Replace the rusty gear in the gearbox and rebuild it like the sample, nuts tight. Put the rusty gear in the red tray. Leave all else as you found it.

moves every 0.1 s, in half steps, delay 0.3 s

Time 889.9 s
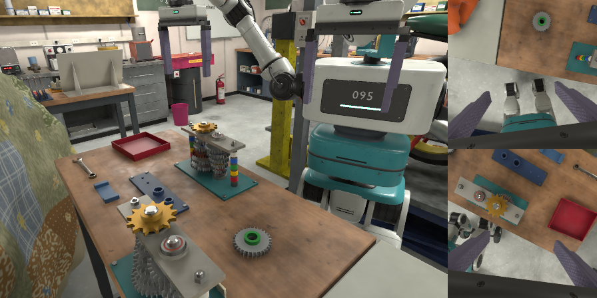C525 R471534449500600500414500552128e510491509 L556539377500600500414500552128e629489371

hold
B500500498
B500500492
B500500483
B500500475
R499500502 B500500468
B500500460
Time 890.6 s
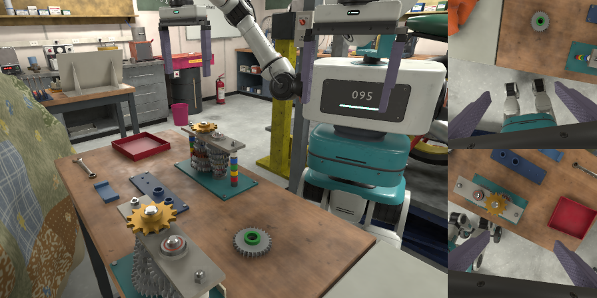C525 R471534453500600500416500554128e511491511 L554540379500600500416500554128e627489371

L499500502 B500500453
R501500503 B500500447
B500500441
B500500435
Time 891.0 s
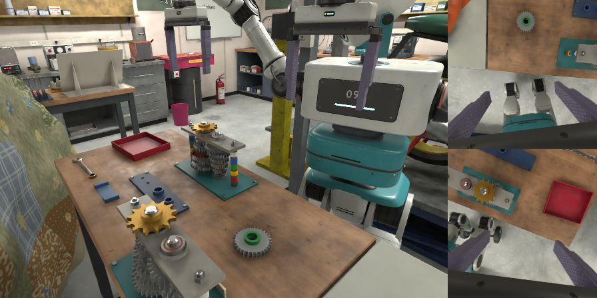C525 R472534469500600500423500564128e519491523 L545540386500600500423500564128e617489369

B500500431
B500500427
B500500424
R499500502 L499500502 B500500422
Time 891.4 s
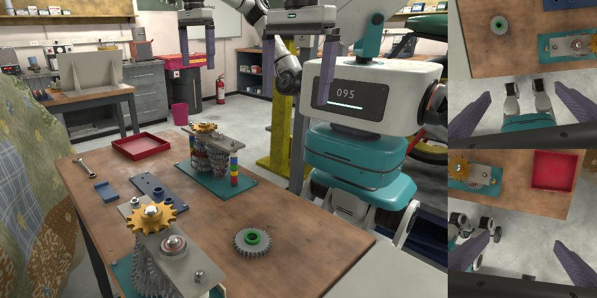C525 R477534496500600500437500578128e534491539 L533540399500600500437500578128e599489369

B500500421
B500500420
B500500420
B500500421
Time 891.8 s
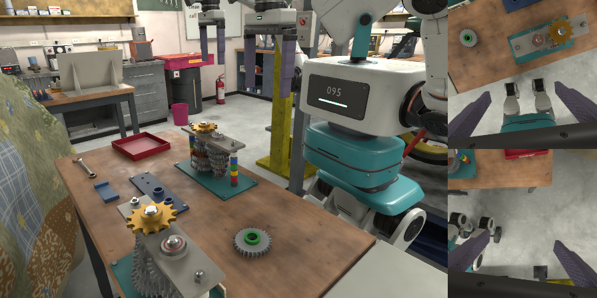C525 R491534526500600500457500590128e556491554 L521540419500600500457500591128e579489373

B500500422
B500500425
B500500429
B500500433
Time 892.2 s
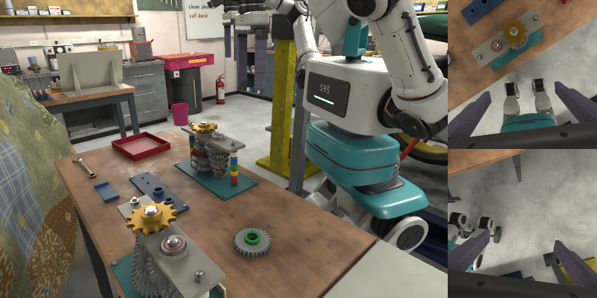C525 R512534553500600500481500598128e582491564 L515540441500600500481500598128e559489383

B500500438
B500500444
L499500497 B500500450
R499500497 B500500457
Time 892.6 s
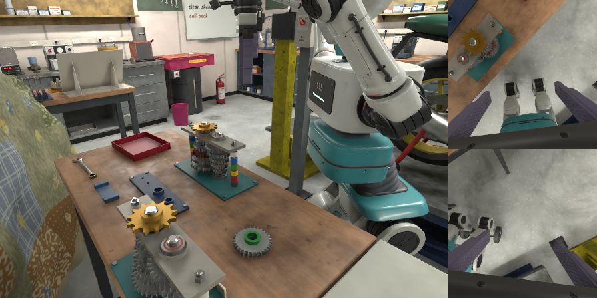C525 R532534569500600500500500600128e600491566 L514540459500600500500500600128e548489392

B500500464
B500500471
B500500479
R498500499 B500500487
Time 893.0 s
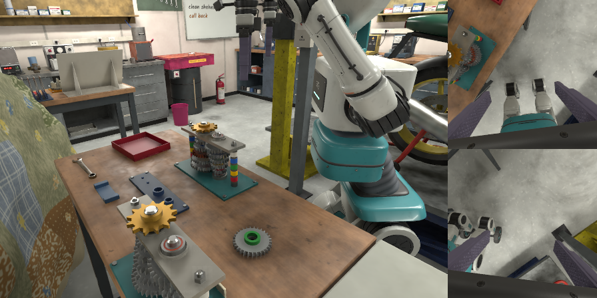C525 R549534578500600500515500599128e618491566 L515539472500600500515500599128e538489402

hold
B508500499
B523500500
L496502500 B538500500
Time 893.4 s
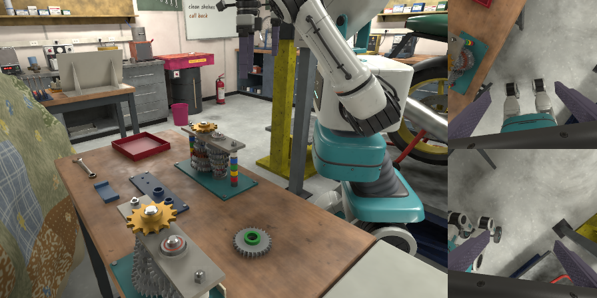C525 R556534581500600500520500598128e625491565 L516540478500600500520500598128e535489407

B548500499
B554500499
B555500499
B551500499
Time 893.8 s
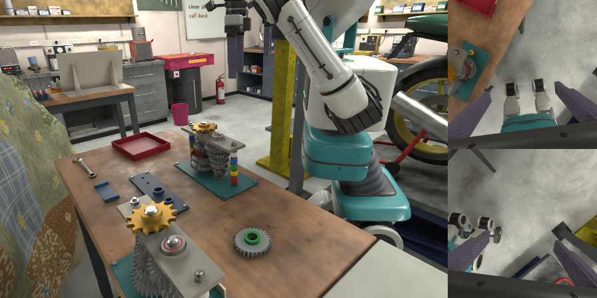C525 R542534584500600500520500598128e611491568 L502540481500600500520500598128e520489409

L500500500 B542500499
B529500499
B514500500
B502500504
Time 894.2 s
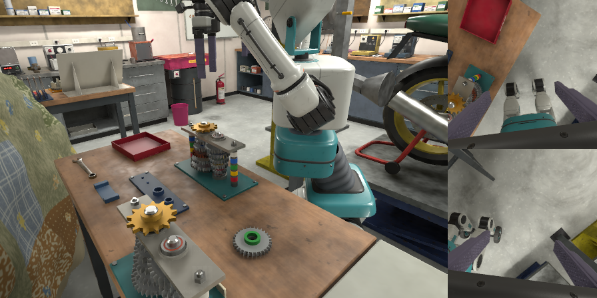C525 R519534589500600500521500598128e589491573 L479540486500600500521500598128e498489414

B498500511
B498500521
R496500500 B500500532
B501500542
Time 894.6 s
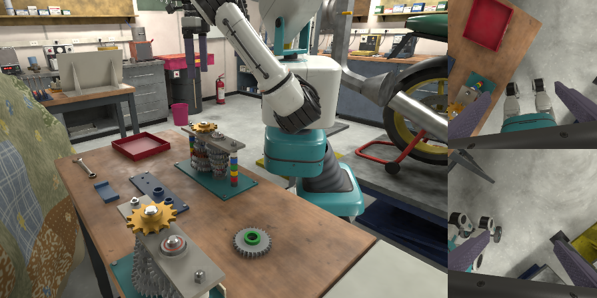C525 R515534589500600500519500598128e584491573 L476539485500600500519500598128e495489414

R498500499 L499500497 B501500550
B500500557
R499500497 B500500563
B500500569
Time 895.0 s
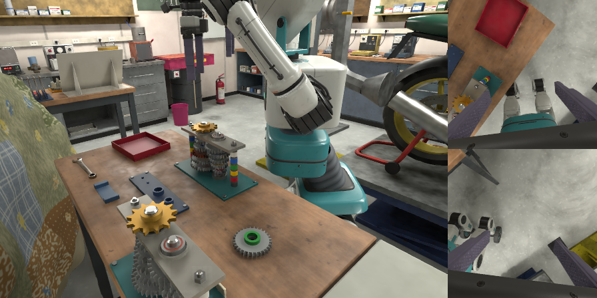C525 R499534582500600500507500600128e570491575 L474540473500600500507500600128e502489405

B500500573
B500500576
L501500498 B500500577
B500500577
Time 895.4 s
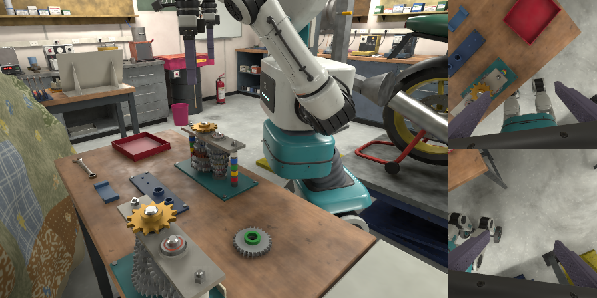C525 R476534565500600500486500599128e546491573 L474540453500600500486500599128e516489393

B500500576
B500500573
B500500569
B500500563
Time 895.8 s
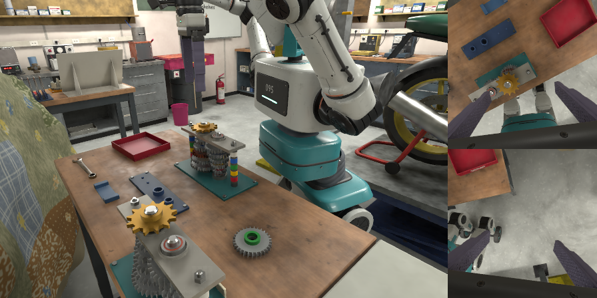C525 R455534540500600500463500593128e521491565 L480540431500600500463500593128e534489383

B500500557
L499500502 B500500549
R499500502 B500500541
B500500532
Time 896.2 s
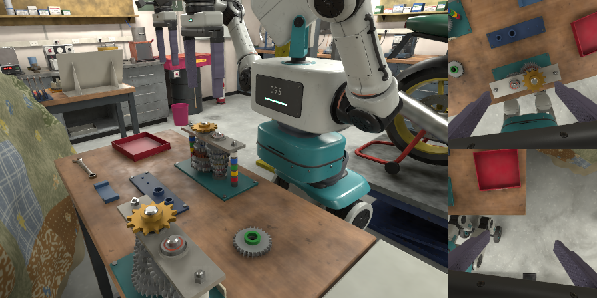C525 R442534516500600500445500583128e502491553 L488540415500600500445500583128e551489378

B500500522
R501500503 L499500502 B500500512
hold
hold
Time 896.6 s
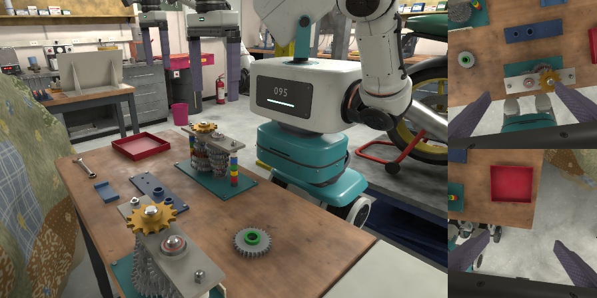C525 R437534503500600500436500577128e493491546 L493540407500600500437500577128e560489377

hold
hold
hold
hold
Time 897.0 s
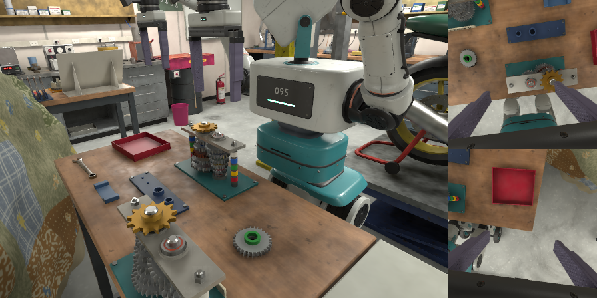C525 R437534502500600500436500577128e493491546 L494540407500600500436500577128e561489377

R499500502497504501500
R498500504495506502500
R500502504491510500500
R499502506488514501500
R497504505484516501500e501526531
R496504505482518501500
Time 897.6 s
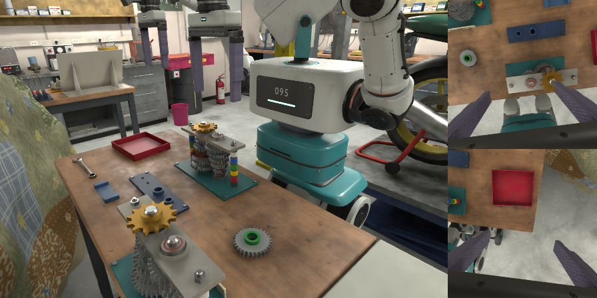C525 R437534503499600496440503580128e493492548 L494540407500600500436500577128e561489377

R496504505479520502500e500536538
R497504501476524500500
R496504498472526498500e499548539
R494504493471526496500e493556539
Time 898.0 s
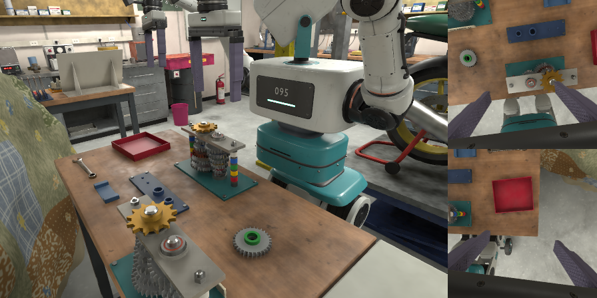C525 R436535504497598483451514586128e494499556 L494540407500600500436500577128e561489377

R494504489470524493500e490558537
R496502480467524491500e489562534
R497498472465524490500e484568530
R496494465464522488500e478570523
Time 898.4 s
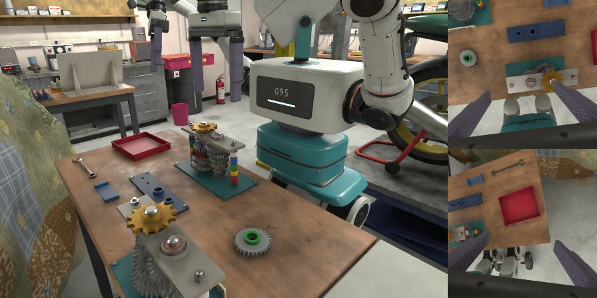C525 R435536503494592462470535589128e493511565 L494539407500600500436500577128e561489377

R498488457464520483500e471568515
R504482449464518481500e465568508
R509476442465514480500e461564499
R514466436466510478500e454562490
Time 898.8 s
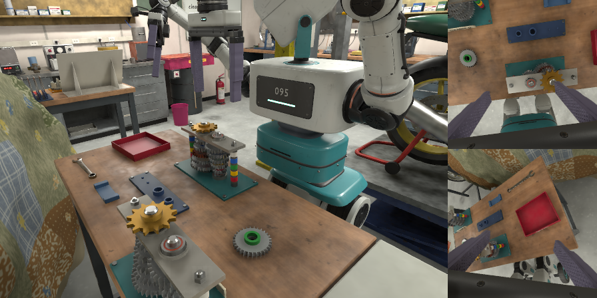C525 R434534495494579438490561579128e488526570 L494540407500600500436500577128e561489377

R518458431466506478500e447554480
R525458430472502479500e445548475
R533470429481494480500e443534467
R536494431492484488500e444524459
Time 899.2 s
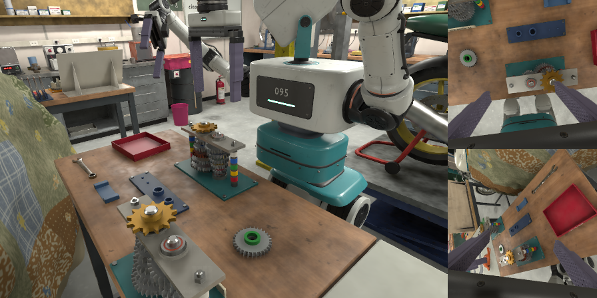C525 R437528483499563422506578563128e481537569 L494540407500600500436500577128e561489377

R536524435506474496500e444518454
R537546440515466505500e446504449 Le501498498
R539554443522464510500e453492450 Le501502498
R544552448526462516500e455478444
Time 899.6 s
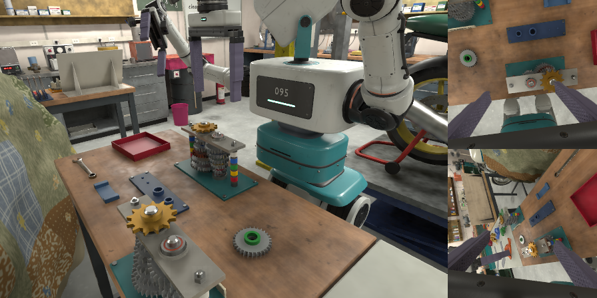C525 R445526466514555418509582557128e465546559 L494539407500600500436500577128e561489377

R542548456527464519500e461474447
R537544467527468519500e468470450
R533542476527472519500e475464453
R530538483528474521500e482456457
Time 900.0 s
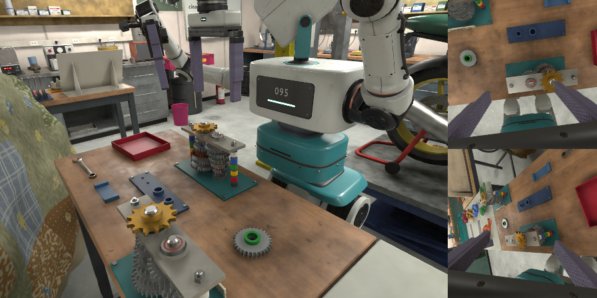C525 R454537454528571436483570570128e456542547 L494540407500600500436500577128e561489377

R523534489529476522500e489452462
R515528496528480521500e495448463
R510524502526482521500e500450467
R506522507526484521500e503452470
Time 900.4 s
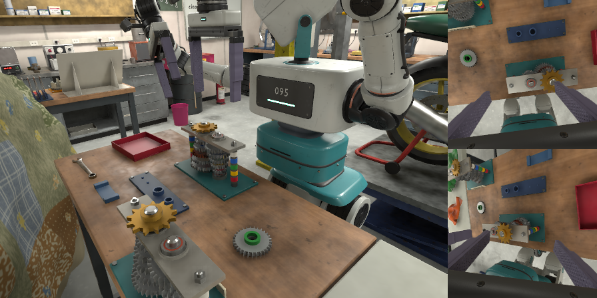C525 R461546450526588459458548577128e451532537 L494540407500600500436500577128e560489377

R502518510524488520500e505454474
R499512513522490519500e509458480
R496508514519492515500e510462483
R494506513517494515500e511466485
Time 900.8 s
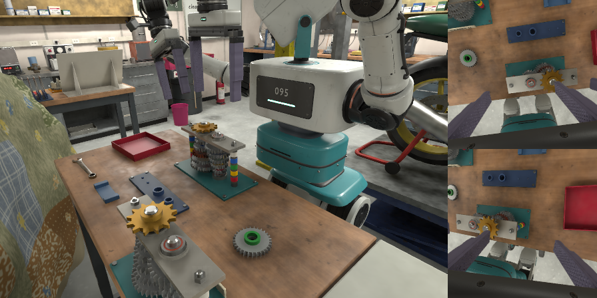C525 R462551451515597481442524578128e452522530 L494540407500600500436500577128e561489377

R494504513514496513500e510472487
R495502511513498510500e509478491
R496502509510498507500e508482493
R497500505506498505500e506488496
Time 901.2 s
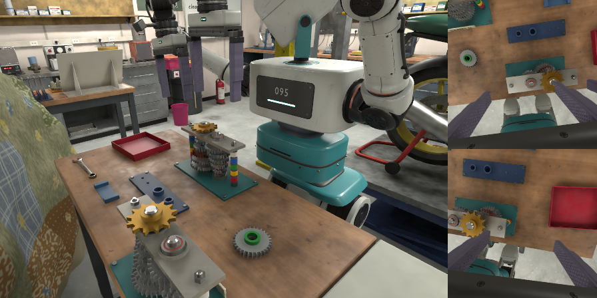C525 R461552454504600495437507577128e454514527 L494540407500600500436500577128e561489377

hold
hold
R509502491500518500460 L503508499500538500460
R519506478500540500460 L508516497500578500460e495518472
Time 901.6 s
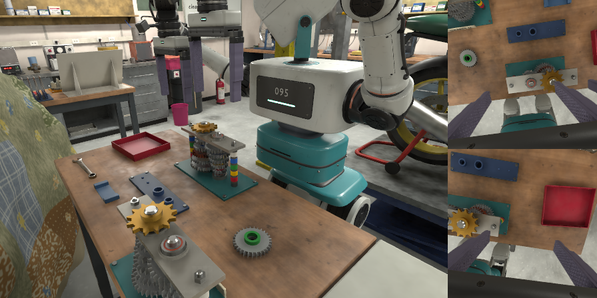C525 R460552456500600500436500577128e455511526 L494540407500600500436500577128e561489377

R528510462501564498460 L511518494500594500460e496520470
R538512451501582498500 L511518496500596500460e495524469
R543518445500590500460 L509520495500598500460e490528469
R542528447500590500460 L509518495500600500460e490530469
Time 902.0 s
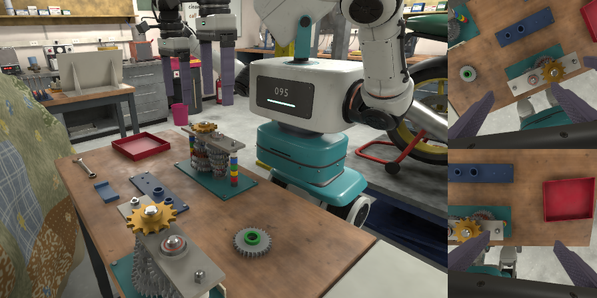C525 R464553451500600500461500592107e456508522 L495542406500600500479500598092e560492372

R527542466498574499460 L511518496500600500460e490530473
R508550488498552499460 L511520496500598500460e490530473
R500544500498528499467 L508520497500598500476e489532475
R499536502 L508518497500598500500e489530477
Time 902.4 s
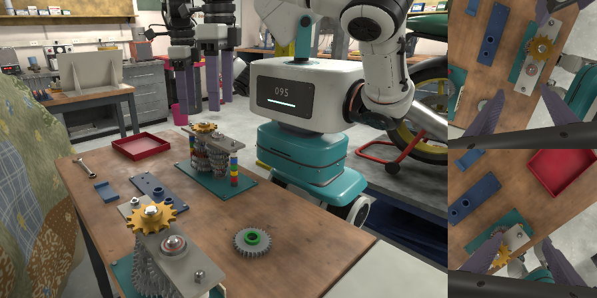C525 R472560441500600501524499597059e460501514 L497546405500600500553500585050e558499365

R500528500 L511518496500600500500e498516486
R500520500 L508520497500600500500e501514487
R502512501 L508520497498598499500e503512488
R500504500 L509520495500598500500e503510488
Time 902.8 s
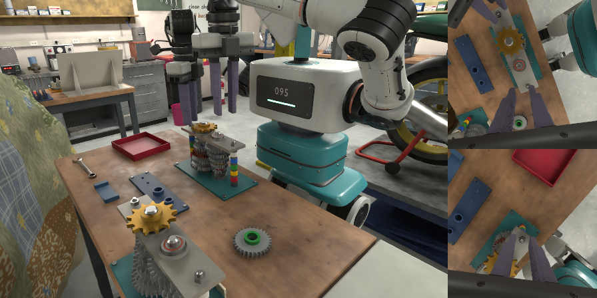C525 R472568441500600500536500593026e458502514 L499551404500600500597500525026e557505360

L509520495500600500500e499520484
L508520497500600500500e501514487
L507520499500598500500e501514489
L507520499500600500500e497520488
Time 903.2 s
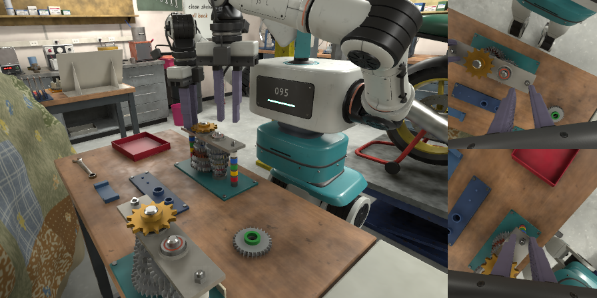C525 R472570441500600500535500594026e458503514 L501555403500600500587500451026e557508357

L506520496500600500500e501514489
L504520495500598500500e499516488
L503522499500600500500e492528488
L503522499500594500500e488534488
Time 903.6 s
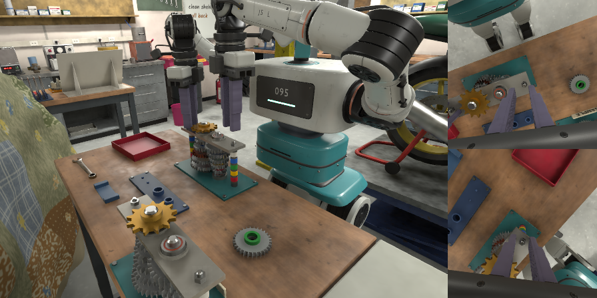C525 R472570441500600500535500594026e458503514 L503560403500600500529500404026e557511355

L503526499500558500500e492528490
L500530500500520500500
L500528500500504500500
R500500500500500500474 L500522500500500500474
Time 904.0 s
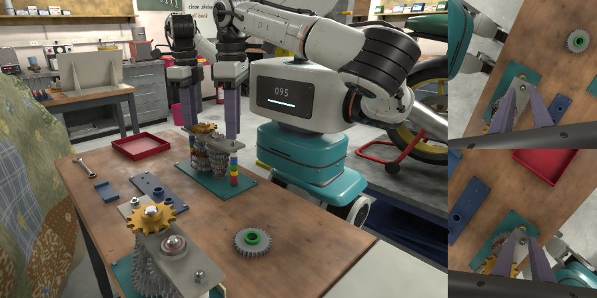C525 R472570441500600500535500594026e458503514 L503565403500600500466500406026e555518352

L500512500
hold
hold
hold
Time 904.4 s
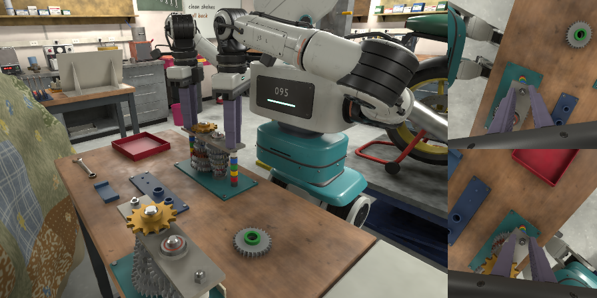C525 R472570441500600500535500594014e458503514 L503570403500600500465500406026e555520351

hold
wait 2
R500500500500456500500
R500500500500410500500e485520495
R500500500500396500500
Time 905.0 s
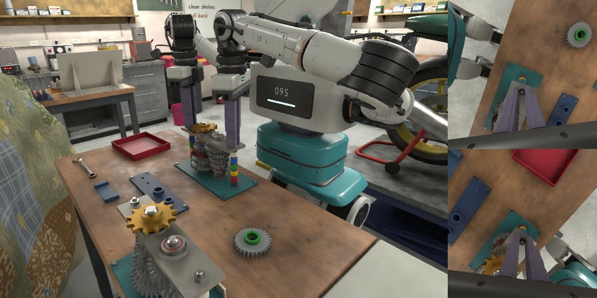C525 R472570441500600500535500594012e458503514 L503570403500600500465500406012e555520351

R500500500500396500500
R500500500500396500500e486520496
R500500500500396500500 L500500500500494500500
R500500500500396500500 L500500500500456500500
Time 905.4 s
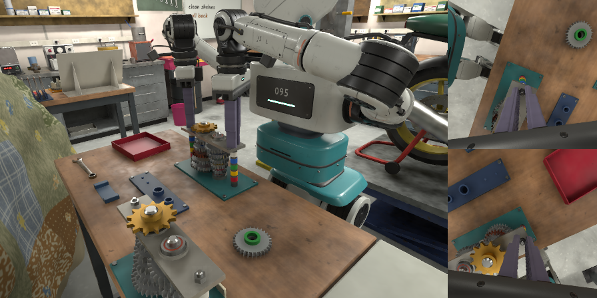C525 R472570441500600500472500596012e454508513 L503570403500600500465500406012e555520351

R500500500498396499500e486520496 L500500500500414500500e514474504
R500500500498396499500 L500500500500398500500
R500500500500396500500 L502500501500396500500e515472507
R500500500500396500500 L502500501500396500500
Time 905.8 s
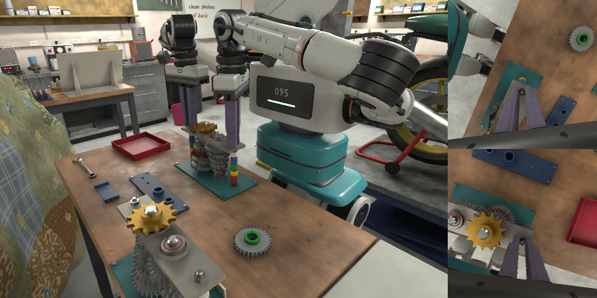C525 R472570440500600500412500547012e451513512 L503570402500600500488500401012e556518351

R500500500500396500500e492518494 L502500501500396500500e514470509
R500500500500396500500 L501500503500396500500
R500500500498396499500 L501500503500396500500e514470513
R500500500498396499500 L499500502500396500500
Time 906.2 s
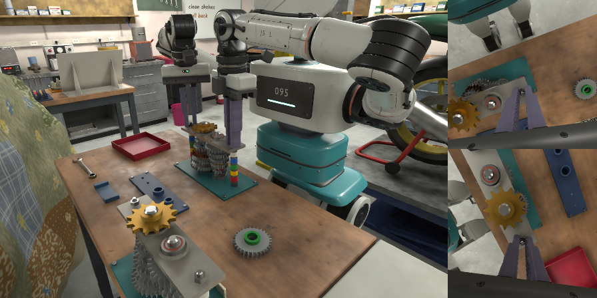C525 R472570440500600500402500479012e449517510 L503570402500600500555500416012e558513352

R500500500497396501500e492516494 L499500502500396500500e515470516
R500500500499394502500 L499500502502396501500
R500500500500394500500 L499500502502396501500e516468518
R500500500500396500500e498504499 L499500502500396500500
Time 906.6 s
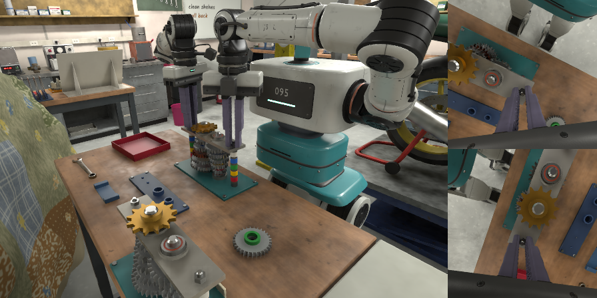C525 R472570440500600500456501410012e447522508 L503570402500600500600500492012e562505356

R500500500498396499500e501498503 L499500502500396500500
R500500500498396499500e499504502 L499500502500396500500
R500500500498396499500e501498503 L497500501500396500500
R500500500500396500500 L497500501500396500500
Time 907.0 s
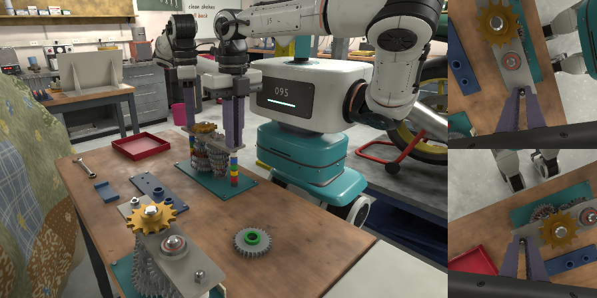C525 R472570441500600500535501406012e446524507 L504570402500600500575500566012e566498360

R500500500500396500500e496514494 L497500501500396500500e514470533
R500500500500394500500 L497500501500396500500e512476527
R500500500498402499510 L497500501499396502500e505488513
R500500500501440498509 L497500501499396502500e503496503
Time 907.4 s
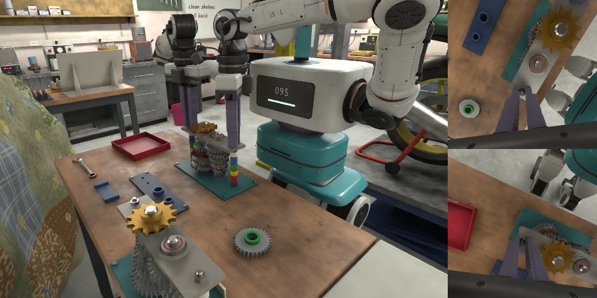C525 R472570441500600500592501460012e445525507 L504570402500600500505500600012e569491367

R500500500501480498500 L498500499500396500500e500500500
L498500499500396500500e500500500
L498500499500394500500e502498501
L498500499499394502500e499502497
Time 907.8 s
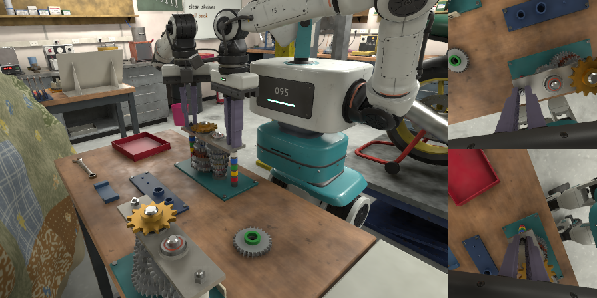C525 R472569441500600500599500516022e444528505 L504570403500600500431500573012e569489369

R500500500500508500500 L498500499499404502510e499504493
R500500500500546500500 L498500499500442500509
R500500500500584500500 L498500499500480500500
R500500500500600500500e508480510
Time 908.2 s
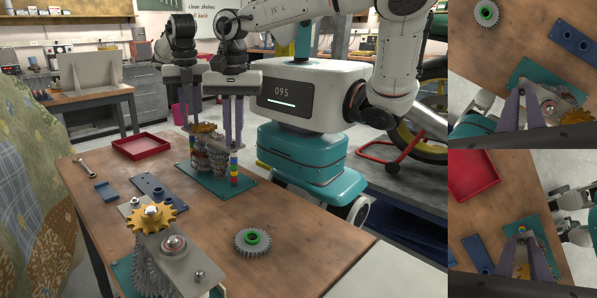C525 R472569441500600500599499515021e444527506 L503570403500600500400500501012e569490368

R500500500502604501500
R500500500502606501500 L502498501
R500500500500604500500e508478510 L502498501500508500500
R500500500500604500500 L500500500500544500500
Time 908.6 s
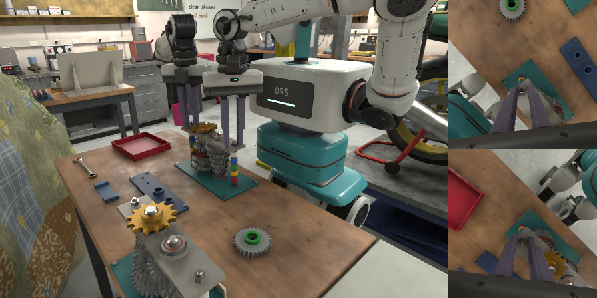C525 R472570441500600500589500454021e446524507 L503570402500600500401500484021e569490369

R500500500500604500500 L500502500500584500500
R498500499500604500500e511478509 L501502498500602500500e486532467
R500500500500604500500 L500500500500604500500
R502500501500606500500 L502500501500604500500e485532475
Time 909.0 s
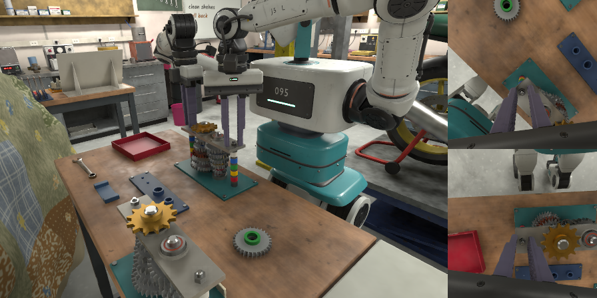C525 R472569441500600500528500404021e447520509 L503569403500600500400500507021e568493365

R500500500500606500500 L500500500500604500500
R500500500500604500500e513476506 L500500500500604500500e485530480
R500500500501604498500 L500500500498604499500
R500500500501604498500e514478504 L500500500498604499500
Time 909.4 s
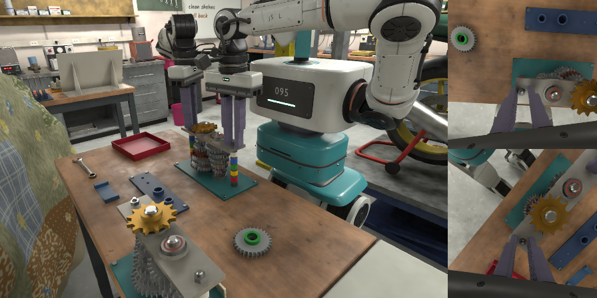C525 R472570441500600500459500409021e449516511 L503569403500600500429500570021e566498360

R498500499500604500500 L498502499500604500500
R500498500502604501500e515476505 L500500500500604500500e486528487
R500498500500604500500 L500500500500604500500
R500500500500604500500e517476506 L500500500500604500500e487526490
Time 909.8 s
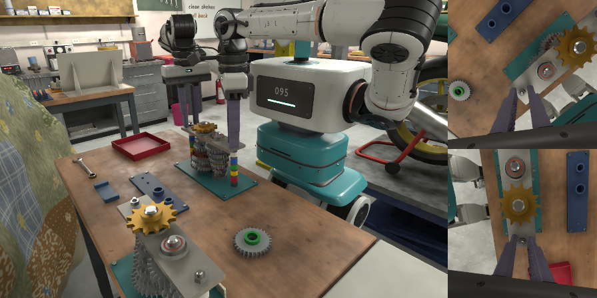C525 R472570441500600500406500466021e452511512 L503569403500600500501500600021e562505356

R500502500501604498500 L500500500500604500500
R500500500500604500500e520474505 L500500500500606500500
R500500500500604500500 L500502500500606500500
R500498500500604500500e522474504 L500502500500604500500e489522495
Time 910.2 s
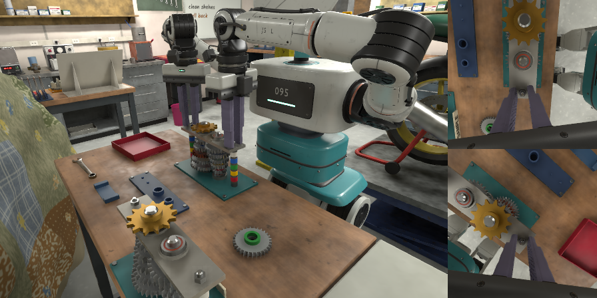C525 R472570441500600500410500544021e455506514 L503569402500600500573500569021e559512353

R500500500501604498500 L500500500499604502500
R500500500500604500500e509490500 L500498500499604502500e496504500
R500500500500598500479e502498501 L500500500498604499500e497500501
R500500500500560500500 L500500500498604499500e499498502
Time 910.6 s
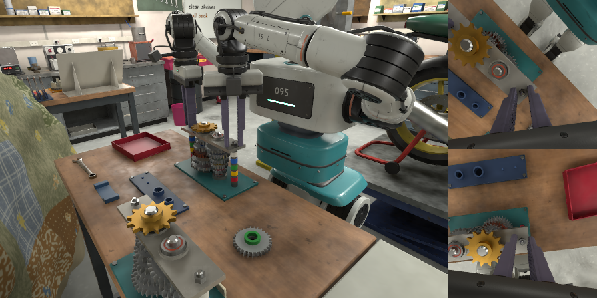C525 R472569441500600500479500598021e461499515 L503570402500600501599500485021e556519351

R500500500500520500500 L500502500500604500500e500500500
L500500500500604500500e499504497
L500500500500604500500e500500500
L502500501500604500500e498506499
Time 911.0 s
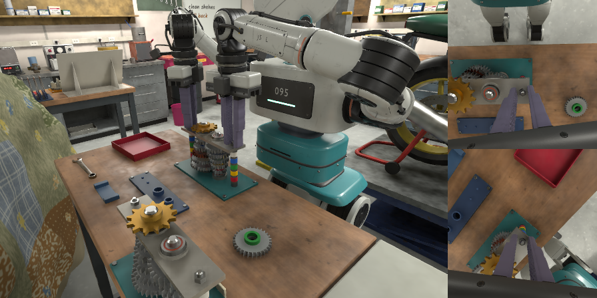C525 R472570441500600500535500594014e462499515 L503569402500600500557500418021e555519351

L500500500500598500500
L500500500500560500500
L500500500500520500500
hold
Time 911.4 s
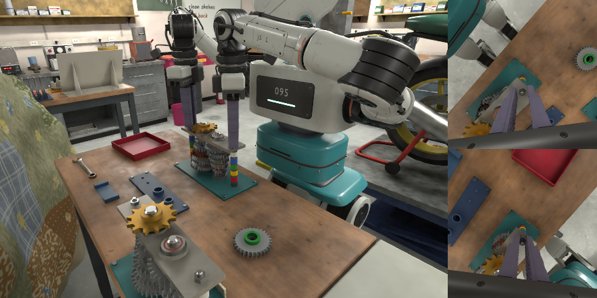C525 R472570441500600500536500593012e462499515 L503569402500600500491500400021e555520351

hold
R500500500500456500500 L500500500500500500479
R500500500500410500500
R500500500500396500500
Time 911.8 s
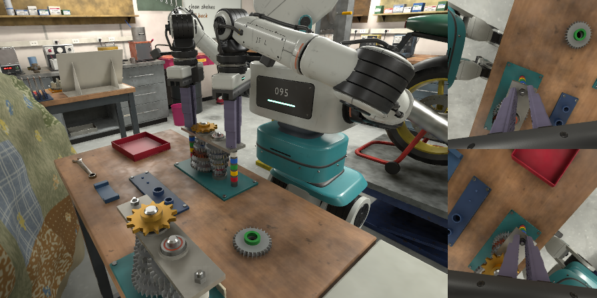C525 R472570441500600500536500593012e462499515 L503569402500600500464500407021e554522351

R500500500500396500500e480524495
R500500500500396500500
R500500500500396500500 L500500500500492500500
R500500500500396500500e486522496 L500500500500454500500e508484502
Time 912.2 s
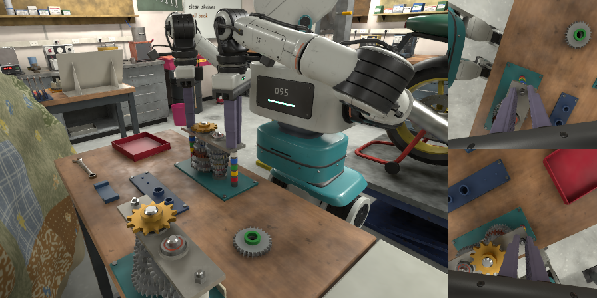C525 R472570441500600500473500596012e457505514 L503569402500600500464500407016e554522351

R500500500500396500500 L500500500500416500500
R500500500500396500500 L500500500500398500500e514474504
R500500500500396500500 L500500500500396500500
R500500500500396500500e489518495 L500500500500396500500e515472507
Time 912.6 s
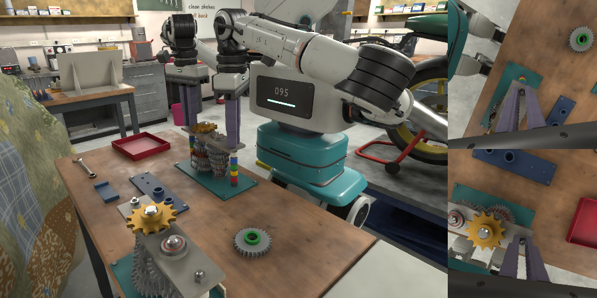C525 R472569440500600500412500547012e453510512 L503569402500600500488500401012e555520351

R500500500498396499500 L500500500500396500500
R500500500498396499500 L499500502500396500500e514470509
R500500500500396500500 L499500502500396500500
R500500500500396500500e491516491 L499500502500396500500e515470511
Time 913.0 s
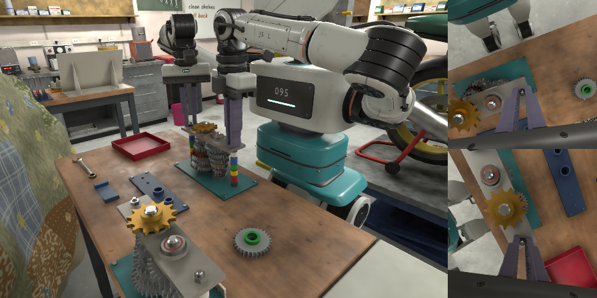C525 R472569440500600500405500469012e450515511 L503569402500600500563500422012e558514352

R500500500500394500500 L499500502500396500500
R500500500500394500500 L499500502500396500500e516470514
R500500500500396500500 L499500502500396500500
R500500500498396499500e494516495 L499500502500396500500e516468518
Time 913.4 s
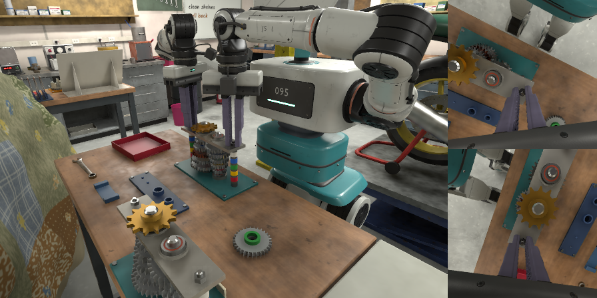C525 R472569440500600500456500410012e448519509 L503569402500600500600500491012e561507355

R500500500498396499500 L499500502500396500500
R500500500498396499500e496508498 L499500502500396500500e516468523
R500500500500396500500e500500500 L499500502500396500500
R500500500500396500500 L497500501500396500500
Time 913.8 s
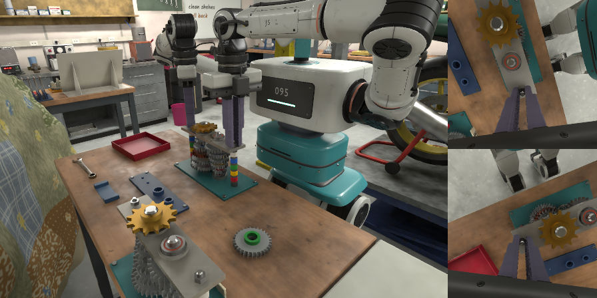C525 R472569441500600500535500406012e446523507 L504569402500600500575500566012e564500359

R500500500498394499500e494516493 L497500501500396500500e513468528
R500500500498394499500 L497500501500396500500
R500500500498404499510 L497500501499396502500
R500500500500440500509 L498500499499394502500e508482521
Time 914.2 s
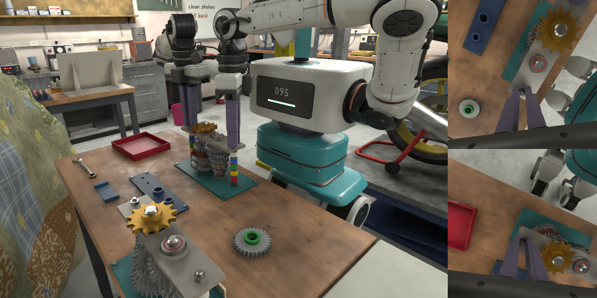C525 R472569441500600501592500460012e445525506 L504569402500600500505500600012e568493365

L498500499500396500500e503494508
L498500499500396500500e499500502
L498500499500396500500e499500502
L498500499500396500500e498502499
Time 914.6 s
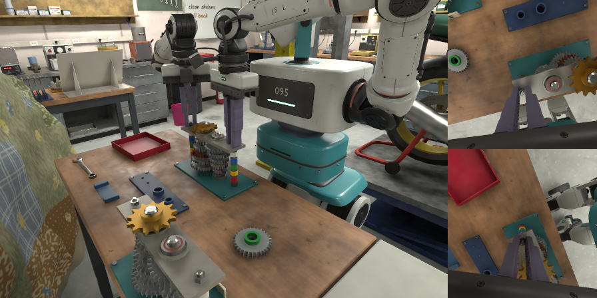C525 R472569441500600500599500516022e444528505 L504569403500600500431500572012e570489369

R500500500500508500500e503492503 L498500499500402500510e497504497
R500500500500544500500e505486509 L498500499500440500509
R500500500500584500500 L500500500500480500500
R500500500501602498500e507480510
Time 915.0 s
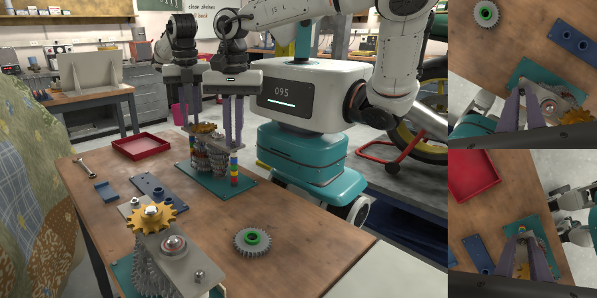C525 R472569441500600500599500515021e444528505 L503569403500600500400500501012e569489369

R500500500501604498500
R500500500500604500500
R500500500500604500500e508480510 L500500500500508500500
R500500500500604500500 L500500500500546500500
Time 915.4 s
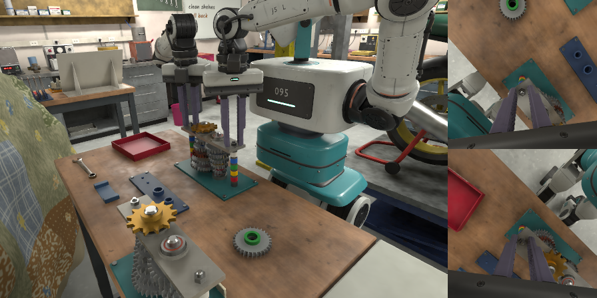C525 R472569441500600500593500463021e445525507 L503569403500600500401500483022e570489369

R500500500502604501500e509478509 L500500500500584500500
R498500499502604501500 L501502498500600500500
R500498500500606500500 L500500500500604500500
R501500498500606500500e511478509 L500500500500606500500e485532475
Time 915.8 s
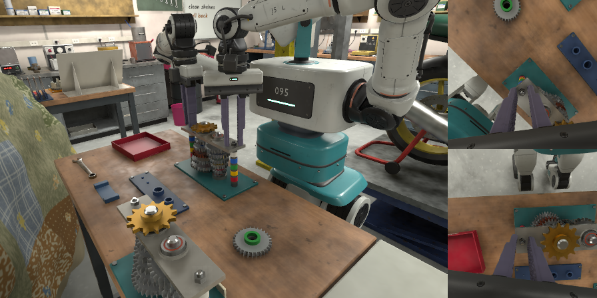C525 R472569441500600500529500404021e448519509 L503569403500600500400500508021e568492365

R500502500500604500500 L500500500500604500500
R500500500500604500500 L500500500500604500500
R500500500501604498500e514476509 L500500500500604500500e486528483
R500500500500604500500 L500500500500604500500
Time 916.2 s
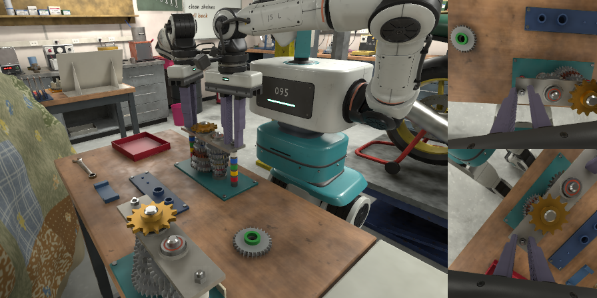C525 R472569440500600500450500413021e450515511 L503569403500600500436500577021e565500359

R500498500502604501500 L500500500499604502500
R500500500501604498500e515478505 L500502500499604502500e486528487
R500500500500604500500 L500502500498604499500
R502498501500604500500 L500500500498604499500
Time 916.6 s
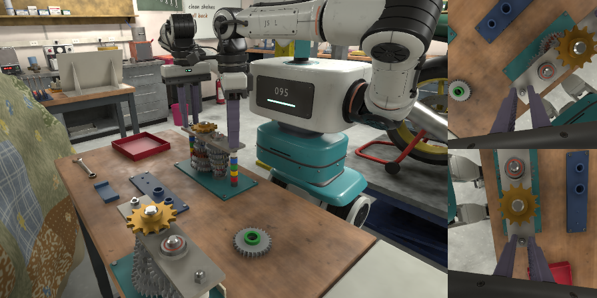C525 R472569441500600500403500476021e453510512 L503569403500600501511500599021e561507355

R500500500500604500500e518476504 L500500500500604500500e486526491
R498500499500604500500 L500500500500604500500
R500500500500604500500e520474505 L500500500500604500500
R500500500501604498500 L500500500500604500500
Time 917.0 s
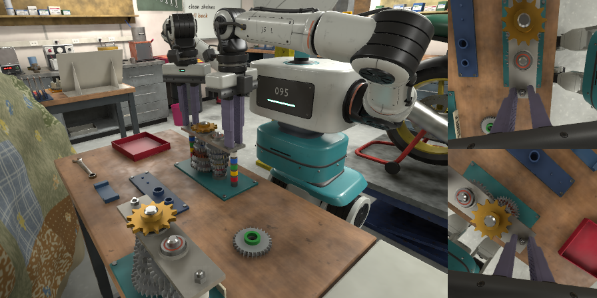C525 R472569441500600500410500544021e455507514 L503569402500600500573500568021e559512353

R500500500501604498500e523474502 L500500500500604500500e488522497
R500500500500604500500e513486501 L500500500500606500500e499502502
R502498501500598500479 L500500500500606500500e500500500
R500500500500560500500 L500500500500604500500e500500500
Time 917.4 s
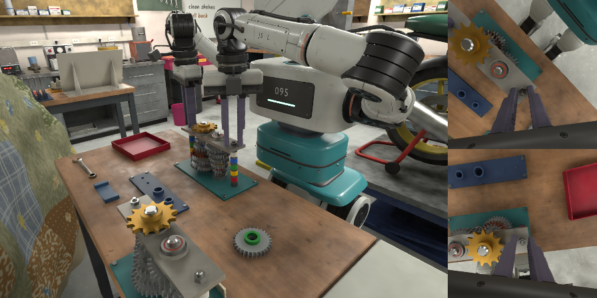C525 R472569441500600500479500598021e461499515 L503569402500600500599500485021e555520351

R500500500500520500500 L500500500500604500500e500500500
R500500500 L500500500499604502500e502496501
L499500502500604500500e503498499
L500500500500604500500
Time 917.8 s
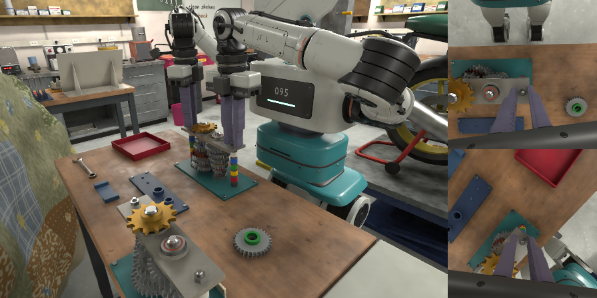C525 R472569440500600500535500594021e463498515 L503569402500600500557500418021e555519351

L500500500500598500500e491520496
L500502500500560500500
L500500500500520500500
hold
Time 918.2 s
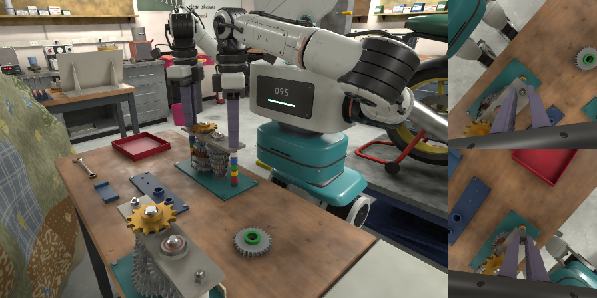C525 R472569441500600500536500593012e463498515 L503569403500600500482500402021e554521351

L500500500
R500500500500492500500 L500500500500498500479
R500500500500456500500
R500500500500416500500 L500500500500500500500
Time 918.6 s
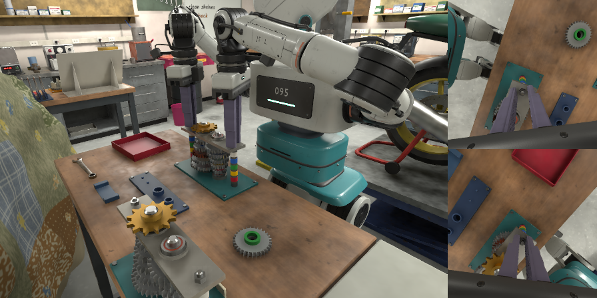C525 R472569441500600500536500593012e463497515 L503569403500600500464500407021e554522351

R500500500500398500500
R500500500500396500500e479526497
R500500500500396500500
R500500500500396500500 L500500500500492500500
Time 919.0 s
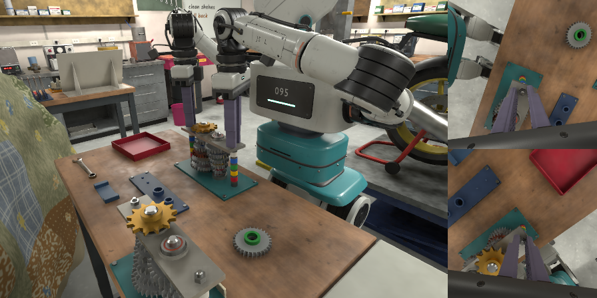C525 R472569441500600500492500600012e458502514 L503569402500600500465500406012e554522351

R500500500498396499500e484522497 L500500500500456500500
R500500500498396499500 L500500500500416500500
R500500500500396500500 L500500500500398500500e514474504
R500500500500396500500 L500500500500396500500
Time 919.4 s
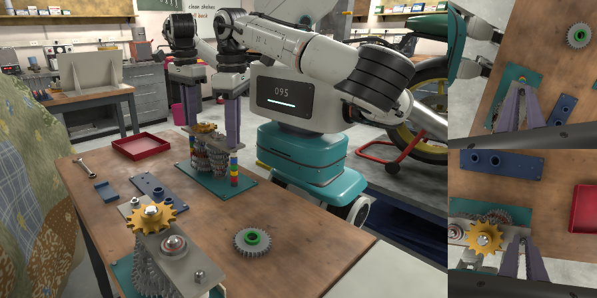C525 R472569441500600501430500571012e455507513 L503569402500600500467500406012e554522351

R500500500498396499500e489518495 L500500500500396500500e515472507
R500500500498396499500 L500500500500396500500
R500500500499396502500 L499500502500396500500e516470509
R500500500499396502500 L499500502500396500500
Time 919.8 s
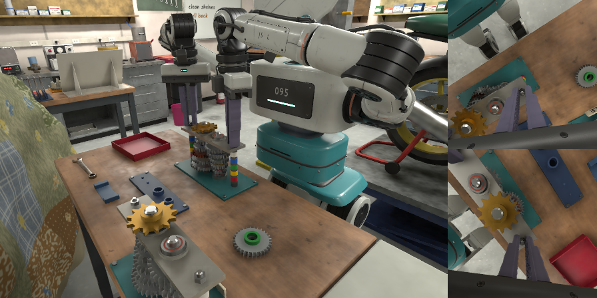C525 R472569441500600500401500489012e451513512 L503569402500600500546500411012e557515352

R500500500498394499500e490518493 L499500502500396500500e515470511
R500500500498394499500 L499500502500396500500
R500500500500396500500 L499500502500396500500e515470516
R500500500500396500500 L499500502500396500500
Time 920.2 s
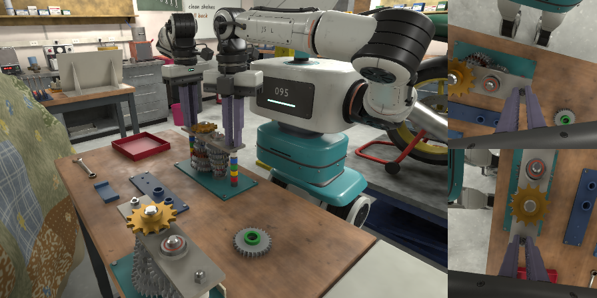C525 R472569441500600500431500427012e449516510 L503569402500600500593500462012e560510353

R500500500498396499500e492516494 L499500502500396500500e515468520
R500500500498396499500 L499500502500396500500
R500500500500396500500 L499500502500396500500e514468522
R500500500500396500500e499502497 L497500501500396500500
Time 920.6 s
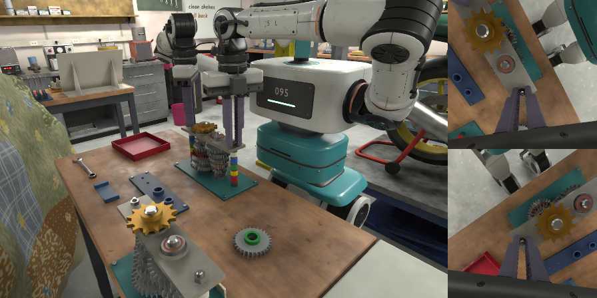C525 R472569441500600500516500401012e447522508 L504569402500600500587500550012e564502358

R500500500498396499500e501498503 L497500501500396500500
R500500500498396499500 L497500501500396500500
R500500500500394500500e493518492 L497500501500396500500e514468533
R500500500500402500510 L497500501499394502500
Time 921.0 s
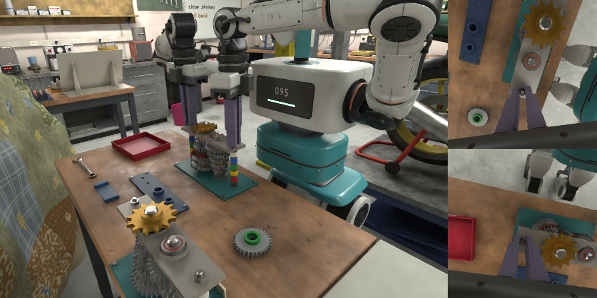C525 R472569440500600500582500442012e446524507 L504569402500600500525500597012e567495363

R500500500500440500509 L497500501499394502500e507484519
L498500499500396500500e499500502
L498500499500396500500e498502499
L498500499500396500500e499500502
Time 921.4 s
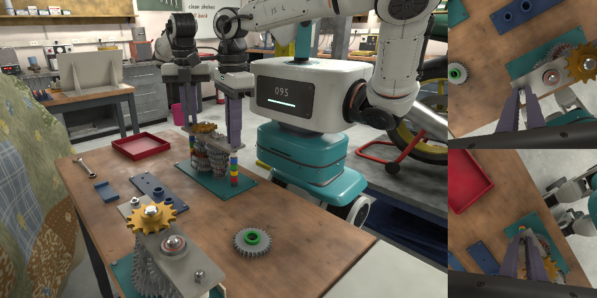C525 R472569440500600500599500512012e444527505 L504569403500600500446500584012e570489369

L498500499500396500500e501498503
R500500500500508500500 L498500499500404500510e499502497
R500500500500544500500 L498500499500440500509
R500500500500584500500e506482511
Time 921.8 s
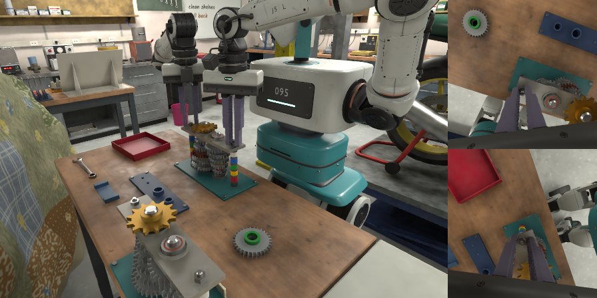C525 R472569441500600500599500516021e444527505 L503569403500600500402500520012e570489369

R500500500500602500500 Le498504495
R500500500500604500500
R500500500500604500500e508482512 L502500501500500500500
R500500500500604500500 L502500501500508500500
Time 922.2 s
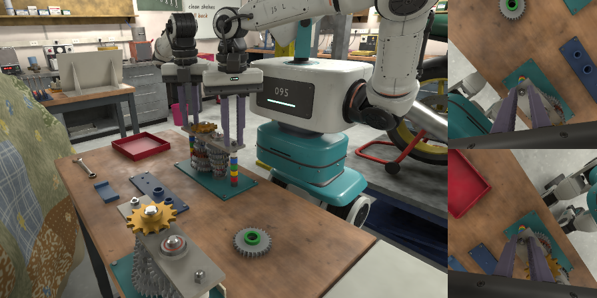C525 R472569441500600500596500473021e446524507 L503569402500600500401500484022e569489368

R500500500500604500500e508480510 L500500500500544500500
R498500499500604500500 L501500498500584500500
R500500500500604500500e511478509 L500500500500602500500e486530469
R500500500500604500500 L500502500500604500500
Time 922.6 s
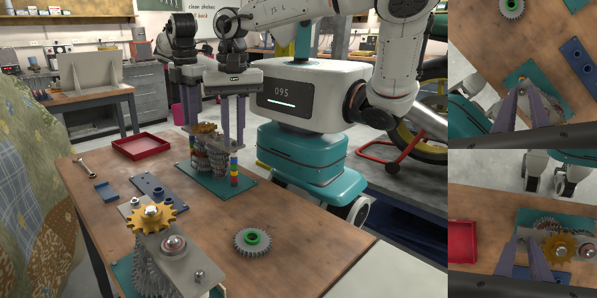C525 R472569441500600500547500412021e447520509 L503569403500600500400500491021e569491367

R500500500500604500500 L500500500500604500500e485530475
R500500500501606498500 L500500500500604500500
R500500500501606498500e515476507 L500500500500604500500
R500500500500604500500 L500502500500604500500
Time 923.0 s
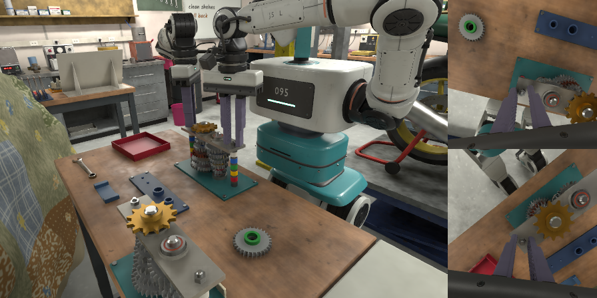C525 R472569441500600500479500402021e449516510 L503569403500600500416500555021e566496361

R500500500502604501500 L500500500500604500500e487528485
R500500500500604500500 L500500500497604501500
R500500500500604500500e516476508 L500500500499604502500
R500500500500604500500 L500500500500604500500
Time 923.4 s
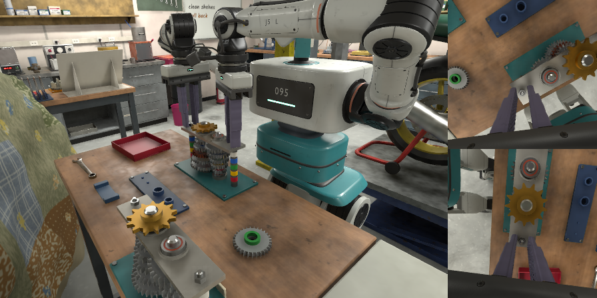C525 R472569441500600500410500457021e452511512 L503569402500600501491499600021e562505356

R500498500501604498500e518474504 L500500500500604500500e484526491
R500500500501604498500 L500500500498604499500
R500500500500604500500 L500500500498606499500e485524493
R500500500500604500500 L500502500500606500500
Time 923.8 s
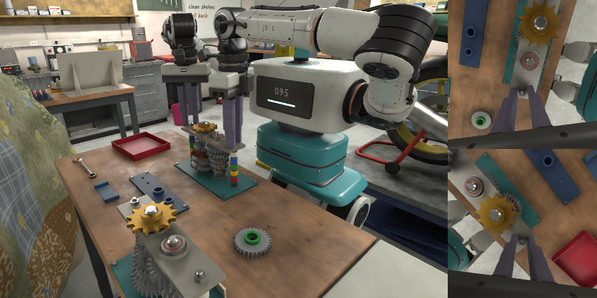C525 R472569440500600500406500535021e456505514 L503569402500600500566500576021e559512353

R502500501500604500500e525472503 L500502500500604500500
R500500500502604501500e519480502 L500500500500604500500e488524497
R500498500500604500500 L500500500500604500500e497502501
R500500500500598500479e497502501 L500500500500604500500e500500500
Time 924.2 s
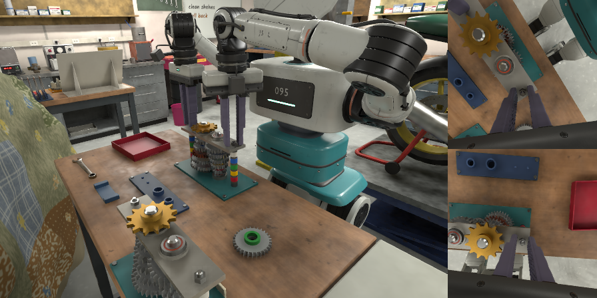C525 R472569441500600500460500592021e461500515 L503569402500600500600500504021e556518351

R500500500500560500500 L502500501500604500500e504496500
L500500500500604500500e500500500
R500500500500502500500 L500498500500604500500e500500500
L500500500500604500500e500500500
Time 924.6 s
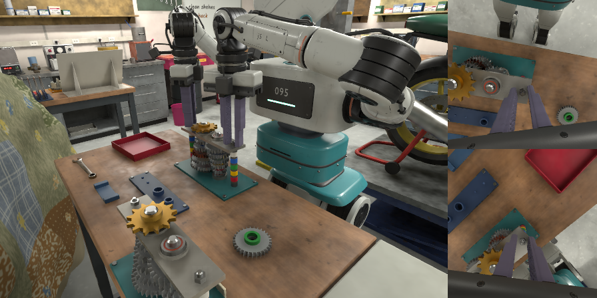C525 R473569441500600500532500595021e461499515 L503569403500600500573500431021e555519351

L500502500500604500500
L500500500500598500500e491520496
L500500500500560500500
L500500500500520500500
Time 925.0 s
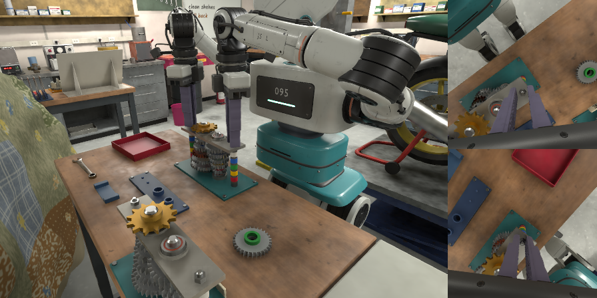C525 R472569441500600500536500593012e461499515 L503569402500600500501500400021e555520351

hold
hold
R500500500500456500500 L500500500500500500479
R500500500500412500500
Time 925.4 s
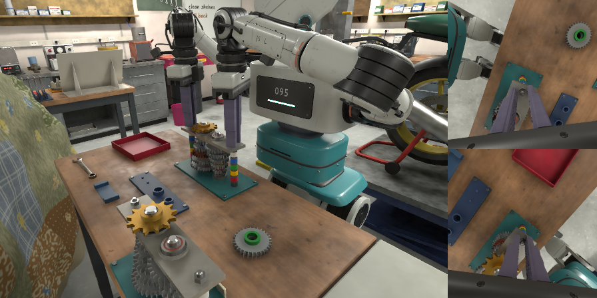C525 R472569441500600500535500594012e461499515 L503569403500600500464500407021e554522351

R500500500499396497500
R500500500498396499500e482524496
R502500501500396500500
R502500501500396500500 L500500500502492501500
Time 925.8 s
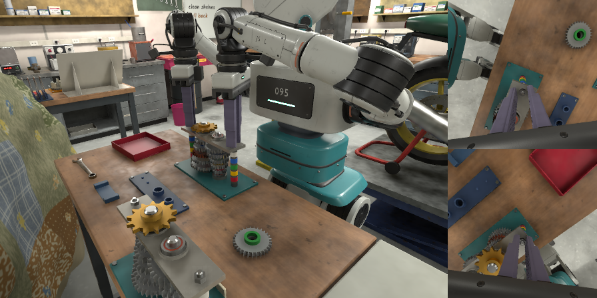C525 R472569441500600500493500600012e457504514 L503569403500600500464500407021e554522351

R502500501500396500500e485522495 L500500500500454500500
R500500500500396500500 L500500500500416500500
R500500500500396500500 L500500500500400500500e514474504
R500500500500396500500 L500500500500396500500
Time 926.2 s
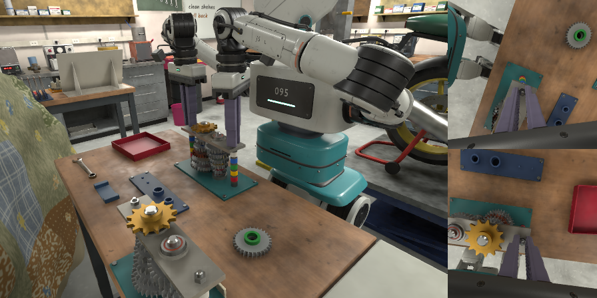C525 R472569440500600500423500564012e454509513 L503569402500600500471500404012e554521351

R500500500500396500500e489518495 L500500500500396500500e515472507
R500500500500396500500 L500500500500396500500
R500500500500394500500 L499500502500394500500e514470509
R500500500500394500500 L499500502500394500500
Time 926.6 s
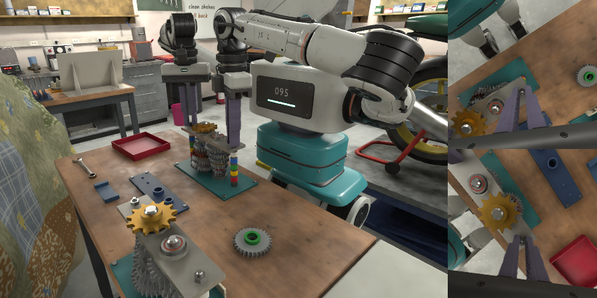C525 R472569440500600500401500489012e451514511 L503569402500600500546500411012e557515352

R500500500498396499500e491520496 L499500502500396500500e514470513
R500500500498396499500 L499500502500396500500
R500500500498396499500 L499500502500396500500e515470516
R500500500500396500500 L499500502500396500500
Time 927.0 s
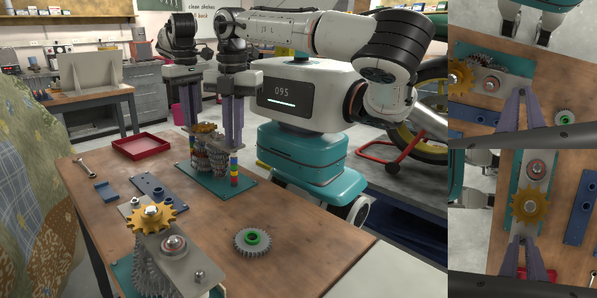C525 R472569440500600501440500420012e448518509 L503569402500600500596500472012e561509354

R500500500500396500500e493516492 L499500502500396500500e514468517
R500500500498396499500e496508498 L499500502500396500500
R500500500498396499500e501500503 L499500502500396500500
R500500500498394499500 L499500502500396500500
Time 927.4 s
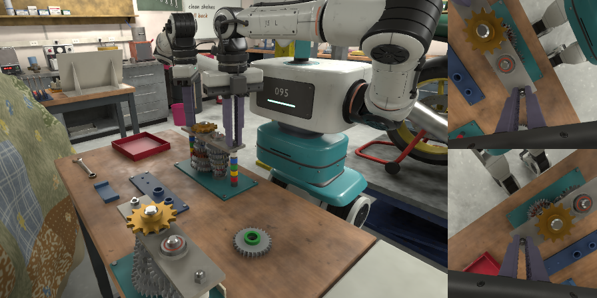C525 R472569441500600501515501401012e446523507 L504569402500600500587500550012e564502358

R500500500498394499500e501498503 L497500501500396500500e514468526
R500500500500396500500 L497500501500396500500
R500500500500396500500e495508496 L497500501500396500500e514466533
R500500500498402499510 L497500501500396500500
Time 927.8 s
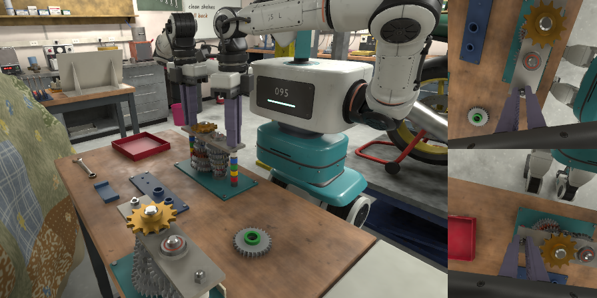C525 R472569441500600500582500443012e446523507 L504569402500600500524500597012e567495363

R500500500498440499509 L497500501499396502500e508484517
L498500499499396502500e503498503
L498500499500396500500e501502498
R500500500500500500500 L498500499500396500500e500500500
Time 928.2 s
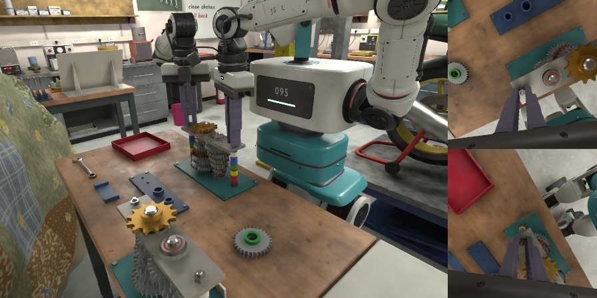C525 R472569441500600500599500513012e445526506 L504569403500600500447500585012e569489369

L498500499500396500500e501496503
R500500500500508500500 L498500499500402500510e501502498
R498500499500546500500 L498500499499440502509
R498500499500584500500e507480508 L498500499499480502500e500504496
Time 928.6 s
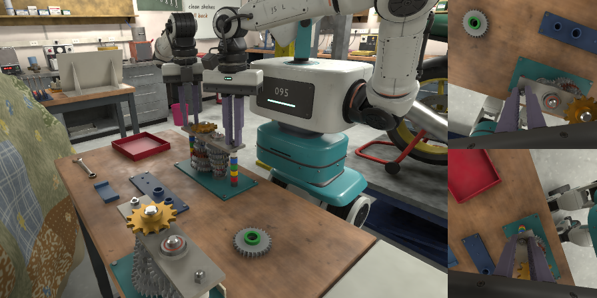C525 R472569441500600500599500516021e445526506 L503569403500600500405500530012e569489369

R500500500500600500500
R500500500501604498500
R500500500501606498500e509478509
R500500500502604501500 L502500501500508500500
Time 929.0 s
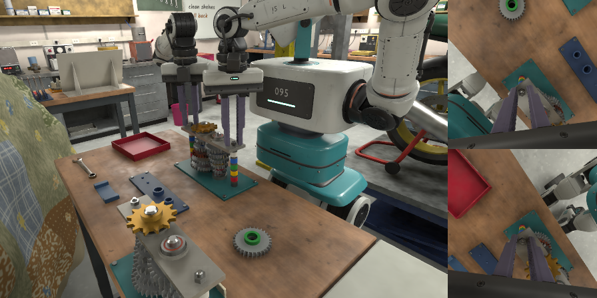C525 R472569441500600500596500473021e446523508 L503569403500600500401500483022e569490368

R502500501500604500500 L502500501500546500500
R502500501500604500500e511478509 L500500500500584500500e488526474
R498500499500604500500 L500500500501600498500
R500500500500604500500 L501500498500604500500
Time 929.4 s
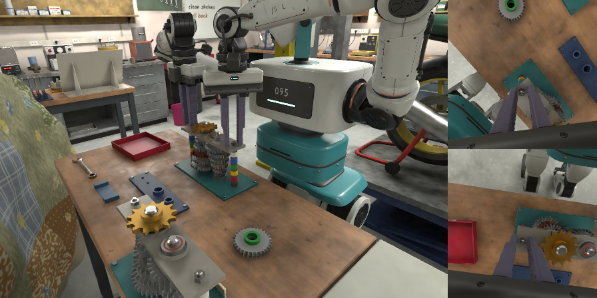C525 R472569441500600500547500412021e448519510 L503569403499600500400499491021e569491366

R500500500500604500500e513476506 L500502500500604500500e485530475
R500500500502604501500 L500500500498604499500
R500498500500606500500e515476505 L500500500500604500500e484528482
R500500500501606498500 L500500500500604500500
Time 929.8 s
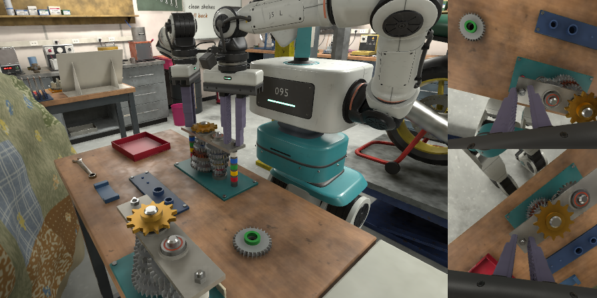C525 R472569441500600500469500405021e451514512 L503569402500600501422499563021e566498360

R500500500501604498500e515478507 L500500500500604500500
R500500500500604500500 L500500500500604500500
R500500500500604500500e517476506 L500500500500604500500e486528487
R500500500500604500500 L500500500500606500500
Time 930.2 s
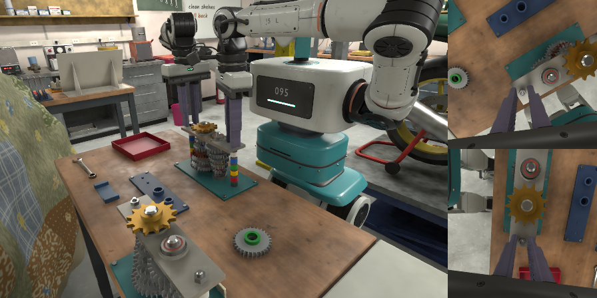C525 R472569441500600500410500457021e454509513 L503569403500600500491500600021e562505356

R500500500500604500500e519474502 L500500500499606502500e486526491
R500500500501604498500 L500502500499604502500
R500500500500604500500e522474504 L500500500500604500500
R500500500500604500500 L500500500498604499500
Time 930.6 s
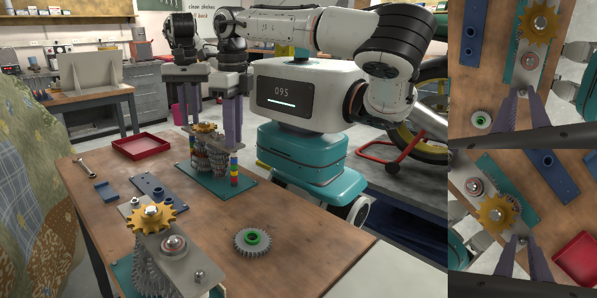C525 R472569441500600500406500535021e458503514 L503569402500600500566500575021e559512353

R500498500500604500500e511488501 L500500500498604499500e486522496
R500500500501604498500 L500500500500604500500e493516497
R500500500501604498500e501498498 L500500500500604500500e500502500
R501500498500598500479e490512498 L500500500500604500500
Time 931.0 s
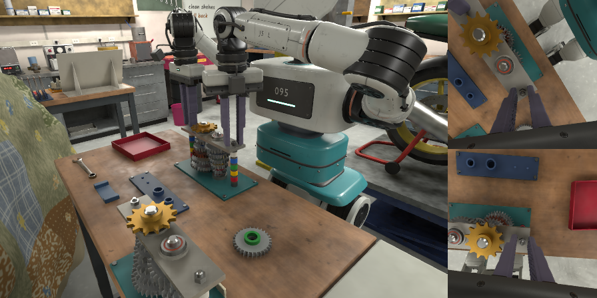C525 R472569441500600500451500587021e461499515 L503569402500600500599500515021e556517351

R500500500500560500500 L499500502500604500500e500500500
R499500502500520500500 L500502500500604500500e503498499
L502500501500604500500e504494500
L500500500500606500500e501502498
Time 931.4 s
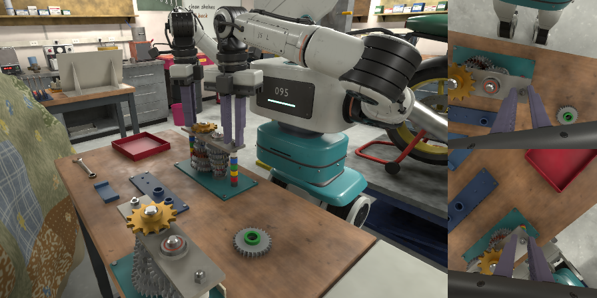C525 R472569440500600500532500595020e461499515 L503569403500600500573500431021e555519351

L500500500500606500500
L500500500500596500500e491522496
L500500500500560500500
hold
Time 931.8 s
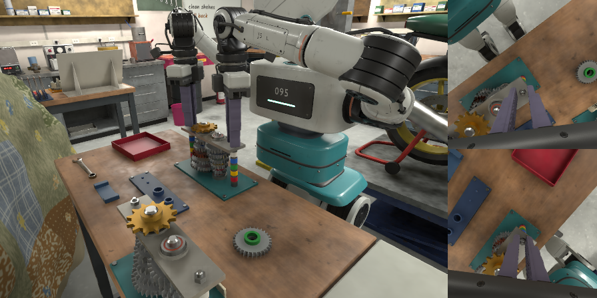C525 R472569441500600500536500593012e461499515 L503569402500600500500500400021e554520351

hold
hold
R500500500500456500500 L500500500500500500479
R500498500500410500500
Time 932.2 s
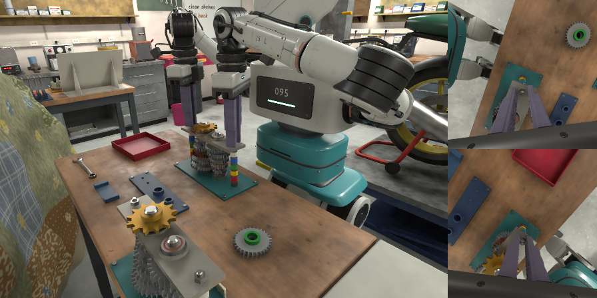C525 R472569441500600500536500593012e461499515 L503569402500600500464500407021e554522351

R500498500500396500500
R500498500500396500500
R500498500500396500500e483520494
R500500500500396500500 L500500500500492500500
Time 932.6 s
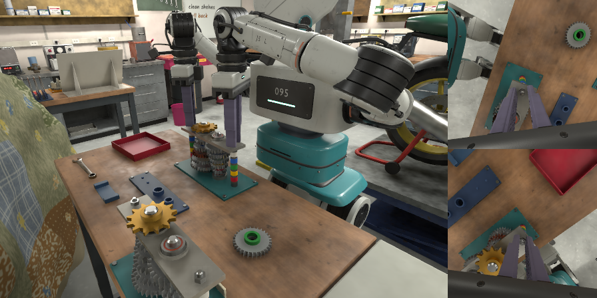C525 R472569441500600500492500600012e457504514 L503569402500600500464500407021e554522351

R500500500500396500500 L500500500500454500500
R500500500498396499500e486520496 L500500500500416500500e512480503
R500500500498396499500 L500500500500400500500
R500498500500396500500 L500500500500396500500e515472505
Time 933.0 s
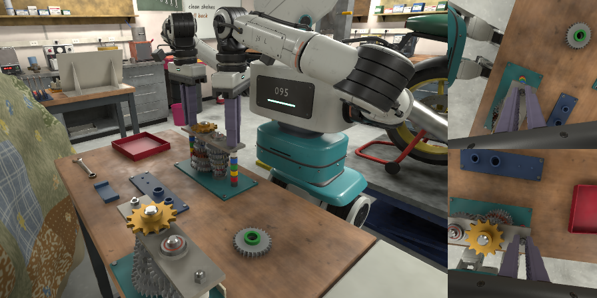C525 R472569441500600500423500564012e453510512 L503569402500600500472500404012e554521351

R500498500500396500500 L500500500500396500500
R500498500498394499500e489518495 L500500500500396500500e516472509
R500498500498394499500 L499500502500396500500
R500498500499396502500 L499500502500396500500
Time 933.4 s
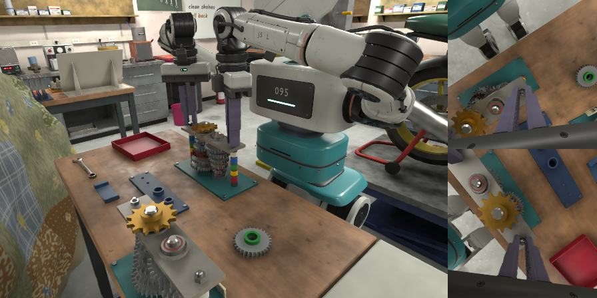C525 R472569441500600501401500489012e450514511 L503569402500600500546500411012e557515352

R500500500499396502500e491518491 L499500502500396500500e515468511
R500500500498396499500 L499500502500394500500
R500500500498396499500e492518494 L499500502500394500500e515468516
R500500500500396500500 L499500502500396500500
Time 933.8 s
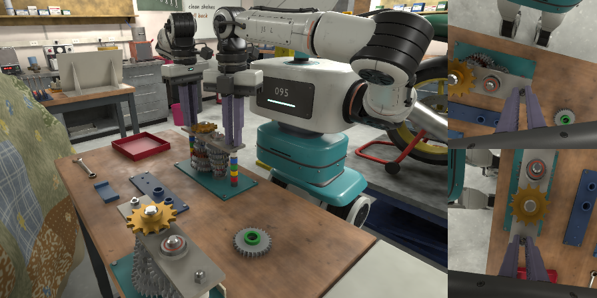C525 R472569441500600500440500420012e448519509 L503569402500600500596500471012e560509354

R500500500500396500500 L499500502500396500500e513470519
R500500500500396500500e499504497 L499500502500396500500
R500500500498396499500e502496505 L499500502500396500500
R500500500498394499500e500502500 L499500502500396500500
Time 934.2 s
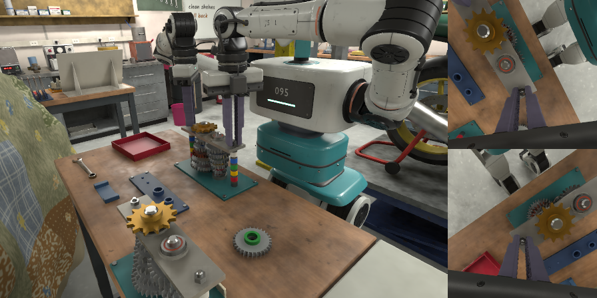C525 R472569441500600500515500401012e446523507 L504569402500600500587500550012e564502357

R500500500500394500500e500500500 L499500502500396500500
R500500500500396500500 L497500501500396500500
R500500500498396499500e494514495 L497500501500396500500e512468532
R500500500500402500500 L497500501500396500500
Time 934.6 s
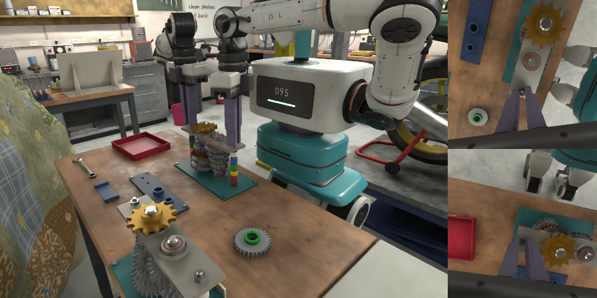C525 R472569440500600500582500443012e446523507 L504569402500600500524500597012e567495363

R500496500500440500500 L498500499500396500500e508480521
R500496500 L498500499500396500500e502496505
L498500499500396500500e499504497
R500498500500500500500 L500500500500396500500e500500500
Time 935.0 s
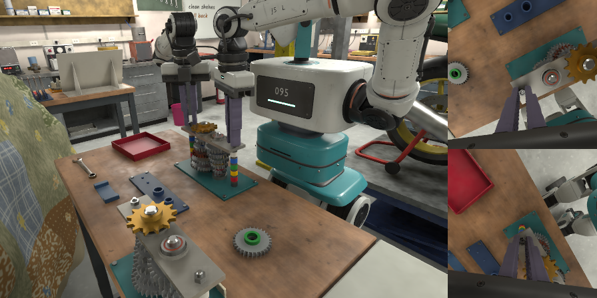C525 R472568440500600500599500513012e445526506 L504569402500600500447500585012e570489369

L500500500500396500500e501498503
L500500500500404500500e499502497
L500496500500440500500
L500494500e500502496
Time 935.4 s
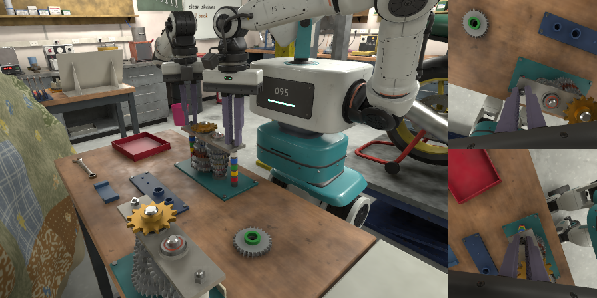C525 R472568441500600500599500516012e445526506 L503569402500600500402500520012e570489369

hold
L500500500500500500500
L500500500
hold
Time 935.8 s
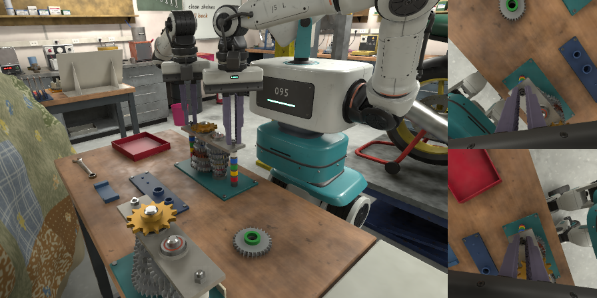C525 R472568441500600500599500516012e445526506 L503568403500600500401500484012e569490368

L500498500
R500490500 L500490500
R497480501500504500500 L501480498
R493468501500520500500 L504470495500508500500
R484466501500540500500 L513466491500518500500
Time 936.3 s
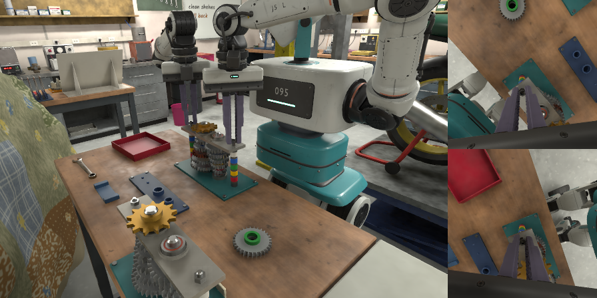C525 R472567441500600500599500516012e445525506 L503567403500600500401500484012e570489368

R468484503500556500500e506486516 L529486476500528500500
R454506505500564500500e508486530 L544512463500534500500
R447520506500568500500e508488535 L556536451500542500500
R447526506501570503500e504500530 L563550443498550499500
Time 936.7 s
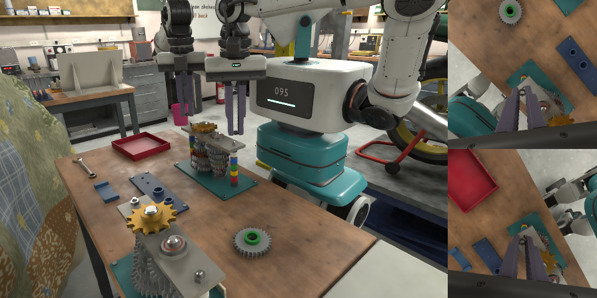C525 R468561441500600500599500488012e446522507 L507561400500600500400500497012e574490365

R451534506501570503500e499510522 L566558442499554497500
R457540507500570500500e498514519 L565562444499554497500
R460544506500570500500e498516519 L563564445498554499500
R463546505499570502500e498516514 L561566449498554499500
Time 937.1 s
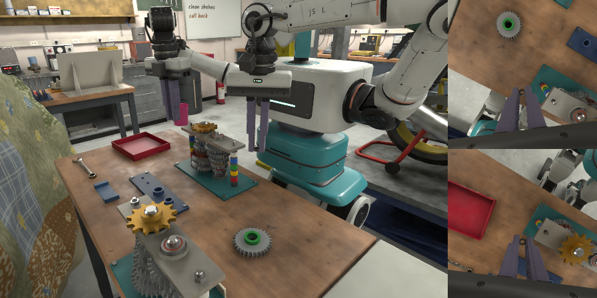C525 R457567442500600500579500439012e447522513 L520572388499600500406499533012e586499352

R463546505499570502500e497516512 L551570455499552497500
R463546505500570500500e498514510 L537574467501546498500
R465548504500570500500e498514510 L522568481500528500500
R470550504500570500500e497516507 L507558494498510499500
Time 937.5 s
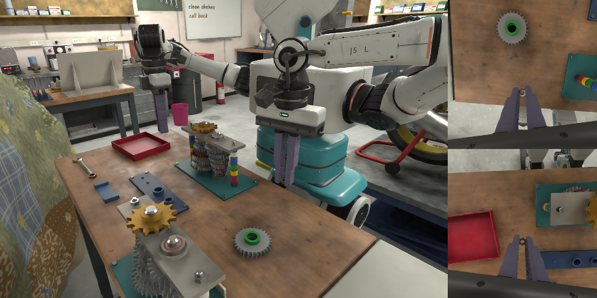C525 R448577444500600500536500407012e446526517 L533587377500600500427500568012e600512342

R476552504500570500500e497516507 L500540500498502499500
R480554504500564500500e497514505 L497522501500500500514
R490556502500540500500 L500510500
R498554499
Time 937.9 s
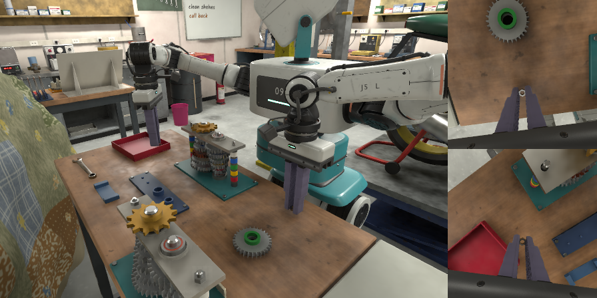C525 R441589444501600500482500402012e446529519 L536600374500600500437500577012e601518339

R500540500
R500522500500500500514
R500510500
hold
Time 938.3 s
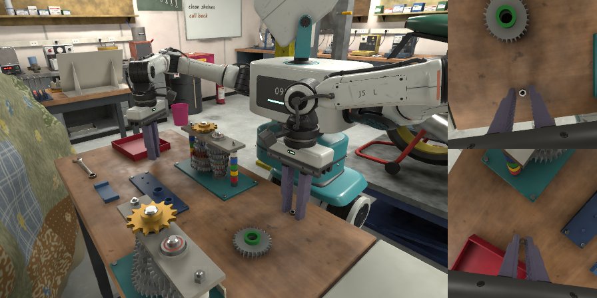C525 R440600445501600500465500406012e445533520 L536601374500600500437500577026e601519339

hold
hold
hold
hold
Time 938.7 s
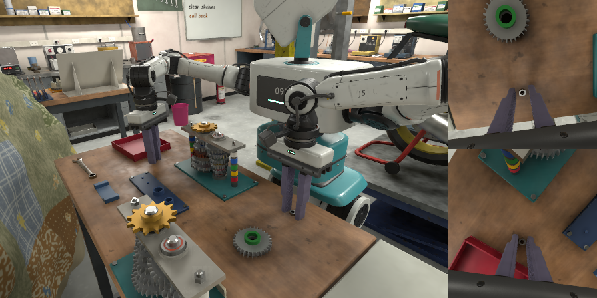C525 R440601444500600500464500407026e445533520 L536601374500600500437500577026e600519339

hold
L500484500
L499466502
L495444506499498502500
L488426512500494500518e496464518
L472420527500490500500e472448527
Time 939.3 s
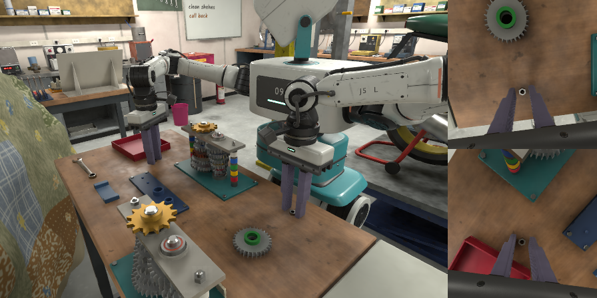C525 R440601444500600500465500406026e445533519 L536597375500600500437500577026e601518339

L455422545500488500500
L446426555500488500500
L444430556500486500500
L442436559500486500500
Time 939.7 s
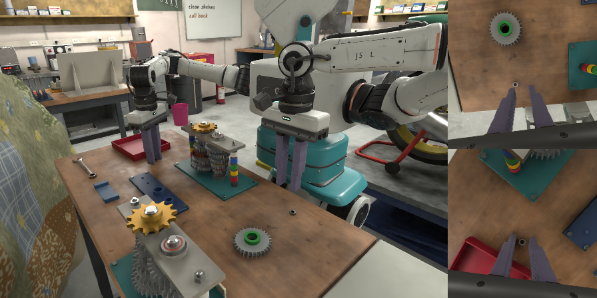C525 R440601445500600500465500406026e445533520 L530580381499600500431500573038e596508344

L439442560500488500500e436456552
L434456567502488501500e432462557
L430472571502486501500e426470561
L427480572500486500500e424478564
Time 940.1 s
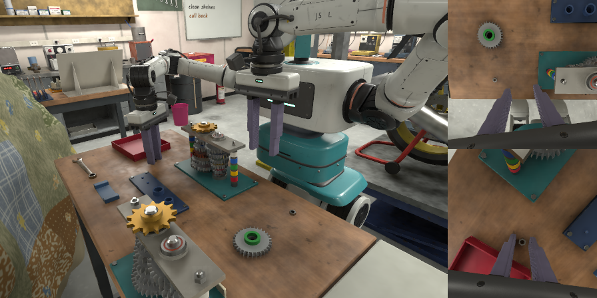C525 R440601445500600500465500406026e445533520 L517565394500600499424501565044e581497355

L425480573499486502500e427486568
L426482574501488503500e430492571
L427484572502488501500e433498573
L432494566502488501500
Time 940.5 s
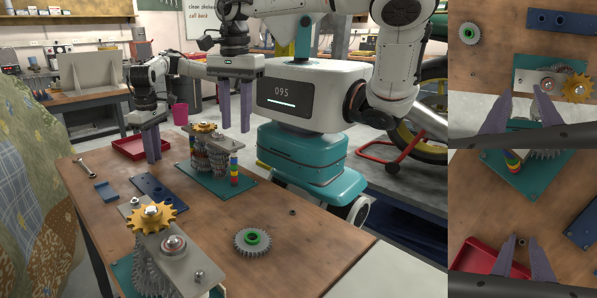C525 R440601445500600500465500406026e445533520 L501560410501600499418501557044e563492370

L441506557501490503500
L464522536501492503500
L484534517
L494532504
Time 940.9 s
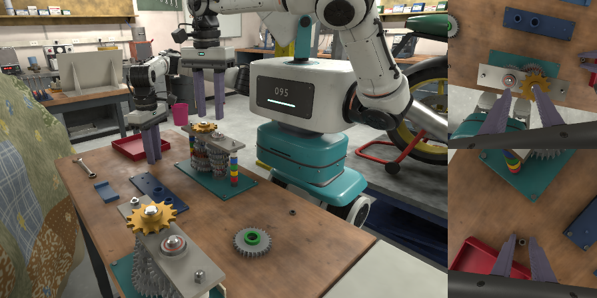C525 R440601445500600500465500406026e445533520 L486558425501600500413501549044e549493385

L498524499
L499514497
L501504498500498500500
hold
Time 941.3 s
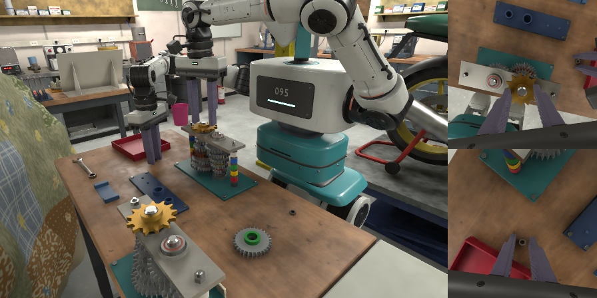C525 R440601445500600500465500406026e445533520 L484565427500600500412500548044e546495385

L500500500500500500460
L500500500500500500460
L500500500500500500460
hold
L500500500500500500468
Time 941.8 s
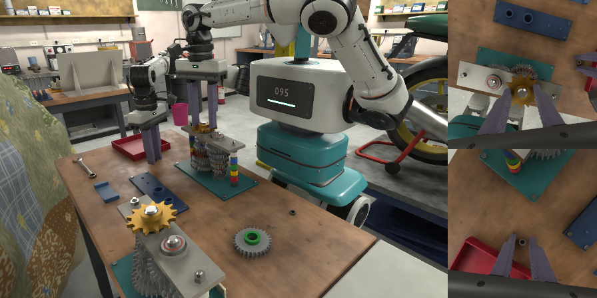C525 R440601445500600500465500406026e445533520 L484565427500600500412500547044e546495385

hold
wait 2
R500486500 L500492500e504494506
R500470500500502500500 L500482500e505492509
R501452498499512502500 L500474500e506492507
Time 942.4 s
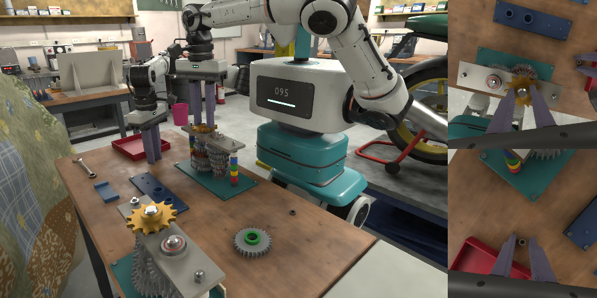C525 R440601445500600500465500406026e445533520 L484565427500600500412500547029e546495385

R503442497500524500527 L500472500
R511440496502540501500 L500464500
R516444494502552501500 L500454496
R522446490500558500500e508466488 L502468468
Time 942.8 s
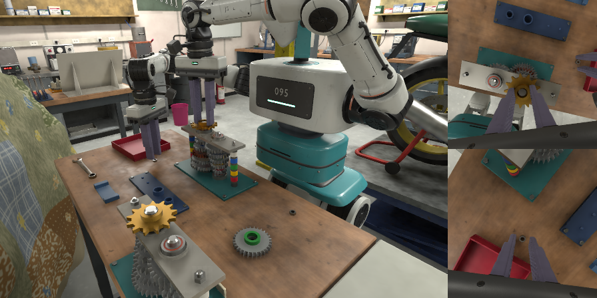C525 R440593444500600500458500409026e446530519 L484562427500600500412500547029e547494387

R525448489500558500500e510464487 L505492436
R527450488501558498500e510468487 L509514414
R530452487501560498500e509468484 L508524402
R532452488500560500500e512466484 L508530400
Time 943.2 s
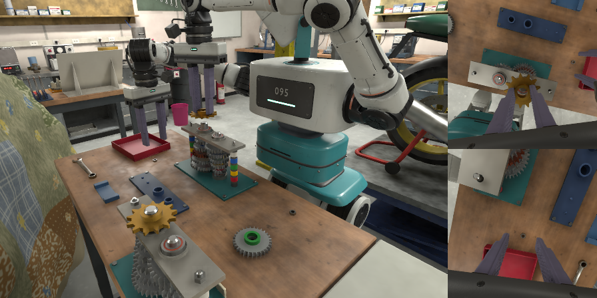C525 R444580443500600500426500433053e447523517 L484555422500600500412500547029e550493383

R533454486500558500500e512468484 L508534400
R538460484500558500500e513468482 L509542403
R543466482501560498500e515466481 L508550407
R547472480501560498500e516466479 L506556410
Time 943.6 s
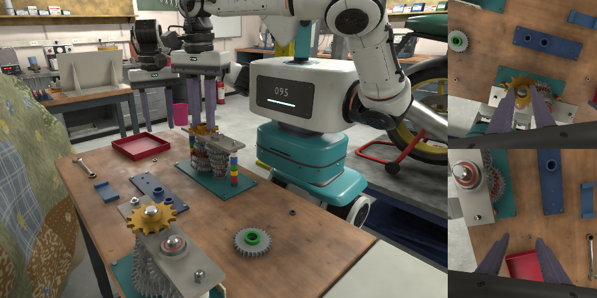C525 R451569440499600500404500472053e450516513 L486561401500600500412500547029e556497369

R547476480500558500500e518466480 L507556413
R549480479500558500500e520466481 L507558413
R551482480500560500500e521466479 L507562417
R552484478501560498500e523466478 L506568430
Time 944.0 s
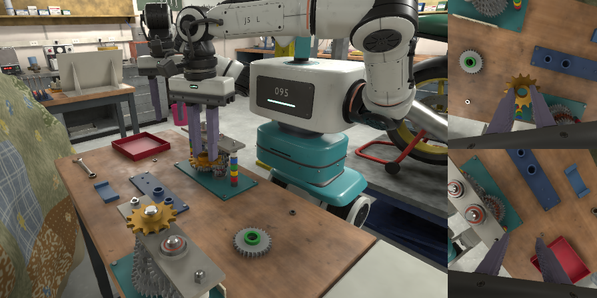C525 R461562436500600500402500517053e454508509 L488572380500600500412500547029e561503358

R554486479499558497500 L505572447
R554490479498558499500 L503568470
R551496480500558500500 L500558491e495518491
R542514484500556500500 L500540500
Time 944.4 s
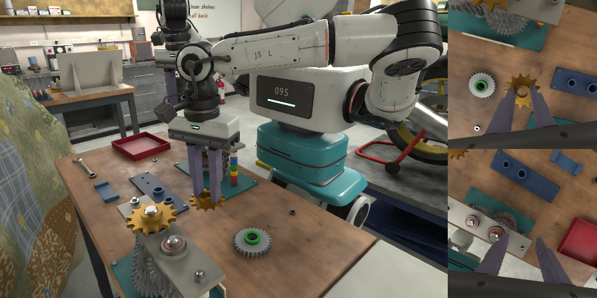C525 R472558431500600501419499559053e459500504 L489587363500600500412500547029e563512351

R529534489500548500500 L499522502500500500515
R516542494499528497500e504496495 L499508502
R505542498499510497500
R500534500 L500500500
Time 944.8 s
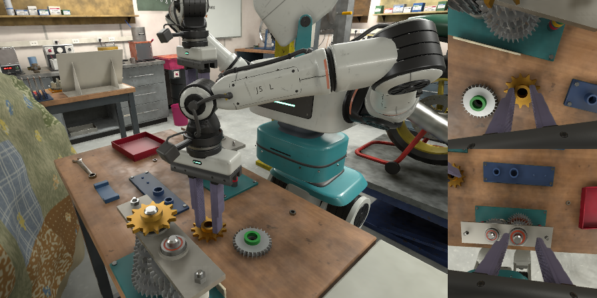C525 R482560427499600500452499587053e464495499 L490599360500600500412500547029e562515349

R497524501500500500460
R499512502500498500460
R500504500500500500460
R500500500500500500500
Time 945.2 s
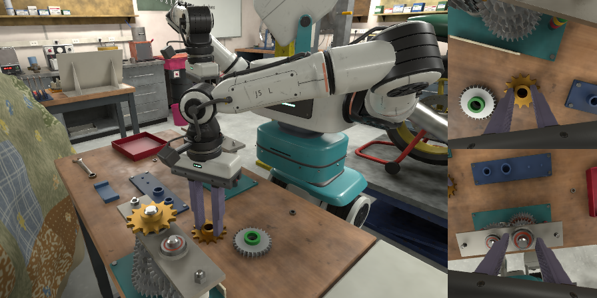C525 R484568427500600500459500591053e463496499 L489599360500600500412500547044e562515349

hold
R500500500500500500490
R500500500500502500490
R500500500500502500490
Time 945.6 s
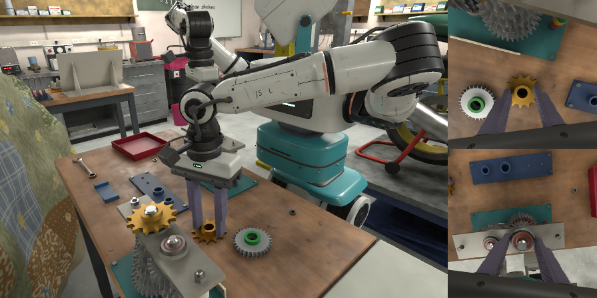C525 R484569427500600500459500591050e463496499 L489599360500600500412500547044e562515349

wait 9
R500500500500502500510
R500500500500502500504
R500498500
hold
R500496500500500500460
R500498500500500500460
R500500500500500500460
hold
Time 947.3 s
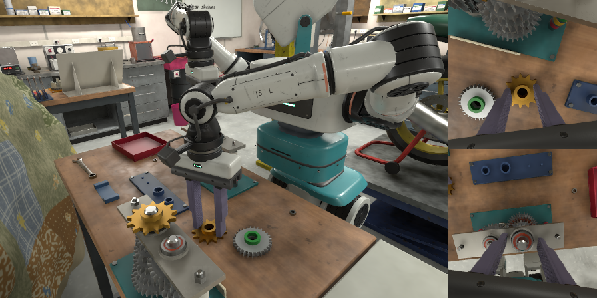C525 R484569427500600500459500591050e463496499 L489599360500600500412500547044e562515349

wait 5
R500496500500454500500
R500494500500410500500e480524495
R500492500498396499500
R500492500498394499500e478526494
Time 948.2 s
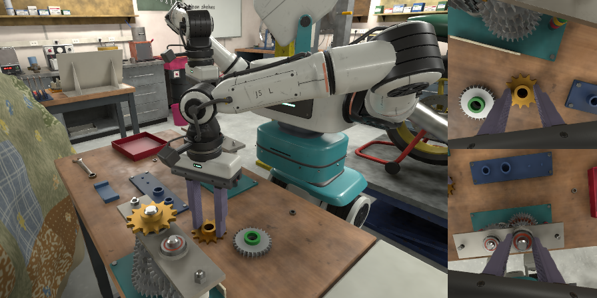C525 R484568427500600500459500591040e463496499 L489599360500600500412500547044e562515349

R500492500500392500500e482524492
R501492498499392502500e483526490
R501492498499394502500e483526490
R500492500500408500500e486520491
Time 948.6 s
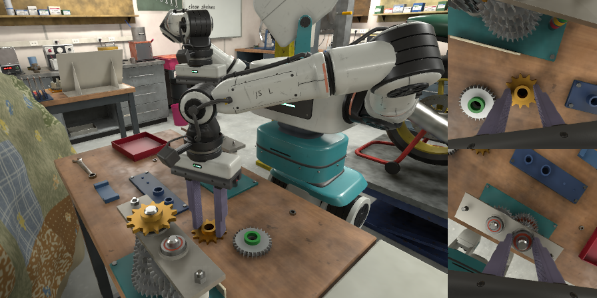C525 R484568427501600500408501539040e457502498 L489599360500600500412500547044e562515349

R501494498500484500500
R501494498500566500500
R502496501500600500500e519472511
R500496500500606500500
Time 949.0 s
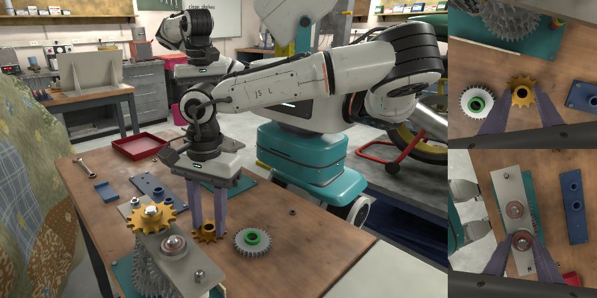C525 R483568427500600501407500463040e454508495 L489599360500600500412500547044e562515349

R500496500500606500500e524468511
R500496500500606500500
R500496500500608500500
R500498500500600500500e527470508
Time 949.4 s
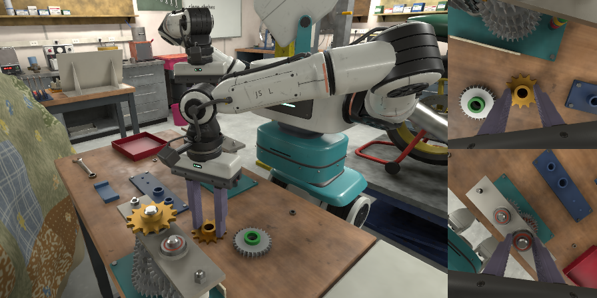C525 R484567427500600500406500535040e458501497 L489599360500600500412500547044e562515349

R498498499500562500500
hold
hold
hold
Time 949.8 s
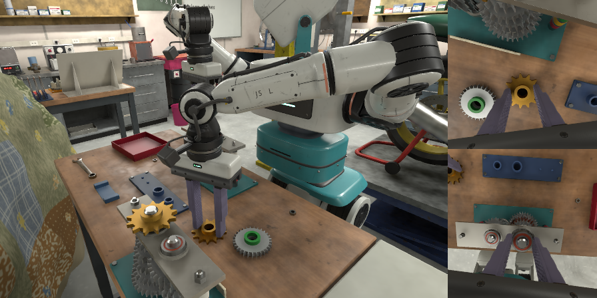C525 R484567427500600500455500590040e463496499 L489599360500600500412500547044e562515349

R500490500
R500482500 L500498500
R500472500 L500486500
R501470498 L501470503
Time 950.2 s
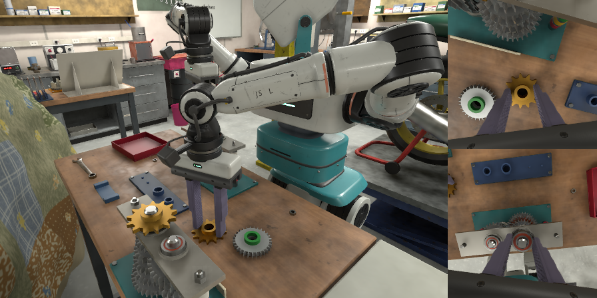C525 R484567427501600500459500591040e463496499 L489599360500600500412500547044e562515349

R500470500 L500448509500502500500
R500462500 L502434519500504500494e509468515
R498460504 L504428539500504500500
R494470508 L506428560500504500500
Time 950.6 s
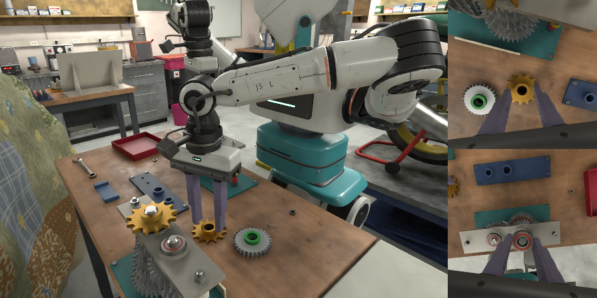C525 R484562427500600500459500591040e464495499 L489593361500600500412500548044e563513350

R475486521 L506434573500506500500
R456502537e487514542 L506438578500506500500
R438516553e480524557 L507440580501504498500
R430524562e476536566 L508444583501506498500
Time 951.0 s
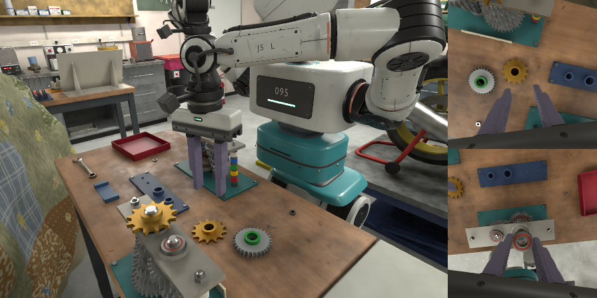C525 R481555429500600500459500591040e464494502 L490577373499600500414499551038e564505355

R426530565e475542568 L506454587500506500500e490468541
R427534563e480544563 L507462591500506500500e488470545
R441542552 L508470594e484474543
R456554539 L507478589503504499500e483480543
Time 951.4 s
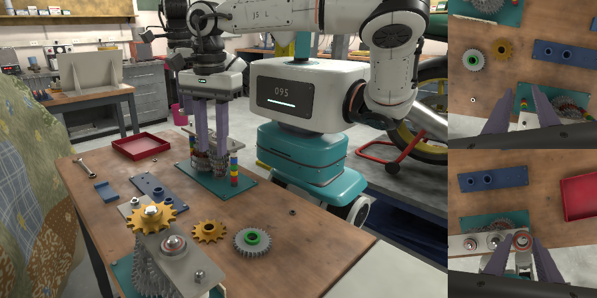C525 R466560442501600500459501591040e459502516 L492565392500600499416500554038e562497364

R465574528 L506496573503506499500
R472592522 L505514555
R482598516 L502530529500502500500
R488596512e488534512 L500536509
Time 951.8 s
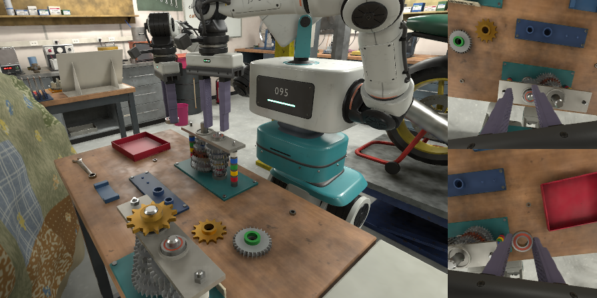C525 R455573451501600500459500591040e455512526 L493560411500600500418500558038e558493373

R493580506 L500534500
R499560502 L501524498502500501462
R500540500 L500512500
R500522500499500502513
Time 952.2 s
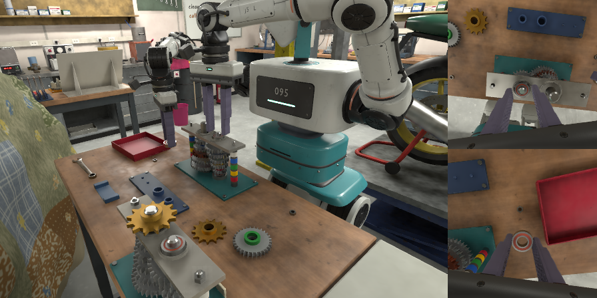C525 R452593454500600500459500591040e452520529 L494567415500600499419500558038e556494373

R500508500
hold
hold
hold
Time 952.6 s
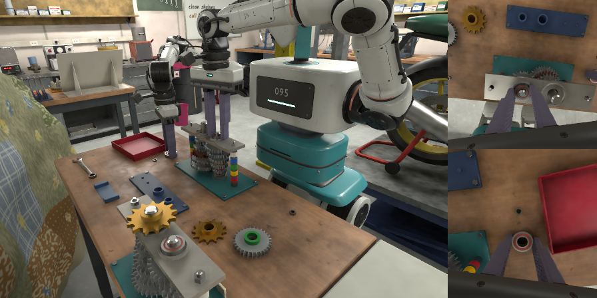C525 R452599454500600500459500591040e451522528 L494569415500600500419500558030e556495373

hold
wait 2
L500496500500546500500e493510490
L500494500500592500500
L500492500500606500500e484528477
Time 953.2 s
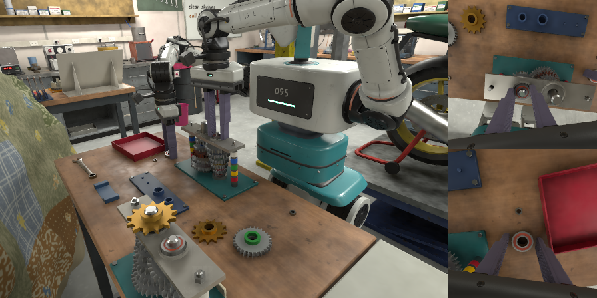C525 R452600454500600500459500591053e451522529 L494569415500600500419500558030e556495373

L500494500500606500500e486526483
L499494502500606500500
L499494502500606500500
L500496500500606500500e487528485
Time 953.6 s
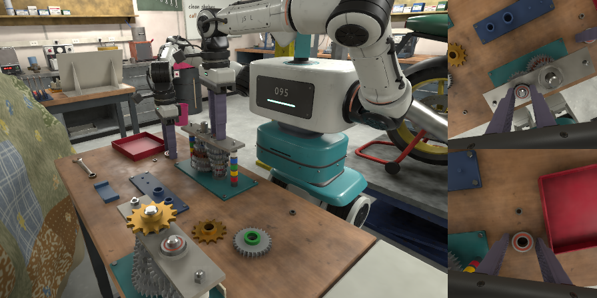C525 R452600454500600500459500591053e451522529 L494568415500600500481500598030e553500368

L500496500500592500500
L499496502500516500500
L499496502502434501500e511478509
L500496500502400501500
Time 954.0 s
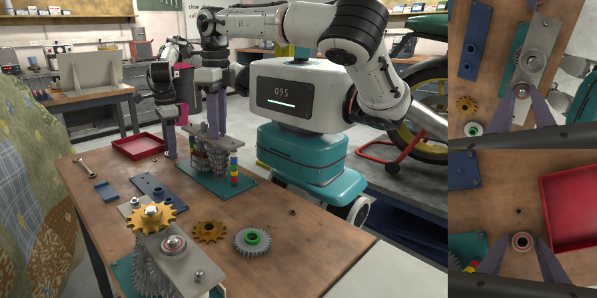C525 R452600454500600500459500591053e451522529 L494568415500600500555500584030e549507365

L500496500500394500500e518466517
L500496500500392500500
L500496500500392500500
L500496500500394500500e518466524
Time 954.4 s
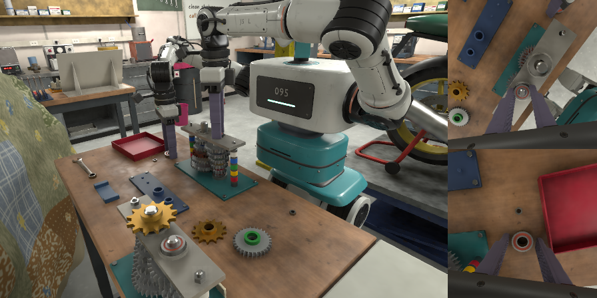C525 R452599454500600500459500591053e451522529 L494568415500600500495500600030e552502368

Re497506501 L500496500500402500500
L500496500499438502500
hold
hold
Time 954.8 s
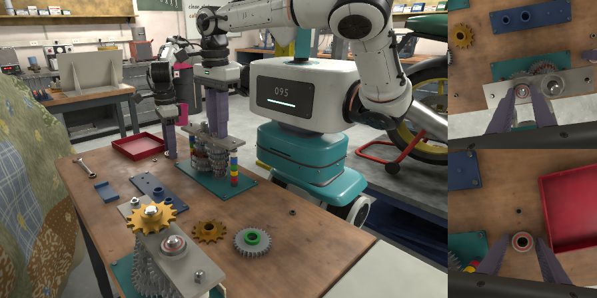C525 R452599454500600500459500591053e451522529 L494567415500600500431500572030e554496371

hold
R500484500 L500488500
R500466500500498500500 L500480500
R503444499500484500500 L499472502
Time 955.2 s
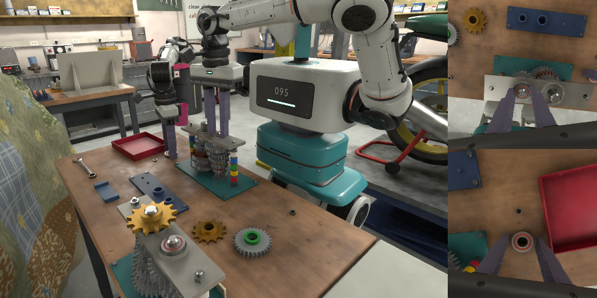C525 R452600454500600500459500591053e451523529 L494567415500600500419500559030e556494373

R503426497500468500515 L500470500
R503416497500452500500 L505460494
R506414496501442498500e510472492 L512464484
R510414492501440498500e509470484 L526482463
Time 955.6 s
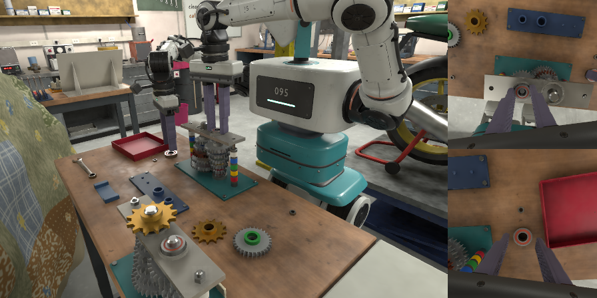C525 R452590454500600500451500587053e452521529 L493564415500600499419500559030e556494374

R514418484500442500500e508470477 L544498437
R527436475502444501500 L556510420e563506445
R541454464502446501500 L563520410e565512444
R550466453500444500500 L557526418499500497500e563518445
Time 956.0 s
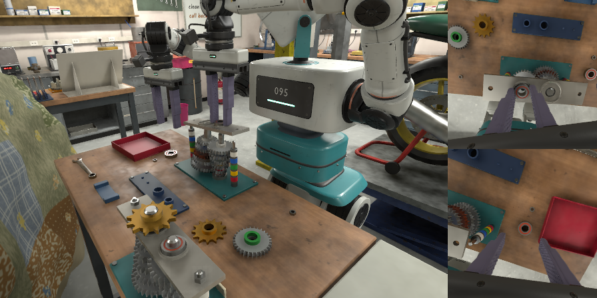C525 R454569452501600500416501554068e454514526 L498558408498600501419498559030e564493368

R557474447500442500500 L551538427e558524450
R562480443500440500500 L545554435e551530455
R564484442498440499500 L543568440e543534458
R563486443498440499500 L538576445e540538461
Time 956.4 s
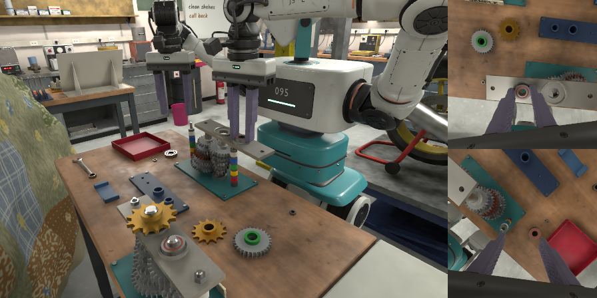C525 R465560442500600501401500513068e455507515 L511564390499600500419499559030e579497355

R562488443498440499500 L534580450e536540464
R565496440500442500500 L530582459e528538469
R563508443500448500500 L522582471e516536474
R538528465498460499500 L512572484e501528483
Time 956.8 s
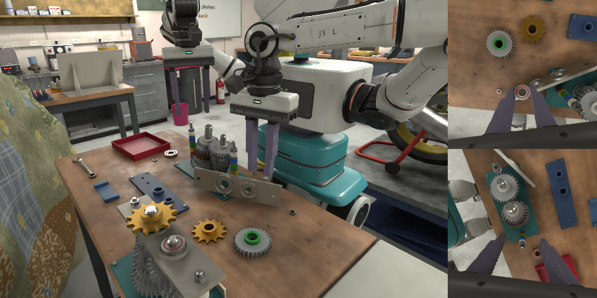C525 R479557429500600500406500466068e457503500 L520581377500600500419500559030e588505347

R511546490498474499500 L503556495e491518491
R499552502498488499500 L499536502
R499548502 L500522500500500500513
R498536499 L500516500
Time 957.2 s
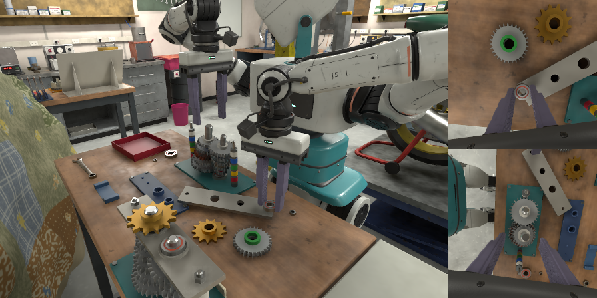C525 R488563421500600500421500438068e458504489 L523597373500600500419500559030e589512342

R498526499501500498460
R498514499500500500460
R498504499500500500460
R498498499500500500460
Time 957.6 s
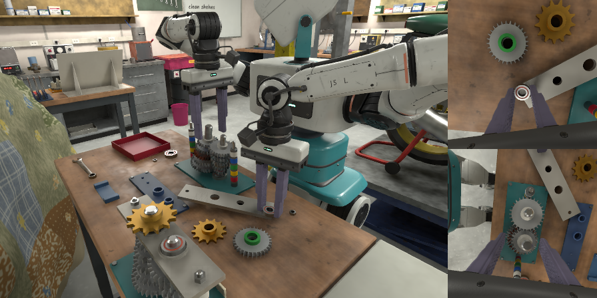C525 R488571422500600500422500437068e455507489 L523598373499600500419499559031e589512342

R500498500500500500463
R501500498
hold
hold
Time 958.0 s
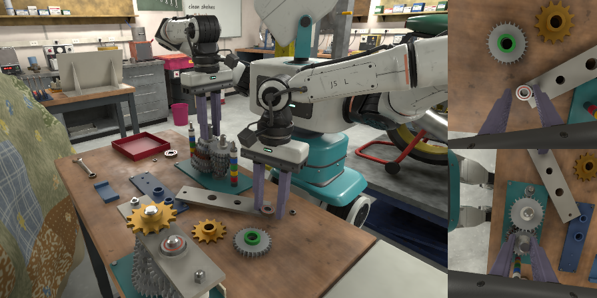C525 R488571422500600500422500437028e455508489 L522598373498600500419498559043e589512342

hold
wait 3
R497500501499500497500 L502506501
R497502503497500497500 L499502502499500497460
R496502505495500496500 L499502502499500497460
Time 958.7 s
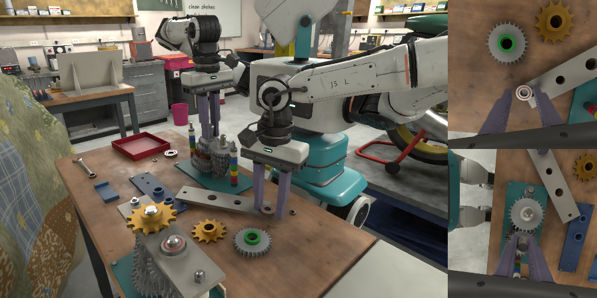C525 R488571422500600500422500437019e455508489 L522598373498600500419498559043e589513342

R496502505494500495500 L499502502499500497460
R496502505494500495500 L500502500499500497460
R496502505494500495500
R495502506494500495500
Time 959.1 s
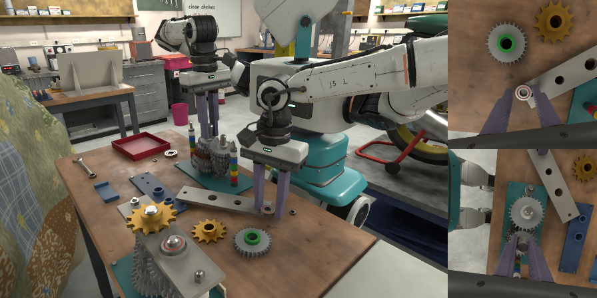C525 R487571422503600496423500437019e453509493 L522598373499600500419499559030e589512342

R493502506494500495500
R493504506494500495500
R493504506494500495500
R495504506494500495500
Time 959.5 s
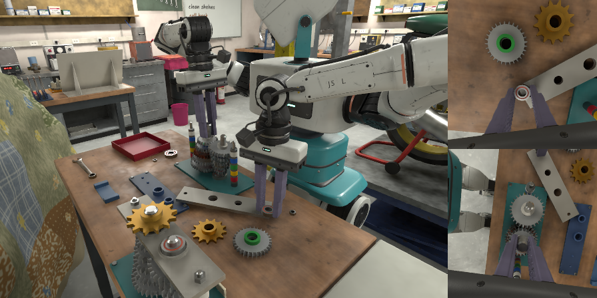C525 R486571424507599491423500437019e451512498 L522598373499600500419499559030e588512342

R496504505495502496500
R496504505497500497500
R497504503497500497500
R497508501e501500507
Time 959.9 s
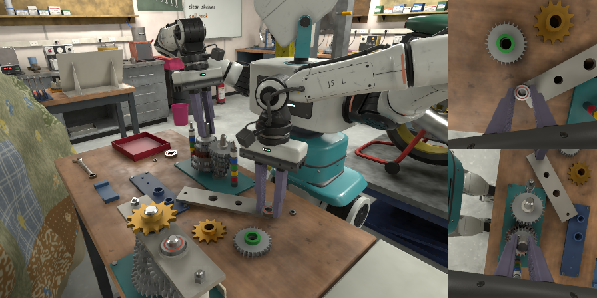C525 R485571425511598486422500437019e449515503 L522598373499600500419499559030e588512342

R500512500
R500516500
R500518500
R500520500
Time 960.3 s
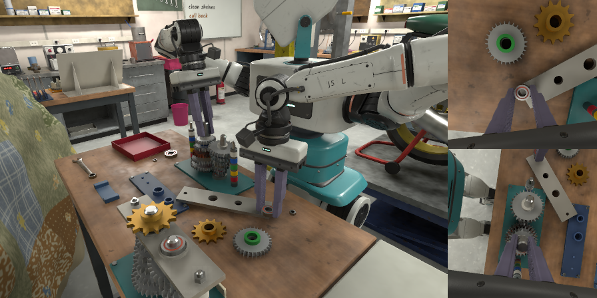C525 R485571425513598484422500437019e449515506 L522598373499600500419499559030e588512342

hold
hold
R497522501 L500498500
R497524501501500498500 L500492500
R497526501 L498484499
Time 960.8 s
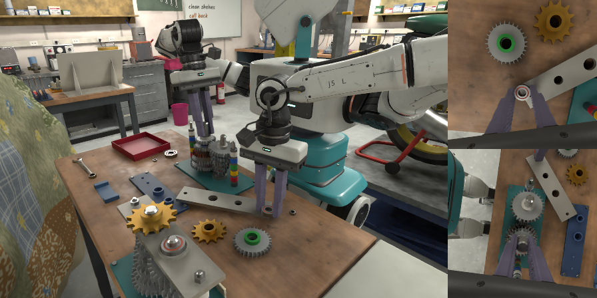C525 R485571425513598484422500437019e449515506 L522598373499600500419499559030e588512342

R499528502 L498476499
R500528500502500501500 L502462496
L506452487
L521460468
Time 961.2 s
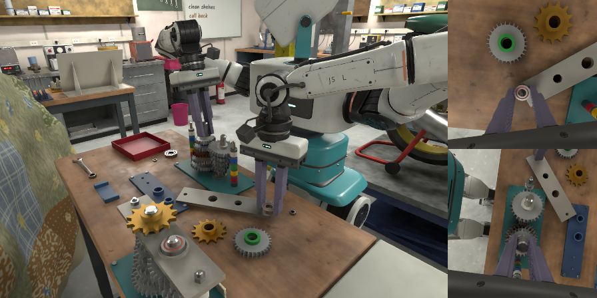C525 R484572426514598483422500437020e449516507 L522595374500600500419500559030e589511343

L535474448e558508494
L545492435e566520491
L546508433e565532488
L535530448e544532490
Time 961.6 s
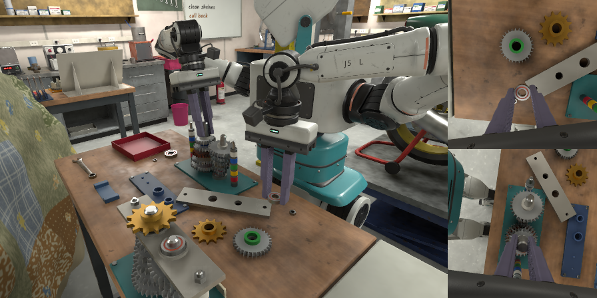C525 R484572426513598483422500437020e449516507 L527587367499600500419499559030e598512342

L521544468
L509550486
L502550496
L498538499
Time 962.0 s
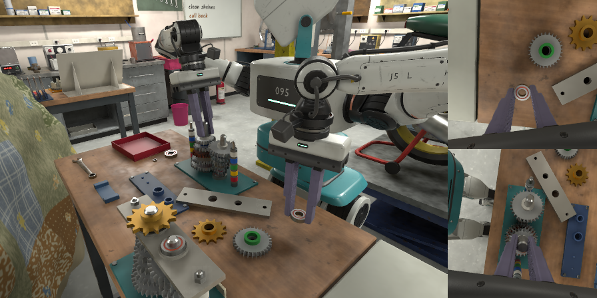C525 R485572426513598483422500437020e449516507 L535592356499600500419499559030e609519340

L498522499500500500513
L498510499
hold
hold
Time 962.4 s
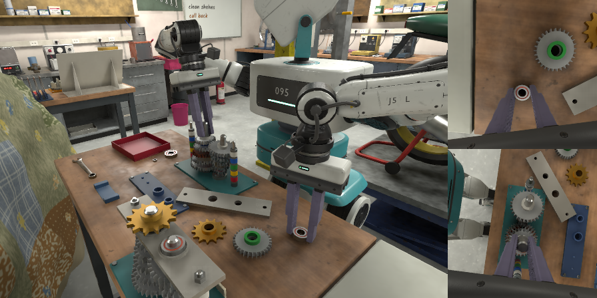C525 R484572426513598483422500437019e449516507 L536600356500600500419500559030e608521338

hold
hold
hold
hold
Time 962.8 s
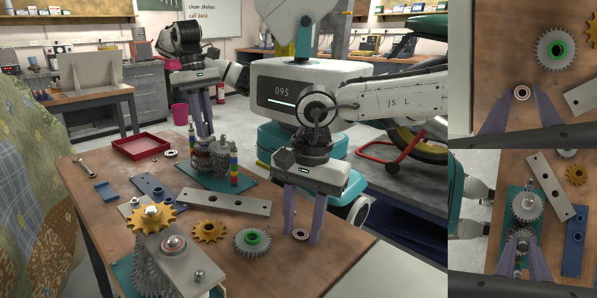C525 R484572426513598483422500437019e449516507 L536600356500600500419500559043e608522338

hold
L496500498
L495502497
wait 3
R500518500
R500508500
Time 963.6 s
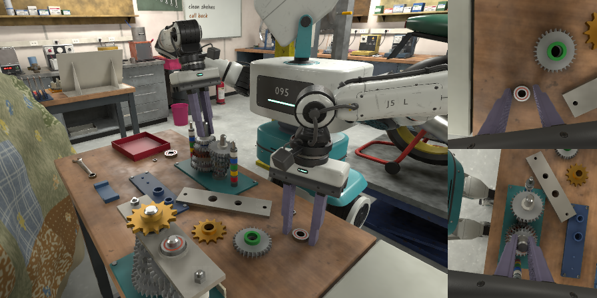C525 R484572426513598483422500437019e449516507 L535600356500600500419500559043e608522338

R500500500
R500492500
hold
hold
R499494502
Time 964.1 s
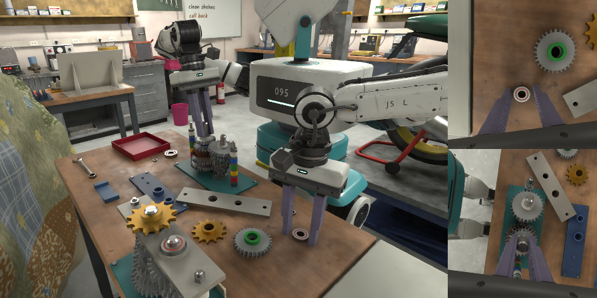C525 R484572426514598483422500437019e449516506 L535601355500600500419500559043e608522338

R499498502502500501515
hold
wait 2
R501502498
R510498487503500503500
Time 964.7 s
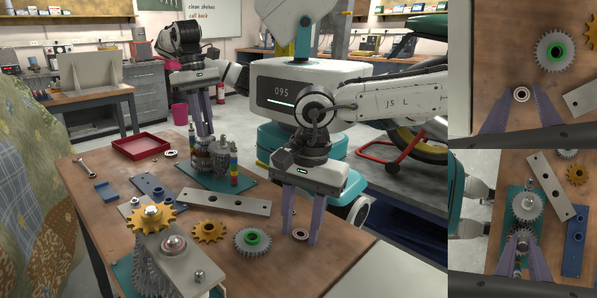C525 R484571426514598484422500437031e449516506 L535600355500600500419500559043e608521338

R520494476508500506500
R527494466511500509500
R531496461511500509500e527464427
R532500460511500509500e532466425
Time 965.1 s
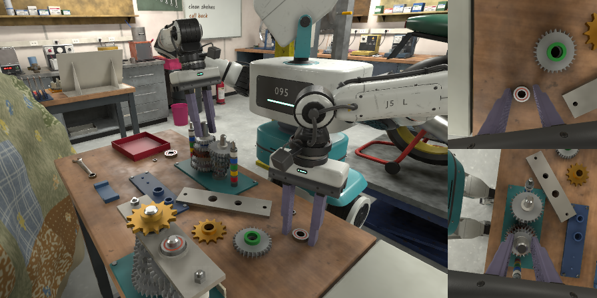C525 R486571424512598486422500437034e450513500 L535600355500600500419500559043e608521338

R532504460511500509500e535474424
R528506462509500509500
R522506471508500506500
R511504485505500504500
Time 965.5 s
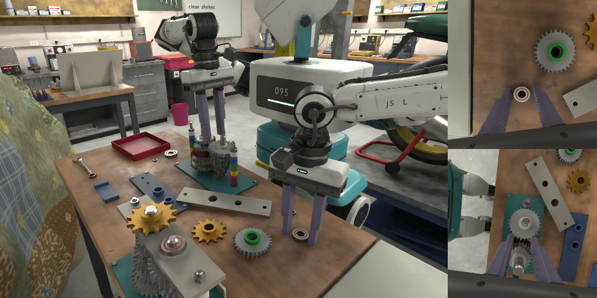C525 R493570415504600495422500437034e457506484 L535600355500600500419500559043e608521338

hold
R500502500
R500502500498500499466
hold
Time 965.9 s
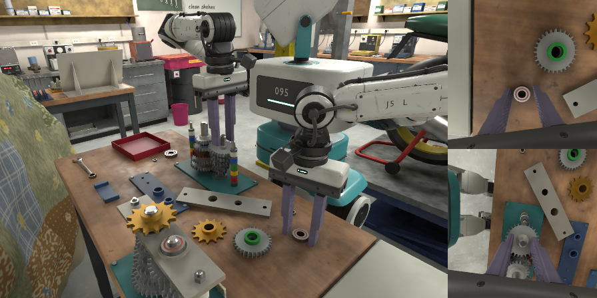C525 R497571410500600501422500437034e461505476 L535601355500600500419500559043e608521338

hold
hold
hold
hold
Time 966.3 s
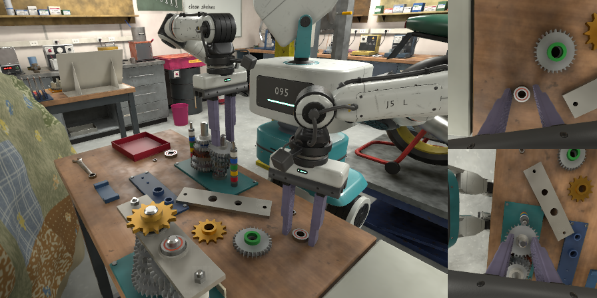C525 R497571410500600500422500437033e461505476 L535601355500600500419500559043e608521338

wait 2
R499500502498500499500
R497500503497500497500
R496500505495500496500
R496502505495500497500
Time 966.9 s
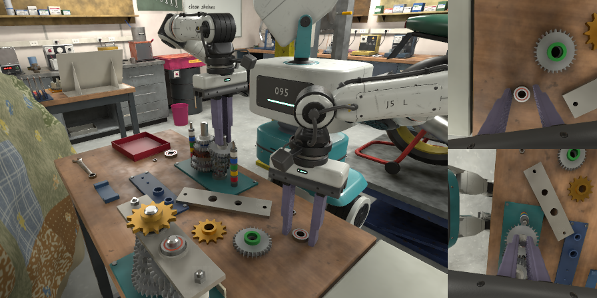C525 R497571410500600499422500437014e460505477 L535601355500600500419500559043e608521338

R495502506493500497500
R495502506494500495500
R495502506494500495500
R495502506494500495500
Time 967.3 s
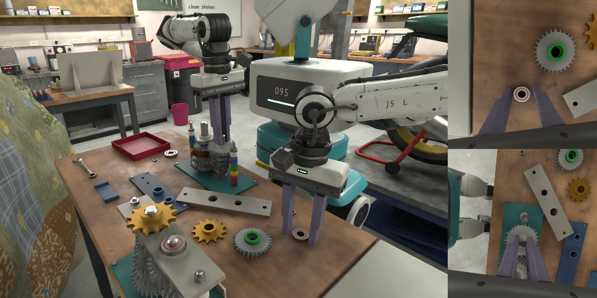C525 R496571411504600495422500437014e458507481 L535601355500600500419500559043e608521338

R495502506494500495500
R495502506494500495500
R495502506495500497500
R495502506495500497500
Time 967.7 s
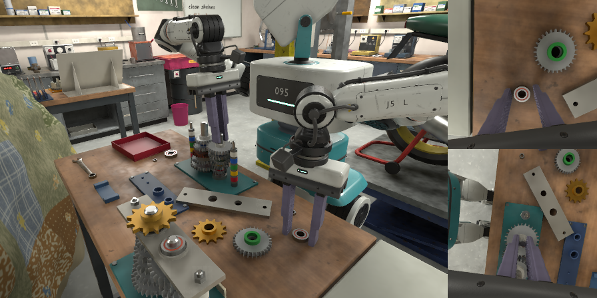C525 R495571413508599489422500437014e454509487 L535601355500600500419500559043e608522338

R496504505496500498500
R496504505497500497500
R497506503
R497510501
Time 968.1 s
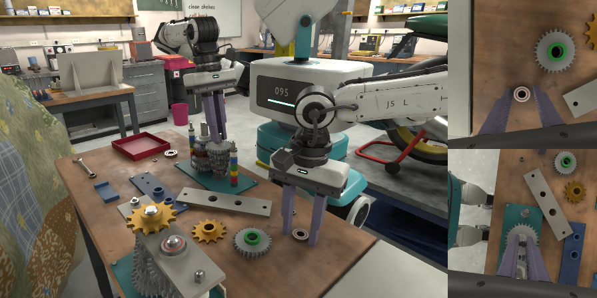C525 R494571414511598485422499437014e452511491 L535601355500600500419500559043e608522338

R500514500
R499518502
R499522502e500500500
R497526501
R497526501
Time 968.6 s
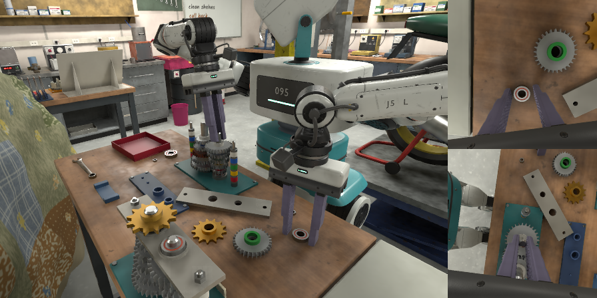C525 R494571414512598484422499437014e452512492 L535600355500600500419500559043e608521338

hold
hold
R499514502
R497506501
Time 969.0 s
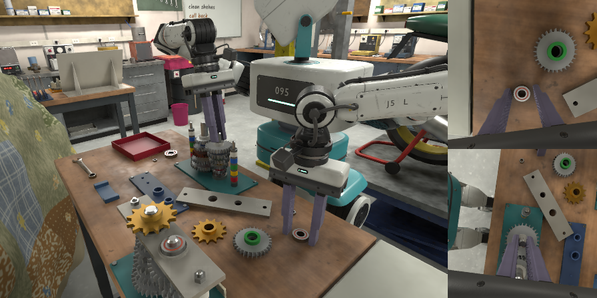C525 R494571414513598483422499437015e452512493 L535601355500600500419500559043e608521338

R497500501
R499492502
R499492502501500503500
hold
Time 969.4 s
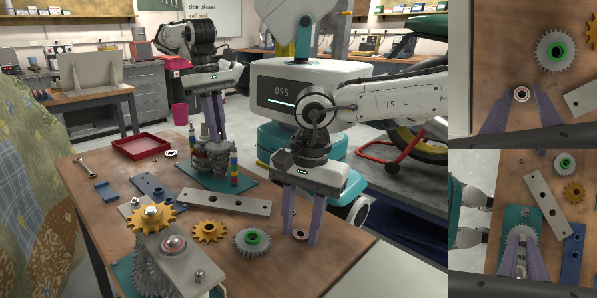C525 R494571414513598484422500437014e452512493 L535601355500600500419500559043e608522338

hold
R498494499
R498498499501500503522
hold
hold
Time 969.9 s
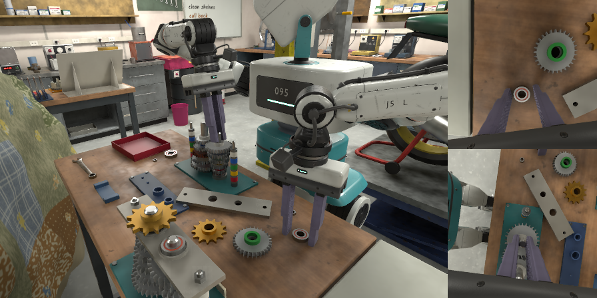C525 R494571414512598484422500437014e452512492 L535600355500600500419500559043e608521338

R499500502500500500500
R501500503500500500538 L500498500
R502492501 L497484503500506500500
R500482500 L491470505502514501500
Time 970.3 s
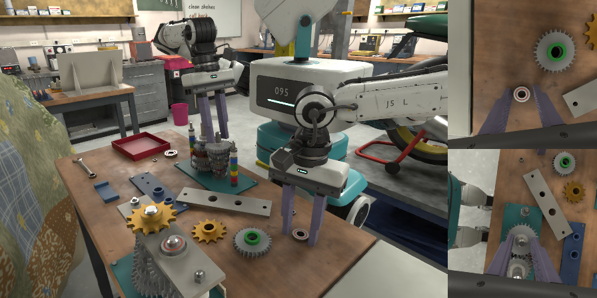C525 R493571414512598484422499437036e452511492 L535601355500600500419500559043e608521338

R497474501 L482468511502522501500
R495468502 L470470522502532501525
R490464502493494501500e504490520 L461474528502540501500
R488464503485490504500 L453478531501542503500
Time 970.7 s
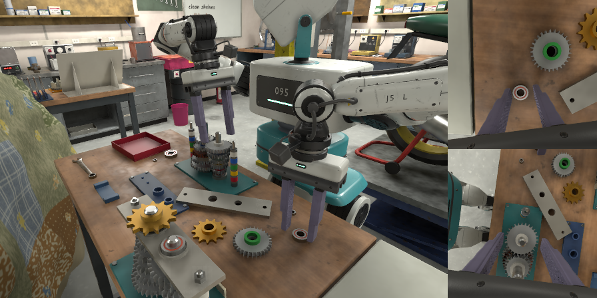C525 R493568414512598484422499437074e453510492 L534596356499600501424499565043e606520339

R484462506478486505500 L448484536503546503500
R478462505476484504500 L445492538503548503500
R473466505473482505500 L444496540503550503500
R472470507471480506500 L444500540503550503500
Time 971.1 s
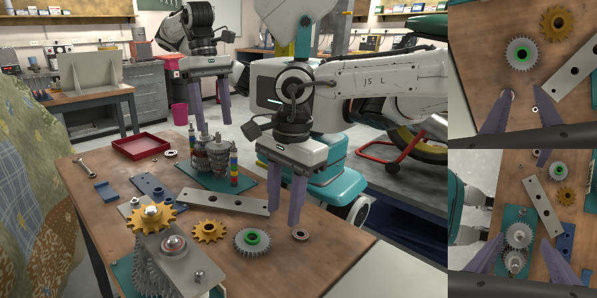C525 R491560415511597477426492433074e452510499 L524591363498600502447498585059e595516340

R470472508471482506500 L449502540504548502500e440498510
R470476508471482506500 L452504537504546502500e444500512
R472482509472482505500 L455508536503542503500e448506512
R473486510473482505500 L460510534503538503500e456508510
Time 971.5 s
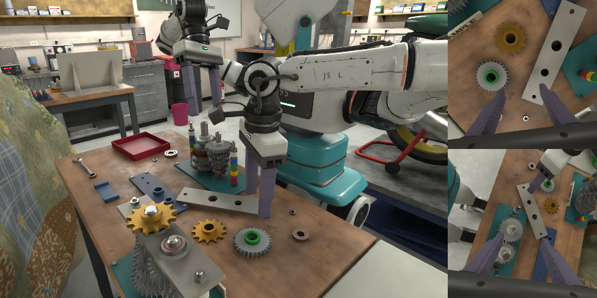C525 R485552416511590458437474427074e450516512 L512590371498600505483495598068e581516341

R476486509478486505500 L467508529501534503500
R481490507483490503500 L476508524501528503500
R489494504490494502500 L487506514501516503500
R497500501 L496502505
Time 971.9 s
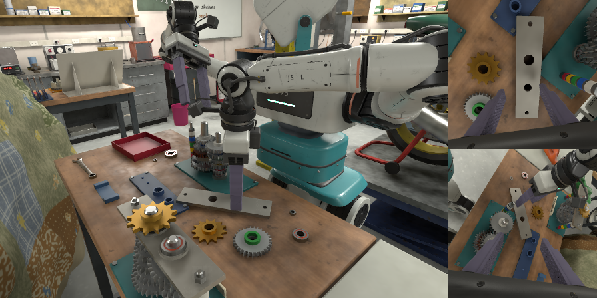C525 R480549418514581443447458426074e449523523 L503591379499600508512493599068e573517343

hold
hold
hold
hold
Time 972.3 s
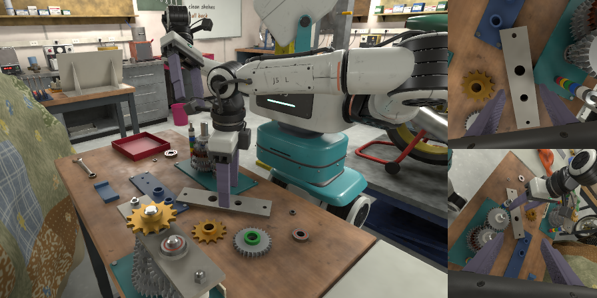C525 R477547419516576437452451428074e449527528 L500592382499600508525493596068e568518344

L503500499
hold
hold
hold
L502508501503500499500
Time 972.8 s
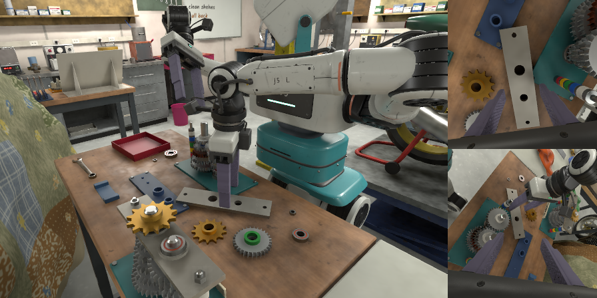C525 R477547419516576437451451428074e449527528 L500592382498600508525493597068e569518344

L501516503
L501522503
L499522502
L499518502
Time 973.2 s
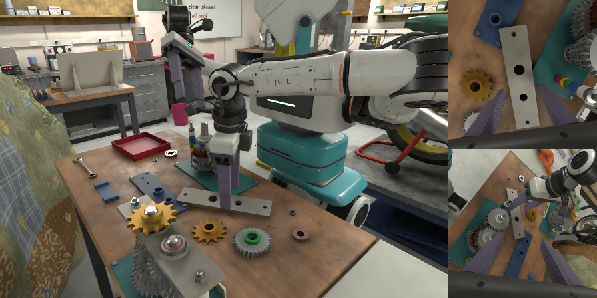C525 R477547419516576438451451428074e449527528 L501594382499600509525491596068e569519344

L501514503
L499508502
hold
hold
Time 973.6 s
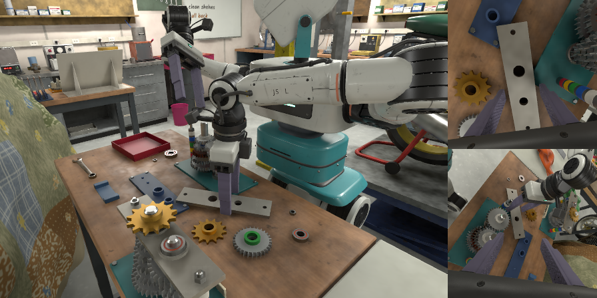C525 R477547419516576438451451428074e449527528 L500598382499600509525491596068e568521343

L500500500502500501460
L500500500502500501460
L500500500500500500460
L500500500500500500460
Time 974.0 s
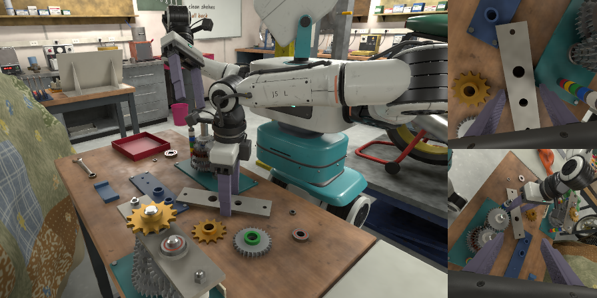C525 R477547419516576437451451428074e449527528 L500599383499600510525491596068e568521343

L500500500500500500490
L500500500500500500490
L500500500500500500490
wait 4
L500494500
L500488500
L500480500
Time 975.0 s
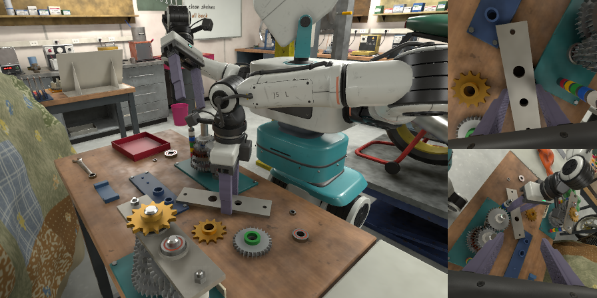C525 R477547419516576438451451428074e449527528 L500599383499599510525491596054e568522343

L501478498
L500484496
L499492497
hold
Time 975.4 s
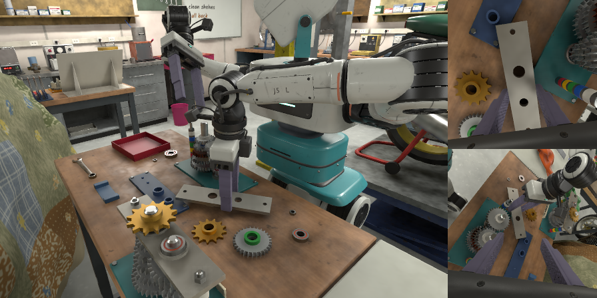C525 R477547419516576438451451428074e449527528 L500596382499600510525491596054e568521343

hold
R500498496493496501500 L500494500
R500494491488490503500 L501486498e502488505
R500494491483488503500 L499478497
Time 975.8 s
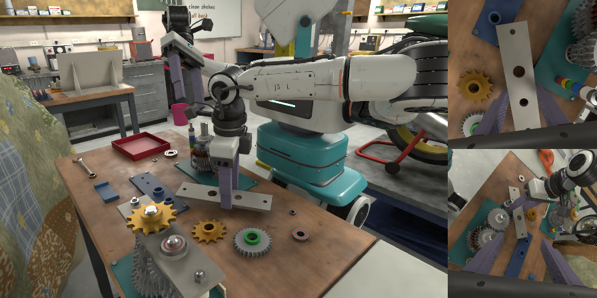C525 R477547419516576438451451428074e449527528 L500595382499599510525491596054e569520343

R501492489480488504500 L499472497
R501492489479486503500 L501468498502498501500
R501492487478486505500 L501460498508496502500
R500490487475484506500 L500454500518492504500
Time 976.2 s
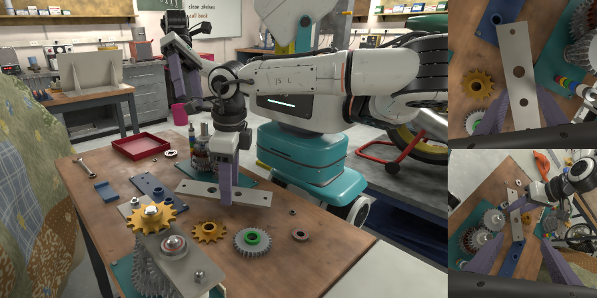C525 R477546417519569430459441430074e449531531 L500590381499600510525491596054e570518344

R500490485473482505500 L498450504524488505500
R502490486473482505500 L497446505531486505500
R504488486473482505500e505520518 L497442507534484507500e535510485
R502488486472482505500 L498440510536482508500e540510485
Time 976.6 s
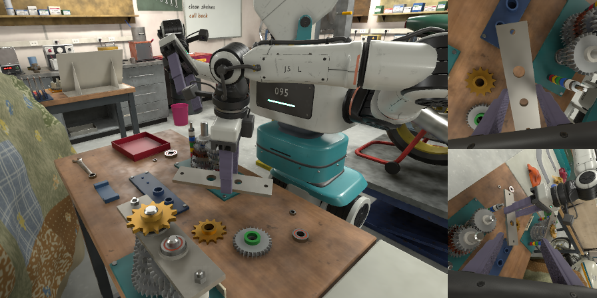C525 R477544414527556421470427438074e449537535 L500581382495598522519480596054e574518342

R502488486471482506500 L496436514538480509500e538516484
R500488487471482506500 L493434515542480508500e538522484
R501488487471480506500 L494432517545480507500e535524485
R501488487471482506500 L493432519547478508500e537526486
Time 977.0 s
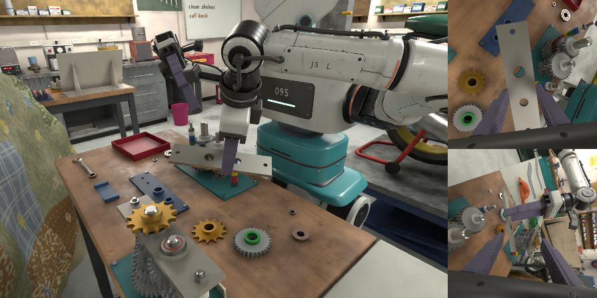C525 R478542411535541416479416450074e450541537 L500569383487589543510458590054e580520340

R501488487473482505500 L489434524546478510500e538536484
R503490488473482505500 L486436526546478510500e530552483
R503490488473484505500 L485440528546478510500e523560484
R502490490475484506500e490542473 L483448532544478509500e524564487
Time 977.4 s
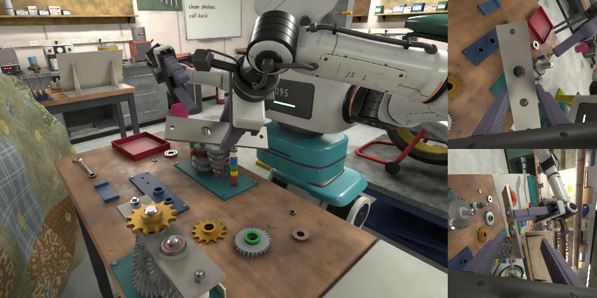C525 R478539408546524414489406468074e450547537 L498554388472568568500430571054e589526336

R502490490478486505500e490550469 L481454536542480508500e522560490
R500492491479488503500e493548468 L480464535542482508500e516560494
R502492492480488504500e495544469 L480472533541482508500e516562499
R502494492485490504500e495534467 L483478527536482508500e511562496
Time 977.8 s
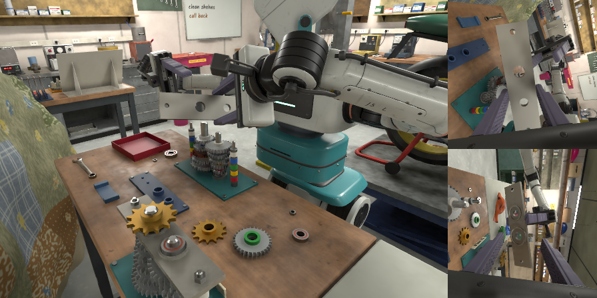C525 R479537405557508418497401488074e447557531 L494541395453536581496408539054e596541333

R502494492490494502500e496526476 L483484523532484506500e509562504
R501496494496496500500e498516481 L486488516528486506500e505556504
R500498496e499510488 L491490511523490506500e506546505
L497494507514494504500e503526503
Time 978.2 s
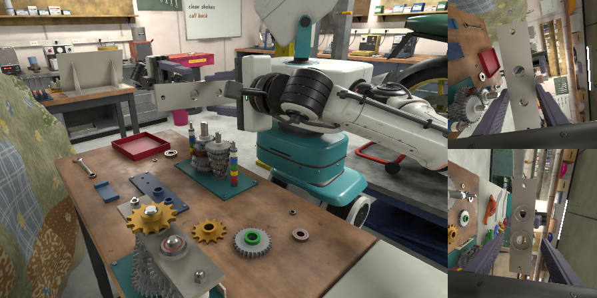C525 R479535404563500422500400499074e446565525 L490536402441511580498401511054e598555332

hold
R500498500 L500500500
hold
R501500498
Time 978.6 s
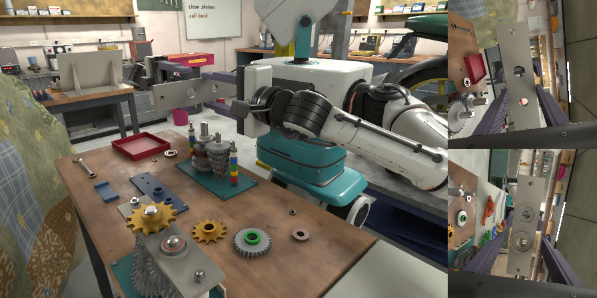C525 R479535403563500423500400500074e446566523 L488535403436500577500400500054e599561333

R506500492
R511500485
R515500483e497512477
R517500482e498516479
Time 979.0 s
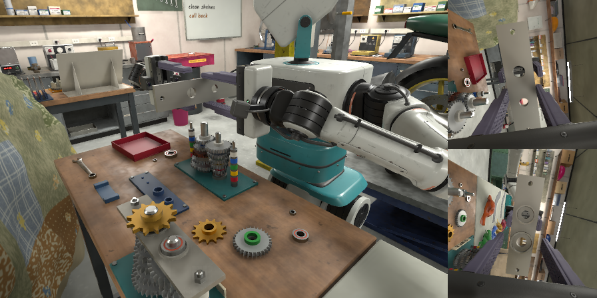C525 R479535402563500423500400500074e445566522 L488535403436500577500400500054e599561333

R514500484e499510484
R510500487e500512487
hold
hold
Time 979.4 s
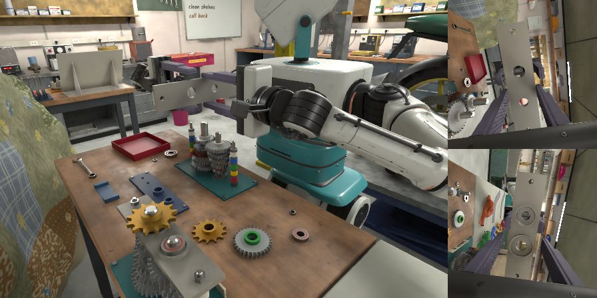C525 R483535398563500423500400500074e445569518 L488535403436500577500400500054e599561333

hold
R500500500500500500460
R500500500500500500460
R500500500500500500460
R500500500500500500460
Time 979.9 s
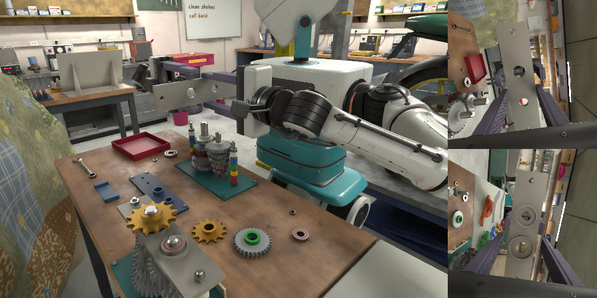C525 R483535397563500423500400500074e445570516 L488535403436500577500400500054e599561333

R500498500500500500490
R500498500500500500490
R500500500500500500490
hold
hold
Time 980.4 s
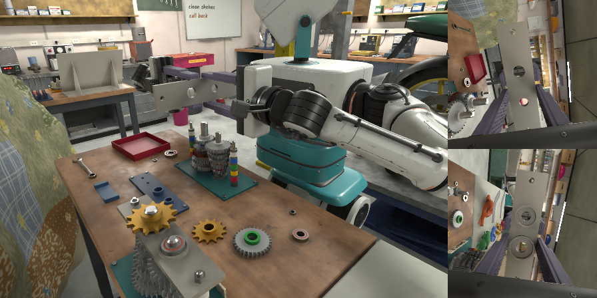C525 R483535397563500423500400500054e445570516 L488535403436500577500400500054e599561333

hold
hold
L500500500500500500516
hold
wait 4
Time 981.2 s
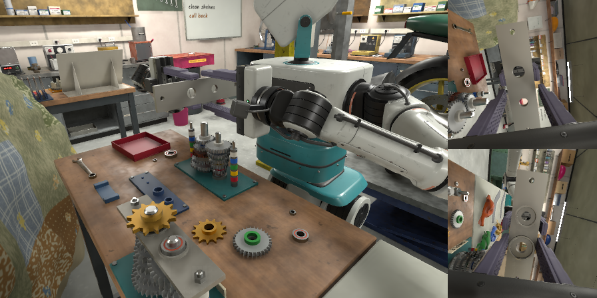C525 R483535397563500423500400499054e445570516 L488535403436500577500400500070e599561333

R498498504503502499500 L503500499
R494498508507506499500 L507500494
R490502517513510500500 L511500490499500497500e508508502
R484504526523516497500 L512502488496498494500
R479506532530522496500 L513504491492498490500
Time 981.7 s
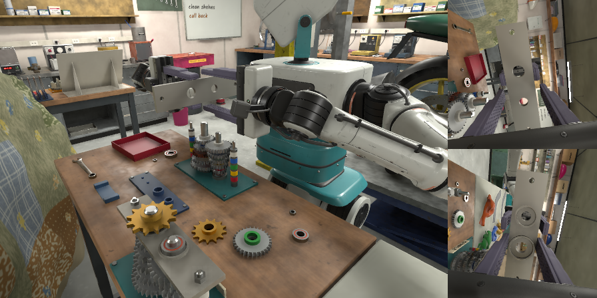C525 R482535398561502421500400497054e445568518 L489535403436500577500400500070e600561333

R475506539535526496500 L516506494489496486500
R472508547539528496500 L513510501487494481500
R469510552543530493500 L509510515484494477500
R468512560545532492500 L503514521480492476500
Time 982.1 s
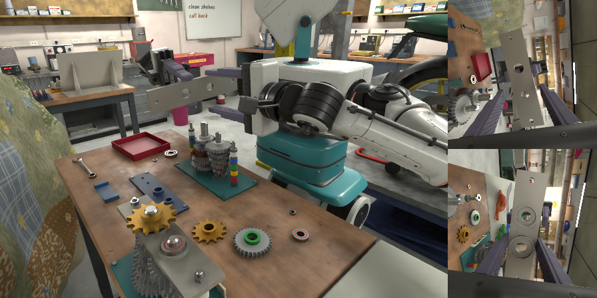C525 R478537405548520415496403475054e447557530 L492536400435509576492400506070e603558333

R466514568547532493500e516456527 L501516522479492473500
R464514574549534494500 L498516523479492473500
R463514580549534494500 L494516522478490470500
R463516584551536495500 L495518520477490469469
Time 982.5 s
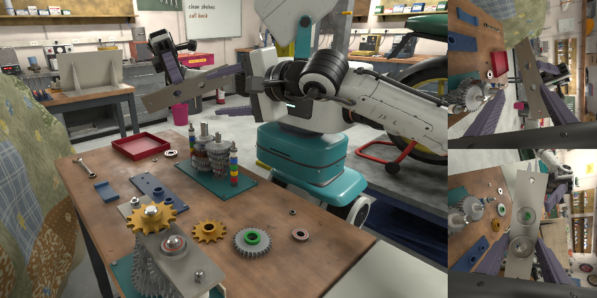C525 R471539419528548417482418446054e450546539 L493539404435532569473405518070e601546332

R465520590552536493500 L497518521477490469500
R468522593550534492500 L498520519477490468500
R472524595549534494500e501474494 L498522519477490468500
R471526597548532496500e502478496 L498522519477490469500
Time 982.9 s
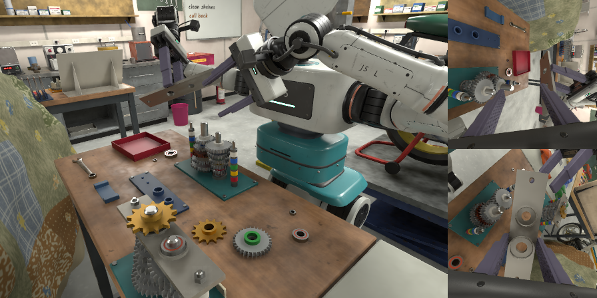C525 R463543435511573433464440429054e451541539 L492542408440554559453417530069e594536333

R474530596546530495500e503484499 L499522517475490469500
R479534589540528494500 L500522515477490469500
R485536577533522495500e513492519 L501520512481490474500
R488536565528518495500e524480533 L501518507484492477500
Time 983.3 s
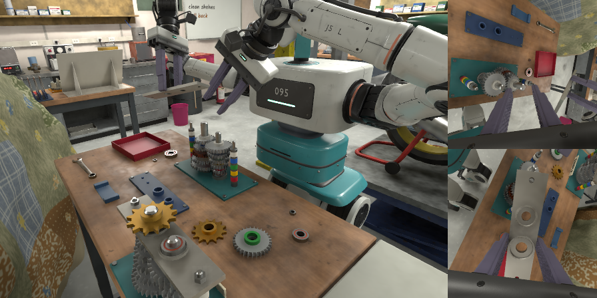C525 R455549459500594466440473425054e451535538 L492548413454580540430440539039e578518341

R489544561528518495500e529478538 L502520505484494477500
R490558564528518497500e529488538 L502524505480492476500
R494566557521514498500e522512534 L503524503479492473500
R496570542512508499500e515536534 L505522503481492474500
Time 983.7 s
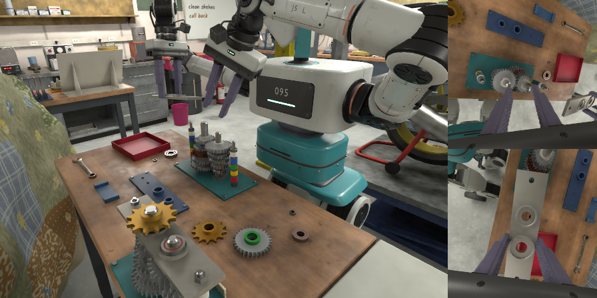C525 R452558475499599490427492432054e456532545 L492552415469592526418461541039e567509350

R498574528e515542529 L504522500482492476500
R501572516 L503520497483494479500
R502566510 L505518498484494482500
R502564505 L506516496488494483500
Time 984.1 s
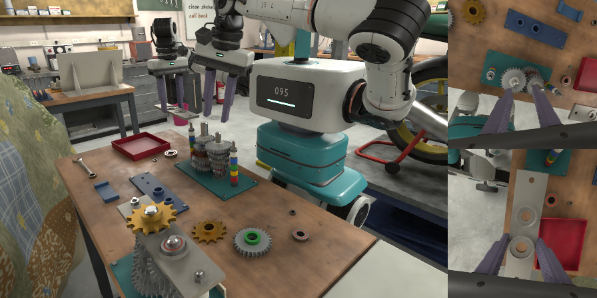C525 R451574485500600500422500437054e460538552 L493557415488599510409485539039e557504361

R502558501 L503520497492496490500
R502550501 L501530498e492502503
R500542500 L500536500e498506495
R500536500 L500536500e497510492
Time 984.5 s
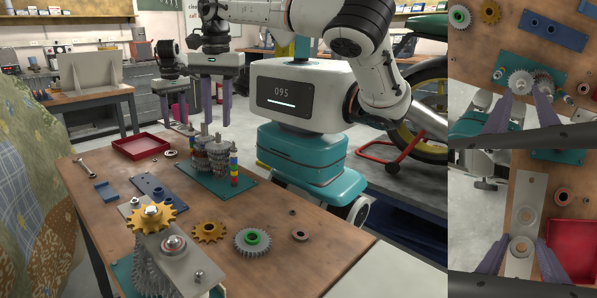C525 R451589486500600500423500437054e463545556 L493561415500600500407500537039e551503367

R501528498 L500534500
R501520498 L500530500
R502514501 L500524500
R500510500500500500514 L502520501501500498461
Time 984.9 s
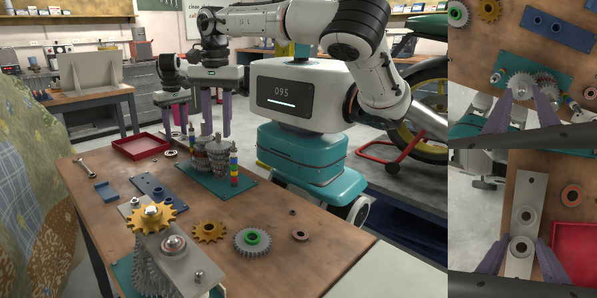C525 R451598486500600500423500437054e465547558 L493569415500600500407500536039e550505365

R500506500 L502512501
L500504500
hold
hold
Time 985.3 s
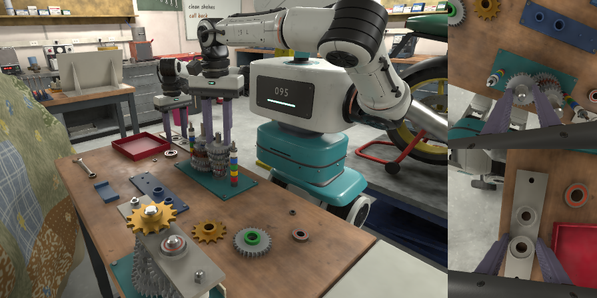C525 R451600486500600500423500437054e465548558 L494574415501600500407500536039e550507365

hold
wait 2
R500486500 L500490500
R501468498500502500500 L500478500
R503448495500512500500 L500462500
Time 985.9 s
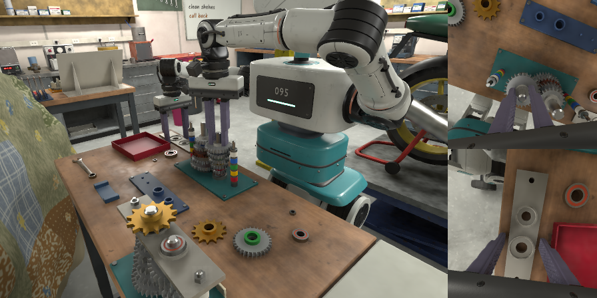C525 R451600486500600500423500437068e465548558 L494574415501600500407500537025e549507365

R508434488500524500476 L500450500
R516430470501540498500 L500442500
R526434453501552498500 L503442497
R531440442500558500500e471434449 L521456488e526480496
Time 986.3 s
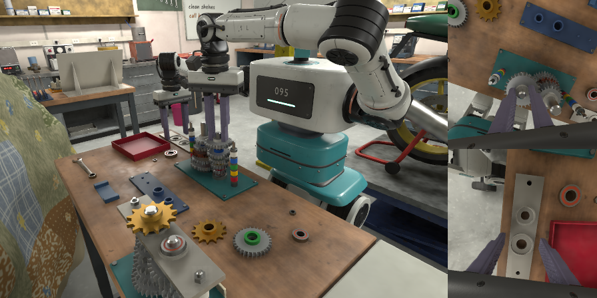C525 R452592485500600500419500442068e463544556 L494568415501600500407500536025e550505366

R533444438500560500500e479430446 L541472473499500502500e544484476
R536446435498560499500e483432441 L566492458e559496452
R535448434498558499500e488434440 L579508448e571508440
R535450434500558500500e493434438 L583518448e576514440
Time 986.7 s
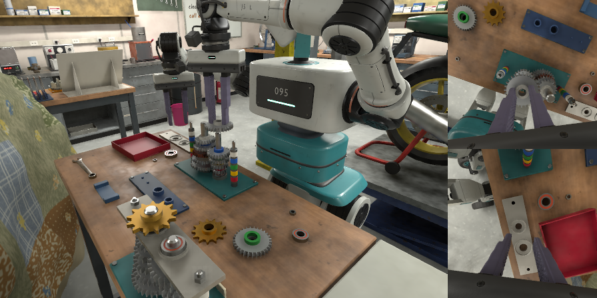C525 R457577474500600500402500478044e456530544 L497557413500600500407500537025e556501365

R537454433501560498500e500434434 L580524451e573520446
R539462430498560499500e506436434 L565536459e559524457
R538470427498558499500e511440433 L546552471e543528465
R539474425498558499500 L534572478e527534470
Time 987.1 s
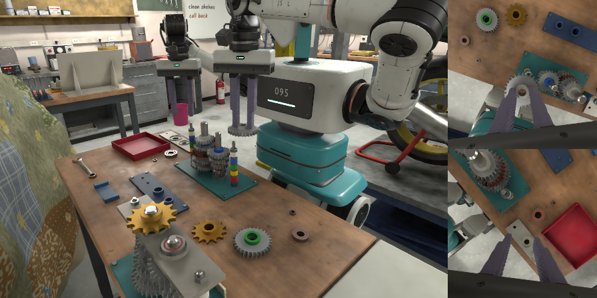C525 R466566460500600501403499523044e455515529 L514560402499600500407499537025e573504352

R541478424498560499500 L527590484e518540471
R542482423498560499500 L521598488e507540475
R539486425500556500500 L514594493e499538478
R532504440500548500500 L506578496e493532486
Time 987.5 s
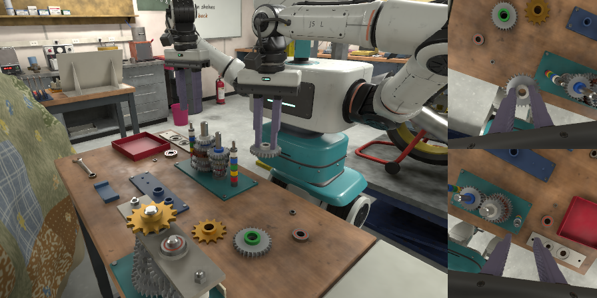C525 R474559443500600500423500564044e459502513 L524574396500600500407500537025e580511344

R525522456498540499500 L501560498e491524491
R513542477498526499500 L500536500e494516495
R503554493498512499500 L502520501500500500514e496508498
R500554500 L499510502
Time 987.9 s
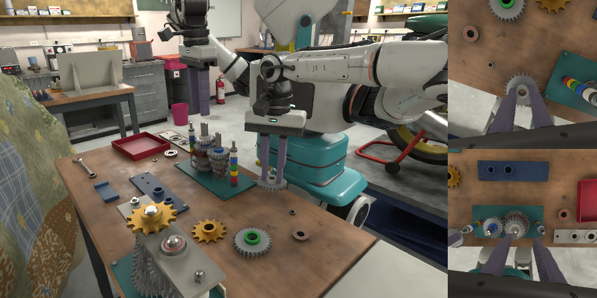C525 R483558428500600501454499589044e464494500 L527594394500600500407500537025e579519341

R499546502
R499536502 L500500500
R500524500500500500460
R500512500500500500460
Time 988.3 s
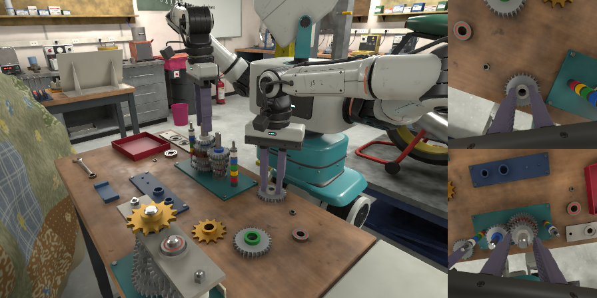C525 R484569427500600500463500593044e462497498 L527598394500600500407500537036e578520340

R500504500500500500460
hold
R500498500500500500490
R500498500500498500490
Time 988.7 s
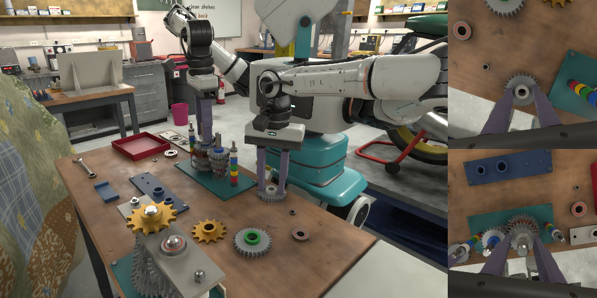C525 R484574427500600500463500593032e461498498 L527598394500600500407500537039e578520340

R500498500500498500490
hold
hold
hold
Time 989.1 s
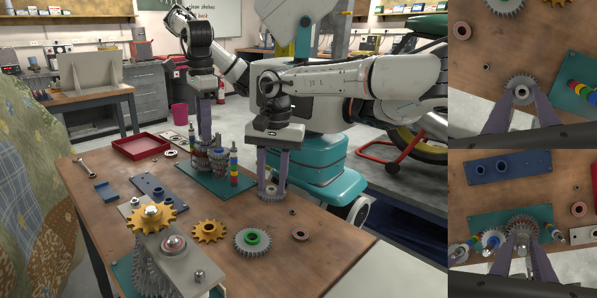C525 R484574427500600500462500593029e461498498 L527598394500600500407500537039e578520340

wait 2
R500490500
R500476500 L500498500
R500460500 L500484500
R500448500e514484509 L500464500
R500442500e516480508 L497438503
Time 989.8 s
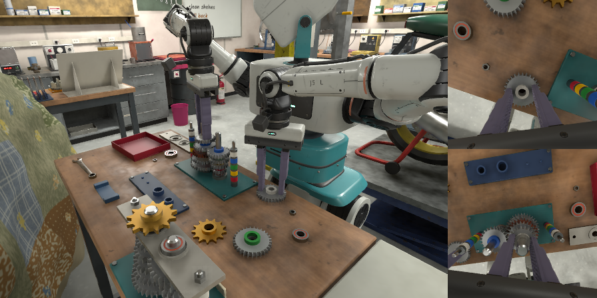C525 R484571427500600500462500593029e462497498 L527598394500600500407500537039e578520340

R498440499e515484505 L490416507500502500500
R489446499e511490505 L484404510
R475456502 L478402514501502498500
R450482503 L468414521
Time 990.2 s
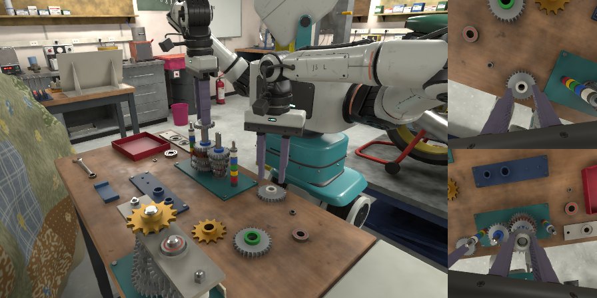C525 R483559427500600500462500593029e465494499 L526585395499600500407500537039e580514342

R425512505 L457432526500502500500
R411534507 L439452538
R406546508 L423470548500502500500e427472554
R404552507 L416480554
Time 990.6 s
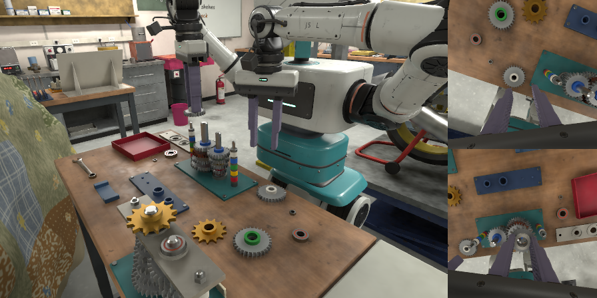C525 R473555427500600500462500592029e463496501 L519565399500600500408500538039e574507349

R406556508e475534511 L414488553
R409558507e479532508 L429506544499502502500
R409556507e477534503 L447524533
R411556507e478536499 L471544515
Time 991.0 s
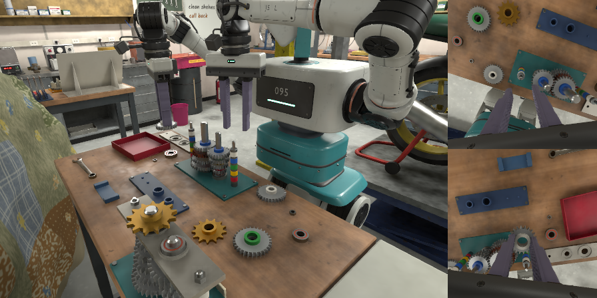C525 R452567429501600501462500593029e456505503 L501560410501600500408501539039e557502362

R413558506e480536495 L492558503
R425564505499502502500e481536493 L500558500
R442568502e483534494 L500550500
R468568503e486528496 L502540501
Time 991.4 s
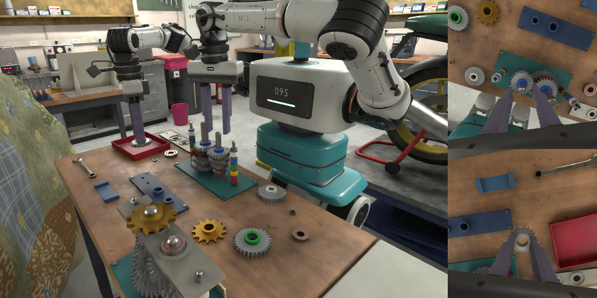C525 R432580431501600501462500593029e451513503 L494569415500600500408501540039e550505366

R491560500e489522499 L501528498500500500461
R503540499e493516501
R500522500500500500515e497508501 L500504500
R500510500
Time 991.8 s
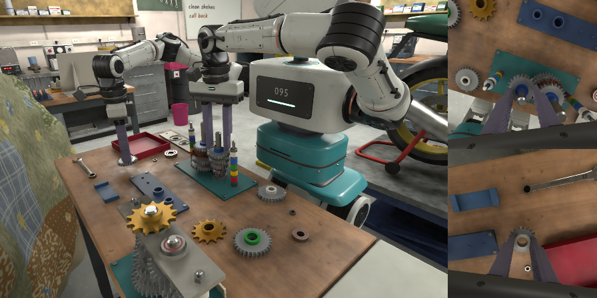C525 R424595431500600500463500593029e447519502 L494578415500600500408500540039e549508364

hold
hold
hold
hold
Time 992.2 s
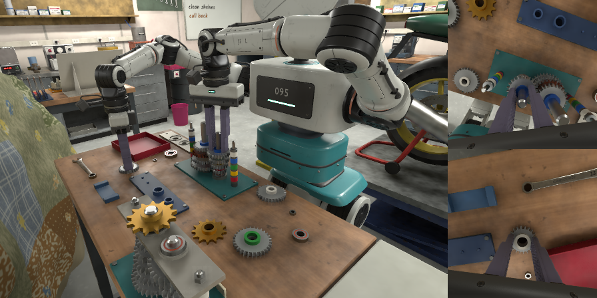C525 R423598431500600500463500593044e447521502 L494578415500600500408500540024e549509364

L500490500
R500498500 L500480500
R500484500 L500466500
R503468499 L500454500
R513450500 L499444502
R529438500 L499442502
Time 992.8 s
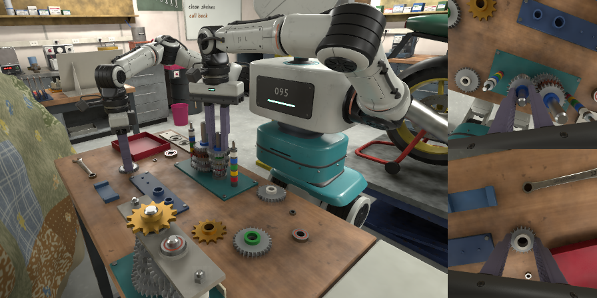C525 R424597431500600500463500593044e447520502 L494576415500600500408500540024e549507364

R550432497e518464508 L502442501
R571436495e521460507 L503446495
R582440494e521462507 L509462471
R585444493e521464503 L513482444
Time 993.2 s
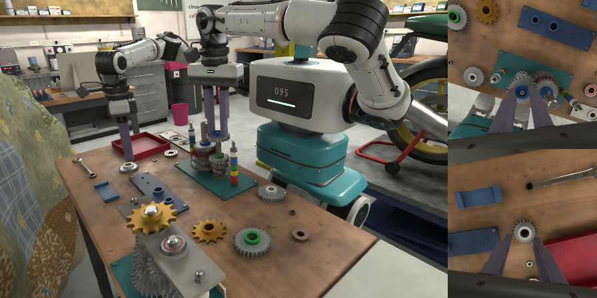C525 R428586431500600500463500593044e450514503 L494564415500600500408500540024e551504367

R586444491e522466499 L518500422e541508453
R587446494e523466497 L523514412e548516447
R587448494e525466494 L524522410e548524447
R587448492e527466490 L523528416e544526452
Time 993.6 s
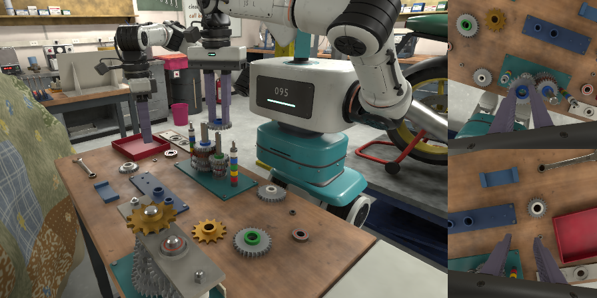C525 R446572429500600500463500593044e454506504 L496557406500600500408500540024e557503361

R591454493e527466488 L518544431e534530459
R593464494e528468487 L513560449e525534465
R585482493e524474487 L509576460e520538467
R571502493e517482486 L509588467e516540470
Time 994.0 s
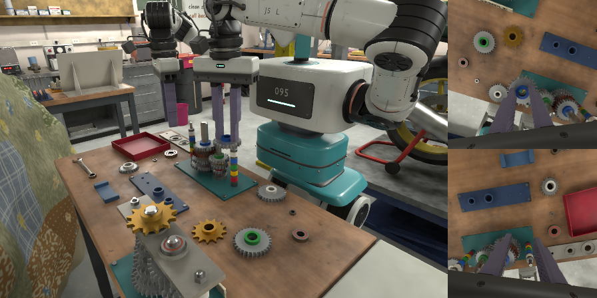C525 R466560428499600500463500593044e461498502 L501563387500600500408500540024e567509350

R543528498e504496491 L507592475e512540475
R513548500e491510496 L506588483e505538480
R500560500e484516497 L502572492e500532487
R498562499e484516497 L499554497e497522492
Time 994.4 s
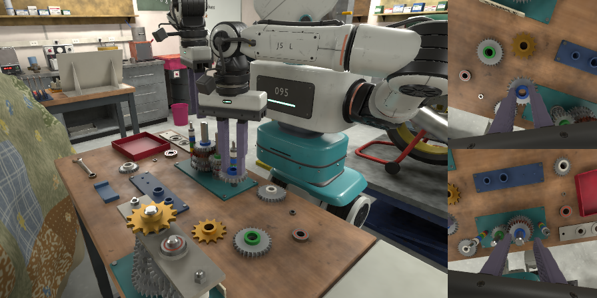C525 R483558427499600500463500593044e465494499 L503581378500600500408500540024e570518344

R500554500 L500534500
R500544500 L502520501500500500514
R499534502 L500508500
R499524502
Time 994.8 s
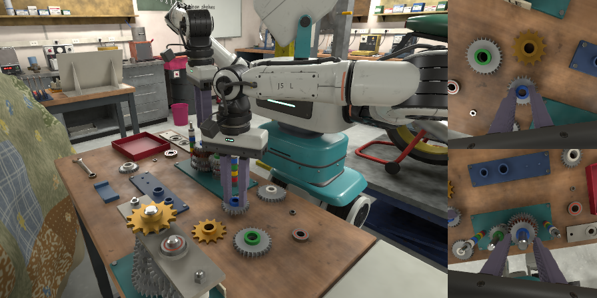C525 R484571427500600500463500593044e462497498 L504596377500600500408500540024e569524341

R500512500
hold
R500500500
R500500500500500500460
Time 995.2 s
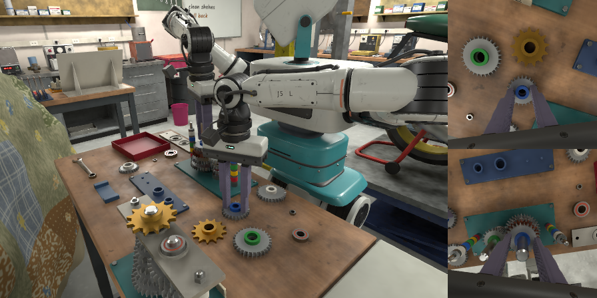C525 R484578427500600500463500593044e460499497 L504598377500600500408500540038e569524341

R500500500500500500460
R500500500500500500460
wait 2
R500500500500500500471
hold
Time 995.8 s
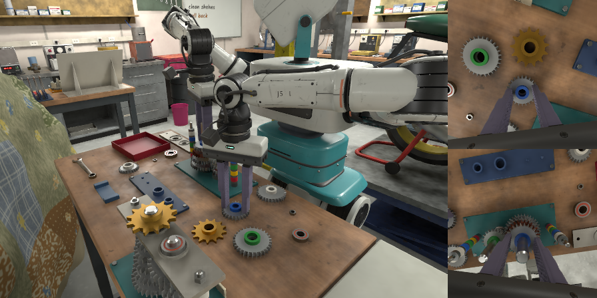C525 R484578427500600500463500593029e460499497 L504598377500600500408500540038e569524341

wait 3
R500490500
R500478500
R501462498
R501448498e514484509
R500442500e516482509
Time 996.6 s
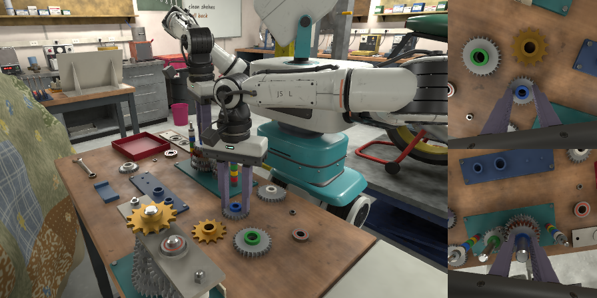C525 R484576427500600500463500593029e460499497 L504598377500600500408500540038e569524341

R500440500e515484507
R500440500e515486505
R497440501e514486504
R483452503e506494507
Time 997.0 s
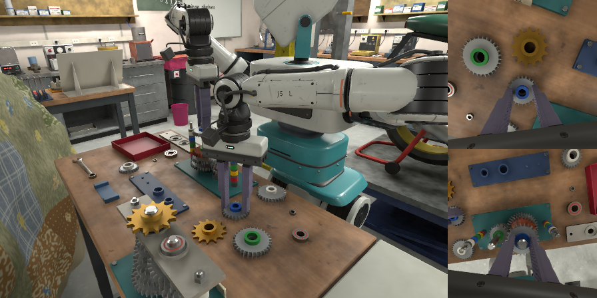C525 R484564427500600500463500593029e463495499 L504598377500600500408500540038e569524341

R464468507e497502512
R439494514e484516521
R419516518e475526526
R409530522e471532529
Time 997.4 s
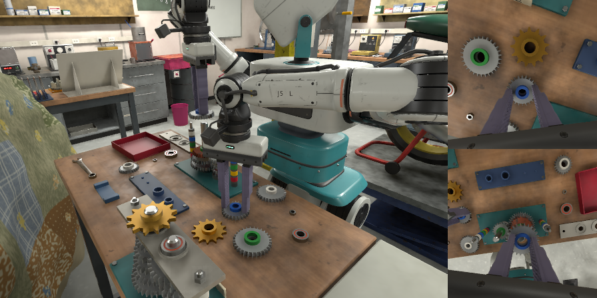C525 R480554428500600500463500593029e465494501 L504598377500600500408500540038e569524341

R406534523e472534527
R404536522e474536523
R404538522e476534520
R406538523e479532517
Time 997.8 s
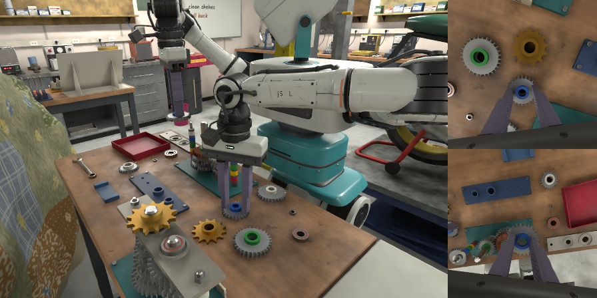C525 R460559432501600500463500593029e458501507 L504598377500600500408500540038e569524341

R407538521e481532513
R407538521e483530508
R404538522e483530503
R404536522e485528500
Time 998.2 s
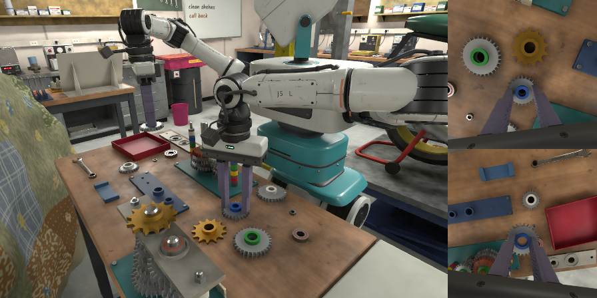C525 R439568437501600500463500593029e453509510 L504598377500600500408500540038e569524341

R407538521e485526493
R408540519e486528487
R411542521e486528483
R426548517e488528483
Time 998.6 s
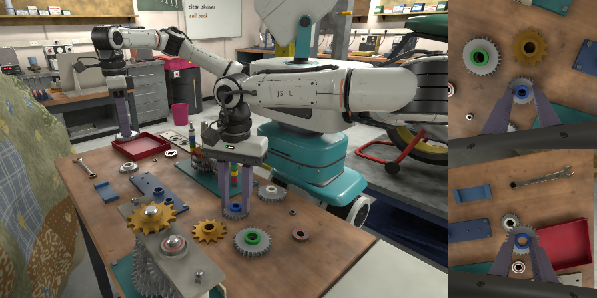C525 R418577442501600500463500593029e449515509 L504598377500600500408500540038e569524341

R447554511e490528489
R472558503e491526496
R492554498e493522501
R501538498e497512503
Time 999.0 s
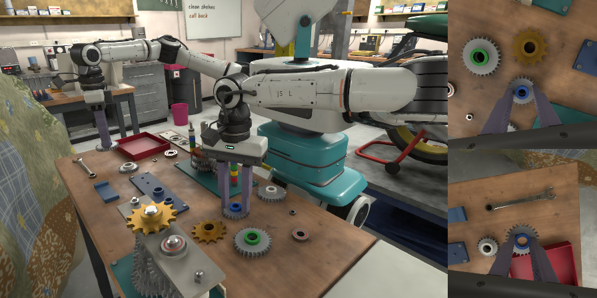C525 R401589446501600500463500593029e446522506 L504598377500600500408500540038e569524341

R503522499499500502515
hold
hold
hold
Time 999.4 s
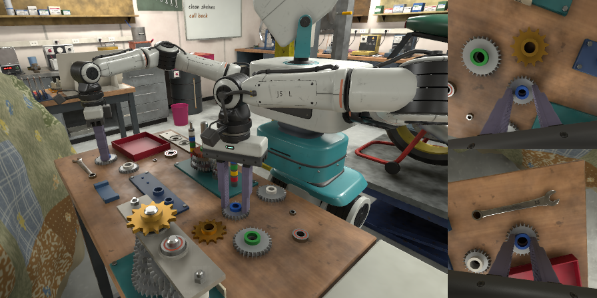C525 R400598446500600500463500593029e445525506 L504598377500600500408500540038e569524341

R500500500
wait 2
R500484500
R503466499
R518450495
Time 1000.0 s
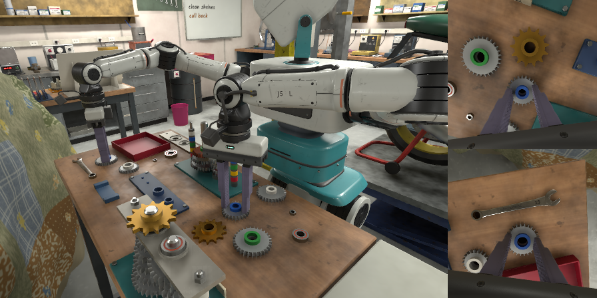C525 R400598446500600500463500593044e445525506 L504598377500600500408500540038e569524341

R535442492
R559442486
R584450481e517464516
R593456479501500498500e517464515
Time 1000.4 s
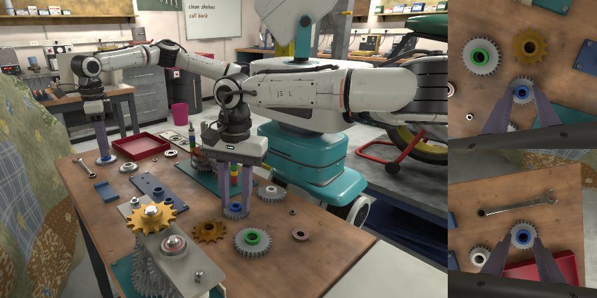C525 R403589445499600500463500593044e446522507 L504598377500600500408500540038e569524341

R596458478e516470509
R599460477e515472505
R599460477e517472501
R597460476e518470495
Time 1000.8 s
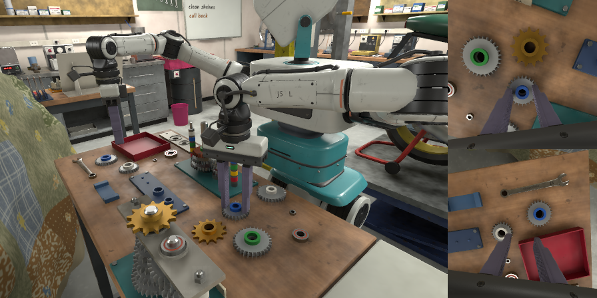C525 R421578441499600500463500593044e450514511 L504598377500600500408500540038e569524341

R596460478e518468490
R596460478e520468485
R599460477e522466481
R599462477e523464478
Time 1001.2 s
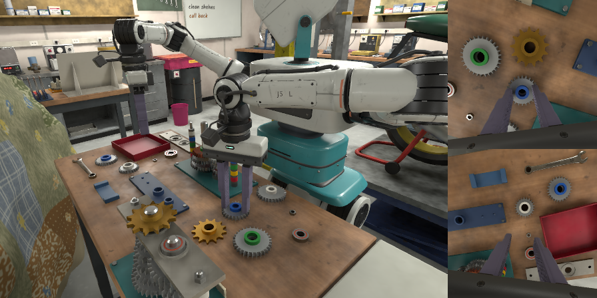C525 R443569436499600500463500593044e454507510 L504598377500600500408500540038e569524341

R597464476e527464475
R594470477e529468471
R589478479e526472472
R569500483499498497500e516482479
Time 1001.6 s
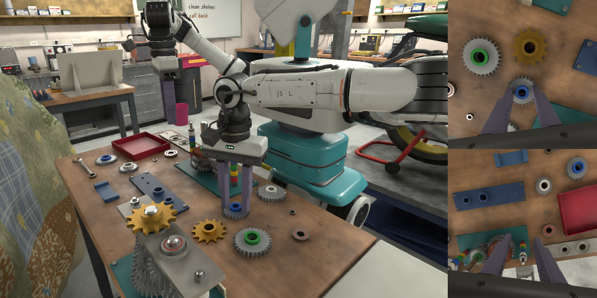C525 R465561431499600500463499593044e460499505 L504598377500600500408500540038e569524341

R544524490
R520546494
R505562498
R500566500
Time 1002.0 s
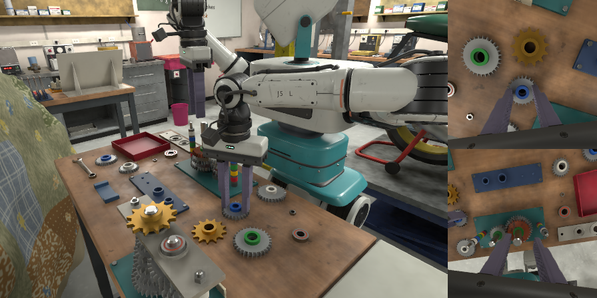C525 R482558427499600500462500593044e464495500 L504598377500600500408500540038e569524341

R500564500e487514494
R500558500e492510494
R500550500
R498538499
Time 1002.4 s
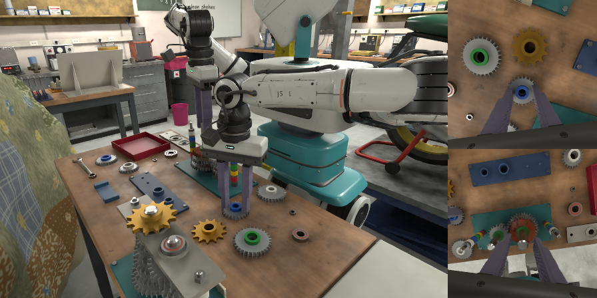C525 R484572427500600500462500593044e461498498 L504598377500600500408500540038e569524341

R500526500
R500514500
hold
hold
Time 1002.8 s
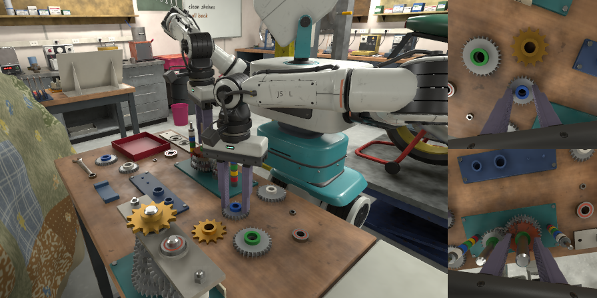C525 R484582427500600500462500593044e459500496 L504598377500600500408500540038e569524341

R500498500500500500460
R500498500500500500460
R500500500500500500460
hold
R500500500500500500471
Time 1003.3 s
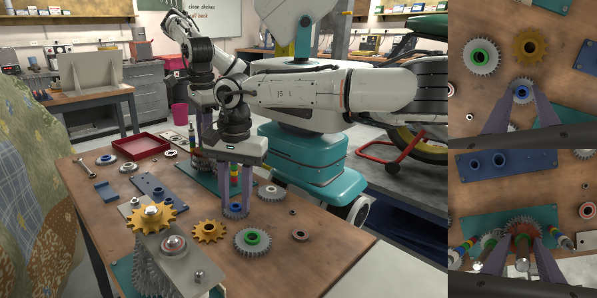C525 R484583427500600500462500593044e459501496 L504598377500600500408500540038e569524341

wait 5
R500498500 L500486500
R500496500 L501470498
R500494500 L502460490
R500492500 L507458475500500500505
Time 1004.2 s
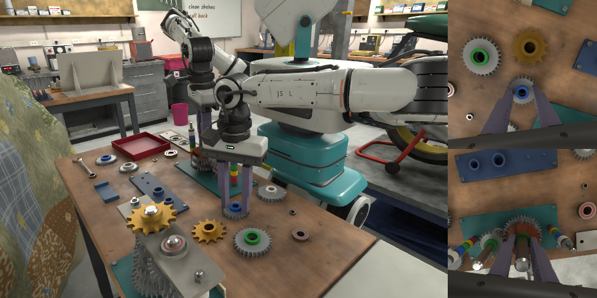C525 R484583427500600500462500593029e459501496 L504598377500600500408500540038e570524341

R500490500 L517474448
R500488500 L524494425
R500486500 L526510415500498500500e550514481
R501486498 L524516419e544514485
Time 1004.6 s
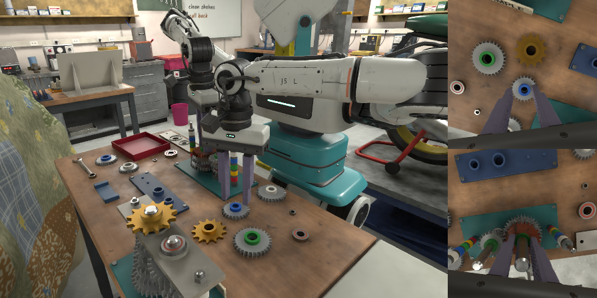C525 R484583427500600500462500593029e459501496 L505589373500600500408500540038e574522340

L519514440
L513512462
R500490500 L506508483
hold
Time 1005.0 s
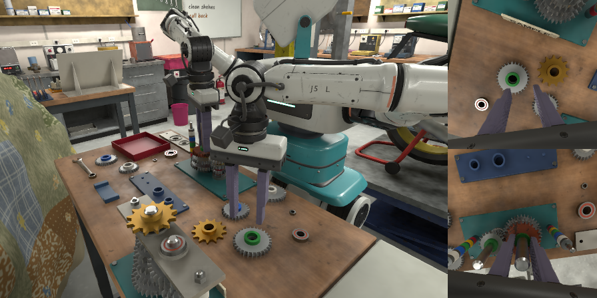C525 R484582427500600501462500593029e459501496 L510591355500600500408500539043e584526337

R500490500 L502500501
hold
hold
hold
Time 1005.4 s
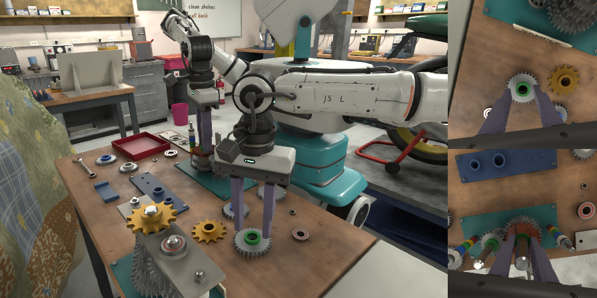C525 R484582427500600500462500593029e459501496 L511593351500600500408500539043e585527336

R500488500
R500484500
R500482500
R500484500
R500476500
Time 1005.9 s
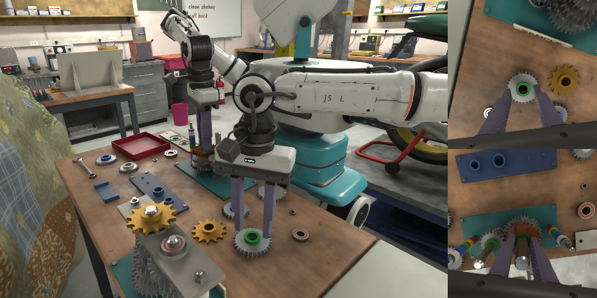C525 R484582427500600500462500593029e459500497 L511593351500600500408500539043e585527336

R500474500 L500500500
R501480498
R502484501
R502484501
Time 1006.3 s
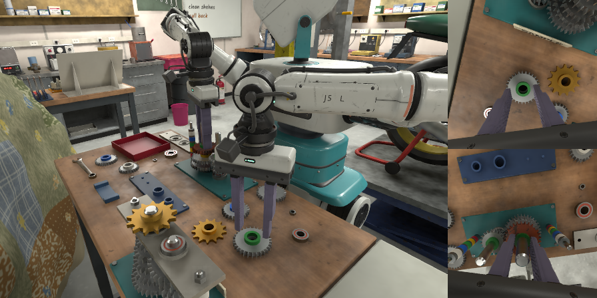C525 R483579427500600500462500593029e460500497 L511593351500600500408500539043e585527336

R502484501
R500490500
hold
R500500500
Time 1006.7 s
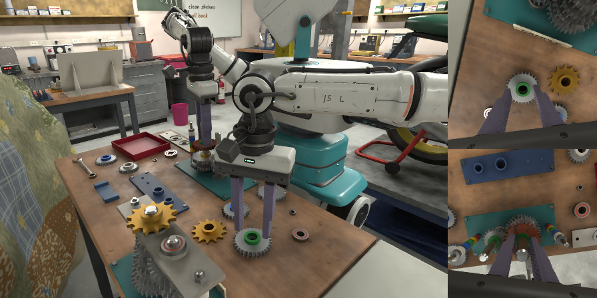C525 R484576427500600500462500593029e460499498 L511593351500600500408500539043e585527336

hold
R500498500
R500490500
R500478500 L499498502500500500488
R500462500e510486507 L497490512
R500450500e514484509 L493478525
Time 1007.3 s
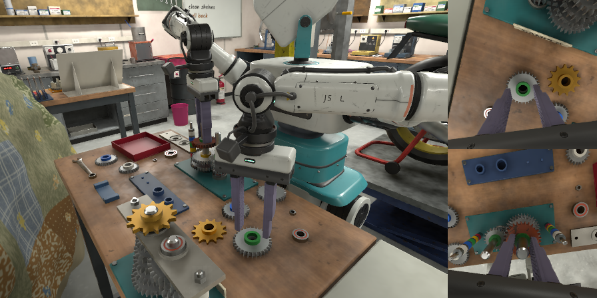C525 R484576427500600500462500593029e460499497 L511593351500600500408500539043e585527336

R500444500e515484507 L489462543500502500500
R500442500e515484507 L485450561500504500500
R500440500e514484504 L481440570500506500500
R499440502e513486506 L478436576500506500500
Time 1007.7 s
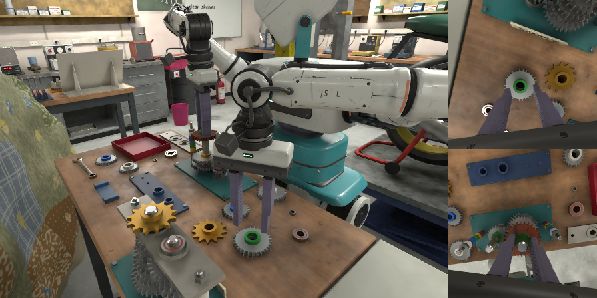C525 R483567427500600500462500593029e463496499 L510589355500600500408500539031e582524338

R481456513e502498519 L479436579500506500500
R458482529e490510535 L479438579
R438506544e479524550 L478442582503504499500
R425522553e473534558 L476448586502506501500
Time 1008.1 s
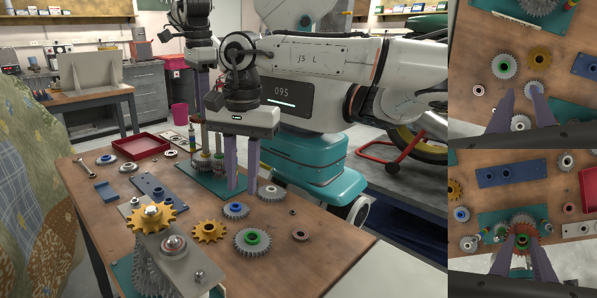C525 R483555427500600500462500592029e465494501 L506576371500600499410500543031e573515344

R419528555e472540560 L474462589500506500500
R419530557e477542560 L474472594500506500500
R419534555e480542557 L474482596502506501500
R422540554e485544552 L474490589502504501500
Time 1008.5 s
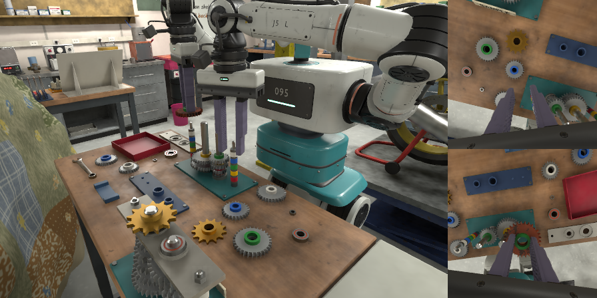C525 R468557437501600500462500593029e459501513 L500564390500600500412500547031e563507354

R425544553e486546549 L482508569500504500500
R425544553e490544546 L488526545
R425544553e493542543 L494540523502502501500
R426546552e495542540 L499548506
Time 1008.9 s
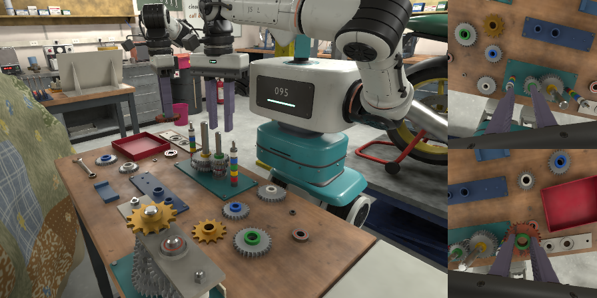C525 R450566450501600500462500593029e455512525 L495560410500600500413500550031e552504365

R426548552e496540533 L500540500
R426550550e497538530 L500526500500500500468
R436554543e498534523 L501514498500500500500
R452558533e499528517
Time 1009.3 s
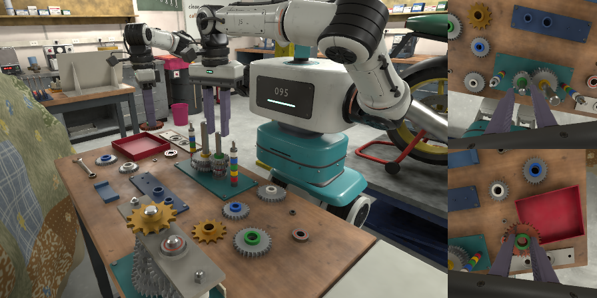C525 R433576462501600500462500593029e454521534 L494569415500600500414500551031e550506365

R475558517e497528512
R491552505e496528509 L500498500
R500536500e496522505
R501520498499500502515
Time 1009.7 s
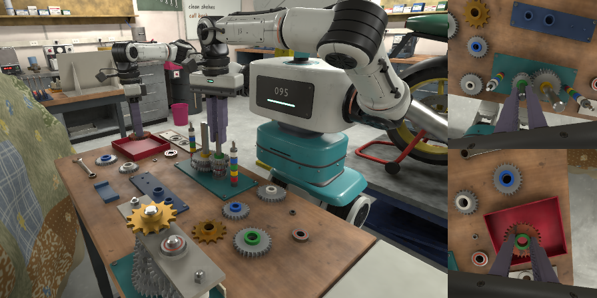C525 R421590470501600500462500593029e453528538 L494572415500600500414500551014e549507364

R503508499
hold
R500502500
hold
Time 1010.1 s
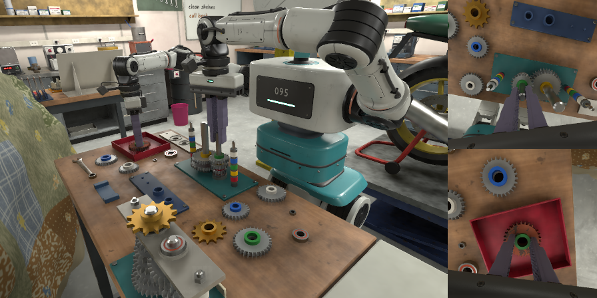C525 R420597470500600500462500593030e452532539 L494572415500600500414500551014e549507364

R500500500
hold
hold
hold
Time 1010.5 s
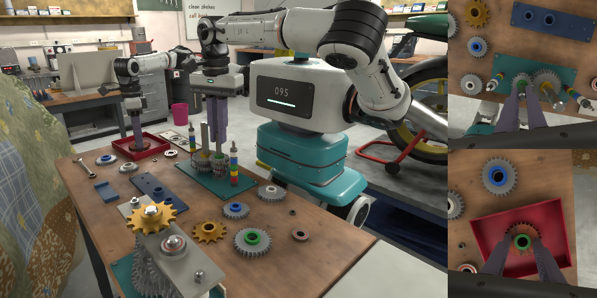C525 R421597470500600500462500593044e452532539 L494572415500600500414500551014e549507364

hold
hold
L499496502
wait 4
L500494500
hold
L500492500
L500490500
L500488500
hold
hold
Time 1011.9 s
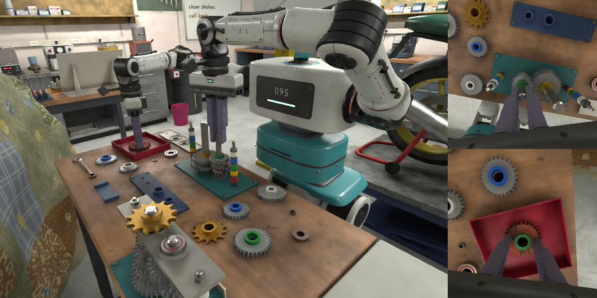C525 R421597470500600500462500593044e452532539 L494572415500600500414500551014e549507364

hold
L499490502
L499488502
hold
hold
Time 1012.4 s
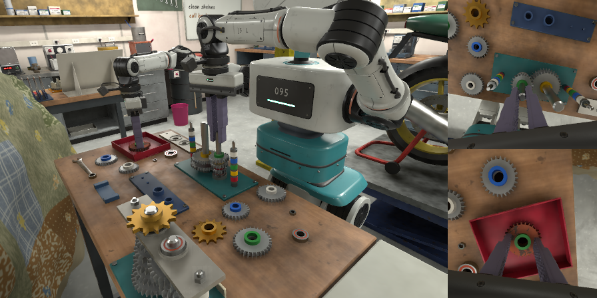C525 R421597470500600500462500593044e452532539 L494571415500600500414500551014e549507365

hold
hold
R500488500 L501500498
R498474499 L501504498
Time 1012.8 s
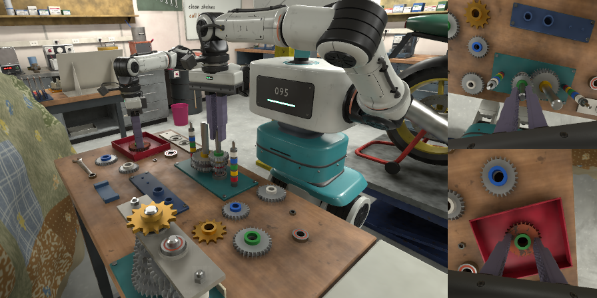C525 R421597470500600500462500593044e452532539 L493570415500600500414500551014e549507365

R494464493 L501506498
R488464483 L500506500
R472474465 L500508500
R455488449 L500510500
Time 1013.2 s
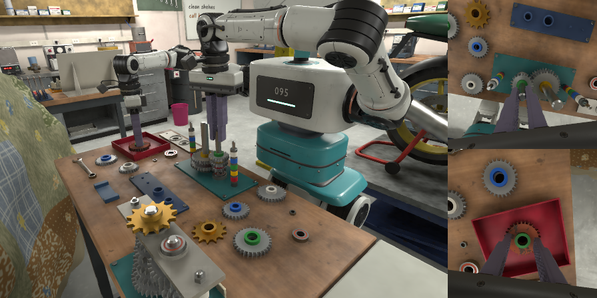C525 R420593470500600500462500593044e452530538 L494571415500600500414500551014e549507364

R448502436e479478422 L500510500
R443510432e480482414 L500510500
R446512436 L500514500
R453512445 L500518500
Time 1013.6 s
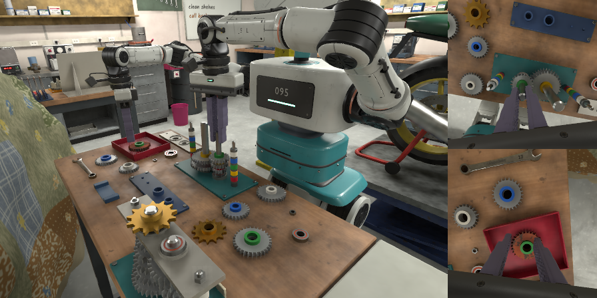C525 R413589461500600500462500593044e448525524 L494572415500600500414500551014e549508364

R466512460
R479514475
R490508489
R495502497
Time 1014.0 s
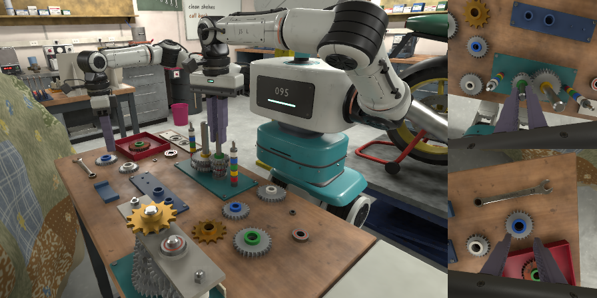C525 R402591448501600500462500593044e445525508 L494572415500600500414500551014e549508364

hold
hold
hold
hold
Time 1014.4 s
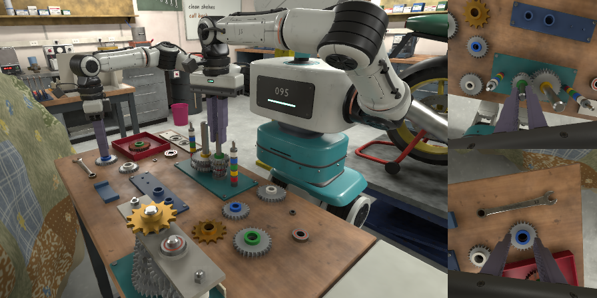C525 R400592446500600500462500593044e445526506 L494572415500600500414500551014e549508364

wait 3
L500512500
L500504500
R497500501 L500498500
L500494500
R500500500 L500492500
hold
hold
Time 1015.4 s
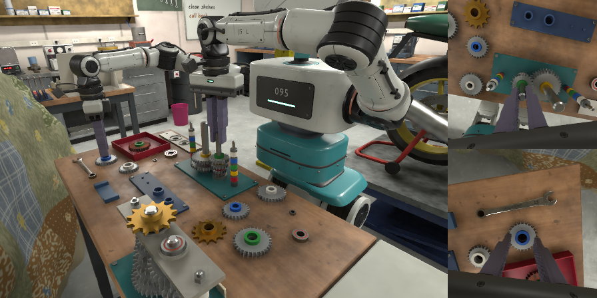C525 R400593446500600500462500593044e445526506 L494572415500600500414500551014e549508364

L500496500
R500500500 L500498500500500500520
hold
hold
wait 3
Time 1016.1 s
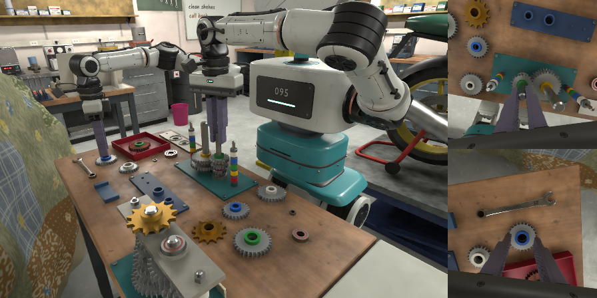C525 R400592446500600500462500593044e445526506 L494572415500600500414500551014e549508364

L500500500
L500488500
L502472501
L502456501e509478513
L500446496500500500510
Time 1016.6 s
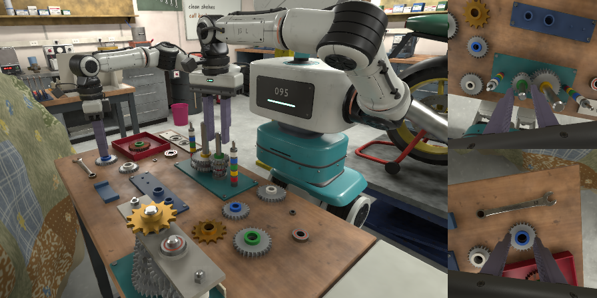C525 R400592446500600500462500593044e445526506 L493571415500600500414500551034e549507364

L508458473500498500500
L515478448500496500500
L520498423500496500500
L524514410500496500500
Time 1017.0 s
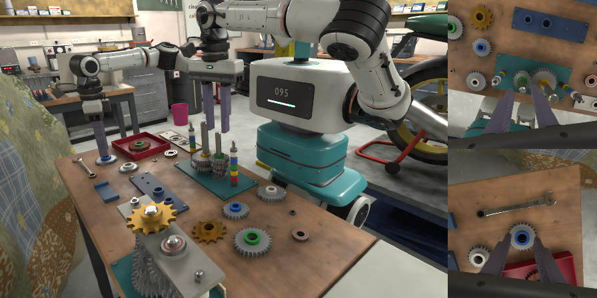C525 R400592446500600500462500593044e445526506 L494561414500600500414500551034e552504365

L526522406500494500500e551520446
L527526409498494499500e550520453
L524538414498496499500e547528456
L522550420500496500500e543534458
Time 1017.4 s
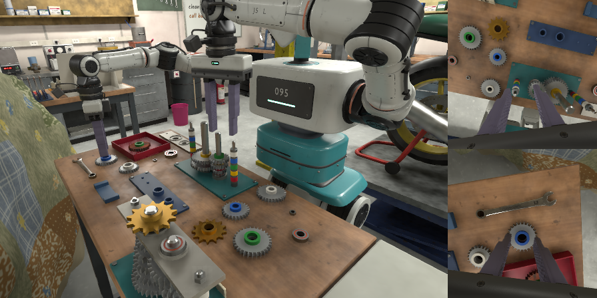C525 R400592446500600500462500593044e445526506 L499562396500600501412499548044e563507354

L521558421500494500500e542536462
L522560424498494499500
L521560426498494499500
L519560425
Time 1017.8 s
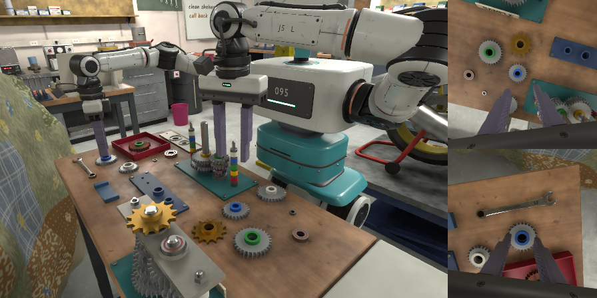C525 R400592446500600500462500593044e445526506 L504571377500600501410499544044e573515344

L518558431500496500500
L517552439500494500500
L512538455
L507522470
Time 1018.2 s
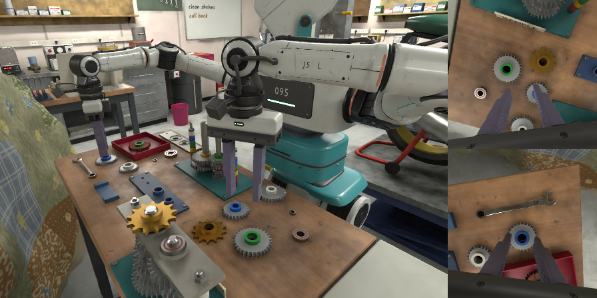C525 R400592446500600500462500593044e445526506 L509585360500600501409500541044e581524338

L504510486
hold
L500500500
hold
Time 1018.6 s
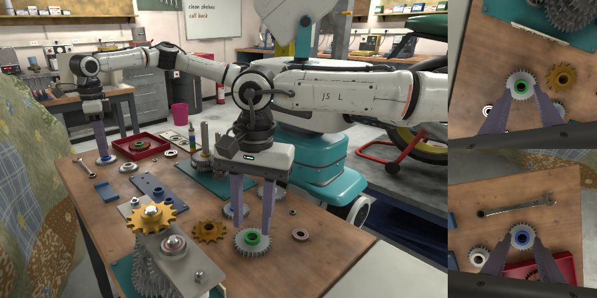C525 R400592446500600500462500593044e445526506 L511592352500600501408500539044e585527336

L500502500
L499512502
L498522504e497500501
L499524502
L500518500
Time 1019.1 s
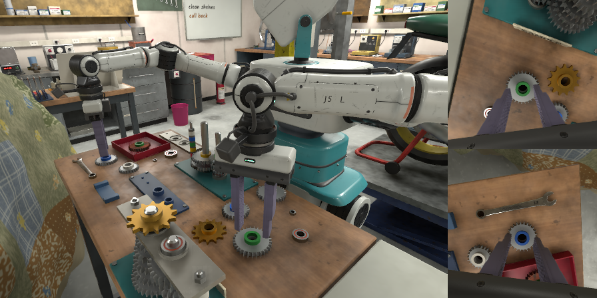C525 R400592446500600500462500593044e445526506 L511593352500600500408500539044e585528336

L500512500
hold
hold
L500500500500500500460
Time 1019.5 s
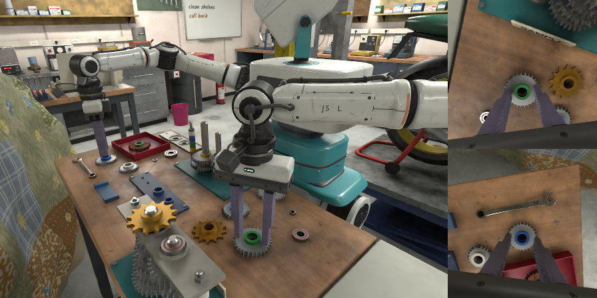C525 R400592446500600500462500593044e445526506 L511598352500600500408500539044e585528336

L500500500500500500460
L500500500500500500460
hold
L500500500500500500470
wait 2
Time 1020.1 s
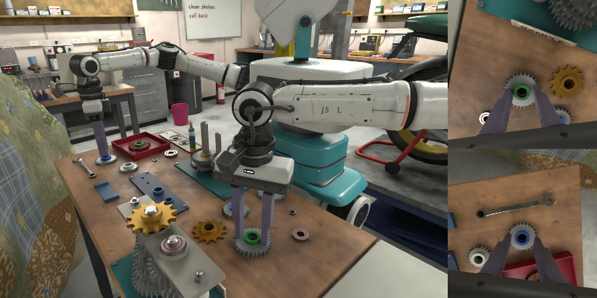C525 R400592446500600500462500593044e445526506 L511598352500600500408500539029e585529336

hold
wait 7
L500488500
L500472500
L497446505
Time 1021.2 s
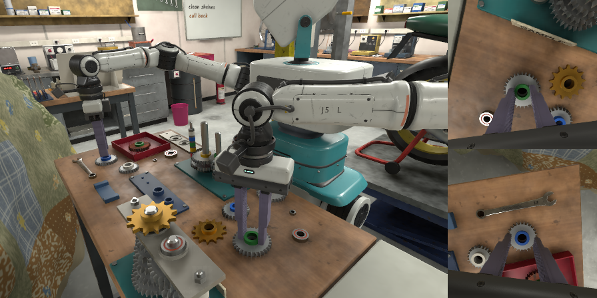C525 R400592446500600500462500593044e445526506 L511598352500600500408500539029e585529336

L493428515
L485424537
L478428562
L473434578e455454530
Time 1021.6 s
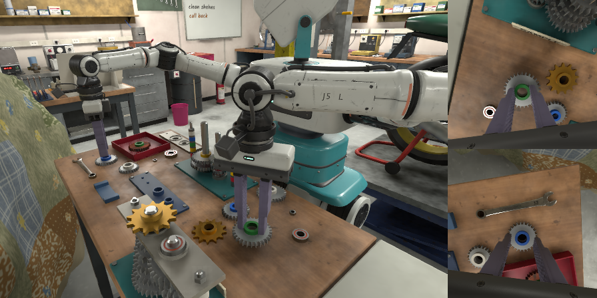C525 R400592446500600500462500593044e445526506 L511587353500600501408500539029e584525337

L470438585e450452537
L467442586500502500500e449458540
L467444586e448462542
L469448587e450464545
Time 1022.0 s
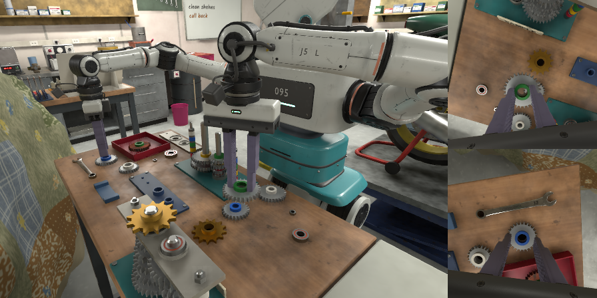C525 R400592446500600500462500593044e445526506 L505573370500600500408500539029e574515344

L467452591e450466552
L465462594499502502500e447470557
L466472599e446476561
L465480600e446480565
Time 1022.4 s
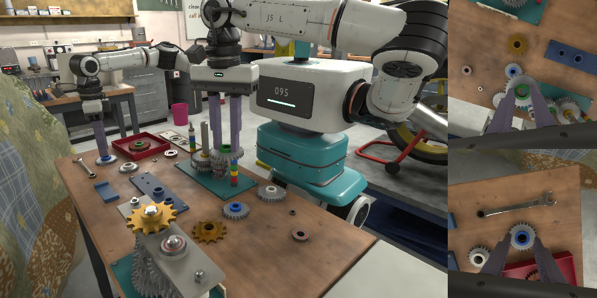C525 R400592446500600500462500593044e445526506 L498562387501600500408500540029e565509351

L464484598502502501500e447484568
L465490594e450488570
L469496587e457494566
L476500566e468498551
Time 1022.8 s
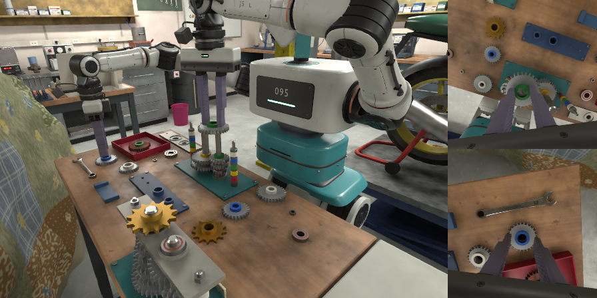C525 R400592446500600500462500593044e445526506 L489556411500600500409500541029e550502369

L485504542e481500531
L493502519
hold
hold
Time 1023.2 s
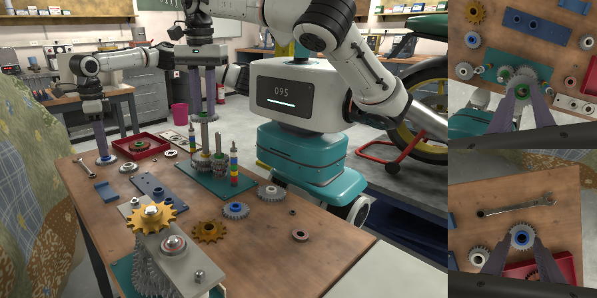C525 R400593446500600500462500593044e445526506 L484557426500600500409500541029e542502381

hold
R500512500 L501508498
R500524500 L501518498
R500526500 L501524498
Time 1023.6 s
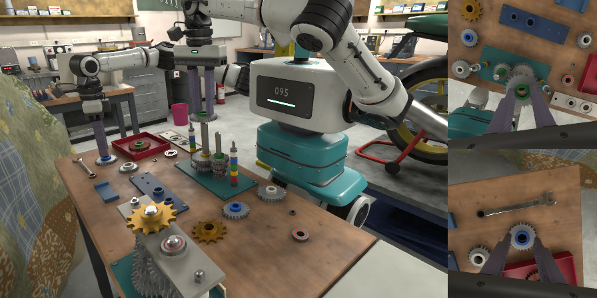C525 R400593446500600500462500593044e445526506 L484557427500600500409500541029e542502381

R500520500500500500460 L500528500
R500510500500500500460 L500538500
R500502500500500500460 L500548500
R500500500 L500552500500498500500
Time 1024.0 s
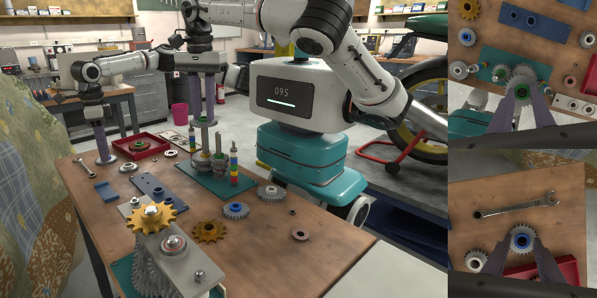C525 R400597446500600500462500593044e444528507 L484562427500600500409500541029e541504379

R500500500500500500471 L500552500e494514493
L500548500e494512493
L500540500e494512493
L500528500e495510496
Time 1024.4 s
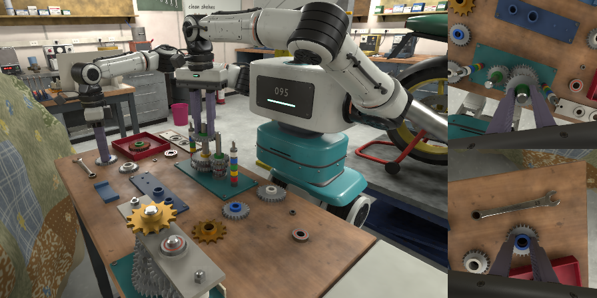C525 R400598446500600500462500593029e444528507 L484574427500600500409500541029e540507377

L500518500e497508497
L500508500e498504499
hold
hold
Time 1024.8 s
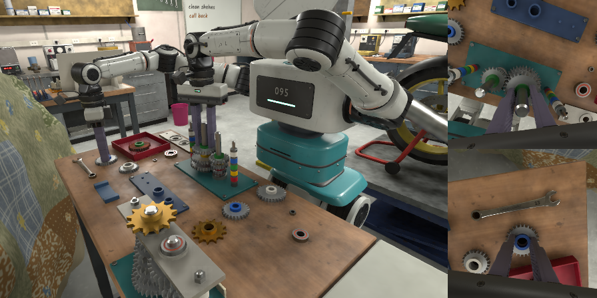C525 R400598446500600500462500593029e444528506 L484581427500600500409500541029e539510376

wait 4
R502500501
hold
R502500501
hold
hold
L500504500
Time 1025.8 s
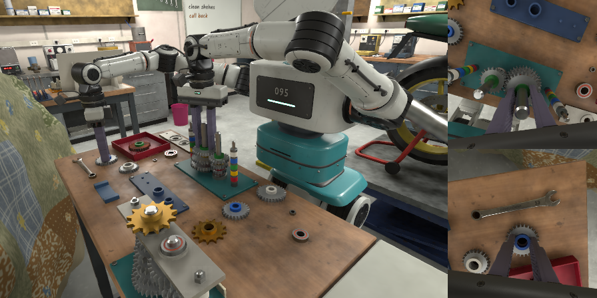C525 R400598446500600500462500592029e444528507 L484582427500600500409500541029e539510376

L500510500500498500515
hold
hold
hold
hold
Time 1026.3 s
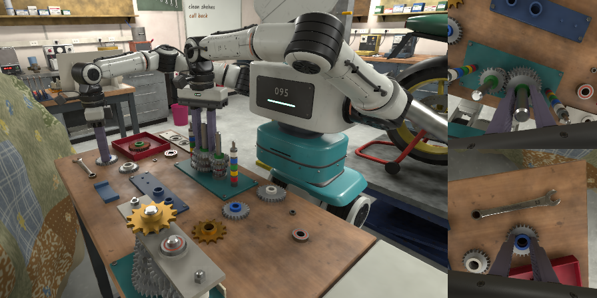C525 R400598446500600500462500592029e444528507 L484583427500600500408500540029e538511375

hold
R500498500
R500488500
R500474500
R503452499e506478496 L500490500
R511436496e511468496 L500474500
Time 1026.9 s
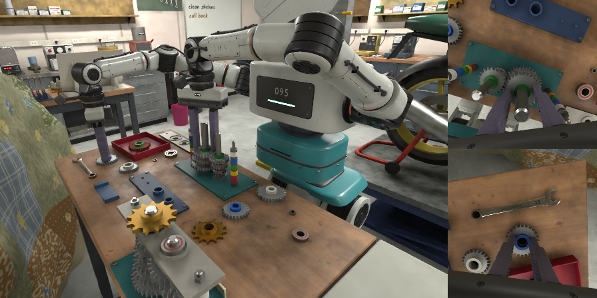C525 R400598446500600500462500592029e444528507 L484583427500600500408500540044e538511375

R533434491e513468506 L502450501
R559440486e511470514 L503430499
R578448483e513472519 L501416498
R586456480e515472516 L502414496
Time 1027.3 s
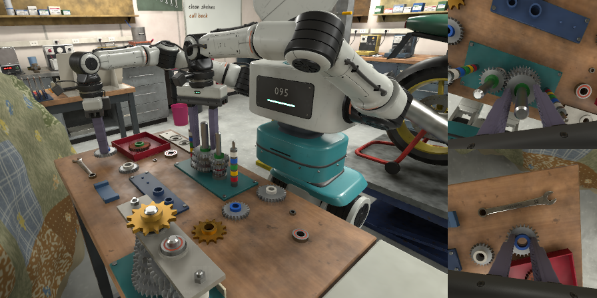C525 R402587445500600500462500593029e446522507 L483579427500600500408500540044e539508376

R591460480e513474510 L508434484
R594460477e513474506 L513458466500500500495
R592460476e513474500 L524484438
R591460478e515472496 L534506417
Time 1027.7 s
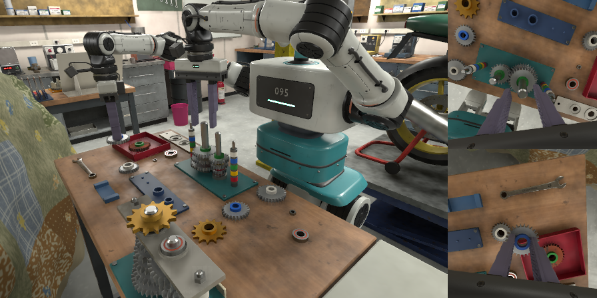C525 R417577442499600500462499593029e449518510 L484563426500600500408500540044e542504379

R592460476e517470492 L537516405
R594460477e517468486 L538520403
R593462479e519468482 L538522403
R591462478e521468479 L537526405
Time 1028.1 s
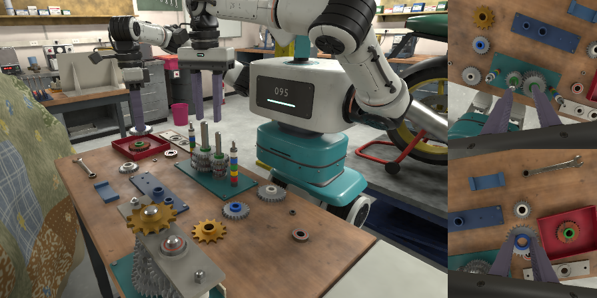C525 R438569437499600500462500593029e452511511 L489558414499600500408499540039e549503370

R592464476e522468475 L532530420
R594470477e523466473 L526540435
R591482480e523470473 L518564451
R582492480499500497500e521476474 L514586465
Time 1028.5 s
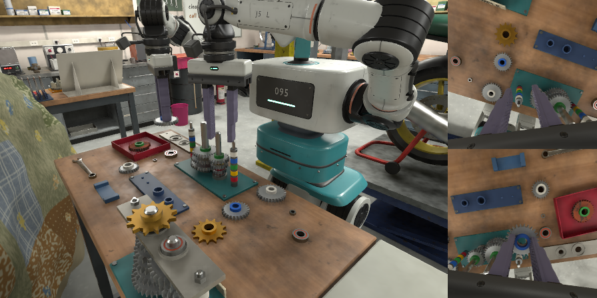C525 R461559432499600500462500593029e457502505 L498564390499600501408499540039e564509352

R560500484e516484479 L511592472
R537504491 L508586477
R517502497 L507566485
R505500498 L503542493
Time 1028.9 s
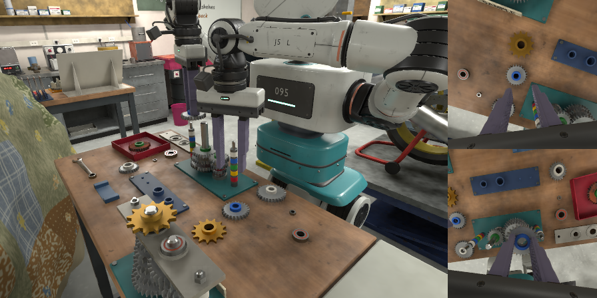C525 R480556428500600500462500593029e462497499 L502580380500600500408500540039e569517344

L502518496
L501504498
hold
hold
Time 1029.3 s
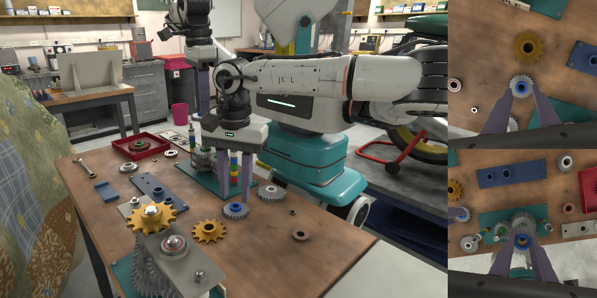C525 R483557427500600500462500593029e463496499 L503592377500600500408500540039e570522342

R499506502 L500512500
R499516502 L500524500
R500520500 L500524500e496504500
R500522500 L500518500500500500461
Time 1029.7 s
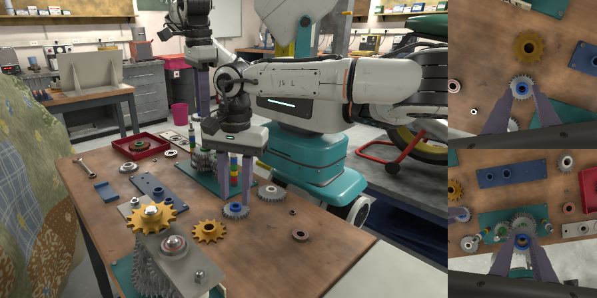C525 R483557427500600500462500593029e462496499 L503594377500600500408500540039e570523342

R500532500 L500510500
R500542500
R500546500 L500500500
R500548500
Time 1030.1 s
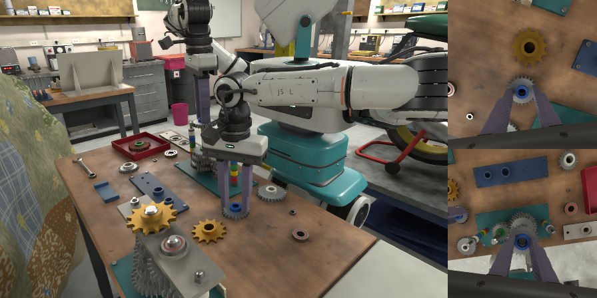C525 R483564427500600500462500593029e461498498 L504598377500600500408500540039e570524341

R500544500e494508495
R502534501e497504497
R502524501
R500516500
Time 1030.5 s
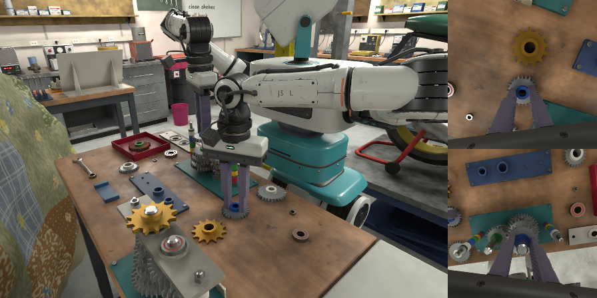C525 R483574427500600500462500593029e458501497 L504598377500600500408500540024e570524341

R500508500
hold
hold
R500500500500500500515
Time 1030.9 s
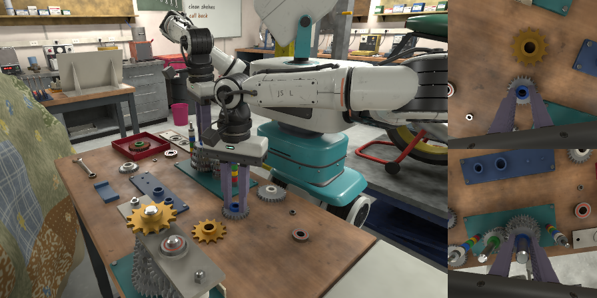C525 R483578427500600500462500593029e458502497 L504598377500600500408500540024e570524341

hold
hold
hold
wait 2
R500498500 L500498500
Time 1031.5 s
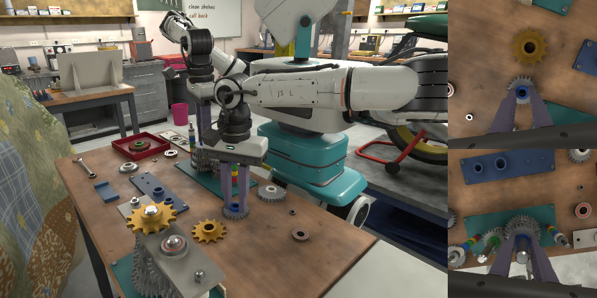C525 R483578427500600500462500593045e458502497 L504598377500600500408500540024e570524341

R500488500 L500488500
R500474500 L500472500
R502450501 L499450502
R502428501 L500428504
R500422500e522476506 L497412512500502500500
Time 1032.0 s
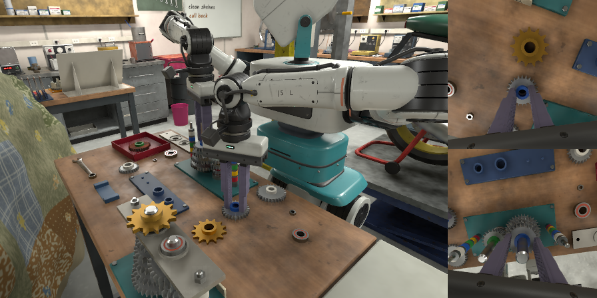C525 R483577427500600500462500593044e458502497 L504596377500600500408500540024e570523342

R494428499e521478503 L494406523e492454527
R468452503e505494509 L492406532e485452533
R438482507 L489410539e480456535
R413512506 L486430549e474464537
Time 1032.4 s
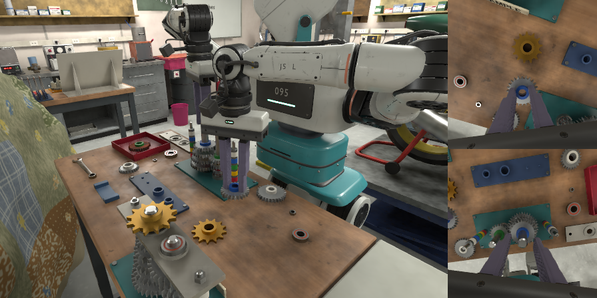C525 R483561427500600500462500593044e462497499 L503580379500600500409500540024e570515346

R404532507 L483452561500502500500e469470539
R406550508 L480470577e460474543
R411560507 L477482588e453476549
R413566506 L476492590e452482551
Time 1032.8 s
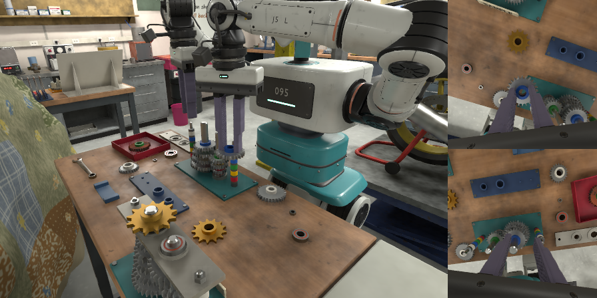C525 R468559428501600500462500593044e458502502 L501562388500600500409500541024e564507354

R415568507 L478498580e458488549
R416568505 L484502559e471494535
R416566505 L490506537e482498520
R421562505 L495504515
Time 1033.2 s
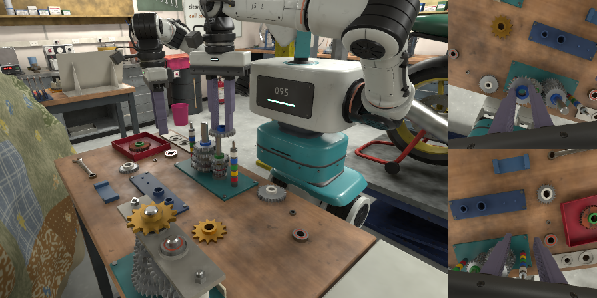C525 R448573429501600500462500593044e451511504 L495559408500600500409500541024e554502365

R427558506 L500502504
R446544504
R466528502
R484512501
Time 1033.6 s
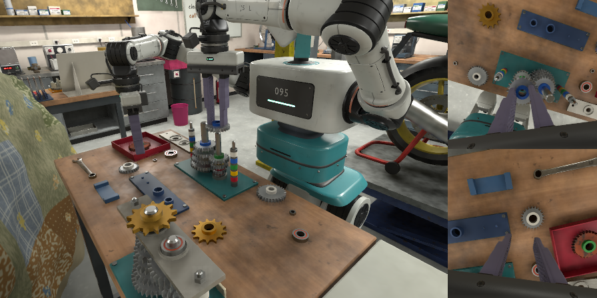C525 R430587431501600500462500593044e447519503 L493560414500600500409500541024e552502368

hold
hold
hold
R498512499 L500506500
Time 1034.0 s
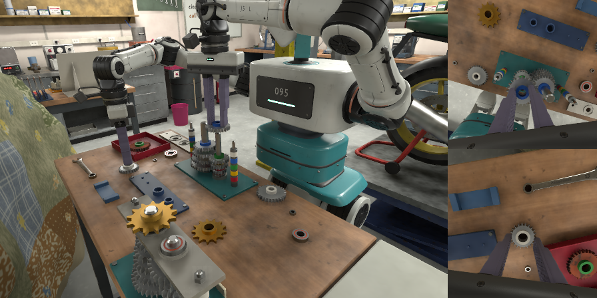C525 R424593431501600500462500593044e446522503 L494560415500600500409500541024e552502367

R497524501 L500516500
R499526502 L498522499
R500518500500502500460 L498526499
R500510500500502500460 L500536500
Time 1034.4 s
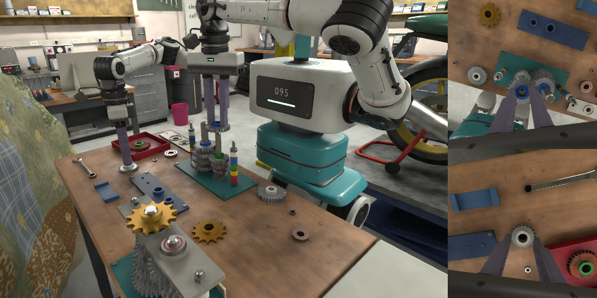C525 R424594431500600500462500593044e446523503 L494561415500600500409500541024e551503367

R500504500500500500460 L502546501
L500544500
L500536500
L500528500e496504498
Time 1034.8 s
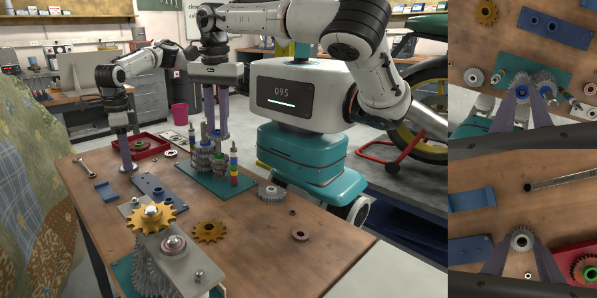C525 R423598431500600500463500593044e446524503 L493569414500600500409500541024e550506365

L502518501
L502508501500502500500
R500500500500500500468 L500502500
hold
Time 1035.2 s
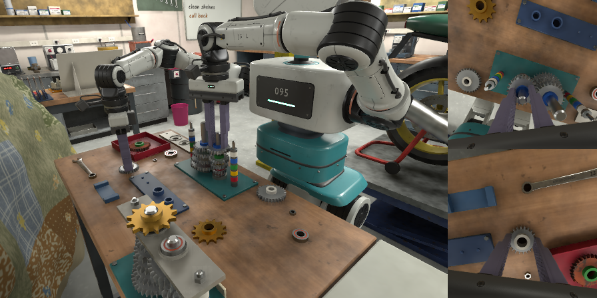C525 R423598431500600500463500593043e446524503 L493576414500600500409500541024e549508364

hold
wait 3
L500504500
L500510500500500500514
hold
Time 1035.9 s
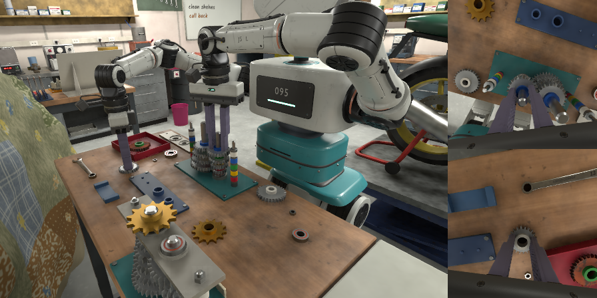C525 R423598431500600500463500593029e445524503 L494577414500600500409500542024e549508364

hold
hold
hold
hold
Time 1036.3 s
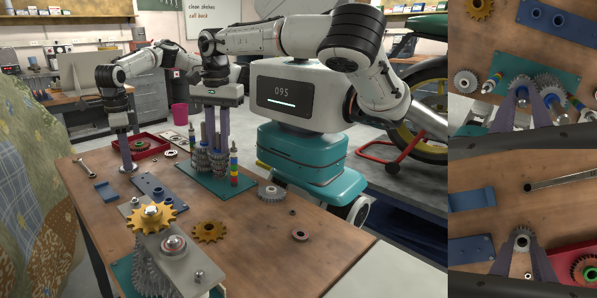C525 R423598431500600500463500593029e446524503 L494578415500600500409500542025e549508364

R500498500
R500488500
R503472499e507482499
R504452500 L500490500
R509434500 L500478500
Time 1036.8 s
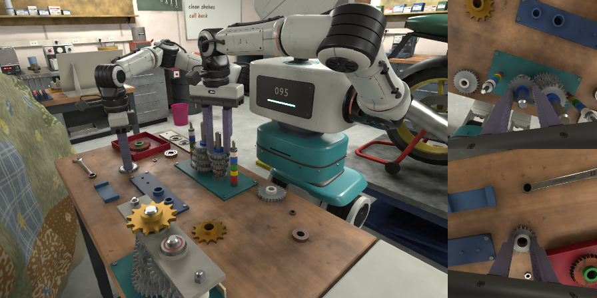C525 R423597431501600500463500593029e446524503 L493578414500600500409500542038e549508364

R532428497 L500460500
R555430495 L500442500
R574436492 L500434500
R582442494e521462503 L505438498
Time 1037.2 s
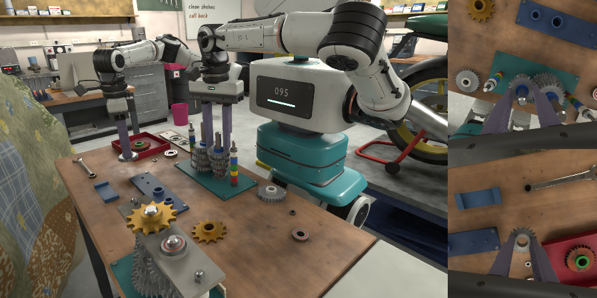C525 R427584431500600500463500593029e448518503 L493574414500600500409500542038e550507364

R587446494e522460501 L525458485500498500500e529478494
R587446494e521464498 L549478470
R587446492e522466495 L568498457500498500500
R587446492e524466491 L578512450
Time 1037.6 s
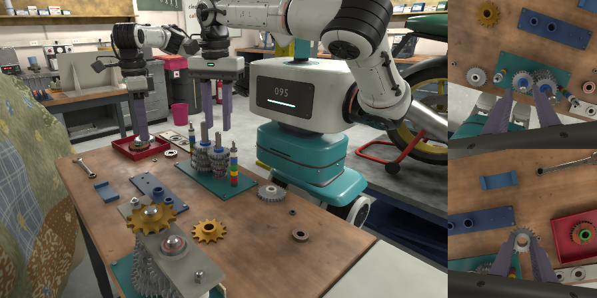C525 R444571430500600500463500593029e452510504 L496561413500600500409500542038e553502365

R589450493e526466488 L578518450498498499500
R588456494e526466486 L574522455498496499500
R587472494e525470485 L559534463
R582490494 L543548474501498498500
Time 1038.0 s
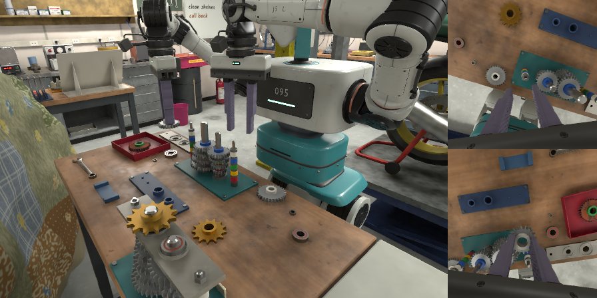C525 R464559428500600500463500593029e458502502 L512562403499600500409499540038e569503354

R562502495 L531570481
R539506496 L522586486501498498500
R517504497 L518586489
L516576490500498500500
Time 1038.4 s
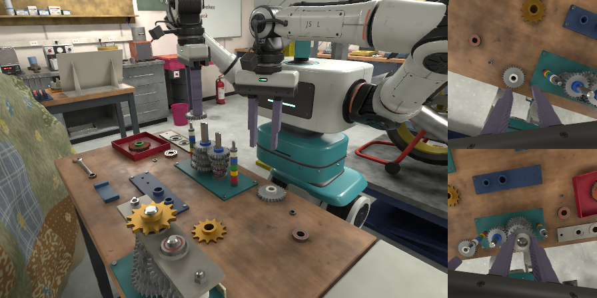C525 R481556427500600500463500593029e462497499 L523573396500600500408499539038e578509346

L511556494
L506536496500498500500
L503518497
hold
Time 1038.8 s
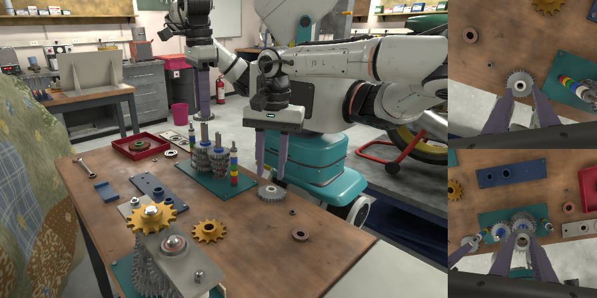C525 R484557427500600500463500593029e462496499 L526590394500600501407500538038e580517341

hold
hold
R500508500 L500512500e497498503
R502518501 L500524500
R501522503 L500524500
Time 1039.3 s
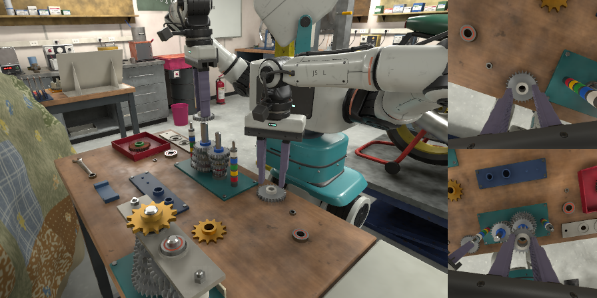C525 R483557427500600500463500593029e462496499 L527592394500600501407500537038e580518341

R499524502 L500520500500500500461
R500536500
R501546498
R500544500e495508497 L500500500
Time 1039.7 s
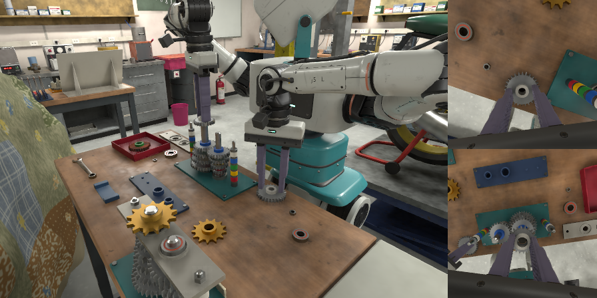C525 R484562427500600500463500593029e461498499 L526597394500600500407500537038e579519340

R500536500
R500526500
R500518500
R500510500
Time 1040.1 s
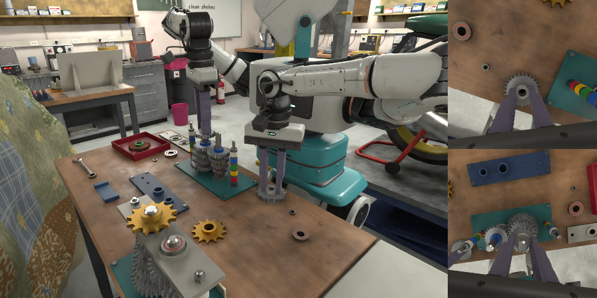C525 R484571427500600500463500593029e459500498 L527598394500600500407500537024e578519340

hold
hold
R500500500500500500515
hold
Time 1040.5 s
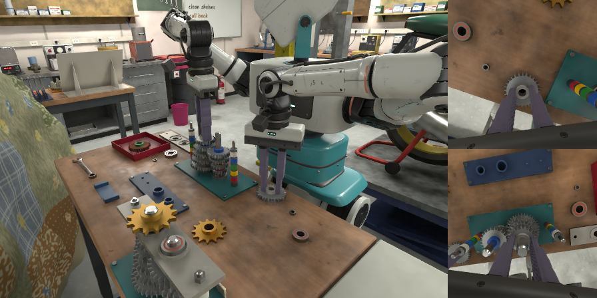C525 R484574427500600500463500593029e459501498 L527598394500600500407500537025e578519340

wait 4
L500498500
L500488500
R500498500 L500472500
R502488501 L497446501
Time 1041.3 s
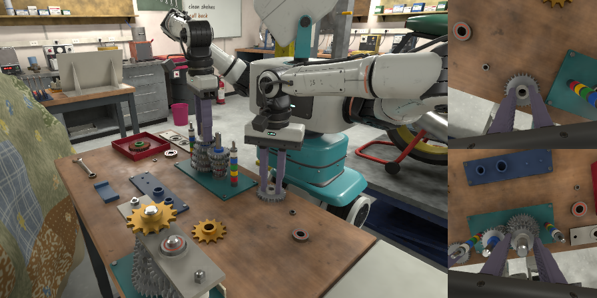C525 R484574427500600500463500593044e459501498 L527598394500600500407500537025e578519340

R502474501 L495422502
R500452500 L490406507500502500500
R500434500500498500500 L483400512498504499500e495454526
R500436500500486500500 L477402516498504499500e488452532
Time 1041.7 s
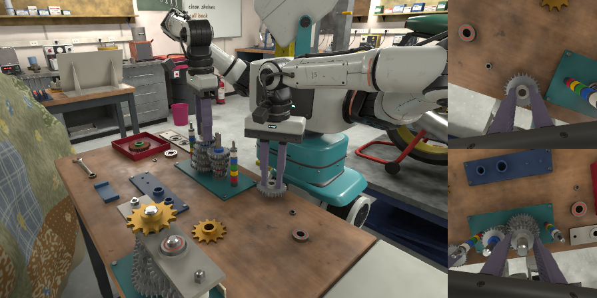C525 R484572427500600500463500593044e459500498 L526589394500600500407500537025e580515342

R495448506500472500524 L470410517e479460532
R477474540500458500500 L458434525500502500500e464468534
R460498576500448500500 L445458534
R455514589500442500500e472544584 L428472546499502502500
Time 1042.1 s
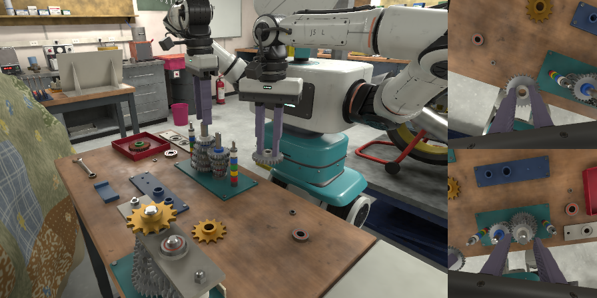C525 R484560427500600500458500591044e461498499 L523570396501600500408501539025e579508347

R455520583500438500500 L418480553499504502500
R460524578502438501500 L418488553
R460528576501438503500 L425496547502502501500
R462536573501438503500 L446508532501502503500
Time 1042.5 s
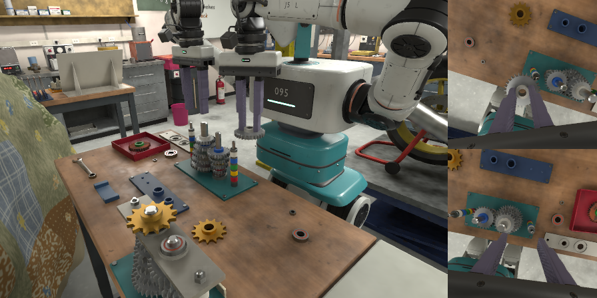C525 R476558440501600499428501569068e456504512 L511559404501600500408501540025e567502356

R465544567502438501500 L467514518
R470554561502438501500e504558563 L486510507
R471560557500438500500e511558562
R472564555500438500500e516560560
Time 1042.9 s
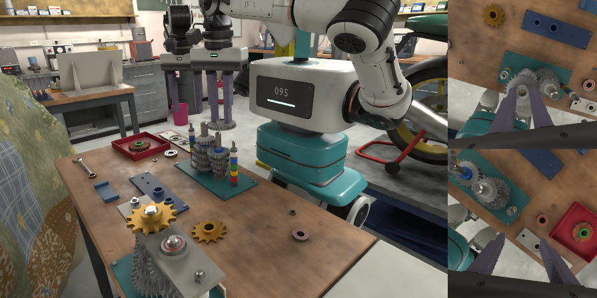C525 R466566459500600499402500522068e453522532 L494559414500600500409500542025e552502367

R470564556502438501500
R470562555501438503500
R474558552502442501500
R480546539500454500500
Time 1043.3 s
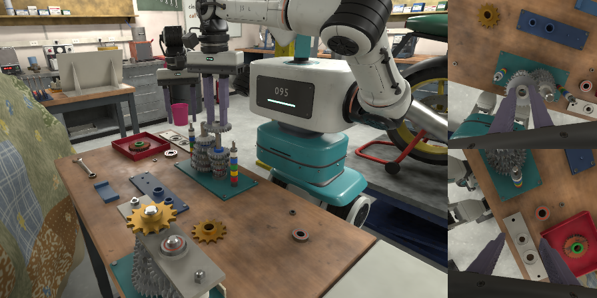C525 R460580472501600499403500474068e456535546 L493560415500600500409500542025e551502367

R486530526500470500500
R494514513501484503500
R498504504
hold
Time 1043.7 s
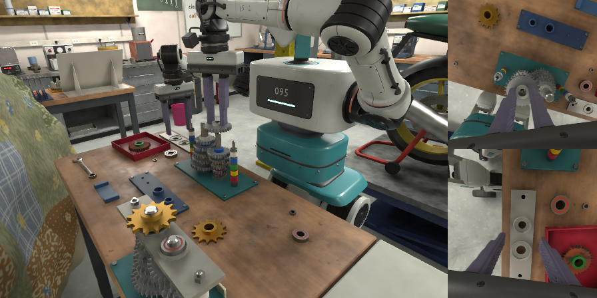C525 R454591482501600500420500440068e462545555 L493560415500600500409500542025e551502367

hold
R500510500 L502508501
R500520500 L502518501e501502498
R500528500 L500524500e499504497
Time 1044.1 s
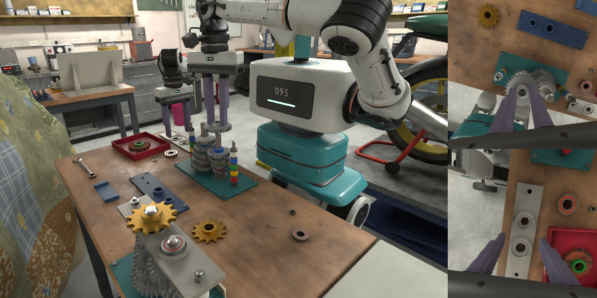C525 R454593483500600500423500436068e462545555 L493560414500600500409500542025e551502367

R500530500 L500526500e496506494
R500524500 L500534500e494510493
R500516500500500500460 L500538500e494514493
R500508500500500500460 L500532500e496512494
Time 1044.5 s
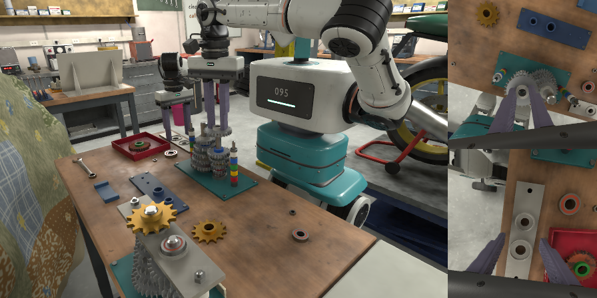C525 R454596483500600500423500436068e463546556 L494563415500600500409500542025e551503367

R500502500500500500460 L500520500e497506497
R502500501 L500508500
R502500501500500500460
R500500500500500500490 L500498500
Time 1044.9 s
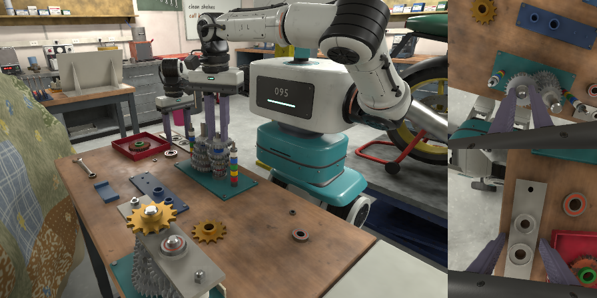C525 R454600483500600500423500436061e463547556 L493572415500600500409500542025e550506365

R500500500500500500490
R500500500500500500490
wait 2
L500504500
L500510500500500500514
L500508500
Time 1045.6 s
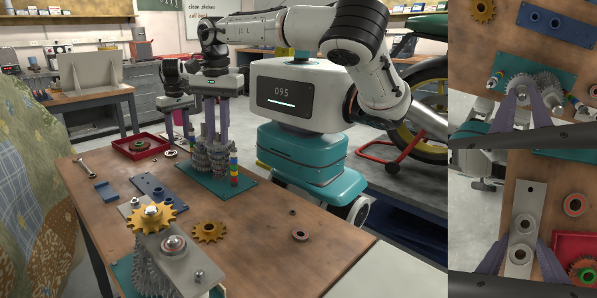C525 R454600483500600500423500436054e463547556 L494573415500600500409500542025e550506365

hold
hold
hold
hold
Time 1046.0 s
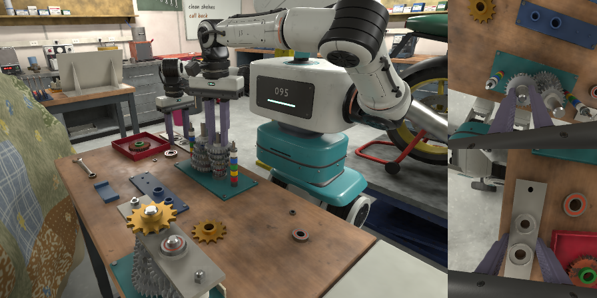C525 R454600483500600500423500436054e463547556 L494574415500600500409500542028e550507365

R500498500
R500486500
R500470500
R501442498
R503416493 L500498500
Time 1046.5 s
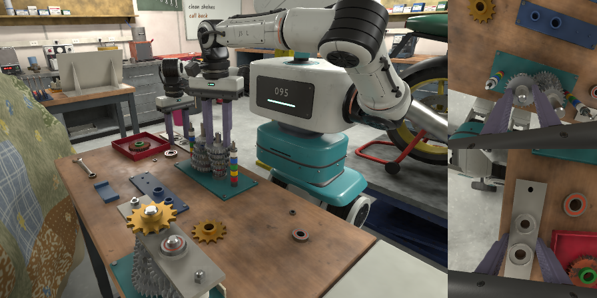C525 R454599483500600500423500436054e463546556 L493574415500600500409500542039e550507365

R508402484 L500488500
R513398477e476448462 L500474500
R517402468e478438457 L500454500
R521412459 L503440497500502500504
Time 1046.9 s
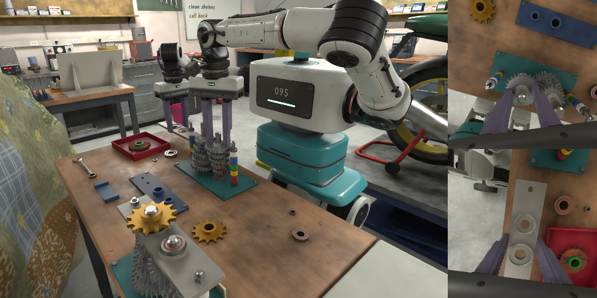C525 R455583482500600500423500436054e460541552 L493573415500600500409500542039e550506365

R531434442 L515448481
R541454426 L527466460500504500500
R546468413 L542490438500506500500
R549478408e491442419 L556506422500506500500e567512441
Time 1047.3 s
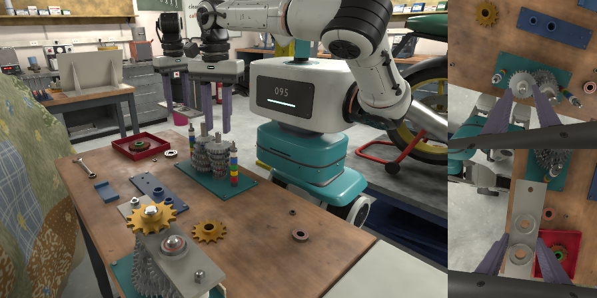C525 R460564472500600500423500436054e455527540 L495562413500600500410500543041e553503365

R552488405e497446415 L562518414501506498500e575518438
R552492405498502499500e502452410 L562524414501506498500
R551496404e505458408 L558538417498506499500
R551500404e510464406 L556550422498508499500
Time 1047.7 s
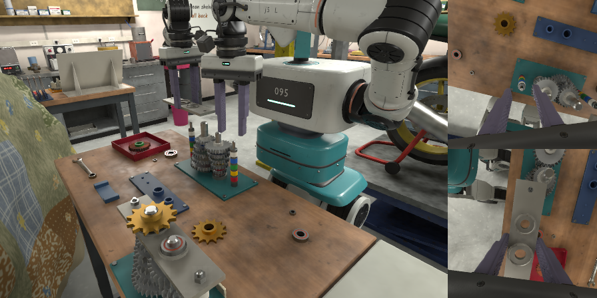C525 R471559452499600501423500436054e452514521 L506562397500600500412499547043e567506353

R549502408e516472408 L554558426499508497500
R545502417e519478416 L551560427499506497500
R533502438e517486439 L550560429500506500500
R520502461e510494463 L552560429500506500500
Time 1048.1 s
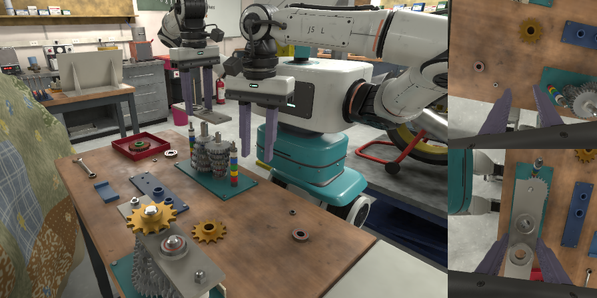C525 R481558434500600501423501437054e454507504 L517571381500600500414499552043e580512344

R508502482e503500484 L550558430498506499500
R503500495e501500498 L544552437498506499500
Re499500502 L532540453498506499500
L520526470
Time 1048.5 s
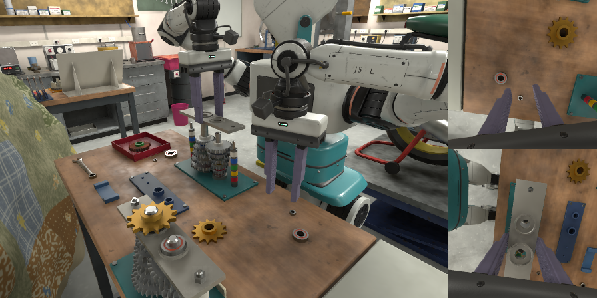C525 R488559422500600500422500437054e458504489 L530586363500600500417499556043e600526336

L511512485
hold
hold
hold
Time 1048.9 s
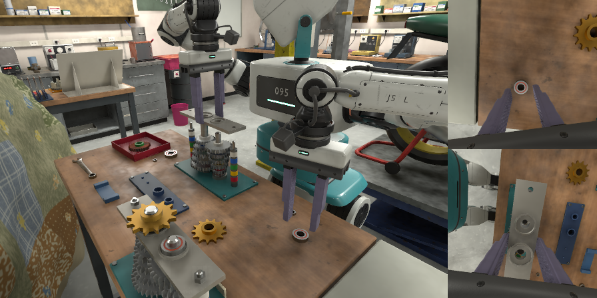C525 R488559422500600500423500437054e457504489 L536593356500600500419500559043e608532335

R500500500 L498502499
R500506500 L500506500
R500510500 L500510500
R500510500 L500512500
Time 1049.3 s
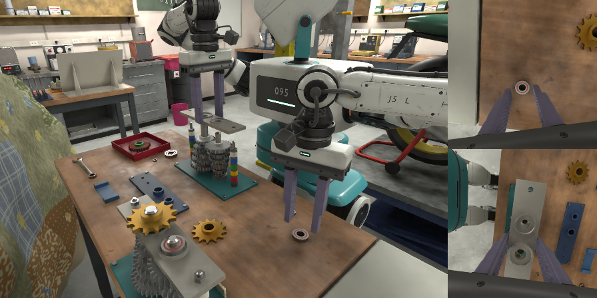C525 R488559422500600500423500437054e457504489 L536593356500600500419500558043e608532335

R500508500 L500512500
R500508500 L500510500
R500510500 L500510500
R500510500 L500512500
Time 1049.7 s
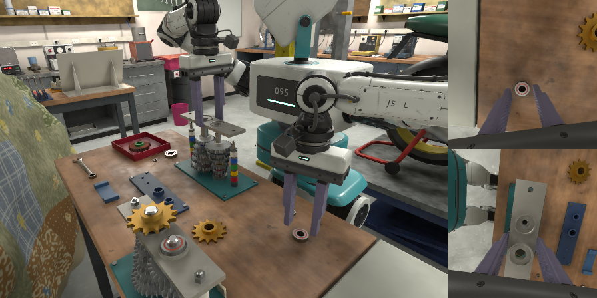C525 R488562422500600500423500437054e457505489 L536595356500600500419500558043e608532335

R500508500 L500512500
R500510500 L502508501
R499510502 L502504501
R500510500 L500504500
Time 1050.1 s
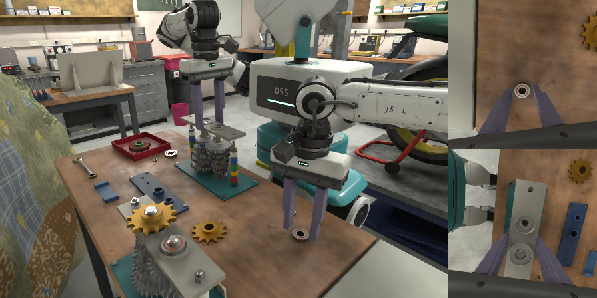C525 R488564422500600500423500437054e456506489 L536598355500600500419500558043e608533335

R500510500 L500504500
R500510500 L500504500
R500508500 L500504500
R500508500 L500504500
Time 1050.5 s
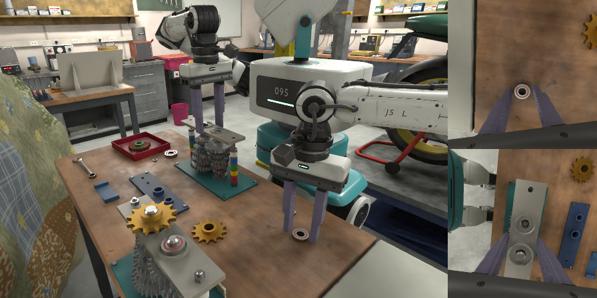C525 R488567422500600500423500437054e455507489 L536599356500600500419500558043e608534335

R500510500e501498503 L500504500500500500460
R502510501 L500502500500500500460
R502508501 L500500500500500500460
R500508500
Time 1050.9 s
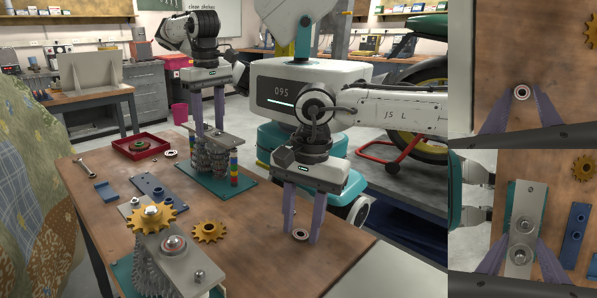C525 R488569422500600500422500437054e455508489 L536599356500600500419500558043e608534335

L500498500500500500469
R500500500
R500500500
hold
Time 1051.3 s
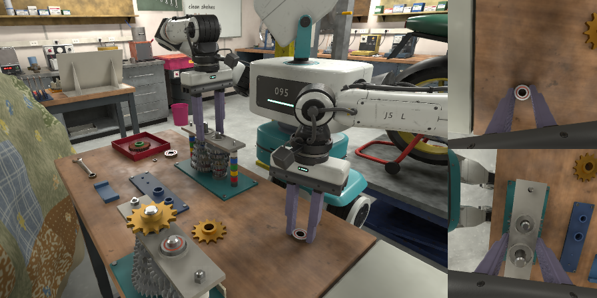C525 R488571422500600500423500437054e455508489 L536600356500600500419500558030e608534335

hold
hold
R500500500500500500514
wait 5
L500494500
L500482500
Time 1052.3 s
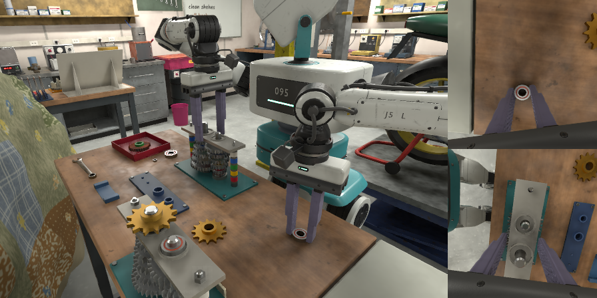C525 R488571422500600500423500437068e455508489 L536599356500600500419500558030e608534335

R500494500 L499466502
R500484500 L497446503
R500468500 L489436515
R500446500 L474436537
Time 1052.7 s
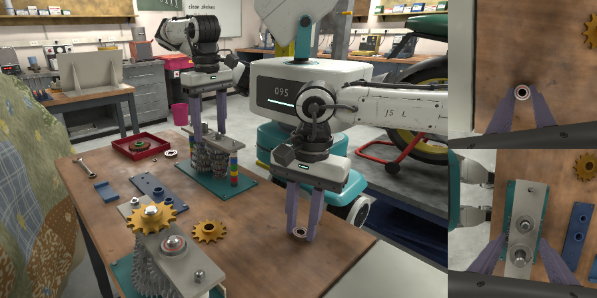C525 R488571422500600500422500437068e455508489 L536597356500600500419500558030e608533335

R493440506500508500500 L462440555e442450511
R481450518500524500500 L454446567e433448516
R465468532498542499485e503486546 L449452573e427454519
R450490545500554500500e496496562 L449454573e427456524
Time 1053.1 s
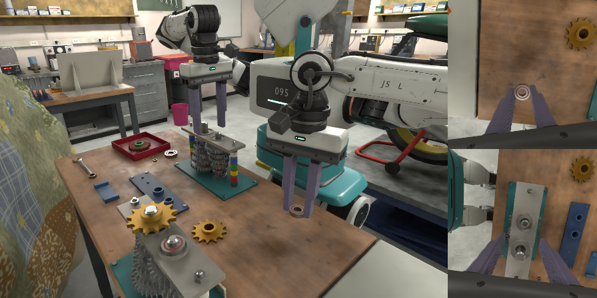C525 R488562422500600500422500437068e457505490 L532583361500600500419500558030e599525336

R440504554500558500500e491508568 L447454572e429456531
R437512557500560500500e490516570 L447454572e430458536
R436516558502560501500e493518567 L448456575e431462541
R438518557502558501500e495520564 L448460575e431466545
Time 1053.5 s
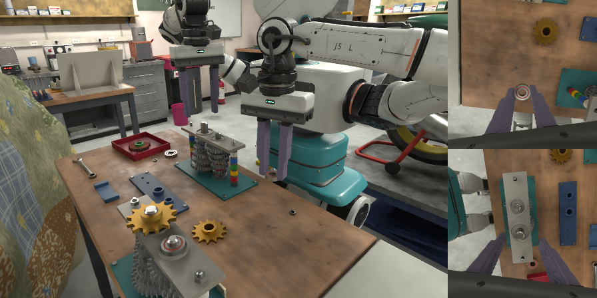C525 R479557430500600500405500467068e456504502 L520572377501600499419501558030e583514342

R439520556502560501500e496524562 L445468576e433470551
R439524556502560501500e497526558 L444480580e433474555
R445532547500556500500e499526550 L444490578e435482556
R460544534500552500500 L449498573e440488554
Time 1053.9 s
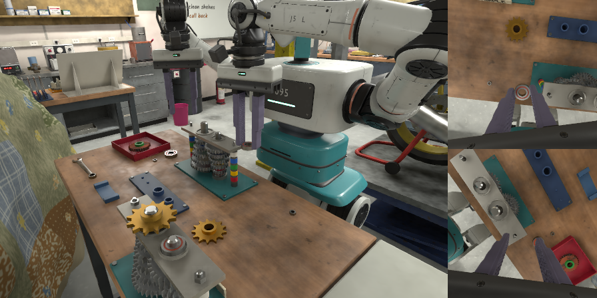C525 R465560442500600500401500513053e455509517 L508563394501600499419501558030e567506353

R475560521502552501500 L458502558e453494544
R485574513502556501500 L471504539e468498531
R491582509500558500500 L483506523e484502517
R493582506500558500500
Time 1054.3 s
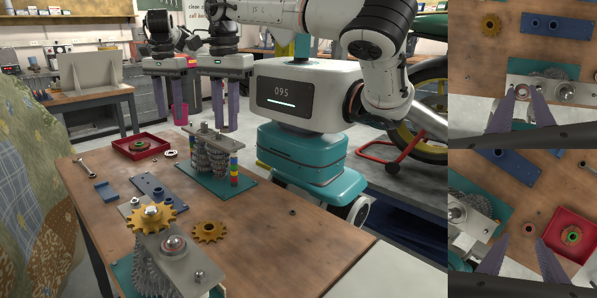C525 R454569452500600500416500554053e454514527 L497561411501600499419501558030e553503365

R496570505500550500500
R497550503500536500500
R499528502500522500500
R500510500
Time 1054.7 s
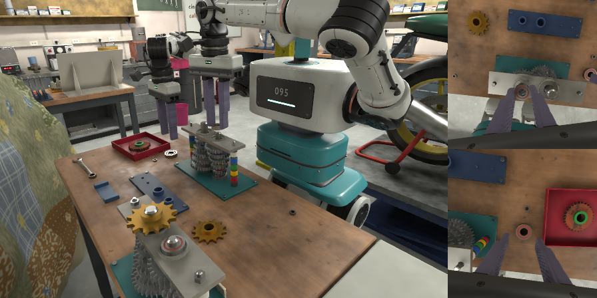C525 R452587454500600500447500585053e452520529 L493562415500600500419500558030e551503367

hold
hold
R500508500 L500508500
R499518502 L500516500
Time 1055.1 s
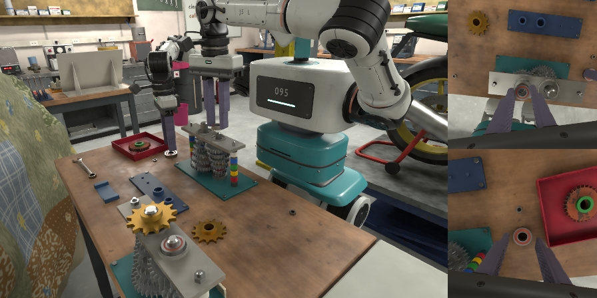C525 R452592454500600500459500591053e452521529 L493562415500600500419500558030e551503367

R499526502 L500520500
R500526500 L500522500
R500522500 L500522500
R500516500499500502460 L500522500
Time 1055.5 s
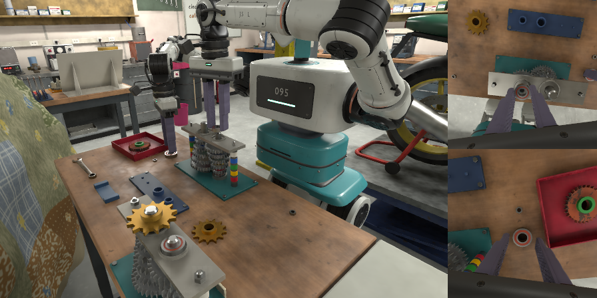C525 R452595454500600500459500591053e451523529 L494564415500600500419500558030e550504366

R498508499499500502460 L500526500
R498502499500500500460 L500526500
L500518500
L500514500
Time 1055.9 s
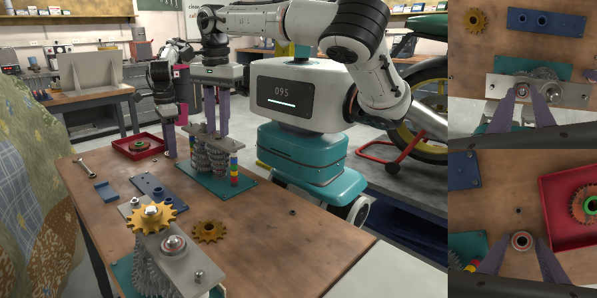C525 R452599454500600500459500591053e450524529 L494568415500600500419500558030e550506365

hold
R500500500500500500460
hold
hold
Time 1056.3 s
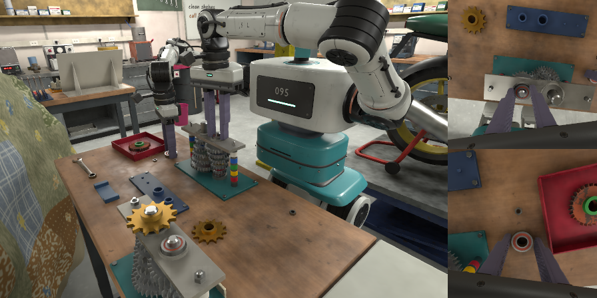C525 R452599454500600500459500591040e450524529 L493569415500600500419500558030e550506365

L500506500
L500498500
hold
hold
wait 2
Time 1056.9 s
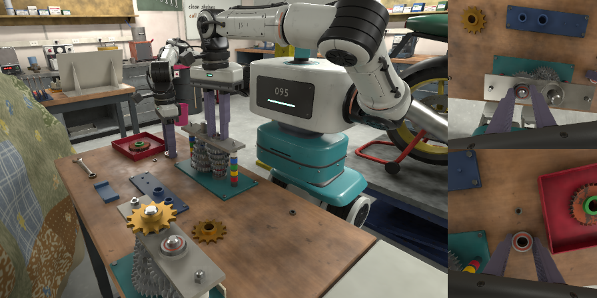C525 R452599454500600500459500591040e451524529 L494569415500600500419500558030e550506365

L500502500500500500513
hold
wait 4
R500498500
R500488500
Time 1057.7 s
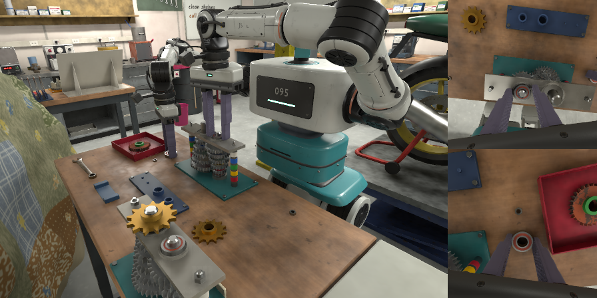C525 R452599454500600500459500591040e450524529 L493569415500600500419500558043e550506365

R500472500e506484501 L500498500
R501446498 L500490500
R503422497 L500480500
R510406492 L500464500
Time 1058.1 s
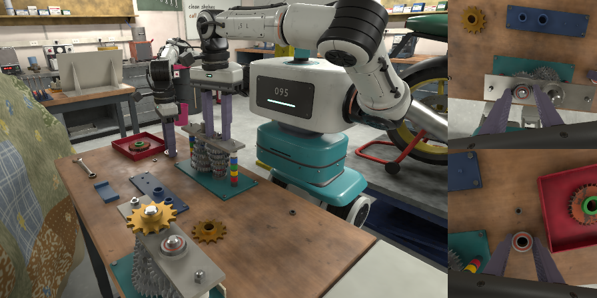C525 R452596454500600500459500591040e451522529 L493569415500600500419500558043e550506365

R516400483e515456481 L500454496e510482511
R523402480e517450473 L498466471500498500500e515490496
R530412474e516452470 L497488439500496500500e521504474
R542434462e514456460 L492508417500496500500e525516461
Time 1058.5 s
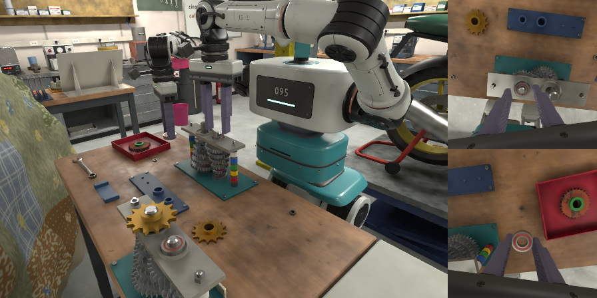C525 R454577452500600500459500591040e454515527 L493562414500600500419500558043e551504367

R555454453e514458449 L492522406500494500500e524524458
R566466442e519456440 L492534406500494500500e524528458
R576474436e521458435 L493544411500494500500
R576486436e520464432 L494554418
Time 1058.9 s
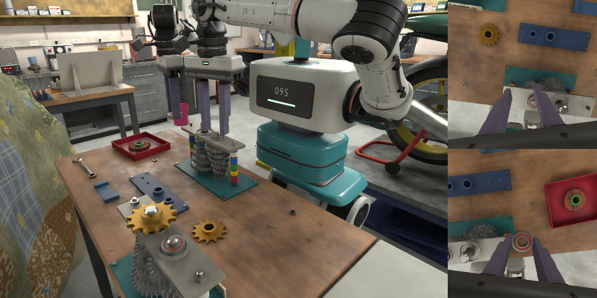C525 R463561444499600500459500591040e457505518 L492562398500600500417500555043e556507359

R569496441e520470437 L494562422498496499500
R551502455499500497500e515482452 L494568427498494499500
R532506473e509492471 L494570431499494502500
R515504487 L493566435499494502500
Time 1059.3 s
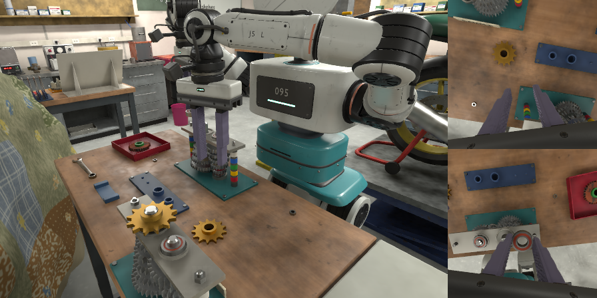C525 R479557431499600500459499591040e463496503 L491574379501600500415500552043e560514351

L494558442
L496544456500496500500
L497528472
L500512487
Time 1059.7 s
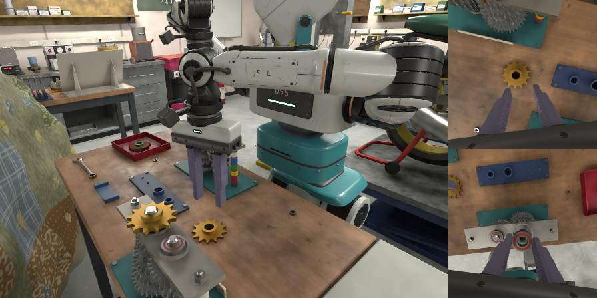C525 R484558427500600500459500591040e464495499 L490589364500600500413500549043e562523345

hold
hold
hold
hold
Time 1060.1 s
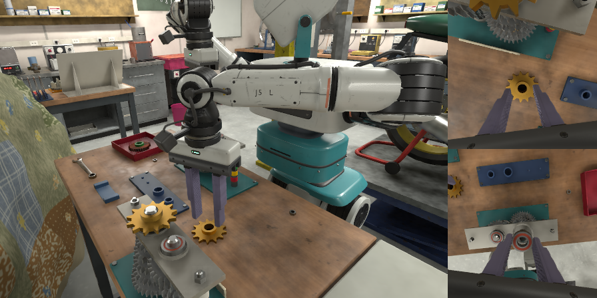C525 R484558427500600500459500591040e464495499 L489592360500600501412500548043e563525344

R500508500 L500510500
R500518500 L499518502
R500522500 L500522500
R500522500 L500524500
R500522500 L500520500500498500500
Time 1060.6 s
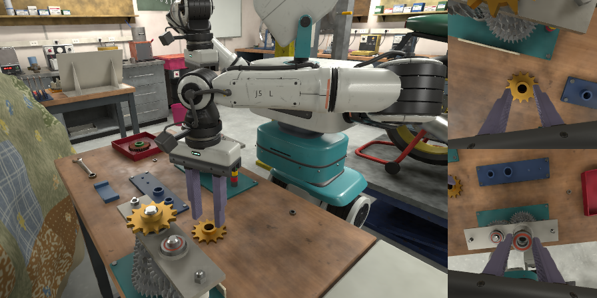C525 R484560427500600500459500591040e464495499 L489594360500600500412500548043e563525344

R500524500 L500514500500498500460
R500524500 L500508500500500500460
R500526500 L500502500500500500460
R500530500
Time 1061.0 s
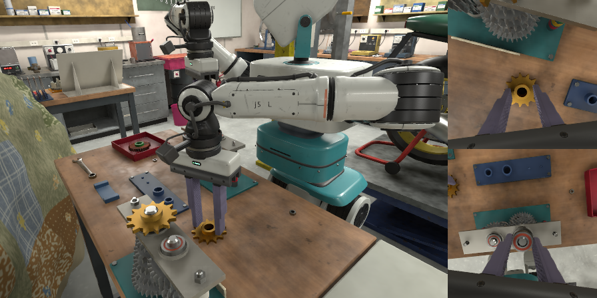C525 R484565427500600500459500591040e462497499 L489599360500600500412500547043e562528343

R500526500 L500500500500500500490
R500518500 L500500500500500500490
L498500499500500500490
hold
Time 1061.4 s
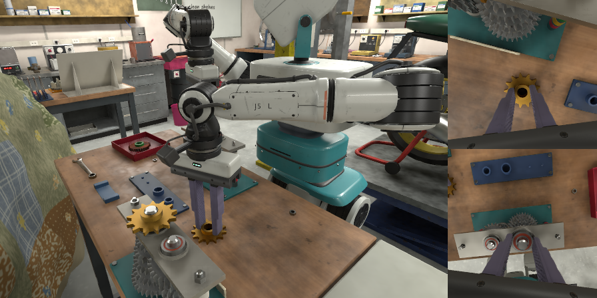C525 R484568427500600500459500591040e461498498 L489599361500600500412500547029e562528343

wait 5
R500506500
R500498500e505494503
R500496500
hold
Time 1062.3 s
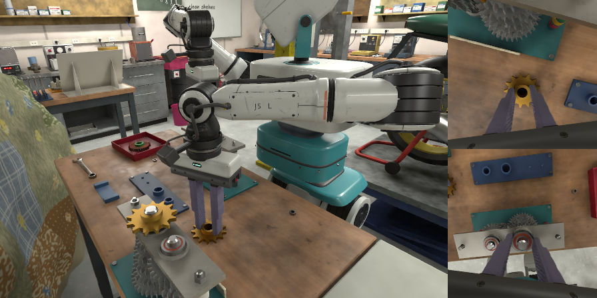C525 R484569427500600500459500591040e461498498 L489599361500600500412500547029e562528343

hold
R500498500
R500502500500500500513
hold
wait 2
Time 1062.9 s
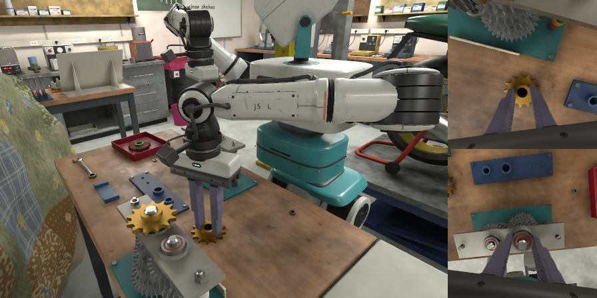C525 R484568427500600500459500591040e462497499 L489599360500600500412500547029e562528343

hold
hold
L500498500
L500488500
R500498500 L500470500e502480505
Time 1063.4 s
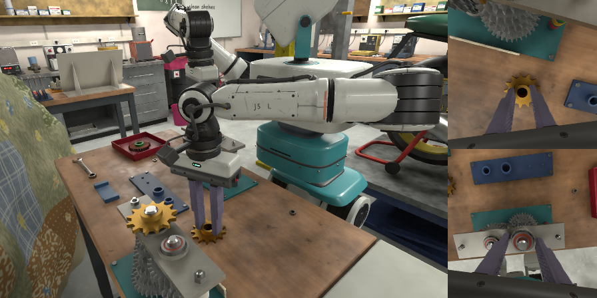C525 R484569427500600500459500591053e461497499 L489599360500600500412500547029e562528343

R500488500 L500448504
R500476500 L500430515
R502458501500492500500 L498424539
R497444503500480500473 L495426564
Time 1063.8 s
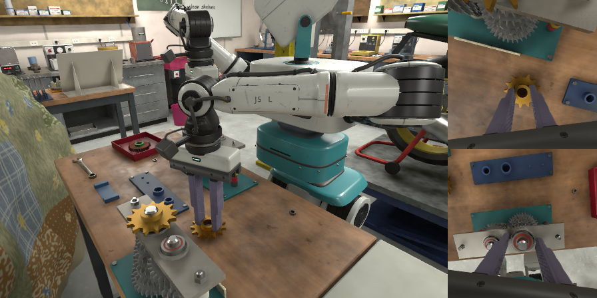C525 R484568427500600500459500591053e461497499 L489594361500600500412500547029e562526344

R473456512500460500500 L494430581e476456537
R449478520500440500500 L493434587
R429500529500420500500e465540532 L492438589
R418518535499408502500e463548538 L492442589
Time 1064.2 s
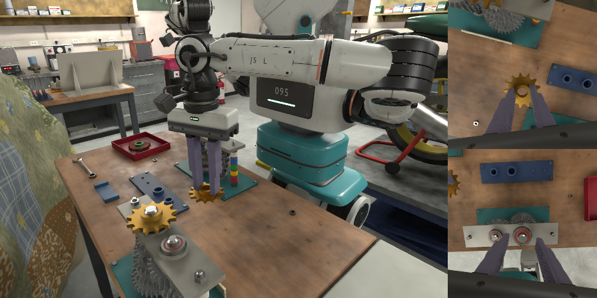C525 R481558428500600500444500583053e462497500 L488576373500600500412500547029e559516350

R413530535499402502500e463556538 L493448592
R415538536499400502500e468558536 L491454595
R424546531501402503500e472556531 L490462599
R435558527501404503500e477554527 L493472602
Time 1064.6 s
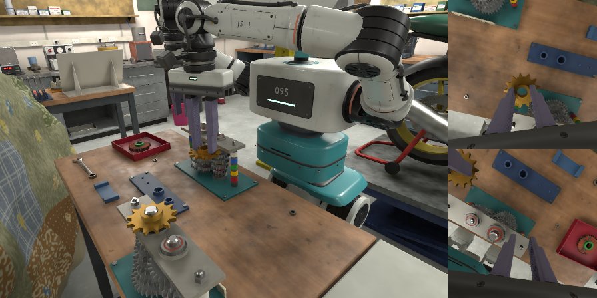C525 R464561435501600500405501530026e453508508 L487563394500600500412500547029e553508361

R446572521499402502500e479554526 L494484599
R454582518499400502500e483552523 L493496592
R461582517499402502500e486550520 L494502570
R465578515499410502500e490546517 L496504542
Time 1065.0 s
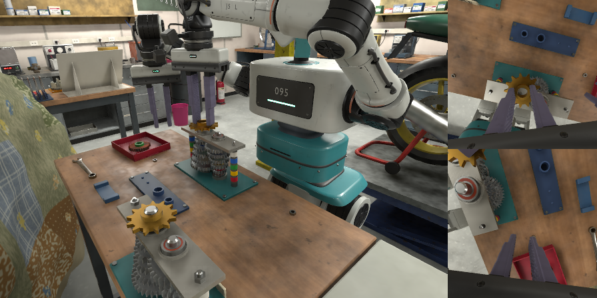C525 R449573441501600500410500457026e448521515 L485557416500600500412500547029e545503374

R473560510499432502500e494532513 L498502519
R484538506500454500500e497518507
R492518503500476500500 L500500500
hold
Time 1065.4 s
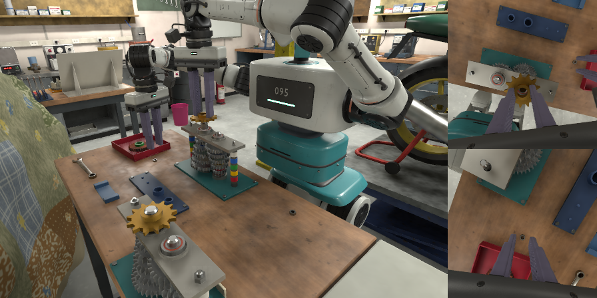C525 R441590444500600500455500411026e445531519 L484558427500600500412500547029e542502381

hold
hold
hold
R502510501 L500508500
R502522501 L502516501
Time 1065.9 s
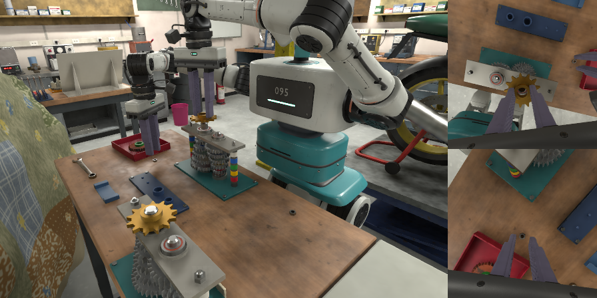C525 R440592444500600500465500406026e445532519 L484558427500600500412500547029e542502381

R499528502 L500520500
R499528502 L500520500
R500524500 L500520500
R500518500500500500474 L500524500
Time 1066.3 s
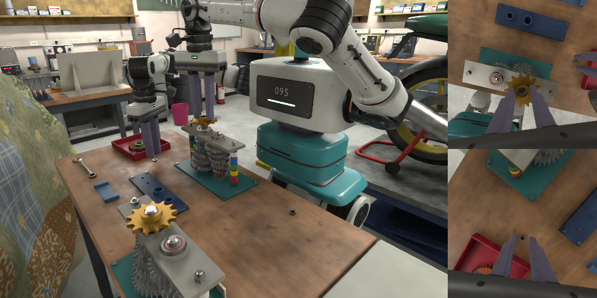C525 R440596445500600500465500406026e445533520 L484561427500600500412500547029e541503380

R500510500 L500524500
L500522500
hold
hold
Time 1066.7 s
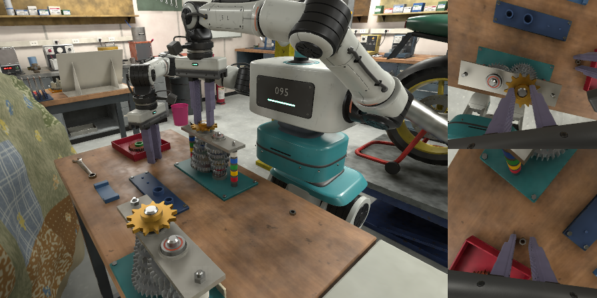C525 R440600445500600500465500406014e444535520 L484565427500600500412500547029e541505378

hold
hold
L500506500
L500498500
L500496500
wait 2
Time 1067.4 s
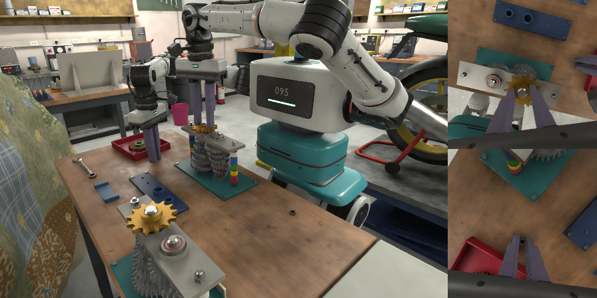C525 R440600445500600500465500406012e444535520 L484565427500600500412500547029e541505378

L500498500
L500502500500500500515
hold
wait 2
L500500500
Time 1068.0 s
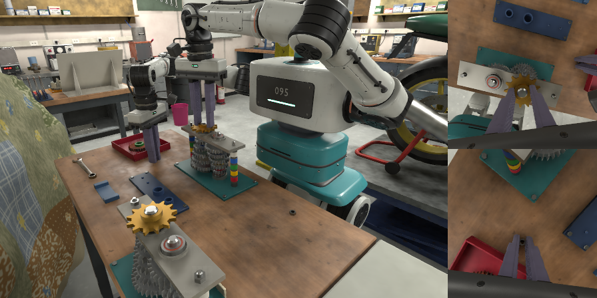C525 R440600445500600500465500406012e444535520 L484565427500600500412500547032e541505378

L500490500
L503478499
L508466493500502500500
L517460482500504500482e523482493
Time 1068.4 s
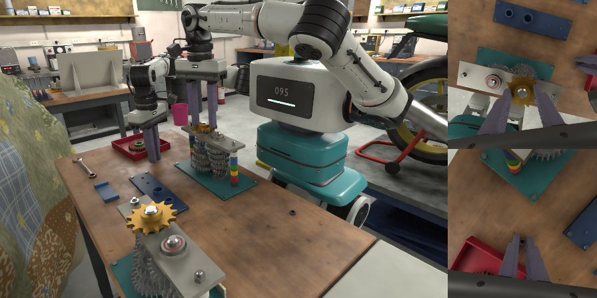C525 R440600445500600500465500406012e444535520 L484564427500600500412500547044e541505379

L537474462500508500500e537484467
L557494443500512500500e551494437
L568510430500512500500
L574518426498514499500
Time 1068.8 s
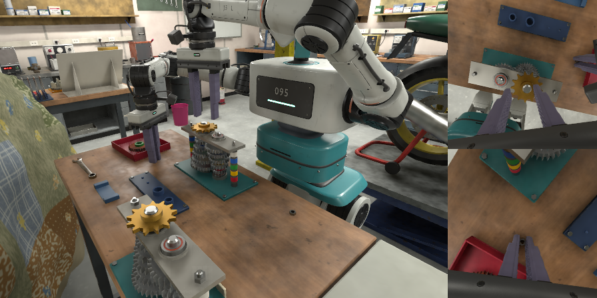C525 R440600445500600500465500406012e444535520 L488557422500600500414500550044e546502375

L574520426499514497500
L574520424501514498500
L574524426501514498500e578526437
L569530431499512497500
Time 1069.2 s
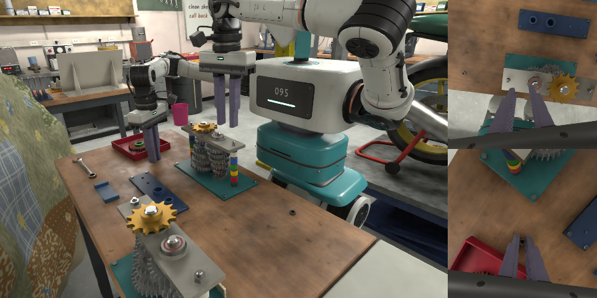C525 R440600445500600500465500406012e444535520 L504560407499600500419499559026e560504358

L562546438499512497500
L555564442499514497500
L554574445498514499500
L552576449498514499500
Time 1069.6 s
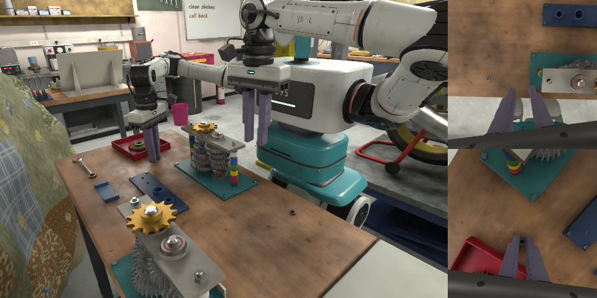C525 R440600445500600500465500406012e445535520 L519568391499600501426499567026e578512344

L549572452499512497500
L542566456501512498500e561542482
L533550467500510500500
L521532479
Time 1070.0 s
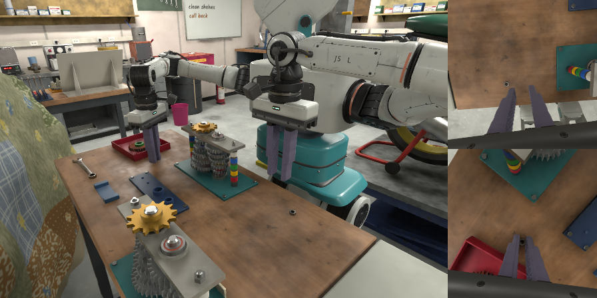C525 R440600445500600500465500406012e444535520 L531584380500600500433500574026e592525336

L509516491498502499500
hold
hold
L500510500
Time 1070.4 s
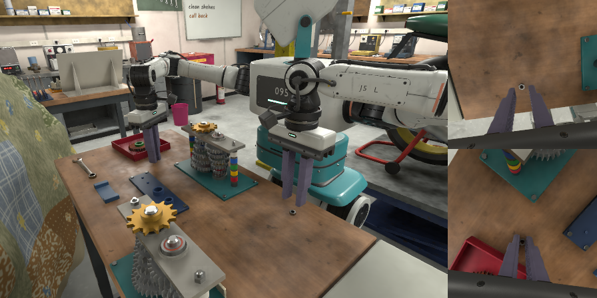C525 R440600445500600500465500406012e444535520 L536592374500600500437500577026e600530335

L500520500
L500528500
L500530500
L500524500
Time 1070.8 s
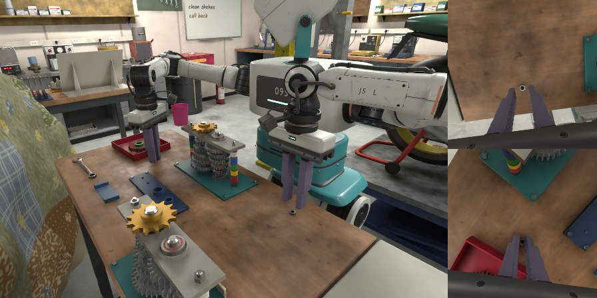C525 R440600445500600500465500406012e444535520 L536595374500600500437500578026e600531335

L500516500
L500508500
hold
hold
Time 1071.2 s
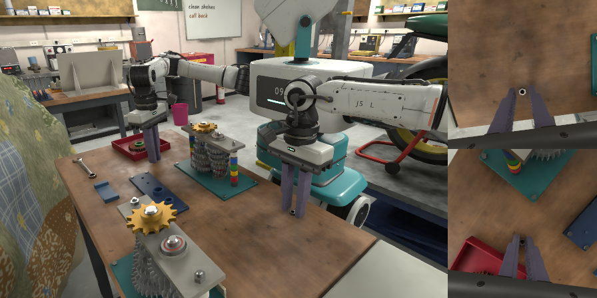C525 R440600445500600500465500406012e444535520 L536600374500600500437500578026e599533334

L500500500500500500474
hold
hold
hold
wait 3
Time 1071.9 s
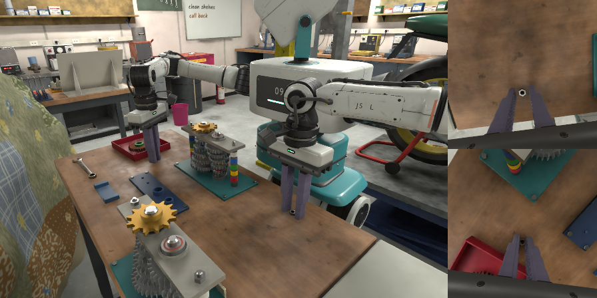C525 R440600445500600500465500406012e444535520 L536600374500600500437500578012e599533334

hold
R500486500 L500486500
R500472500500498500500 L499470502
R502454501500488500500 L496448505500492500500
R504440500500474500500e505474498 L490430508500482500500
R512438497500454500500 L471424524500468500500
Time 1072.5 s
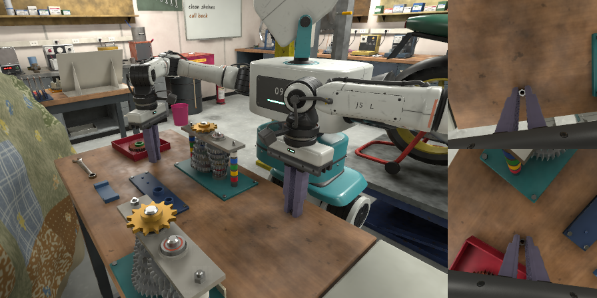C525 R440598445500600500465500406012e445534520 L536598374500600500437500578012e599532334

R523444497500436500500 L452424542500456500500e438436524
R530450496500430500500 L439430551500452500500
R533450495500430500500 L435434556500450500500
R536452494500428500500 L434436558502450501500
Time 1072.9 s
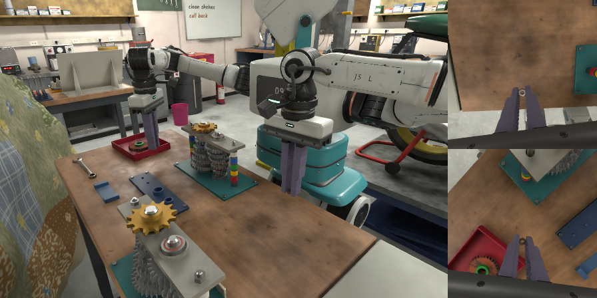C525 R442586444500600500491500400012e446529519 L531583378500600500423500564012e591521338

R539454496500428500500e504478486 L434440558502450501500
R539454496500430500500e506476487 L434456558501452503500
R540454494500430500500 L436476554499458502500
R545460494501428498500 L449492543499468502500
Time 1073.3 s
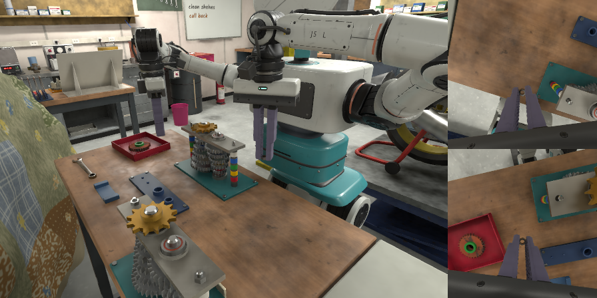C525 R450575443500600500545500411012e446526516 L517568391501600500405501531012e574508348

R547466493501428498500 L468504527501480503500e475486526
R554478492500430500500 L486506511501490503500
R559490492500432500500e501492478 L497502503
R549502494501442498500e499496482
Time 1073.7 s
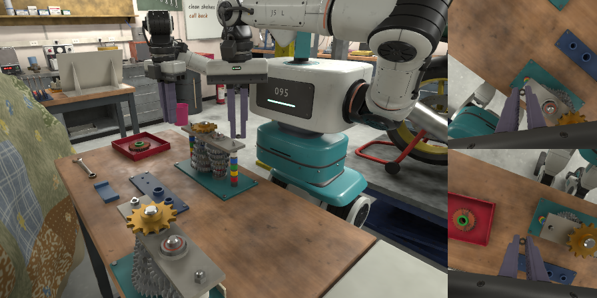C525 R459565442500600500585500448012e447522511 L504563402501600499400501502012e563503357

R537506495499456497500e498502486
R519506498498476499500e499502493
R505502498500492500500
hold
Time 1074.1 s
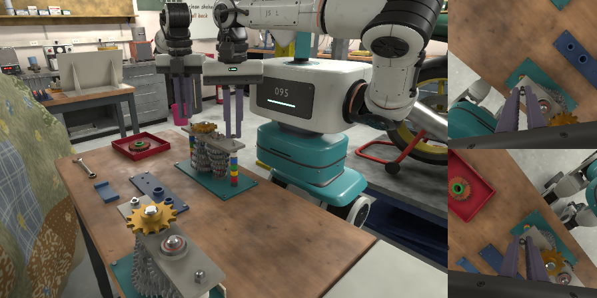C525 R471563441500600500600500493012e447521507 L503564402500600500400500499012e563502357

hold
hold
R499504502 L500504500
R500510500 L500508500
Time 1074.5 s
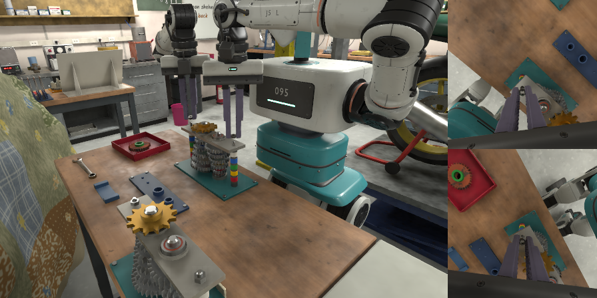C525 R472564440500600500600500501012e447521507 L503564402500600500400500500012e563502357

R500512500 L500512500
R500512500 L500512500
R500510500 L500512500
R500510500 L500512500
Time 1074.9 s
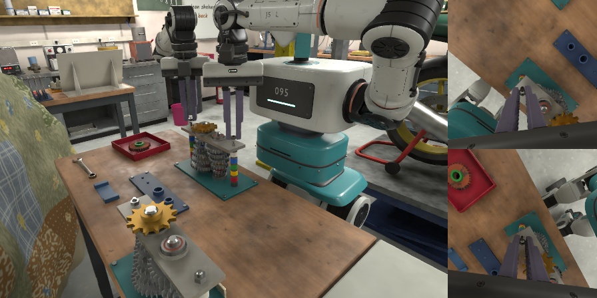C525 R472566441500600500600500501012e446522507 L503565402500600500400500500012e563503357

R500512500 L500510500
R500508500 L500508500
hold
R500502500
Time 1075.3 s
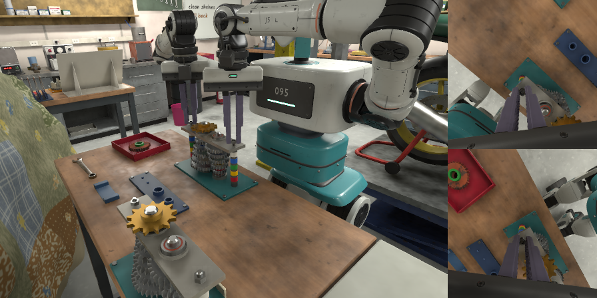C525 R472568441500600500600500500012e446523507 L503568402500600500400500500012e563504357

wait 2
R500502500500528500500
R500502500500570500500e506486507 L500502500
R500500500500594500500
R500500500500600500500e508480510
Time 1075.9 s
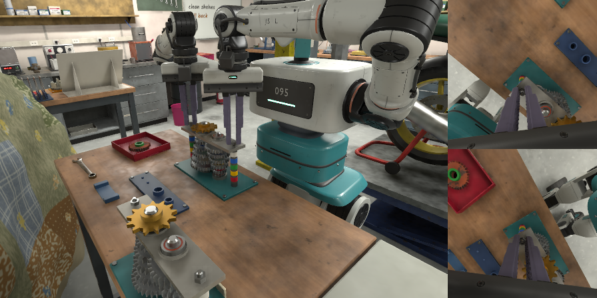C525 R472568441500600500600500492012e446523507 L503568402500600500400500500012e563504356

R500500500500600500500
R500500500500602500500e511480509
R500500500501602498500 L500502500500528500500
R500500500500600500500e511478509 L500502500500570500500
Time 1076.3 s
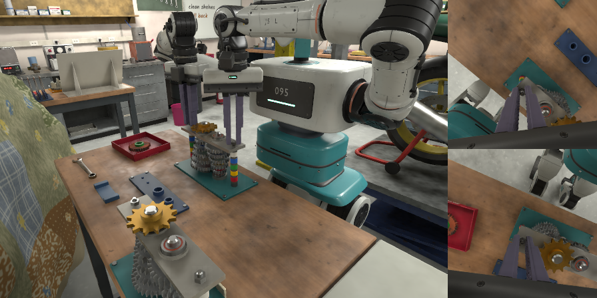C525 R472568441500600500568500426012e448519509 L503568402500600500400500500012e563504356

R500500500500600500500 L500502500501594498500
R500500500500602500500 L500502500501600498500e485528489
R500500500500602500500e512478508 L500502500500602500500
R500500500500602500500 L500502500500602500500
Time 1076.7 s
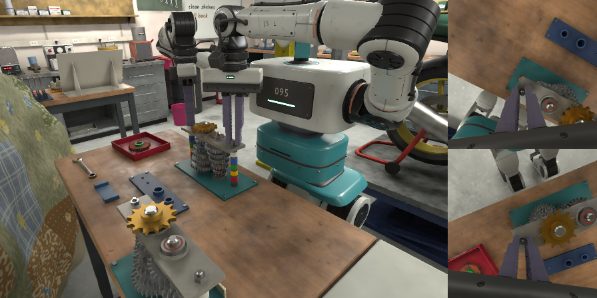C525 R472568441500600500506500400012e450516511 L503568402500600500406500533012e562506355

R500500500501600498500e515478507 L500502500500602500500
R500500500501600498500 L500502500500602500500
R500500500500602500500 L500502500500602500500
R500500500502602501500e517474506 L500502500500602500500e488518497
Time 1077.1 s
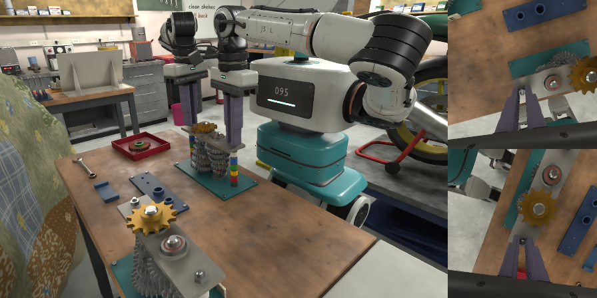C525 R472568441500600500427500432012e453510513 L504568402500600500465500594012e558514352

R500500500503600499500 L499502502500602500500e497500501
R500500500500600500500 L499502502500602500500e498504499
R500500500500602500500 L499502502500602500500e499498502
R500500500500602500500 L500502500500602500500e500500500
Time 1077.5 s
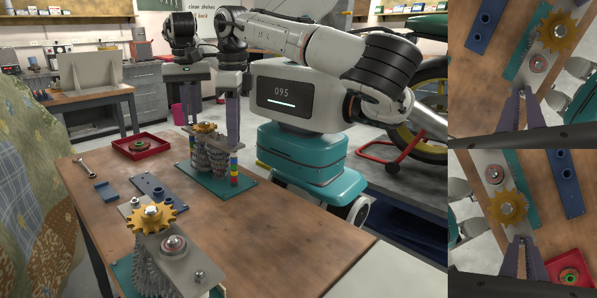C525 R472568441500600500400500503012e456505514 L504568402500600500542500591012e556518351

R500500500500600500500 L499502502500600500500e498502499
R500500500501600498500e510490502 L499502502500600500500e497502501
R500500500500602500500e504498502 L499502502500602500500e498506499
R500500500500602500500e500502500 L499502502500602500500e500500500
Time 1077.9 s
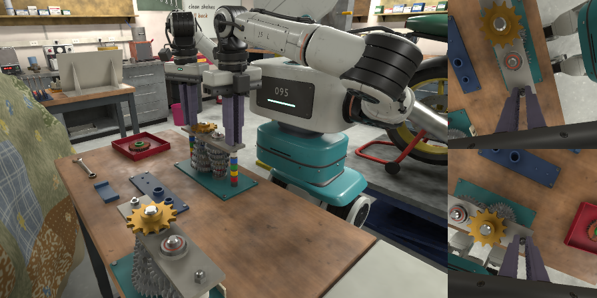C525 R472568441500600500431500572012e461499515 L503568402500600500594500535012e556518351

R500500500500602500500 L499502502500602500500e500500500
R500500500500600500510e502498501 L499502502500602500500e502496501
R500500500500574500509 L500502500500602500500e498504499
R500500500498534499500 L500502500501600498500e501500498
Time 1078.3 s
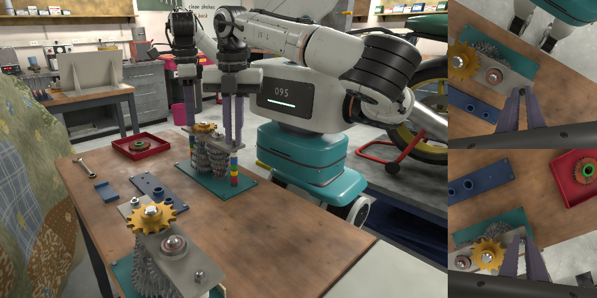C525 R472568441500600500503500600012e462498515 L503568402500600500591500459012e555518351

L500502500502600501500e501502498
L500502500500602500500e501502498
L500502500500602500500e500500500
L500502500500600500510
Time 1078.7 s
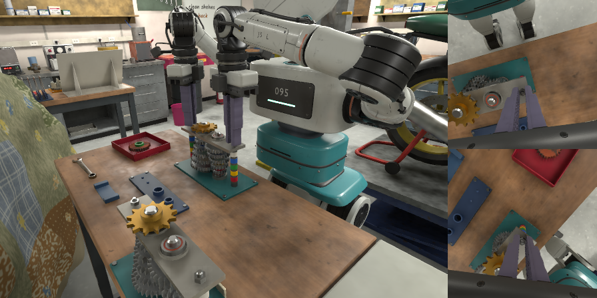C525 R472569441500600500536500593021e462498515 L503568402500600500536500407012e556518351

R500502500500472500500 L500502500500574500509
R500502500500428500500 L500502500501534498500
R500500500500402500500
R500500500500396500500e479524493
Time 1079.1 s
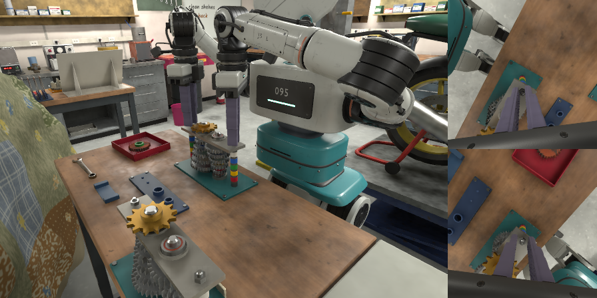C525 R472569441500600499527501596021e461499515 L503568402500600500468500405012e554521351

R500500500502396501500
R500500500500396500500
R500500500500396500500e485522495 L500500500500472500500e508486502
R500500500500396500500 L500500500500428500500
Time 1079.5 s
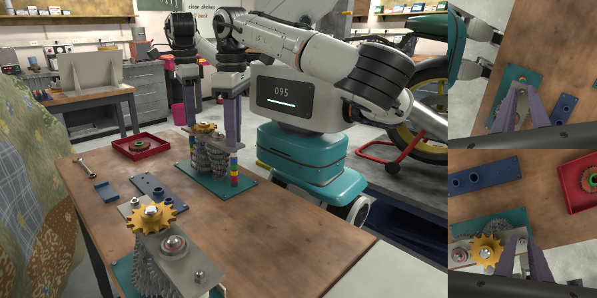C525 R473569441500600500452500588021e456505514 L503569403501600500464500407021e554521351

R500500500499396502500 L500498500500402500500
R500502500500396500500e487520494 L500500500500396500500e515470507
R500500500500396500500 L500500500500396500500
R500498500500396500500 L500498500500396500500
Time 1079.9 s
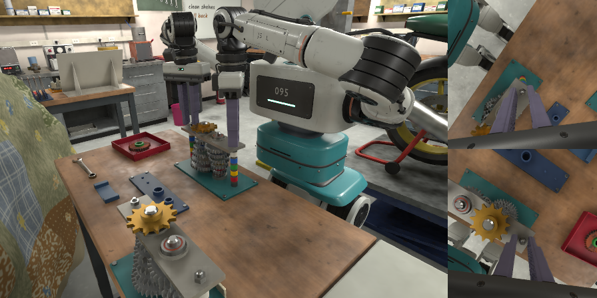C525 R472568440500600500404500527021e452511513 L503569402500600500509500400021e556518351

R500500500500396500500e490518493 L500500500500396500500e515470511
R500502500499396502500 L500500500498396499500
R500500500499394502500 L502500501500396500500e514468513
R500500500500394500500 L499500502500396500500
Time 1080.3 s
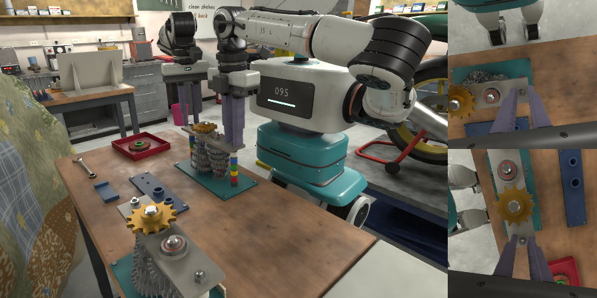C525 R472568440501600500409501458021e450514511 L503569402500600500572500430021e558513352

R500500500500396500500e492518494 L498500499500394500500e515470516
R500502500500396500500 L500500500500394500500
R500500500500396500500 L502498501500396500500e515468520
R500500500500396500500 L500500500500396500500
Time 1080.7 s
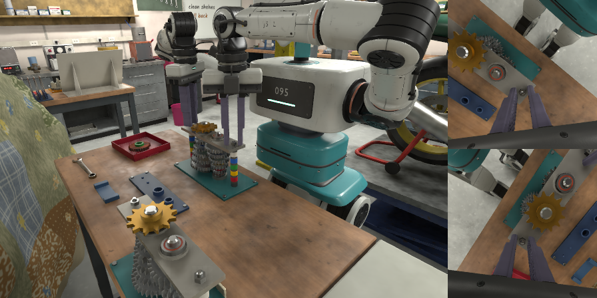C525 R472569440500600500478500403021e448519509 L503569402500600500599500514021e562504356

R500500500500396500500e495514496 L500500500500396500500e513468524
R500502500500396500500e501498503 L500500500500396500500
R500500500500396500500 L500500500500396500500
R500498500498396499500e495512496 L500500500500396500500e513468530
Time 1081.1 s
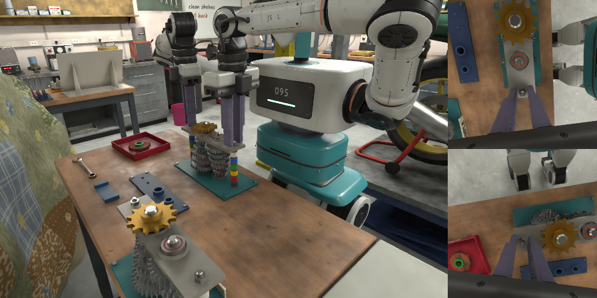C525 R472569440500600500555500416021e446523507 L503569403500600500559500581021e566497361

R500500500498396499500 L500500500500396500500
R500500500499396502479 L500500500500396500500e508482521
R500502500500422500500 L500500500500396500500e503494508
R500502500500466500500 L500500500500396500500e500496504
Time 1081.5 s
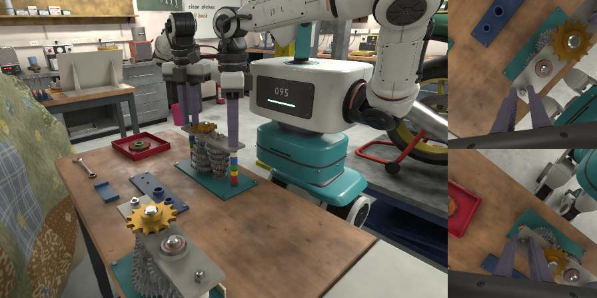C525 R472568441500600500598500481021e445526506 L503569402500600500482500598021e569490367

R500500500 L500500500500396500500e501498503
R500500500500500500500 L500500500500396500500e500502500
L500500500500396500500e501500498
L500500500500396500500e502498501
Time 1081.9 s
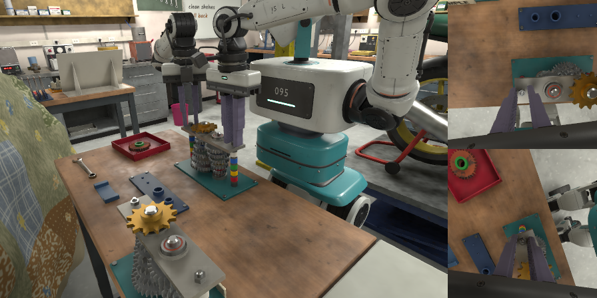C525 R472569441500600500599500516012e444528505 L503569403500600500417500556021e569489369

L500500500500424500500
L500500500500466500500e501500498
hold
hold
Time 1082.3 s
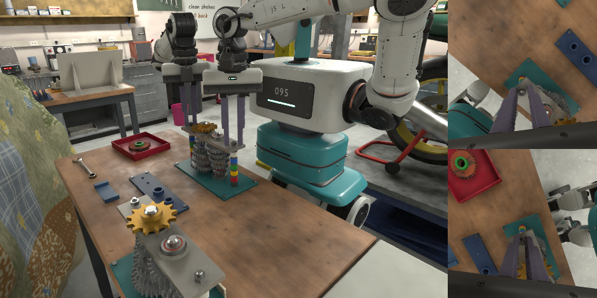C525 R472569441500600500599500516012e444528505 L503569403500600500401500487021e570489370

R500498500500508500500 L500500500500502500479
R500500500500544500500
R500500500500584500500e507480510
R500500500500602500500
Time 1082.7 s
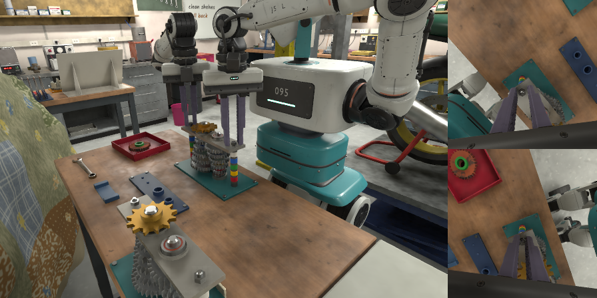C525 R472569441500600500599500515012e444528505 L503569402500600500401500484021e569489369

R500500500500604500500
R500500500500604500500e509478509
R500500500500604500500 L500498500502506501500
R500500500500604500500 L500500500502544501500
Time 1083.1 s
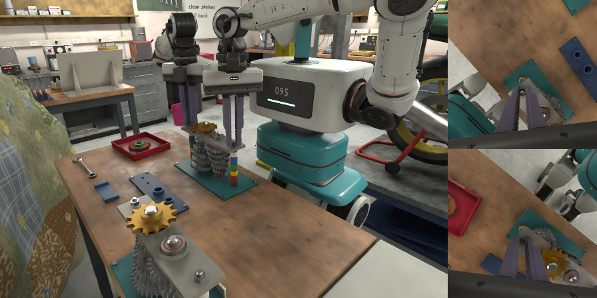C525 R472569441500600500584500445012e446524507 L503569402500600500401500484012e569489369

R500500500501604498500e511478509 L500500500500584500500e489526475
R500500500501604498500 L500500500500602500500
R500500500500606500500 L500500500500604500500e485532471
R500500500502604501500 L500500500500604500500
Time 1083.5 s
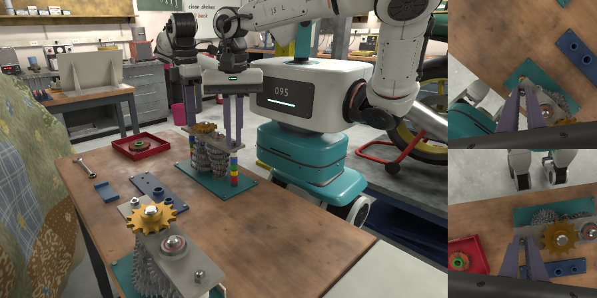C525 R472569441500600500519500402012e448519509 L503569402500600500402500518012e568492366

R500500500500604500500e512478508 L500500500500604500500e485530475
R500500500500604500500 L500500500500604500500
R500500500500604500500e513476506 L500500500500604500500e484530482
R500500500503604499500 L500500500500604500500
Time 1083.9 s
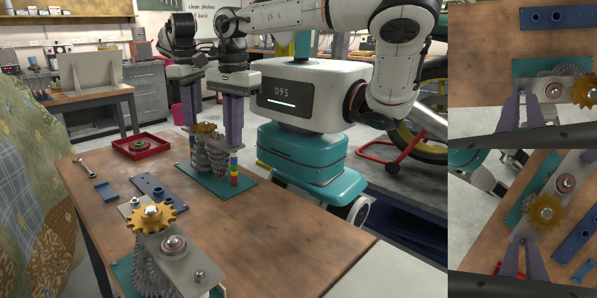C525 R472569440500600500442500418012e450515511 L503569402500600500444500583012e565499359

R500500500501606498500 L500500500500604500500e484530486
R500500500500606500500e516476508 L500500500501604498500
R500500500500604500500 L500500500500604500500
R500500500500604500500e517476506 L500500500500604500500e485528489
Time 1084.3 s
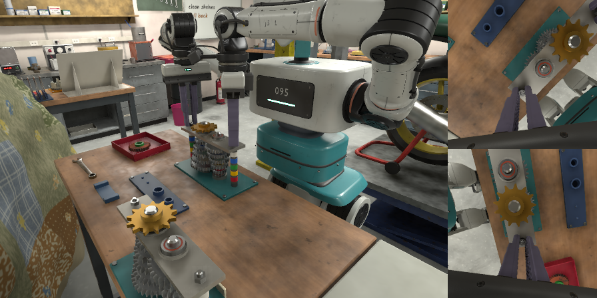C525 R472569440500600500401500486012e453510513 L503569402500600500521500598012e562506355

R500500500500604500500 L500500500500604500500
R500500500501604498500e520474505 L500500500500606500500e486526491
R500500500501604498500 L500500500500606500500
R500500500500604500500 L500500500500604500500
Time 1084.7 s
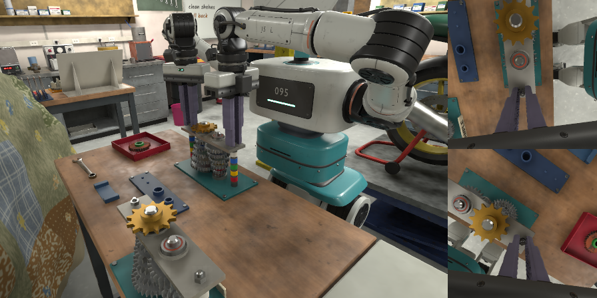C525 R472569440500600500421500561012e456505514 L503569402500600500585500553012e558513352

R500500500500604500500 L500500500500604500500e488524497
R500500500500604500500e513486500 L500500500500604500500e500502500
R500498500500596500510e505494498 L500500500500604500500e500500500
R500498500500560500509 L500500500500604500500e502496501
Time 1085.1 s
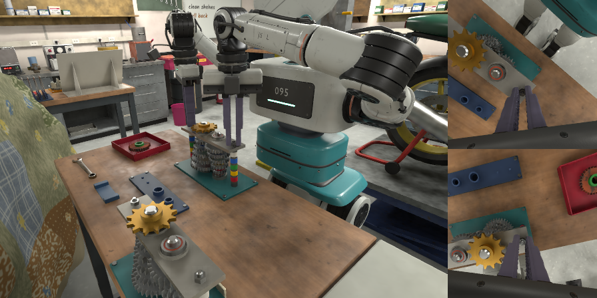C525 R472569441500600500489500599012e461500515 L503569402500600500597500475012e555519351

L500500500500604500500e500500500
L500500500500604500500e500500500
R500502500501500498500 L500500500500606500500e500500500
L500500500500606500500
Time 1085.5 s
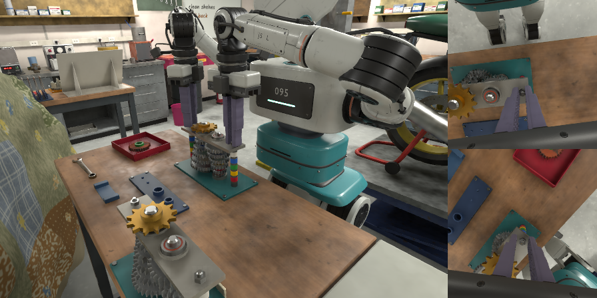C525 R472569441500600500535500594022e462498515 L503569402500600500549500413012e555519351

R500500500500492500500 L500500500501598498510e487520499
R500500500499454502500 L500498500501560498509
R502500501500416500500
R500500500500400500500
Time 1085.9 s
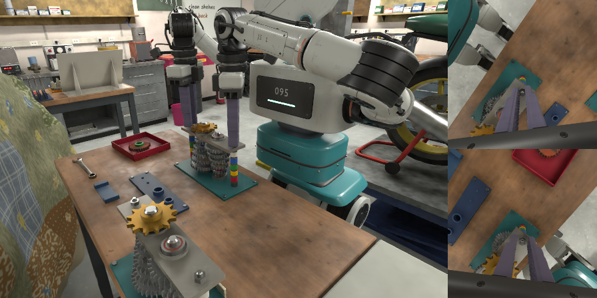C525 R472569441500600500533500594021e462499515 L503569402500600500473500404012e554521351

R498500499500396500500e480524495
R500500500500396500500
R500500500500396500500 L500500500500492500500
R500500500500396500500e485522495 L500502500500456500500
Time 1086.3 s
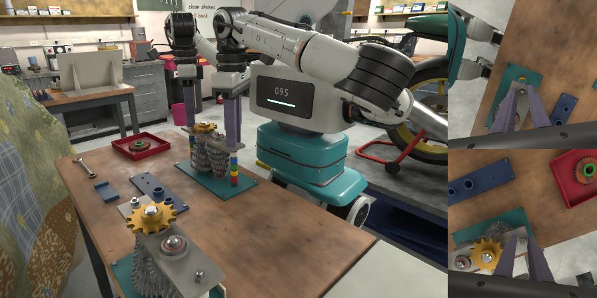C525 R472569441500600500463500593021e457504514 L503569402501600500464500407021e554521351

R500500500500396500500 L500500500500416500500
R502500501500394500500 L500500500500398500500e514474504
R500500500499394502500 L499500502500396500500
R500500500499396502500e489518495 L500500500500396500500e515472507
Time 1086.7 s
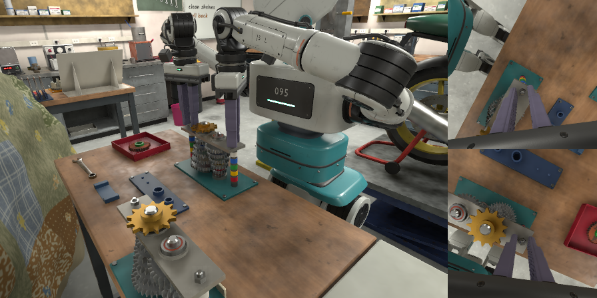C525 R472569441500600500408500538021e453510513 L504569402500600500497500400021e555520351

R500500500500396500500 L500500500500396500500
R500500500500396500500e490518493 L500500500500396500500e516470509
R500502500500396500500 L500500500500396500500
R500500500500396500500 L500498500498396499500
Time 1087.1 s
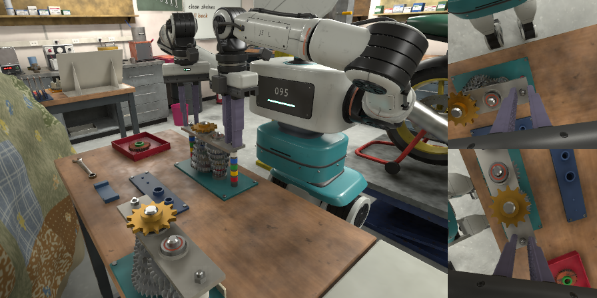C525 R472569441500600500409500459021e450515511 L503569403500600500570500429021e558513352

R500500500500396500500e490518493 L500500500498396499500e513468515
R500502500500396500500 L500500500500396500500
R502500501499396502500 L502500501500396500500e517468515
R500500500499396502500 L500500500500396500500
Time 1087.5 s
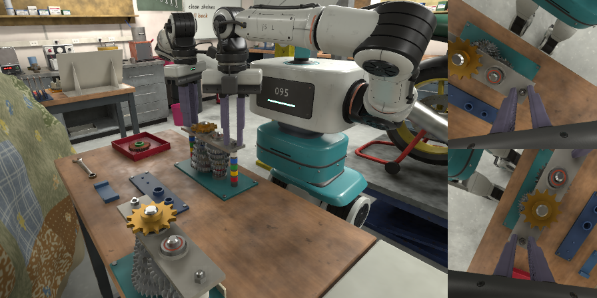C525 R472569440500600500466500406021e448519509 L503569402500600500600500501021e561507355

R500500500500396500500e494516493 L500500500500396500500e515470520
R500500500500396500500e498506499 L500500500500396500500
R500500500500396500500e501498503 L500498500500396500500
R500500500500396500500 L500498500500394500500
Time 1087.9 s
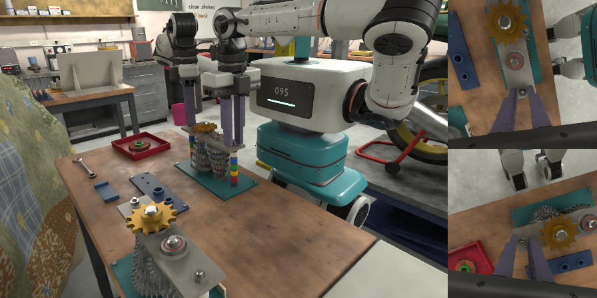C525 R472569441500600500544500410021e446523507 L503569402500600500568500573021e565500359

R500500500500394500500 L500500500500394500500e515468529
R500500500500394500500 L500502500500396500500
R500500500500404500479e494516493 L500500500500396500500
R500500500500442500500 L500500500500396500500e507482519
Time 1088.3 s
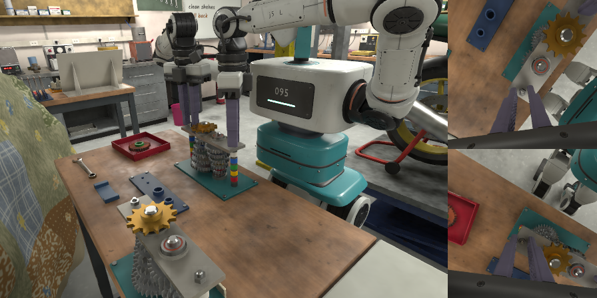C525 R472569441500600500595500470021e445525506 L503569402500600500494500600021e568493365

R500500500500480500500 L500500500500396500500e501496503
L500500500500396500500e498506495
L500500500500396500500e498506495
L500498500500396500500e500500500
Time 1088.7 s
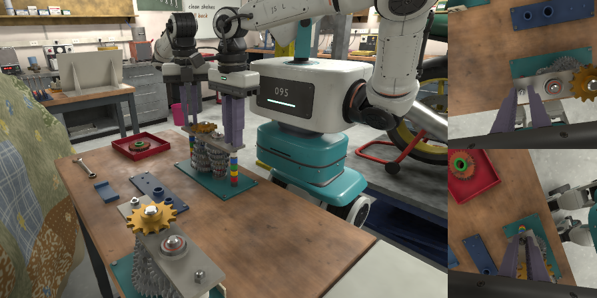C525 R472569441500600500599500516013e444527505 L503569403500600500424500565021e569489369

L500500500500404500500e500498500
L500500500500440500500
L500500500500480500500
hold
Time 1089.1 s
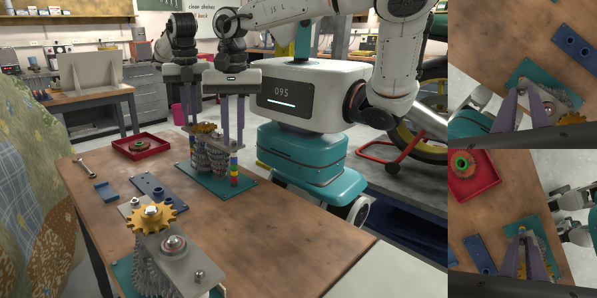C525 R472569441500600500599500516012e444527505 L503569403500600500400500493021e569489369

hold
R500500500500544500500 L500500500500500500479
R500500500500588500500
R500502500500604500500e508480512
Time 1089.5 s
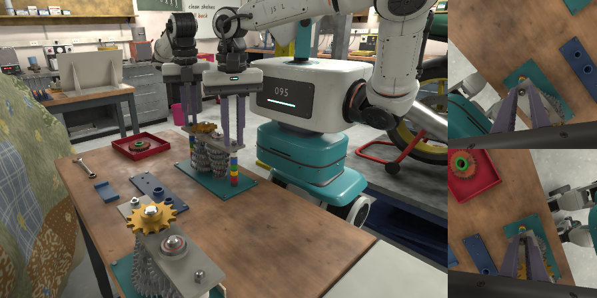C525 R472569441500600500599500516012e444527505 L503569403500600500401500484021e569489369

R500502500500604500500
R500500500500604500500
R500500500500604500500e508478510 L500500500500508500500
R500500500500604500500 L500500500500546500500
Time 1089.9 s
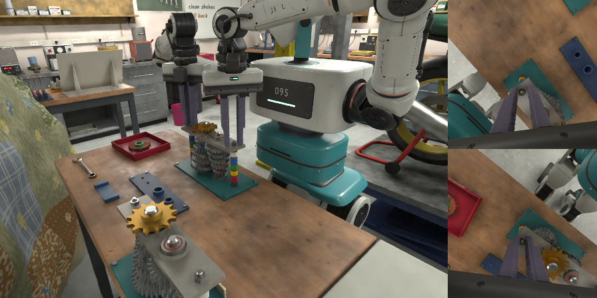C525 R472569441500600500584500445012e446524507 L503569403500600500401500484012e569489369

R500500500500604500500 L500500500500584500500
R500500500501606498500e511480509 L500500500500600500500e488532468
R500500500500606500500 L500500500502604501500
R500500500500604500500 L500500500502604501500e487532472
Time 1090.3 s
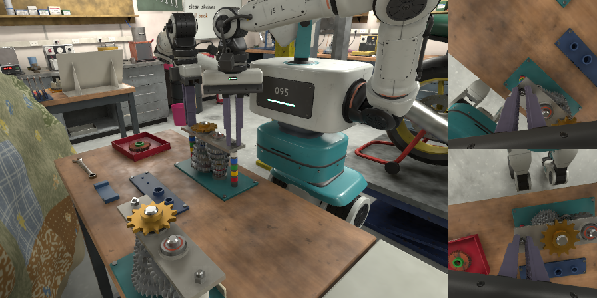C525 R472569441500600500519500402012e447520509 L503569403500600500402501518012e568493365

R500500500500604500500 L498500499500604500500
R500500500500604500500e513476506 L498500499500604500500e485530480
R500500500503604499500 L498500499500604500500
R500500500501604498500e515476507 L498500499500604500500
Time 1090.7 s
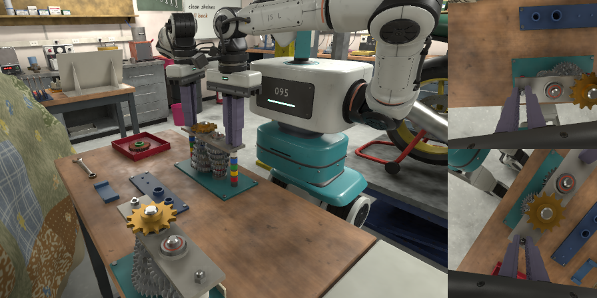C525 R472569440500600499442499419012e450515511 L504569402500600500444500583012e565500359

R500500500501604498500 L498500499500604500500
R500500500500604500500 L497500501500604500500e486528487
R500500500500604500500 L497500501502604501500
R500500500501604498500e517476506 L499500502502604501500e488526488
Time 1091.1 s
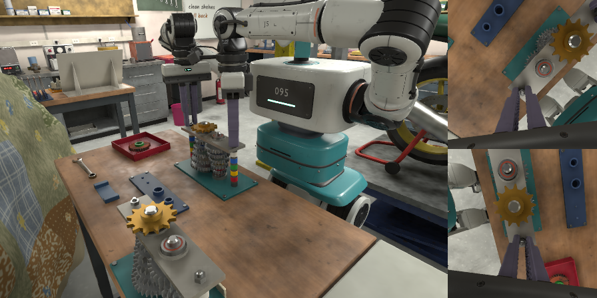C525 R472569440500600500401500485012e453510513 L504569402500600500521500598012e561507355

R500500500501604498500 L499500502500604500500
R502500501500606500500e520474505 L499500502500606500500
R502500501500606500500 L499500502502606501500
R502500501500604500500e522474504 L499500502502604501500e490524493
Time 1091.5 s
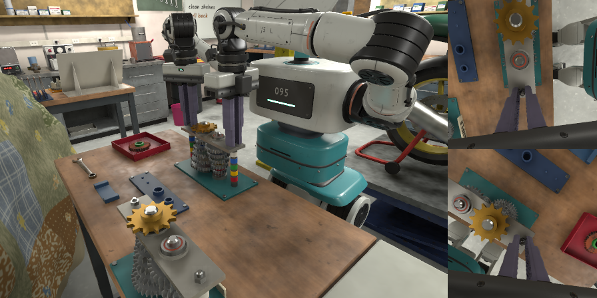C525 R472569440500600500421500561012e456505514 L504569402501600500585500553012e558513353

R502500501501604498500 L499500502500604500500
R502500501501604498500e511488501 L499500502500604500500e498506499
R502500501501596498510 L499500502502604501500e500500500
R500500500500560500509 L499500502502604501500e504496500
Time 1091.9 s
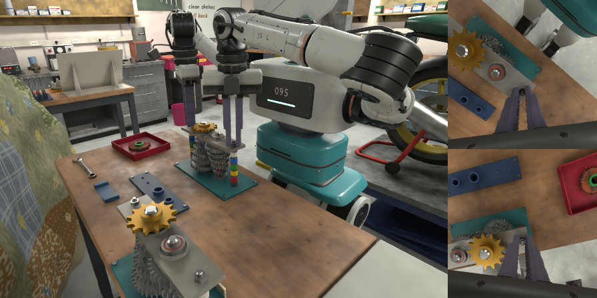C525 R472569441500600500490500599012e461499515 L503569402500600500597499475012e555519351

L500500500502606501500e500500500
L500500500500604500500e501500498
L500500500500604500500e500500500
L500500500500604500500
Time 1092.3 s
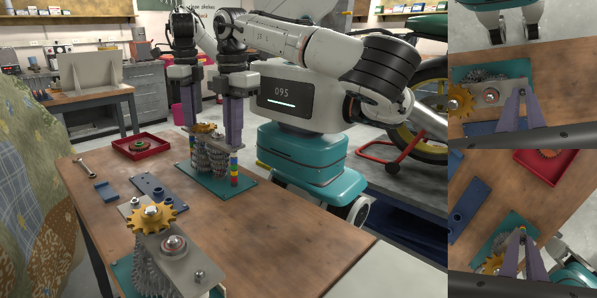C525 R472569441500600500536500593012e463497515 L503569402500600500549500413012e555519351

R500500500500492500500 L500500500500598500510e490520498
R500500500500456500500 L500500500500560500509
R500500500500416500500 L500500500500520500500
R500500500500398500500
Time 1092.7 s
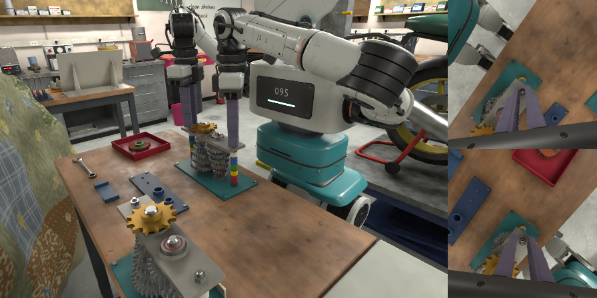C525 R472569441500600500533500594021e463498515 L503569402500600500473500404012e554521351

R500500500500396500500e478526496
R500502500500396500500
R500500500500396500500 L500500500500492500500
R500500500500396500500e485520495 L500500500500456500500
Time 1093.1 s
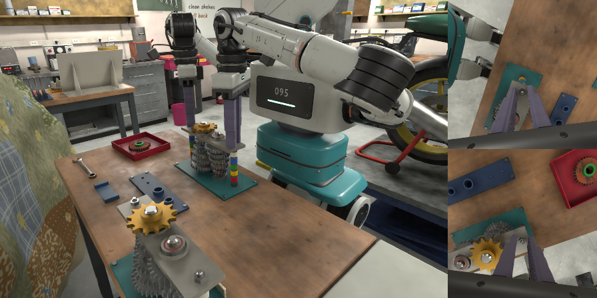C525 R472569441500600500463500593021e457504514 L503569402500600500464500407021e554522351

R500500500500396500500 L500500500500416500500
R500500500500396500500 L500500500500398500500e514474504
R500502500500396500500 L500500500500396500500
R500500500499396502500e489518495 L500500500500396500500e515472507
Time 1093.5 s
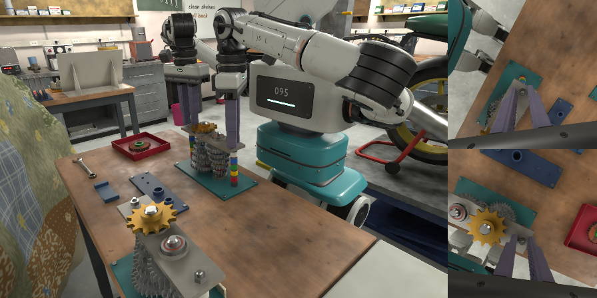C525 R472569441500600500407500538021e453509513 L503569402500600499497499400021e555520351

R500500500499396502500 L500500500500396500500
R500500500500396500500e490518493 L500498500500394500500e516472509
R500500500500396500500 L500500500500394500500
R500500500500394500500 L500500500500396500500e515470511
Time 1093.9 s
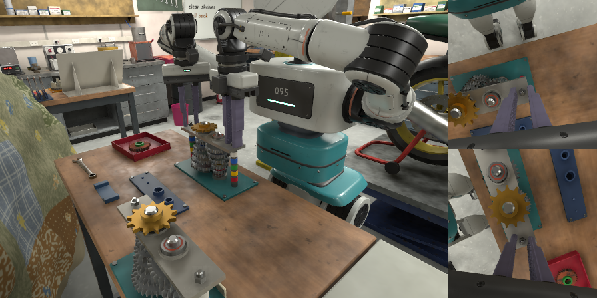C525 R472569441500600500408500460021e450514511 L503569402500600500570500429021e558514352

R500500500500394500500 L500500500500396500500
R500500500500396500500e492518494 L500500500500396500500e516470514
R500500500500396500500 L500500500500396500500
R500500500500396500500 L500498500500396500500e516468518
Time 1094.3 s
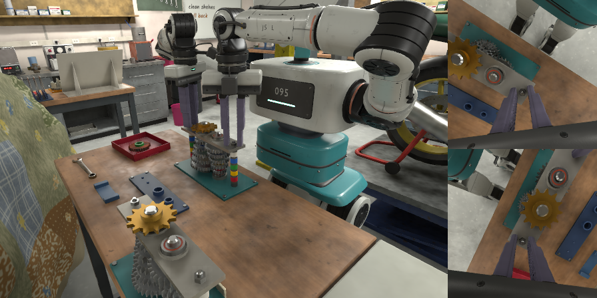C525 R472569441500600500466500406021e448519509 L503569402500600500600500502021e561507355

R500500500500396500500 L500500500500396500500
R500500500498396499500e494516495 L499500502500396500500e514468522
R500502500498396499500e501500503 L499500502500396500500
R500502500499396502500e501498503 L500498500500396500500
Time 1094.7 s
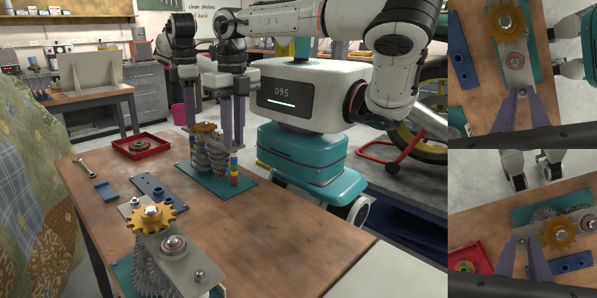C525 R472569441500600500544500410021e446523507 L503569402500600500568500573021e564500359

R502500501499396502500 L503500499500396500500
R500498500500396500500 L500500500500396500500e513468530
R498500499500402500479 L500500500500396500500
R500500500500440500500 L500500500500396500500e507484519
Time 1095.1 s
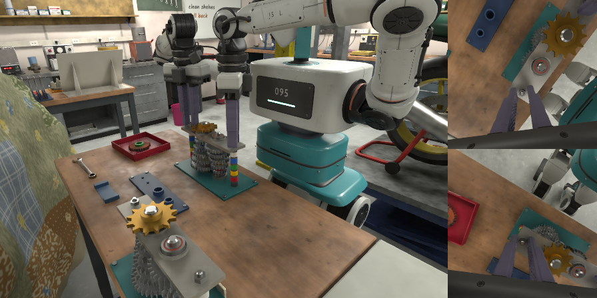C525 R473569441500600500595500469021e445525507 L503569402500600500494500600021e568493364

R502500501500480500500 L500500500500396500500e500498504
L500500500500396500500e498502499
L500500500500396500500e500500500
L500500500500396500500e501498503
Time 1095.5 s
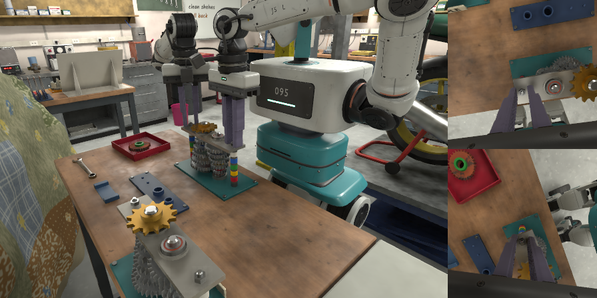C525 R472569441500600500599500516012e444528505 L503569402500600500424500565021e569489369

L500500500500402500500e499502497
L500500500500440500500
L500500500500480500500
hold
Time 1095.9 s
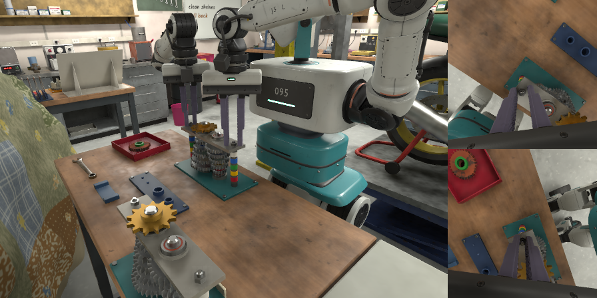C525 R472569441500600500599500516012e444528505 L503569403500600500400500493021e569489369

hold
R500500500501544498500e506484507 L500500500500502500479
R500500500501590498500
R500500500500604500500
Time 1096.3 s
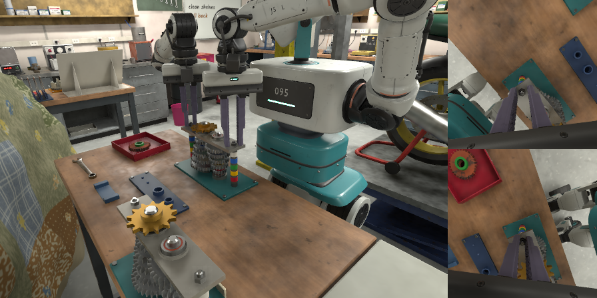C525 R472569441500600500599500516012e444527505 L503569403500600500401500484021e569489369

R500500500500604500500e507482510
R500500500500604500500
R500500500500604500500e509480509 L500500500500506500500
R500500500500604500500 L500500500500544500500
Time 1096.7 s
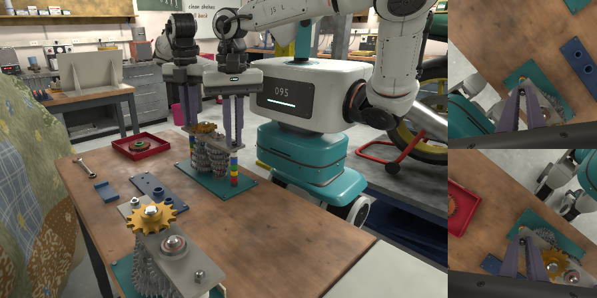C525 R472569441500600500584500445012e446523508 L503569403501600500401501484012e569489369

R500500500500604500500e510478507 L500500500500584500500
R500500500500604500500 L500500500502602501500
R500500500501604498500e512478508 L500500500502604501500
R500500500501604498500 L498500499500604500500
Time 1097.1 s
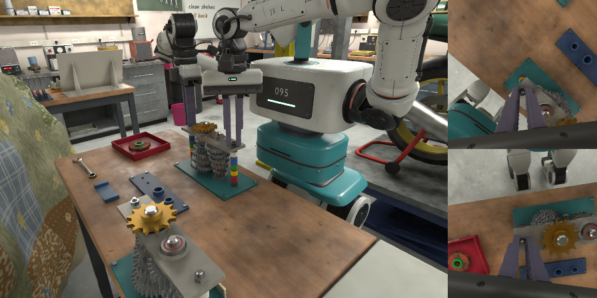C525 R472569441500600500528500404012e447520509 L503569403500600500400500508012e569491367

R500500500502604501500 L498500499500604500500e486530478
R500500500502604501500 L498500499500604500500
R500500500500606500500e515476507 L498500499500604500500
R500500500501606498500 L498500499500604500500
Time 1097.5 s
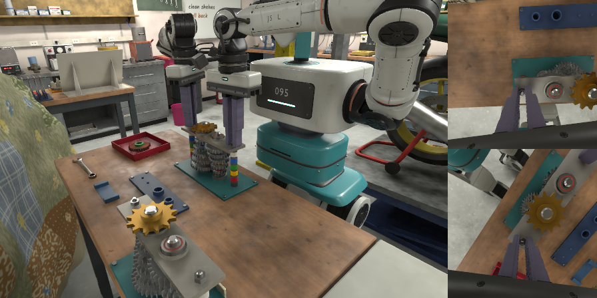C525 R472569440500600500442500418012e450514511 L504569402500600500445500583012e565500359

R500500500501604498500e515478507 L497500501500604500500e487528485
R500500500500604500500 L497500501500604500500
R500500500500604500500 L497500501502604501500e488528488
R500500500500604500500e517474506 L497500501502604501500
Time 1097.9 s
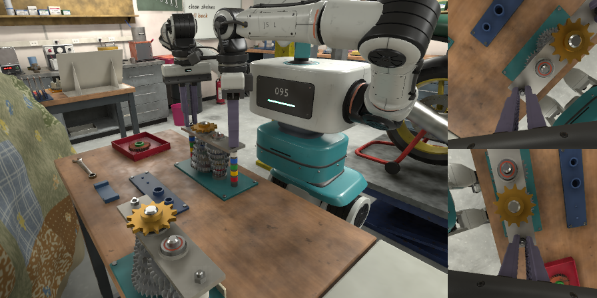C525 R472569440500600500401500485012e453509513 L504569402500600500522500598012e561507355

R500500500501604498500 L499500502500604500500
R502500501501604498500e520474505 L499500502500604500500
R502500501500604500500 L499500502502604501500
R502500501500604500500 L499500502502606501500e487526494
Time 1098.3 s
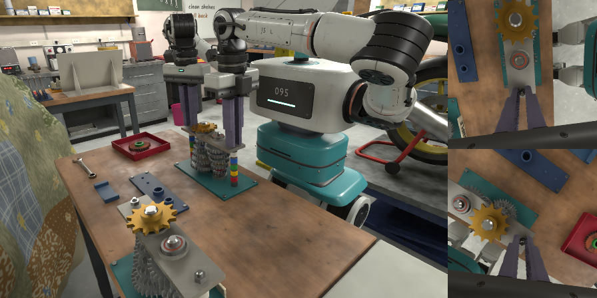C525 R472569440500600500421500561012e457504514 L504569402500600500585500552012e558513352

R502500501500604500500 L499500502500606500500e493516497
R502500501501604498500e509490500 L499500502500604500500e498502499
R502500501501598498510e492508498 L499500502500604500500e498504499
R500500500500560500509 L499500502502604501500e503498499
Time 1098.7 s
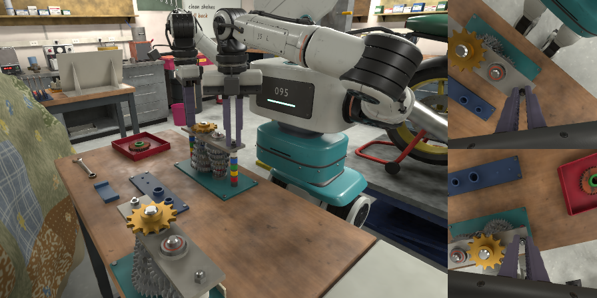C525 R472569441500600500489500599012e462499515 L503569402500600500597500474012e555519351

R501500498500520500500 L499500502502604501500e501502498
L500500500500604500500e500502500
L500500500500606500500e500502500
R499500502 L500500500500606500500
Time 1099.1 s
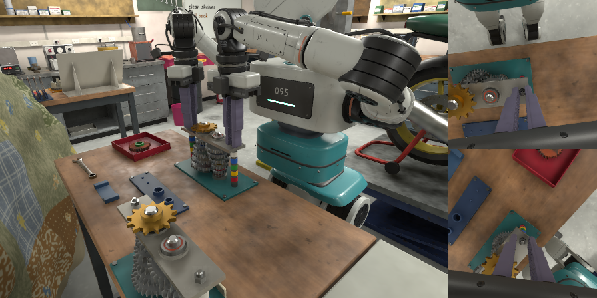C525 R472569440500600500536500593022e461499515 L503569402500600500549500413012e555519351

R500500500500492500500 L500500500500596500510e491520496
R500500500500454500500 L500500500500560500509
R500500500500416500500
R499500502500400500500
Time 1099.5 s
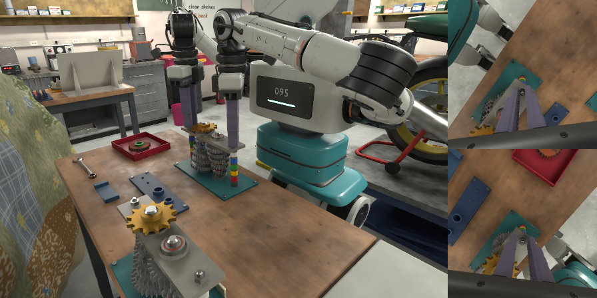C525 R472569440500600500534500594021e461499515 L503569402500600500473500404012e554522351

R500500500500396500500e479526497
R500500500500394500500
R500500500500396500500e485522495 L500500500500492500500
R500500500500396500500 L500500500500456500500
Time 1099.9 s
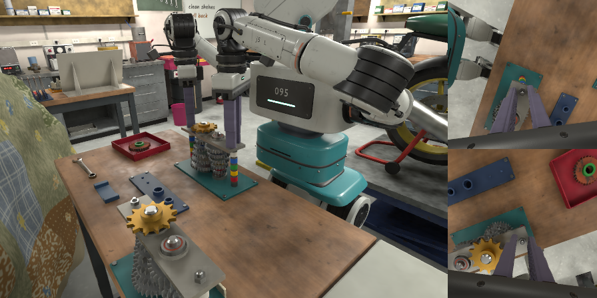C525 R472569441500600500463500593021e456505514 L503569402500600500464500407021e554522351

R500500500500396500500e485520493 L500500500500416500500e512478503
R500502500500396500500 L500500500500398500500
R500500500500396500500 L500500500500396500500e515472505
R500500500500396500500e489518495 L500500500500396500500
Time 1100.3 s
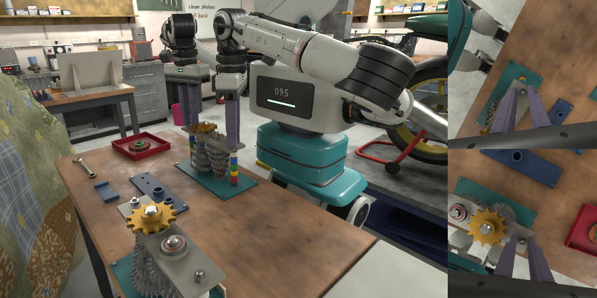C525 R472569441500600500408500538021e453510513 L503569402500600500497500400021e555520351

R500500500499396502500 L500498500500396500500
R500500500499394502500 L500498500500396500500
R500500500500394500500e490520493 L500500500500396500500e516470509
R500500500500396500500 L500500500500396500500
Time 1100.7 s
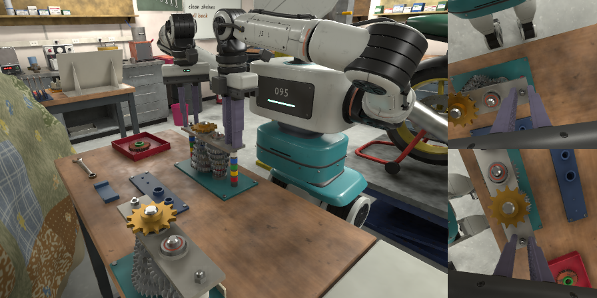C525 R472569441500600500408500460021e450515511 L503569402500600500570500429021e558514352

R500500500500396500500e492518494 L502500501500396500500e516468514
R500502500500396500500 L500500500500394500500
R500500500500396500500 L500500500500394500500
R500500500500396500500e493516492 L500500500500396500500e514468517
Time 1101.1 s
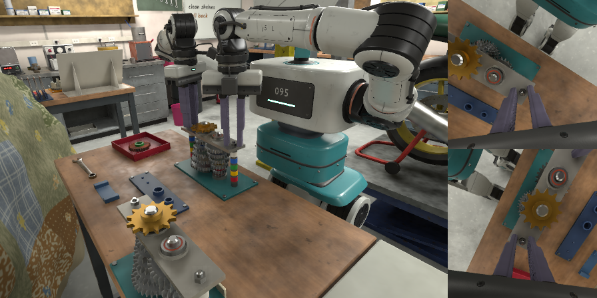C525 R472569441500600500457500410021e448519510 L503569403500600500600500491021e560509354

R500500500500396500500 L500500500500396500500
R502500501499396502500e500502500 L500500500500396500500e513466524
R500500500498396499500e501500503 L500500500500396500500
R500500500500396500500e498506499 L500498500500396500500
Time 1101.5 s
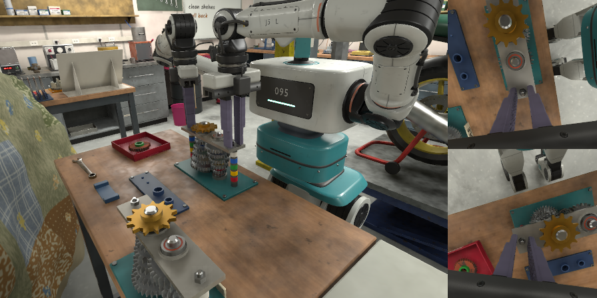C525 R472569441500600500544500410021e446524507 L503569402500600500568500573021e564501358

R500500500500396500500e500500500 L500500500500396500500
R500500500500394500500 L500500500500396500500
R500500500498402499479e495512496 L500500500500396500500e512470532
R498502499500440500500 L500500500500396500500e506482520
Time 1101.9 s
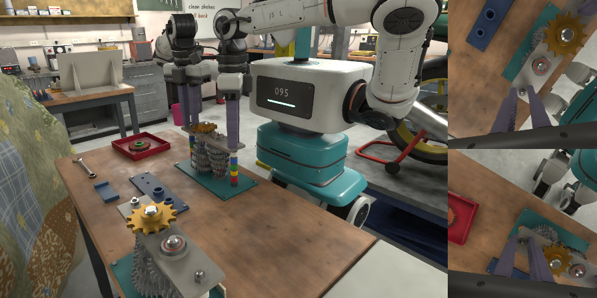C525 R472569440500600500595500469021e446524507 L503569402500600500494500600021e568493365

R500500500500480500500 L500498500500396500500e499498502
L500500500500396500500e497504497
L500500500500396500500e500500500
L500500500500396500500e501498503
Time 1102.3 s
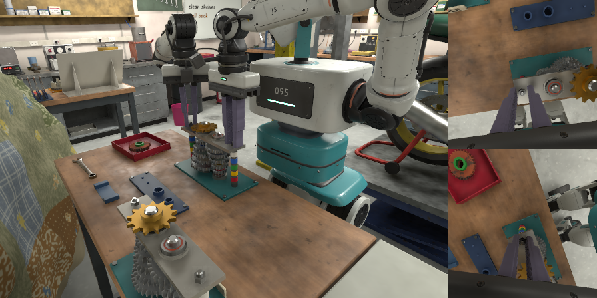C525 R472569441500600500599500516013e445526506 L503569402500600500424500565021e569489369

L500500500500404500500e501502498
L500500500500440500500
hold
hold
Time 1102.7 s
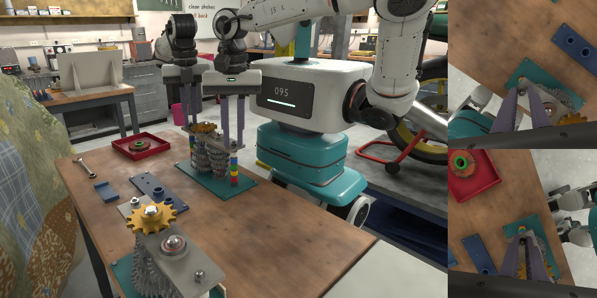C525 R472569441500600500599500516012e445526506 L503569402500600500400500493021e569490369

hold
R500500500500546500500 L500500500500500500479
R500500500500590500500e507482510
R500500500500604500500
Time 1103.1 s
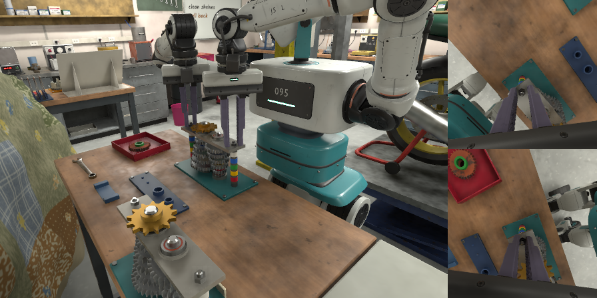C525 R472569441500600500599500516012e445526506 L503569402500600500401500484021e569489369

R500500500500606500500
R500500500500606500500e509478509
R500500500500604500500 L500500500500508500500
R500500500500604500500e511478509 L500500500500546500500
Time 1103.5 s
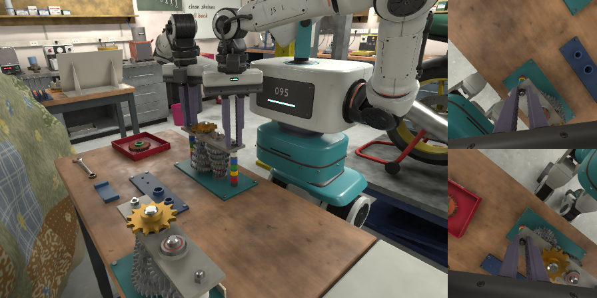C525 R472569441500600500583500445012e446522508 L503569402501600500401501484012e569489369

R500500500500606500500 L500500500502584501500
R500500500501606498500e512478508 L500500500502602501500
R500500500501604498500 L500500500500604500500
R500500500502604501500 L500500500500604500500
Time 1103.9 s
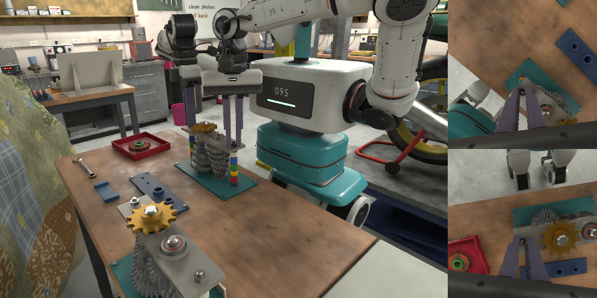C525 R472569441500600500517500401012e449517510 L503569402500600500402500518012e568493365

R500500500502606501500e514476504 L500500500500606500500e485532475
R500500500500606500500 L500500500500606500500
R500500500500606500500e515478507 L500500500500604500500e487530481
R500500500501606498500 L500500500501604498500
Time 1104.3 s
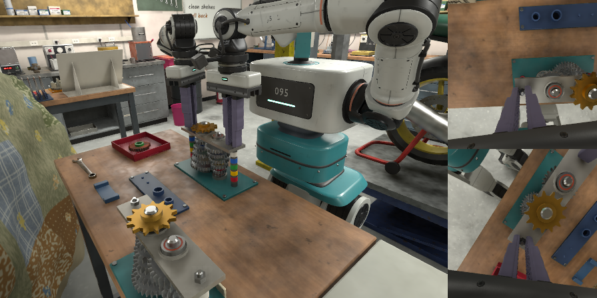C525 R472570440500600500440500420012e451512512 L503569402500600500445500584012e564500359

R500500500501604498500e515476505 L500500500501606498500e485530484
R500500500500604500500 L500500500502606501500
R500500500500606500500 L500500500502604501500e488528488
R500500500501606498500e520474505 L500500500500604500500
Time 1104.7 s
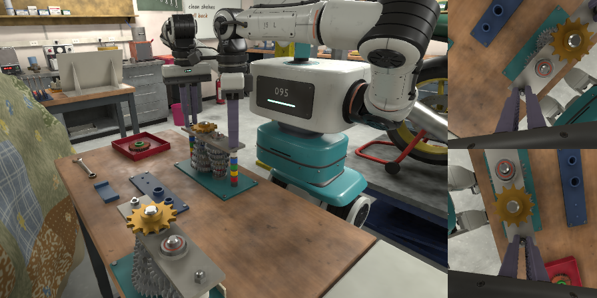C525 R472570440500600500401500488012e454508513 L503569402501600500523500597012e561507355

R500500500501604498500 L500500500500606500500
R500500500500604500500 L500500500500606500500
R500500500500598500500e523474502 L499500502500606500500e487526494
R500500500500560500500 L499500502500606500500
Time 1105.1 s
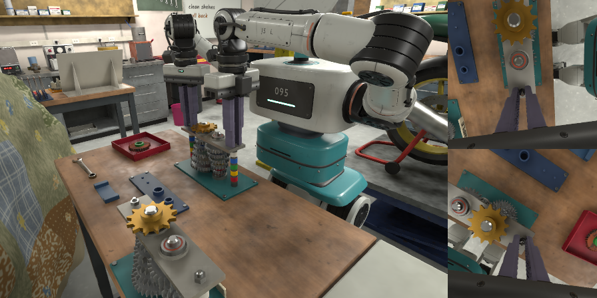C525 R472570441500600500423500564012e458502515 L503569402500600500586500550012e558514352

R500500500500520500500 L500500500500604500500e490518498
R500500500500504500500 L500500500500604500500e501502498
L500500500500606500500e498504499
L500500500500606500500e500498500
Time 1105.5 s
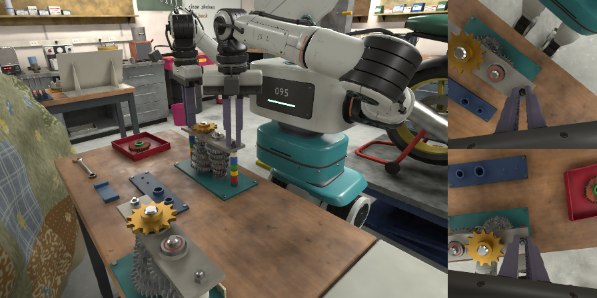C525 R472570441500600500460500592012e462499515 L503569402500600500596500472012e555519351

L500500500500598500500e500500500
L500500500500560500500
L500500500500520500500
L500500500500504500500
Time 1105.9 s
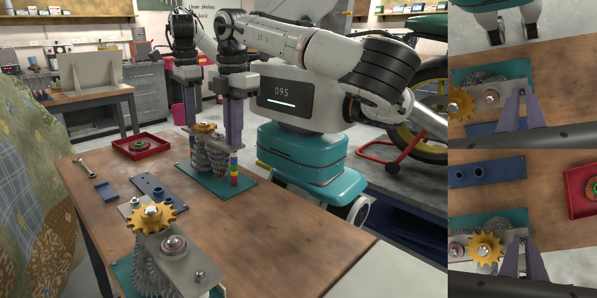C525 R472570441500600500460500592012e462499515 L503569402500600500548500412012e555520351

hold
R500500500500500500514 L500500500500500500514
hold
hold
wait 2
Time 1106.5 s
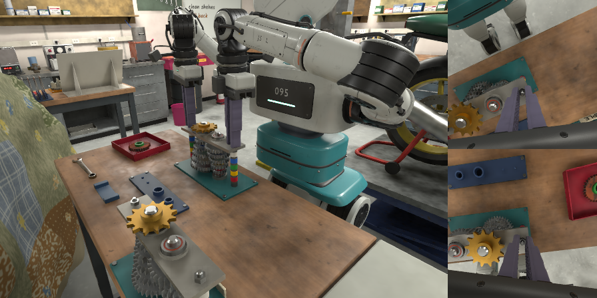C525 R472570441500600500460500592012e462499515 L503569402500600500540500408012e555520351

hold
R500498500 L500498500
R500490500 L500486500
R500478500 L501472498500496500500e511468509
R502464501500494500500 L509462491500476500500e529450509
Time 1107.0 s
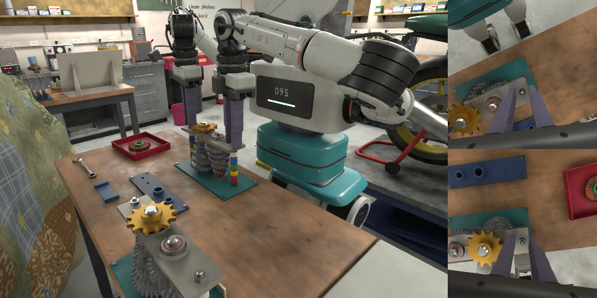C525 R472570441500600500461500592026e462499515 L503569402500600500540500408026e555520351

R497458501500486500504 L519458478500450500500e540458499
R467474496500474500500 L534470459500428500500e553474485
R435496492500462500500 L544482443500414500500e569484474
R416518490502452501500 L549492437500408500500e577490472
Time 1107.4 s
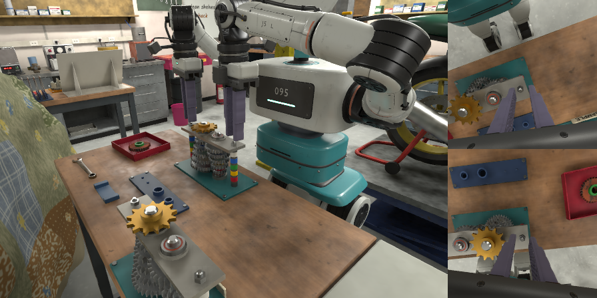C525 R472562441500600500456500590026e463497515 L506562400500600500557500418026e560512352

R409532491502444501500 L552498436501406498500e578494474
R408538490500440500500 L552500436501406498500e578498479
R408540490499440502500 L552500436498406499500e576500482
R408538490499440502500 L551498437498408499500e575504486
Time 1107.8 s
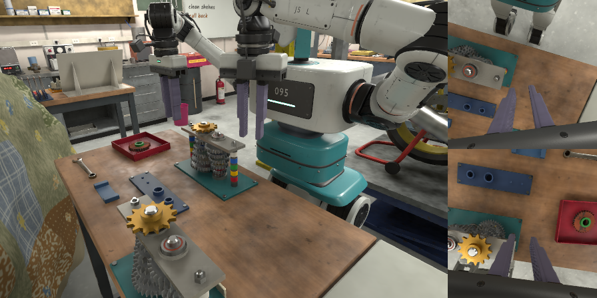C525 R455565439500600500427500568030e457504513 L516559387500600500596500473026e577510346

R408538490499440502500 L551498437501408498500e573506490
R408540490499440502500 L552500436501406498500e570510492
R408538490498440504500 L552500436499406497500e566514495
R408538490498440504500 L552500436498408499500e563516498
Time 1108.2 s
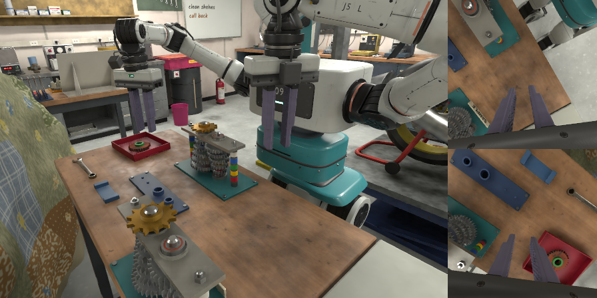C525 R435574437501600500404501529030e451513509 L528559372499600501590500544026e595511343

R407538488499440502500 L552500436498408499500e562518500
R407538488499440502500 L552500436498406499500e556518502
R408538489498440504500 L551498437501406498500e552522502
R412536490498442504500 L550498439501410498500e546524501
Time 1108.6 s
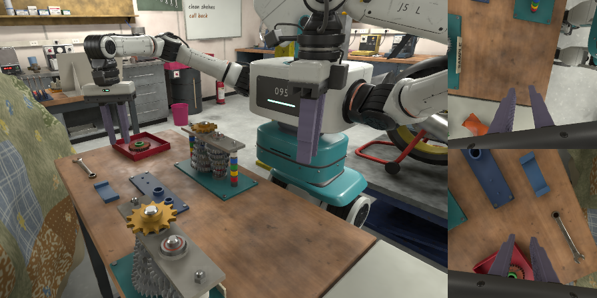C525 R417581435501600500401501489030e448518504 L538559360500600500547500588026e606513342

R419534489500448504500 L546500442498416499500e540522503
R441526490500460504500 L536500455498434499500e530516503
R461516493499474502500 L525500470499456497500e517510501
R479506497499488502500 L513500486499478497500
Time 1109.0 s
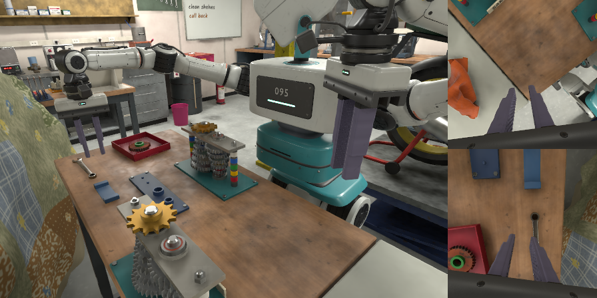C525 R395590433501600500418501443030e446529487 L551559345500600500470500596026e621520342

R493502497 L502500496500494500500
hold
R498500499499500502500 L500500500
R500500500
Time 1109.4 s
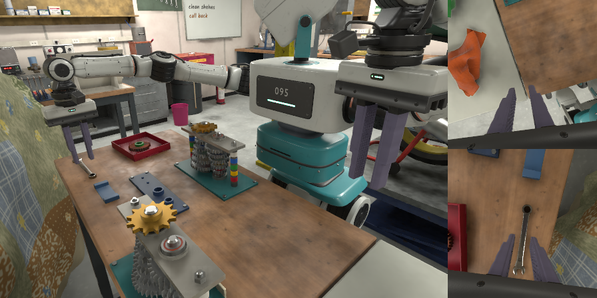C525 R390592432501600500425501434030e446532481 L554559341500600500451500587026e623521343

hold
hold
R500510500
R500522500
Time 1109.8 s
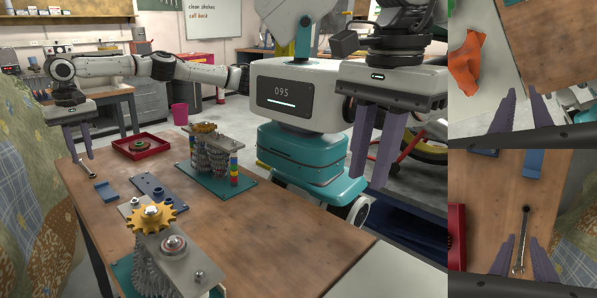C525 R390592432500600500425500434030e446532481 L554559340500600500451500587026e623521343

R500530500
R500530500500498500500
R500524500
R500518500
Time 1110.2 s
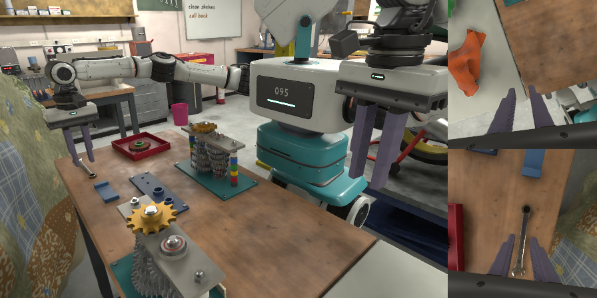C525 R390596432500600500425500434030e446533482 L554559341500600500451500587026e623521343

hold
R500502500
R500500500500500500470
hold
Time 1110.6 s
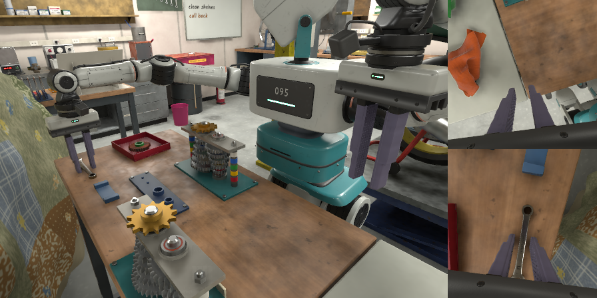C525 R390600432500600500426500433030e445535483 L554559340500600500451500587026e623521343

hold
hold
hold
hold
hold
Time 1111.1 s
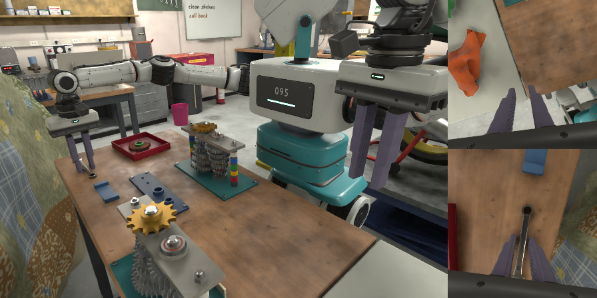C525 R390600432500600500426500433013e445535483 L554559340500600500451500587026e623521343

hold
R500490500
R500476500
R500456500500498500500
R507440499500496500500
R531436495500492500500
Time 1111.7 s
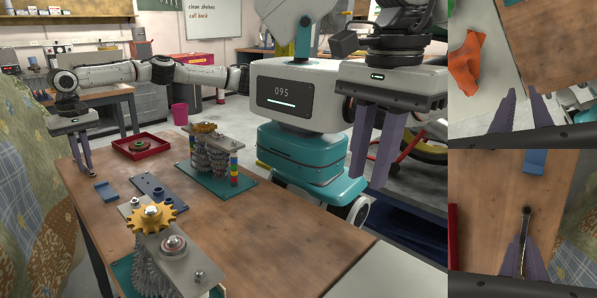C525 R390598432500600500426500433013e445534483 L554559340500600500451500587026e623521343

R558438489500486500500e505452537
R576442489500482500500e507450547
R590448486501480498500e507460543
R595454484501480498500e508466535
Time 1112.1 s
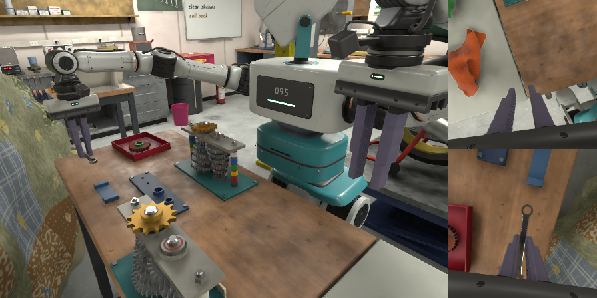C525 R395586431500600500429500429013e446530484 L554559340500600500451500587026e623521343

R596456483501482498500e510470527
R596454483499482497500e511472518
R596454483499480497500e513472510
R596456483501480498500e514472504
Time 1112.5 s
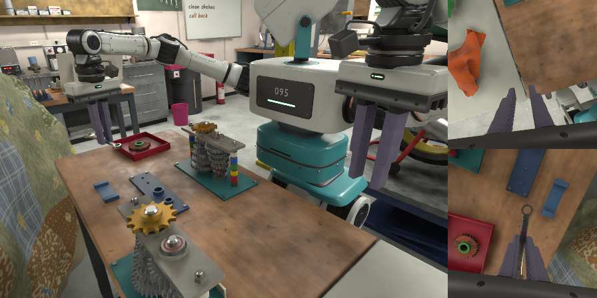C525 R417574427499600500442500419013e448518495 L554559341500600500451500587026e623521343

R598456483501482498500e514472498
R598460483501482498500e516474494
R601468482501480498500e516476490
R603478481501480498500e516478485
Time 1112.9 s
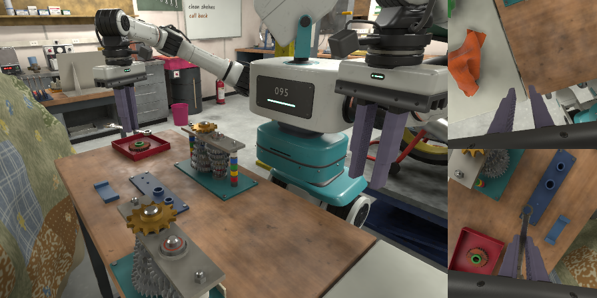C525 R438564424499600500454500411013e451511497 L554559340500600500451500587026e623521343

R603486481501482498500e516480483
R603494481499482497500e516480479
R603496481499480497500e518480475
R605498482501480498500
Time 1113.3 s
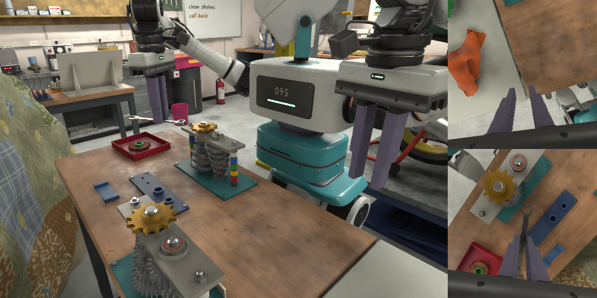C525 R461559420499600500468500405013e455506493 L554559341500600500451500587026e623522343

R605500482500482500500
R605500482500482500500
R605500482499480497500e533480458
R603500481499480497500e537478458
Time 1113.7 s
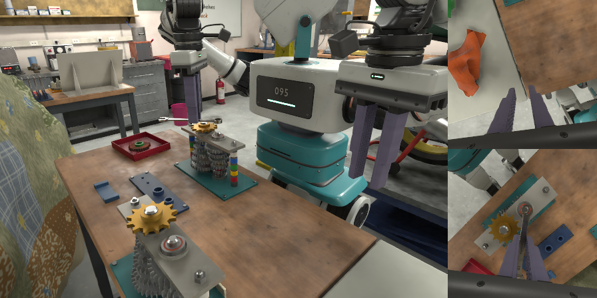C525 R482558417500600500481500402013e458503488 L554559341500600500451500587026e623521343

R603500481500482500500e540480452
R605500482500482500500e544484448
R602504483499480497500e547488451
R591512485499482497500e543492454
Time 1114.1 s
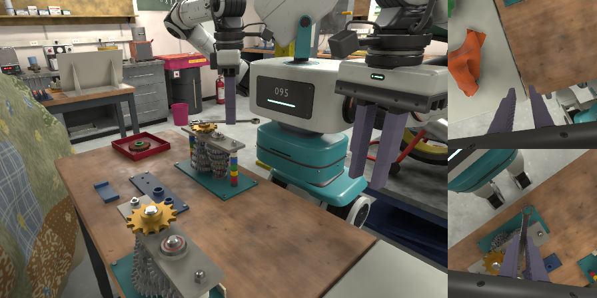C525 R508558412499600500497500400013e468497475 L554559341500600500451500587026e623521343

R575522486500486500500e534498459
R544534491500490500500e517506473
R514540498499494497500e497512488
R497532501
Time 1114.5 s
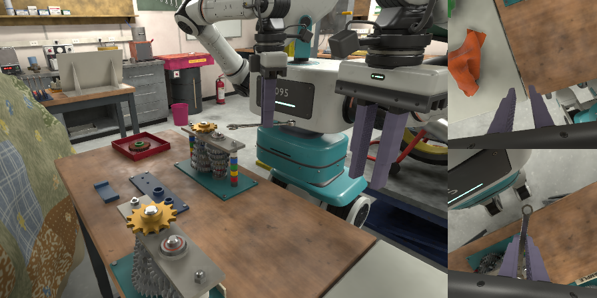C525 R528561409499600500510500401013e478495465 L554559341500600500451500587026e623521343

R497522501
R500512500
hold
hold
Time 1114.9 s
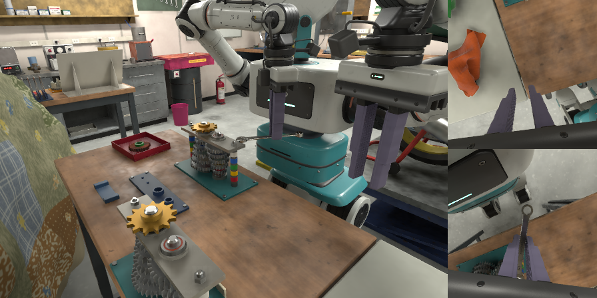C525 R530569409501600500513500401013e477497463 L554559341500600500451500587026e623521343

hold
R496498498
R493498497
R491500496
R491500496
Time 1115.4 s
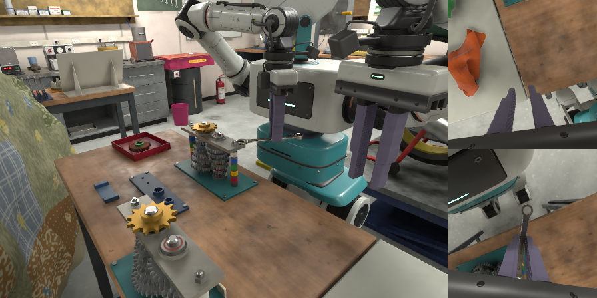C525 R530569409500600500513500401013e477498463 L554559340500600500451500587026e623522343

R494500495
R492500494
R488500492
R491500496
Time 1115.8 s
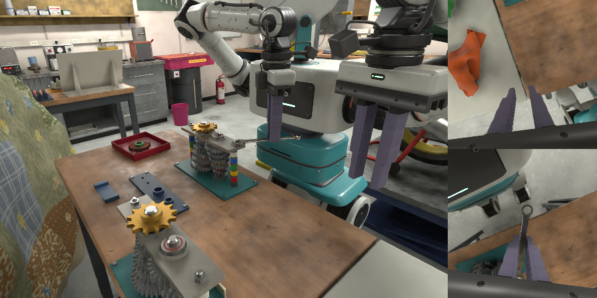C525 R528569408501600500513500401013e476498463 L554559341500600500451500587026e623522343

R493500497
R491500496
hold
R496500498
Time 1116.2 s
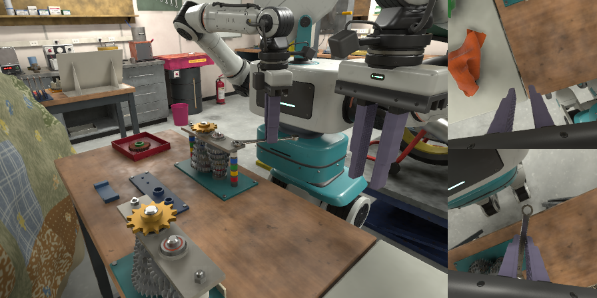C525 R527569407501600500513500401013e476499462 L554559341500600500451500587026e623522343

hold
hold
hold
R501500487500516500500e515490496
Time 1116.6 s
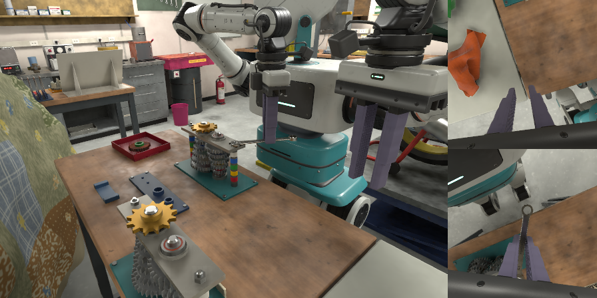C525 R525569406500600500513500401013e475499462 L554559341500600500451500587026e623522343

R503500475500532500500
R501498470499538502500
R499498469499538502500
R496498470498538499500
R494498471498538499500e519494491
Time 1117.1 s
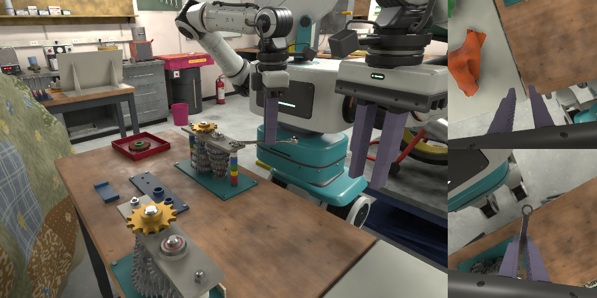C525 R526569403500600500497501400013e479498460 L554559340500600500451500587026e623521343

R492498470499538502500e521492492
R489500471499538502500e518496489
R487500470497538501500e517496492
R485500471497540501500e515498491
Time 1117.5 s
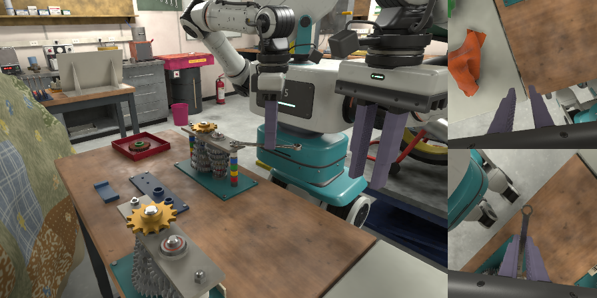C525 R525569396501600501468501405013e483497458 L554559341500600500451500587026e623522343

R483500470497540501500e513498491
R481500474497540501500e512498492
R479500475497540501500e512498492
R477500474499540502500
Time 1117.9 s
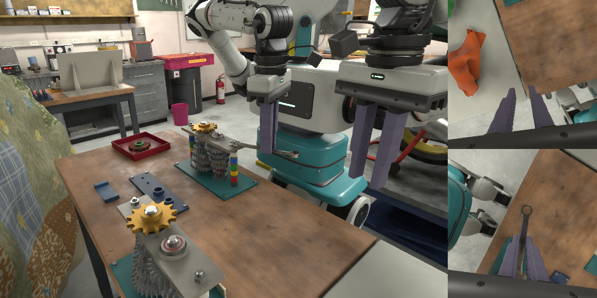C525 R522569391500600501443501418013e486497456 L554559341500600500451500587026e623521343

R474500475499542502500e496512489
R471500476497542501500e491514491
R470500480497542501500
R467500480497542501500
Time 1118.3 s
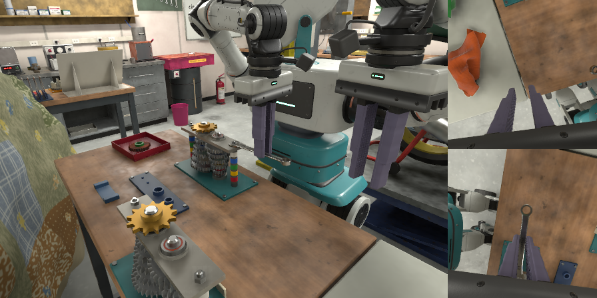C525 R518569386500600501422501437013e487498453 L554559341500600500451500587026e623521343

R464500481497542501500
R464500483497544503500e488510497
R460500486498544504500
R459500490498544504500
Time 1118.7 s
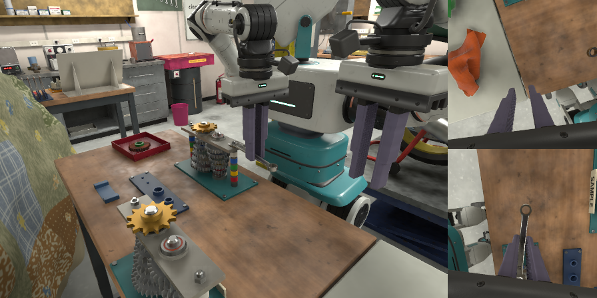C525 R514569383501600501409501459013e487500452 L554559341500600500451500587026e623522343

R458500492498544504500
R454500494498544504500
R453500498498544504500
R452500500498544504500e497488512
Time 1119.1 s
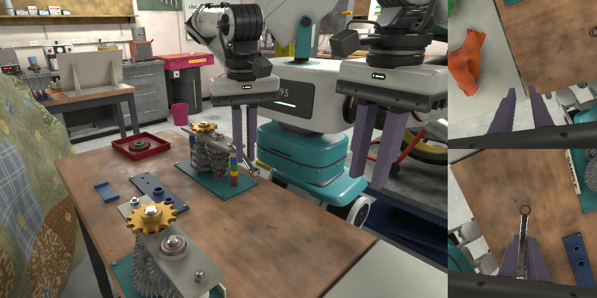C525 R508569381501600501400502490014e485502452 L554559341500600500451500587026e623522343

R450500503499544506500
R451500506499542506500
R462500507499528506500
R472500505
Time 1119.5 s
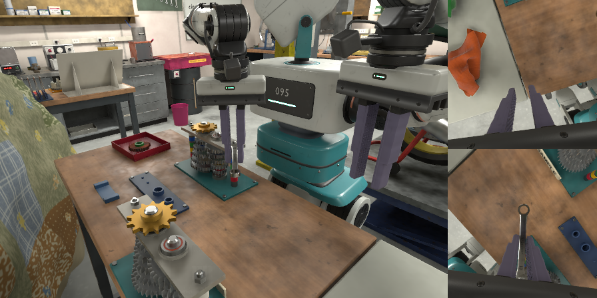C525 R502569380503600500402503520015e483500454 L554559340500600500451500587026e623521343

hold
hold
R494500499502482505500
R509498495500462504500
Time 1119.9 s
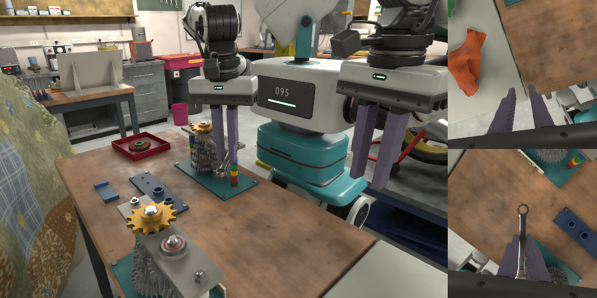C525 R499569381502600499405502532015e483500455 L554559340500600500451500587026e623521343

R512490497500472504500
R506482501e514490498
R496466505500500500500e513486506
R488458512500504500500
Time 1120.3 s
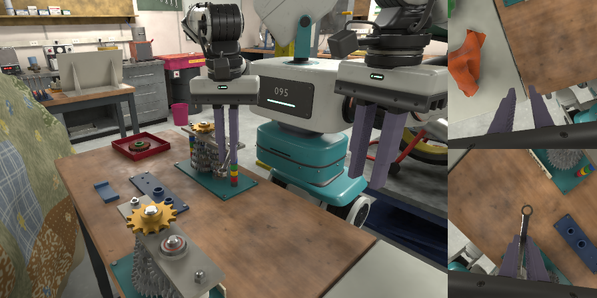C525 R501568380500600500401500515013e483501453 L554559341500600500451500587026e623521343

R469462530500508500500
R451474550500510500500
R436486563501512498500e456482563
R430494567503512499500e456486568
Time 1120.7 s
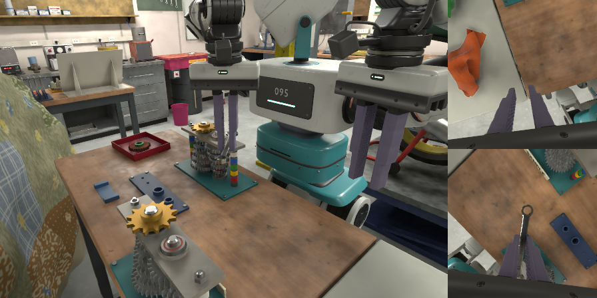C525 R497560383500600500402500518012e483497457 L554559340500600500451500587026e623522343

R428498570502512501500e457492569
R426498570502514501500e460496572
R426500570502514501500e464500569
R430504567502512501500e468504565
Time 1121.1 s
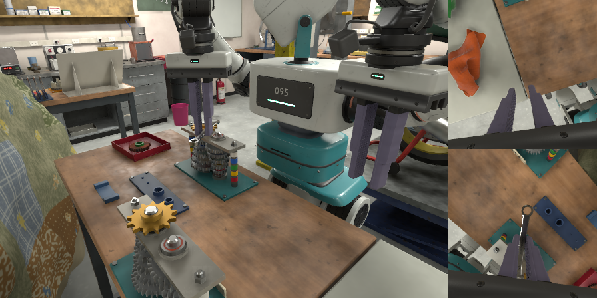C525 R482558398500600499404500527012e473494473 L554559340500600500451500587026e623522343

R444516554502510501500e473508554
R460530539502508501500e479510536
R479538521502506501500e485510519
R493538506e491510505
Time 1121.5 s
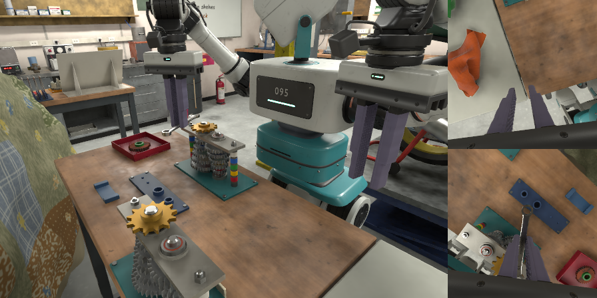C525 R467560412500600499407500536012e465495487 L554559341500600500451500587026e623522343

R500528500500500500500e494508499
R501518498e496504500
R500510500
hold
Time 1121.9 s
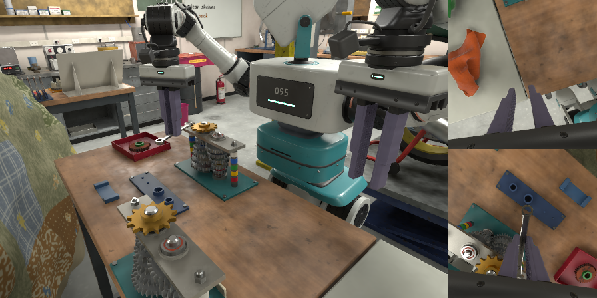C525 R464568415500600500408500538012e463497490 L554559340500600500451500587026e623522343

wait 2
R502500501
R502500505
R500498509
R500498509
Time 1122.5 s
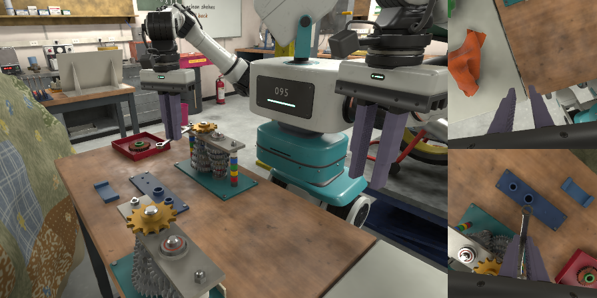C525 R464569415500600500408500538012e462498490 L554559341500600500451500587026e623521343

R500500509
R499500511
R500500515
R501500518
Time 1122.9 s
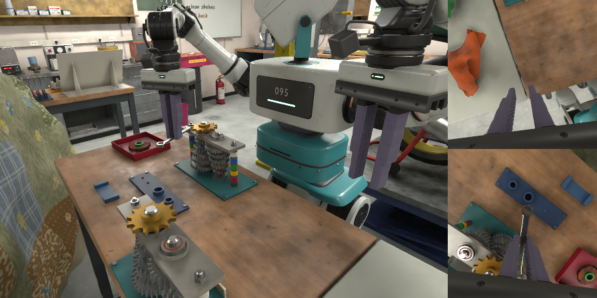C525 R464569416500600499408500538012e462498492 L554559340500600500451500587026e623521343

R501500512
R501500507
R500498504
R501498503
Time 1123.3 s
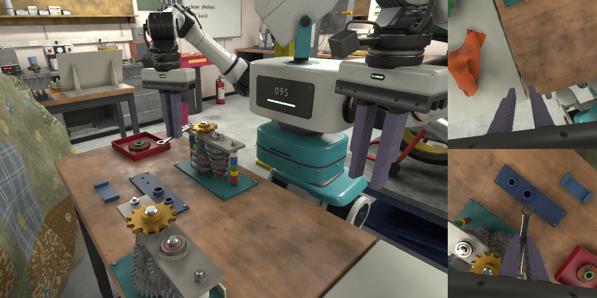C525 R464569419500600500408500538012e462498494 L554559341500600500451500587026e623521343

hold
hold
R489500506500516500500
R477500511501534498500
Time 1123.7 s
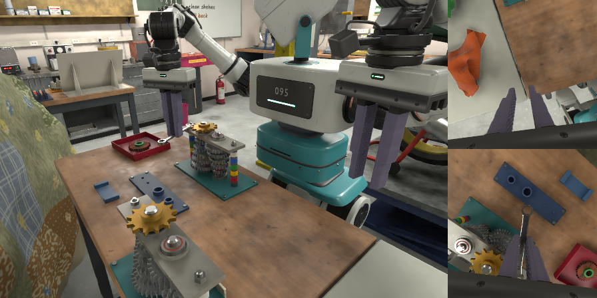C525 R464569419500600500408500538012e462498494 L554559341500600500451500587026e623521343

R474500514501538498500
R475500517500538500500e492508516
R476498518501540503500e493508519
R477500520502540501500e499500517
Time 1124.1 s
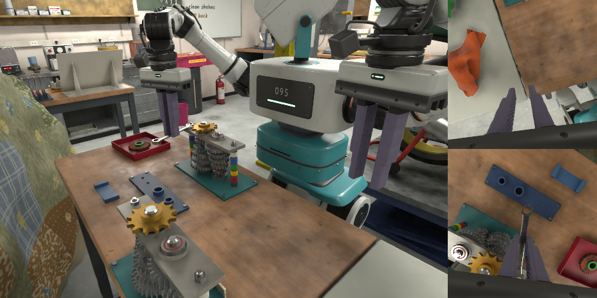C525 R461569421501600500417501555013e461498496 L554559340500600500451500587026e623521343

R479500521502540501500e497500521
R480500524502538501500e490512522
R482500525500540500500
R483500527500540500500
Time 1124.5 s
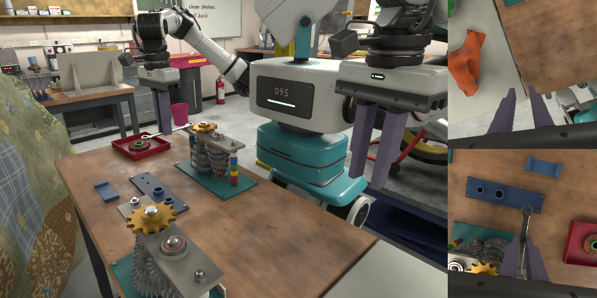C525 R456569426500600500436500577013e460499501 L554559340500600500451500587026e623521343

R485500528502540501500
R487500529502540501500e493512525
R489500533502540501500e491514529
R491500533502542501500e500504529
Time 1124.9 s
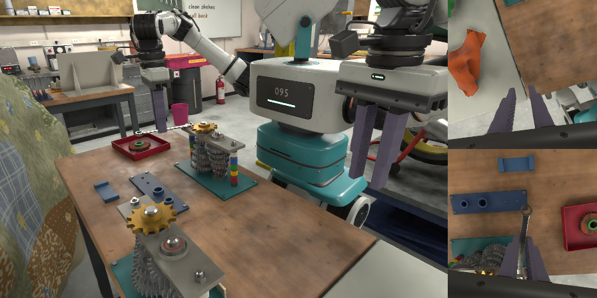C525 R452569431500600499461501592013e459501506 L554559340500600500451500587026e623522343

R493500534503542499500e501502527
R495500535503542499500e494512528
R499500537503542499500e496512527
R501500536504542500500
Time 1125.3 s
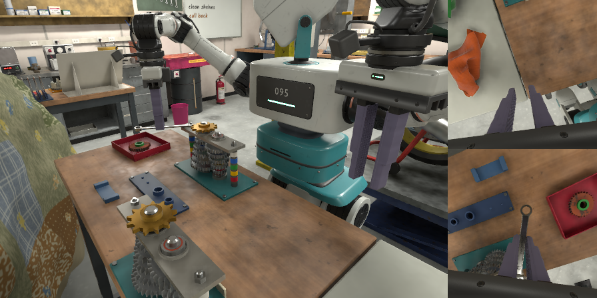C525 R450569437500600499489501599013e458503512 L554559340500600500451500587026e623521343

R505500537504542500500
R507500538503542499500e497514530
R508500539503542499500e497516530
R513500539505542498500
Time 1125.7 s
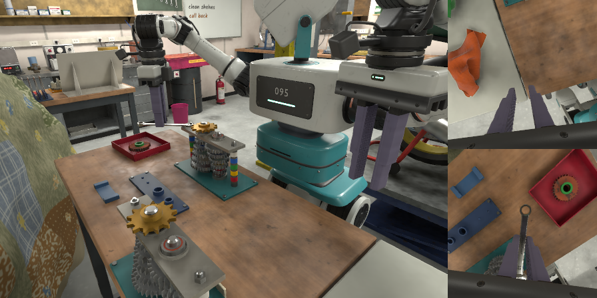C525 R450569443499600499518501598013e458505519 L554559340500600500451500587026e623521343

R516500538505542498500
R518500537505542498500e504508524
R523500537503542497500e498516523
R524500538506542496500
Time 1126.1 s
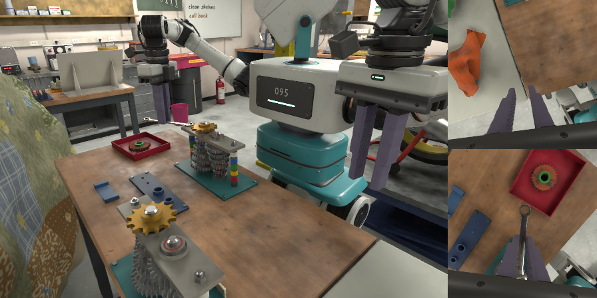C525 R452569449499600498546502589014e458507525 L554559340500600500451500587026e623521343

R528500535506540496500
R529500533504538495500
R523500526504526495500
R518500517
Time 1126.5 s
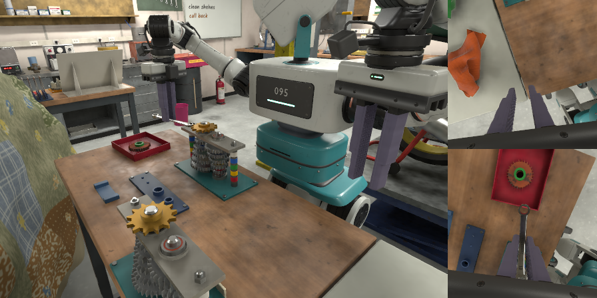C525 R454569454498600498570503572015e458510530 L554559340500600500451500587026e623521343

hold
hold
R502500501507482494500
R491498491506462496500
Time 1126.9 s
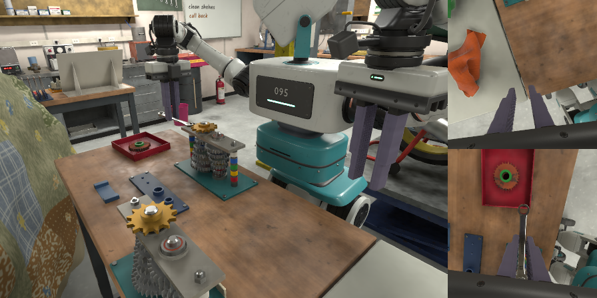C525 R456569456498600498576503564015e459510532 L554559340500600500451500587026e623521343

R490490489501474498500
R496480494501488498500
R495466497500482500500
R485458493500466500500e505488489
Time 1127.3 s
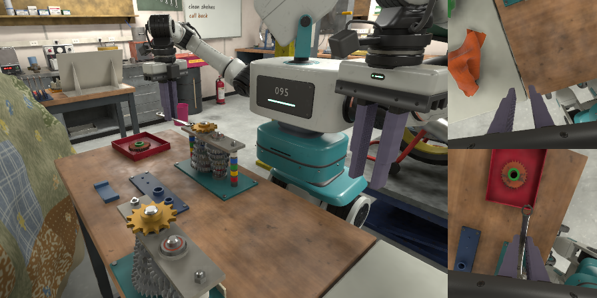C525 R454568454500600500564500577013e458510529 L554559341500600500451500587026e623521343

R466474489500448500500e498494481
R449496481500436500500e485508475
R441512480500430500500e479516475
R439520479499428502500e481518474
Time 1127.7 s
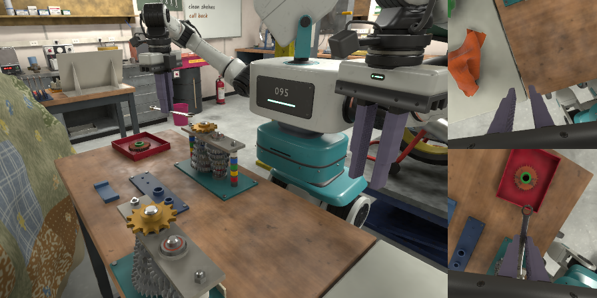C525 R451561453500600500542500591013e458508526 L554559341500600500451500587026e623522343

R439524479499426502500e481520474
R439526479499426502500e481520474
R440526481499426502500e484518473
R441526480499426502500e485518471
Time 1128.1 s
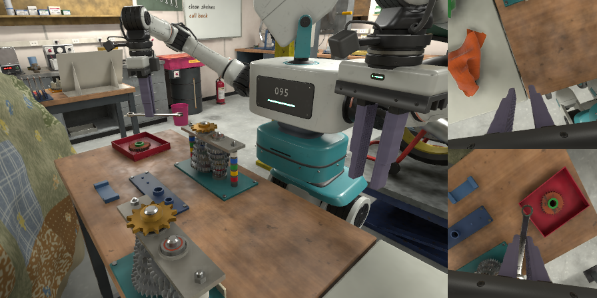C525 R437565448501600500488500599013e453512520 L554559340500600500451500587026e623522343

R441526480499426502500e484520468
R441528480499426502500e485520466
R441528480499426502500e487520466
R441526480499426502500e489518462
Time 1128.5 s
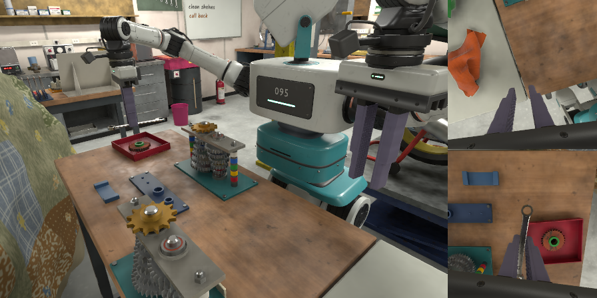C525 R424571444501600500437500577013e449517513 L554559340500600500451500587026e623521343

R440526481499426502500e490518460
R441526480499426502500e491520456
R441526480499426502500e492522450
R441528480499426502500e496524447
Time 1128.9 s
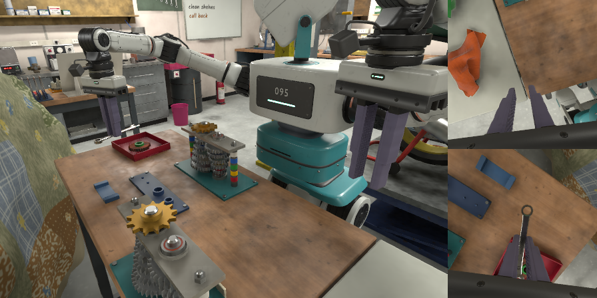C525 R411577439501600500405501531013e447521504 L554559340500600500451500587026e623521343

R443530480499426502500e497526444
R445534481501426503500e501530436
R453542483501426503500e504532443
R464550488499432502500e502532457
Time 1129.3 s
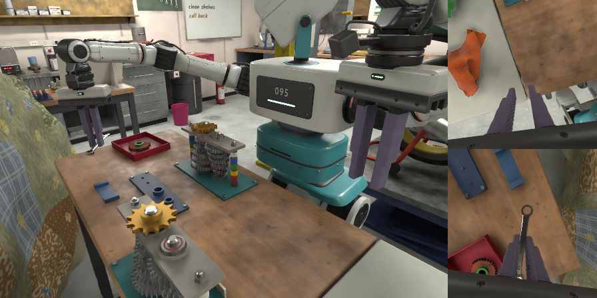C525 R398584435501600500403501475013e445527491 L554559340500600500451500587026e623521343

R478554494499458502500
R492552498499484502500
R500538500
R501522498500500500517
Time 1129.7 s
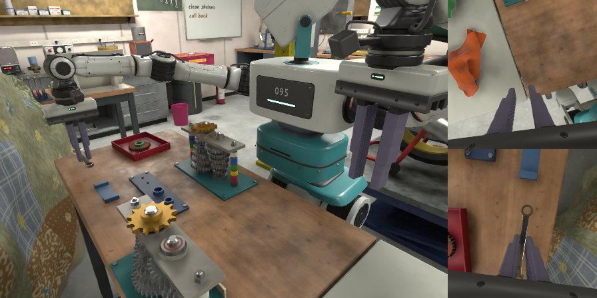C525 R390595432501600500425501434012e446534482 L554559340500600500451500587026e623521343

hold
R501502498
hold
hold
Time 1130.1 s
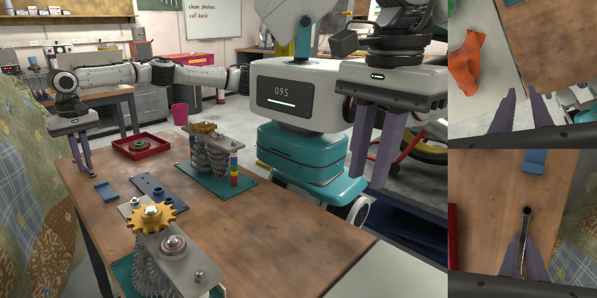C525 R390600432500600500426500433027e445537483 L554559340500600500451500587026e623521343

hold
R500490500
R499478502
R500460500
R504446502
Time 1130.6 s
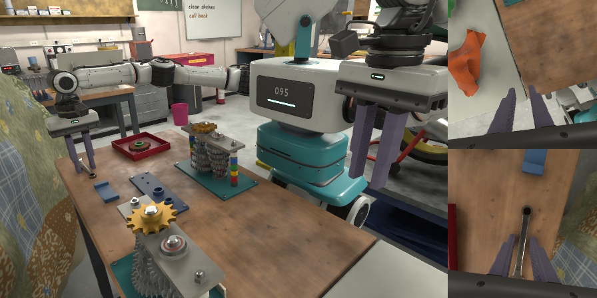C525 R390601432500600500426500433029e445537483 L554559340500600500451500587026e623521343

R516436512
R527430523
R535436529e501458555
R538448528
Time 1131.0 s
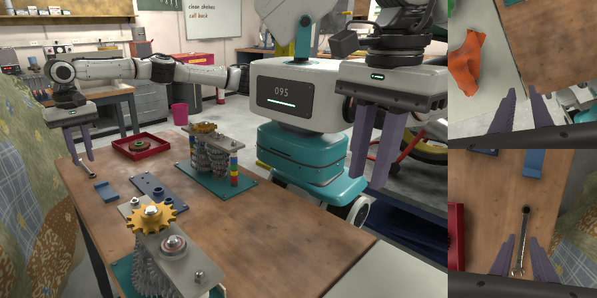C525 R391590432500600500426500433029e446531484 L554559340500600500451500587026e623521343

R529464524
R517478515
R508492506
R504498502
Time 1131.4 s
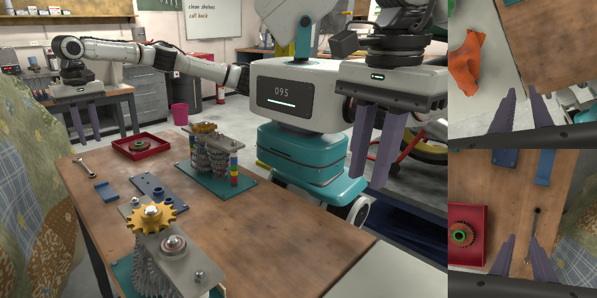C525 R398577438500600500426500433029e446524495 L554559341500600500451500587026e623522343

hold
hold
hold
hold
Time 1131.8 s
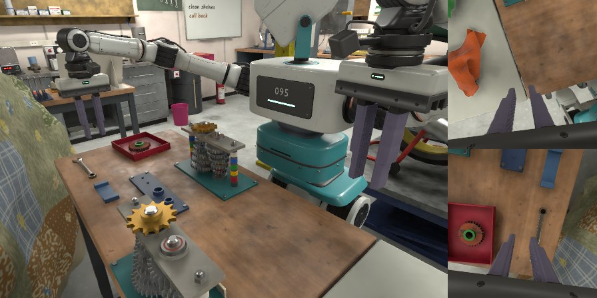C525 R400576440500600500426500433029e446524497 L554559340500600500451500587026e623521343

hold
hold
hold
hold
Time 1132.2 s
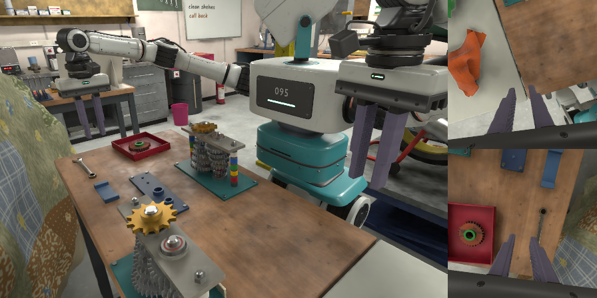C525 R400576440500600500426500433029e446524497 L554559340500600500451500587026e623521343

hold
hold
hold
hold
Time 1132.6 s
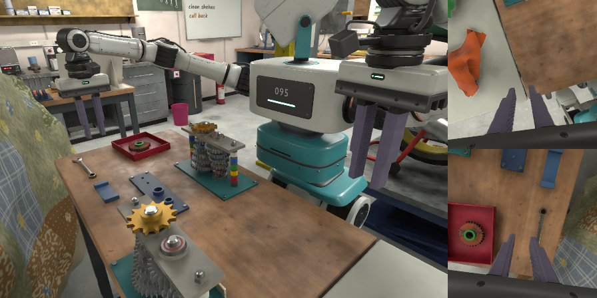C525 R400576440500600500426500433029e446524497 L554559341500600500451500587026e623521343

done
